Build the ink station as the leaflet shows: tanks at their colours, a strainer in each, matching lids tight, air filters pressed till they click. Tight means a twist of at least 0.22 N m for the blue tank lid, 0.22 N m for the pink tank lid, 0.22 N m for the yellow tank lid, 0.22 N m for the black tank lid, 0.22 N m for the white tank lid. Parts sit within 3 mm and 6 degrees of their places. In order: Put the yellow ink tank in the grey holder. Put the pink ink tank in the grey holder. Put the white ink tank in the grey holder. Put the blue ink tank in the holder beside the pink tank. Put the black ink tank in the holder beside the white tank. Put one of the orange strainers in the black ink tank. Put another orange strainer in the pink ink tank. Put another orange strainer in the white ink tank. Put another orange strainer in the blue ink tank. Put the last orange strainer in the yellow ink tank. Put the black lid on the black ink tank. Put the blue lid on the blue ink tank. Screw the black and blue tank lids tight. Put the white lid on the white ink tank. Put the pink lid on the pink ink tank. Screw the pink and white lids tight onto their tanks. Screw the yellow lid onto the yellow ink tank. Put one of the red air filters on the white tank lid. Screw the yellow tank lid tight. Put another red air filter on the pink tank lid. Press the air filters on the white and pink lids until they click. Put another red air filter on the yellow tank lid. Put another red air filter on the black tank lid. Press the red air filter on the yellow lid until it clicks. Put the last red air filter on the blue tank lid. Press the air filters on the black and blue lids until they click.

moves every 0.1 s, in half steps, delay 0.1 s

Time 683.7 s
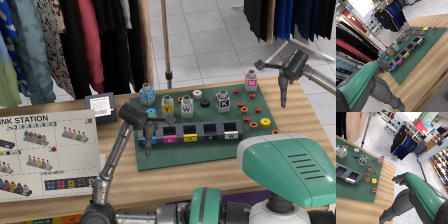C541 R573758568500600501517500598096t515488623i521606624m504606625r487607622l472604602e633747501 L462772533500600500484499401096t515512623i521394624m504394625r487393622l472396602e424789470

hold
B502500502
B507501507
R500500502 L500500502 B514502514
B521503521
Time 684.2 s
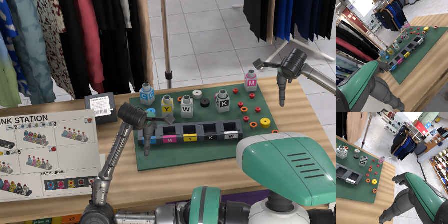C541 R569758573499600501514499599096t515488623i521606624m504606625r487607622l472604602e632747506 L459772534500600500487500401096t515512623i521394624m504394625r487393622l472396602e423789470

B526503527
B531504531
B534505534
B536505537
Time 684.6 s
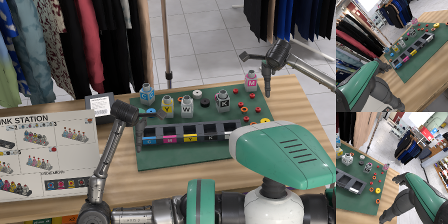C541 R557758586499600501506499600096t515488623i521606624m504606625r487607622l472604602e625747526 L452772539500600500495500400096t515512623i521394624m504394625r487393622l472396602e420789472

B536505538
B535505536
B532505533
B529504529
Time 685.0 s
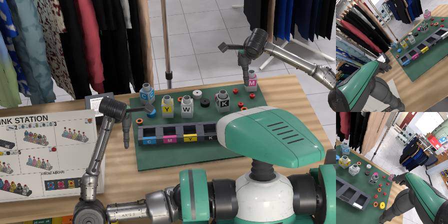C541 R540758602500600500496500600096t515488623i521606624m504606625r487607622l472604602e614747549 L440772543500600499505499400096t515512623i521394624m504394625r487393622l472396602e416789473

B524503524
B518502518
R502498496 L502498496 B510502511
hold
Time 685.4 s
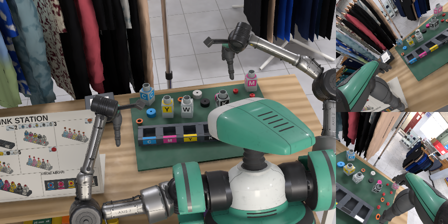C541 R531759609500600500490500599096t515488623i521606624m504606625r487607622l472604602e607747560 L434772546500600499511499401096t515512623i521394624m504394625r487393622l472396602e414789474

hold
hold
hold
hold
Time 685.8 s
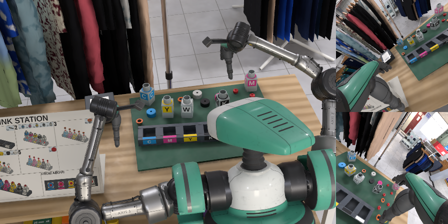C541 R530758609499600500490500599096t515488623i521606624m504606625r487607622l472604602e607747561 L434772545500600499511499401096t515512623i521394624m504394625r487393622l472396602e414789473

hold
hold
hold
L500500500
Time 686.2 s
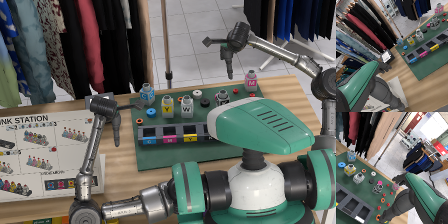C541 R530758609499600500490500599096t515488623i521606624m504606625r487607622l472604602e607747561 L434772545500600499511499401096t515512623i521394624m504394625r487393622l472396602e414789473

L500502500500502500500
R500500500 L500502500498506502500
L500502502498508502500
L498504504498510502500e498504506
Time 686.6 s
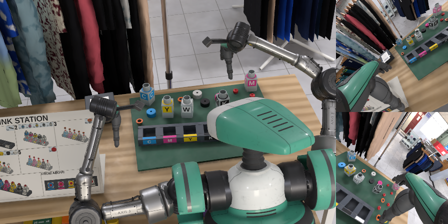C541 R530758609499600500490500599096t515488623i521606624m504606625r487607622l472604602e607747561 L434772545499600498508499400096t515512623i521394624m504394625r487393622l472396602e414789474

L498506502498510504500
L498506502498512504500e496510510
L500508504498516504500
L500508506498518504500
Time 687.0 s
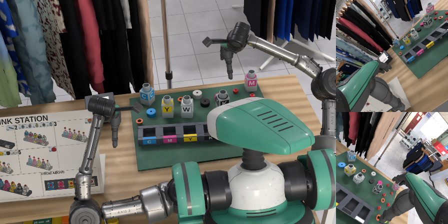C541 R530758609499600500490500599096t515488623i521606624m504606625r487607622l472604602e607747561 L433774546496600497496497400096t515512623i521394624m504394625r487393622l472396602e414790475

L500508508496518504500e496504512
L502508508498516504500e493508518
L502508508500516504500e495508516
L504506508500516502500e496504514
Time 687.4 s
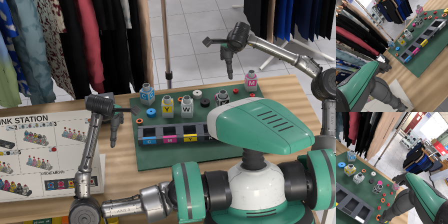C541 R530758609499600500490500599096t515488623i521606624m504606625r487607622l472604602e607747561 L433776548493600496484495401096t515512623i521394624m504394625r487393622l472396602e413792478

L506506510498516502500e496502514
L506504512500514500500e498502512
Re498502502 L508504512500512498500e498504514
L510502512500510498500e498504514
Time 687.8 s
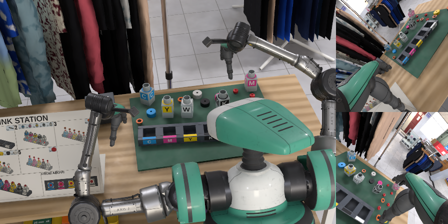C541 R530758609499600500490500599096t515488623i521606624m504606625r487607622l472604602e607748561 L435777551493600496473494404096t515512623i521394624m504394625r487393622l472396602e413793481

Re500502502 L512500512502508498500e497502516
Re502496498 L512502512500508498500e497504516
L514498512502508498500e502500512
L514500512500508498500e502500512
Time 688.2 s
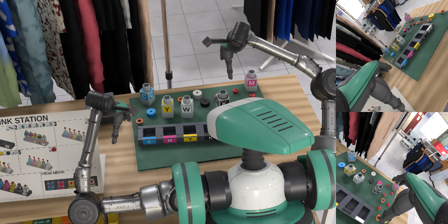C541 R530758609500600500490500599096t515488623i521606624m504606625r487607622l472604602e607747560 L438778554494600498467496406096t515512623i521394624m504394625r487393622l472396602e412793484

Re498504504 L514500512500508498500e499500516
L513498514500508498500e501498516
L514494512502508500500e502492512
Re500500500 L514498510500506500500e500496512
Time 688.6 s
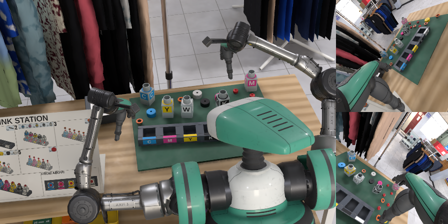C541 R530758609499600500490500599096t515488623i521606624m504606625r487607622l472604602e607748561 L440777556495600498462496408096t515512623i521394624m504394625r487393622l472396602e412792487

Re500500500 L514496510500506500500e500496512
L512496510502506500500e500494510
Re500496498 L512496508502506500500e500494508
L510496508500506500500e502492510
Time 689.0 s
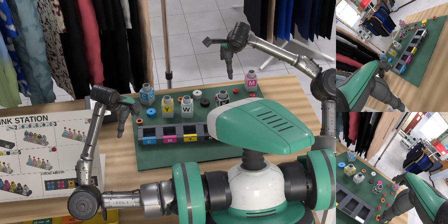C541 R530759609500600500490500599096t515488623i521606624m504606625r487607622l472604602e607748561 L443777559494600498458496409096t515512623i521394624m504394625r487393622l472396602e412791489

L510492506e500488506
L508498506500504500500e500492506
Re502498498 L506496508e500492504
L504494506500502500500e500490502
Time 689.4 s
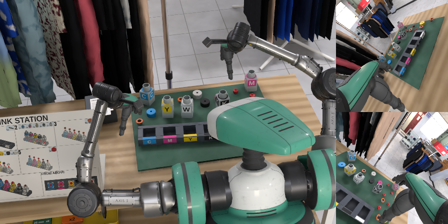C541 R530758609499600500490499599096t515488623i521606624m504606625r487607622l472604602e607747560 L445776561494600499455496411096t515512623i521394624m504394625r487393622l472396602e412788490

Re498506502 L504496504500502502500e500494502
Le500492500
L500496502e502496496
L498494502e500494494
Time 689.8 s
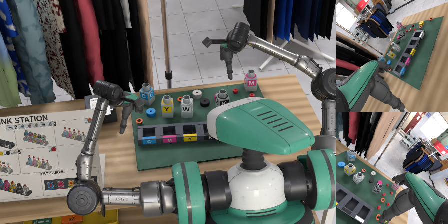C541 R530758609499600500490500599096t515488623i521606624m504606625r487607622l472604602e607747561 L445775561493600499454495411096t515512623i521394624m504394625r487393622l472396602e412787490

L498496502e500496496
L498496502500500498500
L498498502
L496500502
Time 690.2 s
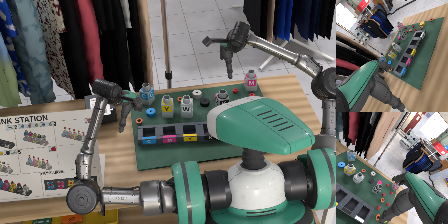C541 R530759609499600500490500599096t515488623i521606624m504606625r487607622l472604602e607747560 L445775562494600498454496411096t515512623i521394624m504394625r487393622l472396602e412786490

L494500500502500498500
L496500500e500496488
L496500500500500498500e501490484
L496496500500498498500e500490490
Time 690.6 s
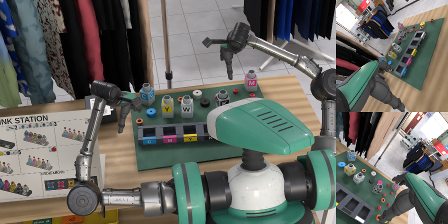C541 R530758609499600500490500599096t515488623i521606624m504606625r487607622l472604602e607747561 L444775562495600499454497411096t515512623i521394624m504394625r487393622l472396602e412785488

L496500498e498500496
L494502500500500496500e501490480
Le501492482
L496500500502500498500e498498492
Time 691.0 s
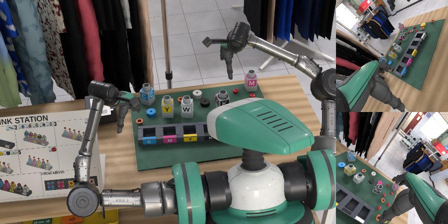C541 R530758609499600500490500599096t515488623i521606624m504606625r487607622l472604602e607748561 L443775562497600499454498411096t515512623i521394624m504394625r487393622l472396602e413784485

L498500500502500498500e498506500
L496500500e498504500
L496502502500500498500e498504500
L498500500500500498500e498502500
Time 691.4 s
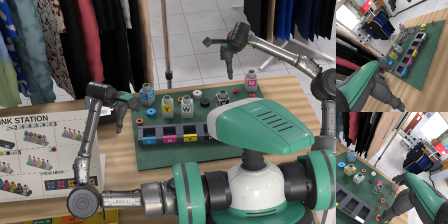C541 R530758609499600500490500599096t515488623i521606624m504606625r487607622l472604602e607748561 L442775563498600500454499411096t515512623i521394624m504394625r487393622l472396602e413785485

L498500500500498498500e498502500
L500500500500500498500e498502500
L500500500500500498500e498502500
Le498502500
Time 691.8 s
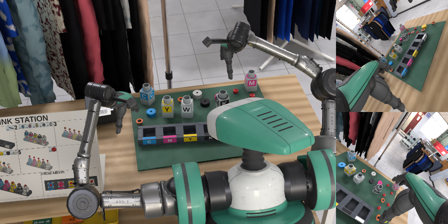C541 R530758609499600500490500599096t515488623i521606624m504606625r487607622l472604602e607747561 L442775563500600500454500411096t515512623i521394624m504394625r487393622l472396602e412785485

L498500500e498502500
Le498502502
Le498506506
hold
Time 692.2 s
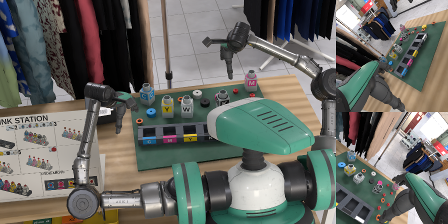C541 R530759609499600500490500599096t515488623i521606624m504606625r487607622l472604602e607748561 L442776563500600500454500411096t515512623i521394624m504394625r487393622l472396602e412786486

hold
hold
hold
hold
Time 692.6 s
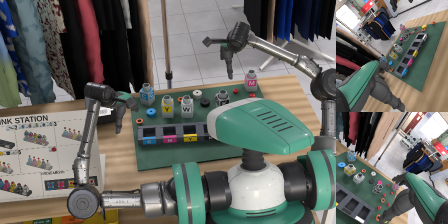C541 R530758609499600500490500599096t515488623i521606624m504606625r487607622l472604602e607748561 L442775563500600500455500411096t515512623i521394624m504394625r487393622l472396602e412786486

L502498498
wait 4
Li501500500r500505501
Lm501500500r500528499l501515506
Li502500500m502500500r501560478l505546502
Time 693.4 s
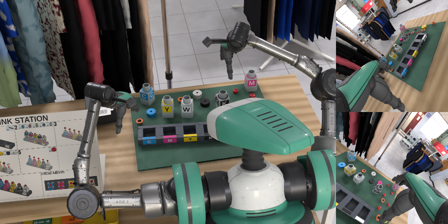C541 R530758609499600500490500599096t515488623i521606624m504606625r487607622l472604602e607748561 L442775563500600500454500411096t515512623i522394624m504394625r488396622l472396602e412786486

Lr502559452l507563478
Lr504535447l506548454
Ll503520458
Lr500500488l501501479
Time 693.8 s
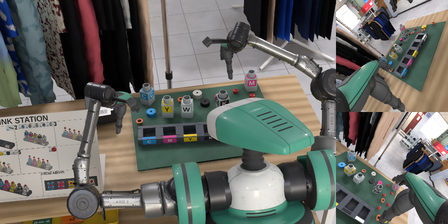C541 R530758609499600500490500599096t515488623i521606624m504606625r487607622l472604602e607748561 L442775562500600500455500411096t515512623i523394624m506394625r490460569l479463567e412786486

Lr500500497l500499493
Ll500499497
R494502498498500504500 Ll501500498
R484510495494498510500 Ll501500499
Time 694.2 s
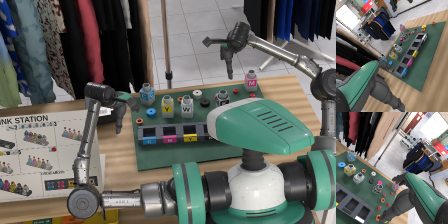C541 R530759609498600500490500599096t515488623i521606624m504606625r487607622l472604602e607748561 L442775562500600500454500411096t515512623i523394624m506394625r490460566l478461560e412786486

R472518491487496516500e502510506
R460524487483494523500e504512508
R449526482477496533500e504518512
R439526474469496541500e505526516
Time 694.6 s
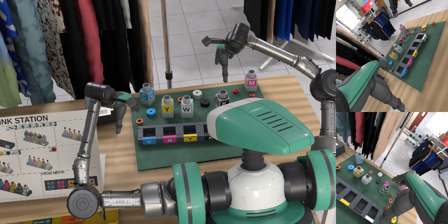C541 R523763606485598490486508599096t515488623i521606624m504606625r487607622l472604602e607751563 L442775563500600500454500411096t515512623i523394624m506394625r490460566l479461560e412786486

R429524465458498549500e503532520
R423514459450500556500e507536520
R422502455442504562500e509540520
R424486455430508566500e509548522
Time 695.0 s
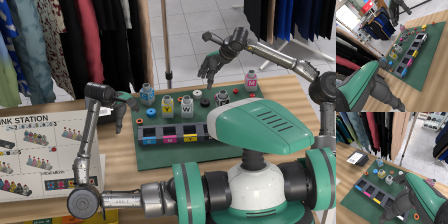C541 R503766596447573456476536590096t515488623i521606624m504606625r487607622l472604602e608758567 L442775562500600500454500411096t515512623i523394624m506394625r490460566l479461560e412786486

R429468461418514567500e507550522
R439450476407520569500e511554520
R454438496395524568500e511560520
R473430527384526566500e511564518
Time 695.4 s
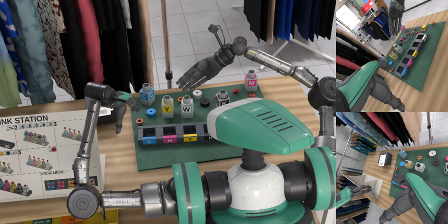C541 R490756590422512439461567563096t515488623i521606624m504606625r487607622l472604602e610769571 L442775562500600500454500411096t515512623i523394624m506394625r490460566l479461560e412787486

R492430560374528564500e513568514
R511446594364530559500e512570512
R528476625356530555500e516572507
R543516650350530553500e514572504
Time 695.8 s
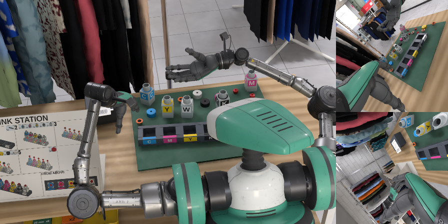C541 R489740607426434486433575501096t515488623i521606624m504606625r487607622l472604602e612783574 L442775562500600500454500411096t515512623i523394624m506394625r490460566l479461560e412786486

R556554666348532551500e512566500
R566586676350536547500
R576600679358542545500
R590598673368550541500e490504504
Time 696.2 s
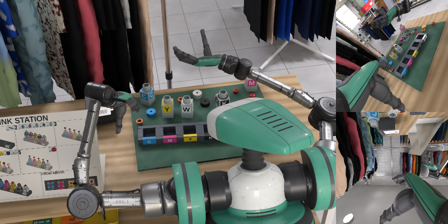C541 R503753646459448575409520464096t515488623i521606624m504606625r487607622l472604602e613793574 L442775563499600500454500411096t515512623i523394624m506394625r490460566l479461560e412786486

R602584656381558540500e484476505
R613570628391560538500e480458503
R619556594401562538500e478452501
R616550560409560539500e478452499
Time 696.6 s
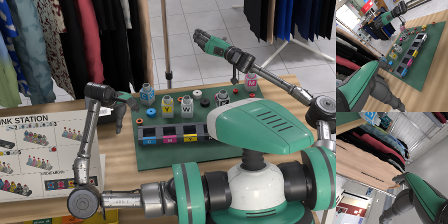C541 R527773679503522597404475509096t515488623i521606624m504606625r487607622l472604602e609786575 L442775563500600500455500411096t515512623i523394624m506394625r490460566l479461560e412786486

R609548530415558539500e480456499
R596538505421554539500e484456495
R583530487429550537500e486460496
R567518472437544534500e486464496
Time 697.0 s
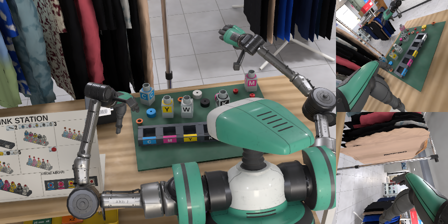C541 R550785682521577560427471562096t515488623i521606624m504606625r487607622l472604602e606777574 L442775563499600500454499411096t515512623i523394624m506394625r490460566l479461560e412786486

R553508464443536532500e488468496
R541500461451530528500e490472494
R531500463457524524500e490480496
R523492469465520521500e490480494
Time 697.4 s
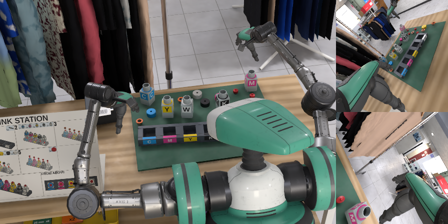C541 R560788673510597520451488586096t515488623i521606624m504606625r487607622l472604602e604772573 L442775562500600500455500411096t515512623i523394624m506394625r490460566l479461560e412786486

R517494473473514515500
R511494478482510511500
R506496486488506508500
hold
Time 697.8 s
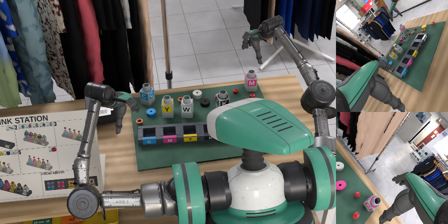C541 R563788667500600501461499592096t515488623i521606624m504606625r487607622l472604602e604770573 L442775563500600500455500411096t515512623i523394624m506394625r490460566l479461560e412786486

R500498498
hold
hold
hold
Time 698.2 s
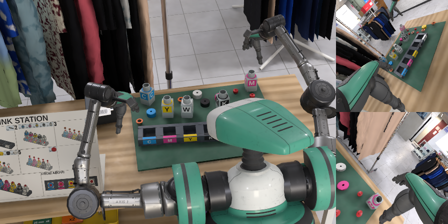C541 R563787667499600500461500592096t515488623i521606624m504606625r487607622l472604602e603770573 L442775563500600500454500411096t515512623i523394624m506394625r490460566l479461560e412786486

hold
Ri501500500r500487501l500497502
Ri502500500m501500500r500460494l502476507
Ri502500500m502500500r502439468l506444494
Rm502500500r503449451l507439465
Rr502475452l504461454
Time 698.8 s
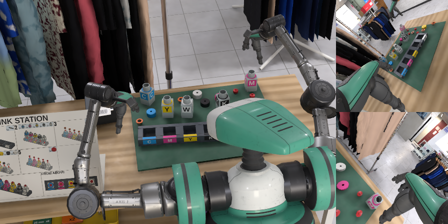C541 R563787667499600500461500592096t515488623i523606624m505606625r488553604l476562605e603770573 L442775563500600500454500411096t515512623i523394624m506394625r490460566l479461560e412786486

Ri501500500r501495474l502490464
Rl500500488
Rt500501500i500497501m500499500r500500498l501501495 Lt500499500i501503501m500501500
R500506500500496500500t500506501i500490501m500493500r500500499 L504502508t500494501i501510501m500507500
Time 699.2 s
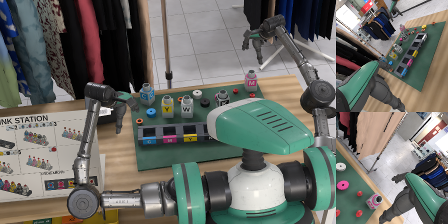C541 R563787667499600500461500592096t515488623i524605624m506606625r490540567l478538562e603770573 L442775563500600500454500411096t515512623i523394624m506394625r490460566l479461560e412786486

R500516500500492500500t500511501i500485501m500488500 L509508520t500488501i500515501m500512500
R500534500500486500500t500514501i500488500m500488500 L519516539t500486501i500512500m500512500
R500548500500480500500t500513500i500490500m500488500 L526522557t500488500i500511500m500512500
R500552500500478500500t500512500i500489500m500488500 L535528575t500489500i500511500m500512500
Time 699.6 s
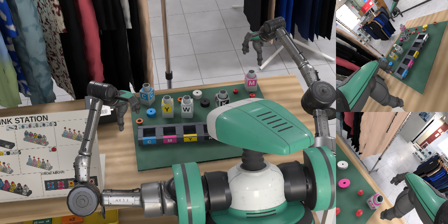C541 R563793667500600500454500589077t515501624i524590625m506594625r490540566l479539560e606774573 L445778568500600500454499411076t515499624i524410625m506406625r490460566l479461560e412787492

R500548500500480500500t500513500i500488500m500488500 L541534590t500487500i500512500m500512500
R500538500500486500500t500506500i500491500m500488500 L545538596t500488500i500504500m500512500
R500526498500492502500t500504500m500495500 L546538600t500496500i500504500m500505500e513504577
R498514498500496502500t500503500m500496500 L546538600t500497500m500504500e519502577
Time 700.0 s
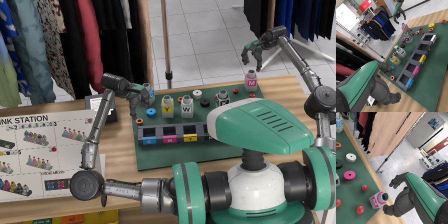C541 R563802667500600500443500582051t515513624i524577626m506579625r490540566l479539560e609779574 L454785588500600499454499411050t515485624i524421626m506421625r490460566l479461560e414788509

R500506498500498500500 L547538598t500497500i500503500e525508579
Rt499500500i500499500m500499500 L546542600t500501500i500501500m501501500e531512581
Rt500507499i500496499m500496499r500500499l500500498 L546542600502500500500t500498500i500502500m500502500e537510579
Rt500502500i500500499m500499500r500500499l500500499 L543538594t500499500i500501500m500501500e538508569
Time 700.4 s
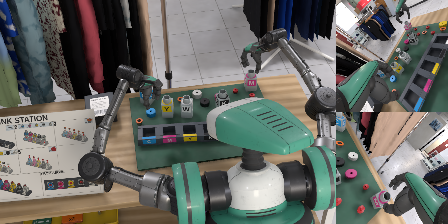C541 R562804667500600500442500581046t515516624i524575625m506577625r490540566l479539560e609779574 L466795612500600499454499411046t515484624i524423626m506423625r490460566l479461560e421790527

Ri500501500r500501500 L539534583t500499500
Rr500500501 L532532569
L526526557i500499500
L517520541
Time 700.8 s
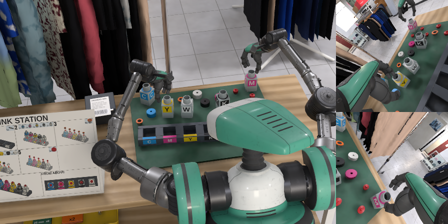C541 R563804667500600500442500581044t515517624i524576625m506576625r490540566l479539559e609780574 L473802626499600499454499411044t515483624i524424626m506424625r490460566l479461560e429791539

L511514524
L506508512
L502502504
hold
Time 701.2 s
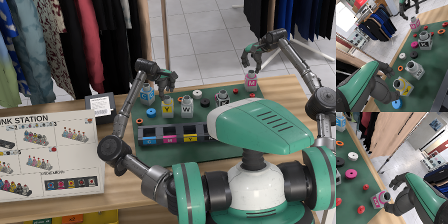C541 R563803667500600500442500581044t515517624i524576625m506576625r490540566l479539559e609779574 L475804631499600500454499411045t515483624i524423626m506424625r490460566l479461560e431792541

hold
R500514500t500504500i500496500m500496500 L500512498t500496500i500505500m500504500
R500526500t500505500i500495500m500495500e512508496 L502526498t500495500i500506500m500505500
R500530498t500505500i500495500m500495500 L502530500t500495500i500506500m500505500
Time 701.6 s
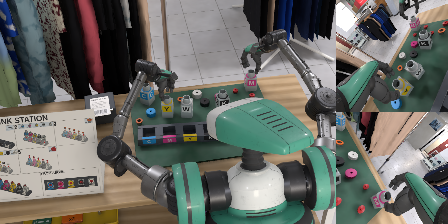C541 R563807667500600500442500581039t515520624i524573625m506573625r490540566l479539559e610781574 L475807631499600500454500411039t515480624i524427626m506427625r490460566l479461560e430793540

R500522498t500505500i500495500m500495500 L502522500t500496500i500506500m500505500
R500514498t500504500i500495500m500495500 L500514498t500496500i500506500m500505500
R500506500t500504500i500495500m500495500 L500508498t500496500i500506500m500505500
Rt500504500i500495500m500495500 Lt500495500i500506500m500505500
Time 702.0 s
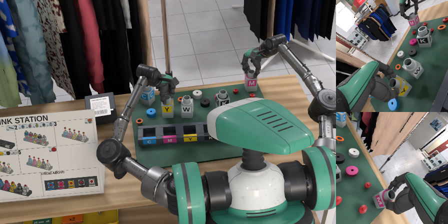C541 R563810667500600500442500581028t515524625i524567625m506567625r490540566l479539559e612782574 L475811631499600500454500411027t515476625i524434626m506433625r490460566l479461560e430794539

Rt500505500i500495500m500495500 Lt500495500i500506500m500505500
Rt500500499i500499500m500495500 Lt500501500i500501500m500502500
Rt500504499i500498499m500499499 Lt500495499i499503499m500502499
Rt501509498i499497499m500498498r500500498l500501499 Lt501490497i499505498m500503498r500499498l500500498
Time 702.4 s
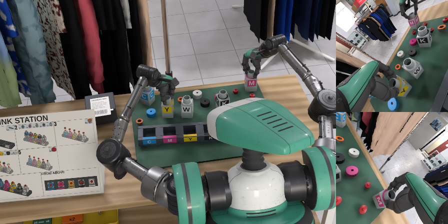C541 R562810667500600500442500581025t515524624i524565625m506564625r490540566l479539559e612782574 L475811631499600500454500411025t515475625i524436626m506436625r490460566l479461560e430794539

Rt501514497i499495499m500497498r500500497l501500497 Lt501486497i499506498m500504498r500500497l501500497
Ri499495499m500495498 Lr500500497
R500496498i499493498r500500497l501501497 L498496500i499507498m500506498r500500497l501500497
R496484496r500500497l501501497 L498482500r500500497
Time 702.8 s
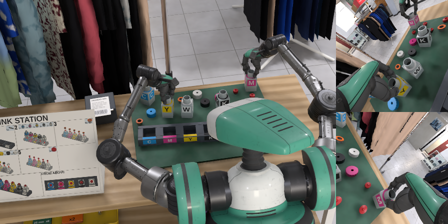C541 R562810667500600500442500581023t515527624i524565626m506564625r490540563l479539556e612782574 L475811631499600500454500411023t515474624i524436626m506435625r490460563l479461557e430794539

R492468492 L492466498r500500497l500500497
R479450483r500500497l500500498 L470454489500498500500
R465436471 L445450480500494500500m500505498r500499497l500499498
R446426456r500501497l500500498 L421460473500492500500
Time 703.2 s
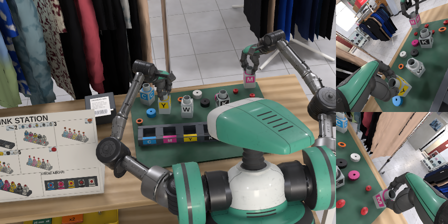C541 R558800663499600500442499581023t515527624i524565625m506564625r490540560l479540553e610778574 L469803629499600500456500410023t515474624i524437626m506436625r490460559l479461554e429791538

R432426446 L409472469500490500500e469488459
R420434437e488462494 L415488471500492500500r500499498l500499498e471492459
R414446431r500501498l500501499e484464493 L429498477500494500500
R411462427e480472495 L453506484500496502500
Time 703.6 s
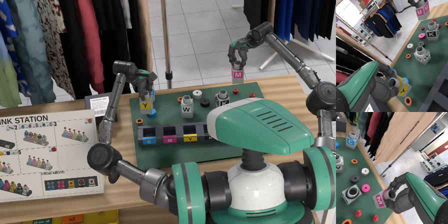C541 R539786648500600501442499581023t515527624i524565625m506564625r490541557l479541552e608770572 L450800623500600500462500408023t515474624i524437626m506436625r490459557l479459552e423790530

R407472427500502500500 L470506491500496502500t502488497r499499499l500499499
R407484425r499501499l500501499 L486504496
R405492423
R405500423e464484499
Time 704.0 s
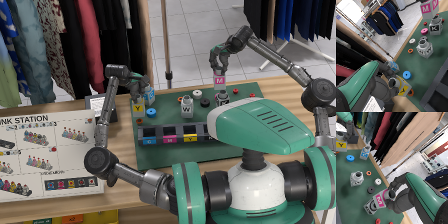C541 R518783632500600501443499582023t515527624i524565625m506564625r490542556l478542551e602767572 L447801623499600500463500407023t515474624i524437626m506436625r490458556l478459551e421790527

R405506425e456486496
R405514425e450488496
R405520425e448490494
R407522425
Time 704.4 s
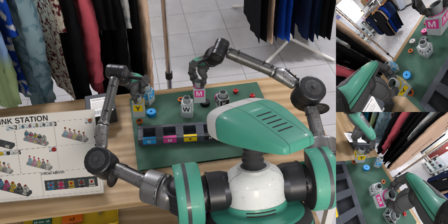C541 R500786618500600501443500582023t515527624i524565625m506564625r490542556l478542551e591764571 L447800623499600500463500407023t515474624i524437626m506436625r490458556l478459551e421790528

R411530425
R416536433500502502500
R424536441e446494486 L500500500
R440534452e459480481
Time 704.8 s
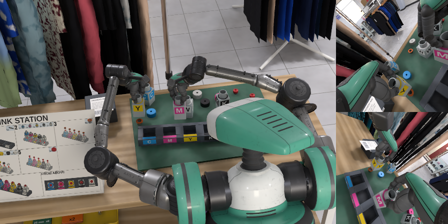C541 R482793604499600500443499582023t515527624i524565625m506564625r490542556l478542551e579763569 L447801623499600500463499407023t515474624i524437626m506436625r490458556l478459551e421790528

R457532462500500500500
R473526477
R486520488
R494510496
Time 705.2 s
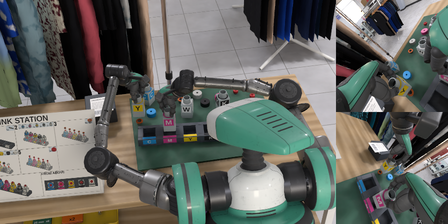C541 R475799598500600500443499582023t515527624i524565625m506564625r490542556l478542551e574763567 L447800622499600500463500407023t515474624i524437626m506436625r490458556l478459551e421791528

hold
hold
R502498498
hold
R502500500
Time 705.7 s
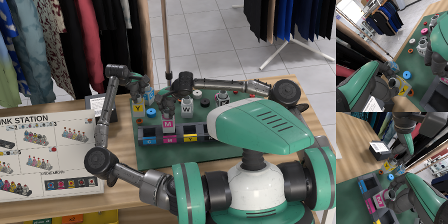C541 R475800598499600500443499582023t515527624i524565625m506564625r490542556l478542551e574763567 L447800622499600500463500407023t515474624i524437626m506436625r490458556l478459551e421791528

R502504498500496502500
R504510498502490502500
R504512498502492502500
R502512500
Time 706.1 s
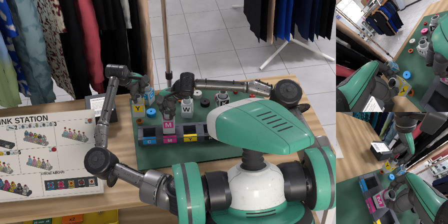C541 R475801598498600501440498580023t515527624i524565625m506564625r490542556l478542551e576764568 L447800623499600500463500407023t515474624i524437626m506436625r490458556l478459551e421791528

R500518500
R500522500
R500522498
R500520498
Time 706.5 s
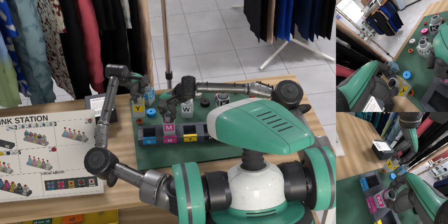C541 R475806598498600501440498580023t515527624i524565625m506564625r490542556l478542551e576766569 L447801623499600500463500407023t515474624i524437626m506436625r490458556l478459551e421791528

R500516500
R500510500
hold
hold
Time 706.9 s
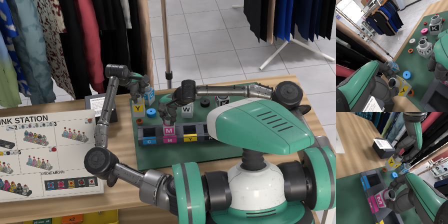C541 R475808598498600501440498580023t515527624i524565625m506564625r490542556l478542551e576767570 L447800622499600500463500407023t515474624i524437626m506436625r490458556l478459551e421791528

R502500500500496500500t500509498i500495499m500496499r500501500
R502500500500494500500t500503500i500498500m500499500
R500498500500500500500t500499500i500501500m500501500r500499500
R500494500500504500500t500499500i499501500m500501500r500499500
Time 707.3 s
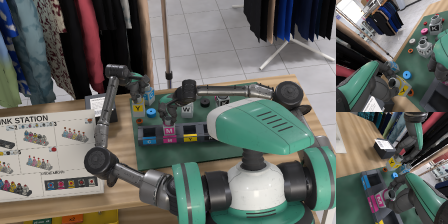C541 R475808598498600501438498579025t515526625i524566626m506565625r490543556l478542551e577768570 L447800622499600500463500407023t515474624i524437626m506436625r490458556l478459551e421791528

R500478498500504500500t500498500i499502500m500502500e496484494
R502462502t500498500i500503500m500503500e494480492
R511454518500502500500t500495500i500506500m500507500r500500501l500499501e502484494
R523456537500504500500t500493500i500509500m500510500r500498503l501497503e510490498
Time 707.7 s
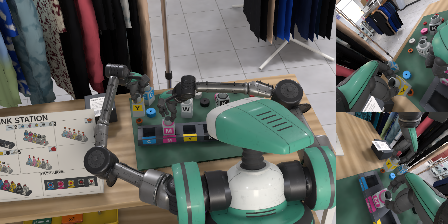C541 R476802599498600501440498580031t515523625i524569626m506569625r490542556l478542551e577764569 L447800622499600500463500407023t515474624i524437626m506436625r490458556l478459551e421790528

R538468567500508498500r500499506l500499504e514498502
R549482588500510498500r500499504l500499503e516504507
R553500592500510500500r500500503l500500506e520510509
R549514584500510500500r500500502l501499504
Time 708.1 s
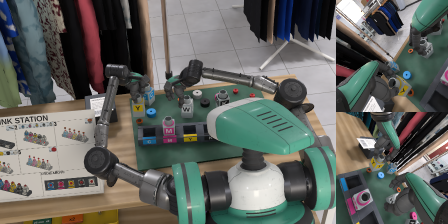C541 R487798618499600501446499584045t515517625i523577626m506577625r490540562l478539557e580765570 L447801622499600500463500407023t515474624i524437626m506436625r490458556l478459551e421790528

R541520572500508498500r500500502l501500504
R530520553500506498500r500500502
R521518535500504500500r500500502
R511514520r500500502
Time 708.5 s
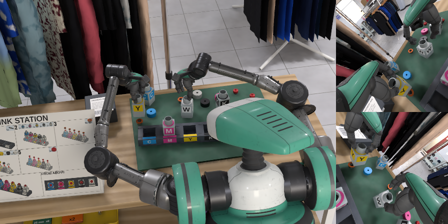C541 R493803629500600500450500586045t515517625i523577626m506577625r490540564l479539559e582769571 L447800623499600500463500407023t515474624i524437626m506436625r490458556l478459551e421791528

R506508510502502500500r500500502
R502502502
hold
hold
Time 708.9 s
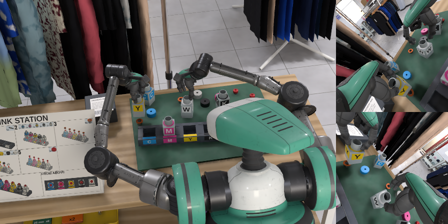C541 R493803630500600501450499587045t515517625i523577626m506577625r490540566l479539559e582770572 L447800622499600500463500407023t515474624i524437626m506436625r490458556l478459551e421791528

hold
hold
R500514498t500505500i500494500m500495500
R500526498
R500530500498500500500t500505500i500494500m500495500
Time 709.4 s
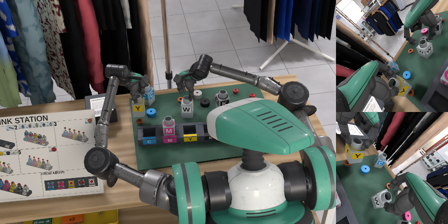C541 R493806630500600501450499587038t515520625i523572626m506573625r490540566l479539559e583771572 L447800622499600500463500407023t515474624i524437626m506436625r490458556l478459551e421791528

R498524498t500505500i500494500m500495500
R498514498t500504500i500494500m500495500
R500506498t500505500i500494500m500495500
Rt500505500i500493500m500495500
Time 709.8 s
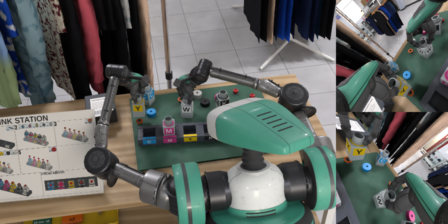C541 R493810629500600500450500587026t515525625i523565626m506567625r490540566l479539559e583772573 L447800622499600500463500407023t515474624i524437626m506436625r490458556l478459551e421791528

Rt500500499i500498500m500495500
Rt500499500i500499499m500498500
Rt500506499i500496499m500499499
Rt501512498i500494499m500498499r500500497l500500498
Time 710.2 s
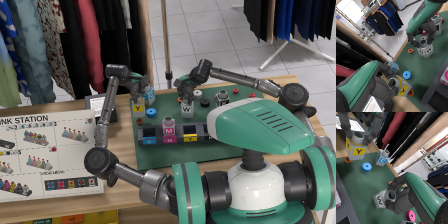C541 R493810630500600500450500587025t515524625i524564626m506565626r490540566l479539559e583773573 L447801623499600500463500407023t515474624i524437626m506436625r490458556l478459551e421791528

L502496498
Ri499494498m500496499r500500497l501500497 L508488494
R500496500r500500497 L518476491
R504486496m500496498r500500497l501501498 L539462481
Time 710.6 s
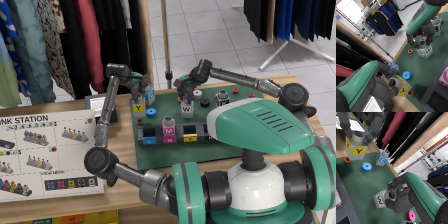C541 R493810630500600500450500587023t515526625i524563626m506565625r490540562l479539557e583773573 L449798622499600500463500407023t515474624i524437626m506436625r490458556l478459551e422790528

R510474492r500500497l500500498 L559452470
R527460481502496500500e534476497 L580446459
R545452466500494500500r500501497l500500498e558468496 L594446453
R566454450500494500500 L602452450
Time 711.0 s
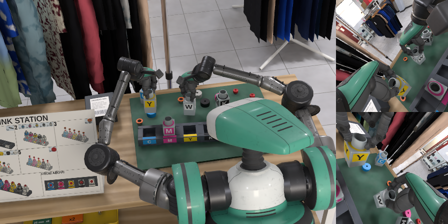C541 R498802625500600501448499586023t515526625i524563626m506565625r490540559l479540554e590768572 L465787614499600501463500407023t515474624i524437626m506436625r490458556l478459551e423786529

R580464441498492500500t501512497i499493498m500496499r500501498l500501498 L606466448498500498500
R588472433498490500500t501513497m500495499r500501498l500501498 L602484450
R593484431498488500500i498492498 L596506451e510490512
R586494435498490500500m500495498 L580532459
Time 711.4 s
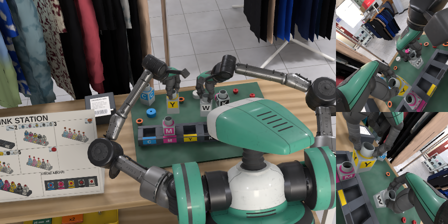C541 R517797612499600501443498582023t515527624i524563626m506565625r490541557l478541552e612766570 L486784603499600500463500407023t515474624i524437626m506436625r490458556l478459551e425784533

R578502441498490498500r499501499l500501499e585506473 L561552470
R562508452498492498500e571504473 L537562483
R549510462498494498500 L518558491
R533508473 L506544494
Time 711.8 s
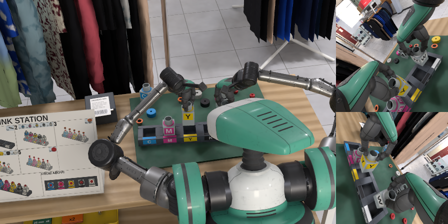C541 R531798601499600501438499579023t515526625i524563626m506565625r490542556l478542551e628767564 L495796598499600500463500407023t515474624i524437626m506436625r490458556l478459551e424788532

R521510483498498500500 L502532496
R510506492498498500500t501511497i499493498r500501500 L500514500
Rt501509498i499494498m500497499 L500504500
hold
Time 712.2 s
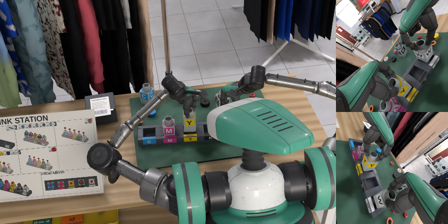C541 R533799599499600500437499578023t515526624i524563626m506565625r490543556l478542551e631769563 L496801598499600500463500407023t515474624i524437626m506436625r490458556l478459551e424789531

hold
R498504498498498500500 L500504500500494500500
R498508498498494500500 L498510500500490500500
R500510500 L500512500
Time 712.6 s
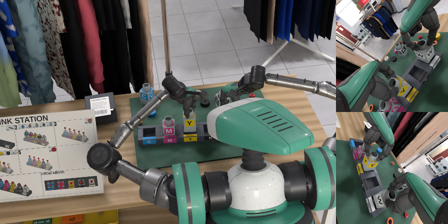C541 R533800599500600499436500576023t515526624i524563626m506565625r490543556l478542551e631770563 L496802598500600500467500406023t515474624i524437626m506436625r490458556l478459551e423790531

R500512500 L500512500
R500518498 L500518500
R500522498 L500524498
R500524500 L500524498
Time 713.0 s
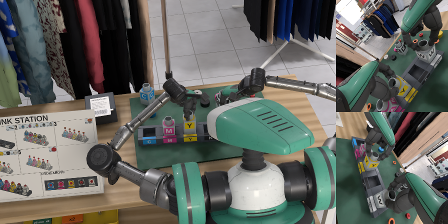C541 R533804599499600499435500576023t515526624i524563626m506565625r490543556l478542551e632771563 L496806598499600500467500405023t515474624i524437626m506436625r490458556l478459551e423791530

R500522500 L500520500
R500514500500500502500 L500514500
R500508500 L500508500
R502504498
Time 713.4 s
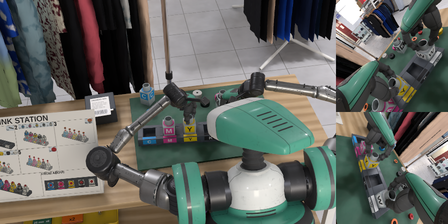C541 R533808599499600499435500576023t515526624i524563626m506565625r490543556l478542551e633773563 L496809598499600500467500406023t515474624i524437626m506436625r490458556l478459551e422793529

L500500498
hold
hold
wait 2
L500500500t502487497i498508498m500504499r500499499
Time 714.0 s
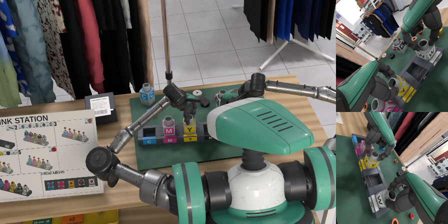C541 R533808599499600499435500576023t515526624i524563626m506565625r490543556l478542551e633773563 L496809598500600500467500406023t515474624i524437626m506436625r490458556l478459551e422793529

L500502500
hold
hold
R500500500500496500500t501505499i500497499m500498499 L500502500500496500500t501494499i500504499m500502500
R500498500500494500500t501500500i500499500m500499500 L500500500500494500500t500501500i501500500m500501500
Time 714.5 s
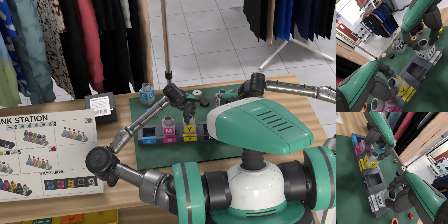C541 R533808599499600499435500576023t515526624i524563626m506565625r490543556l478542551e633773563 L496809598500600500468500405023t515474624i523437626m506436625r490457556l478459551e422793529

R500496500500500500500t500499500i500501500m500501500 L500500500500498500500i500499500m500499500
R500492500500504500500t499498500i500502500m500502500 L500496500500504500500t500501500i499498500m500498500
R498478500500504500500t499498500i500503500m500503500 L500480500t500502500i499497500m500497500
R500462504t500497500i500503500m500503500 L500466502t500503500i500497500m500497500
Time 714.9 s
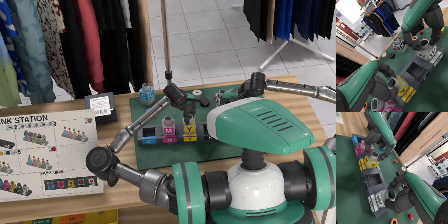C541 R533807599499600499435500576027t515524625i524565626m506566625r490543556l478542551e632773563 L495809598500600500468500405027t515476625i524435626m506434626r490457556l478459551e422792529

R497454520t500493500i499510500m500508500r500499504l501498502 L490466512t500508500i500490500m500492500r500501504l500501503
R494458544i499510500m500509500l500499502e480482507 L477472527500502500500i500490500m500491500
R491470576500498498500r500498507l501498506e470488513 L462478549t500504500r500502507l501502506
R488484600502498498500l500500504e457496520 L450482564r500501504l500501504
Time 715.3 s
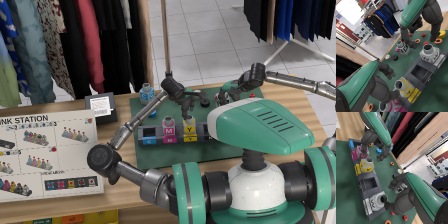C541 R533798606499600499435500576042t515518625i523575626m506575625r490542559l478541553e628769565 L492802602500600500467500406043t515483625i523425626m506425626r490458559l478460553e424791532

R488504606r500501503l500499502 L439488578500502500500l500500503e509492514
R490516598r500500502l500500502 L431492586r500500502l500500502
R493520582502498500500r500500502 L429496590502502502500r500500502
R494524564 L429502590r500500502
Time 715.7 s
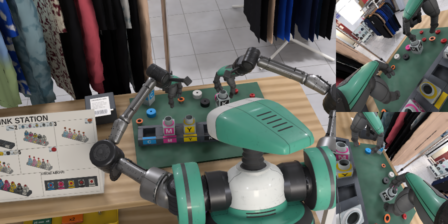C541 R530799627500600499434501575045t515517625i523577626m506577625r490541564l478540557e618772570 L479800619500600499466499406045t515483625i523423626m506423626r490459563l478460558e427790536

R496520542504500500500l501500502 L431504590502502500500r500500502l501500501
R497516524r500499501 L431506588502502500500l501500501
R500508510 L437510580
L443510572
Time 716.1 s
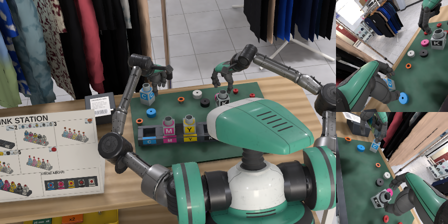C541 R530803636500600500434500575045t515517625i523577626m506577625r490540566l479540559e615774572 L464801639500600499464499407045t515483625i523423626m506423626r490459565l479461559e435788545

L454510560504502502500
L464510547
L475510533
L483508521
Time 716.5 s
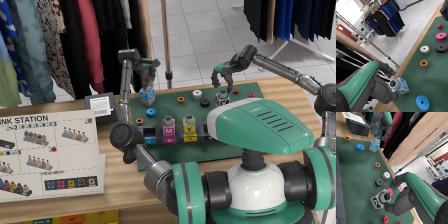C541 R530803636500600501434499575045t515517625i523577626m506577625r490540566l479540559e615774572 L455803651500600500463499407045t515483625i523423626m506423626r490459566l479461559e444785552

hold
hold
hold
hold
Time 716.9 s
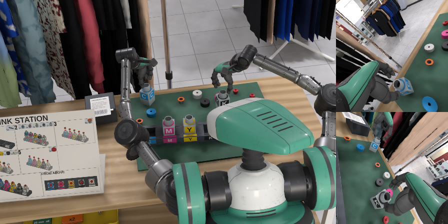C541 R530803636500600501434499575045t515516625i523577626m506577625r490540566l479540559e615774572 L454804653499600500463500407045t515483625i523423626m506423626r490459566l479461559e445785553

R500514500t500503500i500496500m500497500 L502514500t500497500i500504500m500504500
R500528500t500506500i500494500m500495500 L502526500t500494500i500507500m500506500
R500532500i500494500m500495500 L502530502
R500522498t500505500i500493500m500495500 L500522500t500495500i500507500m500506500
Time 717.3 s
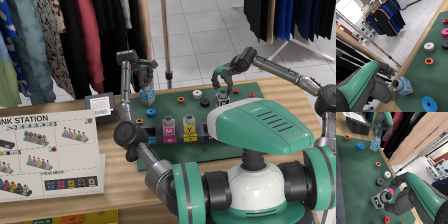C541 R530807636500600501434499575038t515520625i523572626m506573625r490540566l479540559e616776572 L454808653499600500463500407037t515479625i523428626m506428626r490459566l479461559e444788552

R502514498t500505500i500493500m500495500 L500514498t500495500i500507500m500506500e492500498
R500506498t500505500i500493500m500495500 L500506498500500500500t500495500i500507500m500506500
R500502500t500505500i500493500m500495500 Lt500495500i500507500m500506500
Rt500500499i500498499m500495500 Lt500500499i500502499m500506499
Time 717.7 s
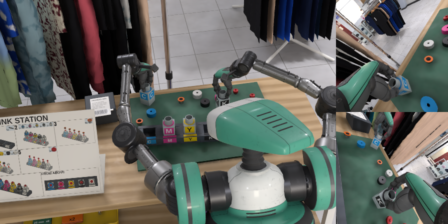C541 R530810636500600501434499575026t515525625i523565626m506567625r490540566l479540559e616777572 L454811653499600500463500407025t515475625i524435626m506434626r490459566l479461559e443788551

Rm500495500 Lt500496499i500504499m500502499
Rt500504499i500496499m500499500 Lt501490498i499505498m500502498r500500499l500500499
Rt501510499i500494499m500499499r500500499l500500499 L500500500t501486497i499506498m500502498r500500497l500500497
Rt501514497i499492498m500498498r500500497l500500497 Lt501489498m500503499
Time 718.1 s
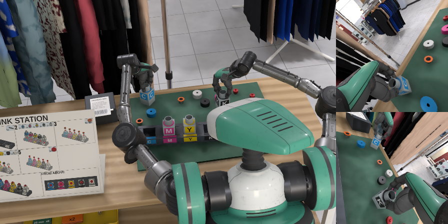C541 R530810636500600501434499575025t515524624i524564626m506564626r490540566l479540559e616777572 L454811653499600500463500407024t515475625i524437626m506436625r490459565l479461559e443788551

Rt501513497m500496498 Lr500500497
R500496498r500500497 L500496498m500504499r500500497l501499498
R498484496i499492498m500495498r500500497l501501498 L500486494500498500500l501499498
R496470492l501501498e498482496 L501472484500496500500r500500497l501499498
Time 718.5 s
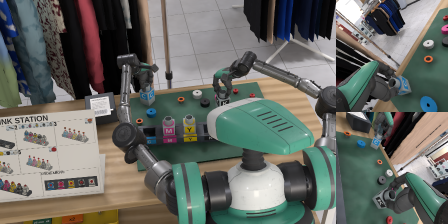C541 R530810636500600500434500575023t514526624i524563626m506565625r490540563l479540557e616777572 L454811653499600500463500407023t515474625i524436626m506436625r490459561l479460555e443788551

R491450478500504500500t502512497r500500497l501501498e498470492 L503458460500490500500t502489498l500500498
R485436461500506500500t502513497r500501497l500500498e494462492 L502450434500482500500r500499497l500500498
R476426441500508500500l500500498 L503454408500474500500t502488497i499507498l500500498
R469430423500512500500r500501497l500500498 L506464390500470500500t502487497m500505498r500499498l500499498
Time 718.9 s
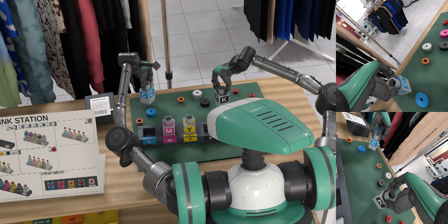C541 R527799630500600501436499577023t514526624i524563626m506565625r490540559l479541554e615769570 L454802643499600500473500404023t515474625i524436626m506436625r490459558l479460553e432788542

R461444407500516500500 L508474378500468498500i499508498r500499498
R458466400498516500500t503513497r500501498l500501498 L508486376498466498500e443500410
R459492406498514500500 L506496382498468498500r499499499
R467516419500512500500 L506502392496472498500
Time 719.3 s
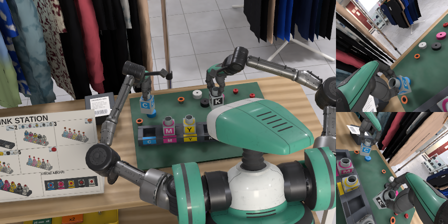C541 R519789610499600501445499584023t515526624i524563626m506565625r490541557l478541551e613761568 L456798617499600501497501400023t515474625i524436626m507436625r490458556l478459551e419789522

R476538443500510498500r499502499 L505508412496476500500
R485546465498506500500e492500502 L504508432498480500500
R493540484498502500500 L504510452498486500500
R498526492 L503510470498492500500
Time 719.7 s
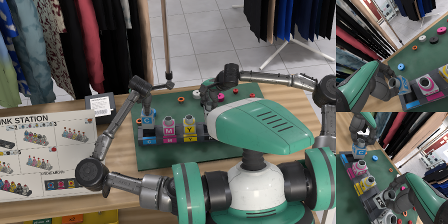C541 R514798599499600501451499587023t515526624i524563626m507565625r490543556l478542551e611761568 L456800599499600501515501401023t515474625i524436626m507436625r490458556l478459551e415789511

R500512498 L501504486
hold
L500500500498500498500
hold
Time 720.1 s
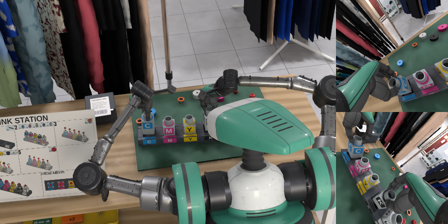C541 R514799599500600500451500587023t515526624i524563626m507565625r490543556l478542551e611762568 L456801597499600501516501401023t515474625i524436626m507436625r490458556l478459551e414789510

R500500498500502500500
R500504500498508502500 L500502498500496500500
R502510500498514504500 L500508498500492500500
R502512500498512504500 L500512498
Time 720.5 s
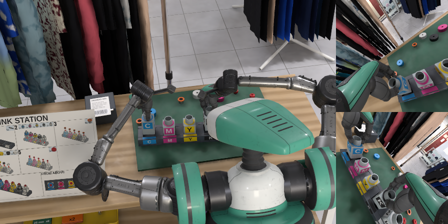C541 R514800599498600499455500590023t515526624i524563626m507565625r490543556l478542551e611762568 L457802597500600500519500402023t515474625i524436626m507436625r490458556l478459551e414789510

R500514498 L500512500
R500518498 L500516500
R500522500 L500522498
R500522500 L500524498
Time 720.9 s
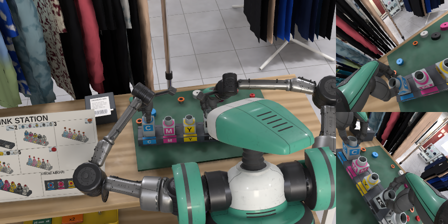C541 R514804599497600499458500591023t515526624i524563626m507565625r490543556l478542551e611764569 L456806597500600500520500402023t515474625i524436626m507436625r490458556l478459551e414790509

R500520500 L500520500
R500516500 L500514500
R500510500 L500508500
L500504500
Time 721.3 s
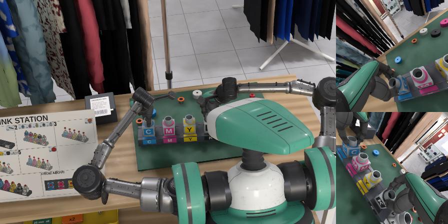C541 R514808599497600499457500590023t515526624i524563626m507565625r490543556l478542551e611765570 L456809597500600500520500402023t515474625i524436626m507436625r490458556l478459551e414791508

hold
hold
R502500500500496500500t502510498i499493498m500496499 L500500498500496500500t501490498i499506499m500504499
Rt501503500i499498500m500499500 L500500498500494500500t500497500i500502500m500501500
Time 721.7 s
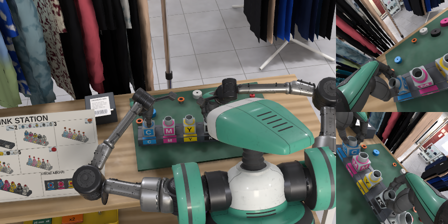C541 R514808599497600499456500590023t515526624i524563626m507565625r490543556l478542551e612766570 L456809597500600500521500402023t515474625i524436626m507436625r490458556l478459551e414791508

R500498498t500499500i500501500m500501500 L502498500500498500500t500501500i500499500m500499500
R500492498500504500500t500499500i500501500m500502500 L502494500500504500500t500501500m500499500
R500478500t500498500i500502500m500502500e498484494 L500480498t500502500i500498500m500498500
R502462502500500500500t500498500i500502500m500503500 L498464500500500500500t500502500i500497500m500498500
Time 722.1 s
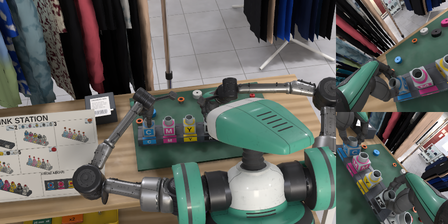C541 R514806599497600499457500590027t515524625i525565626m507567625r490543556l478542551e611764569 L457808597500600500520500402027t515476625i524435626m507434626r490458556l478459551e414791508

R520458513502488500500t500495500i500507500m500505500r500499501l500499501 L494454510500490500500t500505500i500493500m500494500r500501501l500501501
R541466529502476498500t500493500i500511499m500508500r500499502 L489458524500476500500t500507499i499490499m500491499r501503503l500501504
R564484552500462498500t500496500i499509499r500498506l501498505 L483474539500462500500t500505499r500501506l500501503e516488551
R582506565500450500500r500499504l501499504 L476494551500450500500m500496500r500501505l501501506
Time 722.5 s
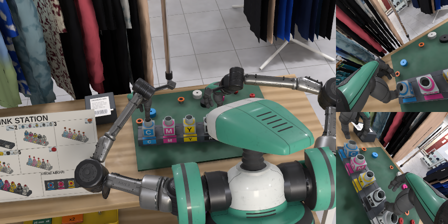C541 R522799605499600499443500582042t515518625i524575625m507574625r490542558l478540553e619766568 L454800602500600500536500407041t515482624i524425625m507426625r490460559l478460554e416789516

R592528571500444500500r501497504l501498504 L470522559500442500500i500499500
R592542571502444500500r500499505l501499503e558560488 L470546559498440502500r500500502l501501504
R582552565502448500500e542552490 L474562549498448502500r500500502l500500502
R570556555502456500500l500500502e524544495 L481568537500460502500r500500502
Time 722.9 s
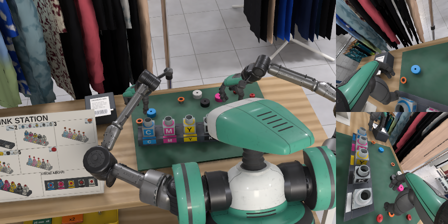C541 R541808620499600500415499553043t515518625i523576625m507575625r490540564l479539558e632779565 L448807614500600499571499429043t515482624i524424625m507425625r490460563l479461559e422790528

R555554542502466498500 L485566523502474502500r500500502
R539548529502474498500r500500501l500500501 L492554514502486500500r500500502
R523540515502484500500l500500501 L496542506500492500500
R512526508i500499500 L500526502
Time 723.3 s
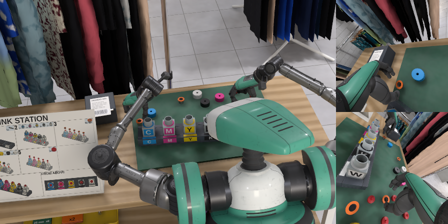C541 R550819627499600500406499535043t515518625i523576625m507575625r490540566l478539559e634786565 L446820617500600499580499440043t515482624i524424625m507425625r490460566l478461559e423793531

R504512502500498500500 L500512500
hold
hold
hold
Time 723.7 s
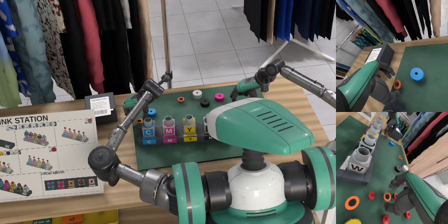C541 R550820627499600500406499534042t515518625i523575625m507575625r490540566l478539559e634787565 L446821618500600499580500440043t515482624i524424625m507425625r490460566l478461559e423794531

hold
hold
R500498500
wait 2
R500508500t500503500i500498500m500497500 L502508500t500497500i500503500m500503500
R502518500t500506500i500496500m500495500 L502518500t500495500i500505500m500505500
R502522500i500496500 L502522500i500505500m500505500
R500516500t500505500i500496500m500495500 L500516500502500500500t500496500i500505500m500505500
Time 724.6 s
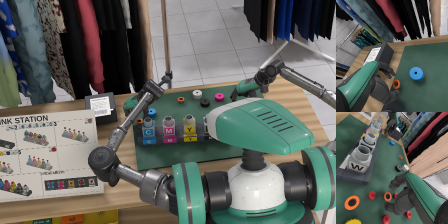C541 R551823628499600500406499534036t515521625i523573625m507572625r490540566l478539559e635788565 L446824618500600499580500440037t515479624i524428625m507428625r490460566l478461559e423795530

R500510500t500505500i500496500m500495500 L500508498t500497500i500505500m500505500
Rt500505500i500496500m500495500 L500504498t500497500i500505500m500505500
Rt500505500i500496500m500495500 Lt500497500i500505500m500505500
R500500500t500505500i500496500m500495500 Lt500497500i500505500m500505500
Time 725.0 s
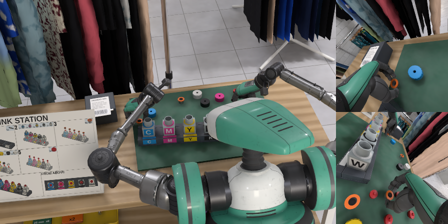C541 R551825628499600500406499534025t515527625i523568625m507566625r490540566l478539559e635789565 L446826618500600500580500440027t515476624i524434625m507434625r490460566l478461559e423796530

Rt499500500i500495500m499500500 Lt500496500i500505500m500505500
Rt500503499i500499500m500499499 Lt500501500i500505500m499500500
Rt500507498m500498499r500500498l501501499 Lt500497500i500501500m499502499
R500498498r500500497l501501498 L500498500t501495499i499501499r500499498l501500498
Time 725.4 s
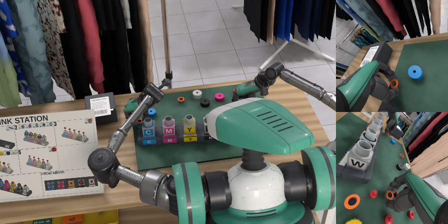C541 R551825628499600500406499534023t515527625i524565626m506565625r490540566l478539559e635789565 L446826618500600500580500440024t515476624i524438626m506437626r490460566l478461559e423796530

R496488496502502498500i500498499m500497499l501500497 L502486498500504500500t501493499i499501499m500504499r500500497
R488474490502504498500t500505499r500500497l500500497 L506472494500508500500i499503499l501500497
R473458479500512500500m500496499r500501498 L514454489500520500500r500500497
R459446467500520500500e494464502 L525440483500532500500l500499498e491478484
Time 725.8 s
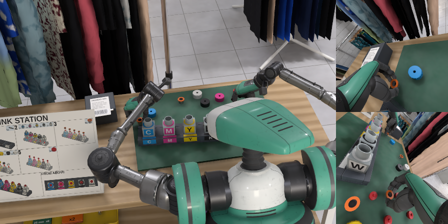C541 R548820626500600501408500539022t515529625i524566625m507565625r490540562l479539556e634787565 L448820617500600500575500434022t515475624i523438625m506438626r490460563l479461556e422794529

R444436452500528500500e486452501 L535432475500546500500t500495499r500499498e487476478
R430432443500532500500e476448505 L543432470500560500500e485480471
R422434439500534500500e464446509 L549440466500568500500
R420440437500536500500e454446510 L553450464500570500500
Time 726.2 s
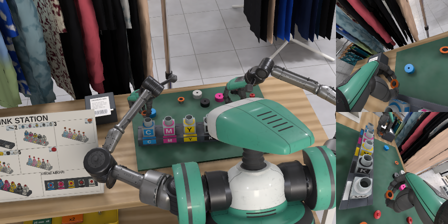C541 R536808616500600501417499556022t515528625i524566625m507565626r490541562l479539555e629776566 L455808611499600500548500412022t515475624i523438625m506438626r490459561l479460555e419790523

R424446439500536500500e448442508 L555458464500572500500
R430458443500534500500 L555464464500574498500
R440472452500530500500 L553472464500572498500
R451486460500524502500 L549482468500566498500
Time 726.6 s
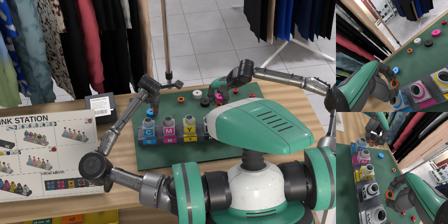C541 R518797602500600501436499577022t515528625i524566625m507565626r490541562l479539555e617765568 L468799602499600500490500401022t515475624i523438625m506438626r490459561l479460555e417789519

R469502475500514502500 L541492473498556500500
R484512487500508500500t501505499r500501499l500501499 L533500479498544500500
R494510496 L524506487500530498500
R498502498 L514510491500518498500
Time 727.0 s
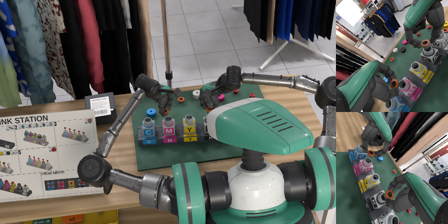C541 R514798599500600501442499581022t516528625i524566625m507565625r490541561l478540555e613763568 L475799598498600500459500409022t515475624i523438625m506438626r490459561l479460555e417790518

hold
hold
hold
R504506500 L498506502
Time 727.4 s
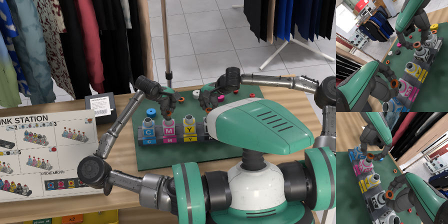C541 R514798599500600501442499581022t516528625i524566625m507564625r490542561l478540555e613763568 L476800597499600500454500411022t515475624i523438625m506438626r490459561l479460555e417790518

R506512500 L498510502
R504516500 L498514502
R500516500 L500516500
R500518500 L502518500
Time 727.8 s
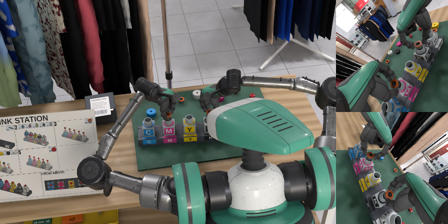C541 R514801599500600501442499581022t516528625i524566625m507564625r490542561l478540555e614765569 L476803598499600500454500411022t515475624i523438625m506438626r490459561l479460555e416791517

R500518500e502502500 L502518498
R500514500e500500500 L500516498
R500510498e500500500 L500510498
L500504500
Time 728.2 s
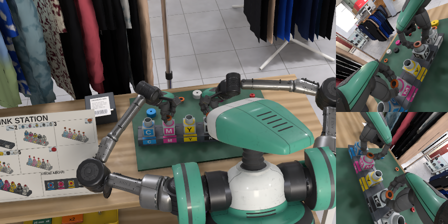C541 R514805599500600501442499581022t516528625i524566625m507564625r490542561l478540555e614765569 L476806598499600500454500411022t515475624i523438625m506438626r490459561l479460555e416792516

hold
hold
hold
R500502500498496500500t500504499m500498499
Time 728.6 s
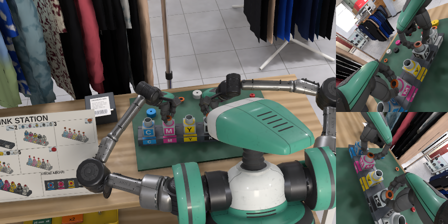C541 R514805599500600501441499581022t516528625i524566625m507564625r490542561l478540555e614765569 L476806598499600500454500411022t515475624i523438625m506438626r490459561l479460555e416792516

R500502500500494500500t500501500i500499500m500499500
R500502500500496500500t500499500i500501500m500501500
R500500500t500499500i500502500m500502500
R500498500500502500500t500498500i500502500m500503500
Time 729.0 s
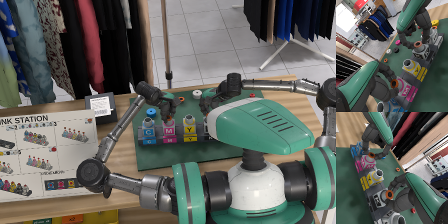C541 R514805599500600501439499580024t516527625i524567625m507565625r490542561l478540555e614766569 L476806598499600500454500411022t515475624i523438625m506438626r490459561l479460555e416792516

R500494500500506500500t500498500i500503500m500503500 Li500502500
R504482498t500494500i500506500m500507500r500500501l500500501
R514470499500500500500t500492500i500508500m500509500r500500502l500500502
R538468495500494500500t499493500i500505500
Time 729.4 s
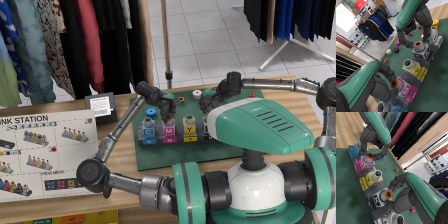C541 R517801598500600501441499581039t516520625i524574625m507574625r490542562l478540556e615764568 L476806598499600500454500411022t515475624i524438626m506438626r490459561l479460555e416792516

R564474492500490500500r500500502l500500502
R592484491500488500500r500500502e589516467
R610498490500486500500r500500502l500500502e604528456
R618514488498484500500e608538444
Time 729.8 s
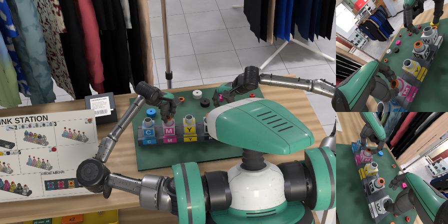C541 R537799596499600501433498575043t515518625i524575625m507576625r490541564l478540558e633768561 L476806598499600500454500411022t515475624i524438626m506438626r490459561l479460555e416792516

R619526486498482500500r500499501
R617536486498482498500r500499501l501499501
R613544488498484498500
R602550490498486498500r500499501
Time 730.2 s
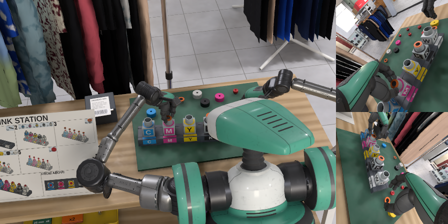C541 R559805594499600501426499567043t515518625i524575625m507576625r490541565l478539559e654779546 L476806598499600500454500411022t515475624i524438626m506438626r490459561l479460555e416792516

R588552491500486500500
R568552492500490500500
R548548494498494498500
R526538497498496498500
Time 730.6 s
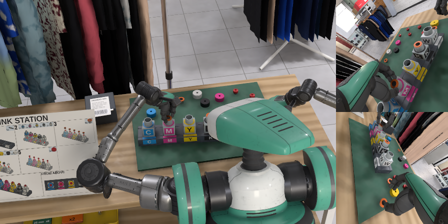C541 R575817592499600501421499561043t515518625i524575625m507576625r490540566l479539559e663787532 L476806598499600500454500411022t515475624i524438626m506438626r490459561l479460555e416792516

R512526500
R504514500
hold
hold
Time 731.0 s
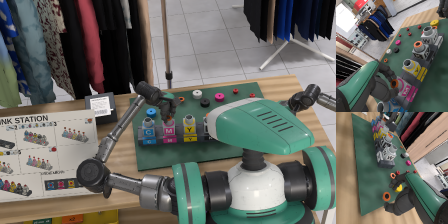C541 R576820592500600501420499560043t515518625i524575625m507576625r490540566l479539559e663788530 L476806598499600500454500411022t515475624i524438626m506438626r490459561l479460555e416792516

hold
R500510500t500506500i500495500m500495500 L500502500500498500500t500497500i500501500m500501500
R498520500 L500502500500494500500t500499500i500501500m500501500
R498520500t500506500m500495500 Lt500501500i500499500m500499500
R500516500t500506500i500496500m500495500 Lt500502500i500498500m500498500
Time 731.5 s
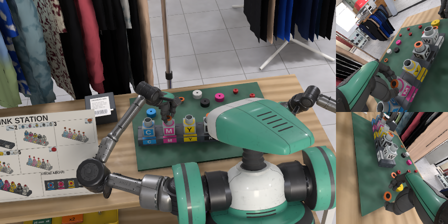C541 R576823592500600500420500560034t515522625i524571625m507572625r490540566l479539559e664788530 L476806598499600500457500410023t514475625i524438626m506438626r490459561l479460555e416792516

R500510500t500505500i500496500m500495500 L500498498500504500500t500502500i500497500m500497500
R500506500t500505500i500496500m500495500 L500494500500506500500t500503500i500497500m500497500
Rt500506500i500495500m500495500 L500480504500504500500t501508500i500489500m500489500r500500502l500500501
Rm500495500 L503470514t501507500i500489500m500489500l500501503
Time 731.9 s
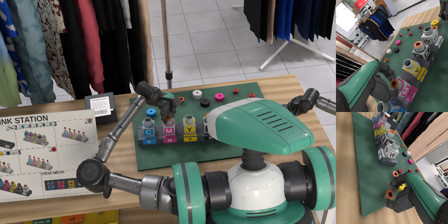C541 R576825592500600501420500560023t515528625i524566625m507566626r490540566l479539559e664789529 L476804598499600500454500411032t514480625i524432626m506433626r490459561l479459555e416792517

Rt500502499i499500500m500499499 L511470538t501503500r500501503e518488545
Rt500506498i499499500m500498499r500501499l500500499 L518482567t500499500r500500502l500501503e528488561
Rr500500497l500500498 L523502593r500500502
R500496500t500507498i500497499m500496499l500500497 L526522607r500500502
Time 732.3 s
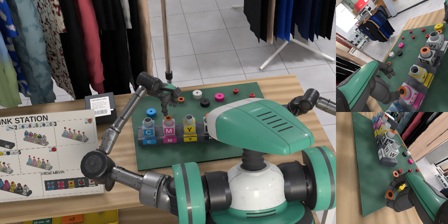C541 R576825592500600501420500560022t515529625i524566626m507565625r490540566l479539559e664789529 L479800608499600500454499411044t515483625i524424626m506424626r490460564l478461559e422790529

R494488500t500505499i500496499r500500497 L528540611
R486476501500502500500 L528550609
R470460505500506500500r500501498l500501498e489482530 L524556601
R454448506500510500500e474468547 L521556591
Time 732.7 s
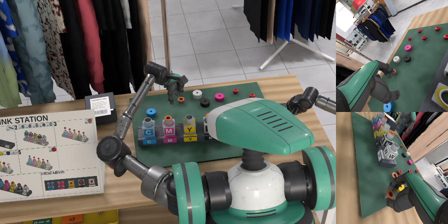C541 R573820593500600501422499562020t515530624i524565625m507564625r490540562l478540556e662787533 L486810634499600499454499411043t515482625i524424626m506424626r490460566l478461559e435793545

R434438510500514500500 L517550573
R417432513500516500500 L514542557
R409434515500518500500 L509534536
R407438515502520500500 L503524522
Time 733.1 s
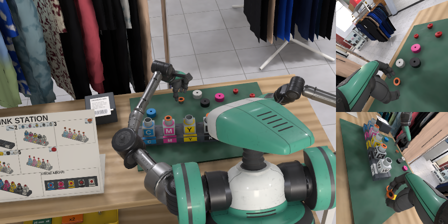C541 R556806595500600500429500571020t515530624i524565625m507564625r490541561l478540555e651778549 L489820647499600499454499411043t515482625i524424626m506424626r490460566l478461559e444795552

R411446513502518500500 L502510510
R418456511502516502500e426454547 L500502502
R430472511500514502500e435460536 Le496494498
R444486510500512500500
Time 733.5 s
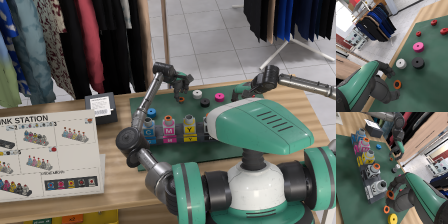C541 R540798598500600500438499578020t515530624i524565625m507564625r490541561l478540555e635768560 L489821648499600500454500411043t515482625i524424626m506424626r490460566l478461559e445795553

R464502505
R484512501502504500500
R496510502
hold
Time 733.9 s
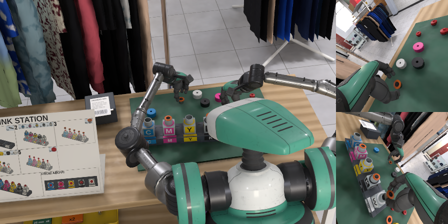C541 R533798599500600500442500581020t515530624i524565625m507564625r490541561l478540555e630767563 L489821648499600500454500411043t515482625i524424626m506424626r490460566l478461559e444795552

hold
hold
hold
R500504498
R500512496
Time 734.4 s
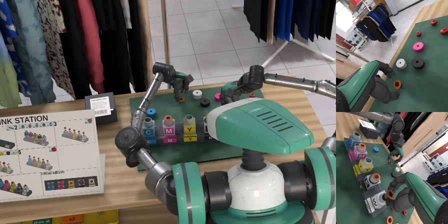C541 R533799599500600501442499581020t515530624i524565625m507564625r490541561l478540555e630767563 L489821648499600500454500411043t515482625i524424626m506424626r490460566l478461559e444795552

R502516496
R502516498
R500518500
R500518498
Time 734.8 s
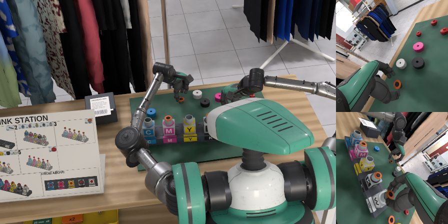C541 R533802599500600501442499581020t515530624i524565625m507564625r490541561l478540555e631769563 L489821648499600500454500411043t515482625i524424626m506424626r490460566l478461559e444795552

R500516498
R500510500
R502508500
hold
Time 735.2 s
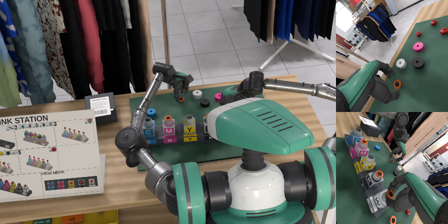C541 R533804599500600501442499581019t515530624i524565625m507564625r490541561l478540555e631770563 L489821648499600500454500411043t515482625i524424626m506424626r490460566l478461559e444795552

hold
hold
R500506498500496500500t501503499m499497499 L502510500t500497500i500505500m500504500
R500506498500494500500t500501500i500499500m500499500 L502518500t500495500i500508500m500506500
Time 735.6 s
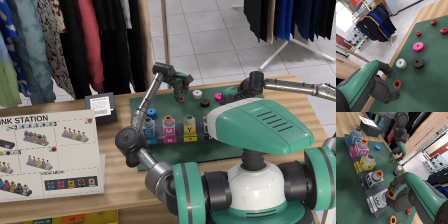C541 R533804599500600501442499581019t515531624i524565625m507565625r490541561l478540555e632770563 L489821648499600500454500411043t515482625i524424626m506424626r490460566l478461559e444795552

Rt500499500i500501500m500501500 L500520500t500495500m500506500
Rt500498500i500501500m501502500 L500516500t500495499i500508499m500506499
R500504500498502500500t500498500i500502500m500502500 L500510500t500495499i500508499m500506499
R500496500500506500500t500497500i500503500m500502500 L500504500t500496500i500507500m500506500
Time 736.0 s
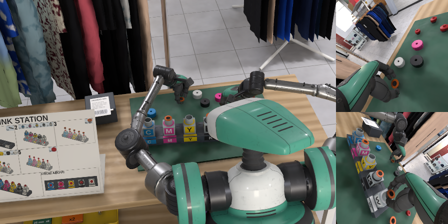C541 R534805599500600501440499580023t515529624i524566626m507566626r490541561l478540555e632770563 L489826648499600500454500411028t515476624i524434626m506432625r490460566l478461559e444797552

R502484500500506500500t500494500i500506500m500506500r500500501l500500501 L500500500i500505500m500505500
R506474500500508500500t500490500i500508500m500509500r500500502l500499502 Lt500502500i499500500m500505500
R516476503500518500500m500507500r500499503l501499503e506482490 Lm500505500
R528486505500530500500r500499503l501499503e510480486 Lt500496499i499504499m500501499
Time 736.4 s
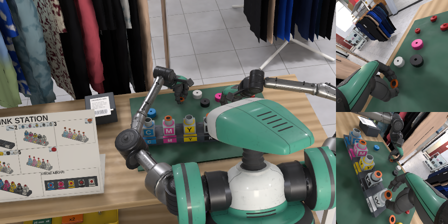C541 R535801599500600500445500584037t515521624i524573626m507574626r490541562l478540556e632768562 L489826648499600500454500411024t515476624i524437626m506438626r490460566l478461559e444797552

R542502509500546500500i499501500r500500502 Lt500492499i500505499r500500498l501500498
R550520512500556500500r500500502l500500502 Lr500500497
R554536514500560500500 Ll501500497
R556546514500562498500 Lt501495499m500502499r500500497
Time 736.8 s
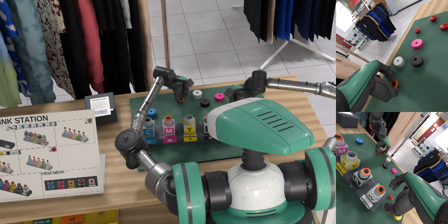C541 R544803601499600500477499597043t515518624i524576626m507576626r490540565l479539559e634767560 L489826648499600500454500411022t514474624i524439626m506437625r490460564l479461558e444797552

R550552512500556498500e504504500 Lt502495499r500499498l500499498
R542550509500548498500e502504502
R532546507500536498500e498510506
R524538505500528498500e500510506
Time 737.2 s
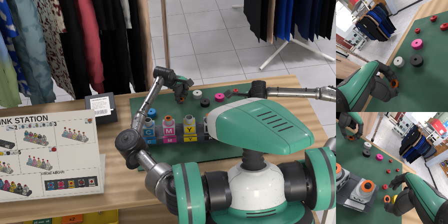C541 R554814604499600500516500599043t515518624i523576626m507576626r490540566l479539560e634768561 L489826648499600500454500411022t515475624i524438626m506437625r490459561l479460555e444797552

R516530503500518500500e498508504
R508520502500508500500
R504512500
hold
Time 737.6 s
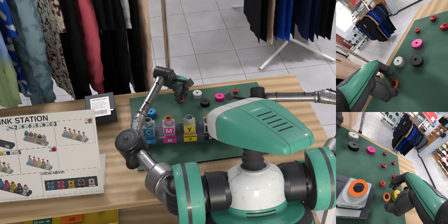C541 R557820605499600500527500596043t515518624i523576626m507576626r490540566l479539560e634770561 L489826648499600500454500411022t515474624i524438626m506437625r490459561l479460555e444797552

hold
Li499504499m500501500r499500499
R500502500t500502501i500497500m500496500 L500498498
R500510500500502498500t500505501i500494500m500494500 L498488496
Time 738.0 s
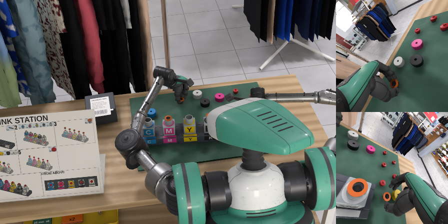C541 R557820604499600500527500596043t515518624i523575626m507576626r490540566l479539560e634770561 L489826648499600500454500411022t515474624i524438626m506437625r490459561l479460555e444797552

R500518498t500505500 L492476488
R498518498t500506500i500494500m500494500 L481464471
R498516498t500506500i500494500m500494500 L470458451
R500510500i500494500m500494500 L458450432
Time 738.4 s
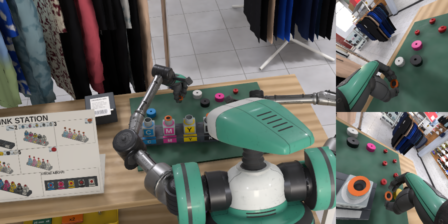C541 R557824604500600500528500596030t515524625i523568626m507568626r490540566l479539560e634771562 L486820644499600500454500411022t515474624i524438626m506437625r490459561l479460555e439795548

R500504500t500505500i500494500m500494500 L451446418
Rt500501500i500494500m500499500 L445446412
Rt500504499i500498499m499498499 L443448408e444482432
Rt501507498i500498499m499497498r500500498l500500498 L441450408e449482426
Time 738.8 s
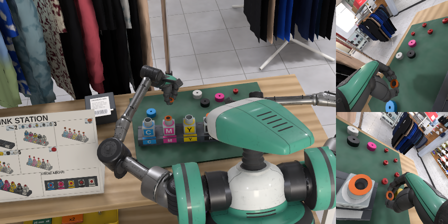C541 R557825605500600500528500596023t515525625i524563626m507564626r490540566l479539560e634772562 L475809627499600501454501411022t515474624i524438626m506437625r490459561l479460555e426793534

Rr500500497 L441452408e455484424
Rm500497499l500500497 L447460412
Rr500500497 L451468420
R500486500 L458480432
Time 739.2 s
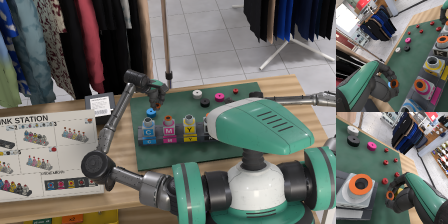C541 R557825604500600500528500596022t515527624i524564626m506564626r490540563l478539557e634772562 L462800606499600501454500411022t515474624i524438626m506437625r490459561l479460555e417791518

R500468498t500505499r500501498l500501498 L468490447
R494444498500498500500 L479500465
R486426498500494500500e492470494 L487508480
R468410497500486500500e482460495
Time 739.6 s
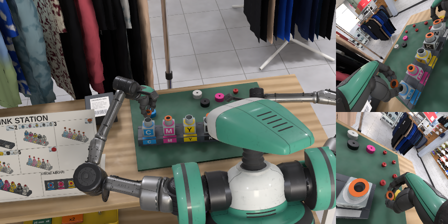C541 R555814604500600501526499597022t515527624i524564626m506564626r491541561l478540555e633768561 L457799597499600500454500411022t515474624i524438626m506437625r490459561l479460555e414790509

R450404494500478500500e468460501 L498502498
R426414491500470500500e452462508
R406432491500462500500e441472516
R392454490500456500500e433480520
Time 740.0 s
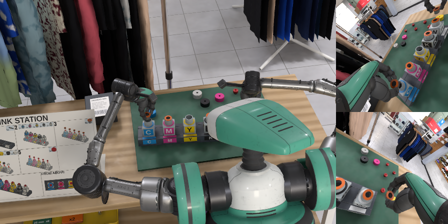C541 R543797603500600500508500600022t515527624i524564626m506564626r491541561l478540555e623760563 L457800597499600500454500411022t515474624i524438626m506437625r490459561l479460555e414790508

R386474488500452502500e431488520
R382490488500452502500
R384502488500452502500
R390512488502454502500
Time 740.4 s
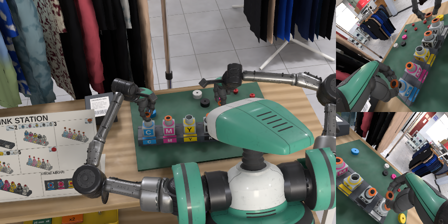C541 R518792600501600500474500596022t515527624i524564626m506564626r491541561l478540555e607759568 L457800597499600500454500411022t515474624i524438626m506437625r490459561l479460555e414790508

R402518490502460502500e441514514
R420520493500466502500
R438520494500474502500
R458518496502482502500
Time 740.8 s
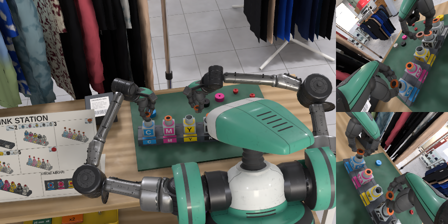C541 R497796598501600500446500584022t515527624i524564626m506564626r491541561l478540555e595762570 L457800597499600500454500411022t515474624i524438626m506437625r490459561l479460555e414790508

R476516497502490502500
R490508498500496502500
Rt499505499i499497499 L500498498
R500500500
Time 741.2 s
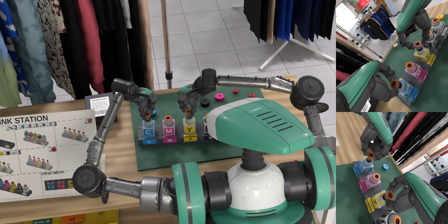C541 R494798598500600500442500581022t515527624i524564626m506564626r491541561l478540555e593764571 L457800597499600500454500411022t515474624i524438626m506437625r490459561l479460555e414790508

hold
hold
hold
R500504500 L500506500
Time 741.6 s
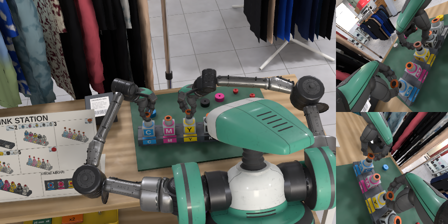C541 R494799598500600500442500581022t514527625i524563625m506564626r491541561l478540555e593764571 L457800597499600500454500411022t515474624i524438626m506437625r490459561l479460555e414790508

R500510502 L500512500
R500514502 L500516500
R500516500 L500516500
R500518498 L500516500
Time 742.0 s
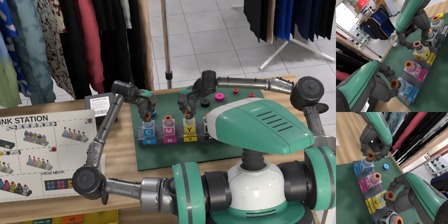C541 R494801598500600500442500581022t514527625i524563625m506564626r491541561l478540555e593765571 L457803597499600500454500411022t515474624i524438626m506437625r490459561l479460555e414791507

R500518498 L500518498
R500514500 L500514498
R500510500 L500510500
hold
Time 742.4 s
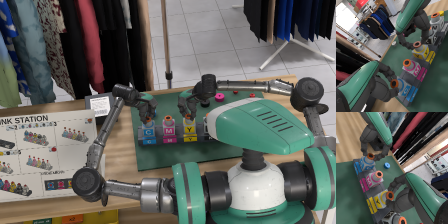C541 R494805598500600500442499581022t514527625i524563625m506564626r491541561l478540555e594766572 L457806597500600500454500411022t515474624i524438626m506437625r490459561l479460555e413791506

hold
R500502500
hold
R500502500500498500500t501504499i500499499m500498499
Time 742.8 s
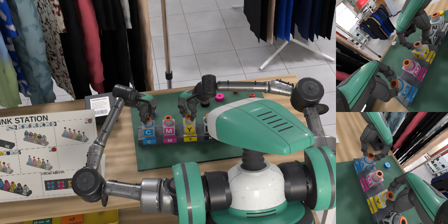C541 R494805598500600500442499581022t514527624i524563625m506564626r491541561l478540555e594766572 L457806597500600500454500411022t515474624i524438626m506437625r490459561l479460555e413791506

R500500500500496500500t500501500i500499500m500499500
R500500500500494500500t500499500i500501500m500501500
Rt500499500i500501500m500502500e504494498
Rt500498500i500502500m500502500
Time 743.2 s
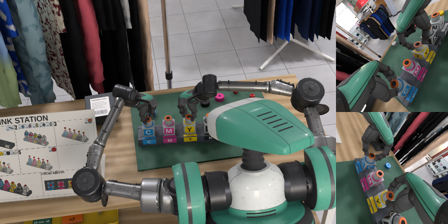C541 R494805598500600500439500580025t514525625i524564625m506565626r491541561l478540555e594766572 L457806597500600500454500411022t515474624i524438626m506437625r490459561l479460555e413791506

R500498500500504500500t500498500i500503500m500503500
R500494502500506500500t500495500i500507500m500506500r500500501l500500501
R502482506t501490500i500512500m500511500r500500502l500499502
R504472512500496500500t501489500i500514500m500513500l501499503
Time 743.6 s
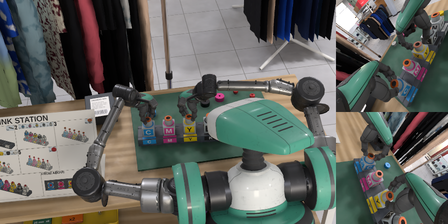C541 R494803599500600500441499581041t514518625i524574625m506574626r491541562l478540556e594765572 L457806597500600500454500411022t516474624i524438626m506437625r490459561l479460555e413791506

R513476530500486500500r500500502l501499503
R522490555500478500500r500500502
R531510579500472500500l500500502 L500504500498500502500
R537526595500466500500r499500502
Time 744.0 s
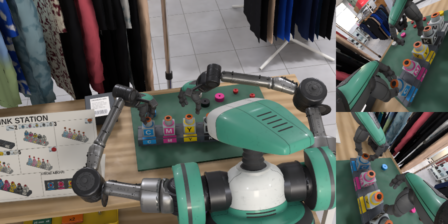C541 R499801610500600500430500572054t515512625i524581625m506581626r491541564l479539559e597769573 L457806597499600500454500411022t516474624i524438626m506437625r490459561l479460555e413791506

R540540602500462502500e513550514 L500502500
R540548602500460502500e506550510
R535550591502464500500
R531550581502468500500
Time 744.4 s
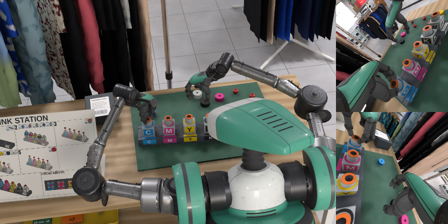C541 R508812633500600500412500547055t515512625i524581625m506581626r490541566l479539560e598780575 L457806597499600499454499411022t516474624i524438626m506437625r490459561l479460555e413791506

R526546565502474500500
R520538551502480500500
R513528532502488500500
R507520518502492500500
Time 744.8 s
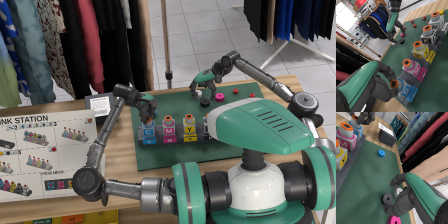C541 R512819642500600500407500536055t515512625i524581625m506581626r490541566l479539560e591786576 L457806597499600499454499411022t516474624i524438626m506437625r490459561l479460555e413791506

R502508508
hold
R500500500
hold
R502502500t500503500i500497500m500497500
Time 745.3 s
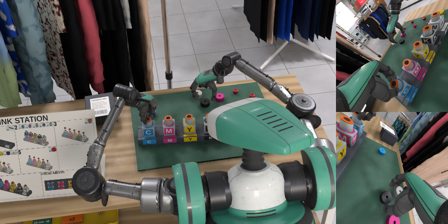C541 R512821643500600501406499534055t515512625i524581625m506581626r490541566l479539560e591787576 L457806597499600499454499411022t516474624i524438626m506437625r490459561l479460555e413791506

R502512500t500505500i500495500m500495500
R500522500i500495500m500495500
R500526500t500505500i500495500m500494500
R500520500t500504500i500495500m500494500
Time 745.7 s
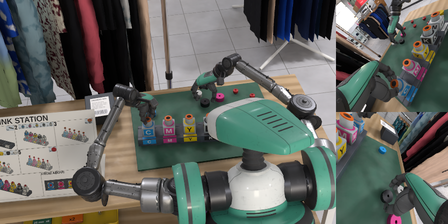C541 R512824644500600501406499534045t515516625i524576625m506577626r490541566l479539560e591789576 L457806597499600499454499411022t516474624i524438626m506437625r490459561l479460555e413791506

R500512500t500504500i500495500m500494500
R500506500t500505500i500495500m500494500
Rt500505500i500495500m500494500
Rt500500499i500495500m500499500
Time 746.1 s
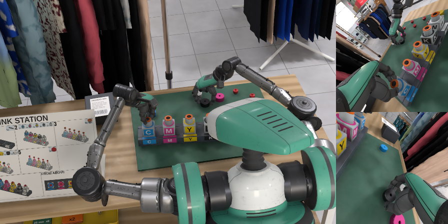C541 R512826644500600501406499534035t515520625i524570625m506570626r490541566l479539560e592790576 L457806597499600499454499411022t516474624i524438626m506437625r490459561l479460555e413791506

Rt501506498i500498499m500497498
Rt501514497i499496499m500494497r500500497l500500497
Rt502520496i499494498m500492497l501500497
hold
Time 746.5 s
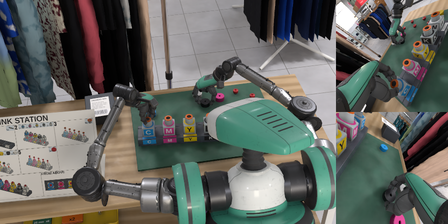C541 R512826644500600501406499534032t515522624i524570625m506569625r490541563l479539557e592790576 L457806597499600499454499411022t516474624i524438626m506437625r490459561l479460555e413791506

Ri499492498m500491497r500500497l501501497
Rt501517496
Rr500500497
Rr500501497l500500498
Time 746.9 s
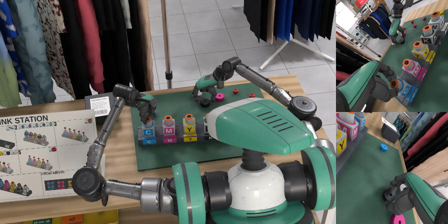C541 R512826644500600501406499534032t515522624i524570625m507569625r490541560l479540555e592790576 L457806597499600499454499411022t516474624i524438626m506437625r490459561l479460555e413791506

hold
R500488494498496500500r500501497l500500498
R500472488498490500500
R501456474500476500500
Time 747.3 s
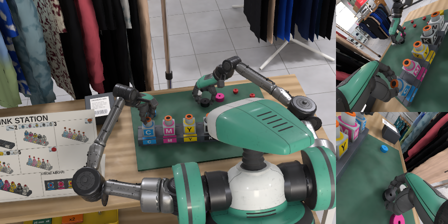C541 R512824642500600500405500531032t515522624i524570625m507569625r490542557l478540552e591789576 L457806597499600499454499411022t516474624i524438626m506437625r490459561l479460555e413791506

R502446458500460500500r500501499l500501499e500476498
R502438442500444500500e496474498
R503436430500434500500e486476499
R503442424498428500500e478478497
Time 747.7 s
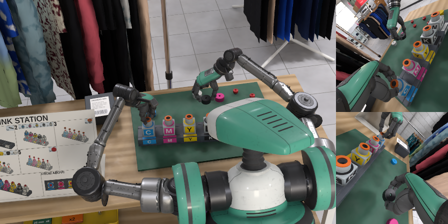C541 R513811631499600501400500493032t515522624i524569625m506569625r490542556l478541552e591785576 L457806597499600499454499411022t516474624i524438626m506437625r490459561l479460555e413792506

R503444422498426500500
R503452420498424500500
R503456418498422498500
R503466422498424498500
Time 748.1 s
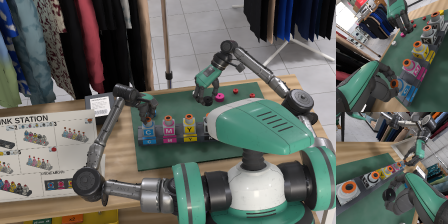C541 R513801614499600501419500441032t515522624i524569625m506569625r490542556l478541552e585781575 L457806597499600499454499411022t516474624i524438626m506437625r490459561l479460555e413792506

R503474428498430500500e470484491
R504486438498442500500e486482494
R504496450500454498500e492482496
R503508466498468498500e496490498
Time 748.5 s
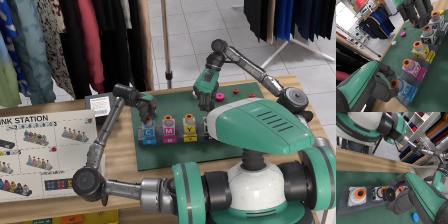C541 R514798600499600501455501411032t515522624i524569625m506569625r490542556l478541552e582777574 L457806597499600499454499411022t516474624i524438626m506437625r490459561l479460555e413791506

R501514482498482500500e500498500
R500510492
hold
hold
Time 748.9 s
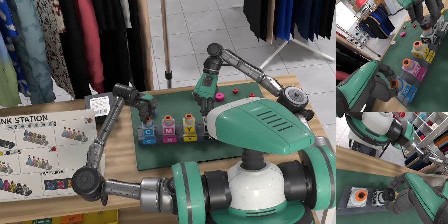C541 R514799598499600500459500409032t515522624i524569625m506569625r490542556l478541552e582777574 L457806597499600499454499411022t516474624i524438626m506437625r490459561l479460555e413791506

hold
L500502500500498500500t500497500m500501500
L500502500500494500500t500499500i500501500m500501500
Lt500501500i500499500m500499500
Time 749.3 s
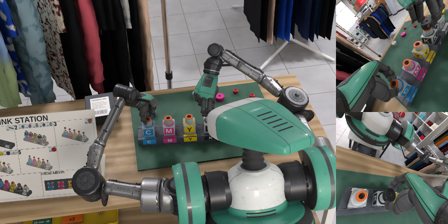C541 R514799598499600500459500409032t515522624i524569625m506569625r490542556l478541552e582777574 L457806597499600499456499410023t516475624i524438626m506437625r490459561l479460555e413791506

Li500498500m500498500
L500500500500504500500t500502500i500498500m500497500
L500494500500506500500t500502500i500497500m500497500
L500482502500502500500t500506500i500493500m500493500r500500501l500500501
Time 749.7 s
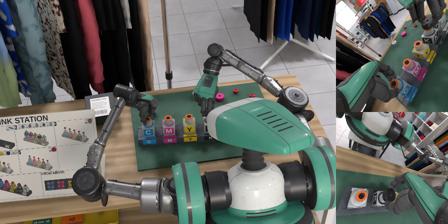C541 R514799598499600500459500409032t515522624i524569625m506569625r490542556l478541552e582777574 L457806597499600499454499411027t516477624i524436626m506434625r490459561l479460555e413791506

Rt500516496r500501499l500501499 L502472508500496500500t500510500i500486499m500488500r500500502l500500502
L501472526500482500500t500512500i500485499m500486500l500501503
L502478546500470500500t500507500r500500502l501501503
L502486564500460500500t500502500r500500502
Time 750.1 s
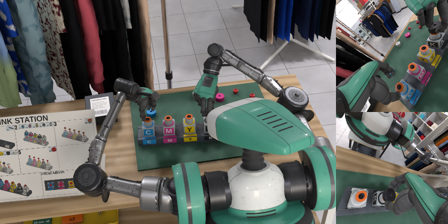C541 R514799598499600500459500409032t515523624i524569625m507569625r490543556l478542551e582777574 L457801603499600499465499406053t515488624i524420625m506420625r490459563l478461558e415791513

L503492574502454500500r500500502e524492565
L504500568502456500500r500500502l500500501e522490553
L502506554502464502500
L501508536502476502500
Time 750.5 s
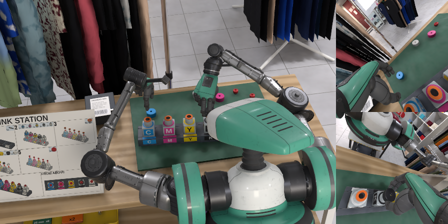C541 R514799598499600500459500409032t515523624i524569625m507569625r490543556l478542551e582777574 L458801618499600499497499400054t515487624i524419625m506419625r490460565l478461560e420789525

L499510520502486500500
R500500500 L500506508
L500502502500498500500
hold
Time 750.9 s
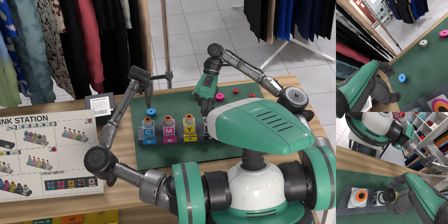C541 R514799598499600500459500409032t515522624i524569625m507569625r490543556l478542551e582777574 L458802620499600499502499400054t515487624i524419625m506419625r490460566l478461560e421790527

L500498500
R500500500
R498504500 L500498502500510500500
R496510502500500498500 L500496504500520500500
R498516502 L502496508500534500500
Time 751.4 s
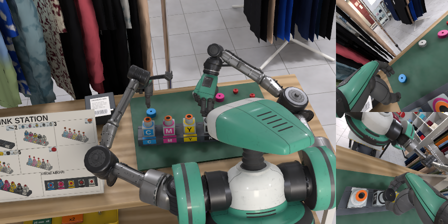C541 R514801598500600500459500409032t515522624i524569625m507569625r490543556l478542551e581778574 L458801620499600499495499400054t515487624i524419625m506419625r490460566l478461560e421790528

R500518500 L502494512500550500500
R500516500 L501492516500564500500
R500512500500504500500 L499494518500570500500
R500506498500522500500 L499496518502570500500
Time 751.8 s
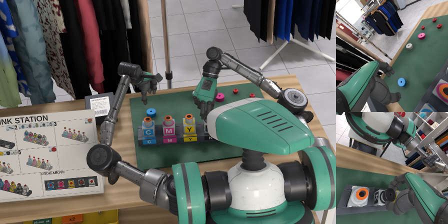C541 R513804599500600500458500409032t514522624i524569625m506569625r490543556l478542551e582780574 L458800624499600499452499412054t515487624i524419625m506419625r490460566l478461560e424791533

R502502500500544500500e558504508 L499496518502566500500
R502504502500572500500t503517496m499492498 L501498514500556500500
R502504502500592500500 L502500512500544500500
R502502500502602500500e606494494 L502502508502530502500e519486521
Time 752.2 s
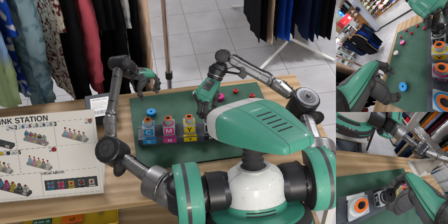C541 R514804599501600500421501439032t515522624i524569625m506568625r490543556l478542551e598781576 L458800627499600500420499439054t515487624i524419625m506419625r490460566l478461560e431790541

R502502500502604500500 L500504504500518502500
R502502500500604502500e583464477 L498502502500508500500
R502502500500604502500
R502502500502604500500
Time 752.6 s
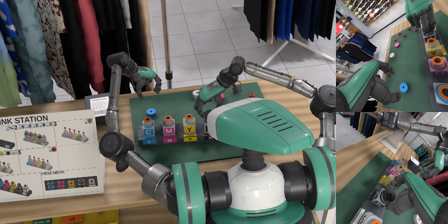C541 R514804599501600500401501511032t515522624i524569625m506568625r490543556l478542551e615773571 L458800628499600500415499447054t515487624i524419625m506419625r490460566l478461560e433788543

R500502498502602500500
R500502498500602500500e493432476
R500502498500602500500
R500502498502602500500
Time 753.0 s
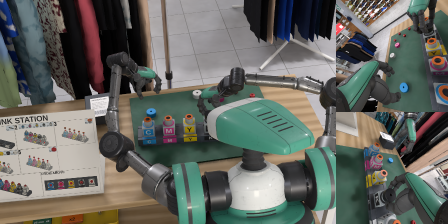C541 R514804599500600500436500577032t515522624i524569625m506568625r490543556l478542551e615760566 L458801628499600500416499446054t515487624i524419625m506419625r490460566l478461560e433788543

R498502498502604498500e428444485
R498502498500604498500e413448483
R498502498500602498500
R500502498500602498500e400476486
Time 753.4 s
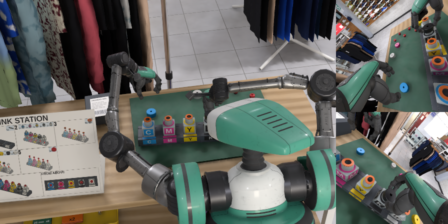C541 R514804599499600500506500600032t514522624i524569625m506568625r490543556l478542551e598750563 L458800628499600500416499446054t515487624i524419625m506419625r490460566l478461560e433788543

R498502498500600498500
R498502496500578498500
R498502496498552498500
R500502498498526498500
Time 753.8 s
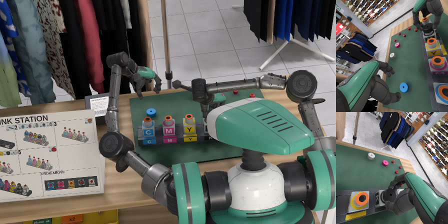C541 R514804598499600501562500579032t514522624i524569625m506568625r490543556l478542551e583749562 L458801628499600500416499446054t515487624i524419625m506419625r490460566l478461560e433788543

hold
hold
hold
R498500500498504500500t502512498i499494499m500494499e494496496
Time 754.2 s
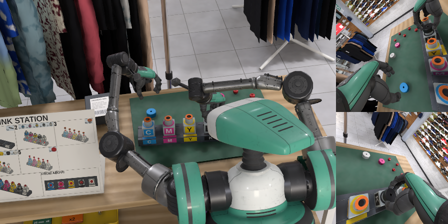C541 R514804598500600501563499578032t514522624i524569625m506568625r490543556l478542551e582750562 L458800628499600500416499446054t515487624i524419625m506419625r490460566l478461560e433788543

Rt500504500i500498500m500498500
R498500500500494500500t500499500i500501500m500501500 L500500498
R500500500500476500500t500499500i500501500
R500500500498440500500t500498500i500502500m500502500
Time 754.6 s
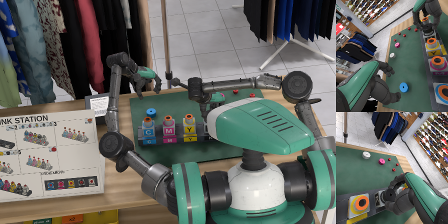C541 R514804599500600501558499582035t514520624i524570625m506570625r490543556l478542551e583749561 L458801628499600500416499446054t515487624i524419625m506419625r490460566l478461560e433788542

R500500500498410500500t500498500i500502500m500502500e584502511
R500498500500396500500t500497500i500504500m500504500
R500498500500392502500i500503500e600524514
R500498500500392502500t500499500m500503500r500499501l500500501
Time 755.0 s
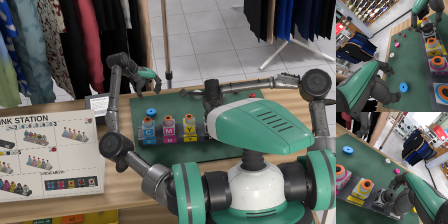C541 R513804599500600500479500598042t514518624i524574625m505574626r490543556l478542551e602751564 L458800628499600500416499446054t515487624i524419625m506419625r490460566l478461560e433788543

R500498498500394502500i500501500m500503500r500498504l501498503
R502500498498394502500t501500500i500501500l501497504e570558514
R500500500498392502500m501501500r500498506l501498506
R500498502500392502500i500501500r500500504l500500504
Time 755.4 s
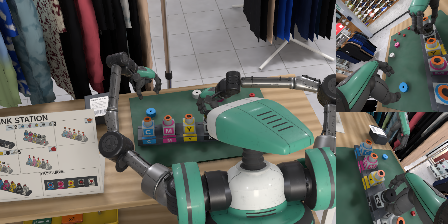C541 R513804598501600500415500553043t515518624i524575625m506576626r490541561l478539556e616763567 L458801628499600500416499446054t515487624i524419625m506419625r490460566l478461560e433788543

R500500500500394502500r500500503l500500503
R500500500498394502500r500500502l500500502
R500500500498392500500r500500502e449550526
R500500500498392500500r500500502
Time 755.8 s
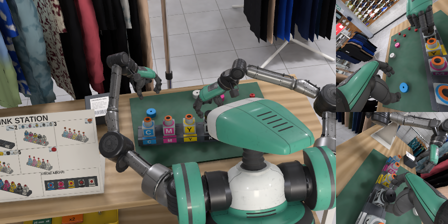C541 R514804599501600501401501487044t515517624i524576625m506576626r490541564l478539558e612777573 L458800628499600500416499446054t515487624i524419625m506419625r490460566l478461560e433788543

R500498498498392500500r500500502l501500501
R500500496498392500500e396510510
R500500496498398500500
R500498498498420498500
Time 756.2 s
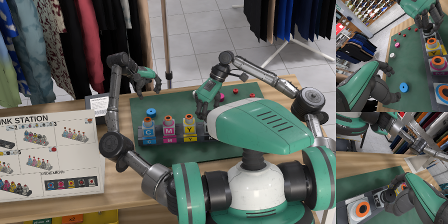C541 R514804598499600501439500421044t515517624i524576625m506576626r490541566l479539559e592780575 L458800628499600500416499446054t515487624i524419625m506419625r490460566l478461560e433788543

R500500498498448498500
R500500498500474498500
hold
R500498498500498498500
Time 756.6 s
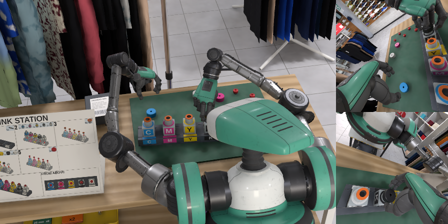C541 R514804598499600500460500408044t515517624i524576625m506576626r490541566l479539559e583780574 L458800628499600500416499446054t515487624i524419625m506419625r490460566l478461560e433788543

hold
hold
L500504502500492500500
L500512502500480500500
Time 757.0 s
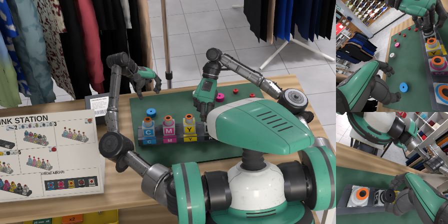C541 R514804598500600500460500408044t515517624i524576625m506576626r490541566l479539559e582780574 L458801628499600500417499444054t515487624i524419625m506419625r490460566l478461560e432788542

L500524504500464500500
L500532506500448500500
L500540508500436500500
L500546508502430500500
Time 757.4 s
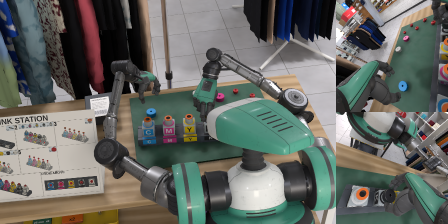C541 R514804598500600500460500408044t515517624i524576625m506576626r490541566l479539559e582780574 L458809629499600499448499415054t515487624i524419625m506419625r490460566l478461560e427793536

L502548508502430500500
L502546508502434500500
L502540506500444500500
L500534504500456498500e498502496
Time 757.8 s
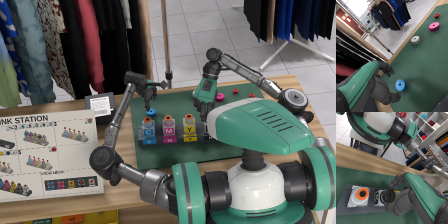C541 R514804598500600500460500408044t515517624i524576625m506576626r490541566l479539559e582780574 L458819631499600500490499400054t515487624i524419625m506419625r490460566l478461560e424796532

L500524504500470498500
L500514502500482500500
L502510500
hold
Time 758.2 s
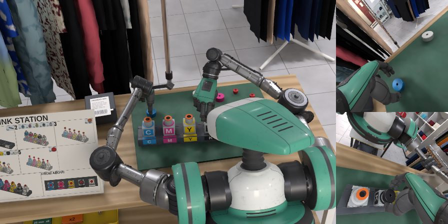C541 R514804598500600500460500408044t515517624i524576625m506576626r490541566l479539559e582779574 L458822632499600500502500400054t515487624i524419625m506419625r490460566l478461560e424796532

hold
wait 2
L500510500t500497500i500503500m500503500
L500522500t500495500i500505500m500505500
L500526500i500505500
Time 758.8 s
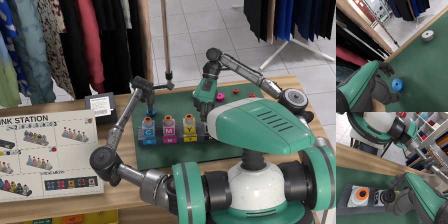C541 R514804598500600500460500408044t515517624i524576625m506576626r490541566l479539559e582779574 L458823632499600500502500400051t515486624i524420625m506420625r490460566l478461560e424797532

L500520500t500496500i500505500m500505500
L500512498t499496500i500504500m500505500
Lt499496500i500504500m500505500
L500502500t500496500i500504500m500505500
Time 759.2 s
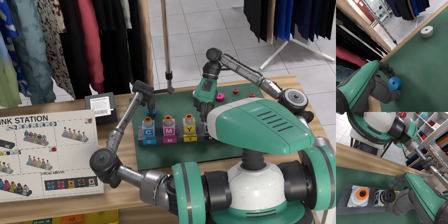C541 R514804598500600500460500408044t515517624i524576625m506576626r490541566l479539559e582779574 L458827632499600500502500400040t515481625i524426625m506427625r490460566l478461560e424798531

Lt500496500i500504500m500505500
L500500500t500500499i500504500m500505500
Li500504500m500499500
Lt500495499i499501500m500502499
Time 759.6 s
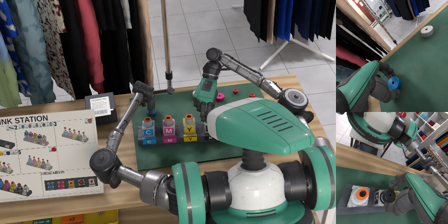C541 R514804598500600500460500408044t515517624i524576625m506576626r490541566l479539559e582779574 L458827632499600500502500400035t515480624i524430625m506431626r490460566l478461560e424798531

L500496498500498500500t501487498i499502499m500504498r500500498l501500498
L500484496500496500500t502482497i499504499m500507498r500500497
L500468492502492500500t501487498m500506498l501500497
L501448480502482500500t501489498r500500497
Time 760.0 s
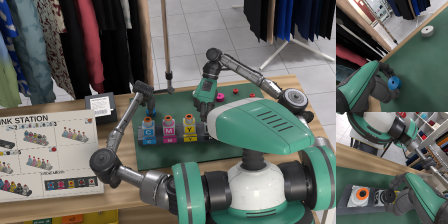C541 R514804598500600500460500408044t515517624i524576625m506576626r490541566l479539559e582779574 L458824631499600500505500400032t515477624i524430625m506430625r490460563l479461558e424797531

L499430464500470500500r500500497l501500497
L498422448498456500500t501488498i499506499m500507498
L498420438498444500500t501486497i499507498r500500497l500500498e496464496
L499426428500434500500t501484496m500508497l500500498
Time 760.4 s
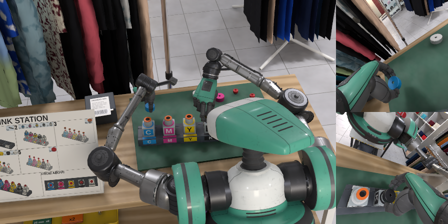C541 R514804598500600500460500408044t515517624i524576625m506576626r490541566l479539559e582779574 L457811623499600500530500404033t515477624i524430625m506430625r490460560l479461555e423791530

L499438422500430500500i499508498m500509497r500499497l500500498
L499452422498430500500l500499498e506468506
L501466426496434500500e504448498
L500482438498442500500e501430484
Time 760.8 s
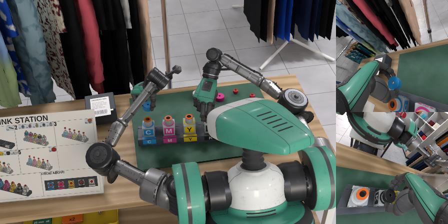C541 R514804598500600500460500408044t515517624i524576625m506576626r490541566l479539559e582780574 L457798605500600501576501435032t515477624i524430625m506431625r490459557l478460552e423784529

Re500498500 L500496450498454500500r500499499l500499499e501424472
L497510466498470500500e501450478
L497516482498484500500e500484492
L498514494r499499499l500499499e498498496
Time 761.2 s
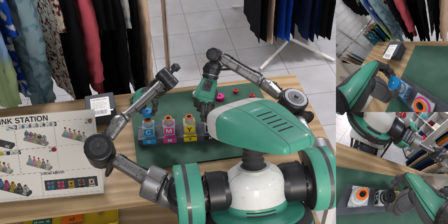C541 R514804598500600500460500408044t515517624i524576625m506576626r490541566l479539559e582780574 L456799597499600501589502455032t515477624i524430625m506431625r490458556l478459551e422774525

L500502498498498500500e500498500
L502498498
hold
hold
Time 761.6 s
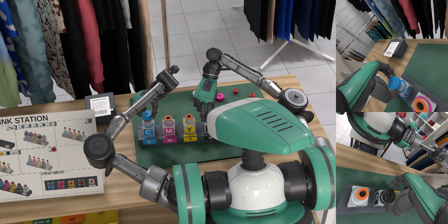C541 R514804598500600500460500408044t515517624i524576625m506576626r490541566l479539559e582779574 L456800597499600500590501457032t515477624i524430625m506431625r489458556l478458551e423773525

hold
R502498498500498500500t500505500i500495500m500494500 L498506498
R502498498500494500500 L498512498e496498492
R502498500m500494500 L498518498e496498492
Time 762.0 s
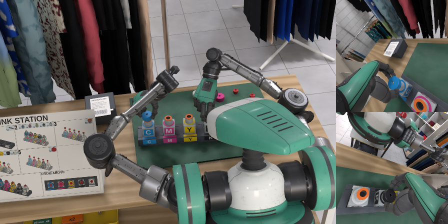C541 R514804598500600500462500407037t515520624i524572625m506572626r490541566l479539559e582779574 L456802597499600500590501457032t515477624i524430625m506431625r489458556l478458551e422773524

Rt500504500i500496500m500494500 L500518498e496494490
R500498500500506500500t500499500i500496500m500499499 L500516498e498496494
R500500498500514500500t500501500i499500500m500498499 L500510500500502498500e496502494
R500500498500534500500t500508499i499499500m500496499 L500506500500514500500e492508490
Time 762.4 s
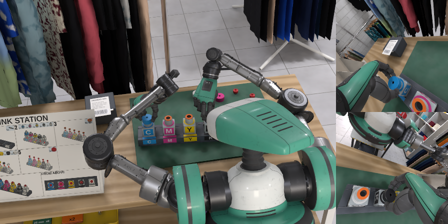C541 R514804598500600500458500409036t515519625i524570625m506570625r490541566l479539559e583779574 L456805597500600500590500456032t515477624i524430625m506431625r489458556l478458551e422773523

R500500500500558500500t501516497i499496499m500493498r500500497l500500497 L500504498500528500500
R500500502500584500500t502520495i499492498m499491497e594500505 L500504500500542500500
R500500500500602500500t503518496 L498504500500556500500
R500500500500610500500t503518496i499491498m499490497r500500497l501501498 L498504500500568500500
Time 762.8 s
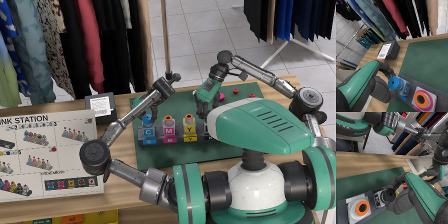C541 R514804598501600500416501446032t514523624i523570625m506569625r490541563l479539557e601780575 L456805597499600500573500432032t516477624i524430625m506431625r489458556l478458551e418776517

R500500500502612502500l501501498e595470479 L498504500500576500500
R500498500502610502500r500500497l501501498 L498504500500578500500
R500498500500608502500r500500497l500500498 L498504500500578500500
R500500500500606502500e521428469 L498504500500578500500
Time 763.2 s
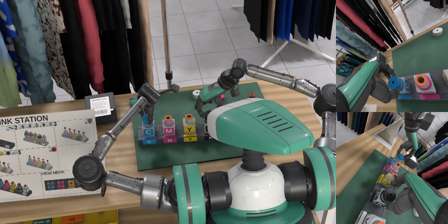C541 R514804599501600500403501524032t514522624i523570625m506569625r491541560l479540554e616771570 L456805597499600499526499403032t516477624i524430625m506431625r489458556l478458551e414782507

R500500500502606500500r499501497l500500498 L498504500502578500500t499484497i499507499r500499500
R500500500502608498500 L500506500502578500500
R498500500502610500500 L500506500500578500500
R498500500502612500500r500501499l500501499e425436481 L498506502500580500500
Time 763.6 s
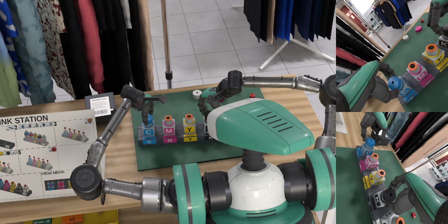C541 R514804598500600500449500586032t514522624i523570625m506569625r490541557l479541552e612756565 L456805597499600500469499405032t515478624i524431625m506431625r490457556l478458551e413785503

R500500502502614498500 L498506502500580500500
R500500502502614498500e398478496 L498506500500576500500
R500500500500610498500r500501499 L500506502500572498500
R500500500500588498500 L500506502500558498500
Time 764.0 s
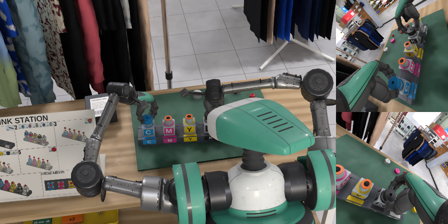C541 R514804599499600500529500596032t515522624i523570625m506568625r490542556l478542552e592750564 L456805597499600500423499436032t515478624i524431625m506431625r490457556l478458551e414784508

R498500500500560498500 L500506500500542500500
R500498500500532498500 L500504500500524500500
R500500500
hold
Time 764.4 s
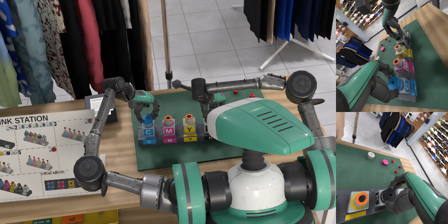C541 R514804598500600500554500584032t515522624i523570625m506568625r490543556l478542551e585751563 L456805597500600500412500453032t515478624i524431625m506431625r490457556l478458551e415784511

hold
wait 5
R500500500500504500500t502511498i499495499m500495499 L500502500500504502500t500490498i500504499m500505499
Rt500502500i500499500m500499500 L502500500t500498500i500501500m500501500
R500500500500494500500t500499500i500501500m500501500 L502500500500494500500t500501500i500499500m500499500
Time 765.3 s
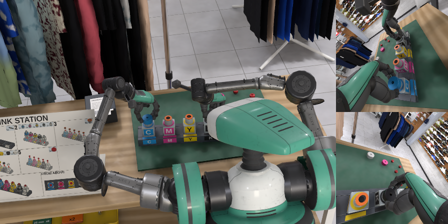C541 R514805598500600500555500583032t515522624i523570625m506569626r490543556l478542551e584751563 L457805597499600500411499454033t515478624i524431625m506431625r490457556l478458551e415784512

R500498500500478500500t500499500i500502500m500501500 L500500498500476500500t500501500i500498500m500499500
R500500500500446500500t500499500i500502500m500502500e548494502 L500500500498442500500t500501500i500497500m500498500
R500500500500418500500t500498500i500503500m500503500 L500500500500410500500t500502500i500497500m500497500
R502498500500404500500t500496500i500504500m500507500r500499502l500499502 L500498500500394500500t500504500i500496500m500495500r500502502l501501502
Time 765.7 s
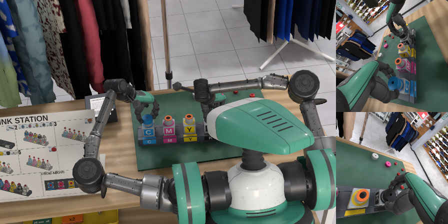C541 R514805599500600500530500595037t515520625i523572625m506571626r490543556l478542551e593751564 L456806597499600499429498429037t514480625i524428625m506429625r490457556l478458551e414785506

R500498500500402502500m500505500r500499504l501497503e592530513 L500496500502392500500t501503500r500501504l500501503e497494476
R500500500498402502500t500499500r500497505l500498505 L500498500502392500500r500502507l501502506
R500498500498402502500r500499506e576546511 L500498500500392500500t501500500i499499500m500499500l500501504
R502498500500402502500l500500502 L500500500500390500500r500500504
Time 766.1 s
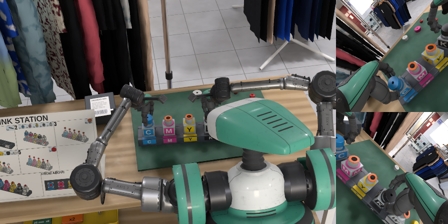C541 R514804599501600500459500591044t514517625i523576625m506576626r490540561l478539555e611758567 L456805597499600499502499400044t515483625i524425625m506424625r490459561l478460555e414783505

R502500500500402502500r500501503l501500502 L500498500500390500500r500500502l500500502e522464563
R500500500500402502500r500500502 L500498500500390500500r500500502
R500498500500404502500r500500502l500500502 L498498500498392502500r500500502
R500500500498406502500l500500502 L500502498496396502500r500500502l501500501e545458580
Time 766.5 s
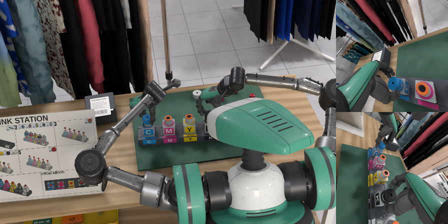C541 R514804598501600501409500541044t515517625i523576625m506576626r490541565l479539558e617771570 L456805597501600501574500433044t515483625i523424625m506424625r490459564l478460558e419776519

R500500500498408500500 L502502500496398502500r500501501e556424562
R500500500498408500500 L502500498496396502500r500501501l501500501e568396544
R500500498498406502500 L498494496498394502500l500501501e579396537
R500500498498422502500 L498492498500414502500e567424526
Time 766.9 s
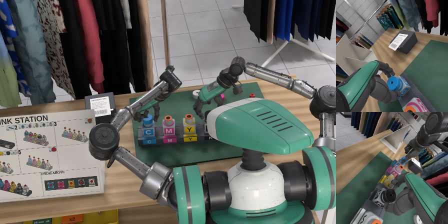C541 R514804599501600500403501474044t515517625i523576625m506576626r490541566l479539559e607780575 L456806597500600500600500503044t515483625i523424625m506424625r490460566l479460559e433758530

R500500498500446500500 L498496500500442500500e547456518
R500500498500470500500 L500498498500470500500
R500500500 L500498498
hold
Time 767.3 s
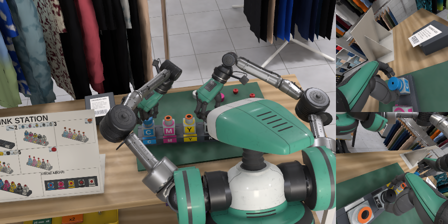C541 R514805598499600500418499442044t515517625i523576625m506576626r490541566l479539560e600781576 L455805597499600500592501540044t515483625i523424625m507424625r490460566l478461559e439752532

hold
L502500500500496500500t500498500i500501500m500502500
L502502500500494500500t500494500i500504500m500505500
Le504494500
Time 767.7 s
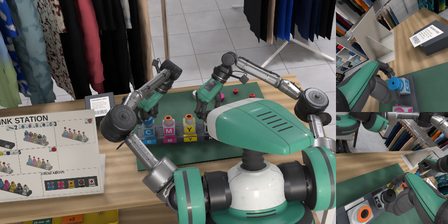C541 R514804598500600500418500442044t515517625i523576625m506576626r490541566l479539560e600781576 L456805597499600500591501542042t515482625i523425625m506425625r490460566l478461559e440752533

L500500498t500495500i500504500m500505500
L500498498500506500500t499500500i500504500m500505500
L500500498500514500500t500501500i500505500m500500499
L500500500500534500500t500497499i501500500m500501499
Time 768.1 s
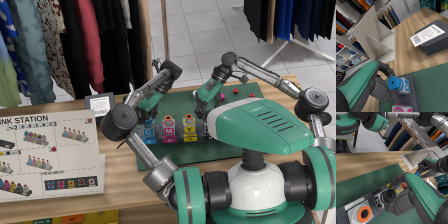C541 R514804598500600500418500442044t515517625i523576625m506576626r490541566l479539560e600781575 L456805596499600500592501539035t515480625i523430625m506430626r490460566l478461559e439751532

L500500500500556500500t501489498i500501500m500503499r500500499l501500499
L500498500500570500500t501482496i499504498m500507498r500500497l501500497e457524466
L500498500500574500500t500481496i499508498m500509498e447542464
L500500500500574500500t500483496r500500497e445550462
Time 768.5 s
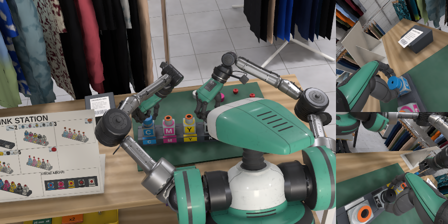C541 R514804598500600500418500442044t515517625i523576625m506576626r490541566l479539560e600781576 L456805597499600500600501491032t516476624i524429625m506429625r490460564l479461557e431756526

L500500500500572500500m499510497r500500497l501499498
L500498500502560500500t499484496l501499498e459542463
L500498498502544500500r500500497l501499498e469542475
L498500500500524500500m500509497r500500497l500500498
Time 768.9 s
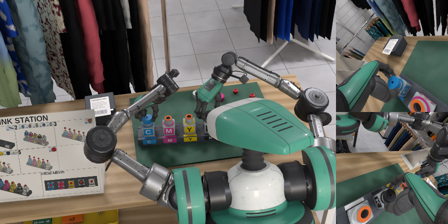C541 R514804598500600500418500442044t515517625i523576625m506576626r490541566l479539560e600781576 L456805597499600500586501449032t516476624i524430625m506430625r490460561l479460555e422765518

hold
Lr500499497l500500498
hold
Lt499488497i499506499m500507498
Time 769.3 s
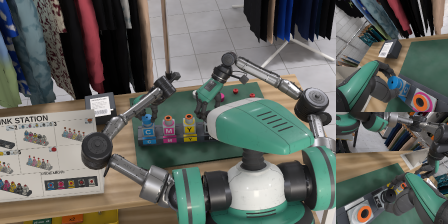C541 R514804598500600500418500442044t515517625i523576625m506576626r490541566l479539560e600781576 L456805597499600500584500446032t516476624i524430625m506430625r490460558l479460552e422766518

L500498498500504500500t500496499i500502499m500502499r500500501l500500501
Lt500501500i500499500m500499500
L502498500502494500500t500501500i500498500m500498500r500501501
L502498500502478500500t500501500i500498500m500498500
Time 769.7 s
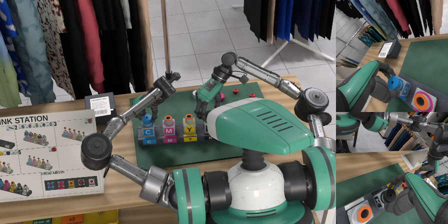C541 R514804598500600500418500442044t515517625i523576625m506576626r490541566l479539560e600781576 L456805597499600500584500446035t516479624i524428625m506428625r490460559l478460553e422766518

L500498498500452500500t500502500i500497500m500498500
L500498498498430500500t500504500i500496500m500496500
L500500500498420500500i500497500m500497500e544472554
L500500500500420500500t500502500i500499500e551456542
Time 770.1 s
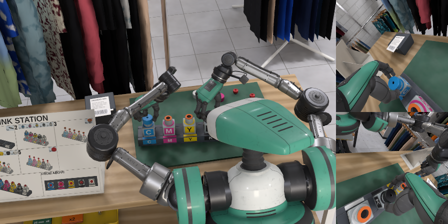C541 R514804598500600500418500442044t515517625i523576625m506576626r490541566l479539560e600781576 L456805597500600500599500489042t516482624i524425625m506425625r490460559l478460553e428762527

L500498498500434500500m500499500r500500502l500500502e547452528
L500496498500454500500t499500500r500500503e537462517
L500498498500476500500i500499500r500500503
Lt499500500r500500502l500500502
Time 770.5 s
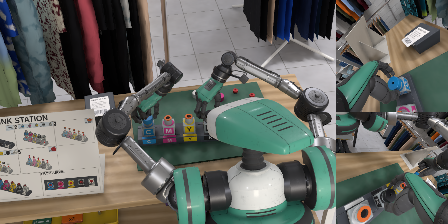C541 R514804598500600500418500442044t515517625i523576625m506576626r490541566l479539560e600781576 L456805596499600500597501525043t515482624i524425625m506424625r490460561l478460555e436755531

Lm501500500r500500502
Lr500500502l500500502
Rt500504500i500497500m501496500 L502500498500500500500t500497500i500502500m500503500r500499504l501501503
R500500498500496500500t500506500i500495500m501494500 L502500500500496500500t500495500i500504500m500505500l501501503
R498500500500494500500 L500500500500494500500i500504500m500505500e506492500
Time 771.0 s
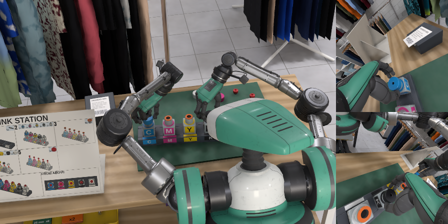C541 R514804598500600500418500442041t515519625i523574625m506575626r490541566l479539560e600781576 L456805596499600500597501526042t515481624i524425625m506425625r490460565l479461558e436755531

Rt500505500i500495500m500494500 Lt500496500i500504500m500505500
Rt500500499i500495500m500499499 L500498500500500500500t500499500i500504500m500505500
R500500498500504500500t500502499i500499500m500498499 L500500500500506500500t500501500i500504500m500500499
R500500498500514500500t501509498i500498499m500496498l500500499 L500500500500514500500i500504500m500499500
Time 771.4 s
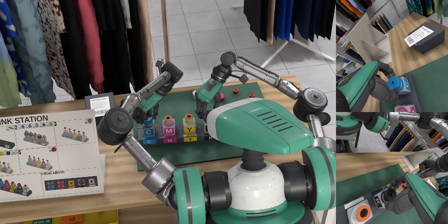C541 R514804598500600500420500440035t515520625i524569626m507571626r490541566l479539560e599781576 L456805597499600500596501528035t515479625i524429625m506430626r490460566l479461560e436754531

R500500500500536500500t501516497i499496499m499493498r500500497l501500497 L500498498500534500500t500494499i499500500m500502499r500500499
R500500500502558498500e552486492 L500500498500558500500t501487498i499502500m500506499r500500497l500500498
R500500500502580498500t501513498i499495499r500500497 L500500500500584500500i499502499e448536456
R500500500500596500500t502513498i500494499m500492498r500500497l501501497 L500500500500602500500t500488498i500504499m500506499r500500497l501500497e434560446
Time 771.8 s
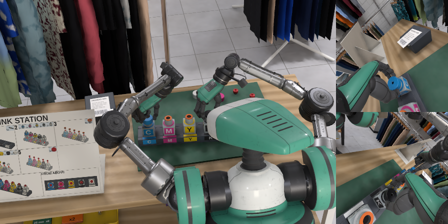C541 R514805598501600500405501469033t515523624i523570625m506571625r490541563l479539557e609778574 L456805597499600500600501495033t516478624i523430626m506430625r490460565l479461559e430757525

R500500500500604502500t502515497i499493499m500491498 L500500500502608500500t499488498i500506499m500508498r500500497l501499497e432576438
R500500500502606500500t502517496i499493498m500490497r500500497 L500500500502610500500t499486497i500507499e438584432
R500500500502604500500t501518495i499493498r500500497l500500498 L498500500502612500500t499484496i499507498m500509497r500500497l500500498
R500500500500604500500l500500498 L498500500500612500500t500483496i499507498r500500497l500500498e462572433
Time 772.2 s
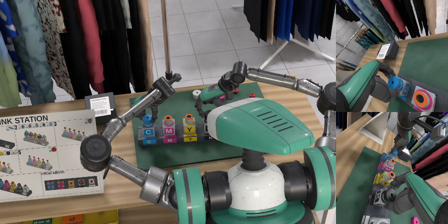C541 R514805598501600501410500544032t515523624i523569625m506570625r490541560l479540554e617766568 L456805597499600499565500424032t516477624i524430625m506430626r491460561l479460555e417773511

R500498500500606500500r500501497l500500498 L500500500500610500500l500500498
R500498500500606500500e441438484 L500500500502610500500r499499497l500499498
R500498500500606500500 L500500498502612498500
R500500500502606498500t502517496r499501499l500501499e408454485 L500500498500612498500
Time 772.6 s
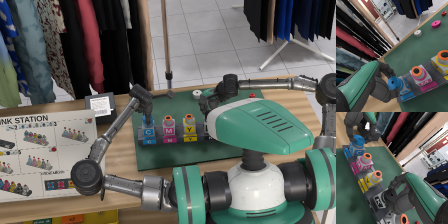C541 R514805599499600500466500594032t514523624i524569625m506570625r491541557l479540552e606754565 L456806597497600499488499401032t516477624i524430625m506430625r490459558l479460553e413782502

R500500500500606498500 L500502500500610498500t499483496r500499499l500499499
R500500498500602498500 L502500502500606496500
R500500498500580498500e422494489 L502500500498582496500
R500498496500552498500 L502500500498554498500r500499499l500499499
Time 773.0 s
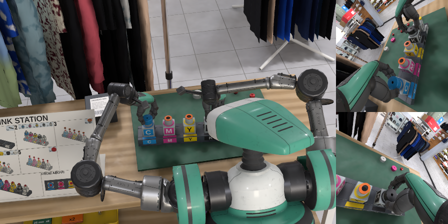C541 R514805599499600501539499592032t515523624i524569625m506570625r490542556l479541551e587750563 L456806597498600500421499438032t516477624i524430625m506430625r490458557l478459552e414782508

R500498496498526500500 L502500500500528500500
R500500498498510500500
L502500498
hold
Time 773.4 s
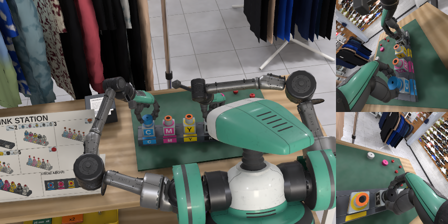C541 R514805599500600501555500584032t515523624i524569625m506570625r490542556l479541551e584750562 L457806597498600500412499453032t515477624i524431625m506430625r490458556l478458551e415781510

hold
hold
R500498498500502500500t501509498i499496499m500495498 L502498500498504500500t500492498i500503499m500505498
R500498498500504500500t499500500i500499500m500499500 Lt501500500i500500501m500501500
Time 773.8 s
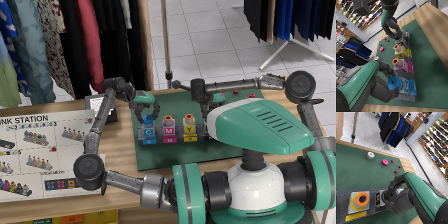C541 R514805598500600501555500583032t515523624i524569625m506571625r490542556l479541551e584750562 L457806597498600500411499454032t515477624i524430625m506430625r490458556l478458551e415781511

R500498500500494500500t500499500i500501500m500501500 L502498500500494498500t500501500i500499500m500499500
R500498500500476500500t500499500i500502500m500502500 L500498500500476498500t500501500i500498500m500498500e497500480
R500498500500446500500t501499500i500503500m500502500 L500498500500442500500t500501500i500497500m500497500
R500498500498418500500t500498500i500503500m500503500e576502509 L500498500500414502500t500502500i500497500m500497500
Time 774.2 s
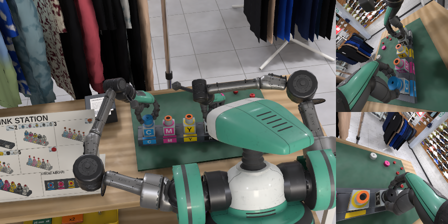C541 R513805599500600501538499593037t515521624i524571625m506573626r490542556l479541551e589750563 L457806597499600499423499437037t515480625i524428625m506428625r490458556l478458551e414781507

R502498498498404500500t500496500i500504500m500504500r500498502l500500502 L500500500500400500500t500504500i500496500m500495500r500500503l501502502
R502498498500402502500t500497500r500498506l500499503 L500498500502398500500r500501504l500501502
R500500500500402502500i500502500r500499506l501497504e586536511 L500498500502398500500t500502500m500498500r500503504l500501504
R500500500500402502500i500501500r500500504l500499505 L500498500500396500500r500501505l500501503e507480518
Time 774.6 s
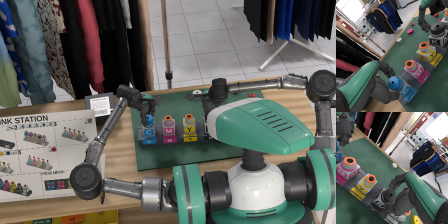C541 R514805599501600500468500595044t515517624i524575625m506577626r490540561l479540554e607755565 L456806597499600499487499401044t515483625i524424625m506424626r490459560l478459553e413783502

R500498498498402502500r500500502 L500498500500396500500l501503504
R502498500498404502500r500500502l500500503 L500496500500396502500r500500504l501502503
R502500502500404502500r500500502 L500498500498398502500l501501504e528452567
R500500502500402502500r500500502l501500502 L500500500498398500500r500500502
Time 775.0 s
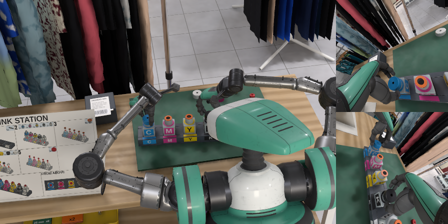C541 R514805598501600501413500550044t515517624i524576625m506577626r490540564l478539558e617767569 L456805597500600500559500420045t515483625i524424625m506424626r490460564l479462558e417775512

R500500500498402502500r500500502 L500498498498396502500r500500502
R500500498498402502500e465550523 L500500498498396502500e549460578
R500500500498402500500 L502500498498398500500e556444564
R498498498498406500500 L500500498498402500500e566420546
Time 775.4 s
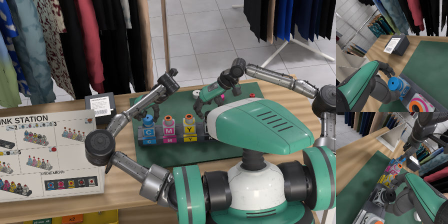C541 R514805599501600501402501480044t515517624i524576625m506577626r490540566l479539560e610778574 L456806597500600501599500483045t515483625i524424625m506424626r490460566l479461560e426765526

R498500498498426502500 L498496498498422502500e561428530
R500500498500450502500 L498494498498448502500e543454520
R502500498500474500500 L500498498498474500500
hold
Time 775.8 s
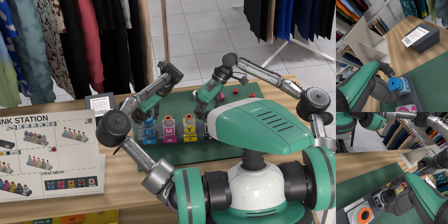C541 R514804598499600500418499443044t515517624i524576625m506577626r490540566l479539560e601780575 L456805597499600500597501525045t515483625i524424625m506424626r490460566l479461560e436755531

hold
L502500500500500500500
hold
R500498500
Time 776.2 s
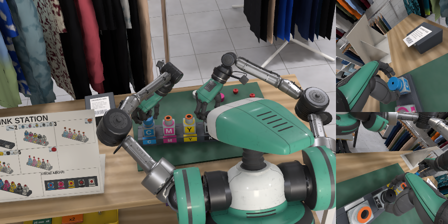C541 R514805598500600500418500442044t515517624i524576625m506577626r490540566l479539560e600780575 L456805597499600500597501526045t515483625i524424625m506424626r490460566l479461560e436755531

Rt500503500i500498500m500497500 Lt500497500i499503500m500503500
R498498500500496500500t500505500i500496500m500494500 L498498498500498500500t500494500i499505500m500505500
R500498500500494500500t500505500i500496500 L498498500500494500500m500505500e506492500
Rt500505500i500496500m500494500 L498498500t500495500i500505500m500506500
R500500500t500499500i500496500m500494500 Lt500501500i500502500m500506500
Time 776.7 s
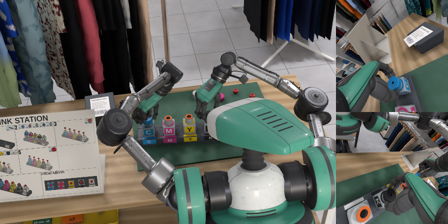C541 R514804598500600500420500440036t515521625i524572625m506572626r490540566l479539560e599780575 L455805597499600500596501528036t515479625i523428625m506428626r490460566l479461560e436754531

R500500500500504500500t500499500i500496501m500499500 L500500498500506500500t500499500i500501500m500501500
R500500500500514500500i500496500 L500500500500514500500t500491498i500502499m500502498r500500499l500499499
R500500500502536498500i500495500 L500500500500534500500t501483497i500505499m500504498r500500497l500500498
R500500500502558498500t500506499i499497499m500496499 L502500500500558500500t500489498i500504499m500504499l501500497
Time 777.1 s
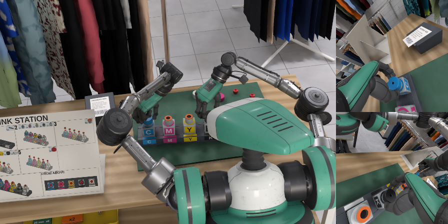C541 R514805598500600500415500447036t515519625i524568626m506570626r490540566l479539560e603780575 L455805597499600500598501520034t515478624i524429625m506430625r490460566l479461559e435754529

R500500500500580500500t501511498i499496499m500493498r500501498l500500498e567480486 L502498500500584500500t500489498i499505499m500505499r500500497l501500497e448536454
R500500500500596500500t502516497i499495498m500491497r500500497 L500500500500602500500i499506499m500506498r500500497e434560444
R500498500502604500500t503516497i499494498l501500497 L498500500502608500500t500487497i499507499m500507498r500500497l500500497e432576436
R500498500502606500500t503517496i499493498m499491497r500500497 L500500498502610500500t500485496i499508498r500500497e438582430
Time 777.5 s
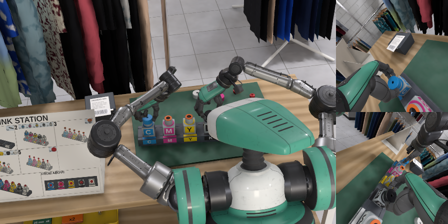C541 R514805599501600500400501506032t514521624i524567625m507569625r490540564l479539558e615772571 L456805597499600499590500457033t516477624i524430625m506430625r490460562l479461556e422765518

R500498500502604502500t502518496i499492498r500500497l501501497 L500500498500612500500t500483496m499508497r500500497l500500498
R500498500502604502500 L498500500500612500500t500484496i499508498r500499497l500499498
R500498498500606500500t502517496m500490497r500500497l500500498 L500500500502610500500
R500498500500606500500l500500498e437436482 L500500498502610498500r499499498
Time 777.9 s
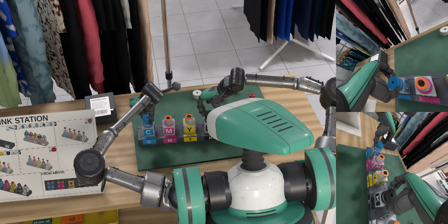C541 R514805599500600500433500574031t514522624i524567625m506569625r490540561l479540555e613759566 L456806597498600499529499404032t516477624i523430625m506430625r491460558l479460553e414779505

R500498500502606498500 L500500498500612498500r499499498l500499499
R500498500502606498500r500501497l500501498 L500500500500612498500
R500498500500606498500e402484496 L500500500500610498500
R500500500500602498500 L502498500500606498500m501507498r500498499l500499499
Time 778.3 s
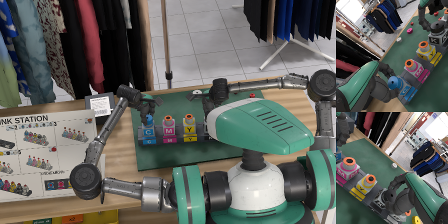C541 R514805599499600501505500600031t515522624i524567625m506569626r490541558l479541553e596751564 L456806597498600500449498414032t516477624i523430625m505431625r490459557l478459552e414782503

R500500498500580498500r500501499l500501499 L502498500500582498500
R500500496500552498500e446496490 L502500500498554498500
R500498496500526498500 L502498500498528498500
R500498498t502514497i498493498m500492497r499501499 L502498498
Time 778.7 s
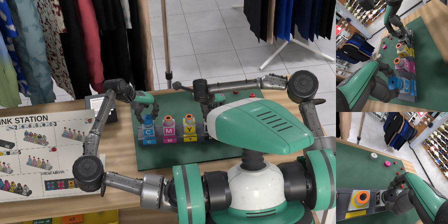C541 R514805599499600501554499584031t515522624i524567625m506569626r490542556l478542551e584750562 L456806597499600500412499453032t516477624i524430625m507430625r490457556l478458551e415780510

Rt502512498i499495499m500493498l500500499 L502498498
Rr499501499
Rt502512498
Rr500501500
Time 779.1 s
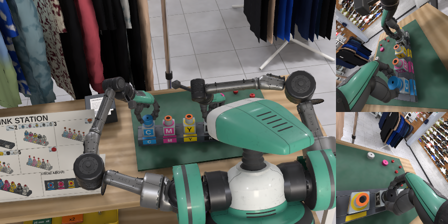C541 R514805599500600501554499584032t515521624i524567625m506569626r490543556l478542551e584750562 L456806597499600500412499453032t516477624i524430625m507430625r490457556l478458551e415780510

hold
R500498498
Lt499484496
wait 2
R502498498500504500500t501506499i499497499m500496499 L500498500500504500500t499492498i500504499m500504499
R502498498500506500500t500501500i500499500m500499500 Lt501500500i500500501m500501500
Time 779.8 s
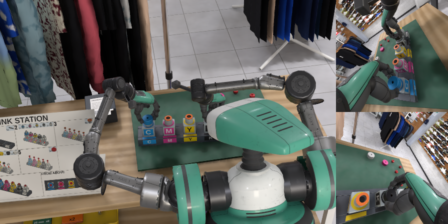C541 R514805598500600501555499583033t515521624i524568625m506569626r490543556l478542550e584750562 L456806597499600500411499454033t515477624i524430625m507430625r490457556l478458551e415780510

R500498498500494500500t500499500i500501500m500501500 L502498500500494500500t500501500i500499500m500499500
R500498500500476500500t500499500i500502500m500502500 L500498500500476500500t500501500i500498500m500498500
R500498500498446500500t500498500i500503500m500503500e550498506 L500498498500442500500t500501500i500498500m500498500
R500498500498418500500t500497500i500503500m500503500 L500498498500414502500t500502500i500497500m500497500
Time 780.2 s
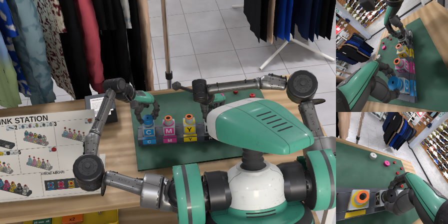C541 R513805599500600500530500595038t515519624i524570625m506572626r490543556l478542550e589750563 L456806597499600499429499430037t515480624i524427625m507428625r490457556l478458551e414781507

R500498498500406502500t500496500i500506500m500506500r500498504l500499503e590514511 L502498498500400500500t500504500i500496500m500496500
R502500498500402502500t500499500m500504499r500499503 L502498500500398500500t500503500i500498500r500501501l500501501
R502500500500402502500r500498507l501498506e586536511 L500498502500398500500i500499500r500501502
R500500500500402502500r500500504l501499503 L500498502500398500500r500502506l501502505
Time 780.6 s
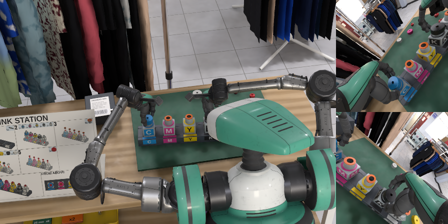C541 R514805598500600500460500591044t515517624i524576625m506576625r490541561l478540555e607755565 L456806597500600499496499400043t515482624i524425625m507424625r490458557l478459552e413782502

R500498498498402502500r500500504 L500500500500396500500i500499500r500501504l501501504
R500498500498402502500r500500502l500500502e545558516 L500500500500396502500r500501507e518460551
R500500502500402502500r500500502 L500500500500398502500l501501503
R502500500500402502500r500500502 L498498500498396502500r500501504
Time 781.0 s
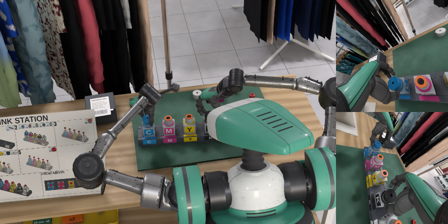C541 R514804598501600501413500549044t515517624i524576625m506576625r490541564l478540557e617767569 L456805597500600500559500419044t515483624i524424625m507424625r490459564l479461556e417775511

R502500500498402502500r500500502l501500502 L500500498498396500500r500500502l500501503e543454580
R500500500498402500500r500499501 L500500498498396502500r500500501
R498500500498404500500r500499501 L502500498496398502500e558442566
R498502498498406502500 L502502498496402500500l500499501e568420548
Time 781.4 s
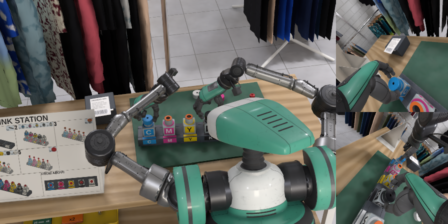C541 R514805598501600500402501480044t515517624i524576625m506576625r490541566l479539559e610778574 L456806597500600500599500483044t515483624i524424625m507424625r490460566l478462559e426765527

R500500498498426502500 L500496498498422500500e559428528
R500498498500450500500 L498494498500448502500e541454517
R500498498500474500500 L498498496500474500500
L500500498
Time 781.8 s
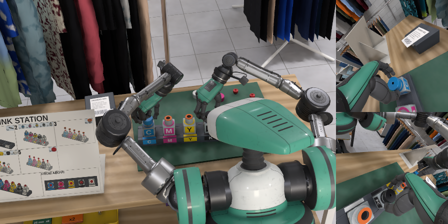C541 R514805598499600500418499442044t515517624i524576625m506576625r490540566l479539559e600781575 L455805596499600501597500526044t515483624i524424625m507424625r490460566l478461559e435755531

R500500500 L500502500498500500500
hold
hold
hold
R500498500500496500500t500505500i500495500m500495500 L502498498500496500500t500495500i500505500m500505500
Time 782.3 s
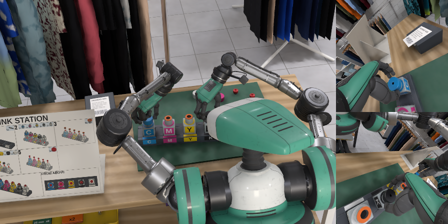C541 R514805598500600500418500442044t515517624i524576625m506576625r490540566l479539559e600781575 L455805597499600500597501525044t515483624i524424625m507424625r490460566l478461559e435755531

R502500500500494500500 L502498500500494500500e508492502
Rt500505500i500495500 Li500505500m500505500
Rt500505500i500495500m500495500 Lt500496500i500505500m500505500
R500498498500504500500t500499500i500495500 L500500498500504500500t500501500i500505500m500501500
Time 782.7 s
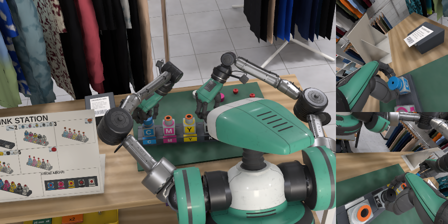C541 R514805598500600500420500440034t515521625i524570626m506571625r490540566l479539559e599781576 L456805597499600500596501527035t515479625i524430626m507430626r490460566l478461559e437754531

R498500500500514500500t500501500i499499500m501500500 L500500498500514500500t500497499i500501499m500502499
R500500500500536500500t501509498i499498499m500499499r500500499 L500500500500536500500t500490498i499503499m500504498r500500498l501500499
R500500500502558498500t502517497i499496499m500496499r500500497l500500497e552486492 L500500500500558500500t501483497i499505499m499507498r500500497l501500497
R500498500502580498500t502519495i499493498m499493497 L502500500500584500500i499506499e450530452
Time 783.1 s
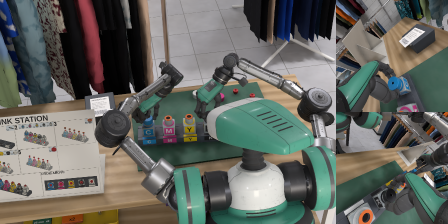C541 R514805598500600500407500462033t514522624i524570625m506571625r490540565l479540559e606780575 L456805597499600499600501503033t516478624i524430625m506430625r490460564l479461558e433755527

R500498500500596500500t502517496i499492498m500492497r500500497 L500500498502602500500t500485497i499507499m500507498r500500497l501500497e434560444
R500500500500604502500t502517496i499490498m500490497r500500497l501501498 L500500498502608500500t500485496i499508498m500509497r500500497l501500498e430580437
R500498498502606500500l501501498 L498500500500610500500t500483496i499509498l500500498e438586434
R500498498502606500500r500500497l501501498 L498500500500610500500r500500497l500500498
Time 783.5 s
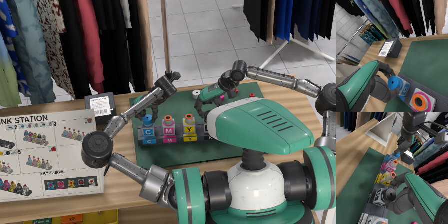C541 R514805598501600500410501544032t514523624i524569625m507570625r490540561l479540555e617769569 L456806597499600499565500424032t516477624i524430625m506431625r490460561l479461555e419770515

R498500500502604500500r500500497l500500498 L498500500502610500500t499483496l500500498
R500500500500604500500 L500500500502612500500r500499497l500499498
R500498500500606500500m499491497r500501497l500500498e439436482 L500500500500612498500
R500498500502606498500 L500500500500610498500
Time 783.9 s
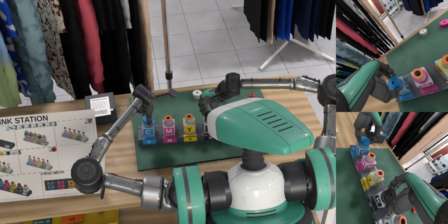C541 R514805598499600499457500590032t514523624i525569625m507570625r490540558l479540553e610756565 L456806597498600499498499400032t516477624i524431625m506431625r490459558l479460553e414781503

R500498500502606498500 L500500500500610498500r499499498l500499498
R500498500500606498500t503517496r500501499l500501499e400468486 L500500500500612498500e503492516
R500500500500602498500 L502500500500608498500
R500498498500580496500 L502500500500582498500t499483496r500498499
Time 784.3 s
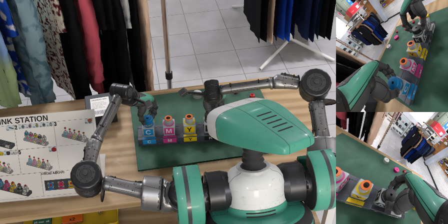C541 R514805599499600501532500595032t515523624i524569625m506570625r490542557l478541551e591749563 L456806597497600500426498433032t516477624i524431625m506431625r490458556l478459551e414781506

R500500498500554498500r499501499e446500492 L502502500498552498500
R500500498500526498500 L502500500498526498500
R500500498498508498500
R500498498
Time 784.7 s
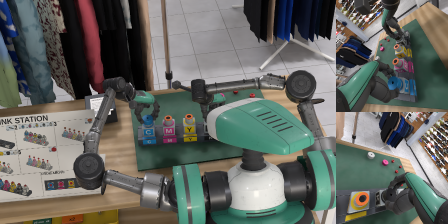C541 R514805599500600500554500584032t515523624i524569625m506570625r490542556l478542551e584749562 L457806597499600500412499453032t516477624i524431625m506431625r490457556l478459551e415780510

R500498498500500500500 L500500498500500500500
hold
hold
R500498500500504500500t502513497i498493498m500494498 L502498500500504500500t499487497i499506498m500506498
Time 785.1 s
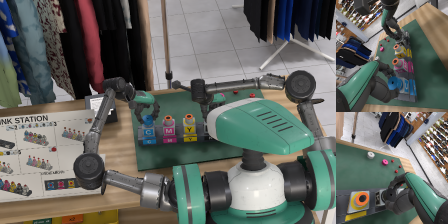C541 R514805598500600501555500584032t515523624i524569625m506570625r490542556l478542551e584749562 L457806597499600500412499453032t516477624i524431625m506430625r490457556l478459551e415780510

Rt500504499i499498499m500498499 Lt499496499i500502499m500502499
R500498500500494500500t500499500i500501500m500501500 L502498500500494500500t500501500i500499500m500499500
R500498500500476500500t500499500i501501500m500501500 L500498500500476500500t500501500i500499500m500499500
R502498500500446500500t500499500i501502500m500502500 L500498500500442500500t500501500i500498500m500498500
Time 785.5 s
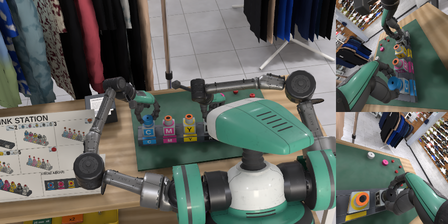C541 R514805599500600501549500587035t515521624i524571625m506571625r490542556l478542551e585749562 L457806597499600500415499447035t515479624i524429625m506429625r490457556l478459551e415780509

R502498500498418500500t500498500i500502500m500503500e578502509 L500498500500414500500t500502500i500497500m500498500
R500498498498406500500t500495500i500506500m500505500r500499501l500499501 L500498500500402500500t500504500i500495500m500495500r500501501l500501501
R500498498500402502500t500496500i499505500r501497503l500498504 L502498500500398500500t500503500r500501502l501502503
R500502500500402502500t500498500r500499506l500499503e588538513 L500500500502396500500r500502506l501502505e502492494
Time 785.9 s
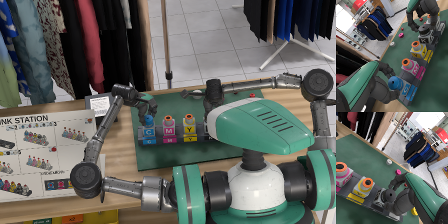C541 R514805598500600500485500599044t515517624i524576625m506576625r490541557l478541553e603752565 L456806597499600499468498405043t515482624i524425625m506425625r490458557l478460552e413782502

R502500500500402502500r500499505l501498503 L500498500502396500500r500501504
R500500498498402502500l501499504 L500498500500398500500r500501507
R500500500498404502500r500500502l501499504e547560516 L500500500498398500500m501500500r500501505l500499503
R500500502500404502500r500500502l500501503 L500500500498396500500
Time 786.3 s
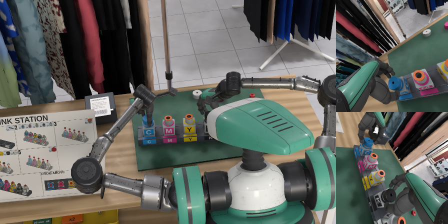C541 R514805598501600500418500558045t515517624i524577625m506577625r490540563l479539558e616763567 L456806597500600500551500414044t515483624i524424625m506424625r490460565l479460557e415777508

R500498500500402502500r500500502l500500502 L500498500498396502500l500500503
R500500500498402502500r500500502 L500500500498398502500r500500501e543456580
R500500500498402502500r500500502e463550525 L500500498498398502500
R500500500498402500500 L500502498496396500500e556448566
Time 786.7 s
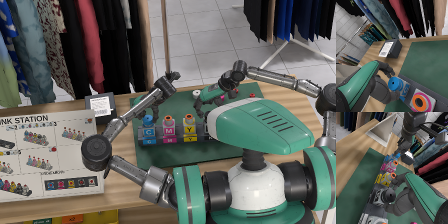C541 R514805599500600501401500489045t515517624i524577625m506577625r490540565l478539559e614776572 L456806597500600501596500473044t515483624i524424625m507424625r490460566l478461559e423768523

R500500498498406500500 L500500498496400500500e566426550
R500500498498426500500 L500496498498422502500e559432532
R500500498500450502500 L500496496500448502500e541456517
R498498498500474500500 L500498496498474500500
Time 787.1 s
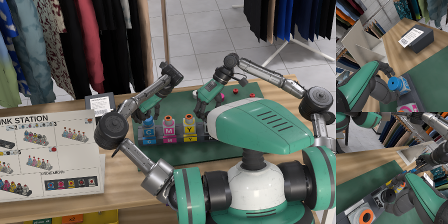C541 R514805598499600500416500445045t515517624i524577625m506577625r490540566l478539559e602780575 L456805597499600501598501522044t515483624i524424625m507424625r490460566l478461559e435755531

hold
L500498500500500500500
R502500498
hold
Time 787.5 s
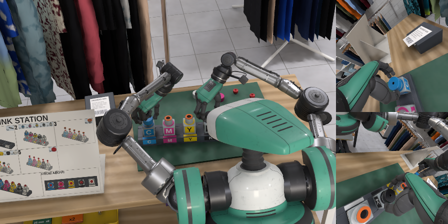C541 R514805598500600500418500442045t515517624i524577625m506577625r490540566l478539559e600780575 L456805596499600500597501525044t515483624i524424625m507424625r490460566l478461559e436755531

R500500500500500500500t500503500i500497500m500498500 L500500500t500497500i500502500m500503500
R500502500500496500500t500505500i500495500m500495500 L500502500500498500500t500495500i500505500m500505500
R500502498500494500500i500495500 L500502500500494500500
Rt500504500i500495500m500495500 Lt500496500i500504500m500505500
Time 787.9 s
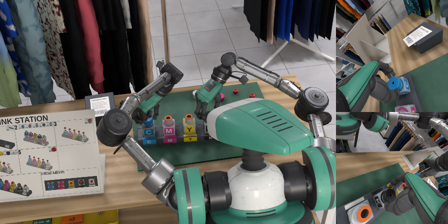C541 R514805598500600500420500441037t515520624i524572625m506573625r490540566l478539559e600781576 L456806597499600500596501527037t515479624i524428625m507428625r490460566l478461559e436755531

Rt500504500i500495500m500495500 Lt500501500i500504500m500505500
R500500500500504500500t500499500i500495500 L500500500500504500500i500504500m499500500
R500500500500514500500t500503500i500499500m500499500 L500500500500514500500t500499500i499500500m500501500e496494492
R502500500500536500500t501511498i499497499m500497499r500500499l501501499 L500500500500536500500t500491499i499501500m500503499r500500499
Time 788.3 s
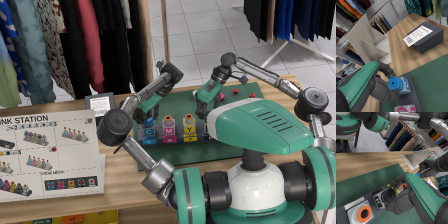C541 R514805598500600500415500447035t514520625i524569626m506570626r490540566l478539559e601780575 L456806597499600500598501520036t515480625i524430625m506430626r490460566l478461559e436755531

R500500500500558500500t502518496i499495498m500495498r500500497l501500497 L500500500500560500500t501484497i499504499m500507498r500500497l501500497
R500502500500580500500t503519495i499493498m500493497 L500500500500584500500t501487497e450532452
R500500500502596500500t502518496i499491498m500491497r500500497l501500497e567460478 L500500500500600500500t500487498i500507499m500507498r500500497e436558444
R500500500502604500500r500500497l501501497 L500500500502608500500t500487497m500508497r500500497l501500498e432578438
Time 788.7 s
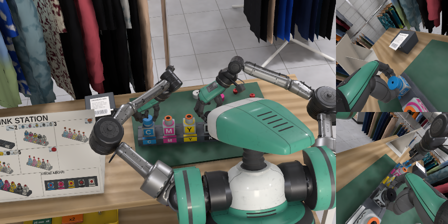C541 R514805598501600500400501506032t515523624i524569625m506570625r490540562l479539556e614776572 L456806597499600499590500456033t516477624i524430625m506430625r490460563l479461556e426761522

R500498500500606500500 L498500500502610500500t499485497i499508498m500509497r500500497l500500498e438582430
R500498500500606500500r500500497l500500498 L498500498500610500500t500483496i499508498r500500497l500500498
R500500500500604500500t502518496r500501497l500500498 L500500498500610500500i499508498r500500497l500500498
R500500500500604500500 L500500500502612500500l500499498
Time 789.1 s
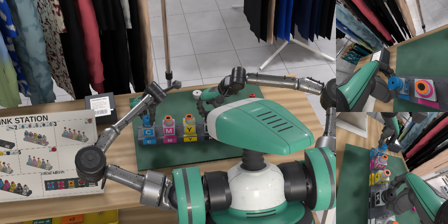C541 R514805599500600500426500568032t514523624i524569625m506570625r490540559l479540554e616762567 L456806597499600499539499408032t516477624i524431625m506431625r490460560l479461554e415776507

R500500500500606500500e437436482 L500500500502612498500t499483496r500499497l500499498
R500500500502606498500r500501498l500501499 L500500500500610498500
R500500500502606498500 L500500500500610498500
R500500500500606498500e404490501 L500500500500610498500r499499499l500499499
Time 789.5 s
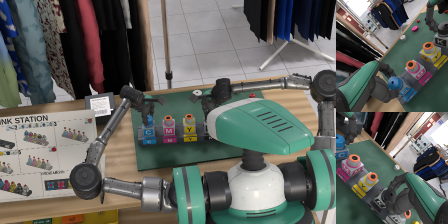C541 R514805599499600501495499600032t515523624i524569625m506570625r490541557l479541552e601751564 L456806597498600499459498409032t516477624i524431625m506431625r490459557l479460552e413782502

R500500500500602498500r499501499l500501499 L502500500500606498500
R500500498500580498500 L502500500500582498500
R500500496498554498500 L502500500498554498500r500498499
R500500496498526500500 L502498500498528498500
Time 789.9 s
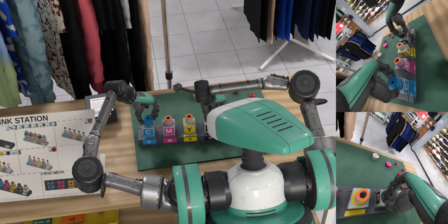C541 R514806599500600501553500585032t514523624i524569625m506570625r490542556l478542551e586751564 L456807597499600500413499452032t516477624i524431625m506431625r490458556l478459551e415781509

R500500498
R500498498500502498500
hold
hold
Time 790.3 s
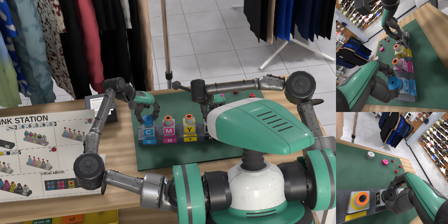C541 R514805598500600501555499584032t514523624i524569625m506570625r490542556l478542551e584752563 L456806597499600500412499453032t515477624i524431625m506431625r490457556l478459551e415780510

R502498500500502500500t502513497i499493499m500493498r500501500 L502498500500504500500t500487497i499506499m500507498
R502498500500504500500t501505499i500498499m500498499 Lt500496499i500502499m500502499
R500498500500494500500t500499500i500501500m500501500r500499500 L502498500500494500500t500501500i500499500m500499500
R500498498498476500500t500499500m500501500r500499500 L500498498500476500500t500501500i500499500
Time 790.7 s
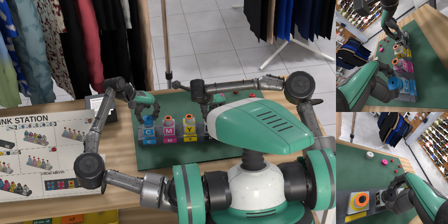C541 R514805599500600501554499584034t515522624i524570625m506571625r490542556l478542551e584752563 L457806597499600500412499453034t516479624i524430625m506430625r490457556l478459551e415780510

R500498498498446502500t500498500i500502500m500502500e550496504 L500498498500442500500t500501500i500498500m500498500e491504462
R500498500500418502500t500498500i500502500m500502500 L500498500500414500500t500502500i500497500m500498500
R502498498500406500500t500496500i500505500m500505500r500500501l500499501 L500498500500402500500t500504500i500495500m500495500r500501501l500501501
R502500500500402500500m500504500r500498503l501498503e590526511 L500498500500398500500r500501502l500501504
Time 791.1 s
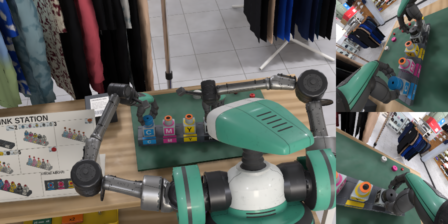C541 R514805598501600500495500600041t514518624i524574625m506575625r490541557l478541552e598753565 L456806597499600499459498409042t515482624i524425625m506426625r490458556l478459552e413782502

R500500500500402502500r500499506l501498505 L500500500502396500500t500502500r500502506l500501503
R500498498498402502500 L500498500502396500500r500501504l501501506
R500500498498402502500r500500503e564552510 L500498500500398500500t500499500r500503504
R500500502500402502500t501500500r500500502l500500502 L500500502498398502500r500502503l501501504e518456553
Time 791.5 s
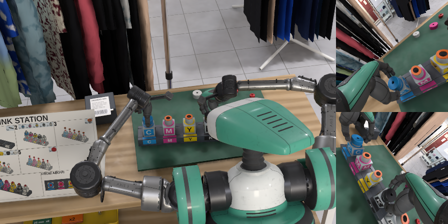C541 R514805598501600500437501577044t514517624i524576625m506576625r490540562l479539556e614762567 L456806597500600500525500403044t515483624i524424625m506424625r490459561l479461557e414779505

R500500502500404502500r500500502 L500500500498398502500r500501503l500500502
R500498500498404502500r500500502l500500502 L500498500500396502500e535446571
R500500500498402502500r500500502 L500500498498396500500r500500502l500500501
R500500500498402502500r500500502l500500502 L500500498498396500500r500499502
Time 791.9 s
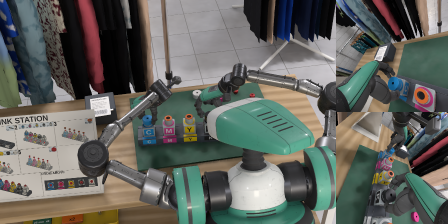C541 R514805598501600501401501516044t515517624i524576625m506576625r490540564l478539558e616774571 L456806597500600501585500447044t515482624i524424625m506424625r490461564l478461559e421769519

R500500500498402502500 L500500498496398500500e555456572
R500500498498406502500 L500500498496402502500e564434554
R500498498498426502500l501500500 L500496498498422502500e559434534
R500498498500450500500 L500496498498448502500e541456519
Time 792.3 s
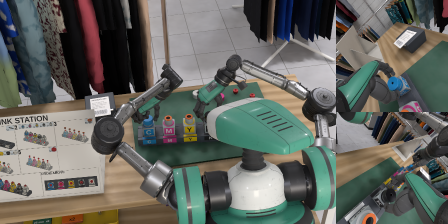C541 R514805598499600500414499449044t515517624i524576625m506576625r490540566l479539559e604782575 L456806597499600501598501518044t515482624i524424625m506424625r490460566l478461560e433758530

R500500498500474500500 L500498498498474500500
hold
hold
R500498500
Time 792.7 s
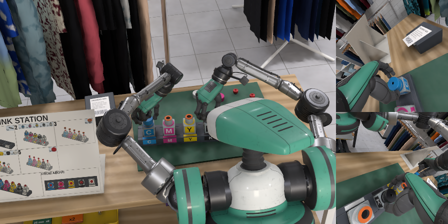C541 R514805598499600500418499443044t515517624i524576625m506576625r490540566l479539559e601782576 L456806597499600500597501525044t515482624i524424625m506424625r490460566l478461560e435756531

Rt500503500i499497500m500497500 Lt500497500i499503500m500503500
R498498498500498498500t500505500i499495500m500495500 L502498498500498500500t500495500i499505500m500505500
R498498500500494498500t500505500i500495500m500495500 L502498498500494500500t500495500m500505500e506492500
Rt500505500i500495500m500495500 Lt500495500i500505500m500505500
Rt500504500i500495500m500495500 Lt500501500i500505500m500505500
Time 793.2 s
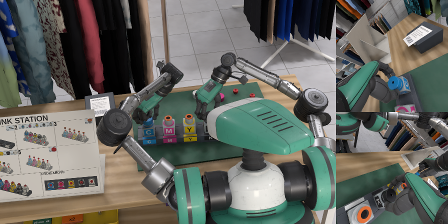C541 R514805598500600500419500441035t515521625i524571625m506571625r490540566l479539559e599781576 L456806596499600500596501527036t515479625i523428625m506429626r490460566l478461560e436754531

R500498498502504500500t499500500i500499500m500499500 L500500500500506500500t500495499i500502500m500503499
R500500498502512500500t500511498i499495499m500495498r500500499l500500499 L500500500500514500500t501482496i499506498m500507497r500500498l501500498
R500500500500530500500t502523494i499491497m500491496r500500497l500500497 L500500500500536500500t502470491i499510497m499510496r500500497l501500497
R500500500500548500500t503531490i498486496m500487495e546492494 L500500500500558500500t503469490i499513496m499513495
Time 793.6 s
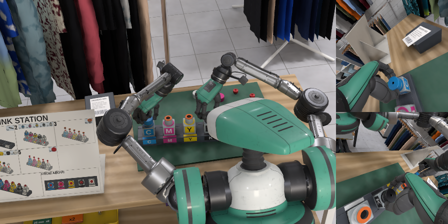C541 R514805598501600500416501446033t515521625i524569625m506570625r490540565l479539559e602781575 L456806597499600500598501519033t515478624i523430625m506430625r490460565l479461559e434755530

R500500500500566500500r500500497 L500500500500582500500t502473492r500500497l501500497e452530454
R500498500500580500500t503530490i498485496m499485495r500500497l501501498 L500500500502602500500t501480495i499512498m500510497r500500497e434558442
R500498500502590500500l501501498 L500500500502610500500t501479494i498512497m500511497l500500498e432576436
R500500500502594500500r500500497l501501498 L500500498500610500500t502475493i498513497m500512496r500500497l500500498e440584434
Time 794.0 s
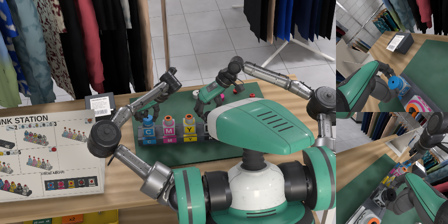C541 R514805599501600500400501496031t515523624i524569625m506570625r490540561l479540556e614776572 L456806597499600500590500456032t516477624i524430625m506431625r490460561l479461555e422765518

R500500500500596502500r500501497l500500498 L498502498500610500500t502472491i498515496m500513495l500500498
R500498500500598502500 L498502500502610500500t502471491m500514495r500499497l500499498
R500498498500598500500r500501497l500500498e483434479 L500500500502610500500l500499498
R500500500500598500500 L502500500500610498500
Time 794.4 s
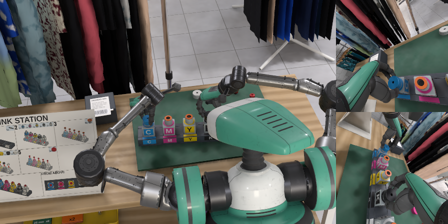C541 R514805598500600500428500569031t515523624i524569625m506570625r490541558l479540553e616763567 L456806597498600499519500402031t516476624i524430625m506431625r490459558l479460553e414779504

R500500500500598500500 L500502500500610498500t502471490i498516496r499499499l500499499
R500498500500598498500t504529491r500501499l500501499e426446485 L500502500500610498500
R500498500500596498500 L502502500500612498500
R500498500500590498500 L502500500500608498500r500499499l500499499
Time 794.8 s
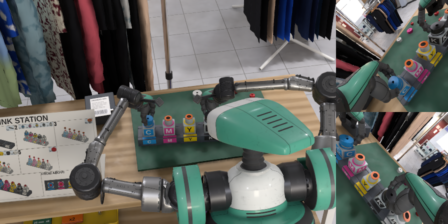C541 R514805599499600500482500598031t513523624i524568625m506570625r490542557l478541552e602752565 L456806597498600500450498414031t516476624i524430625m506431625r490459557l478459552e414782503

R500498500500568498500t507530490r499501499l500501499 L502500500500582498500e511486536
R502500498500546498500 L504500500498552498500
R504498498500524498500t512530490i498488496m499483493 L504500498498526500500
R502498498 L502500498t501475492i498514496m500512496r500499499
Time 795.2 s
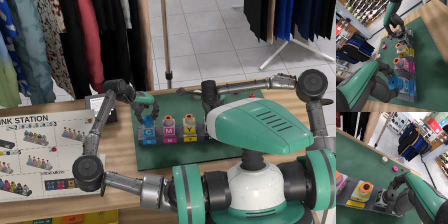C541 R514805599500600501526499597030t508524624i525566625m506571626r490543556l478542551e592751564 L457806597499600500412499452031t516476624i524430625m506431625r490458556l478458551e415780510

Rt515530490i497488496 Lt501473491i498515495m500513495
Lt502471490i498516495
R502498498500504500500t516530490 Lt501478494i499512497m501510497
R502498498500516500500 Lt501480495i499511498m501509497
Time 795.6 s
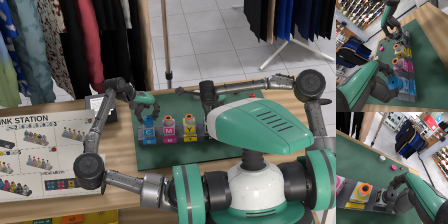C541 R514805599500600501526499596030t510524624i525567625m506570625r490543556l478542551e592751564 L457807597499600500412499453031t515476624i524430625m506431625r490457556l478458551e415780510

R502498498500526500500 Lt501477493i498512497m500511496
R502498500500520500500e482496495 Lt502473492i498514497m499512496
Lt502471490i498515496m499514495
R502498498t514530489i497487496
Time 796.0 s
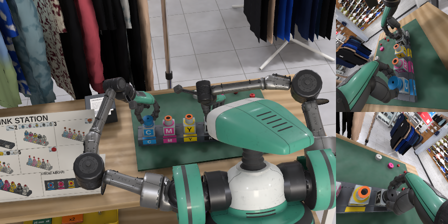C541 R514805599500600501538499593030t512523624i525567625m506571625r490543556l478542551e589750563 L456807597499600500412499452032t515476624i524430625m506431625r490457556l478458551e415780510

hold
Rt511523493i497490497m500487495 L502500500500502500500t502481495i499511497m500509497
R502498498500498500500t500507499i499498500m500496499 L502500500500504500500t500494499i499504499m500503499
R500500500498496500500t491497501i501503501m500501501 L502498498500504500500t500501500i500499500m500499500
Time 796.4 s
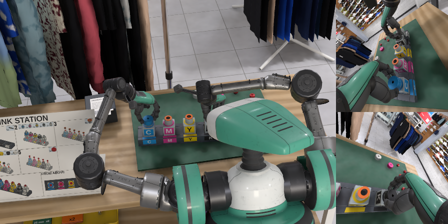C541 R514805599500600501538499593025t523527623i523564624m506570625r490543556l478542551e589750563 L457806597499600500412499453032t515477624i524430625m506431625r490457556l478458551e415780510

R500498500498500500500t491495501i501504501m500502501 L500498498500494500500t500501500i500498500
R500494498500504500500t492496500i501504500m500503500 L500500500500476500500t500501500i500498500m500498500
R502480498t495497500i501504500 L500500500500444500500t500501500i500498500m500498500
R502468504t497494499i500506500m500505499r500499502l500499501 L500498500500414500500t500504500i500495500m500495500r500501501l500501501
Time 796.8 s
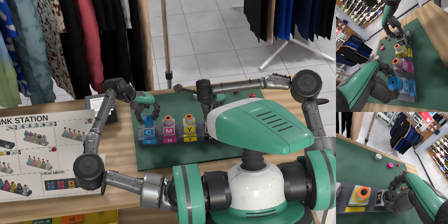C541 R514803599500600500538500592036t513521624i525569625m506573626r490543556l478542551e589750563 L457807597498600499423498437037t515479624i524427625m506428625r490457556l478458551e414781507

R501464522500496500500t500490500i500511501m500510500r501497503 L500496498502400500500i500496500r500501502
R500466544500490500500t501492500i499510500m501507500r500498506l501498505 L500496500502398500500i500498500r500501505l501502505e497502474
R501472570500482500500t502496500r500499504l501499503 L500498502502398500500m501499500r500501504l501501503
R505478590500476500500r500500503l501499506e506512508 L500498502500398500500r500501507l501501506
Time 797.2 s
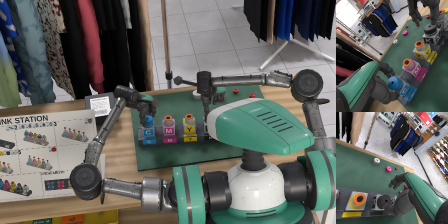C541 R514797605500600500533500594053t513512624i524579625m506581626r490540560l478540554e590750563 L456806597499600499477499403044t514483624i524424625m506424625r490459559l478460554e413782501

R506486604500472500500r500501504e502518512 L502500500500398500500e511468534
R504492612502470502500t501500500l500499504e495526518 L500498500500398500500r500501505l500501504
R504502612502470502500l500500502 L500496500500396500500r500500502
R504508610502472500500r500500502 L500500500498396500500
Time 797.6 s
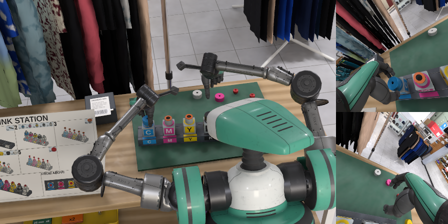C541 R515794631500600499510501599054t515512624i524581625m507581626r490541565l478539559e588756567 L456806597500600500559500419044t514483624i524424625m507424625r490460566l479461559e417774511

R504512602502474500500l501500501 L500502500498398502500e543452578
R503514590502476502500r500499501 L500500498496398502500
R501514572502480502500 L500498498496396500500e556452570
R500512556504486502500 L502500498496402500500e562438554
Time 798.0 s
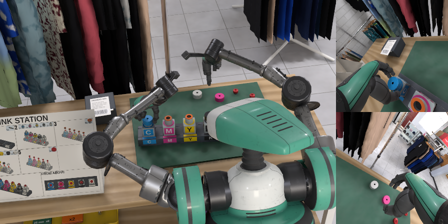C541 R516797650500600499493501600054t515512624i524581625m507581626r490540566l479539560e580765570 L456806597500600500598500482044t514483624i524424625m507424625r490460566l478461559e426765526

R499512538504490500500 L500498498498424502500e557438534
R499512524502494500500 L500496498500448502500e541456519
R500506510 L500496498500474500500
L500498498498492500500
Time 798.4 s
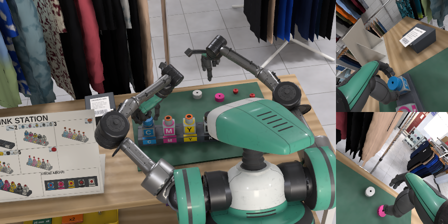C541 R516799656500600500488500599054t515512624i524581625m507581626r490540566l479539560e576768570 L456806597499600501597501523044t514483624i524424625m507424625r490460566l478461559e435755531

hold
R500498500
hold
hold
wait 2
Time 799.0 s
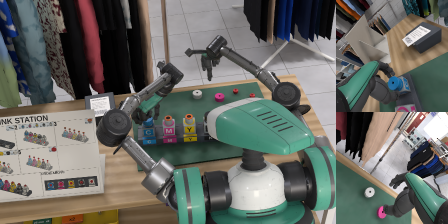C541 R516800656500600500488500599054t515512624i524581625m507581626r490540566l479539560e576768570 L456806597499600500597501524044t514483624i524424625m507424625r490460566l478461559e435756531

R492512502 L498500500500496500500t501495500i500505500m500505500
R482528501 L498500500500494500500
R468550503 L498502500500496500500i500505500m500505500
R460566507 Lt500496500i500505500m500505500
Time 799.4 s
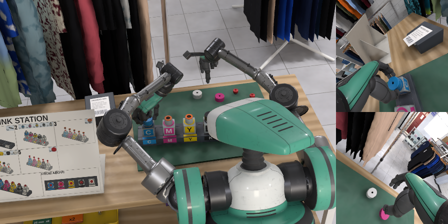C541 R513806657500600500488500599054t515512624i524581625m507581626r490540566l479539560e572772570 L456806597499600500596501527036t515479624i524429625m507428625r490460566l478461559e435756532

R462568507e454550494 L500500500500506500500t500501500i500505500m500505500
R466560505502498500500e460544493 L500500500500514500500i500501500m500501500e496494490
R478546503 L500500500500534500500t501488498i499504499m500504498r500500499l501500499
R488526502 L502498500500558500500t502475494i499509497m499509496r500500497l501500497
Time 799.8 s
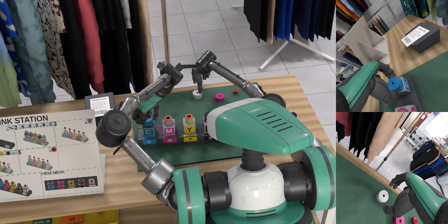C541 R505819658500600500487500599054t515512624i524581625m507581626r490540566l479539560e563780568 L455806597499600500599501514035t516480624i524431625m507431625r490460566l479461559e434755529

R494514500 L502500498500578500500t502468490i498513496m499513495e453530458
L500500498502590500500t501471491i499514496r500500497e440550446
L498500500502596500500t501471491i498516496m500515495r500500497l501500497e438566442
L500500500500596500500
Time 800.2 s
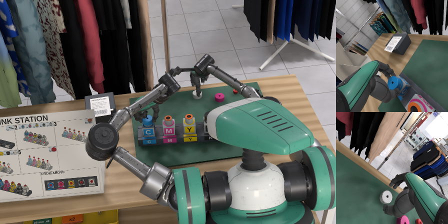C541 R505821658500600501487499599054t515512624i524581625m507581626r490540566l479539560e562782568 L456807597499600499583500444031t516477624i524431625m506431625r490460561l479461555e423765519

L500500500500596500500i498515496r500500497e452572438
L500500500502596500500r500500497l500500498
L498500498502596500500
L500500498500598500500
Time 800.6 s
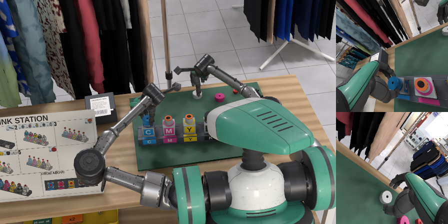C541 R505821658500600501487499599054t515512624i524581625m507581626r490540566l479539560e562782568 L456807597498600499535500406031t516477624i524432625m506431625r491460558l479461553e415778506

L500500500500598498500r499499498l500499499
L500500500500596498500
L500500500500596498500
L500500500500592498500r500499499l500499499
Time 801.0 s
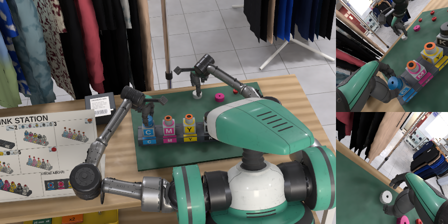C541 R505821658500600501487499599054t515512624i524581625m507581626r490540566l479539560e562782568 L456807597498600499464499407031t516477624i524431625m506431625r490459557l479460552e413783502

L500500500500574498500
L502500500500552498500e505492516
L502498498498528498500t496470490m500513495r500498499l500499500
hold
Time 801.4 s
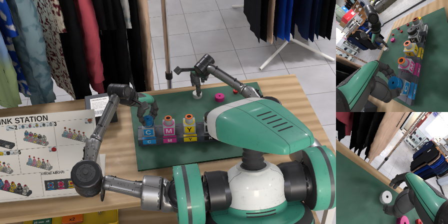C541 R505821658500600501487499599054t515512624i524581625m507581626r490540566l479539560e562781567 L456807597499600500430499428031t521477624i524431625m506433625r490458556l478459551e414782505

hold
Lt493471490
L500500498500502500500
L500500498500514500500t492471490
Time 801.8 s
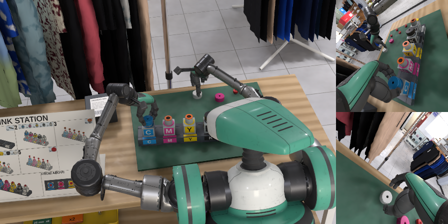C541 R505821658500600501487499599054t515512624i524581625m507581626r490540566l479539560e562782567 L456807597499600500430499429031t520477624i524431625m506432625r490457556l478458551e414782505

L500498498500526500500
L502498500500520500500t491471490
hold
hold
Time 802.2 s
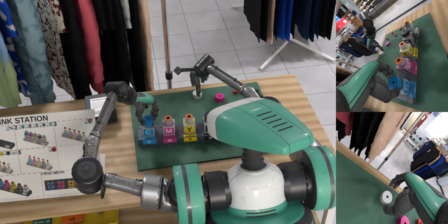C541 R505821658500600501487499599054t515512624i524581625m507581626r490540566l479539560e562782567 L456807597499600500422499437031t518477624i524431626m506432625r490457556l478458551e414781507

R502498498
hold
hold
L502498498500516500500
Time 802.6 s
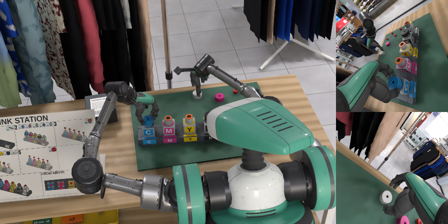C541 R505821658500600501487499599054t515512624i524581625m507581626r490540566l479539560e562781568 L456807597499600500422499438031t517477624i524431626m506432625r490457556l478458551e414781507

L502498498500528500500t493471490
L502500498500522500500
hold
hold
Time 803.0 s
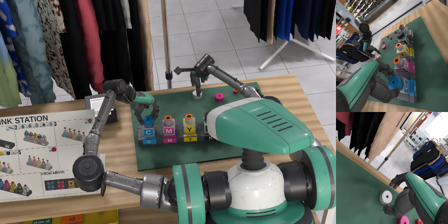C541 R505821658500600501487499599054t515512624i524581625m507581626r490540566l479539560e562781568 L456807597499600500415499447031t517477624i524431626m506433625r490457556l478458551e415781509

R502510498t500503500i500497500m500497500 Lt496478494i499512497m500509497
R502522498t500505500i500495500m500495500 Lt498492498i500504499m500503499
R502524500500502502500t500505500m500495500 Lt500501500i500499500m500499500
R502518500t500505500i500495500m500495500 Lt500501500
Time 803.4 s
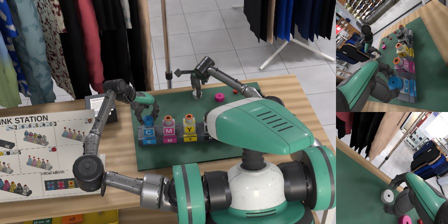C541 R505825658499600501488499599045t515517624i524576625m507576625r490540566l479539560e565783569 L457807597499600500415499447034t517479624i524429626m505431625r490457556l478458551e415781509

R502512498t500504500i500496500m500495500 Lt499501500i500498500m500498500
R500506498t500504500i500496500m500495500 Lt499502500i500498500m500498500
R500502500t500504500i500496500m500494500 Lt499505500i500495500m500494500r500501501l500501501
Rt500504500i500496500m500494500 Lt499510500i500490500m501488500r500501502l500500503
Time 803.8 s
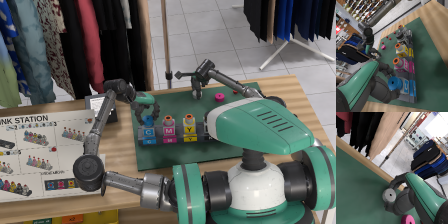C541 R505826658499600501488499599036t515520624i524572625m507571626r490540566l479539560e566783570 L457807597499600500415499448039t517481624i524427626m505429625r490457556l478459551e415781509

Rt500499500i500496500m500497500 Lt499507500i500492500m501490500r500502506l500501503
Ri500499500m500500499 Lt499504500r500501504l501503504
Rt500507499i499499500m500496498r500500499l500500499 Lt499500500r500501506l501502505
R500498498t501515497i499497499m499494498r500500497l500500497 Lr500501505l500500503
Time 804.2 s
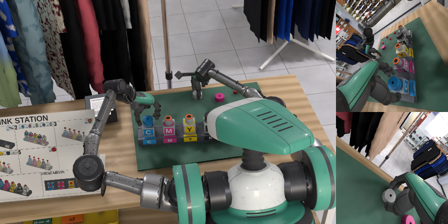C541 R505826658499600501488499599035t515519624i524570625m507570625r490540566l479539560e565784570 L457807597499600500415499448055t516488624i524419626m506419625r490459562l479461556e415781509

R502488494500498500500t501520496i499494499m499491498 L500498498500496500500l500499503
R504474488500494500500t501517496i499493498r500500497l501500497 L500498498500494500500l500500502
R513460472500488500500i499492498m500490496r500500497l501501497 L500496500500498500500r500500501
R520448455500482500500m500489496 L500492500500504500500
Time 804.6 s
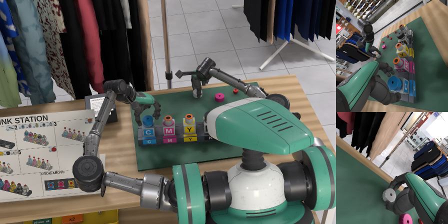C541 R506822655499600501483499599032t515523624i524570625m506569626r490540562l479540556e573780572 L456807597499600500416499446054t515488624i524419626m506419625r490460566l478461559e415781508

R528442435498474500500t501516496r500500497l500500498 L502478500
R535440417498466500500m500491497r500501497l500500498e614460508 L508466504500498500500e504482508
R539442405498462500500e614466498 L525462517500488500500
R542448401498460500500r500501498l500501498e604478492 L545466532500478500500
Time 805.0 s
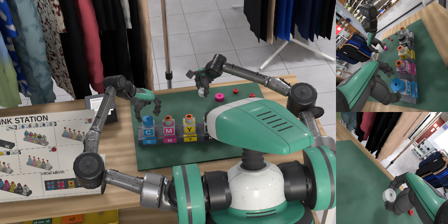C541 R513809639500600501462499592032t515522624i524569625m506569625r490541559l479540553e597772574 L459801598499600499417499444054t515488624i524419626m506419625r490460566l478461559e416778511

R542454401498458500500e599488486 L566476550500468500500
R542460399498458500500e589490481 L584488563502460500500
R542464397496458500500r500501499l500501499 L596502571502454500500
R542466395496458500500 L599510574502452500500
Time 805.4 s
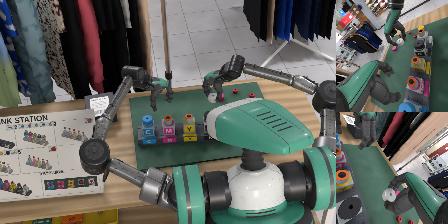C541 R523800614499600501433498574032t515522624i524569625m506569625r490541557l478541552e617770570 L478799613499600499440499420054t515488624i524419626m506419625r490460566l478461559e422771522

R542474393498456500500 L600522572502450500500e556456568
R542480395498456498500r499501499l500500499 L600528572502450500500e568454570
R539486403498460498500 L598532572502452500500e577462573
R535492413496464500500 L596538571502454500500e591468575
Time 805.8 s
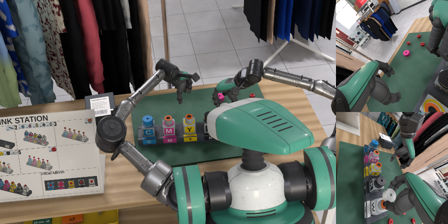C541 R531796593499600502414499551032t515522624i524569625m506569625r490542556l478542551e631772564 L499805628499600499472498404054t515488624i524419626m506419625r490460566l478461559e436762537

R529502427496470500500 L594544571502454500500
R522508445498476500500 L594546571502454500500
R515512465498484500500 L588546565502456500500
R507512480498492500500 L578544557502460500500e612512552
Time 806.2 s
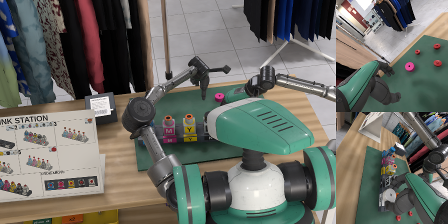C541 R535798583499600501407499538032t515522624i524569625m506569625r490542556l478542551e638775560 L516813641499600499500499400054t515488624i524419626m506419625r490460566l478461559e460760553

R502508490 L564538546502468500500e601514538
L551532538502474500500e583524529
L533524525502482500500e557522520
L519520515502490500500
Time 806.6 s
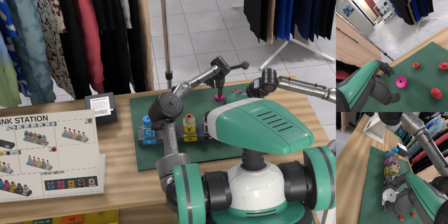C541 R536799582499600500407499537032t515522624i524569625m506569625r490542556l478542551e639776560 L528820649499600499520499402054t515488624i524419626m506419625r490460566l478461559e478765559

L508508508502494500500
hold
R500500500
hold
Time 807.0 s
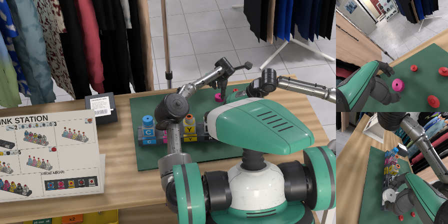C541 R536799582499600500407499537032t515522624i524569625m506569625r490542556l478542551e639776560 L529822651499600500522500403054t515488624i524419626m506419625r490460566l478461559e480766560

hold
hold
Rt500517496r500501500
L500498500
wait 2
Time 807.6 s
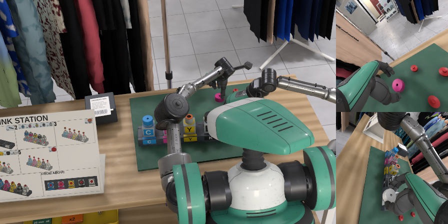C541 R536799582499600500407499537032t514522624i524569625m506569625r490543556l478542551e639776560 L529821651499600500522500403054t515488624i524419626m506419625r490460566l478461559e480766560

hold
L500510498t500495500i500505500m500505500
L500522498
L500526498t500495500i500505500m500505500
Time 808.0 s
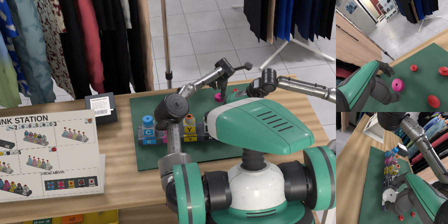C541 R536799582499600500407499537032t514522624i524569625m506569625r490543556l478542551e639776560 L529824650499600500522500402047t515484625i524423626m506422625r490460566l478461559e480767560

L500522498t500496500i500506500m500505500
L500512500t500496500i500506500m500505500
L500506500t500496500i500506500m500505500
Lt500496500i500506500m500505500
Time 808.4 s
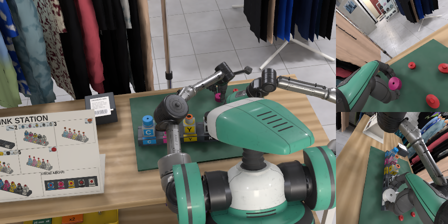C541 R536799582499600500407499537032t514522624i524569625m506569625r490543556l478542551e639776560 L529827650499600500522500402037t515480625i524429626m506428625r490460566l478461559e479768561

Lt500495500i500506500m500505500
Lt500499500i500502500m500501500
Lt500492499i499504499m500503499r500500499l501500499
Lt501485497i499507498m500505498r500500497l501500497
L498498498t501481495i499509497m500508497
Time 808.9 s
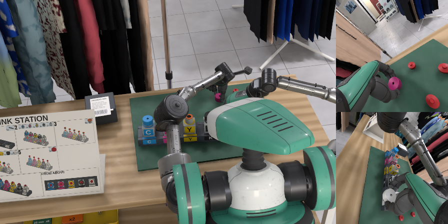C541 R536799582499600500407499537032t514522624i524569625m506569625r490543556l478542551e639776560 L529827650499600500522500402033t515479625i524431626m506430625r490460565l479461558e479768561

L496486496500498500500r500500497
L492472492500492500500t502481495i498511497m500509497r500500497l501499498
L479462477500476500500l501499498
R500498500500498500500 L463458461500460500500t502482496r500500497l500499498
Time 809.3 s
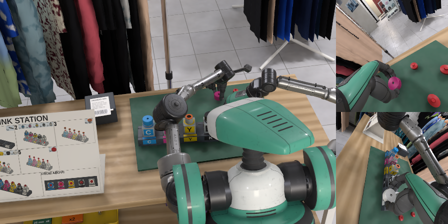C541 R536799582499600500407499537032t514522624i524569625m506569625r490543556l478542551e639776560 L525821647499600500534500406032t515478624i524431625m506431625r490460561l479460555e478765559

R500498502500490500500 L448454448500446500500
R498496506500480500500 L438454438500436500500m500509497r500500497l500500498
R498494514500468500500 L434456434498428502500
R497492518500454500500 L432460432498426502500r500499498l500499498
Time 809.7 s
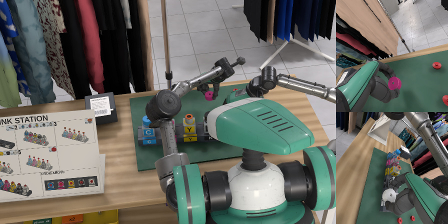C541 R535798583500600500403499523032t514522624i524569625m506569625r490543556l478542551e637778562 L514813636499600501569501428032t516478624i524431625m506431625r491460558l479460553e473756555

R497494522500440500500e471516523 L432462430498426500500
R495496526500432500500e455514530 L430464429498426500500
R495496528500428500500e445516534 L428466429496424500500r499499499l500499499e485474477
R495498530500424500500e435514534 L430468429496424500500e483476477
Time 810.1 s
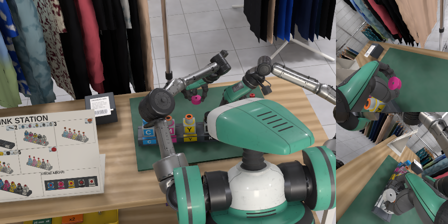C541 R535797589500600500403500475032t514522624i524569625m506569625r490543556l478542551e628781568 L499805621500600501597500475032t516478624i524432625m506431625r490459557l478459552e468751550

R497500530500424500500t502517496i499492498e427508531 L430468429498424502500e475482477
R495502528500426500500e421502527 L430472429498424502500t501482496r500498499e467488477
R495502526502432500500 L434480432496428500500e471482473
R495502524502438500500 L440484438496436500500e481472467
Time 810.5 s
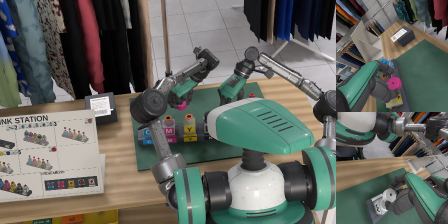C541 R534798596499600500434499424032t515522624i524569625m506569625r490543556l478542551e612782574 L483799605499600501594500534032t516478624i524432625m506431625r490457556l478458551e461746544

R497504518500448498500 L450490448498446500500e489472468
R498506514500460498500 L461496459498456500500e491482476
R500506510502472498500 L473504473498470500500e488494488
R500504506502482500500 L485510485498482500500
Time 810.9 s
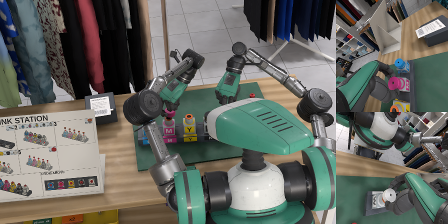C541 R533799598500600499456499410032t515522624i524569625m506569625r490543556l478542551e601781575 L476799598499600501581500558032t516478624i524432625m506431625r490457556l478458551e458742538

R500502502 L492508492
hold
hold
hold
L502506500
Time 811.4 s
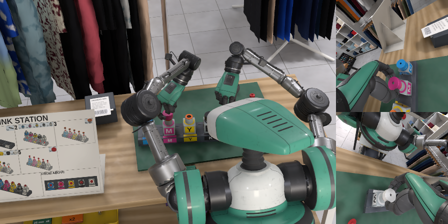C541 R533799599499600500459500409032t515522624i524569625m506569625r490543556l478542551e600781576 L475800597499600500580501561032t516478624i524432625m506431625r490457556l478458551e457743538

L502514502
R500500500 L502518502
L500518500
L500516498
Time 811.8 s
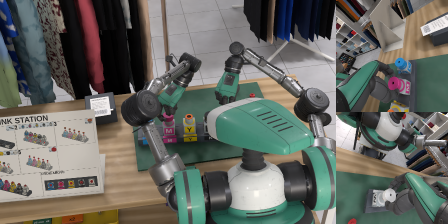C541 R533799599499600500459500409032t515522624i524569625m506569625r490543556l478542551e600781576 L475804597499600500580501561032t516478624i524432625m506431625r490457556l478458551e457744539

L500512498500504500500
L500506500500522500500
L500506500500542500500
L500506500500554500500
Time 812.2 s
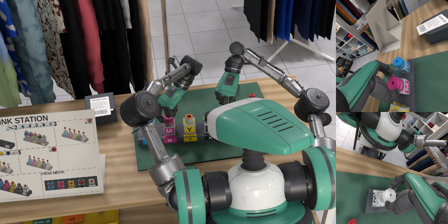C541 R533799599499600500459500409032t515522624i524569625m506569625r490543556l478542551e600781576 L475805597499600500588501548032t516478624i524432625m506431625r490457556l478458551e455744538

L500504500500560500500e465508483
L500506500500562500500e453520484
L498506500500560500500e453524484
L500504500500552502500e459522485
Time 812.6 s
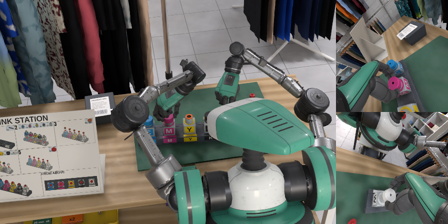C541 R533799599499600500459500409032t515522624i524569625m506569625r490543556l478542551e600781576 L475805597499600500600501501032t516478624i524432625m506432625r490457556l478458551e446746534

L500504500500542502500t499481496i499510498e462526491
L500504500500526500500
hold
hold
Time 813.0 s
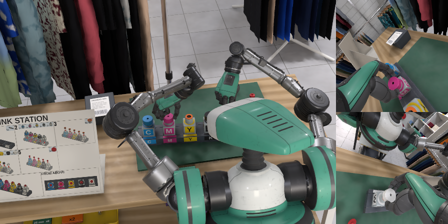C541 R533799599499600500459500409032t515522624i524569625m506569625r490543556l478542551e600781575 L475805597499600501599501486032t515478624i524432626m506432625r490457556l478458551e441749532

hold
L500504500498504500500t500490498i499505499m500504499
L500502500t501500500i500501500m500501500
L500502500500494500500t500501500i500499500m500499500
L500502500500478500500t500501500i500498500m500498500
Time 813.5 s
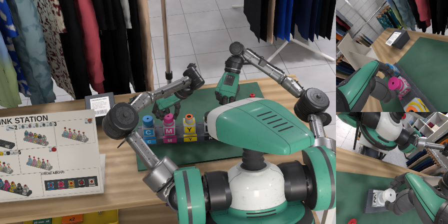C541 R533799599499600500459500409032t515522624i524569625m506569625r490543556l478542551e600781575 L475805597499600500599501486034t515480625i524431626m506431625r490457556l478458551e441750533

L500502498500454500500t500501500i500498500m500498500
L500500498500434500500t500502500i500497500m500497500
L500498500500424500500t500505500i500493500m500495500r500502504l500502502e543494532
L500500500498426500500t500503500i500494500r500501503l500501503e549482522
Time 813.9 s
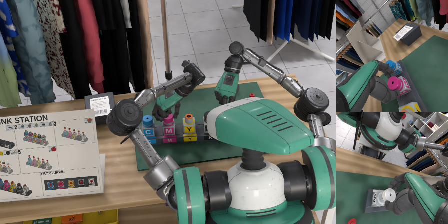C541 R533799599500600500459500409032t515522624i524569625m506569625r490543556l478542551e600781575 L475805597499600500596501530041t515482625i524427626m506427625r490457557l478458552e448749538

L502498498500438500500t500501500r500502507l501502505e544480514
L502498498500456500500t500499500i499500500l500501504e530486507
Rt502517496m500492498 L500498498500476500500r500500504
Lr500500502l500500502
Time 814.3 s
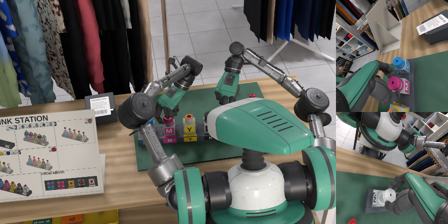C541 R533799599499600500459500409032t515522624i524569625m506569625r490543556l478542551e600781576 L475805597499600500580501560045t515483625i524424626m506424625r490459563l478460557e455746540

Lr500500502
Rt502514497i499493498m500492498 Ll501500502
Rt502511498i499494499m500494498 Lr500500502
hold
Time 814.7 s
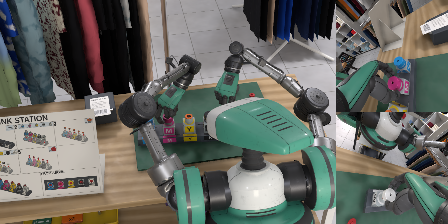C541 R533799599499600500459500409032t515522624i524569625m506569626r490543556l478542551e600781576 L475805597499600500580501561044t515483625i523424626m506424625r490459565l479460558e454746540

Rt501512498
Lr500501500
hold
hold
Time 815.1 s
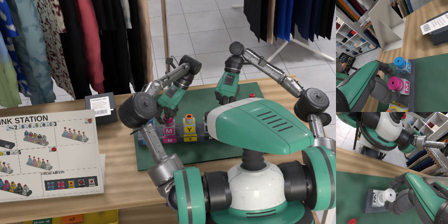C541 R533799599499600500459500409033t515522624i524569625m506569626r490543556l478542551e600781576 L475805597499600500580501560044t515483625i523424626m506424625r490460566l479460559e454746540

L500500498500496500500t500494500i500506500m500505500
L500500498500494500500
Li500506500m500505500
Lt500500499i500507500m500505500
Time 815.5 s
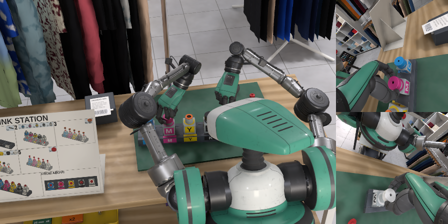C541 R533799599499600500459500409033t515522624i524569625m506569626r490543556l478542551e600781576 L475805597499600500578501563035t515479625i524429626m506429625r490460566l479460559e454747541

L500500500500504500500i500502500m500505500
L500500500500514500500i500501499m500505500
L500500500500536500500i500504499m500501500e493490486
L500500500500558500500t500492499i500507499m500502499r500500499
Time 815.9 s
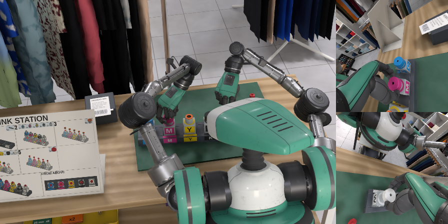C541 R533799599499600500459500409033t515522624i524569625m506569626r490543556l478542551e600781576 L475805597499600500585501552035t515481624i524431626m506432626r490460566l479460559e454746539

L500500500500580500500t500485498i499510498m500505498r500500497l500500497
L500500500500590500500t500484498m500506498e447510466
Rt499512498m500494499 L500498500500574500500t501484497i499510498m500506498r500500497e447522474
L500498500500550500500t501483496i499511497m500507497r500500497l501499498e456528486
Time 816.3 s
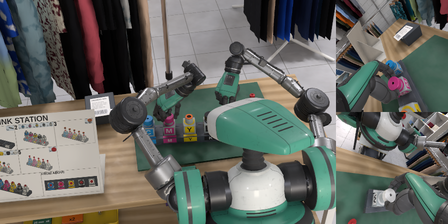C541 R533799599499600500459500409033t515522624i524569625m506569626r490543556l478542551e600781576 L475805597499600499600501496032t515480624i524433626m506433625r490460563l479460556e444747533

L500498500502524500500r500500497l501499498
Lr500500497l501499498
L500498498500500500500i498510497r500500497l500500498
hold
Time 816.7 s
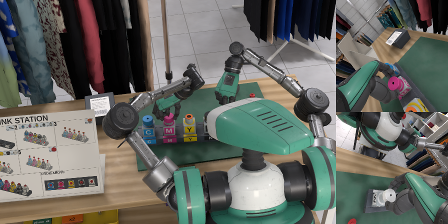C541 R533799599499600500459500409033t514522624i524569625m506569626r490543556l478542551e600781576 L475805597499600500599501485032t515480624i525433626m506433625r490460560l479459554e441750532

Rt502512498i499495499 Lr500499498l500500498
Lt501487497i499508498m500505498
L500498500500504500500t500496499i500503499m500502499r500500501l500499500
L502498500t500501500i500499500m500499500l500500501
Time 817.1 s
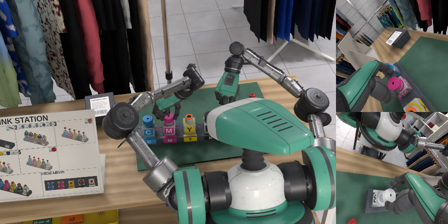C541 R533799599499600500459500409033t514522624i523569625m506569626r490543556l478542551e600781576 L475805597499600500599501484033t515480624i525433626m506433625r491460558l479459552e441750532

L502498498500494500500t500501500
L502498498500478500500t500501500i500498500m500498500
L500498500500454500500t500502500i500498500m500497500
L500500500500434500500t500505500i500493500m500493500r500500501l500500501
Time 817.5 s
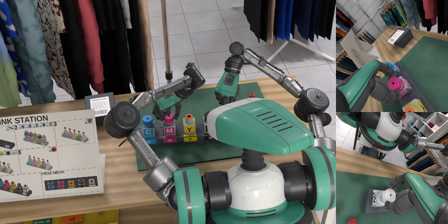C541 R533799599499600500459500409033t514522624i523569625m506569626r490543556l478542551e600781576 L475805597499600500600501501037t515482624i525430626m506431625r491460559l479459553e444749535

L500502498500424500500t500504500i499493500r500500502l500500502e541496531
L500500498500426500500t500501500m500495500e545484522
L500498498500438500500t500497500r500500502e542482513
L500498498500454500500r500500502l500500502e530486509
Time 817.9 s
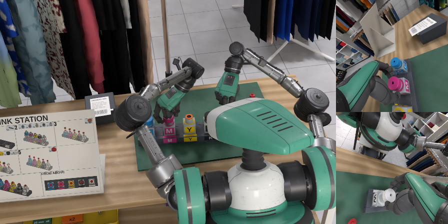C541 R533799599499600500459500409033t514522624i523569625m506569626r490543556l478542551e600781576 L475805597499600500583501555046t515484624i524424626m506424625r491460562l478459555e452747540

L500498500500476500500
L500498500r500500502
Lr500500502l500500502
hold
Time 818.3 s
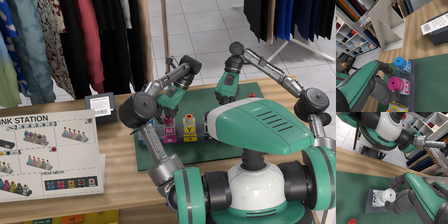C541 R533799599499600500459500409033t514522624i523569625m506569626r490543556l478542551e600781575 L475805597499600500580501561044t515483624i524424626m507424625r491460564l478459557e454747540

Lt500498500i500504500m500502500r499500502l501502503
L500498500500496500500t500495500i500506500m500505500
L500498500500494500500i500506500
Lt500496500i500506500m500505500
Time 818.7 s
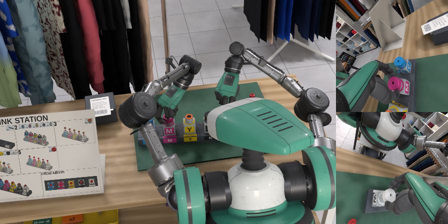C541 R533799599499600500459500409033t514522624i523569625m506569626r490543556l478542551e600781575 L475805597499600500578501562036t515479624i524429626m506428625r490460566l479461560e455747541

Lt500501500i500506500m500505500
L498500498500504500500i500501499
L498500498500514500500t500499500i500502499m499500500e500492492
L500500500500536500500t501490499i499504499m500501500r500499499l500499499
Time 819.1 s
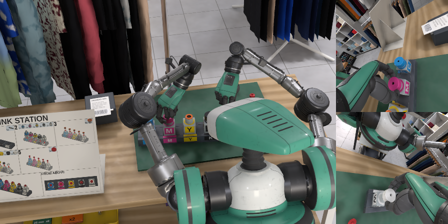C541 R533799599499600500459500409033t514522624i523569625m506569626r490543556l478542551e600781576 L475805597499600500581501559035t515481624i524431625m506431625r490460566l479461560e454746540

L502500500500558500500t501484497i499508499m500503499r500500497l501500497
L500500500500580500500t500486498i499507499
L498500500500590500500i499509498m500506498r500500497l501500497e445510466
L500500500500574500500t500486497r500500497l501500497e447522474
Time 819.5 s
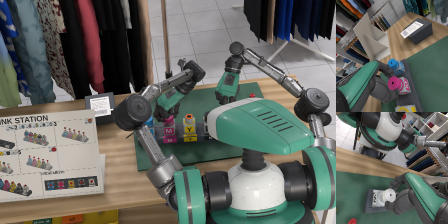C541 R533799599499600500459500409033t514522624i523569625m506569626r490543556l478542551e600781576 L475805597499600500600501508033t516478624i524432626m506431625r490460563l479461557e447746534

L500500500500550500500t500484497i499510498m500507498e455528484
L500500500500524500500t500483496r500500497l500500498
Lt500482496r500499497l500500498
L500500498i498510497l500500498
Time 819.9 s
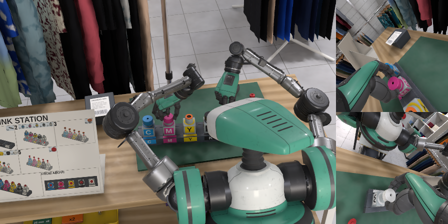C541 R533799599499600500459500409033t514522624i523569625m506569626r490543556l478542551e600781576 L475805597499600500599501485032t515478624i524432626m506431625r490460559l479461554e441749532

Lr500499498l500499498
L500500498500500500500t501487497i499508498m500505498
L500498500500504500500t500495499i500503499m500502499r500500501l500500501
Lt500501500i500499500m500499500
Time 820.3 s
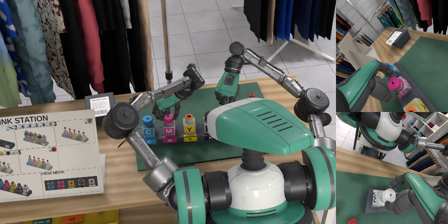C541 R533799599499600500459500409033t514522624i523569625m506569626r490543556l478542551e600781576 L475805597499600500599501485033t515479624i524432626m506431625r490460558l478460553e441750532

L500498498500494500500t500501500i500498500m500498500
Rt502512498m500493498 L500498498500478500500t500501500i500498500m500498500
L500500500500454500500t500502500i500498500m500497500
L500500500500434500500t500505500i500493500m500495500r500500501l500500501
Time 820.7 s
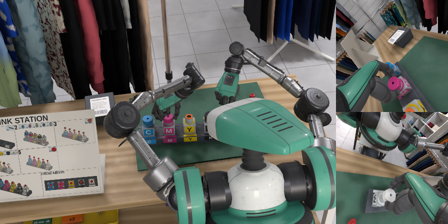C541 R533799599499600500459500409033t515522624i523569625m506569626r490543556l478542551e600781576 L475805597499600500600501502037t515481625i524429626m506429625r490460559l478461554e444750535

L502500500500424500500t500504500m500495500r500500502l501501502e541496531
L502500498500426500500t500501500l501501503e545484522
L500498498500440500500i499499500r500500502e540482511
L500498498500456500500r500500502l500500502e530486507
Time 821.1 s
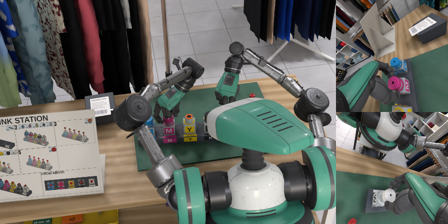C541 R533799599499600500459500409033t515522624i523569625m506569626r490543556l478542551e600781576 L475805597499600500584501555045t515484625i524423626m506424625r490460562l479462557e452747540

L500498500500476500500t500499500r500500502l500500502
L500498500500492500500r500500502
Lr500500502l500500502
Lr500500502
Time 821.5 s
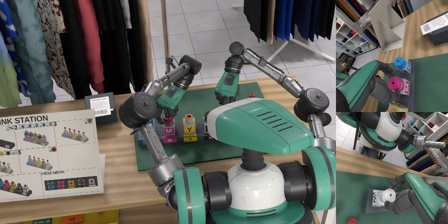C541 R533799599499600500459500409033t515522624i523569625m506569626r490543556l478542551e600781576 L475805597499600500580501561045t515483625i523424626m506424625r490460564l479462559e454747540

L500498498500500500500t500497500i500503500m500503500r500500502l500499501
L500498498500496500500t500495500i500506500m500505500
L500500498500494500500t500495500m500505500
Lt500495500i500506500m500505500
Lt500501500i500506500m500505500
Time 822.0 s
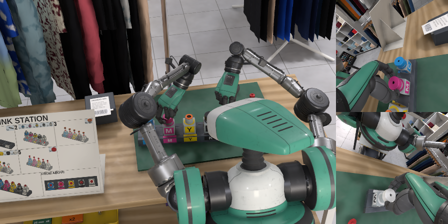C541 R533799599499600500459500409033t515522624i523569625m506569626r490543556l478542551e600781576 L475805597499600500578501563036t515479625i524429626m506428625r490460566l478461559e455747541

L500500500500506500500t500501500i500501500m500505500
L500500500500514500500m500505500
L500500500500536500500t500495499i500503499m500501499e493490486
L500500500500558500500t500488498i500507499m500503499r500500499l500500499
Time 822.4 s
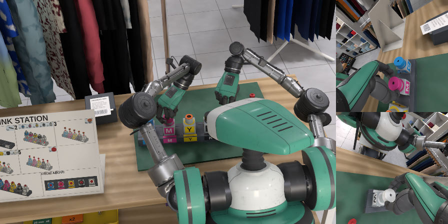C541 R533799599499600500459500409033t515522624i523569625m506569626r490543556l478542551e600781576 L475805597499600500583501556035t515481625i524430626m506433626r490460566l479461560e454746539

L498500500500578500500t500487498r500500497l501500497
L498500500500588500500t500487498i499508499m500504499e445510466
L500500500500574500500t500486497i499509498m500505498r500500497e447520474
L500500500500550500500t501485497m500506498r500500497l501500498e457526484
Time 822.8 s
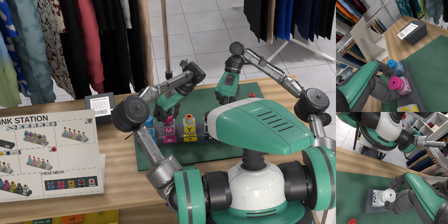C541 R533799599499600500459500409033t515522624i523569625m506569626r490543556l478542551e600781575 L475805597499600499600501502032t515479625i524431626m506433625r490460563l479461557e444747533

Rt500512498i500495499m500493497 L500500500500526500500t501487497m500505498l500500498
Lr500500497l500500498
Lr500500497l500500498
Li498508498m500504499l500499498
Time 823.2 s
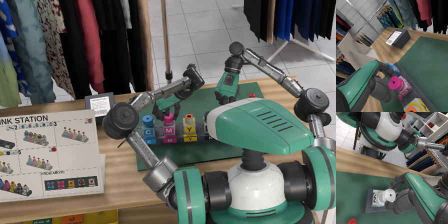C541 R533799599499600500459500409033t515521625i524569625m506569626r490543556l478542551e600781576 L475805597499600499599501485032t515479624i525432626m506433625r491460559l479461554e441749532

Lt500490498i499506498m500503499
L500498500500504500500t500497500i500502500m500501500r500500501l500500501
Lt500501500i501500500m500499500
L502498500502492500500t500501500i500499500m500499500
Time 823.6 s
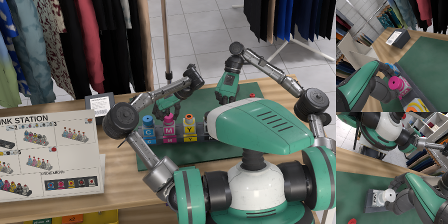C541 R533799599499600500459500409033t515521625i524569625m506569626r490543556l478542551e600781576 L475805597499600499599501484034t515480625i525431626m506433625r491460559l479460554e441749532

L502498500502478500500t500502500i500498500m500498500
L500498500500454500500t500502500i500497500m500497500
L500500498498434500500t500505500i500493500m500493500r500500501l500500501
L500500498500424500500t500504500r500500503l500501502e539498531
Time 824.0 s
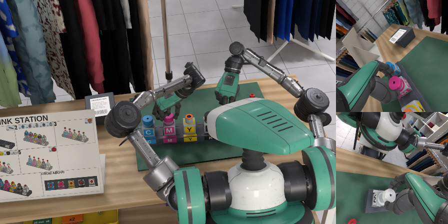C541 R533799599499600500459500409033t515521625i524569625m506569626r490543556l478542551e600781576 L475805597499600500600501508039t515482624i525428626m506430625r491460560l479460554e446750537

L500500498500426500500t500501500i499496499m500495500r499499503l501501503e543486522
L500498498500438500500t500498500r499499503e540482513
L500498498500456500500i499500500r500499503l500500502e530486507
L500498500500476500500r500500502l500500502
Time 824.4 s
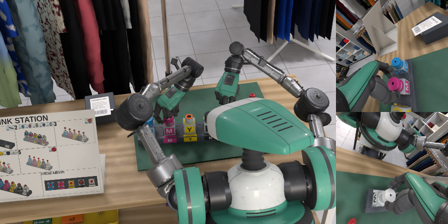C541 R533799599499600500459500409033t515521625i524569625m506569626r490543556l478542551e600781576 L475805597498600500582501558045t515484624i524423625m506424625r490460564l479461558e454747540

Lr500500502
Li500501500
Lr500500501
L500500498t500497500i500504500m500503500
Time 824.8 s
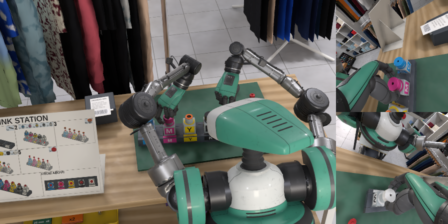C541 R533799599499600500459500409033t515521625i524569625m506569626r490543556l478542551e600781576 L475805597498600500579501561045t515483624i524424626m506424625r490460565l479461559e454747540

L502502498500498498500t500495500i500506500m500505500
L502502498500494498500t500495500i500506500
L500500498t500495500i500506500m500505500
Lt500501500i500506500m500505500
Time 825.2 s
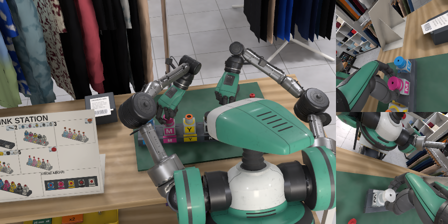C541 R533799599499600500459500409033t515521625i524569625m506569626r490543556l478542551e600781576 L475805597499600500578501563036t515480625i524429626m506428625r490460566l479461559e454747541

L500500498500506502500t500501500i500501500m500505500
L500500500500514502500t500492499i499503499m500501499
L500500500500534500500t501483497i499505499m500502499r500500497l500499498e495488486
L500500500500558500500t501481496i499507498m500504498l501500497
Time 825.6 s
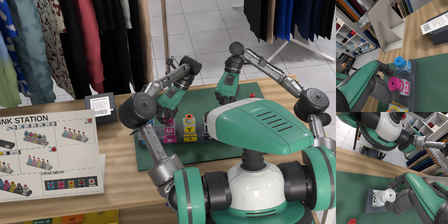C541 R533799599499600500459500409033t515521625i524569625m506569626r490543556l478542551e600781576 L475805597499600500585501552034t516479625i523431626m506430625r490460565l479461559e454746539

L500500498500580500500t500484496i499508498r500500497l501500497
L498500498500590500500t500483496i499511497m500508497r500500497l501499498e445512466
L498500500500574500500t500482496i499512497r500500497l501499498e445522474
L500500500500550500500l500500498e456528486
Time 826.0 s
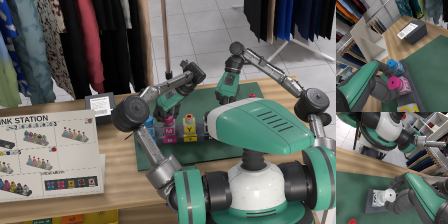C541 R533799599499600500459500409033t515521625i524569625m506569626r490543556l478542551e600781576 L475805597499600500600501502032t516478624i524431626m507431625r490460562l479460556e444747533

L500500500500524500500r500500497l500500498
L500500498500508500500i499511498l500500498
hold
Lm499508498r500499498l500499498
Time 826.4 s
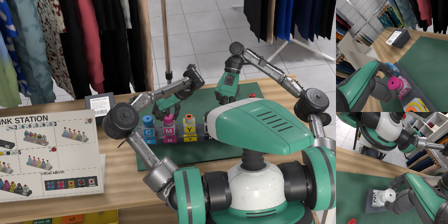C541 R533799599499600500459500409033t515521625i524569625m506569626r490543556l478542551e600781576 L475805597499600499599501485032t516478624i525431626m507431625r490460559l479460553e441750532

L500500500t500486497i498508498m499506498
L500498500500502500500t500495499i499502499m500502499r499500500l500500501
L500498500500504500500t500501500i500499500m501499500r500501501l500501501
L500498500502494500500t500501500i500499500m501499500
Rt502513498i499495499m500494499 L500498498502478500500t500502500i500498500m500498500
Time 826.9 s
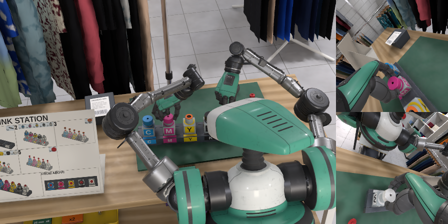C541 R533799599499600500459500409033t515521625i524569625m506569626r490543556l478542551e600781576 L475805597499600500599501484035t516480625i524430626m507430625r490460558l478460553e441750532

L502498498500454500500t500502500i500498500m500497500
L502500500498434500500t500505500i500494500m500495500r500500502l501500501
L500500500498424500500t500503500i500494500m500496500l501500503e541496533
L500500498500426500500t499501500r500499504l500501503e545484522
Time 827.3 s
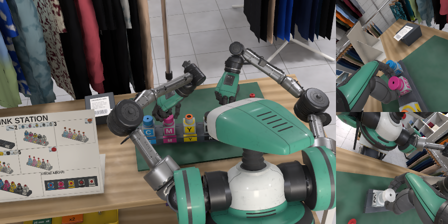C541 R533799599499600500459500409033t516522625i524569625m506569626r490543556l478542551e600781576 L475805597499600500598501522043t516483625i524426626m507426625r491460559l479460553e448749538

L500498498500438500500i499499499r500500504l500501503e540482511
L500498498500456500500r500500504l500501503e528488507
L500498500500476500500t500499500r499500503
hold
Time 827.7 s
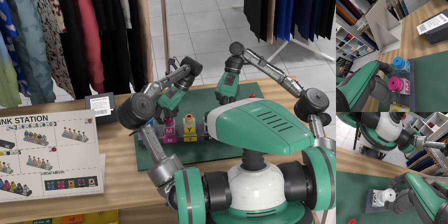C541 R533799599499600500459500409033t516522625i524569625m506569626r490543556l478542551e600781576 L475805597498600500581501559045t515483625i524424625m507424625r491460564l479462557e454747540

Lr500500502l500500501
Rt500512497m500493497 Ll500499501
Lt500497500i500502500m500502500r500500501l500499501
L500498500500496500500t500495500i500504500m500505500
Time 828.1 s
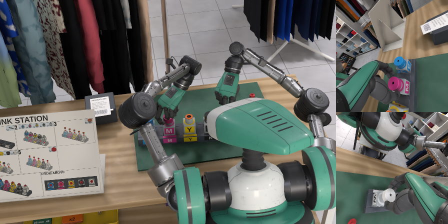C541 R533799599499600500459500409033t515522624i524569625m507569626r490543556l478542551e600781576 L475805597499600500580501560043t515482625i523424625m507424625r490460566l478461559e454747541

L500498500500494500500t500495500
Lt500495500i500504500m500505500e504496498
Lt500495500i500504500m500505500
L500498500502504500500t500501500m499500500
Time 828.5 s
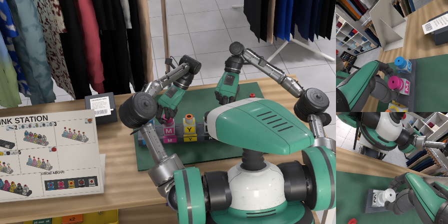C541 R533799599499600500459500409033t515522624i524569625m507569626r490543556l478542551e600781576 L475805597499600500578501563035t515479625i523428625m507429625r490460566l478461559e455746541

L500500500500514500500t500496499i500501500m499501499
L500500500500536500500t501488497i500503499m500504498r500500498l501500499
L500500500500558500500t501481496i499505499m500507498r500500497l501500497
L500500500500580500500t501482496i499507499m500508498
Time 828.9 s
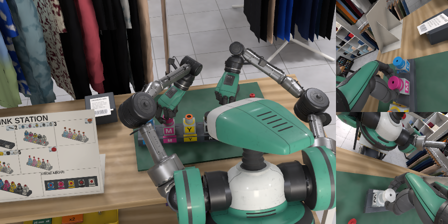C541 R533799599499600500459500409033t515522624i524569625m507569626r490543556l478542551e600781576 L475805597499600500588501547033t516477624i524429625m506430625r490460565l479461559e452746538

L498500500500590500500i499508499r500500497l501500497e449508466
L498500500500574500500t500484496i499509498m500509497r500500497l501500498e449518472
L500500500500550500500l500500498e457526484
L500500500500524500500r500500497l500500498
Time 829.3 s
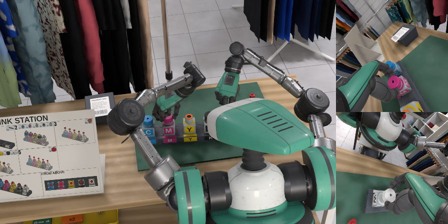C541 R533799599499600500459500409033t515522624i524569625m507569626r490543556l478542551e600781576 L475805597499600500600501492032t516476624i523429625m506430625r490460562l479461555e442749533

hold
Lm500508498r500499497l500499498
hold
Lt500487497i500506499m500506498
L500498500500504500500t500496499i500502499m500502499r500501501l500501500
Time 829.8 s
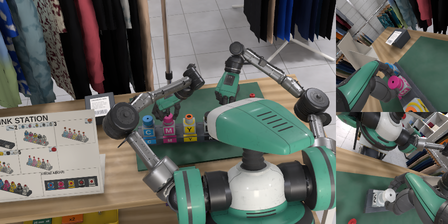C541 R533799599499600500459500409033t515522624i524569625m507569626r490543556l478542551e600781576 L475805597499600500599501486032t516477624i523429625m506430625r490459558l479460552e441750532

Lt500501500i500499500m500499500l500501501
L500498500502494500500t500501500i500499500m500499500
L500498498502478500500t500501500i500498500m500498500
L500498498500454500500t500502500i500497500m500497500
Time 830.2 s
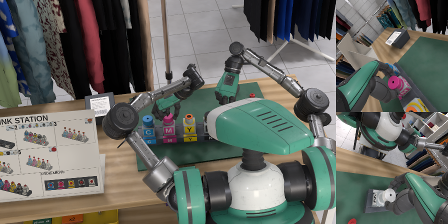C541 R533799599499600500459500409033t515522624i524569625m507569626r490543556l478542551e600781576 L475805597499600500599501488036t516479624i524427625m506429625r490461559l478461553e442750533

L502500500498434500500t500503500i500496500m500496500
L502500500498424500500i500498500m500497500e543496534
L500500498500426500500e545484522
L500498498500440500500e540482513
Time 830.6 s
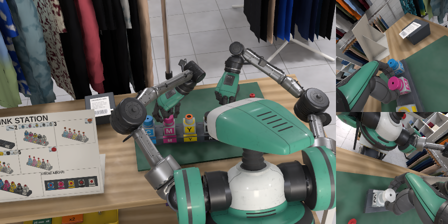C541 R533800599499600500459500409033t515522624i524569625m507569626r490543556l478542551e600781576 L475805597499600500593501536042t516481624i524424625m506425625r490461559l478461553e450748539

L500498498500456500500t500501500r500500502l501500502e530486509
L500498500500476500500m500499500
Lr500499504l500499504
Lt499501500r500499504l500500503
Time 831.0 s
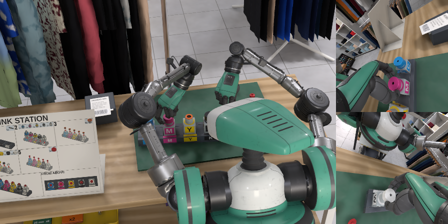C541 R533799599499600500459500409033t515522624i524569625m507569626r490543556l478542551e600781575 L475805597499600500580501560043t516482624i524424625m506424625r490460562l479461556e454747541

L500500498500500500500l500500504
Lr500500502
Lr500500502
Lt500497500i500502500m500502500
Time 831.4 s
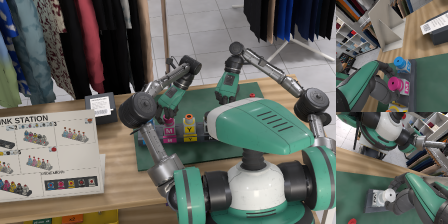C541 R533799599499600500459500409033t515522624i524569625m507569626r490543556l478542551e600781575 L475805597499600500580501560044t515483624i524424625m506424625r490460566l479461559e454747541

L500498500500498500500t500495500i500504500m500505500
L500498498500494500500t500495500i500504500
Lt500495500i500504500m500504500
Lt500496500i500504500m500504500
L500500500500504500500t500501500i500501500m500505500
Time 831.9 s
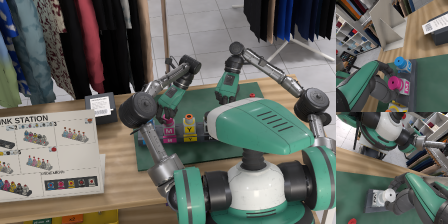C541 R533799599499600500459500409033t515522624i524569625m507569626r490543556l478542551e600781575 L475805597499600500578501563035t515479625i524428625m506429625r490460566l479461560e454747541

L500500500500514500500t500496499i500501500m500501500
L500500500500536500500t501488497i499503499m500503498r500500498l500500498e493490486
L500500500500558500500t501482496i499506499m500504498r500500497
L500500498500580500500t500488498i499505499m500504499l501500497
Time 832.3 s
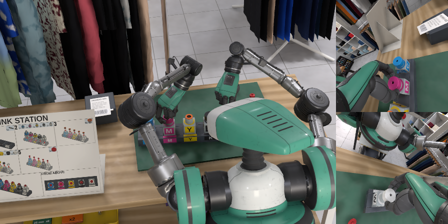C541 R533799599499600500459500409033t515522624i524569625m507569626r490543556l478542551e600781575 L475805597499600500588501547033t516477624i524429625m506430625r490460565l479461559e453745538

L498500498500590500500i500506499m500505499r500500497e445510464
L498500500500574500500t499488497i499507498m500506498r500500497l501499498e447520472
L498500500500548500500t500485497i499508499m500507498l500500498e457528484
L500500500502524500500t500483496i499508498r500500497l500500498
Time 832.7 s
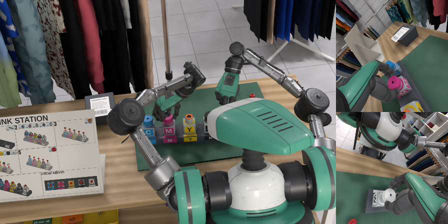C541 R533799599499600500459500409033t515522624i524569625m507569626r490543556l478542551e600781576 L475805597499600499599501489032t516477624i523430625m506430625r491460561l479460555e442749533

Lm500507498l500500498
Lr500500497l500499498
L500500500500500500500l500499498
hold
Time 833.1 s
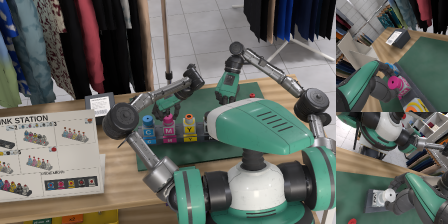C541 R533799599499600500459500409033t515522624i524569625m507569626r490543556l478542551e600781576 L475805597499600500599501485032t516477624i524430625m506430625r491460558l479459553e441750532

Lt499488497i499506499m500506498r500499499
L500498500500502500500t500496500i500502500m500502500r500499500
L500498500500504500500t500501500i500499500m500499500r500500501l500500501
L500498498500494500500t500501500i500499500
L500498498500478500500t500501500i500498500m500498500
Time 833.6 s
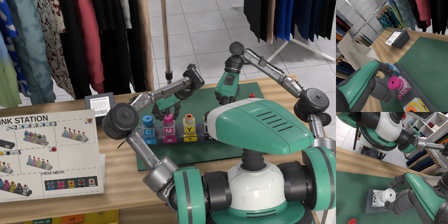C541 R533799599499600500459500409033t515522624i524569625m507569626r490543556l478542551e600781576 L475805597499600500599501486035t516479624i524428625m506429625r491460558l478459553e441750532

L500498500500454500500t500502500i500497500m500497500
L500500500500434500500t500503500i500496500m500496500
L500500498500424500500i500498500e541496533
L500500498500426500500e545484524
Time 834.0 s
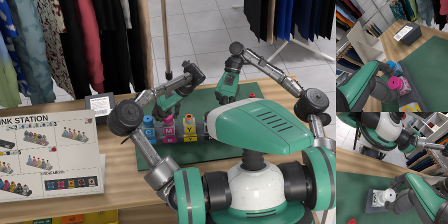C541 R533799599499600500459500409033t515522624i524569625m507569626r490543556l478542551e600781576 L475805597499600500597501522041t516481624i524425625m506425625r491460559l478459553e448749538

L500498498500440500500e542480513
L500498498500456500500e530488509
L500498500500476500500
hold
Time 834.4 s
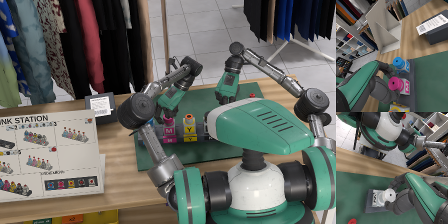C541 R533800599499600500459500409033t515522624i524569625m507569626r490543556l478542551e600781576 L475805597498600500581501559043t516482624i524425625m506424625r491460559l478459553e454747540

Lr500500501
Lr500500502l500501502
L500500498500500500500t499496500i500502500m500503500r499500507l500502506
R500506500 L502502498500496500500t499495500i500505500m500505500
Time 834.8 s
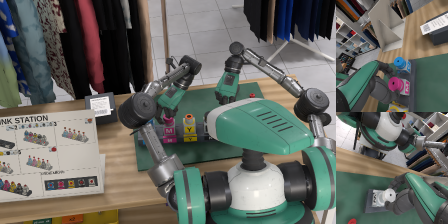C541 R533799599499600500459500409033t515522624i524569625m507569626r490543556l478542551e600781576 L475805597498600500580501560042t516482624i524425625m506425625r491460561l478460555e454747540

R498514502e502496500 L502502498500494500500t499495500
R498518502502498498500e504492498 Lt500495500i500505500m500505500
R500516500e506496498 Lt500501500i499500500m500505500
R500516498500500500500e506502500 L500500500500504500500t500498500i500501500m500501500
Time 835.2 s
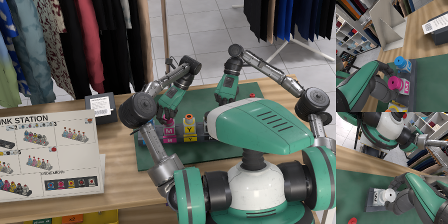C541 R533803599500600501460501408033t515522624i524569625m507569626r490543556l478542551e601781575 L475805596498600500578501562034t515479625i524429625m506430626r490460566l478461559e454747541

R500512500500504502500 L500500500500512500500t501491498i499503499m500502499r500500499
R500506500500522500500 L500500500500532500500t501483497i500507499m500504498r500500497l501499497e494492488
R500504502500546500500t502514497i499493498 L498500500500552500500t501486497i499506499
R500504502500572500500t502516497m499493498 L500500500500572500500t500487497i499507499m500506498r500500497
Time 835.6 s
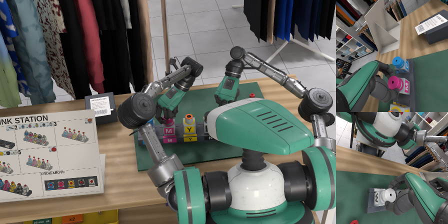C541 R533804599500600501445501416032t515522624i524569625m507569625r490543556l478542551e606782575 L475806597499600500590501543032t515477624i524430625m506430625r490460563l479460557e453746538

R500504502500592500500t502518496i499492498m499492498 L500500500500586500500t500486497r500500497l501499498e449508468
R500504502500602500500 L500500500500596500500t500485496i499508498m500507498l501499498e431526466
R502504504500604500500 L498500500500600500500t500483496i499509498m500508498r500500497l500500498e423540461
R502504502500602502500 L498500500500600500500r500499497l500500498e419554457
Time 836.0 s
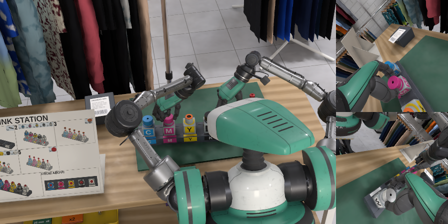C541 R533804599501600500404501473032t515522624i524569625m506569625r490543556l478542551e624781570 L475806597499600500597501476032t516477624i524430625m506431625r490460560l479460555e439750531

R502504502502602502500 L500500500500600500500i499509498l500500498e420566455
R502504502502602500500e545472470 L500500502500602500500r500499498l500499498e422580453
R502504500500602500500 L500500500500602500500e430584447
R502504500500602502500 L500502500500600500500
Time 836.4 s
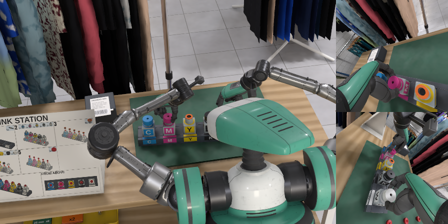C541 R533804599500600500411500545032t515522624i524569625m506569626r490543556l478542551e633775563 L475806597498600499554500416032t515477624i524430625m506431625r490459558l478459552e423766521

R502504500502604500500 L500500500500600500500r500499499l500499499
R502504500502604500500e464446501 L500500500500602498500
R502504500500604500500 L500500500500602498500
R502504500500602498500 L502500500498602498500t499483496r500499499
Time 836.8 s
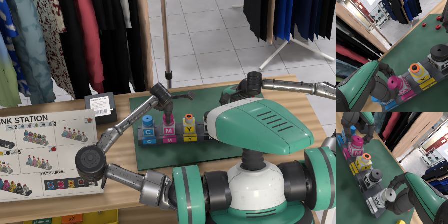C541 R534804599499600500475500597032t515522624i524569625m506569626r490543556l478542551e627765563 L476806597497600500472499404032t515477624i524430625m506431625r490458557l478458551e416777511

R502504500500602498500e416448511 L502500500498602498500
R502504500502604498500e408446505 L500500500498600498500
R502504498502604498500 L500500500498600498500
R500506498500602498500e402468500 L502502500498602498500
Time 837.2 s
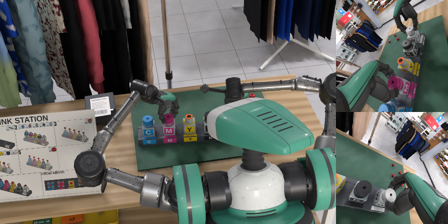C541 R534804599499600501548500588032t515522624i524569625m506569626r490543556l478542551e609755565 L476806597497600501414498449032t515477624i524430625m506431625r490457556l478458551e417779514

R500504500500602498500e404468493 L504500500496602498500
R500504498500604498500e408476489 L502500500498602500500
R500504498500604498500e414484487 L502500500498602500500
R500504498500602498500e421488483 L502500500498600500500
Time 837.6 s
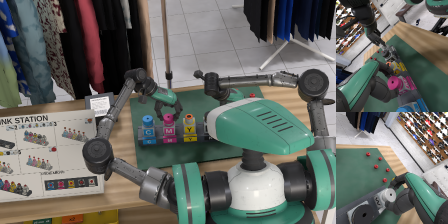C541 R534804599500600501592500539032t514522624i524569625m506569626r490543556l478542551e590750563 L476806597499600501401499513032t514477624i524430625m506431625r490457556l478458551e423778528

R500504498500598500500t504517496i498492498e429490481 L502500500498594500500e552486570
R500504498500576500500e447492482 L500500500500572500500
R500502498500552500500e462494487 L502500500500548502500
R498502498500528500500 L502500498500524502500
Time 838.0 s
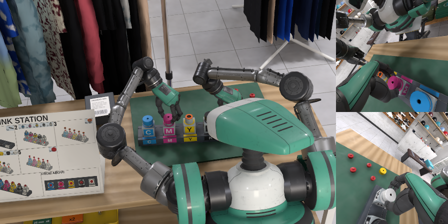C541 R534804599500600501599500484032t516522624i524569625m506568626r490543556l478542551e579747559 L476806597500600501422499562032t514477624i524430625m506430625r490457556l478458551e432776539

hold
hold
R500500500500502500500t501513498i499494499m500494499e494496496 L500498500498504502500t501487497i499507499m500506498
R500498502500504500500t500504500i500498500m500498500e490496496 Lt500496499i500502499m500502499
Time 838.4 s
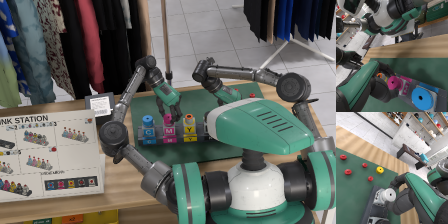C541 R534804599500600501598500479032t516522624i524569625m506569626r490543556l478542551e578747559 L476806597499600500425499566032t514477624i524430625m506430625r490457556l478458551e433775540

R500500502500494500500t500499500i500501500m500501500e500498500 L502498500500494500500t500501500i500499500m500499500
R500500500500476500500t501499500i500501500e514502506 L500498500502476500500t500501500i500499500m500499500
R500500500500444500500t501498500i500502500m500502500 L500500500502448500500t500501500i500498500m500498500
R500502500500416500500t500498500i500502500m500502500 L500500500500422498500t500502500i500498500m500498500
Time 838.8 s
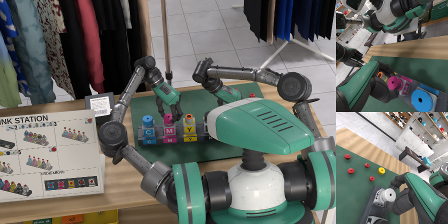C541 R534805599500600501600500499036t516520624i524571625m506570626r490543556l478542551e581747559 L476806597498600500414498551036t514479624i524428625m506429626r490457556l478458551e430776537

R500498500500402500500t500496500i500504500m500504500e560482498 L500496500500410498500t500505500i500495500m500495500r500501501l500501501e452502432
R500496498500400500500t500498500i500503500 L500496498500408500500t501504500r500503503l500500503
R500498500500400500500m500504500r500499501l500499501 L500498500502408500500t501502500i500498500r500502506l500501504
R500500500500400500500t499500500i500501500m500503499r500500503 L500500500502408498500r500501504l501502506
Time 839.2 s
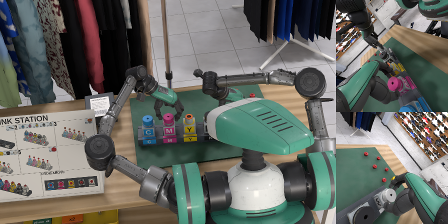C541 R533804599500600501574500567043t516517624i524575625m506574626r490543556l478541551e595744558 L476806597498600500401498486045t515483624i524424625m506424626r490460559l478459554e420777523

R498500500500400500500i500501500r500498506l501498505e594522509 L500500500502408498500r500500503e472504435
R500500498500400500500r500499503l501499504e601550520 L500500500502410498500r500500502l500500502
R502500498500402500500i500501500m501500500r500497504 L500498500502410498500r500500502l500500502
R502500500498402500500r500499505l501499503 L500500500500408500500r500500502
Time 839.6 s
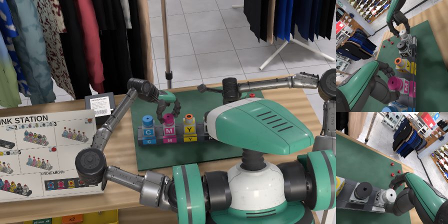C541 R533804599501600501509499600044t515517624i524575625m506576625r490541561l478540555e616751561 L476806597499600500432499427044t515483624i524424625m506424626r490460563l478460558e416778511

R500498500498400502500 L500498500500408500500r500500502e499488486
R500502500498400502500r500500502l501499503 L500498500500410500500r500500502
R502502500498400502500r500500501l500500502 L500498500500410500500r500500502
R502500502498400502500e542554502 L500500500500408500500l501501500e519462531
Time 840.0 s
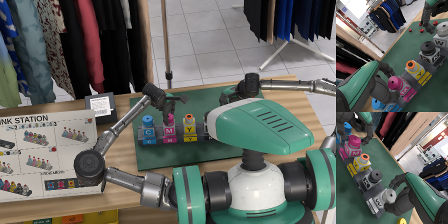C541 R533804599501600501439500579044t515517624i524576625m507576625r490540565l479538559e631763560 L476806597499600500493500400044t515483624i524424625m506424626r490460565l478460559e417775511

R500502500498402502500 L500500500500408500500e526466549
R500500500498402502500 L500498498500408502500
R500502500498400500500 L500502500498408502500
R500502500496400500500 L500500500498408502500e552452564
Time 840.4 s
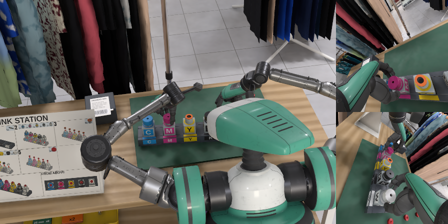C541 R533804599501600502401500517044t515517625i524576625m507576625r490540566l479539559e632774564 L476806597500600501558501418044t515483624i524424625m506424626r490460566l479461559e423768522

R500500500496400500500 L498500500498410500500
R500500500498402502500e435522536 L498498498498416500500e552466554
R498500498498422502500 L500500498498434502500
R498500498498450500500 L502498498498454502500e533480527
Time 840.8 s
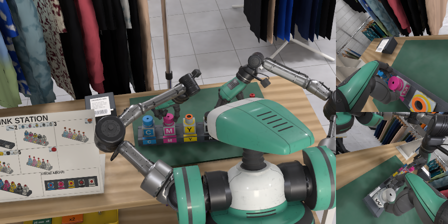C541 R533804599499600501413500451044t515517625i524576625m507576625r490540566l479539559e621779571 L475806597499600501594501465044t515483624i524424625m506424626r490460566l479461559e433761533

R498500498498474498500 L502500498498476500500
hold
hold
hold
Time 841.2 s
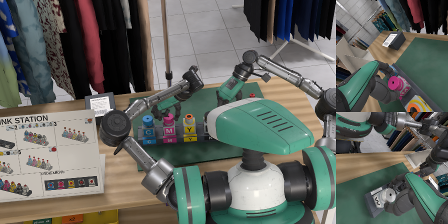C541 R533804599500600500419500442044t515517625i524576625m507576625r490540566l479539559e617780572 L475806597499600500597501475044t515483624i524424625m506424626r490460566l479461559e436759535

R502500498500498500500t500505500i500495500m500495500 L498500498500498500500t500495500i500505500m500505500
R502500498500494500500 L498500500500494500500
Rt500505500m500495500 L498500500t500495500i500505500m500505500
Rt500505500i500496500m500495500 Lt500495500i500505500m500506500
R500500500500506500500t500499500i500496500m500498500 L500500498500506500500t500501500i500501500
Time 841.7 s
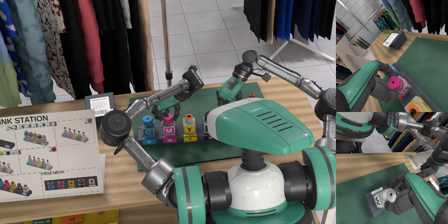C541 R533804599500600500420500440035t515521625i524571625m507571625r490540566l479539559e617780572 L475806597499600500597501478035t515479625i524429626m506430626r490460566l479461559e436759535

R500500500500514500500t500501500i499500500m500499500 L500500498500514500500m500506500
R500500500500536500500t500508499i499498500m500497499r500500499 L500500500500530500500t501492499i499503499m500502499
R500500500500558500500t501516497i499496499m499494498r500500497l501501498e551488480 L500500500500550500500t501484497i499507499m500504498r500500497l500499498e473504469
R500500498500582500500t502519495i499492498m499492497 L502498500500570500500m500503498l501500497
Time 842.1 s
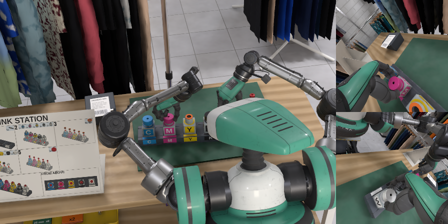C541 R533804599500600500410500456034t514522625i523571626m507570625r490540566l479539559e623779570 L475806597499600500592501462034t515480625i524430625m506432626r490460566l479461559e432760531

R500500498502598500500r500500497l501500497 L500500500500584500500t500486497r500500497
R500500500502604500500t503518496i499490498m500490497r500500497l500500498e553458460 L500500500502592500500i499508498m500505498r500500497l501500497
R498498500502604500500l500500498 L500500500502596500500t500485497i499509498m500507498r500500497
R498498500502606502500r500500497l500500498 L500500498500596500500t500484496i499510497l500500498
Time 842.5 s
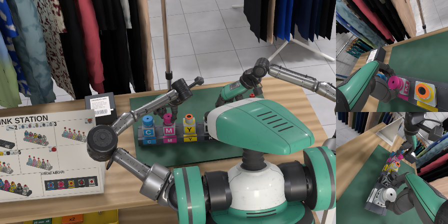C541 R533805599501600501403501526032t515523624i524570625m506569625r490540562l479539556e633771562 L475806597499600500552500414032t516477624i524430626m506431625r491460562l480461556e421768519

R500500500500606502500i499491498m500491498l501501498 L500500500500596500500t500483496r500500497l500500498
R500500500500606500500r500501497l501501498e472438489 L500500500500598498500l500500498
R500500500500606498500 L500500500500598498500m500507497r499499497l500499498
R500500500502608498500r500501498l500500498 L500500498500598498500
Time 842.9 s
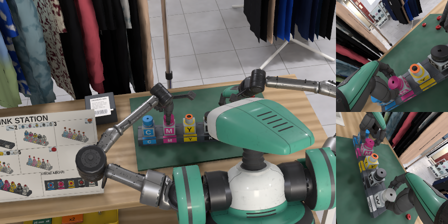C541 R533805599500600500449500586032t515523624i524569625m506569625r490540559l479540553e628759560 L476806597498600499482499402032t515477624i524430625m506432625r491460559l479461553e416777510

R500500500502608498500e414444507 L500500500500598498500
R500500500500606498500 L500500500500598498500m500507498r500499499l500499499
R500500500500606498500r500501499l500501499e398464506 L500500500500596498500
R500500500500608498500 L500500500498596500500
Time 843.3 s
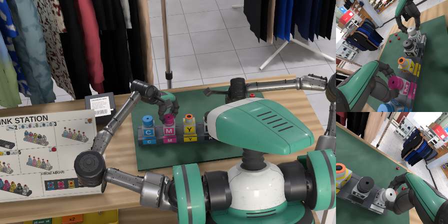C541 R533805599499600501535500594032t515523624i524569625m507569626r490541557l479540552e610749561 L476806597498600500416499446032t515477624i524430625m506432625r490459557l478459552e417779514

R500500500500608498500e400490506 L502500500498598500500t500483496r500498499l500499499
R500500500498606498500r499501499 L502500498500598500500
R500500498498606498500e414508503 L500500498500598500500e541492572
R500502496498606498500e418502493 L500500500500596500500
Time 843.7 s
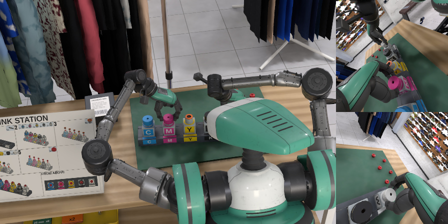C541 R534805600499600501587500550032t514523624i524569625m507569626r490542556l478541551e591749562 L476806597499600501400499506032t515477624i524430625m506432625r490457556l478458551e424778529

R500500496500602498500e426496485 L502500500500590500500e550484566
R500500498500580500500e443494484 L502500498498570502500
R498500498498552500500e461494485 L500500498498546502500
R498500498498526500500 L500500500500524502500
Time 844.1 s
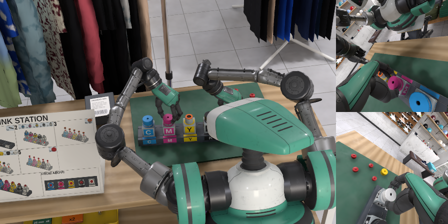C541 R534805599500600502599500487032t514523624i524569625m507569626r490542556l478541551e579748559 L476806597499600500420499560032t514477624i524430625m506432625r490457556l478458551e432776539

hold
hold
R500500498t504519496l500501500
Rt503514497i499493499m499493498 Lt501487497i499507498m500505498
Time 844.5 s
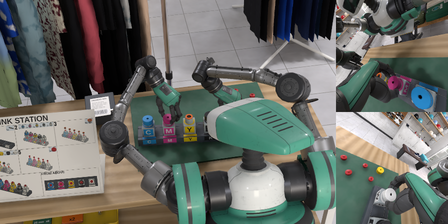C541 R534805599500600501598500480032t514523624i524569625m507569626r490542556l478541551e578748559 L476806597499600500424499565032t514477624i524430625m506431625r490457556l478458551e433776540

R500498500500504500500t501505499i500498499m500498499l501500500 L500498498500502500500t500496499i500502499m500502499
Rt499500500i500501500m500501500l500499500 L500498498500504500500t500501500i500499500m500499500
R500498500500494500500t499499500i500501500 L500498500500494500500t500501500i500499500
R500498498500476500500t500498500i500502500m500502500e514498502 L500498500500476500500t500501500i500498500m500498500
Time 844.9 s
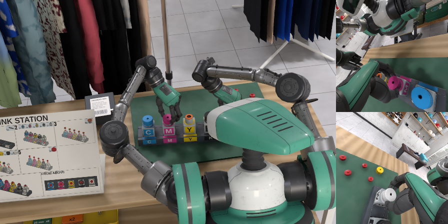C541 R534805599500600501598500480035t514521625i524571625m506570626r490542556l478541551e578748559 L476806597499600500424499565035t514479624i524429625m506430625r490457556l478458551e433776540

R500500498500444500500t500498500i500502500m500502500 L500498498500448500500t500502500i500498500m500497500
R500500498498416500500t500495500i500505500m500507500r500499502l501500501 L500498500500424500500t500504500i500495500m500494500r500501501l500501501
R500498498500402500500r501497503e562484498 L500498500500412498500i500496500r500503503e452504432
R500498500500400500500t501498500m500503500r500498506l501498505 L500498500502408498500t501502500r500502506l501502505
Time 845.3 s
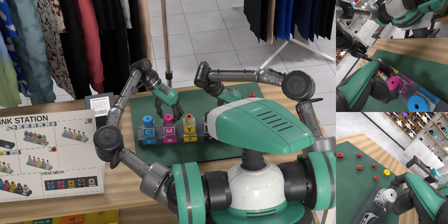C541 R534805599500600500597500526042t514518625i524574626m506575626r490542557l478541551e587745559 L476806597498600500404498529042t514482624i524425625m506426625r490458556l478459551e425777530

R500498500500400500500l500499503 L502498500502408498500r500501504l501501504
R500498500500400500500r500500503l501498504 L500498500500408498500i499500500r500500503l501501506
R500498498500400500500t500501500r500500502l501500504e594520507 L500498500500408498500r500500502e474502435
R498500498500400500500r500500502e600544516 L500500500502408500500r500500502l500501504
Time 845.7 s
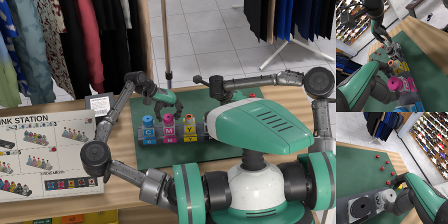C541 R533805599500600501553499585045t515517625i524576626m506576626r490540562l479539556e605746559 L476806597499600499408498462045t515483624i524424625m506424625r490460562l479460557e418778516

R500500500498402502500r500500502l500500503 L502498500502410500500r500500502l500500502
R502500500498402502500r500500502 L500500500500410500500r500500502l500500501
R502500500500400502500r500500502 L500498500500408500500r500500502
R500500498500400500500 L500498498502408500500r500500502e504482500
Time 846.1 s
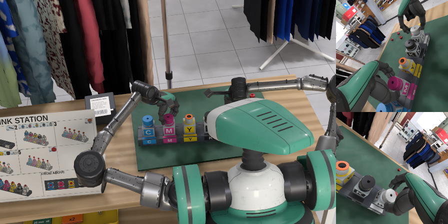C541 R533804599500600501481499598044t515517625i524576626m506576626r490540565l479539559e625757560 L476806597499600499452499412045t515483624i523424625m506424625r490460564l479461559e416778510

R500502500498400500500 L500498500502410500500
R500500500498402502500 L500498500500410500500
R502502502498402502500 L500502500498408500500e526454543
R502502502498400502500 L500500500498408500500
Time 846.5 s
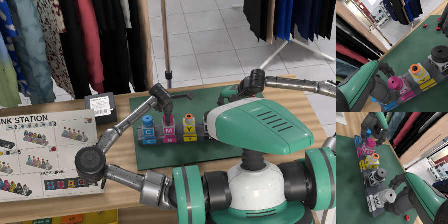C541 R533804599501600502414500552044t515517625i524576626m506576626r490540566l479539560e634769561 L476806597500600500526500404045t515483624i523424625m506424625r490460566l479461559e419771515

R500500500496400500500 L498500500498408502500
R500500500496400500500e463538533 L498500500498408502500
R498502500496400500500 L498500498498410502500
R498500498498402500500 L500500498498416502500e554466556
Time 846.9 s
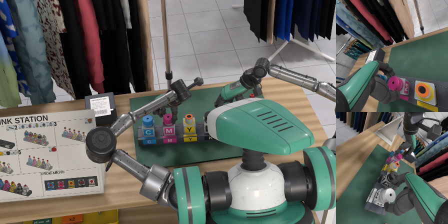C541 R534804599500600502401501489044t515517625i524576626m506576626r490540566l479539560e627778568 L475806597500600501576501435045t515483624i523424625m506424625r490460566l479461559e429763528

R498500498498422500500 L500500498498434502500
R500500498498450500500 L500498498498454502500
R500500498498474500500 L500500498498476500500
hold
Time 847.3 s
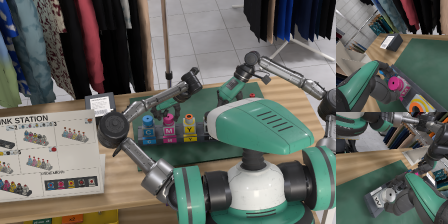C541 R533805599500600501418500443044t515517625i524576626m506576626r490540566l479539560e618780572 L475806597499600500596501473045t515483624i523424625m506424625r490460566l479461559e435759534

hold
hold
R500500500500498500500t500506500i500494500m500494500 L502498498500498500500t500495500i500504500m500505500
R500500500500494500500 L502498498500494500500
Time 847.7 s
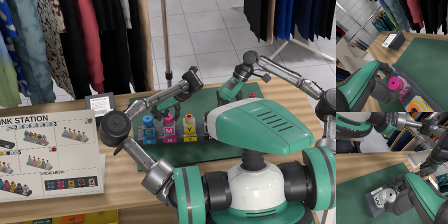C541 R533805599500600501419500441042t515518625i524575626m506575626r490540566l479539560e617780572 L475806597499600500597501475043t515482624i523425625m506425625r490460566l479461559e435759534

Ri500494500m500494500 Lt500495500i500504500m500505500
Rt500502500i500494500m500494500 L500500500t500496500i500504500m500505500
R500500498500506500500i500499500m500499500 L500500500500506500500t500501500m500505500
R498500498500514500500t501508498i499497499m500497498r500500499l500500499e516492493 L500500500500514500500i500499500m501502500
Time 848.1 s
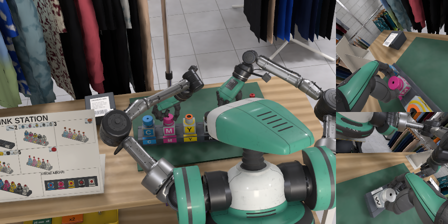C541 R533805599499600501419500441034t515520625i524570626m506569626r490540566l479539560e617781572 L475806597499600500597501475035t515479625i523429625m506431625r490460566l479461559e436759535

R500500500500536500500t501516496i499495498m500495497r500500497l501500497 L500500498500530500500t500493499i500501500m500501499r500500499
R500500500500558500500t502520495i499492498m500492497 L500502500500548500500t501484497i500504499m500503498r500500497l500500497
R500500500500582500500t502518496i499491498r500500497 L500500500500570500500t500485497l501500497e460518457
R500500500500598500500m499491497r500500497l501500497 L500500500500584500500i499506499m500506499r500500497
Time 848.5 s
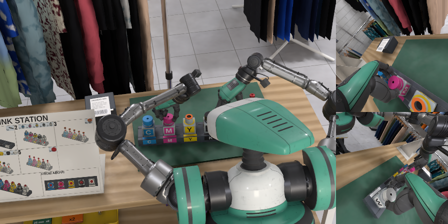C541 R533805599500600501401500487032t514523624i524570625m507570625r490540562l479539557e626778568 L475806597499600499578500437032t516476624i524428625m506430625r490460563l479461557e430762529

R500500500500604500500t503517496e553456460 L500500500502592500500t500487497i499507499m500507498r500500497l501499498
R500500500500604500500r500500497 L500500500502596500500t500486497i499508499m500508498l500500498e452540434
R500500500502606500500m500492498r500501497l500500498 L500500500500596500500t500484496i499509498m500509497r500500497l500500498
R500500500502606500500 L502500500500596500500r500500497l500500498
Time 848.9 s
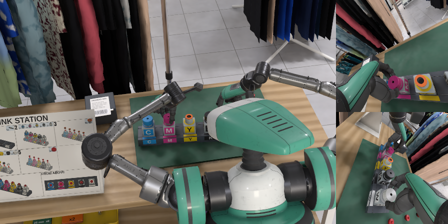C541 R533805599500600501420500561032t514523624i524570625m506569625r490540559l479539554e634768561 L476806597498600499518500402032t516477624i524429625m506431625r491460560l479460555e420770516

R498500500500606502500 L502500500500598498500l500499498
R498500500500606500500r500501498l500501498 L500500500500598498500r499499498l500499498
R500500500500608498500e428440505 L498500500500598498500
R500500502502608498500 L500500500500596498500
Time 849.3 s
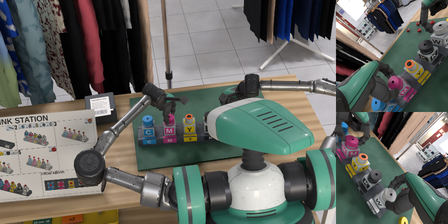C541 R533805599499600500487500599032t514523624i524570625m506569625r490541557l479540552e624756560 L476807597498600500448498415032t515477624i523429625m506431625r490459558l479459552e416778510

R500500500502608498500r499501499l500501499e404452507 L500500500500596498500r500499499l500499499
R500500500500606498500 L502500500500598498500
R500500500498606498500e398478506 L500500500500598500500e518492551
R500500500498608498500t504517496i498491498r500502499l500501500 L500502500500598500500m500508498r500499499l500500499
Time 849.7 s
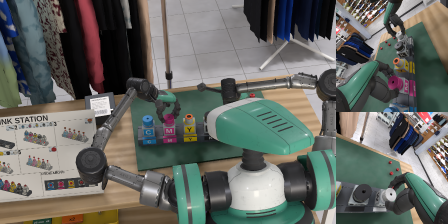C541 R533805600499600501552500585032t514523624i524569625m506569625r490542556l478541551e604749562 L476807597498600500408498462032t515477624i523429625m506431625r490459557l478458552e418778517

R500500498500608498500 L502500498500598500500
R500502498498606498500e416508503 L502500498500598500500e541490574
R500502496498606498500e420502493 L500500498500596500500
R500500496498602500500e426494485 L500500498498590502500
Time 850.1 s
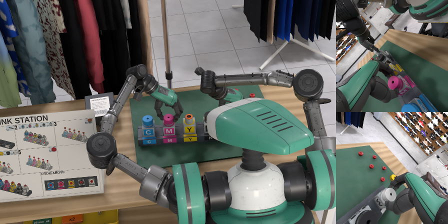C541 R534805599500600502599500513032t515523624i524570625m506569625r490543556l478542551e587749562 L476806597500600501409500540032t515477624i523430625m506431625r490458556l478459551e426776532

R498500496498580500500e443492482 L500500500498568502500
R498500498498552500500e461494485 L502500500500546502500
R498500498498526500500 L500500498500524502500
hold
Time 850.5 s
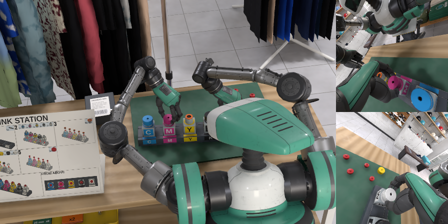C541 R534805599500600501598500480032t515523624i524570625m506569625r490543556l478542551e578748559 L476806597499600500424499565032t515477624i523430625m506431625r490458556l478459551e433775540

R500500498 L500500500
hold
hold
R500498500500504500500t501513497i499493498m500494498 L500500498500504500500t500488497i499506499m500506498r500499500
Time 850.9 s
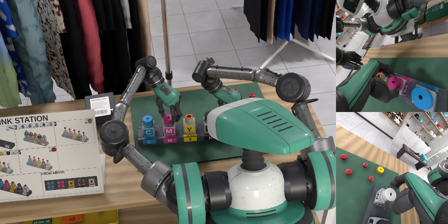C541 R534805599500600501598500480032t516523624i524570625m506569625r490543556l478542551e578748559 L476806597499600500424499565032t515477624i523430625m506431625r490458556l478459551e433775540

Rt500505499i500498499m500498499 L500498498t500496499i500502499m500502499
R500498498500494500500t500499500i500501500m500501500 L500498500500494500500t500501500i500499500m500499500r500501500
R500498498500476500500i500501500m500501500e514498502 L500498500500476500500t500501500i500499500r500501500
R500498500500444500500t500498500i500502500m500502500 L500498498500448500500t500501500i500498500m500498500
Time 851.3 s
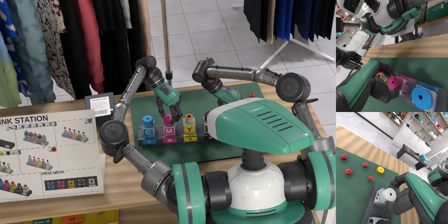C541 R534805599500600501599500486035t515521624i524571625m506570625r490543556l478542551e579748560 L476806597499600500420499560035t515479624i524428625m506430625r490458556l478459551e432775539

R500500500500416500500t500498500i500502500m500502500 L500498498500422500500t500502500i500497500m500497500
R500498498500402500500t500496500i500505500m500506500r500499501l500499501e562484498 L500498500500412500500t501504500i500496500m500496500e452504432
R500498498500400500500t500496500m500505500r500499502 L500498500502410498500i500498500
R500500500500400500500t500498500m500503500r500498506l501498505 L502500500502408498500t500502500m500497500r500500501l500501501
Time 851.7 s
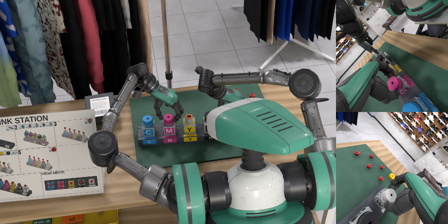C541 R533805599500600501580500560044t516517624i524576625m506576625r490542557l478541552e591745559 L476807597498600500400498495043t516483624i524425625m506426625r490458556l478459551e422776526

R500498500500400500500r500499504l501499503 L500500500500408498500m500498500r500502503l501502503
R498498498500400500500r500498507l501499505e594520507 L500498500500408498500i500499500r500501506l501502505e474502437
R498498498500400502500r500499505l500499504e600544516 L500498500502408500500l501501503
R500500500500402502500 L500498500502410500500r500500503l500500502
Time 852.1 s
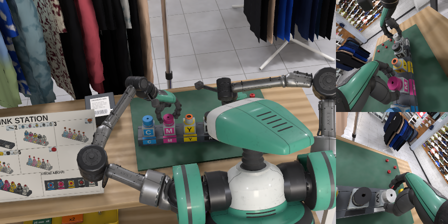C541 R533805599500600501518499598045t515517624i524576625m506576625r490540565l478539558e611749561 L476807597498600499426498433044t515483624i524424625m506424625r490459562l479461555e417777513

R502502500500402500500r500500502 L500500500502410500500r500500502l500499503
R502500500498400500500l501500501 L500498500502410500500r500500502
R502500500498400500500 L500498500500410500500r500500502
R502500500498402502500 L500498500500410500500r500500502l500500502e511470516
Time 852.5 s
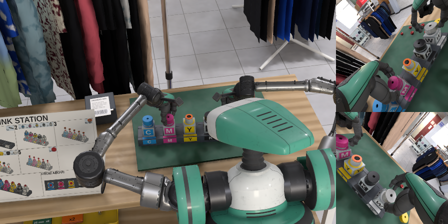C541 R533805599501600501446499584045t515517624i524576625m506576625r490540566l479539559e628760561 L476807597499600500484499401044t515483624i524424625m506424625r490460564l478460558e416777510

R500502500498402502500 L500500500500408500500r500500502
R500500500498400502500 L500500500500408500500e524470549
R502502502498400502500 L500500500498408500500l501501501
R500502502496400502500e483544525 L498500500498408502500
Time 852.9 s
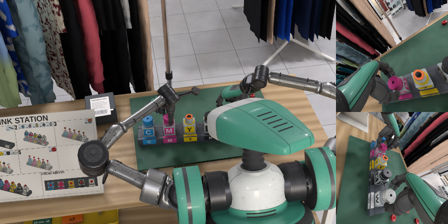C541 R533805599501600502406500535045t515517624i524576625m506576625r490540566l479539559e634772562 L476807597500600500542500409044t515483624i524424625m506424625r490460566l478460559e421770519

R500500500496400500500 L500498500498410502500e550454564
R500500498498400500500 L500500498498412502500e556452560
R498500498498404500500 L500498498498416502500
R498502498496424500500 L500500498498434502500
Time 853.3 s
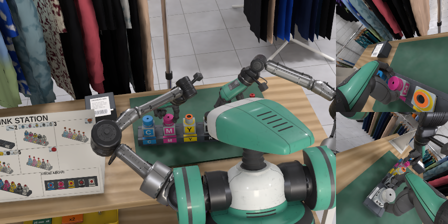C541 R533805599500600501410500457045t515517624i524576625m506576625r490540566l479539559e624778569 L475806597499600501591501459044t515483624i524424625m506424625r490460566l479461560e431761531

R498500500498448500500 L500502500498454502500
R500498498498474500500 L500500498498476500500
hold
R500500498 L500498498
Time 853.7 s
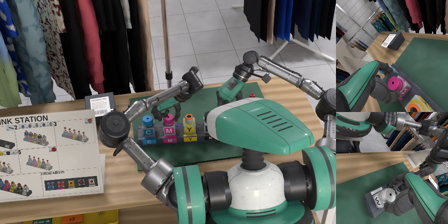C541 R533805599500600500418500442045t515517624i524576625m506576625r490540566l479539559e618780572 L475806597499600500596501473044t515483624i524424625m506424625r490460566l479461560e435761535

R500500500500500500500
hold
hold
R500500500500496500500t500503500i500497500m500497500 L500498500500496500500t500497500i500502500m501503500
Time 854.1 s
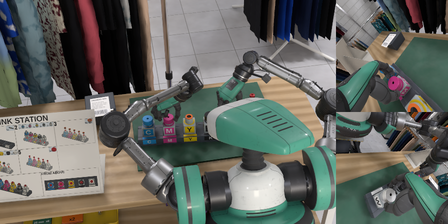C541 R533805599500600500419500442045t515517624i524576625m506576625r490540566l479539559e617780572 L475806597499600500596501473044t515483624i524424625m506424625r490460566l479461560e435761535

R500500500500494500500t500505500i500495500m500495500 L498498500500494500500t500495500i500504500m501505500
Rm500495500 Li500504500m500505500
Rt499505500i500495500m500495500 Lt500496500i500504500m500505500
R498498498500504500500t499504500i500495500m500495500 L502500498502504500500t500501500i500504500m500505500
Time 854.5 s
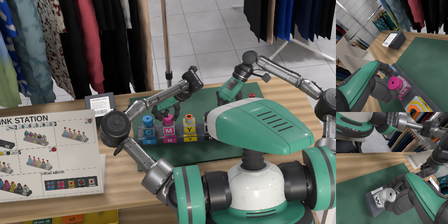C541 R533805599499600500420500440035t515521625i524572625m506571625r490540566l479539559e617780572 L475806597499600500597501476036t515479624i524428625m506429626r490460566l479461560e435761535

R498498498500514500500t500499500i500498500m500495500 L502500500502512500500i500504500m500501500e496496492
R500500500502536498500t501507499i499498500m500498499 L500500500500526500500i500504500
R502500500502558498500t502519495i499493498m500494497r500500498l500501498e549488480 L498500500500540500500i500504500
R502500500500582500500t503530491i498488497m500489495r500500497l500500497 L500498498500558500500t500493499i500501500m500504499l500500499
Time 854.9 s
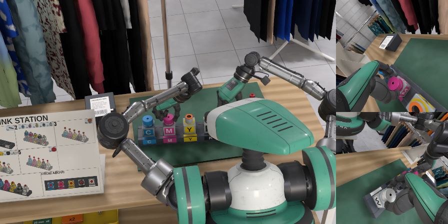C541 R533805599501600501408501462033t515522624i524570626m506569625r490540566l479539559e623779570 L475807597499600500591501458036t515482624i524432625m506430626r490460566l479461560e432761532

R500500498500598502500t503530490i498486496m500487495l501500497e565472462 L500498498500572500500t501482496i499505498m500509497r500500498l500500498
R500500498502604502500t504530491i498484496m499485495r500500497l501501497 L500500498500582500500t501473493i499510497m499513495r500500497l500500497
R498498500502604500500r500500497l501501498 L500500500502588500500t501470491i498513496m499515494e452534436
R498498500500606500500l500500498 L500500500502590500500m499516494r500500497l501500497
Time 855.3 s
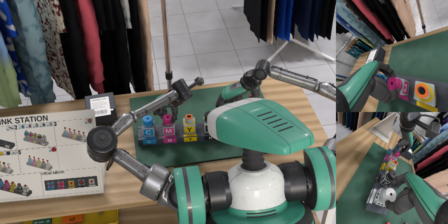C541 R533805599501600500406500535031t515524624i524570625m505569625r490540562l479540555e633772562 L475807597499600499552500415031t516478624i524433625m506431625r490460563l479461557e423767521

R500500500500606500500t504530490r500500497l500500498e495440480 L500500500500590500500m500517494r500500497
R500500500502606500500 L500500500500592500500l501499498
R500500500502606500500 L500500500502592498500t500472491r500500497l500500498
R498500500502606500500r500501498l500501498e426442505 L498500500500592498500
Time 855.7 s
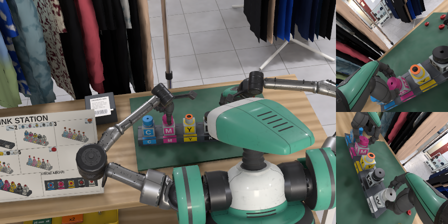C541 R533805599499600500458500591030t515524624i524570625m505569625r490540559l479540553e629760560 L476807597498600500487499401031t516478624i523433625m506431625r491460560l479460555e416775511

R500500502502608498500 L498500500500590498500r499500497l500500498
R500500502500608498500e402452506 L500500500500590498500
R500500502500606498500r499501499l500501499 L500500500500592498500
R500500500500606496500e396476506 L500500500500592498500t499472491r500499499l500499499e511496534
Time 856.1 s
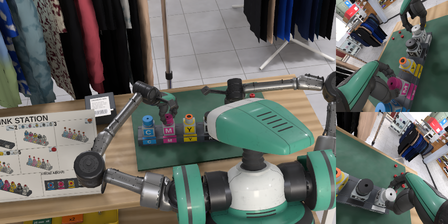C541 R533805599498600501535500594030t514524624i524570625m505568625r490541557l479541551e610750562 L476807597498600500428499431031t516477624i523433625m506431625r490460558l479460553e416779512

R500500500500608496500 L500500500500592500500
R500500500500608498500r500501499 L500500500498592500500
R502502498498606498500e414506503 L502500500498590500500r500499499l500499499
R502502498498606498500e420498491 L502500500498586500500
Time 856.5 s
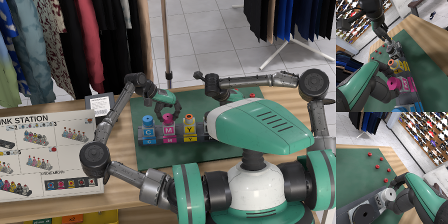C541 R534805599499600501591501541030t514524624i524570625m505568625r490542556l478542551e591749563 L476807597499600501400499491031t516477624i523433625m506431626r490459557l478459552e421778523

R500500498500602498500e427494483 L500500498498580500500
R498500498500578498500e445494482 L500500498498562500500r500498499
R500500498498552500500e462494487 L502500500498542500500
R500500498498526500500 L502498500500522502500t495471491m500515494
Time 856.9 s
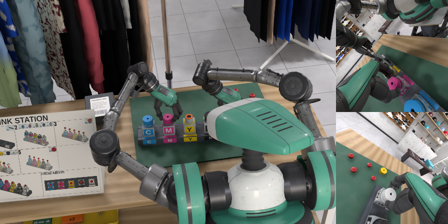C541 R534805599500600501598500481030t514524624i524570626m505568625r490542556l478542551e579748560 L476807597500600500407500538030t520478624i523433625m505433625r490457556l478459551e427777533

R500500500 L502498500500508502500
R500500500500502500500 Lt492471490
hold
L500500498500502500500
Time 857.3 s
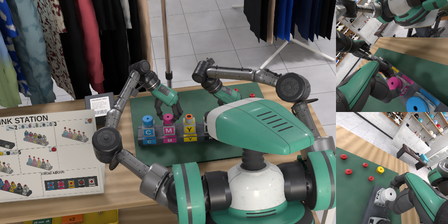C541 R534805599500600501598500479030t514524624i524570626m505568625r490542556l478542551e578748560 L476807597499600500408499539030t520478624i523433625m505433625r490457556l478459551e428777534

Lt491471490
hold
Rt504523494i498488497m501489497 L500498500t496479495i500510498m501511496
R500498500500502500500t501508499i499496499m500496499 L500498500500498500500t498492499i500503500m500504499
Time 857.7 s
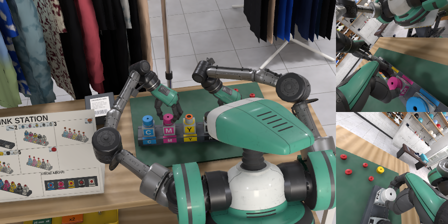C541 R534805599500600501598500479031t515523624i524570626m506569625r490542556l478542551e578748560 L476807597499600500408499539031t519478624i523432625m505433625r490457556l478459551e427777534

R500498500500504500500t500499500i500501500m500501500 L500498500500496500500t501500500i500499500m500499500
R500500498500494500500t500499500i500501500 L500498500500500500500t500501500
R500500498500476500500t500499500i500502500m500502500e512498502 L500494500500506500500t500501500i499498500m500498500
R500498500500444500500t500499500i500502500m500502500 L500480498t499502500i500498500m500498500
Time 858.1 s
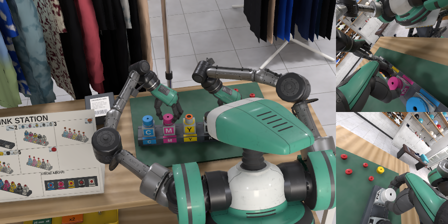C541 R533805599500600501599500486035t514521625i524572626m505570625r490542556l478542551e579748560 L476806597499600500408499539035t520480625i523430625m505431626r490457556l478459551e427777534

R500500500500416500500t500495500i500506500m500506500r500499501l500499501 L502468498500498500500t498505500i500494500m500493500r500501501l500501501
R500498498500402500500i500505500m500507500r500497503e562484498 L502470498500482500500t497509500i500490500m501489500r500501502l501502503e496484490
R500498498500400500500t501497500i500503500m501504500r500498506l500498505 L502480500500464500500t496506500i501491500r500502506l501502505e487488478
R500498500500400500500 L502486502500446500500r500501504e477496463
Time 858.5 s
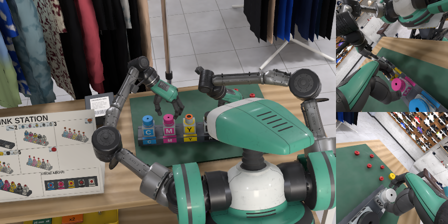C541 R533806599500600501586500552045t515517625i524577626m506577626r490540559l478540553e591745559 L476801597499600500404499527052t518487625i523421625m506421626r490458558l479461554e427774532

R500498500500402500500 L504486502500432500500t498500500r500503504e472500455
R498498498500402500500r500500502l501499503e594522509 L504488500500424500500t499500500r500501505l500500502e470502447
R500498498500400500500r500500502l501499503 L504490500500422500500e472500443
R502500500500400500500r500500502 L504494500500420498500l500500502e476502447
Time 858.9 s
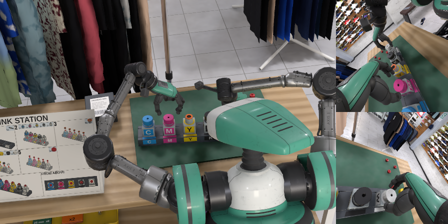C541 R533805599500600501528499596045t515517625i524577626m506577626r490540563l479539557e610748560 L477799597498600499404498473054t516488625i524419625m506419626r490460565l479461557e421774521

R500500500498400502500r500500502 L504496500502420498500l500500502
R500500500498402502500t500501500r500500502l500501501 L504496500502424500500
R500500500500402502500e574554497 L504498502500430500500r500500501
R502500500500400502500 L504502502500442500500
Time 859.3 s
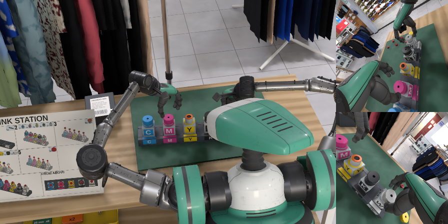C541 R533805599500600501455499589045t515517625i524577626m506577626r490540566l479539559e628758559 L478798598498600500433499425054t516488625i524419625m506419626r490460566l478461559e417774513

R502500500498400500500 L504504500500454500500
R502502502498402500500 L502506500500468500500
R500500502498402502500e503552520 L500506500500480500500
R500500500496400502500 L500504500500490500500
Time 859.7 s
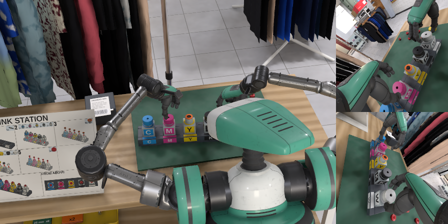C541 R533805599501600502407500536044t515517625i524577626m506577626r490540566l478539559e634770562 L478799598499600500455499411054t516488625i524419625m506419626r490460566l478461559e417774512

R498500498496400500500
R500502500496400500500e447534538
R500502500496402500500
R498500498498424500500
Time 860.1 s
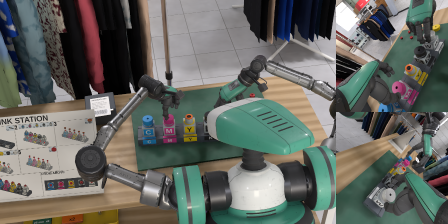C541 R534805599500600502407501464044t515517625i524577626m506577626r490540566l478539559e624777569 L478800598498600500456499410054t516488625i524419625m506419626r490460566l478461559e417774512

R498500498498450500500
R500498498498474500500
hold
hold
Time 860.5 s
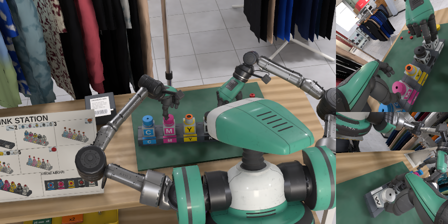C541 R533805599500600501418500443044t515517625i524577626m506577626r490540566l478539559e618779572 L478800598498600500456499410054t516488625i524419625m506419626r490460566l478461559e417774512

hold
R500500498498496500500t500505500i500494500m500494500
R500500498500494500500
R500500498500496500500t500505500i500494500m500494500
R500500498t500505500i500494500m500494500
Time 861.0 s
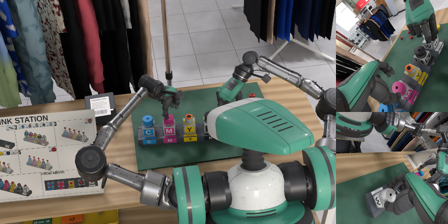C541 R533805599500600501420500441036t515521625i524572626m506572626r490540566l478539559e617779572 L478800598498600500456499410054t516488625i524419625m506419626r490460566l478461559e417774512

R500500498500506500500t500500499i500496500m500494500
R500500500500514500500t500507499i499496499m500497499e516492493
R500500500500534500500t501519495i499493498m500494497r500501498l501500498
R500500500500558500500t503531491i498488496m499489495r500500497
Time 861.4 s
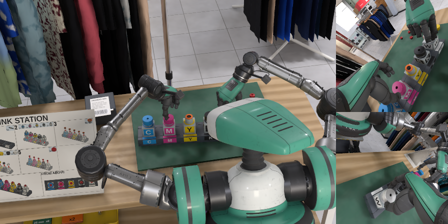C541 R533805599500600500415500447033t515520625i524569626m506569626r490540566l478539559e620778571 L478800598499600500456499410054t516488625i524419625m506419626r490460566l478461559e417774512

R502500500500584500500t504532490i498486496m499487495l501500497e559480470
R502500500500600500500i498485496m499485495r500500497
R500500500502604500500r500500497l500500498
R500500500502604500500r500500497l500500498e531448463
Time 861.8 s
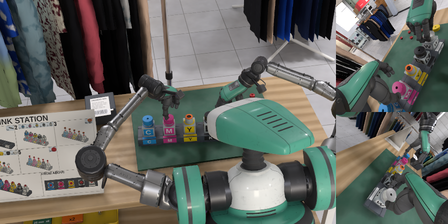C541 R533806599500600500400500508031t514523624i524569625m506569625r490540562l479539556e632773563 L478800598499600500456499410054t516488625i524419625m506419626r490460566l478461559e417774512

R500500500500604500500r500500497l500501498
R500500500500604502500
R498500500502606500500r500501497l500501498e466436489
R500500500500608498500
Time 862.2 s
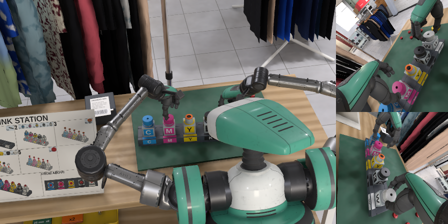C541 R533806599499600500442499581031t514523624i524568625m506568625r490540559l479540553e631760559 L478800598498600500456499410054t516488625i524419625m506419626r490460566l478461559e417774512

R500500500500610498500
R500500500502610498500t505531490r500501499l500501498e411462517
R500500500502610498500
R500500500500610498500
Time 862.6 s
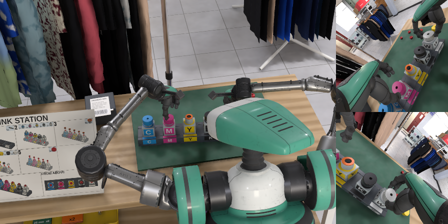C541 R534806599499600501518499598031t514523624i524568625m506568625r490541557l478541551e614751561 L478800598498600500456499410054t516488625i524419625m506419626r490460566l478461559e417774512

R500500500500610498500r499501499e394472502
R500500498498610498500
R500500498498610498500e406500503
R500500498498608498500
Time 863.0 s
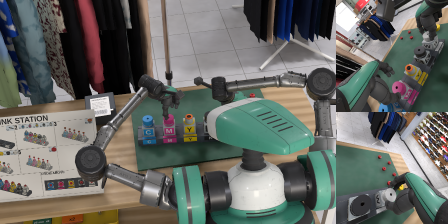C541 R534806599499600501584500554030t513523624i524568625m506569626r490542556l478542551e594748562 L478800598498600500456499410054t516488625i524419625m506419626r490460566l478461559e417774512

R498500498500586498500e436508500
R500500498498558500500t511531490m500485494r500501499
R500498496498532500500
Rt516531490m499483493
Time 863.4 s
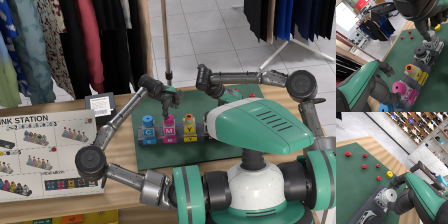C541 R534806599500600501599500511030t507524624i525567625m507570626r490543556l478542551e585750563 L478800598498600500456499410054t516488625i524419625m506419626r490460566l478461559e417774512

R500500496500504500500
Rt517531490
Rt518531489i496486495
hold
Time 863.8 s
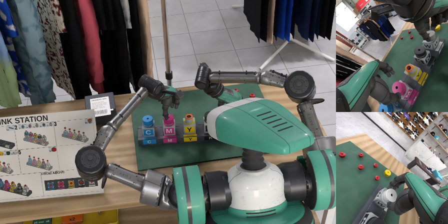C541 R534806599500600501599500511030t508523624i525567625m507570626r490543556l478542551e585750563 L478800598498600500456499410054t516488625i524419625m506419626r490460566l478461559e417774512

R500498498498514500500e490496494
R500498498500526500500t518532489e482494491
R500498498500522500500
Rt519532489
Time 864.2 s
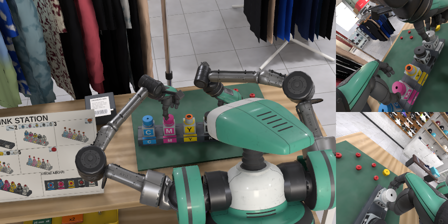C541 R534806599500600501600500501030t510523624i524568625m507569625r490543556l478542551e582749562 L478800598498600500456499410054t516488625i524419625m506419626r490460566l478461559e417774512

hold
Rt518532488i497484495m499486494
Rt514528491i497486496m499488495
Rt507512498i499494499m500495499
R500500502500498500500t500499500i500501500m501500500
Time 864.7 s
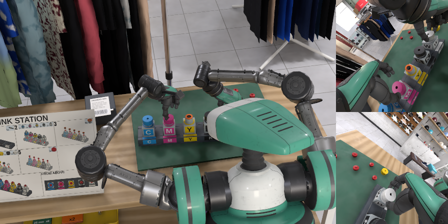C541 R534806599500600501600500499030t511523624i524569625m506568625r490543556l478542551e582749562 L478800598498600500456499410054t516488625i524419625m506419626r490460566l478461559e417774512

R500498502500500500500t500499500m501501500e498496496
R500496502500504502500t501498500i500502500m500502500e494492494
R498484500t501498500i500502500m500502500e492488490
R500470500t501496500i500504500m500504500e493482484
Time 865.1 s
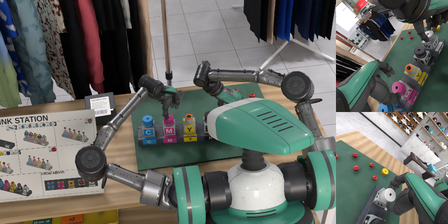C541 R534805599500600501600500499035t511520624i525571625m507570625r490543556l478542551e581748560 L478800598498600500456499410054t516488625i524419625m506419626r490460566l478461559e417774512

R508468506500488500500e502480486
R515478515500472500500t501498500i500501500m500502500r500499501l500500501e518482491
R523484525500456500500t502501500r500498504l500499504
R529486535500442500500t503502500i499499500r500499504l501497504
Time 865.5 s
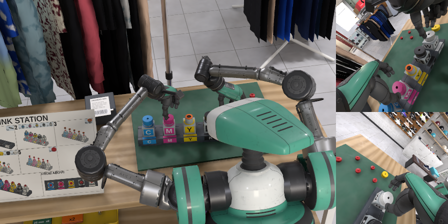C541 R536800601500600501599500513041t512517624i525574625m507573625r490542556l478542551e585744558 L478800598499600500456499410054t516488625i524419625m506419626r490460566l478461559e417774512

R533486541500432500500r500499507l500499504 L512498500500498500500
R535488541502428500500t502502500e574488493 L530496501500494500500
R536490543502426500500r500500504l500500502 L554494506500490500500e519470529
R538492543500424500500r500500502e594518505 L576492509500486500500e529458539
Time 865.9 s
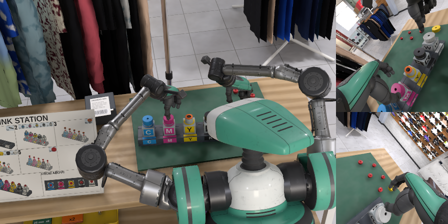C541 R542797610500600501581500559039t514519624i524573625m507573625r490541563l478540556e601742557 L482799598499600500459499409054t516488625i524419625m506419626r490460566l478461559e419771515

R538496543500424500500r500500502l501500502e604542516 L600492510500482500500e544450554
R538500545500424500500e602552512 L618494512500480500500
R538500545502424500500r500499501l500500502e592546499 L624496514502478500500e569458581
R538498543502424502500e582542491 L624498514502478500500
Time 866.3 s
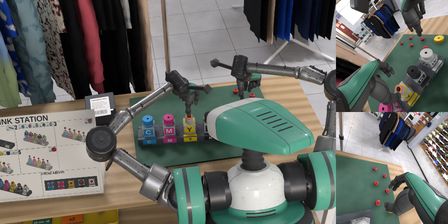C541 R552796621500600501529499596038t515520624i524573625m507573625r490541566l478540558e621751559 L508798601498600500474499403054t516488625i524419625m506419626r490460566l478461559e431760530

R536500543500424502500e574544489 L624504512500478498500
R536500543500424502500l501500501 L626504513500476498500
R538502543500424502500 L624510512500476500500
R538504545500426502500 L624518514502478500500
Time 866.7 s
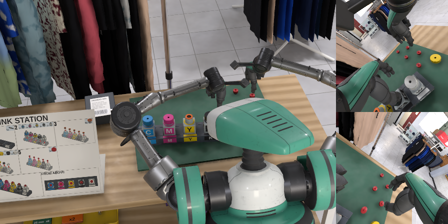C541 R560796631500600500473500596038t515520624i524573625m507573625r490540566l479539559e635761557 L534799604498600499491499400054t516488625i524419625m506419626r490460566l478461559e454752545

R538506547500426502500 L622528514502480498500e622488544
R536506545500426500500 L618536512502480498500e625496534
R535506541502428500500 L604548512502480500500e615510528
R531506537502434502500 L588560509502484500500
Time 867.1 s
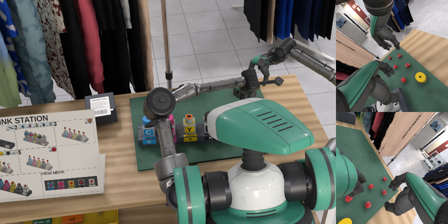C541 R568797640500600500427500568038t515520624i524573625m507573625r490540566l479540559e636770560 L559807607498600500507500400054t516488625i524419625m506419626r490460566l478461559e480752553

R525506531500446502500 L562564506500488498500e567538524
R519508525500458500500 L536560505500494498500e537554529
R513506516502470500500 L516548503e515548525
R508506510502480500500 L506534500502498500500e503536516
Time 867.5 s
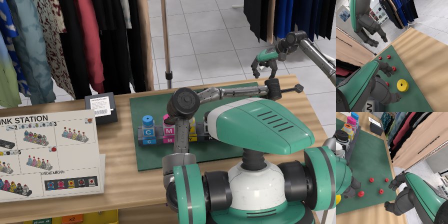C541 R572799646499600500410499543038t515520624i524573625m507573625r490540566l479540559e629774566 L569819608499600500512500401054t516488625i524419625m506419626r490460566l478461559e490761558

R504502504500488500500 L500516498
L500506498500500500500
hold
hold
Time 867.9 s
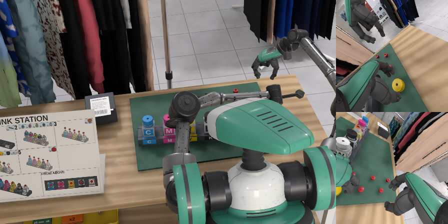C541 R573800647499600501407499536038t515520624i524573625m507573625r490540566l479540559e627775567 L569822608499600500513500401054t516488625i524419625m506419626r490460566l478461559e490764559

hold
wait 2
R500498502
hold
hold
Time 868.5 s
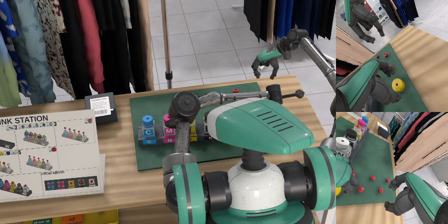C541 R573799647499600501407499536038t515520624i524573625m507573625r490540566l479540559e627774567 L569822608499600500513500401054t516488625i524419625m506419626r490460566l478461559e490764559

hold
L500510500t499495500i500505500m500505500
L500522500e496520510
Re500496498 L500526500t500495500i500505500m500506500e496528512
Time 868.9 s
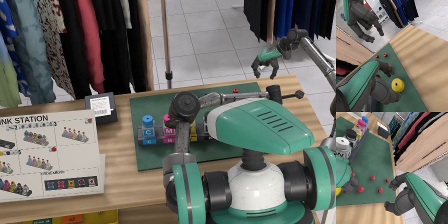C541 R573799647499600501407499536038t515520624i524573625m507573625r490540566l479540559e627775567 L569825608499600500513500401047t515485625i524423625m506423626r490460566l478461559e490766560

L500520500t500496500i500505500m500506500e496528510
R500494498 L500508500t500496500i500505500m500506500e498518506
L500508498t500496500i500505500m500506500e494520506
L500504500t500495500i500505500m500506500e498512504
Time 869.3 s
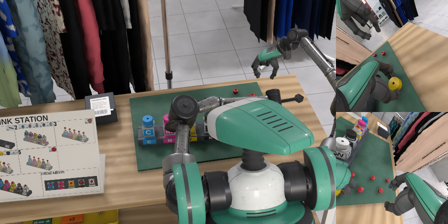C541 R573799647499600501407499536038t515520624i524573625m507573625r490540566l479540559e627774567 L569828608499600500513500401036t515480625i524429625m506430626r490460566l478461559e489771562

Lt500495500i500505500m500506500e500500500
Lt500500499i500505500m500500499
Lt500495499i500502500m500503499
Lt501488498i499504499m500506498r500500498l501500499
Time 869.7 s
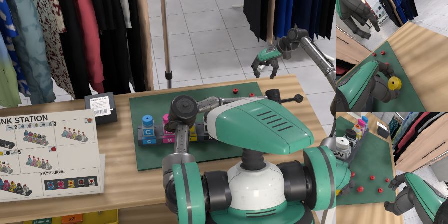C541 R573799647499600501407499536038t515520624i524573625m507573625r490540566l479540559e627774567 L569828608499600500513500401034t515481624i524432626m506431625r490460566l478461559e490771562

L500496500t501482496i499506498m500508497r500500497l501500497
L496484498500498500500t501485498i499505499m500506498e494506502
L490466498500494500500r500500497e494510504
L478446497500484500500i499506499m500507498r500500497l501500498
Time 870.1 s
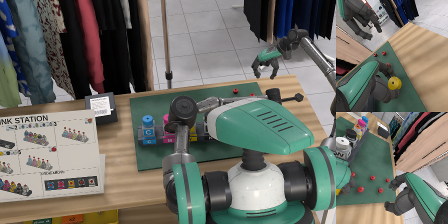C541 R573800647499600501407499536038t515520624i524573625m507573625r490540566l479540559e627774567 L569824608499600500515500401032t515478625i524431626m506432626r491460563l479461556e489772562

L464430495500474500500t501486497i499506498l501499498
L446418490500460500500i499507498m500508497r500500497l500499498
L432414488500448500500t501484496m500509497l500500498e487452482
L418422487500436500500t501482496i499508498m500510497r499500497l500500498e487436474
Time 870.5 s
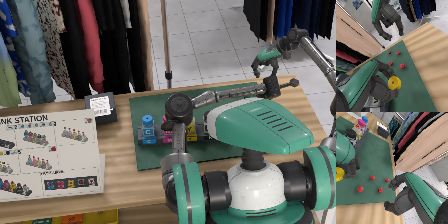C541 R573799647499600501407499536038t515520624i524573625m507573625r490540566l479540559e627774567 L558808606499600501542501409032t515478625i524432625m506432626r491460560l479460554e485764560

L410434487500430502500l500499498e487426464
L404450485498426502500r500499498e488422456
L398462484498422500500e483444465
L394472484500418500500r500499499l500499499e475468477
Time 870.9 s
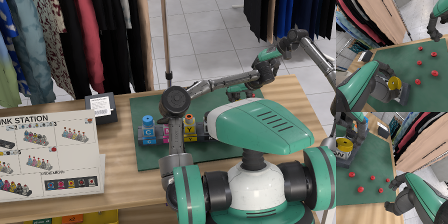C541 R573799647499600501407499536038t515520624i524573625m507573625r490540566l479540559e627774567 L537797603499600501583501444032t515478625i524432625m506432626r490459557l479459552e481750552

L392486484498416500500e473476479
L392496486498416502500e477468471
L394504484498418502500r500499499e479466469
L398508484498422502500e479474473
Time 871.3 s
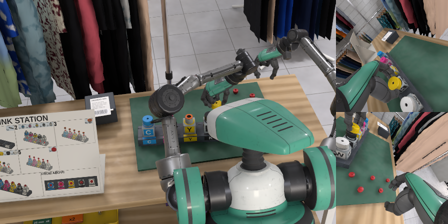C541 R573799647499600501407499536038t515520624i524573625m507573625r490540566l479540559e627774567 L515795600499600501600501501032t515478625i524432625m506432626r490459557l478458551e475744546

L406514487498428500500e477484479
L422518489500440500500t502482496r499498499e476494487
L438518492500454500500e478498493
L458514493498468502500
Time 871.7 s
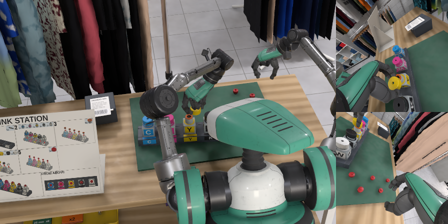C541 R573800647499600501407499536038t515520624i524573625m507573625r490540566l479540559e627774567 L498799598500600501590500544032t515478625i524432625m506432626r490457556l478458551e470742543

L474510495498480502500
L488508498500490500500
hold
hold
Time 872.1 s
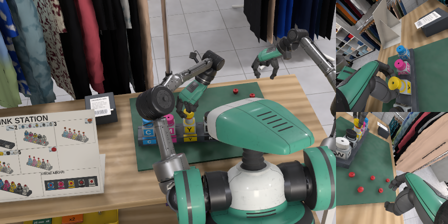C541 R573799647499600501407499536038t515520624i524573625m507573625r490540566l479540559e627774567 L494801597499600500585501553032t516478625i524432625m506432626r490457556l478458551e468742543

hold
L502502498
L502508498500500502500
L502516498
L502518500
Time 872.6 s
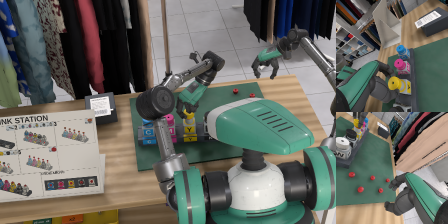C541 R573799647499600501407499536038t515520624i524573625m507573625r490540566l479540559e627774567 L494802597498600500585501553032t516478625i524432625m506432626r490457556l478458551e468743544

L500516500
L500512500500504500500
L500506500500522500500
L500502500500546498500
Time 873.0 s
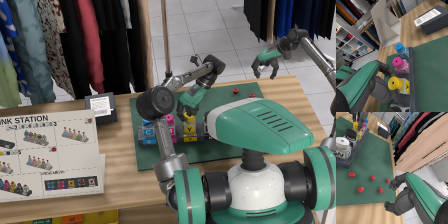C541 R573799647499600501407499536038t515520624i524573625m507573625r490540566l479540559e627774567 L495805597498600500588502547032t516478625i524432625m506432626r490457556l478458551e468743544

L500502500500574498500e471484473
R500500500 L500502500500594500500e451494470
L500502498500602502500e427512473
L500502500500604500500t499482496m500509497e411532477
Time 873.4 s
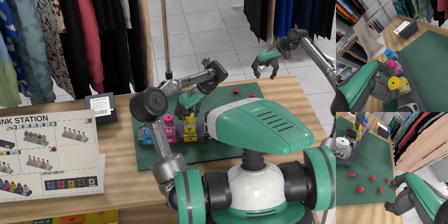C541 R573800647499600501407499536038t515520624i524573625m507573625r490540566l479540559e627774567 L494805597499600500600501496032t516478625i524432625m506432626r490457556l478458551e457743538

L500502500500606500500e403548477
L500502498500606500500e401562472
L500502498500604500500e403576469
L500504500500604500500
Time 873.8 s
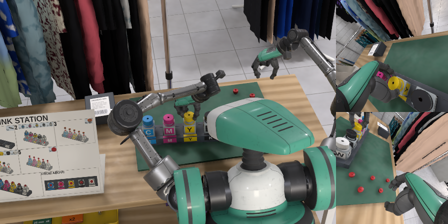C541 R573799647499600501407499536038t515520624i524573625m507573625r490540566l479540559e627774567 L495805597499600499568500427032t516478625i524432625m506432626r490457556l478458551e437755533

L498504500500604500500
L500502498500604498500
L500502498500604498500
L500504498500606498500
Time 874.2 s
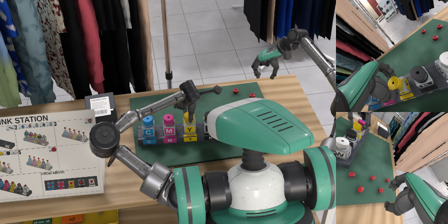C541 R573799647499600501407499536038t515520624i524573625m507573625r490540566l479540559e627774567 L495805598498600499498499400032t516478625i524432625m506432626r490457556l478458551e424768523

L498504500500606500500
L498502500500604498500e490528496
L500502500500604498500
L500502500500604498500
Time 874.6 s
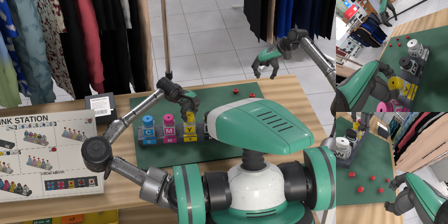C541 R573800647499600501407499536038t515520624i524573625m507573625r490540566l479540559e627774567 L495806598498600500429498430032t515478625i524432625m506432626r490457556l478458551e421775523

L500502498498604500500
L500502498498606500500e538508565
L500504500498606500500
L500502500498606500500e556502570
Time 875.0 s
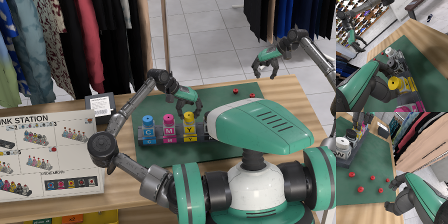C541 R573799647499600501407499536038t515520624i524573625m507573625r490540566l479540559e627774567 L495805597498600501400498510032t515478625i524432625m506432626r490457556l478458551e428777535

L500504498498604500500e565494572
L500502500498600500500
L498502500498578500500e556492548
L498502498498552502500
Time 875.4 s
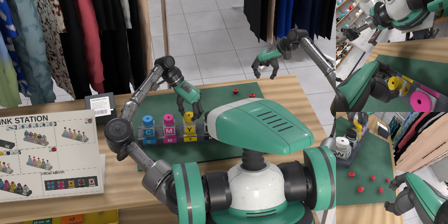C541 R573799647499600501407499536038t515520624i524573625m507573625r490540566l479540559e627774567 L496805597500600501426499567032t515478625i524432625m506432626r490457556l478458551e441776548

L500502498500528502500
L500502500
hold
hold
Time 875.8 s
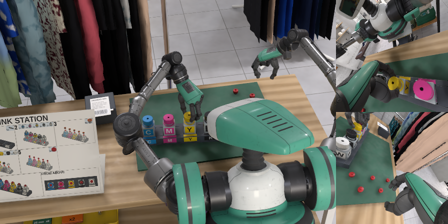C541 R573799647499600501407499536038t515520624i524573625m507573625r490540566l479540559e627774567 L495805597499600501439499579032t515478625i524432625m506432626r490457556l478458551e443776550

L500498500500502502500t500487497i499506499m500507498
L500496498500504502500t500495499i500502499m500502499
L500496498500494500500t500501500i500499500m500499500
L500498498500476500500t500501500i500499500m500499500
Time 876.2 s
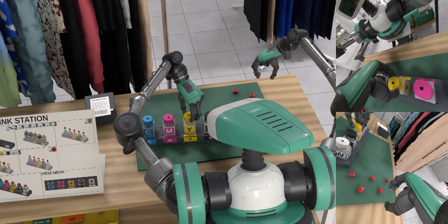C541 R573800647499600501407499536038t515520624i524573625m507573625r490540566l479540559e627774567 L496805597498600500440499580033t515479625i524431625m506431626r490457556l478458551e443776550

L500498500500440500500t500502500i500498500m500498500e459500467
L500498500500406500500t500502500i500498500m500498500
L498498500500392498500t500505500i500494500m500493500r500501501l500501501e429496427
L498500500502388498500t500503500l500500503
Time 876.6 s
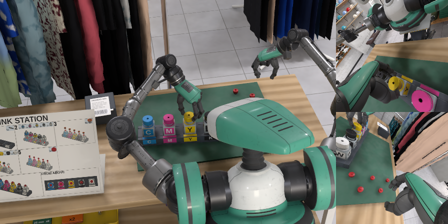C541 R573799647499600501407499536038t515520624i524573625m507573625r490540566l479540559e627774567 L495805597498600500405498530040t515482625i524428625m506428626r490457556l478458551e432776539

L500498500502388498500t500501500i499496500r500502506l500501503
L502498498502388498500m500499499r500501504l501502506e455494424
L500498498502390498500t500499500r500502507
L500496498502394498500r500501505l500500503
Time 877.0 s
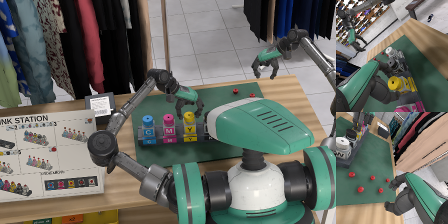C541 R573799647499600501407499536038t515520624i524573625m507573625r490540566l479540559e627773567 L495805597497600500409497459045t515484625i524424625m506424625r490459561l478460556e422774524

L500500500500394498500r500501504l500500502e491478468
L502500502502394498500
L500498500502392500500
L500496500502390502500l501500501
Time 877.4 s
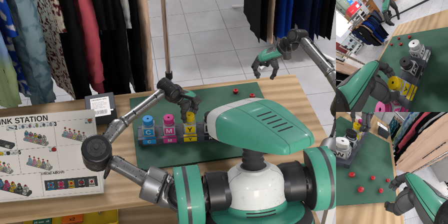C541 R573800647499600500407499536038t515520624i524573625m507573625r490540566l479540559e627774567 L495806598499600499464499407045t515483625i523424625m506424625r490460565l478461559e422769521

L498498498500388502500
L500498500500388502500
L500498502500388502500
L500498500500388502500e582452561
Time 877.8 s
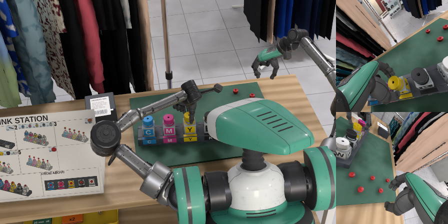C541 R573799647499600501407499536038t515520624i524573625m507573625r490540566l479540559e627774567 L495805598500600499544499410045t515483625i523424625m506424625r490460566l479461559e434759532

L500500498500388502500e586454553
L500498498500390502500
L500498498500412502500e567480536
L500500498498442502500
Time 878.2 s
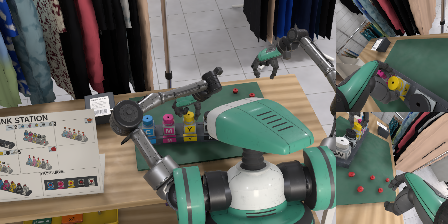C541 R573799647499600501407499536038t515520624i524573625m507573625r490540566l479540559e627774567 L495805598500600501595500470045t515483625i523424625m506424625r490460566l479461559e450752542

L500498498498470502500e526488509
hold
L500498498500498500500
hold
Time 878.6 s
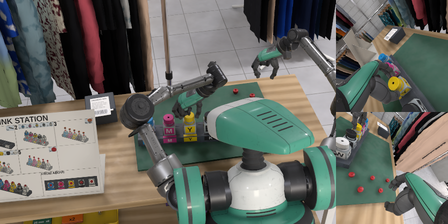C541 R573799647499600501407499536038t515520624i524573625m507573625r490540566l479540559e627774567 L495805597499600500599501489045t515483625i523424625m506424625r490460566l479461559e453751543

Lt500498500i500502500m500501500
L498500502500498500500t500494500i500505500m500505500
L498500502500494500500
Lt500495500i500505500m500505500
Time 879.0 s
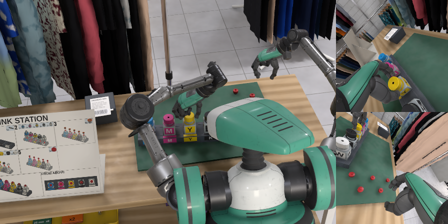C541 R573800647499600501407499536038t515520624i524573625m507573625r490540566l479540559e627774567 L494805598499600500600501490039t515480625i523427625m506426625r490460566l479461559e453751543

Lt500495500i500505500m500505500
L500500500500504500500t500500499i500505500m500502500
L500500498500510500500t501494499i500502500
L500500498500530500500t501486497i500503499m500503499r500499498l500500498
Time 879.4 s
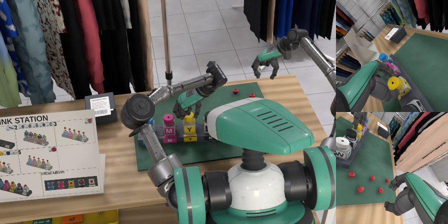C541 R573799647499600501407499536038t515520624i524573625m507573625r490540566l479540559e627774567 L494805598499600500599501490035t515480625i524431626m506430625r490460566l479461559e453751543

L500500500500554500500t501480495i499506498m500506498r500500497
L500500500500578500500i499508498l501500497e449506466
L500500500500594500500i499510498m500509497r500500497
L500500500500602500500t500483496r500500497l501499498
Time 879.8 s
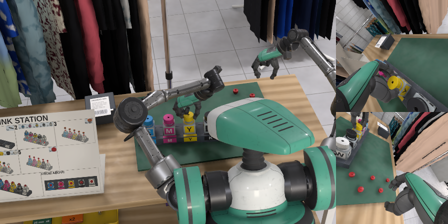C541 R573799647499600501407499536038t515520624i524573625m507573625r490540566l479540559e627774567 L495806598499600499585501447032t516476624i524430625m506429625r490460563l479461557e443753537

L500502500500604500500l500500498e418556453
L500500500502606498500r500500497l500500498
L500500500500606498500
L500500500500604500500r500499497l500499498e446552450
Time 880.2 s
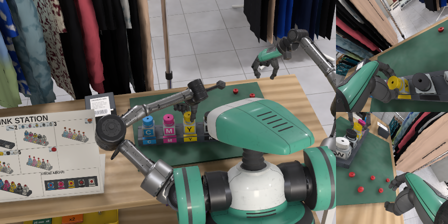C541 R573800647499600501407499536038t515520624i524573625m507573625r490540566l479540559e627774567 L495806598498600499523500403032t515477624i524430626m506430625r490460560l479460554e427765527

L500500500500604498500
L500500500500604498500
L500500500500604498500r500499498l500499498e486536494
L500500500500606498500
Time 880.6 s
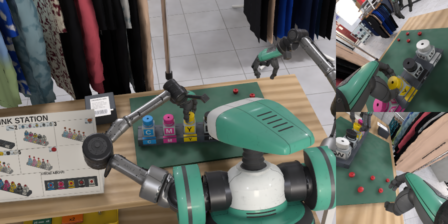C541 R573799647499600501407499536038t515520624i524573625m507573625r490540566l479540559e627774567 L495806598497600500440498420032t515477624i524430625m506430625r490459557l478459552e421773522

L500500500500606498500e509520530
L500500500498604498500r500498499
L502500500498604498500e534508561
L502500498498606498500
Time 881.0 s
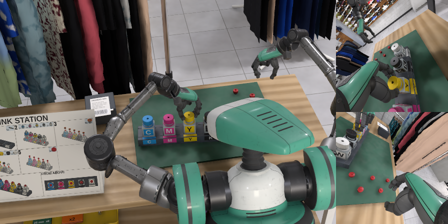C541 R573799647499600501407499536038t515520624i524573625m507573625r490540566l479540559e627774567 L495806598498600501403498475032t515477624i524430626m506430625r490458556l478458551e425777530

L500500498498606500500
L500500498498606500500e565500576
L502500498498604502500e574484571
L502500498498584502500
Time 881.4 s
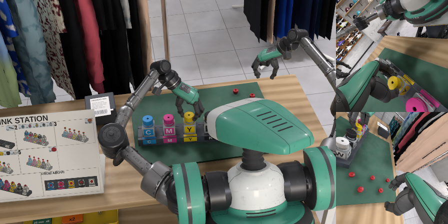C541 R573799647499600501407499536038t515520624i524573625m507573625r490540566l479540559e627774567 L495806598499600501414499551032t515477624i524430626m506430625r490457556l478458551e437777545

L500498500498558502500
L500500500498532502500
hold
hold
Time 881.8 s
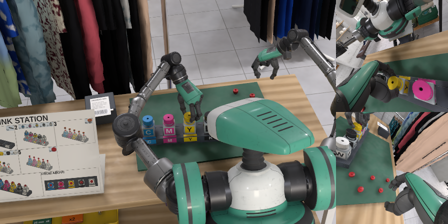C541 R573800647499600501407499536038t515520624i524573625m507573625r490540566l479540559e627774567 L495806598499600501439499579032t515477624i524430625m506430625r490457556l478458551e443776550

L500498498500504500500t500485497i499508498m500507498
Lt500494499i499503499m500503499
L500498500500494500500t500501500i500499500m500499500
L500498500500474500500e483494485
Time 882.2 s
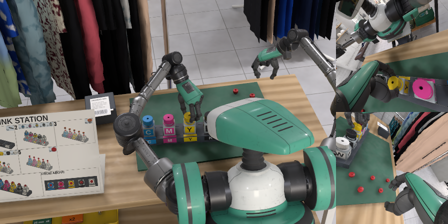C541 R573800647499600501407499536038t515520624i524573625m507573625r490540566l479540559e627774567 L495806597499600500440499580033t515478624i524430625m507430625r490457556l478458551e443777550

L500498500500440500500t500501500i500498500m500498500
L500498500500408500500t500502500i500498500m500498500e436496442
L500498498500392500500t500504500i500495500m500496500
L500498498500388500500t500504500i500495500r500501502l500501501
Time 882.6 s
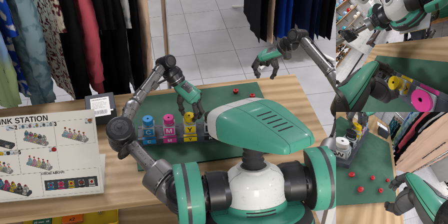C541 R573800647499600501407499536038t515520624i524573625m507573625r490540566l479540559e627774567 L495806598498600500408498540038t515480624i524427625m507427625r490457556l478458551e432776539

L500498500502388498500i500497500r500502506l501502505e441494422
L500498500502388498500t500501500m500499500r500502505l500501504
L500498498502390498500r500503505l501502504
L500498500502394498500r500502503l501502503
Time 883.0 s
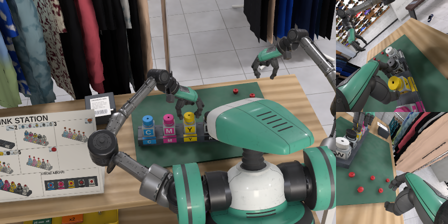C541 R573799647499600501407499536038t515520624i524573625m507573625r490540566l479540559e627774567 L495806598498600499413498450045t515483624i524424626m507424625r490460561l478460555e422774524

L500498500502394498500r500501503l501501503e493474468
L500500500502394500500
L500498498502392500500r500500502
L500500500500390500500r500499501l500500501
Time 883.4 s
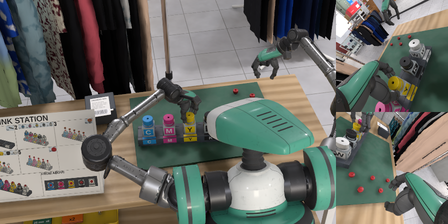C541 R573799647499600501407499536038t515520624i524573625m507573625r490540566l479540559e627774567 L495806598499600499464499407045t515483624i524424626m507424625r490461564l479461558e422768521

L500498502500388502500r500499501l500500501
L500498502500388502500r500499501
L498498500502388502500
L498498498500388504500e580454561
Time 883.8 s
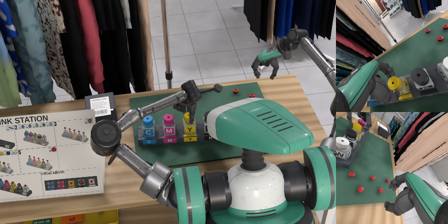C541 R573800647499600501407499536038t515520624i524573625m507573625r490540566l479540559e627774567 L495806598500600499544499410045t515483624i524424626m507424625r491460565l479461559e434759532

L500498498500388504500e588454555
L502498500500390502500
L500498498500412502500e567482538
L500500498498442502500e547482520
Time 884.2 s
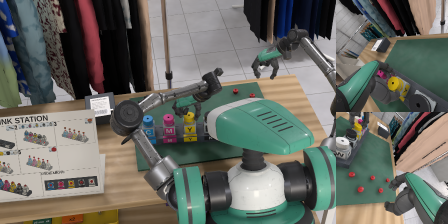C541 R573800647499600501407499536038t515520624i524573625m507573625r490540566l479540559e627774567 L495806598500600500595500470045t515483624i524424626m507424625r491460566l479461559e450752542

L500498498500470502500
L500498498500488502500
hold
hold
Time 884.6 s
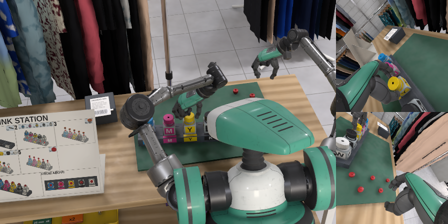C541 R573799647499600501407499536038t515520624i524573625m507573625r490540566l479540559e627774567 L495806598498600500599502489045t515483624i524424626m507424625r491460566l479461559e453751543

R496508490500508498500 L498498500500498500500t500495500i499505500m500504500
R493518480500518498500 L498498500500494500500i499506500m500505500
R487530466500530500500 Lt500495500i500506500m500505500
R482542455500540500500 Lt500495500i500506500m500505500
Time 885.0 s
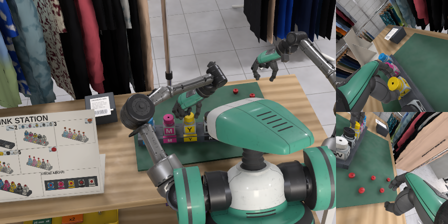C541 R572802644500600501410500544038t515520624i524573625m507573625r490540566l479540559e634775563 L494806598498600500600502492037t515480624i523428626m507428625r491460566l479461559e454751544

R478552445500546500500 L500500498500506500500t500501500i500506500m500505500
R476554443500548502500 L500500498500514500500t501497499i500502499m500501499
R478550449500542502500e531496473 L500500500500536500500t501489498i499503499m500502499r499500498l500499499
R481540461500532500500e517490483 L500500502500558500500t501481496i499505498m500504498r500500497l501500497
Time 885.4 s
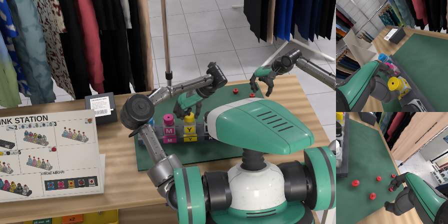C541 R567814633500600501430499572038t515520624i524573625m507573625r490540566l479540559e644775556 L494806598498600500599502484035t515480624i524431625m507431625r491460566l479461559e451751542

R487530474500522500500 L500498500500580498500t501481496i499507498m499506498
R493520484500514500500 L500500500500596498500i499509498m499508498r500500497l501500497e430516451
R496510492 L500500500500604500500t500483496r500500497e422536451
L500500500500606500500m500508498l500500498
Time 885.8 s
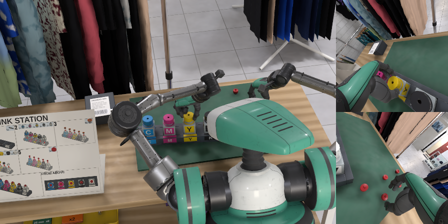C541 R565820628500600501442499581038t515520624i524573625m507573625r490540566l479540559e645775554 L495806598499600499571500429032t516477624i524431625m506430625r490460562l479461556e438755534

L500500500500606500500r500500497l500500498
L500500498502604500500
L500500498502604498500r500499497l500499498
L500500500500606498500
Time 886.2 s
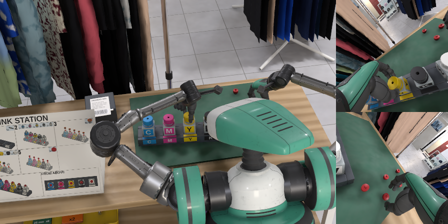C541 R565820628500600501442499581038t515520624i524573625m507573625r490540566l479540559e645775554 L495806598498600500490499400032t515477624i523431625m506431625r491460559l479461553e424768524

L500500500500606498500e479536479
L500500500500604498500t499483496r499499499l500499499
L500500500498604498500
L500500500498604498500
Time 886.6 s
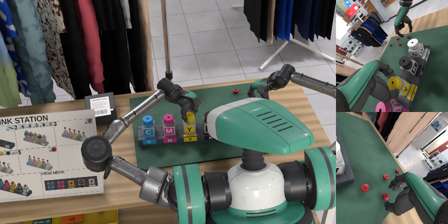C541 R565820628500600501442499581038t515520624i524573625m507573625r490540566l479540559e645774554 L495806598497600500423498436032t515477624i523431625m506431625r490459557l479459552e421775523

L500500500498606498500r500499499l500499499
L500500500498606498500e536510563
L500500498498606500500
L502500498498606500500e557502574
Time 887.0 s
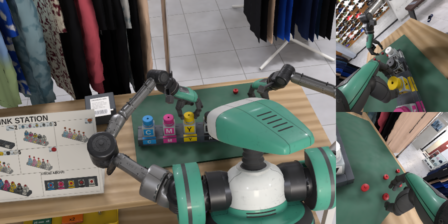C541 R565820628500600501442499581038t515520624i524573625m507573625r490540566l479540559e645774554 L495806598498600501400498509032t515477624i523431625m506431625r490458556l478458551e428777535

L502500498498606500500
L500500500498602502500e570488565
L500500500498578502500
L500498498498552502500
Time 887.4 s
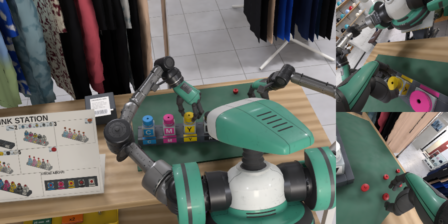C541 R565820628500600501442499581038t515520624i524573625m507573625r490540566l479540559e645775554 L495806598499600501430499571032t515477624i523431625m506431625r490458556l478458551e441776548

L500500498498526502500
hold
hold
R500514500t500502500i500497500m500497500 L500498500500504500500t500487497i499507498m500506498r500499500
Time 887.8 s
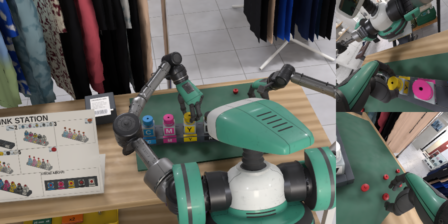C541 R565820628500600501441499581038t515520624i524573625m507573625r490540566l479540559e645775554 L495806597499600500438499579032t514477624i523431625m506431625r490458556l478458551e443776550

R500528500t500505500i500495500m500495500 L500498500500506500500t500496499i500502499m500502499
R500530500i500495500m500495500 L500498500500494500500t500501500i500499500m500499500r500501500
R500524500t500504500i500495500m500495500 L500498500500474500500t500501500i500499500m500499500r500501500e483494485
R498514498500502500500t500504500i500495500m500495500 L500498498500440500500t500501500i500498500m500498500
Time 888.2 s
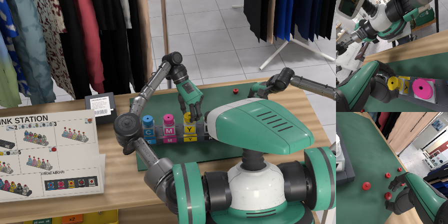C541 R565826629500600501441499581028t515525624i524568626m507568625r490540566l479540559e645777555 L495806598499600500433499575035t514479624i524430625m506429625r490458556l478458551e442776549

R498506498t500504500i500495500m500495500 L500498498502408500500t500502500i500497500m500498500
Rt500504500i500494500m500495500 L500498500502392500500t500504500i500494500m500495500r500500501l500501501e429498427
Rt500504500i500494500m500495500 L500498500500388498500t501504500r500502503
Rt500504500i500494500m500495500 L500498500500388498500t501502500i500497500r500501506l501502505
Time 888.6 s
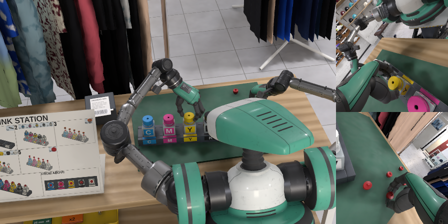C541 R565826628500600501442499582019t515528624i524562626m507563626r490540566l479540559e645777555 L495806598498600500402498520042t514482624i524425625m506426625r490458557l478459551e429776535

Rt500499500i500494500m500497500 L500498500500390498500l501501504e455492424
Rt500504499i500498499m500498499 L500498498502392498500r500500503l501502504
Rt501509497i499498498m499497498r500500497l500500498 L500498498502394498500r500500502l500501504
Rt501509498m500498499 L500502498502394500500r500500502l500500504e491476466
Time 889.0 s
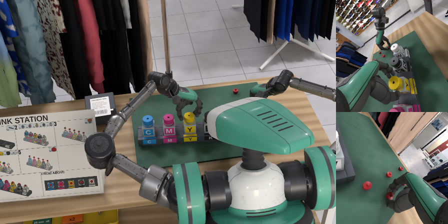C541 R565826628500600501442499582017t515528625i524558626m507560626r490540566l479540559e645776555 L495806598498600499418498443045t515483624i524424625m506424625r490460562l479461556e421774522

Rt501506499m500498499r500500497l500500497 L502500500502394500500r500500502
Rt500504499r500500497 L502498500502392500500r500500502
Rt500505499l500500498 L500496500500390500500r500500502
Rr500501498l500501498 L498498500500388502500
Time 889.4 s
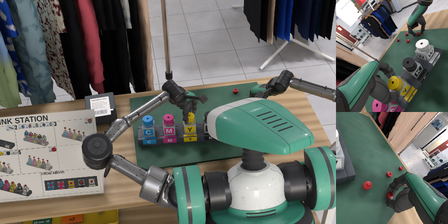C541 R565826628500600501442499582016t515529624i524560625m507561625r490540562l479540556e645777555 L495806598499600499484499401045t515483624i524424625m506424625r490460565l478461560e424766523

Rr500501498 L498500500500388502500
Rl500501498 L500500500502388502500
Rr500501499 L500498500500388502500e582454563
Rt500506499r500501499 L500498500498388502500e588454555
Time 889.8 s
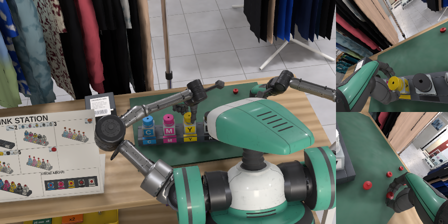C541 R565827628500600501442499582016t515529624i524560625m507561625r490541560l478541554e645777555 L495806598500600500562500421045t515483624i524424625m506424625r490460566l479461560e438756535

L500498498498390504500
L500498498500412504500e567482538
Rm500497498r500501499 L500500498500442502500e545484520
L500498498498470500500
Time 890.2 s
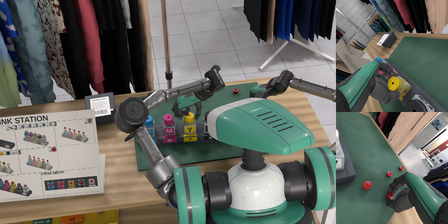C541 R565827628500600501442499582016t515529624i524560625m507561625r490542559l478541553e645777555 L494806598499600500599501484045t515483624i524424625m506424625r490460566l479461560e452751543

Rt501507498
Rl500500499 L500500500500498502500
hold
Rr500500499 L500500498500500500500
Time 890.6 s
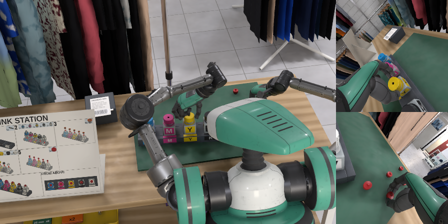C541 R565827628500600501442499582016t515530624i524560625m507561625r490542558l478541553e645777555 L494806598498600500599502489045t515483624i524424625m506424625r490460566l479461560e453751543

L500498498t500498500i500501500m500501500
L500498500500498500500t500495500i500505500m500505500
L500498500500494500500t500495500
Lt500495500i500505500m500505500
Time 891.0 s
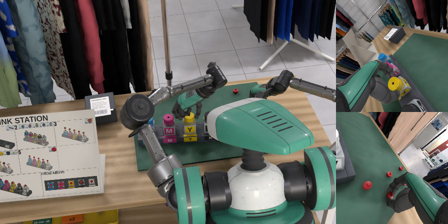C541 R565826628500600501442499582016t515530624i524560625m507561625r490542558l478541552e645777555 L494806598499600500600501490040t515481624i524426625m506427625r490460566l479461560e453751544

L500500498t500496500i500505500m500505500
L500500498500504500500t500501500m501505500
L500500498500512500500t500498500i500501500m500501500
L500500500500530500500t501490498i500502499m500502499r500500499l500500499
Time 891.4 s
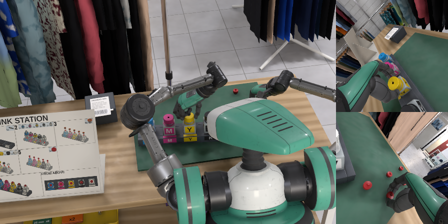C541 R565826628500600501442499582016t515530624i524560625m507561625r490542558l478541552e645777555 L494806597499600500599501488035t515481625i524431625m506431626r490460566l479461560e453751543

L500500500500554500500t501482496i499504499m500504498r500500497l501500497
L500500500500576500500t501481495i499507498m500507497e449504464
L500500500500594500500i499509498m500508497r500500497
L500500500500602500500t500483496m500509497r500500497l500500498
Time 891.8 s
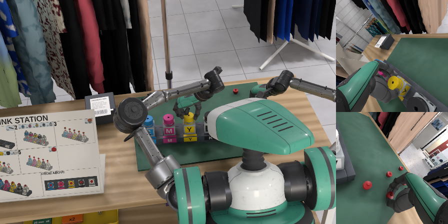C541 R565827628500600501442499582016t515530624i524560625m507561625r490542558l478541552e645777555 L495806598499600499585501447032t516477624i524430625m506430625r490460563l479461557e443753537

L500500500500604500500l500500498e416556453
L500500500500606498500r500500497l500500498
L500500500500606498500r500500497l501499498
L500500498500604498500e446552448
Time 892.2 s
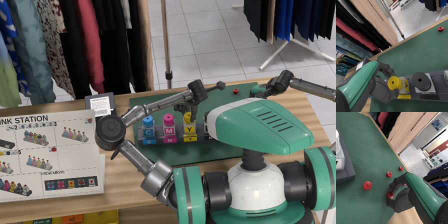C541 R565826628500600501442499582016t515530624i524560625m507561625r490542558l478541552e645777555 L495806598498600499523499403032t516477624i524430625m506430625r490460560l479460555e427765527

L500500500500604498500r500499497l500499498
L502500500500604498500
L500500500500604498500
L500500500500604498500r499499499l500499499e498526510
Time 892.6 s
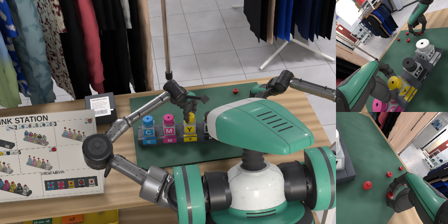C541 R565826628500600501442499582016t515530624i524560625m507561625r490542558l478541552e645777555 L495807597497600500440498420032t516477624i524430625m506430625r491459557l479459552e421774522

L500500500500606498500
L500500500498606498500
L502500500498606498500r500498499l500500499e534508561
L502500498498604498500
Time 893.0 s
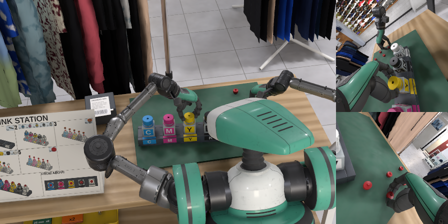C541 R565826628500600501442499582016t515530624i524560625m507561625r490542558l478541552e645777555 L495807598498600501403498476032t516477624i524430625m506430625r490458556l478458552e425777530

L502498498498604500500
L500500498498606502500e565500576
L502500498498604502500e572488571
L502500498496584502500
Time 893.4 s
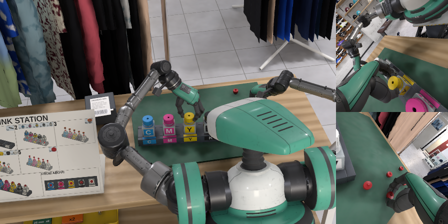C541 R565827628500600501442499582016t515530624i524560625m507561625r490542558l478541552e645777555 L495807597499600502414498551032t516477624i524430625m506430625r490457556l478458551e437777545

L500498498498558502500e545492536
L500498498498532500500
hold
hold
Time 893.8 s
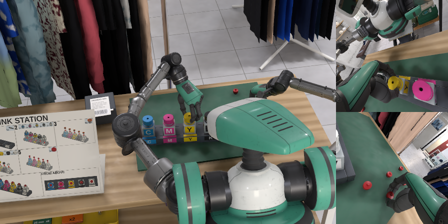C541 R565826628500600501442499582016t515530624i524560625m507561625r490542558l478541552e645777555 L495806597500600500439500579032t516477624i524430625m506431625r490457556l478458551e443776550

L500500500500500502500
hold
Lt499486497i499507499m500507498
R502488498 L500498498500502500500t500494499i500503499m500503499
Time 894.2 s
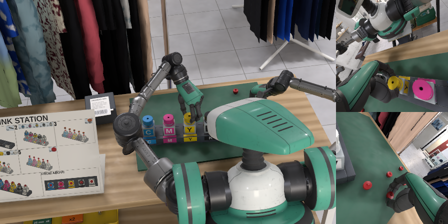C541 R565826628500600501442499582016t515530624i524560625m507561625r490542558l478541552e645777555 L495806597499600500439499579032t516477624i524430625m506430625r490457556l478458551e443776550

R506474498 L500498498500504500500t500501500i500499500m500499500
R520454493 L500498498500496500500
R536436487 L500498500500482500500t500501500i500498500m500498500
R547424482 L500498500500448500500t500502500i500498500m500498500e463498469
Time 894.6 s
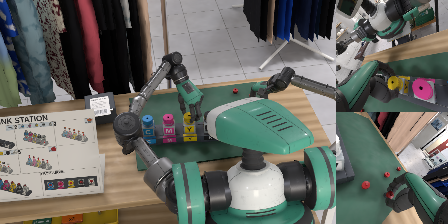C541 R568820627500600501442499582016t515530624i524560625m507561625r490542558l478541552e648775552 L495806597499600500437499578035t516479624i524429625m506429625r490457556l478458551e442776549

R549420480 L500498498500412500500t500504500i500496500m500496500
R545428482e519486471 L498498498500394500500
R539440485t499507498m499497499e515486477 L500498500502390498500t500502500e431498423
R530458489 L500498500502388498500m500499500r500501502l500501501
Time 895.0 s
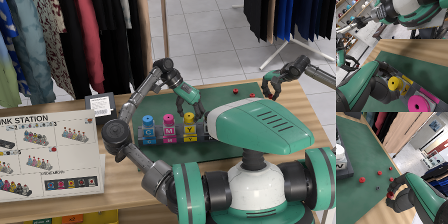C541 R578804623500600501442499582016t515530624i524560625m507561625r490542558l478541552e652773545 L495807597498600500403498525043t516483624i524425625m506425625r490457556l478458551e429776536

R520476493 L500498500502388498500i500499500m500499500r500502506l501502505
R510488496 L500498500502390498500r500502504l500501504e466484433
R504496498 L500498500502394498500r500502506l500501503
L500498498502394498500i499500500r500501505l500500502
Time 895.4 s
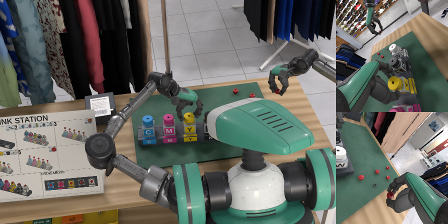C541 R581799622500600501442499582016t514530624i524560625m506561625r490542558l478541552e653773544 L495807598498600499416498446044t515483624i524424625m506424625r490459560l478460555e421773522

R500500500 L500500498500394498500r500501505
L502498500502394500500r500500502l501500502e514458501
L500498500502392502500r500500501e527460527
L500498500502388502500r500500501l500500502
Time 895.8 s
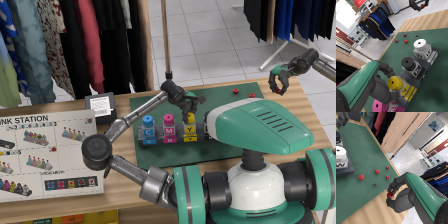C541 R581799622500600501442499582016t514530624i524560625m506561625r490542558l478541552e653773544 L495807597499600499479499402044t515483624i523424625m506424625r490460565l479460557e424767522

L500500502500388500500l500500502
L500498502500388502500e570446561
L498498500500388502500
Rt502507498 L500498498500388502500e584454555
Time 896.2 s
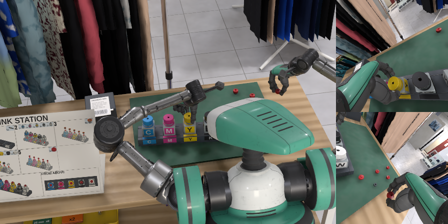C541 R581799622500600501442500582016t514530624i524560625m506561625r490542558l478541552e653773544 L495807598500600499558500418044t515483624i523424625m506424625r490460566l478460559e437757535

L500498498500388502500
L500498498500406504500e571480543
L500500498498436502500e551486526
L500498498498464502500
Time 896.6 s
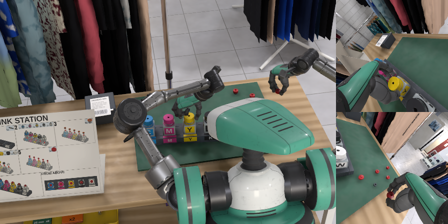C541 R582799622500600501442499582016t515530624i524560625m506561625r490542558l478541552e653773544 L495806598499600500597501478044t515483624i523424625m506424625r490460566l478460559e451752543

hold
L500500498500498500500
Rt500506499m500497500 L500500500
hold
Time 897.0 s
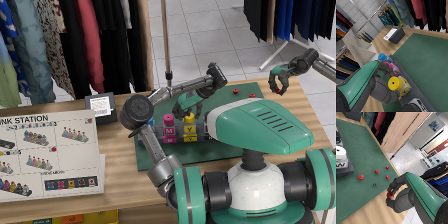C541 R581799622500600501442499582016t515530624i524560625m506561625r490542558l478541552e653773544 L494806597499600500599501488044t515483624i523424625m506424625r490460566l478460559e453752543

L500500500500498500500t500495500i500505500m500505500
L500500500500494500500
Lm500505500
Lt500496500i500504500m500505500
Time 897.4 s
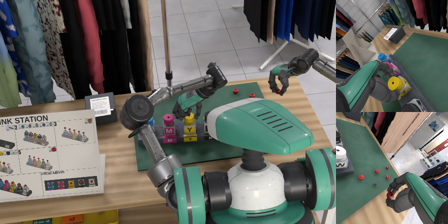C541 R581799622500600501442499582016t515530624i524560625m506561626r490542558l478541552e653773544 L494806598499600500600501491036t515479624i523428625m506428625r490460566l478460559e453752544

L500500500500502500500t500501500i500504500m500505500
L500500500500508500500i500505500m500499500e498494494
L500500500500526500500t500492499i500502500m500503499r500500499e486494488
L500500500500550500500t501478495i499506498m500507497r500500497l501500498
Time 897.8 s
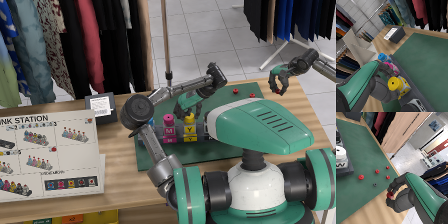C541 R581799622500600501442499582016t515530624i524560625m506561626r490542558l478541552e653773544 L494806598499600500599501486036t515481625i524432626m506430625r490460566l478460559e452751543

L500500500500574500500t502471492i499509497m500512496
L500500500500592500500t501479494i499509497m500510496r500500497l501500497e434514456
L500500500500604500500t501478494i499511497m500512496r500500497
L500500500500608500500t501475493i499513497m499514495r500500497l500500498e414554449
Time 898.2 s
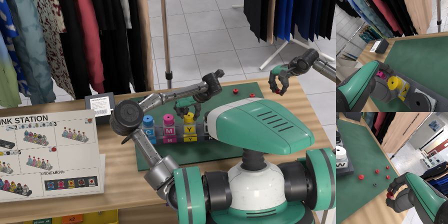C541 R581799622500600501442499582016t515530624i524560625m506561626r490542558l478541552e653773544 L495807598498600499567500426032t516477624i524431625m506431625r490460562l479460556e439754534

L500500500502608498500t501472492i499514497m499515495r500500497l500500498
L500500500502606498500t501470490i498514496r500500497l500500498
L500500500500606500500l500499498
L500500500500608500500r500499497l500499498e459548459
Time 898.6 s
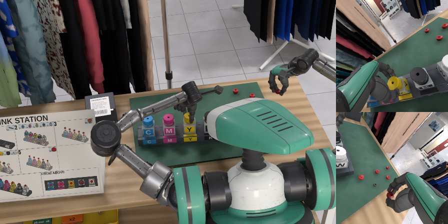C541 R581799622500600501442499582016t515530624i524560625m506561626r490542558l478541552e653773544 L495807598498600499494499400031t516477624i524431625m506431625r490460559l479460554e424768524

L500500500500608498500
Rt500506498m500496498 L500498500500606496500
L500500500498606498500r499499499l500499499
L500500500498608498500e511516534
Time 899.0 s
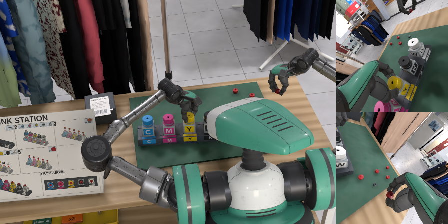C541 R581799622500600501442499582016t515530624i524560625m506561626r490542558l478541552e653773544 L495807598498600500431498427031t516477624i523431625m505431625r491459557l479459552e421775523

L500500500498608498500
L500500500498608498500r500498499l500500499
L500500500498608498500e549506576
L502500498498608500500
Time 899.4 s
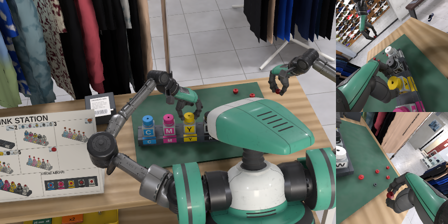C541 R581799622500600501442499582016t515530624i524560625m506561625r490542558l478541552e653773544 L495807598498600501400498499031t518477624i523431625m505431625r490458556l478458551e428777535

L502498498498592500500t497471491i499515496
L502498498498566500500
L500498496498538500500t492471490m501511495e527494525
hold
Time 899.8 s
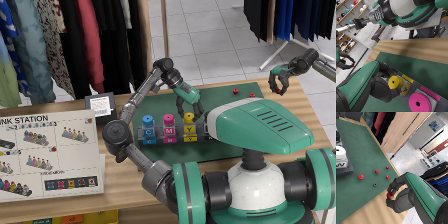C541 R581799622500600501442499582016t515530624i524560625m506561625r490542558l478541552e653773544 L496807598500600501416499554029t523476624i524430625m505434625r490457556l478458551e437778545

Lt489472490i498516495
hold
Lt488471490
L500498496500512502500
L500498496500524502500t487471490i499516496
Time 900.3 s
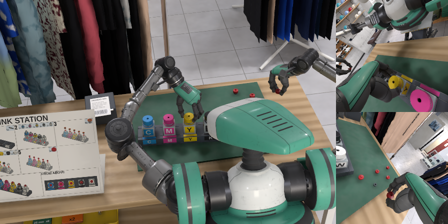C541 R581799622500600501442499582016t515530624i524560625m506561625r490542558l478541552e653773544 L496807598499600501419499558030t521476624i523430625m505433625r490457556l478459551e437777545

L500498496498524500500
Lt487471490
hold
Lt486471490
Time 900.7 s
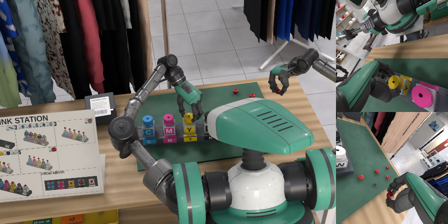C541 R581799622500600501442499582016t515530624i524560625m506561625r490542558l478541552e653773544 L496807598499600500425500566030t520476624i523430625m505433625r490457556l478459551e439777547

Lt489472490i499516496m501511496
L500498498500502502500t494487497i500508499m501505499
L500498498500498502500t501500500i500499500m500499500
Lt500501500i500499500
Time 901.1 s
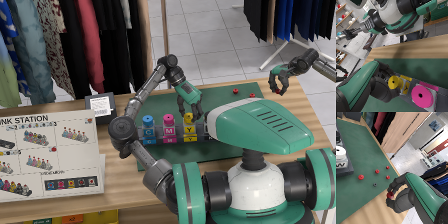C541 R581799622500600501442499582016t515530624i524560625m506561625r490542558l478541552e653773544 L496807598499600500424499565032t521478625i523429626m505433625r490457556l478459551e439777547

L498496496500504500500t500501500i500498500m500498500
L500486498500506500500t499501500i500498500m500498500
L502472500t499503500i500497500m500497500
L510466506500492500500t499504500i500497500m500497500
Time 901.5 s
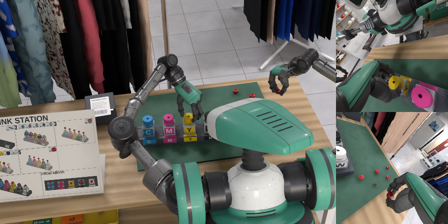C541 R581799622500600501442499582016t515530624i524560625m506561625r490542558l478541552e653773544 L495804598499600500425499566037t520480625i523426626m505430625r490457556l478459551e440776547

L523470517500478500500t499503500i500499500m500497500r500501502l500501501
L541480529500460500500t497501500m501497500r500502504l500501504e514480504
L557490542500446500500t496499500r500503505l500501503
L568498550502434500500r500501506l501501505
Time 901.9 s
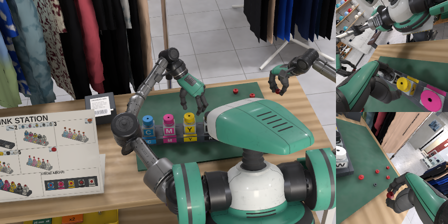C541 R581799622500600501442499582016t515530624i524560625m506561625r490542558l478541552e653772544 L502799602498600500413499549042t519482625i523425626m505427625r490459559l478460553e444773549

Rt499506499 L574508555502428498500t498499500m501499500
L576516555502426498500r500500504l500500503e512488504
L576522555502426498500t499499500l500500502e514482502
L576528555502426498500r500500502e522480507
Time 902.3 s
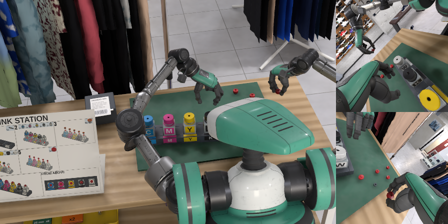C541 R581799622500600501442500582016t514529624i524560625m506561625r490542558l478541552e653773544 L518802614498600499400498498041t516481625i523425626m506425625r490460564l478460557e448770551

L574532555502426500500l501500501
L574534553502428500500r500500501l501500501
L574540553502428498500
L568542550504432498500e566466514
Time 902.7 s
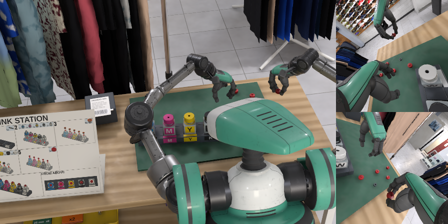C541 R581799622500600501442499582016t514529624i524560625m506561625r490542558l478541552e653773544 L534809625498600499415498447041t515481625i523425626m506425625r490460566l479460559e457766554

L562540546504440500500l500501501
L551534538504450500500
L541532529502460500500
L527526521502470500500
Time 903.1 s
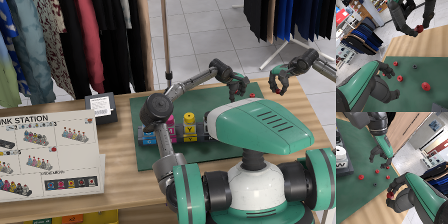C541 R582799622500600501442499582016t514529624i524560625m506561625r490542558l478541552e653773544 L547818635498600499446498416041t515481625i523425626m506425625r490460566l479461560e472762557

L518522513502482500500
L508514504502492500500
L502506500
Rt501507498
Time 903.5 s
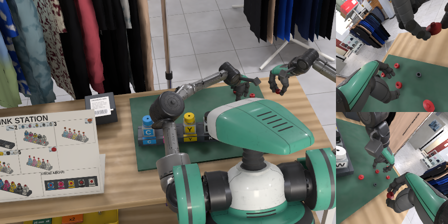C541 R581799622500600501442499582016t514529624i524560625m506561625r490542558l478541552e653773544 L549822637498600500454499411041t515481625i523425626m506425625r490460566l479461560e476762558

hold
Lt500499500i501502500
L500508500t500495500i501506500m500505500
L500522498500498500500
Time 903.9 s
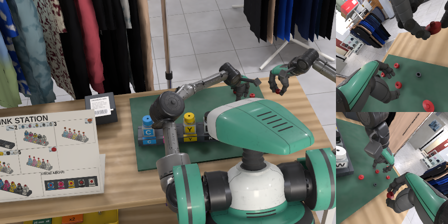C541 R581799622500600501442499582016t514530624i524560625m506561625r490542558l478541552e653773544 L549822637498600500454499411038t515479625i524427626m506426625r490460566l479461560e476762558

L500528498t500495500i500506500
L500524498t500495500i500506500m500505500e502504502
L500518498t499495500i500506500m500505500e500502500
L500510498t499495500i500507500e502500500
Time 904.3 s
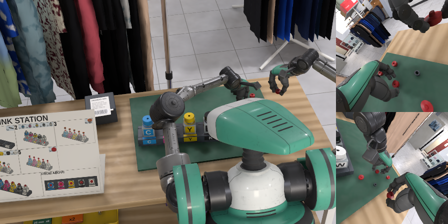C541 R581799622500600501442499582016t514530624i524560625m506561625r490542558l478541552e653773544 L549827637498600500454499411024t515473625i524435626m506433625r490460566l479461560e476763559

L500504500t500495500i500507500m500505500
Lt500495499i500507499m500505500
Lt500500499i499502499m500505500
Li499501499m500505500
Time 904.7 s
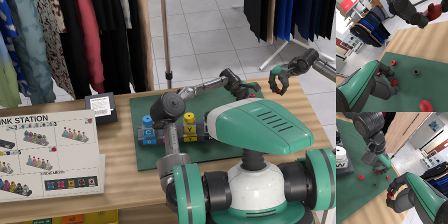C541 R581799622500600501442499582016t514530624i524560625m506561625r490542558l478541552e653773544 L549828637498600500455499411017t514471625i525440626m506438625r490460566l479461560e477763559

Lt501496499i499503499m500500499
Lt501490498i499505499m500501499r500500498l500499498
Lt501491498m500500499r500500497l501500497
Lt501493499l501500497
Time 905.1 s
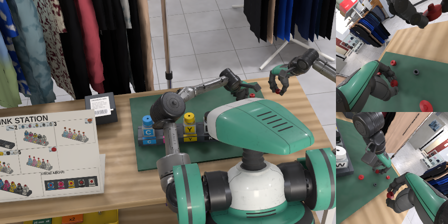C541 R581799622500600501442499582016t514530624i524560625m506561625r490542558l478541552e653773544 L549828637498600500455499411016t514470624i524440626m506439625r490460565l479461559e477763559

R492498496 L498492498t501494499r500500497l500500497
R482496491 L496480496m500502499r500500497
R465492483 L482464489
R445492472 L465450481r500499498l500499499
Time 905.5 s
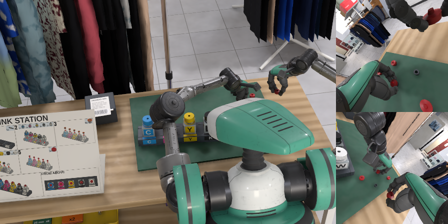C541 R579799621500600501442499582016t514530624i524560625m506561625r490542558l478541552e652772545 L549826636498600500454499411016t514470624i524440626m506439625r490460561l479461555e475761557

R425492463 L443442470e445464470
R409494457e469470523 L425442459t501493499l500499499e427462457
R402494452e461466527 L414444453t501492498r500499498l500499499e416468449
R398498450e455466528 L408450449i499506498m500502499l500499498e412478445
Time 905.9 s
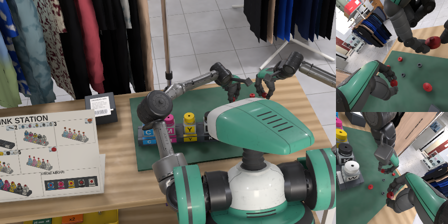C541 R559798612500600501442500582016t514530624i524560625m506561625r490542558l478541552e646766550 L533812628498600501455500411016t514470625i524440626m506439625r490459560l478459554e459754549

R404500453e451468528 L406458447e406500445
R413502457e451472526 L402464446m500503499r499499499e404520445
R427502465e455478522 L400470446e404536443
R441504472500498502500e461480517 L400472444
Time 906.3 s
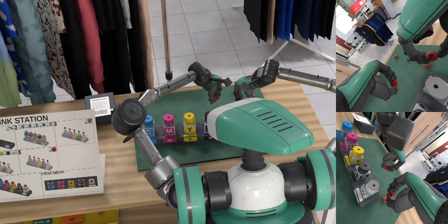C541 R540798603500600501442500582016t514530624i524560625m506561625r490542558l478541552e635760556 L512804617499600501455500411016t514470624i524441626m506439625r490458558l478459553e439757536

R457506478e472488513 L400478444e422542435
R473506485 L400480444e428550433
R486504492 L402488448
R496502498 L412492453e450550438
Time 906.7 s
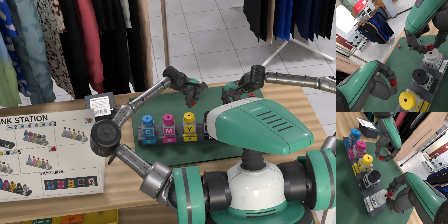C541 R534799599500600501442499581016t514530624i524560625m506561625r490542558l478541552e631758558 L493800607499600501455500411016t514470624i524441626m506439625r490458558l478459553e423766522

L425496459
L439500466
L457504476
L473510485
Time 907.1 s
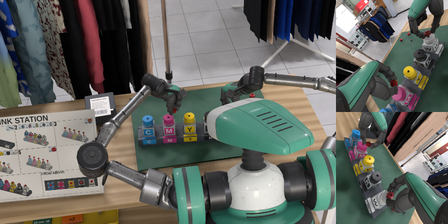C541 R533799599499600501441499581016t514530624i524560625m506561625r490542558l478541552e631758558 L478800598499600500455500411016t514470624i524441626m506439625r489458558l478459553e417774512

L486508492
L494504498
Rt502506499m500496498 L498500500
hold
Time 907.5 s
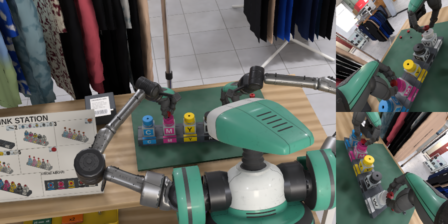C541 R533799599499600501442499581016t514530624i524560625m506561625r490542558l478541552e631758558 L476801597499600500454499411016t514470624i524441626m506439625r489458558l478459553e416775510

hold
R498502498 L500502500
R498508496 L500506500
R498510498 L500508500
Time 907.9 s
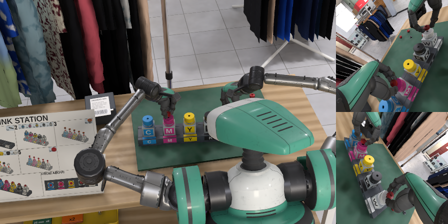C541 R533800599499600501442499581016t516529624i524560625m506560625r490542558l478541552e631758558 L476801597498600500454499411016t514470624i524441626m506439625r489458558l478459553e416775510

R500508500t499507498 L500506500
R500506500 L500504500
R500504498 L500504498
hold
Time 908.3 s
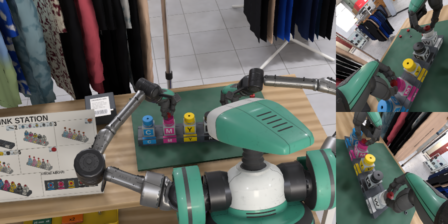C541 R533802599499600501442499581016t515529624i524560625m506560625r490542558l478541552e631759558 L476803597499600500455499411016t514470624i524441626m506439625r489458558l478459553e416776510

Li500505499r500500499
R500502500
hold
Rm500497499
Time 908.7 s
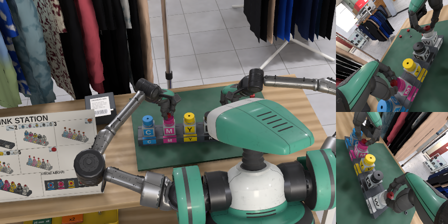C541 R533802599499600501442499581016t515529624i523560625m506560625r490542558l478541552e631759558 L476803597499600500455499411015t514470624i525441626m506439625r490458557l478459552e416776510

R500502500500498498500t500503500i500499500m500498500 L502502500500498500500t501496499i499502499m500501499
R500502500500496498500t500499500i500501500m500501500 L502502500498496500500t500501500i499500500m500499500
R500502500500494500500 L500502500498496500500i500499500
Rt500499500i500502500m500502500 Lt500501500i500498500m500498500
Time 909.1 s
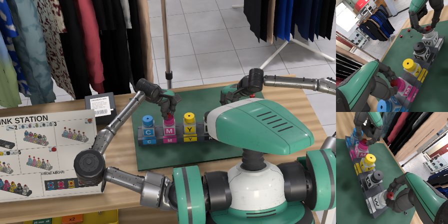C541 R533802599500600501440499580018t515528624i523560625m506561625r490542558l478541552e631759558 L476803597499600499456499410017t514471624i524441626m506438625r490458557l478459552e416776510

R500500500498502500500t500498500i500503500m500503500 L500500500500500500500t500502500i500497500m500497500
R500498500498506500500t500497500i500505500m500504500 L500498500500504500500t500503500i500495500m500496500
R500492500500506500500t500492500i500514500m500512500r500500502l500500502 L500492500500506500500t501508500i501485500m500491501r500500502l501501502
R500482500t500494500i500514500m500512500r500500504l500500503 L500482500i500486500r501503504l501501504
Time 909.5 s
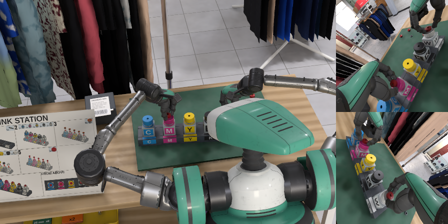C541 R533801599500600500442500581027t515524624i523566625m506566625r490542558l478541553e631759558 L476802597499600499455499411027t514475625i524435626m506433625r490458558l478459553e416776510

R498474502i500508500m500507500r500499503l500499503 L502476502t501504500i499491500r500502506l500500504
R496474504i500501500r500499502 L504474506i499499500m500498500l500500503
R490480514r500500502l500500502 L507480514r500500504
R485488523r500500502l501500502e478490507 L513488524l500500502
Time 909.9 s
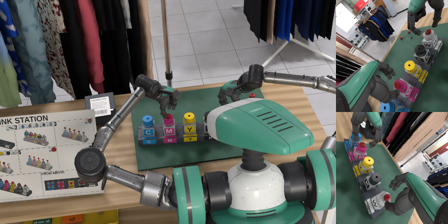C541 R532796601500600501442499581038t514520624i523573625m506573625r490541562l478540556e629758559 L477797599499600499454499411038t515479625i524427626m506428625r490460564l478460557e417774513

R485496523 L513496526r500500502
R489500518r500500502l500500502 L509500518l500500501
R494506508l500500502 L504506508r500500501
R498508502r500500502 L502508502
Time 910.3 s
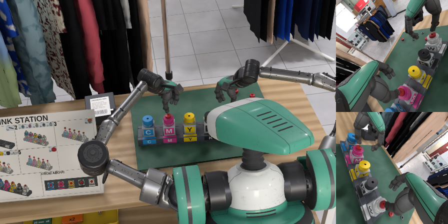C541 R529796604500600500442500581038t514520624i523573625m506573625r490541564l478540558e626757560 L479797603499600499454499411037t515479625i524427626m506427625r490460566l478460558e419772516

R500512500r500499501l501499501 L500512498l501501500
R502512500r500499501 L500512498l501501501
R500514500 L500514500
R500520500t501500500r500499501 L500518502
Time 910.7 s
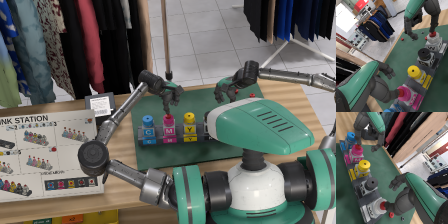C541 R529797604499600501442499581038t515521624i523573625m506573625r490541565l479539559e626758560 L479799603499600500454499411037t514479624i524427626m506427625r490460566l479460559e419772516

R500520502 L498520502
Ri500500501 Lt502501500
Rt501499501
hold
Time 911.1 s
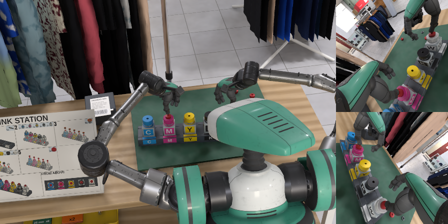C541 R529798604500600500442499581037t514522624i523573626m506573625r490540566l479539559e626758561 L479799602499600499454499411036t514478624i524427626m506427625r490460566l479461559e419772516

Lt503502501
R500510502 L500508504
R500496504t502498502 L500494504
R504484512 L508482504502498498500e504488500
R511474522 L522470503502496498500e510476506
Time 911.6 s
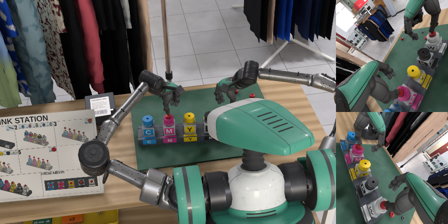C541 R529797605500600500442500581038t515520625i523573626m506573625r490540566l479539559e625758561 L479799603499600498454498411038t516480624i524427626m506427625r490460566l479461559e419772517

R523472541t500500499 L548466504502492500500t499500500e521466523
R534478567t499501499e502504502 L574472511502488500500t499499500e533460539
R543490592e498512508 L597486517500486500500e544456552
R548492608e492516514 L613494520500484500500e558450560
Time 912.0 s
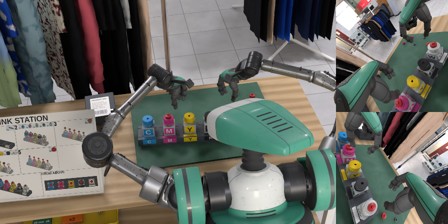C541 R536792619500600500442500581038t515520625i523573626m506573625r490540566l479539559e626759561 L494792605499600499462499407038t515480625i524427626m506427625r490460566l479461559e426763524

R552498612e485522519 L619502518500482500500e570452563
R552496612e475522521 L621508518500480500500e578456563
R550502606e467522525 L619520520500480500500e586464561
R546502600e461518523 L617528520502482500500e592470557
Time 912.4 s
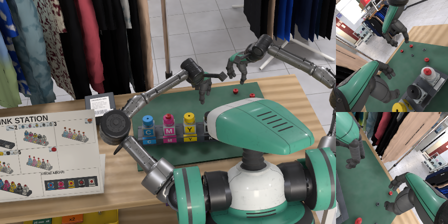C541 R547791643500600500442500581038t515520625i523573626m506573625r490540566l479539559e620763566 L520794610498600499476498403037t515479625i524427626m506427625r490460566l479461559e443754538

R541506588 L613540518502482500500e594480553
R531504571 L610548516502482498500e598488550
R522506551 L596562513502486498500e589502543
R513508532 L578572513500488500500e575516539
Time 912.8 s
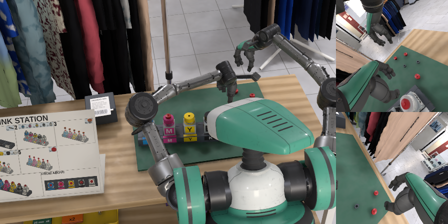C541 R555792658499600500442500581038t515520625i523573626m506573625r490540566l479539559e611767570 L543805613498600500488499401037t515479625i524427626m506427625r490460566l479461559e464751549

R507506516 L554572510500492500500e553520530
R502502506 L532566505502494498500e535518521
L516552501e518514513
L506538500
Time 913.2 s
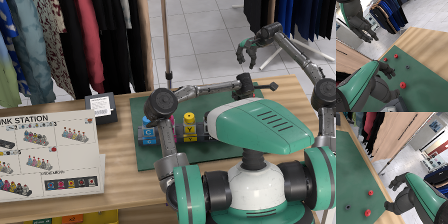C541 R556793661499600500442499581038t515520625i523573626m506573625r490540566l479539559e610768571 L551818614499600500493500400037t515479625i524427626m506427625r490460566l479461559e473755554

L502520500
hold
R500498498 L498500498
hold
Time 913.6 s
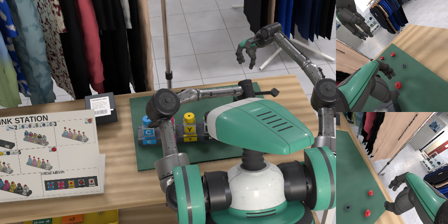C541 R556793661500600500442499581038t515520625i523573626m506573625r490540566l479539559e610768571 L552821614499600500493500400037t515479625i524427626m506427625r490460566l479461559e473756554

hold
hold
L500514502t500496500i500504500m500504500
L500528502t500495500i500506500m500505500
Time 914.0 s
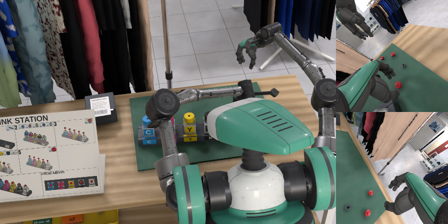C541 R556793661500600501442499581038t515520625i523573626m506573625r490540566l479539559e610768571 L552823615499600500493500400034t516478625i524429626m506429625r490460566l479461559e473756555

L500530500t500495500i500506500m500505500
L500524498t499495500i500506500m500505500
L500514498500500502500t499496500i500506500m500505500
L500506500t500496500i500506500m500505500
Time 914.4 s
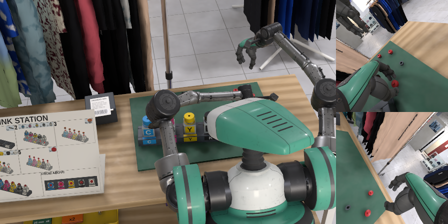C541 R556793661500600500442499581038t515520625i523573626m506573625r490540566l479539559e610768571 L552828615499600500492500400022t515472625i524436626m506435625r490460566l479461559e473758556

L500502500500500500500t500495500i500506500m500505500
Lt500500499i500506500m500505500
Li500502500m500506500
Lt500496499i499503499m500501499
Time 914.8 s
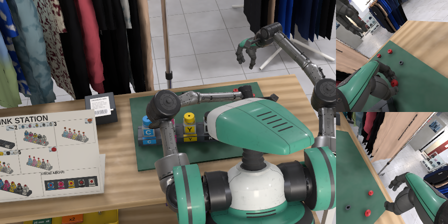C541 R556793661500600500442499581038t515520625i523573626m506573625r490540566l479539559e610768571 L552828615499600500492500400017t515473624i524441626m507440626r490460566l479461559e473758556

Lt501489498i499504498m500501498r500500498l500500499
L500498500t501491499i499503499m500500499r500500497l500500497
L498486500
R500500500 L496470498m500502499r500500497
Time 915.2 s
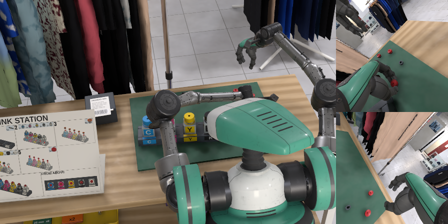C541 R556793661500600500442499581038t515520625i523573626m506573625r490540566l479539559e610768571 L551827615499600500492500400016t515470624i524440626m507439625r490460564l479460557e473758556

R494510500 L488450496500502500500m500503499r500500497l500499498e487478486
R488524498 L480434493500504500500e475474479
R482542497 L464418489500508500500i499505498r500499498l500499498e459472473
R476560497 L451412484500510500500e443476466
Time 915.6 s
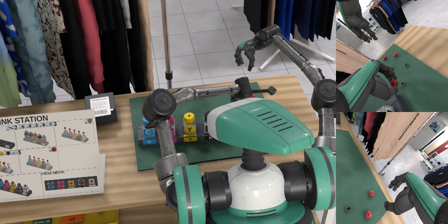C541 R553800661500600500442499581038t515520625i523573626m506573625r490540566l479539559e611769571 L545811613499600500488500401016t515470625i524440626m507439625r490460560l478459554e468753551

R470570497 L435412480500514500500r500499499e431480460
R470576497 L421424475498516500500t501492498r500499498l500500499e420492455
R474564497 L407440473498518500500t501491498m499503499e410504449
R480554495 L399460468500520500500l500500499
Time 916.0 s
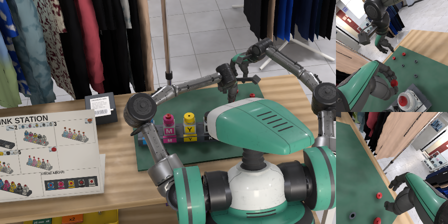C541 R547815660500600500442500581038t515520625i523573626m506573625r490540566l479539559e611775573 L528797608499600500476500403016t515470624i524440626m506439625r490459559l478459553e450751542

R488538498 L395480466500522500500r499499499e402548452
R492524500 L395494466498522502500l501500499
R496510500 L399508470498520502500
L413516475498518500500
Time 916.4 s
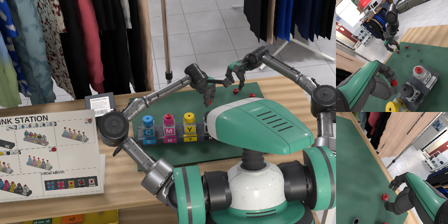C541 R545820660500600500442499581038t515520625i523573626m506573625r490540566l479539559e611777573 L508795602499600500463500407015t515470624i524440626m506439626r490458558l479459553e431761530

L431520480498514500500
L447522484500512502500
L464518489500508502500
L480514491498504500500
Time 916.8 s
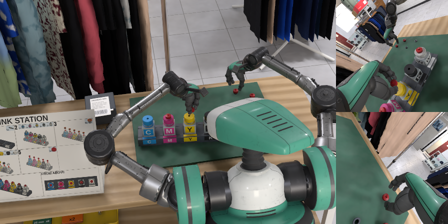C541 R546820660500600500442499581038t515520625i523573626m506573625r490540566l479539559e611777573 L496800598499600500455500411015t515470624i524440626m506439626r490458558l479459552e422769522

L490508496
hold
hold
hold
L502504498
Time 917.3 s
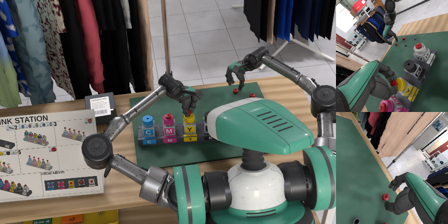C541 R546820660500600500442499581038t515520625i523573626m506573625r490540566l479539559e611777573 L495801598499600499454499411015t515470624i524440626m506439626r490458558l479459552e422770521

L500510498
L500510498
L500508500
hold
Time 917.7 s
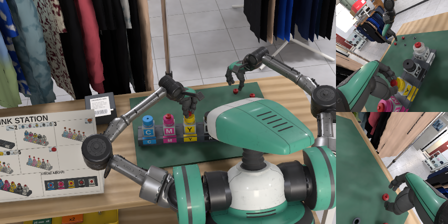C541 R546820660500600500442499581038t515520625i523573626m506573625r490540566l479539559e611777573 L495803598499600499454499411015t515470624i524440626m506439626r490458558l479459552e421771521

L500502500
hold
hold
R500514498t500506500i500494500m500496501 L500502500502498502500t500496499i500502499m500502499
R500526498 L500502500502494502500t500499500i500501500m500501500
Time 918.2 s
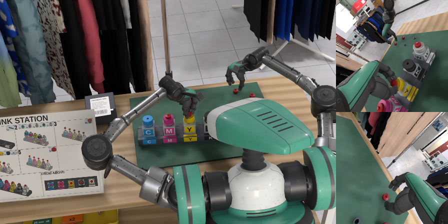C541 R546820660500600501442499581038t515521625i523573626m506573625r490540566l479539559e611777573 L495803598499600500455499411015t515470624i524440625m506439625r490458558l479459552e421771521

R500530498t500506500i500494500m500495500 Lt500501500i500499500m500499500
R500522500t500505500i500493500m500494500 Lt500502500i500498500m500498500
R500514500t500505500i500494500m500494500 L500500500498504500500t500502500i500496500m500497500
R500508500t500505500i500493500m500495500 L500496500498506500500t500503500i500496500m500496500
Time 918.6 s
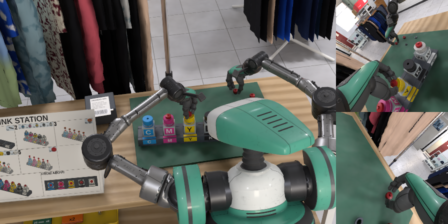C541 R546826660500600500442499581023t515528625i523564626m506567626r490540566l479539559e612780574 L495803598498600500456499410018t515472625i524440625m506438625r490458558l479459552e422771521

Rt500505500i500493500m500494500 L500488498500504500500t500507500i500488500m500490500r500501502l500501502e502492498
Rt500500499i500498500m500494500 L500480498t500507500i500489500m500490500r500501505e502488496
Rt500500499i500499499m500494500 L502474504i500492500r500500504l500501505
Rt500507498i499495498m500499498 L506476510r500500504
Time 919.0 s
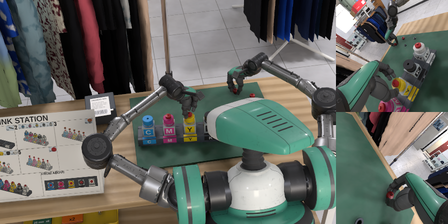C541 R546826660500600501442499581017t515529625i524560626m506561626r490540566l479539559e612780574 L495800598498600500454499411036t514478625i524428625m506428625r490459561l478460554e422769521

Rt500511498i499494498m500499498r500500497l500500498 L509482520l501500504
Rt500510498 L515490527m501500500r500500502
Ri500495499r500500497l500500497 L513498522r500500502
Rt502508498r500500497 L508502512
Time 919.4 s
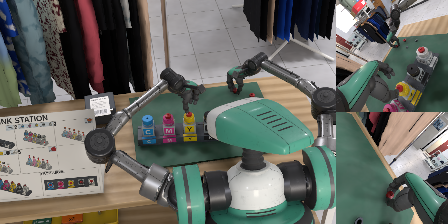C541 R546826660500600500442499581015t514530625i524560626m506561625r490540564l479539558e612780574 L498797602498600500454499411038t514480625i524427625m506427625r490459564l479461559e425767526

Ri499495499m500497499l500501498 L502506504r500501501
L500510502
Rr499501498l500501498 L500512500
Ri499494498 L500512500
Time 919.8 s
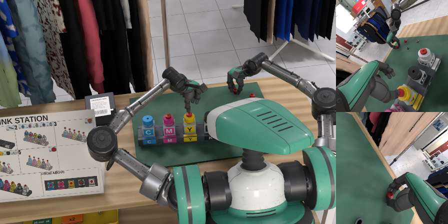C541 R546826660500600501442499581015t515530625i524560626m506561625r491540561l479540555e612780574 L498799603498600500454499411038t514480625i524427625m507427625r490459566l479460559e425768526

L500514498
Rr500501499 L500518498t501500500
Rl501500499
Rt502509498r500501499
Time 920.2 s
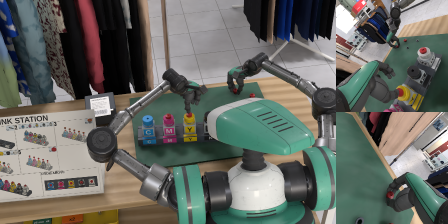C541 R546826660500600501442499581015t515530625i524559626m506561625r490541559l479540554e612780574 L498800603498600500454499411037t514479624i524427625m507427625r490459566l479460559e425768526

Rr500501499 Lt502501500
hold
R500496500r500501499 Lt503501501
R502488496 Lt503501501
R504478490m500496499l500501499 L500512500
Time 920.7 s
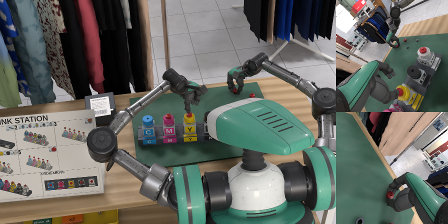C541 R546826659500600501442499581015t515530625i524559626m506561625r490542558l479540553e612780573 L498800603498600500454499411037t514479624i524427625m507427625r490459566l479460559e425768526

R507472470i498494498 L500500500t503501501
R514470446 L502488502
R523464423e571466467 L512480506e508486504
R527456405e578462457 L523478515e517482517
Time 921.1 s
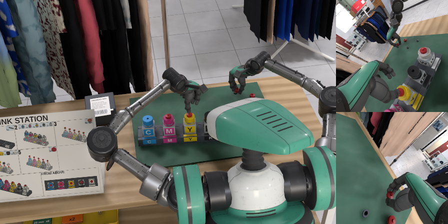C541 R548820651500600501442499582015t515530625i524559626m506561626r490542558l478541552e623775569 L499798604498600499454498411038t517480625i524427625m507427625r490459566l479460559e426767527

R530456393e578470451 L541490527t499500500e531480533
R530460389e574480447 L559506542t498500500e544482550
R532462389e568486444 L578518557e560482562
R532462389e564490444 L590526565e574490571
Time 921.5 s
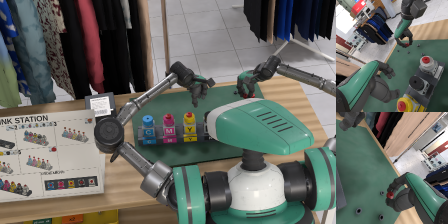C541 R554811628499600502442498582015t515530625i524559626m506561626r490542558l478541552e640769557 L509797611498600499454499411038t516480625i524427625m507427625r490459566l479460559e436762537

R532464387e558496444 L594530567e582494569
R530464389e552500444 L594534567e586502565
R528468395e546504448 L594538567e592510559
R527474405e538506451 L594540567e596518555
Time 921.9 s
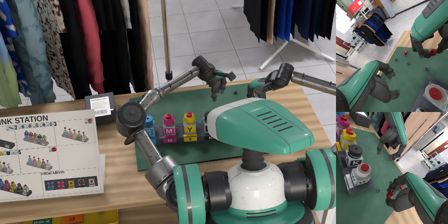C541 R561803605499600502442498582015t515530625i524559626m506561626r490542558l478541552e652770545 L529804625498600499454498411038t515480625i524427625m507427625r490459566l479460559e455763552

R523478421 L594540567e602524550
R518484437 L592542565e609530542
R512492454 L584542561
R507496472 L576536557
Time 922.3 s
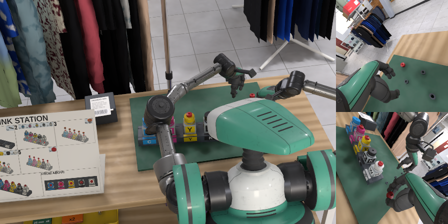C541 R565799588499600502442498581015t515530625i524559626m506561626r490542558l478541552e657771537 L551814641498600499454498411038t515480625i524427625m507427625r490459566l479460559e478769561

R502500486 L562534546
L549528536e580550509
L533520525e558542502
L519518517e540528499
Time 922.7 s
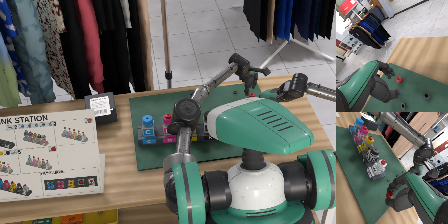C541 R566799586500600501442499581015t515530625i524559626m506561626r490542558l478541552e658772536 L562820648498600499454498411038t515480625i524427625m507427625r490459566l479460559e497779563

L508508508
hold
hold
hold
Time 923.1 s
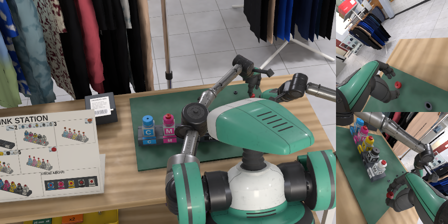C541 R566799586500600501442499581015t515530625i524559626m506561626r490542558l478541552e658772536 L563821650498600500454499411038t515480625i524427625m507427625r490459566l479460559e499780563

L500512500t500496500i500502500m500503500
L500526500t500494500i500505500m500505500
L500528500t500494500m500505500
L500522500t500494500i500505500m500506500
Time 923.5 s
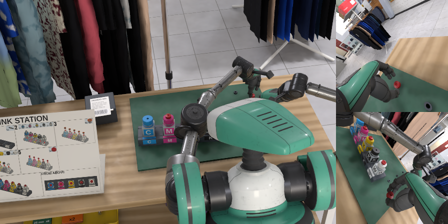C541 R566799586500600501442499581015t515530625i524559626m506561626r490542558l478541552e658772536 L563825650498600500454499411031t515476625i524430625m507430626r490459566l479460559e498782563

L500514498t500494500i500505500m500506500
Lt500495500i500505500m500506500
L498502500t500497500i500505500m500506500
Lt500500499i500505500m500506500
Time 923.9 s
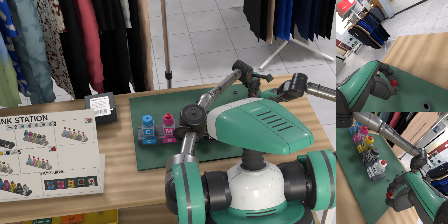C541 R566799586500600501442499581015t515530625i524559626m506561626r490542558l478541552e658772536 L563827650498600500454499411019t515471625i524436625m507437626r490459566l479460559e497783563

Li500505500m500501499
Li500505500
Li500505500
L500496498t500495499i499501499m499503499
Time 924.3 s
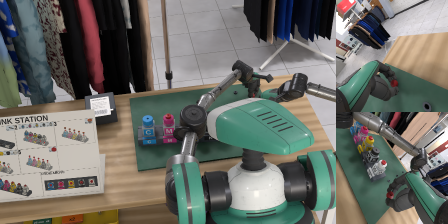C541 R566799587500600501442499581015t515530625i524559626m506561626r490542558l478541552e658772536 L563828650498600500454499411018t515472624i524441626m507439625r490459566l479460559e497783564

L496486496t501491498i499502498m499505499r500500498l500500498
L488476494t501493499i499501499m500504500r500500497
L467466485l500500497
L443460472t500495499m500503499r500500497
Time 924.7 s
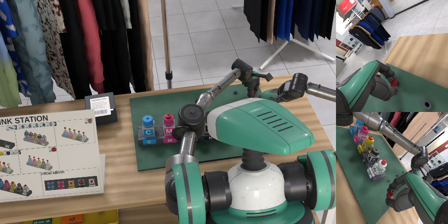C541 R566799587500600501442499581015t515530625i524559626m506561626r490542558l478541552e658772536 L562824649498600500454499411016t515471624i524440625m506440626r490460563l478460557e492781564

L419456459i499503499r500500497l501499498e388464492
R498498498 L406454451t500494499m500504498l501499498e379464480
R488492500 L398456446t500493498i499503499m500504498r500499498l500499498e379472470
R476486505 L396462446r500499498l500499498e387480462
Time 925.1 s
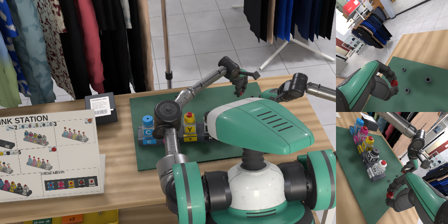C541 R565799586499600501442499581015t515530625i524559626m506561626r490542558l478541552e657771537 L544815640498600501454500411016t515471625i523441625m506440625r490460560l479460555e466774560

R454482510 L394464446r500499498e394488454
R433480516 L392464446i500503499r500499498e400490446
R411484519 L390468444l500500499e406496441
R397488522 L390472444e412504437
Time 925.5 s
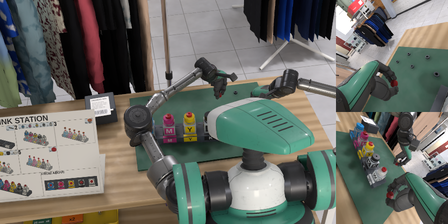C541 R554795589500600500442500581015t515530625i524559626m506561626r490542558l478541552e647763547 L521808629498600501454500411016t515471624i524441625m506440625r490458558l478459553e444772549

R389494524 L390472444e418508431
R389504524 L390476446e427508427
R397508522502500500500e408482549 L392474446
R409512519e416494541 L392478442
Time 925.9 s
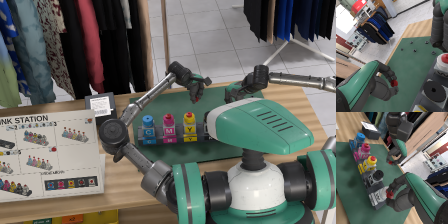C541 R530795595500600500442500581015t515530625i524559626m506561626r490542558l478541552e626755559 L497802618499600501454500411016t515471624i524441625m506440625r490458558l478459552e428774533

R425516517e433498530 L390484444
R441514514e447496518 L390482446
R464516507e468500511 L398486446
R482514503 L406492451
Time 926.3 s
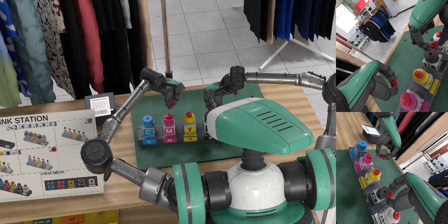C541 R515799598501600500442500581015t515530625i524559626m506561626r490542558l478541552e614755564 L471799605499600500454500411016t515471624i524441625m506440625r490458558l478459552e417779516

R492506502 L423498461
R498502500 L439504470
L459510479t500494499i499502500
L476512487t500495499l501500501
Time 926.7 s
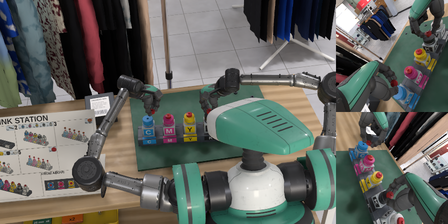C541 R514800598500600501442500581015t515530625i524559626m506561626r490542558l478541552e613755564 L459799598499600500454500411016t515471624i524441625m506440625r490458558l478459552e414783506

L490508496r500500501
Li500502499l501501501
Lr500500501
hold
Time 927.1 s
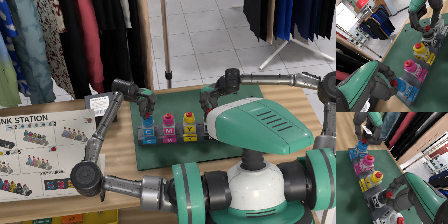C541 R514800598500600501442499581015t515530625i524559626m506561626r490542558l478541552e613755564 L457801597499600500454499411016t515471624i524441625m506440625r490458559l479459553e414783505

R500500500
R500504500 L500504498
R500508502 L498508498
R500510500 L498510498
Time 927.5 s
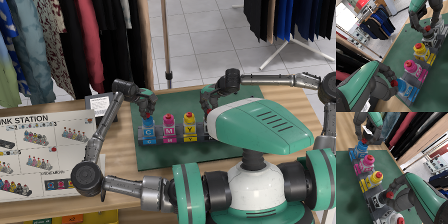C541 R514801598500600501442499581015t515530625i524559626m506561626r490542558l478541552e613755564 L456802597498600500454499411016t515471624i524441625m506440625r490458559l479460554e414784504

R500508500 L500508498
L500504500
R502504500 L500502500
hold
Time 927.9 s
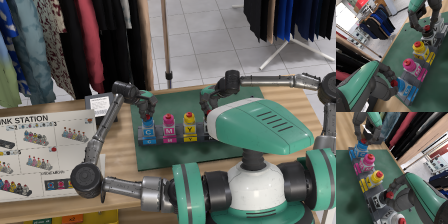C541 R514801599500600501442499581015t515530625i524559626m506561625r490542558l478541552e613756564 L456803597499600500454499411016t515471624i524441625m506440625r490458559l479460554e413784504

hold
R500504500
hold
R500504500498498500500t500507498i500496499 Lt500496499i500501500m500503499
R500504500498496500500t500502500i500499500m500499500 L500500500500498498500t500499500m500501500
R500504500500494500500t500499500i500501500m500501500 L500500500500494498500t500501500i500499500m500499500
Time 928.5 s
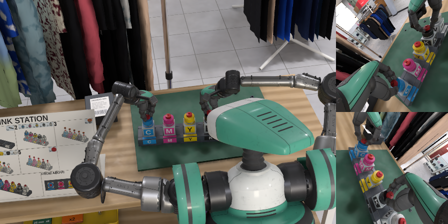C541 R514801599499600500441499581016t515529625i524559626m506561626r490542558l478541552e613756565 L457803597499600500455499411017t515471624i524440625m507440625r490458559l479460554e413784504

Ri500502500m500502500 Lt500501500i500498500m500499500
Rt501499500i500503500m500503500 Lt500502500i500497500m500498500
R500502500498502498500t501498500i500504500m500503500 L500498500500504500500t500503500i500497500m500497500
R500498500498506498500t500495499i500509500m500506500r500499501l500499501 L500496500500506500500t500505500i500492500m500492500r500500501l500500501
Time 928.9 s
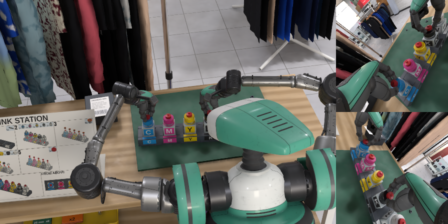C541 R514801599499600501439499580019t515527625i524560625m506562625r490542558l478541552e613756565 L457803597499600500456500410020t515473625i524438625m506438625r490458559l479460554e413784504

R500490500500504500500t500491499i500516500m500512500r500500502l500500503 L500488502t500507500i500489500m500488500r500500502l500501502
R500480500t500494500i500516500m500510500r500500502l500498505 L500478502t500504500m500491500r500499503l500502503
R498474502t500497500i500507500m500505500r500497504 L502474502502500500500r500499503l501502503
R494474508i500499500r500497504l500500502 L506476506504500498500r500500502
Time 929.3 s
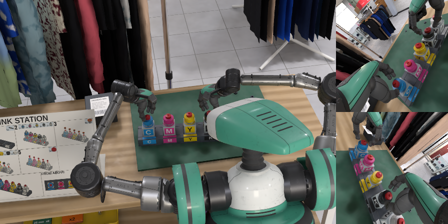C541 R514798599500600501441499581041t515520625i524577625m506574625r490541561l478540557e613755564 L457799597499600500454500411037t515479625i524427625m507427625r490458562l479462556e414783505

R487482518l501500502 L509482516506500496500r500500502l500500502
R483492523r500500502 L513488524506500496500
R485500519l501499502e478496503 L511498520506500498500r500501502
R490502514r500501501 L508502512504500498500l500499501
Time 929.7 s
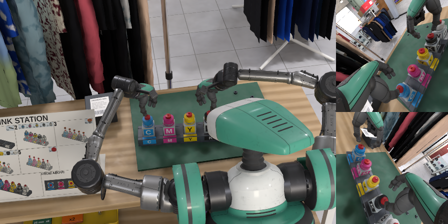C541 R511796603500600500441500581038t515520624i524573625m506573625r490539564l479540558e609755565 L459796601502600504454504411038t515479625i524427625m507427625r490458564l479462558e414782508

R496504506r500501501 L504506504
R498510500r500501501 L502508502502500500500r500501501
R500512500 L500512500
R500514500r500500501 L500514500r500501501
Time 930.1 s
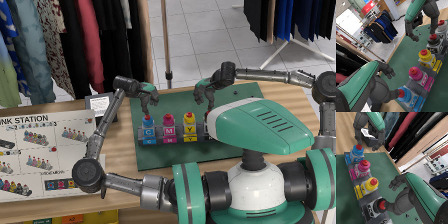C541 R510798604500600501441499581038t515520624i524573625m506573625r490540565l479539559e608755566 L460798603502600506454506411038t515479624i524427625m507427625r490459565l478461559e414783507

R502514500 L500516500
R500518500 L500520500t500501500
R500518502 L500520502
hold
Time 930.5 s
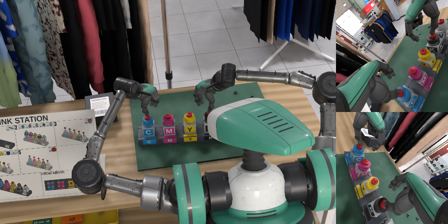C541 R510798603499600501441499581037t515521624i524573625m506573625r490540566l479539559e608756566 L460798602502600506454506411036t514478624i524427625m507427625r490460566l478461559e414783507

hold
R498502504t500495501i500503500m500503500 L498506504t502506501i500497500m500497500
R500488504t500488501i500509500m500509500 L500492502t503514501i500491500m500491500
R512472502500502500500t500484501i500511500m500511500 L504470496500496498500t503519501i500489500m500489500e504488500
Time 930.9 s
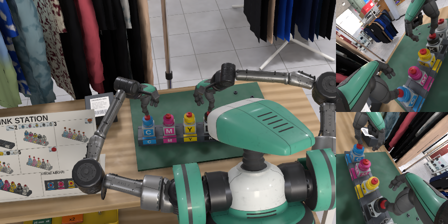C541 R510798604500600500441500581044t515518625i524577626m506577626r490540566l479539559e608756566 L460798603502600505454505411043t515482624i524424625m507423625r490460566l478461559e414783508

R530456499t500486500 L511446484500490500500t502517500e506478504
R556450496502504500500t500496500 L523434471498482502500t499504500e508472508
R580456499502506500500t500502500 L531442463494474502500t499497500e508474510
R598460504500508500500t500503500 L533452467494474502500t498495500e508476510
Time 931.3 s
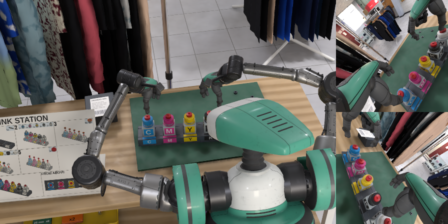C541 R521788604500600501444499583063t515507625i524585625m506585625r490540566l479539559e617754562 L464786597501600503466503406064t516494625i524416625m507415625r490460566l478461559e415778509

R608464502498508500500 L529466469494476502500e508476508
R614472500498508500500 L521484475494482502500
R616476500500510500500e580516457 L513494482496488502500
R616482502500510498500 L506500492t500499500
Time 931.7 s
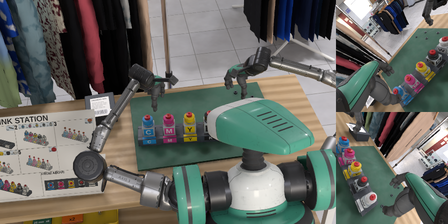C541 R545782604499600501450499586061t515508625i524585625m506585625r490540566l479539559e635757554 L468782592499600500480500402062t515492625i524416625m507415625r490460566l478461559e416775510

R618486502500508498500e571542463
R618490502498508498500
R618494504498510498500
R608496502498508498500
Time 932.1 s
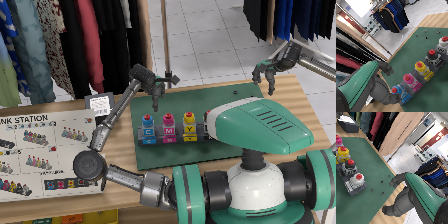C541 R570779605499600501456499590061t515508625i524585625m506585625r490540566l479539559e650766545 L468782592499600500480499402061t515491625i524416625m507415625r490460566l478461559e416775510

R598498502500508500500
R580502501500506500500
R564504500500504498500
R544506500498504498500
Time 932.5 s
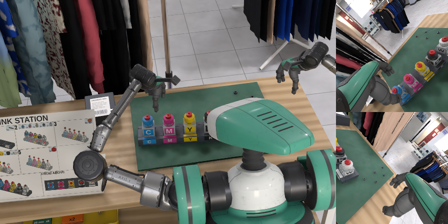C541 R588780605499600501459499591061t515508625i524585625m506585625r490540566l479539559e658773537 L468782592499600500480499402061t515491625i524416625m507415625r490460566l478461559e416775510

R526506501
R512504500
hold
hold
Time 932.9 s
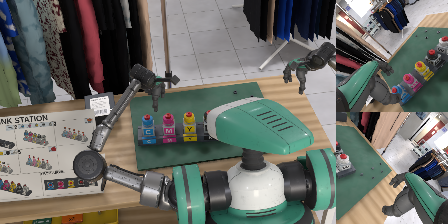C541 R592781605500600500461499592061t515508625i524585625m506585625r490540566l479539559e659774535 L468782592499600500480499402061t515491625i524416625m507415625r490460566l478461559e416775510

hold
hold
hold
hold
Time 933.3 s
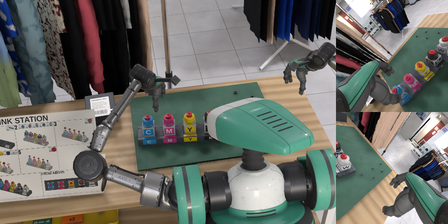C541 R592781605500600500461500592061t515508625i524585625m506585625r490540566l479539559e659774535 L468782592499600500480499402061t515491625i524416625m507415625r490460566l478461559e416775510

hold
hold
hold
hold
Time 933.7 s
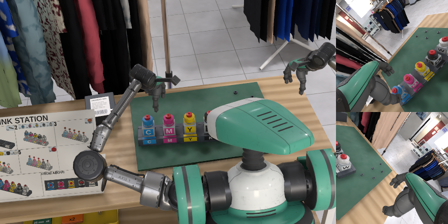C541 R592781605500600500461500592061t515508625i524585625m506585625r490540566l479539559e659774535 L468782592499600500480499402061t515491625i524416625m507415625r490460566l478461559e416775510

done
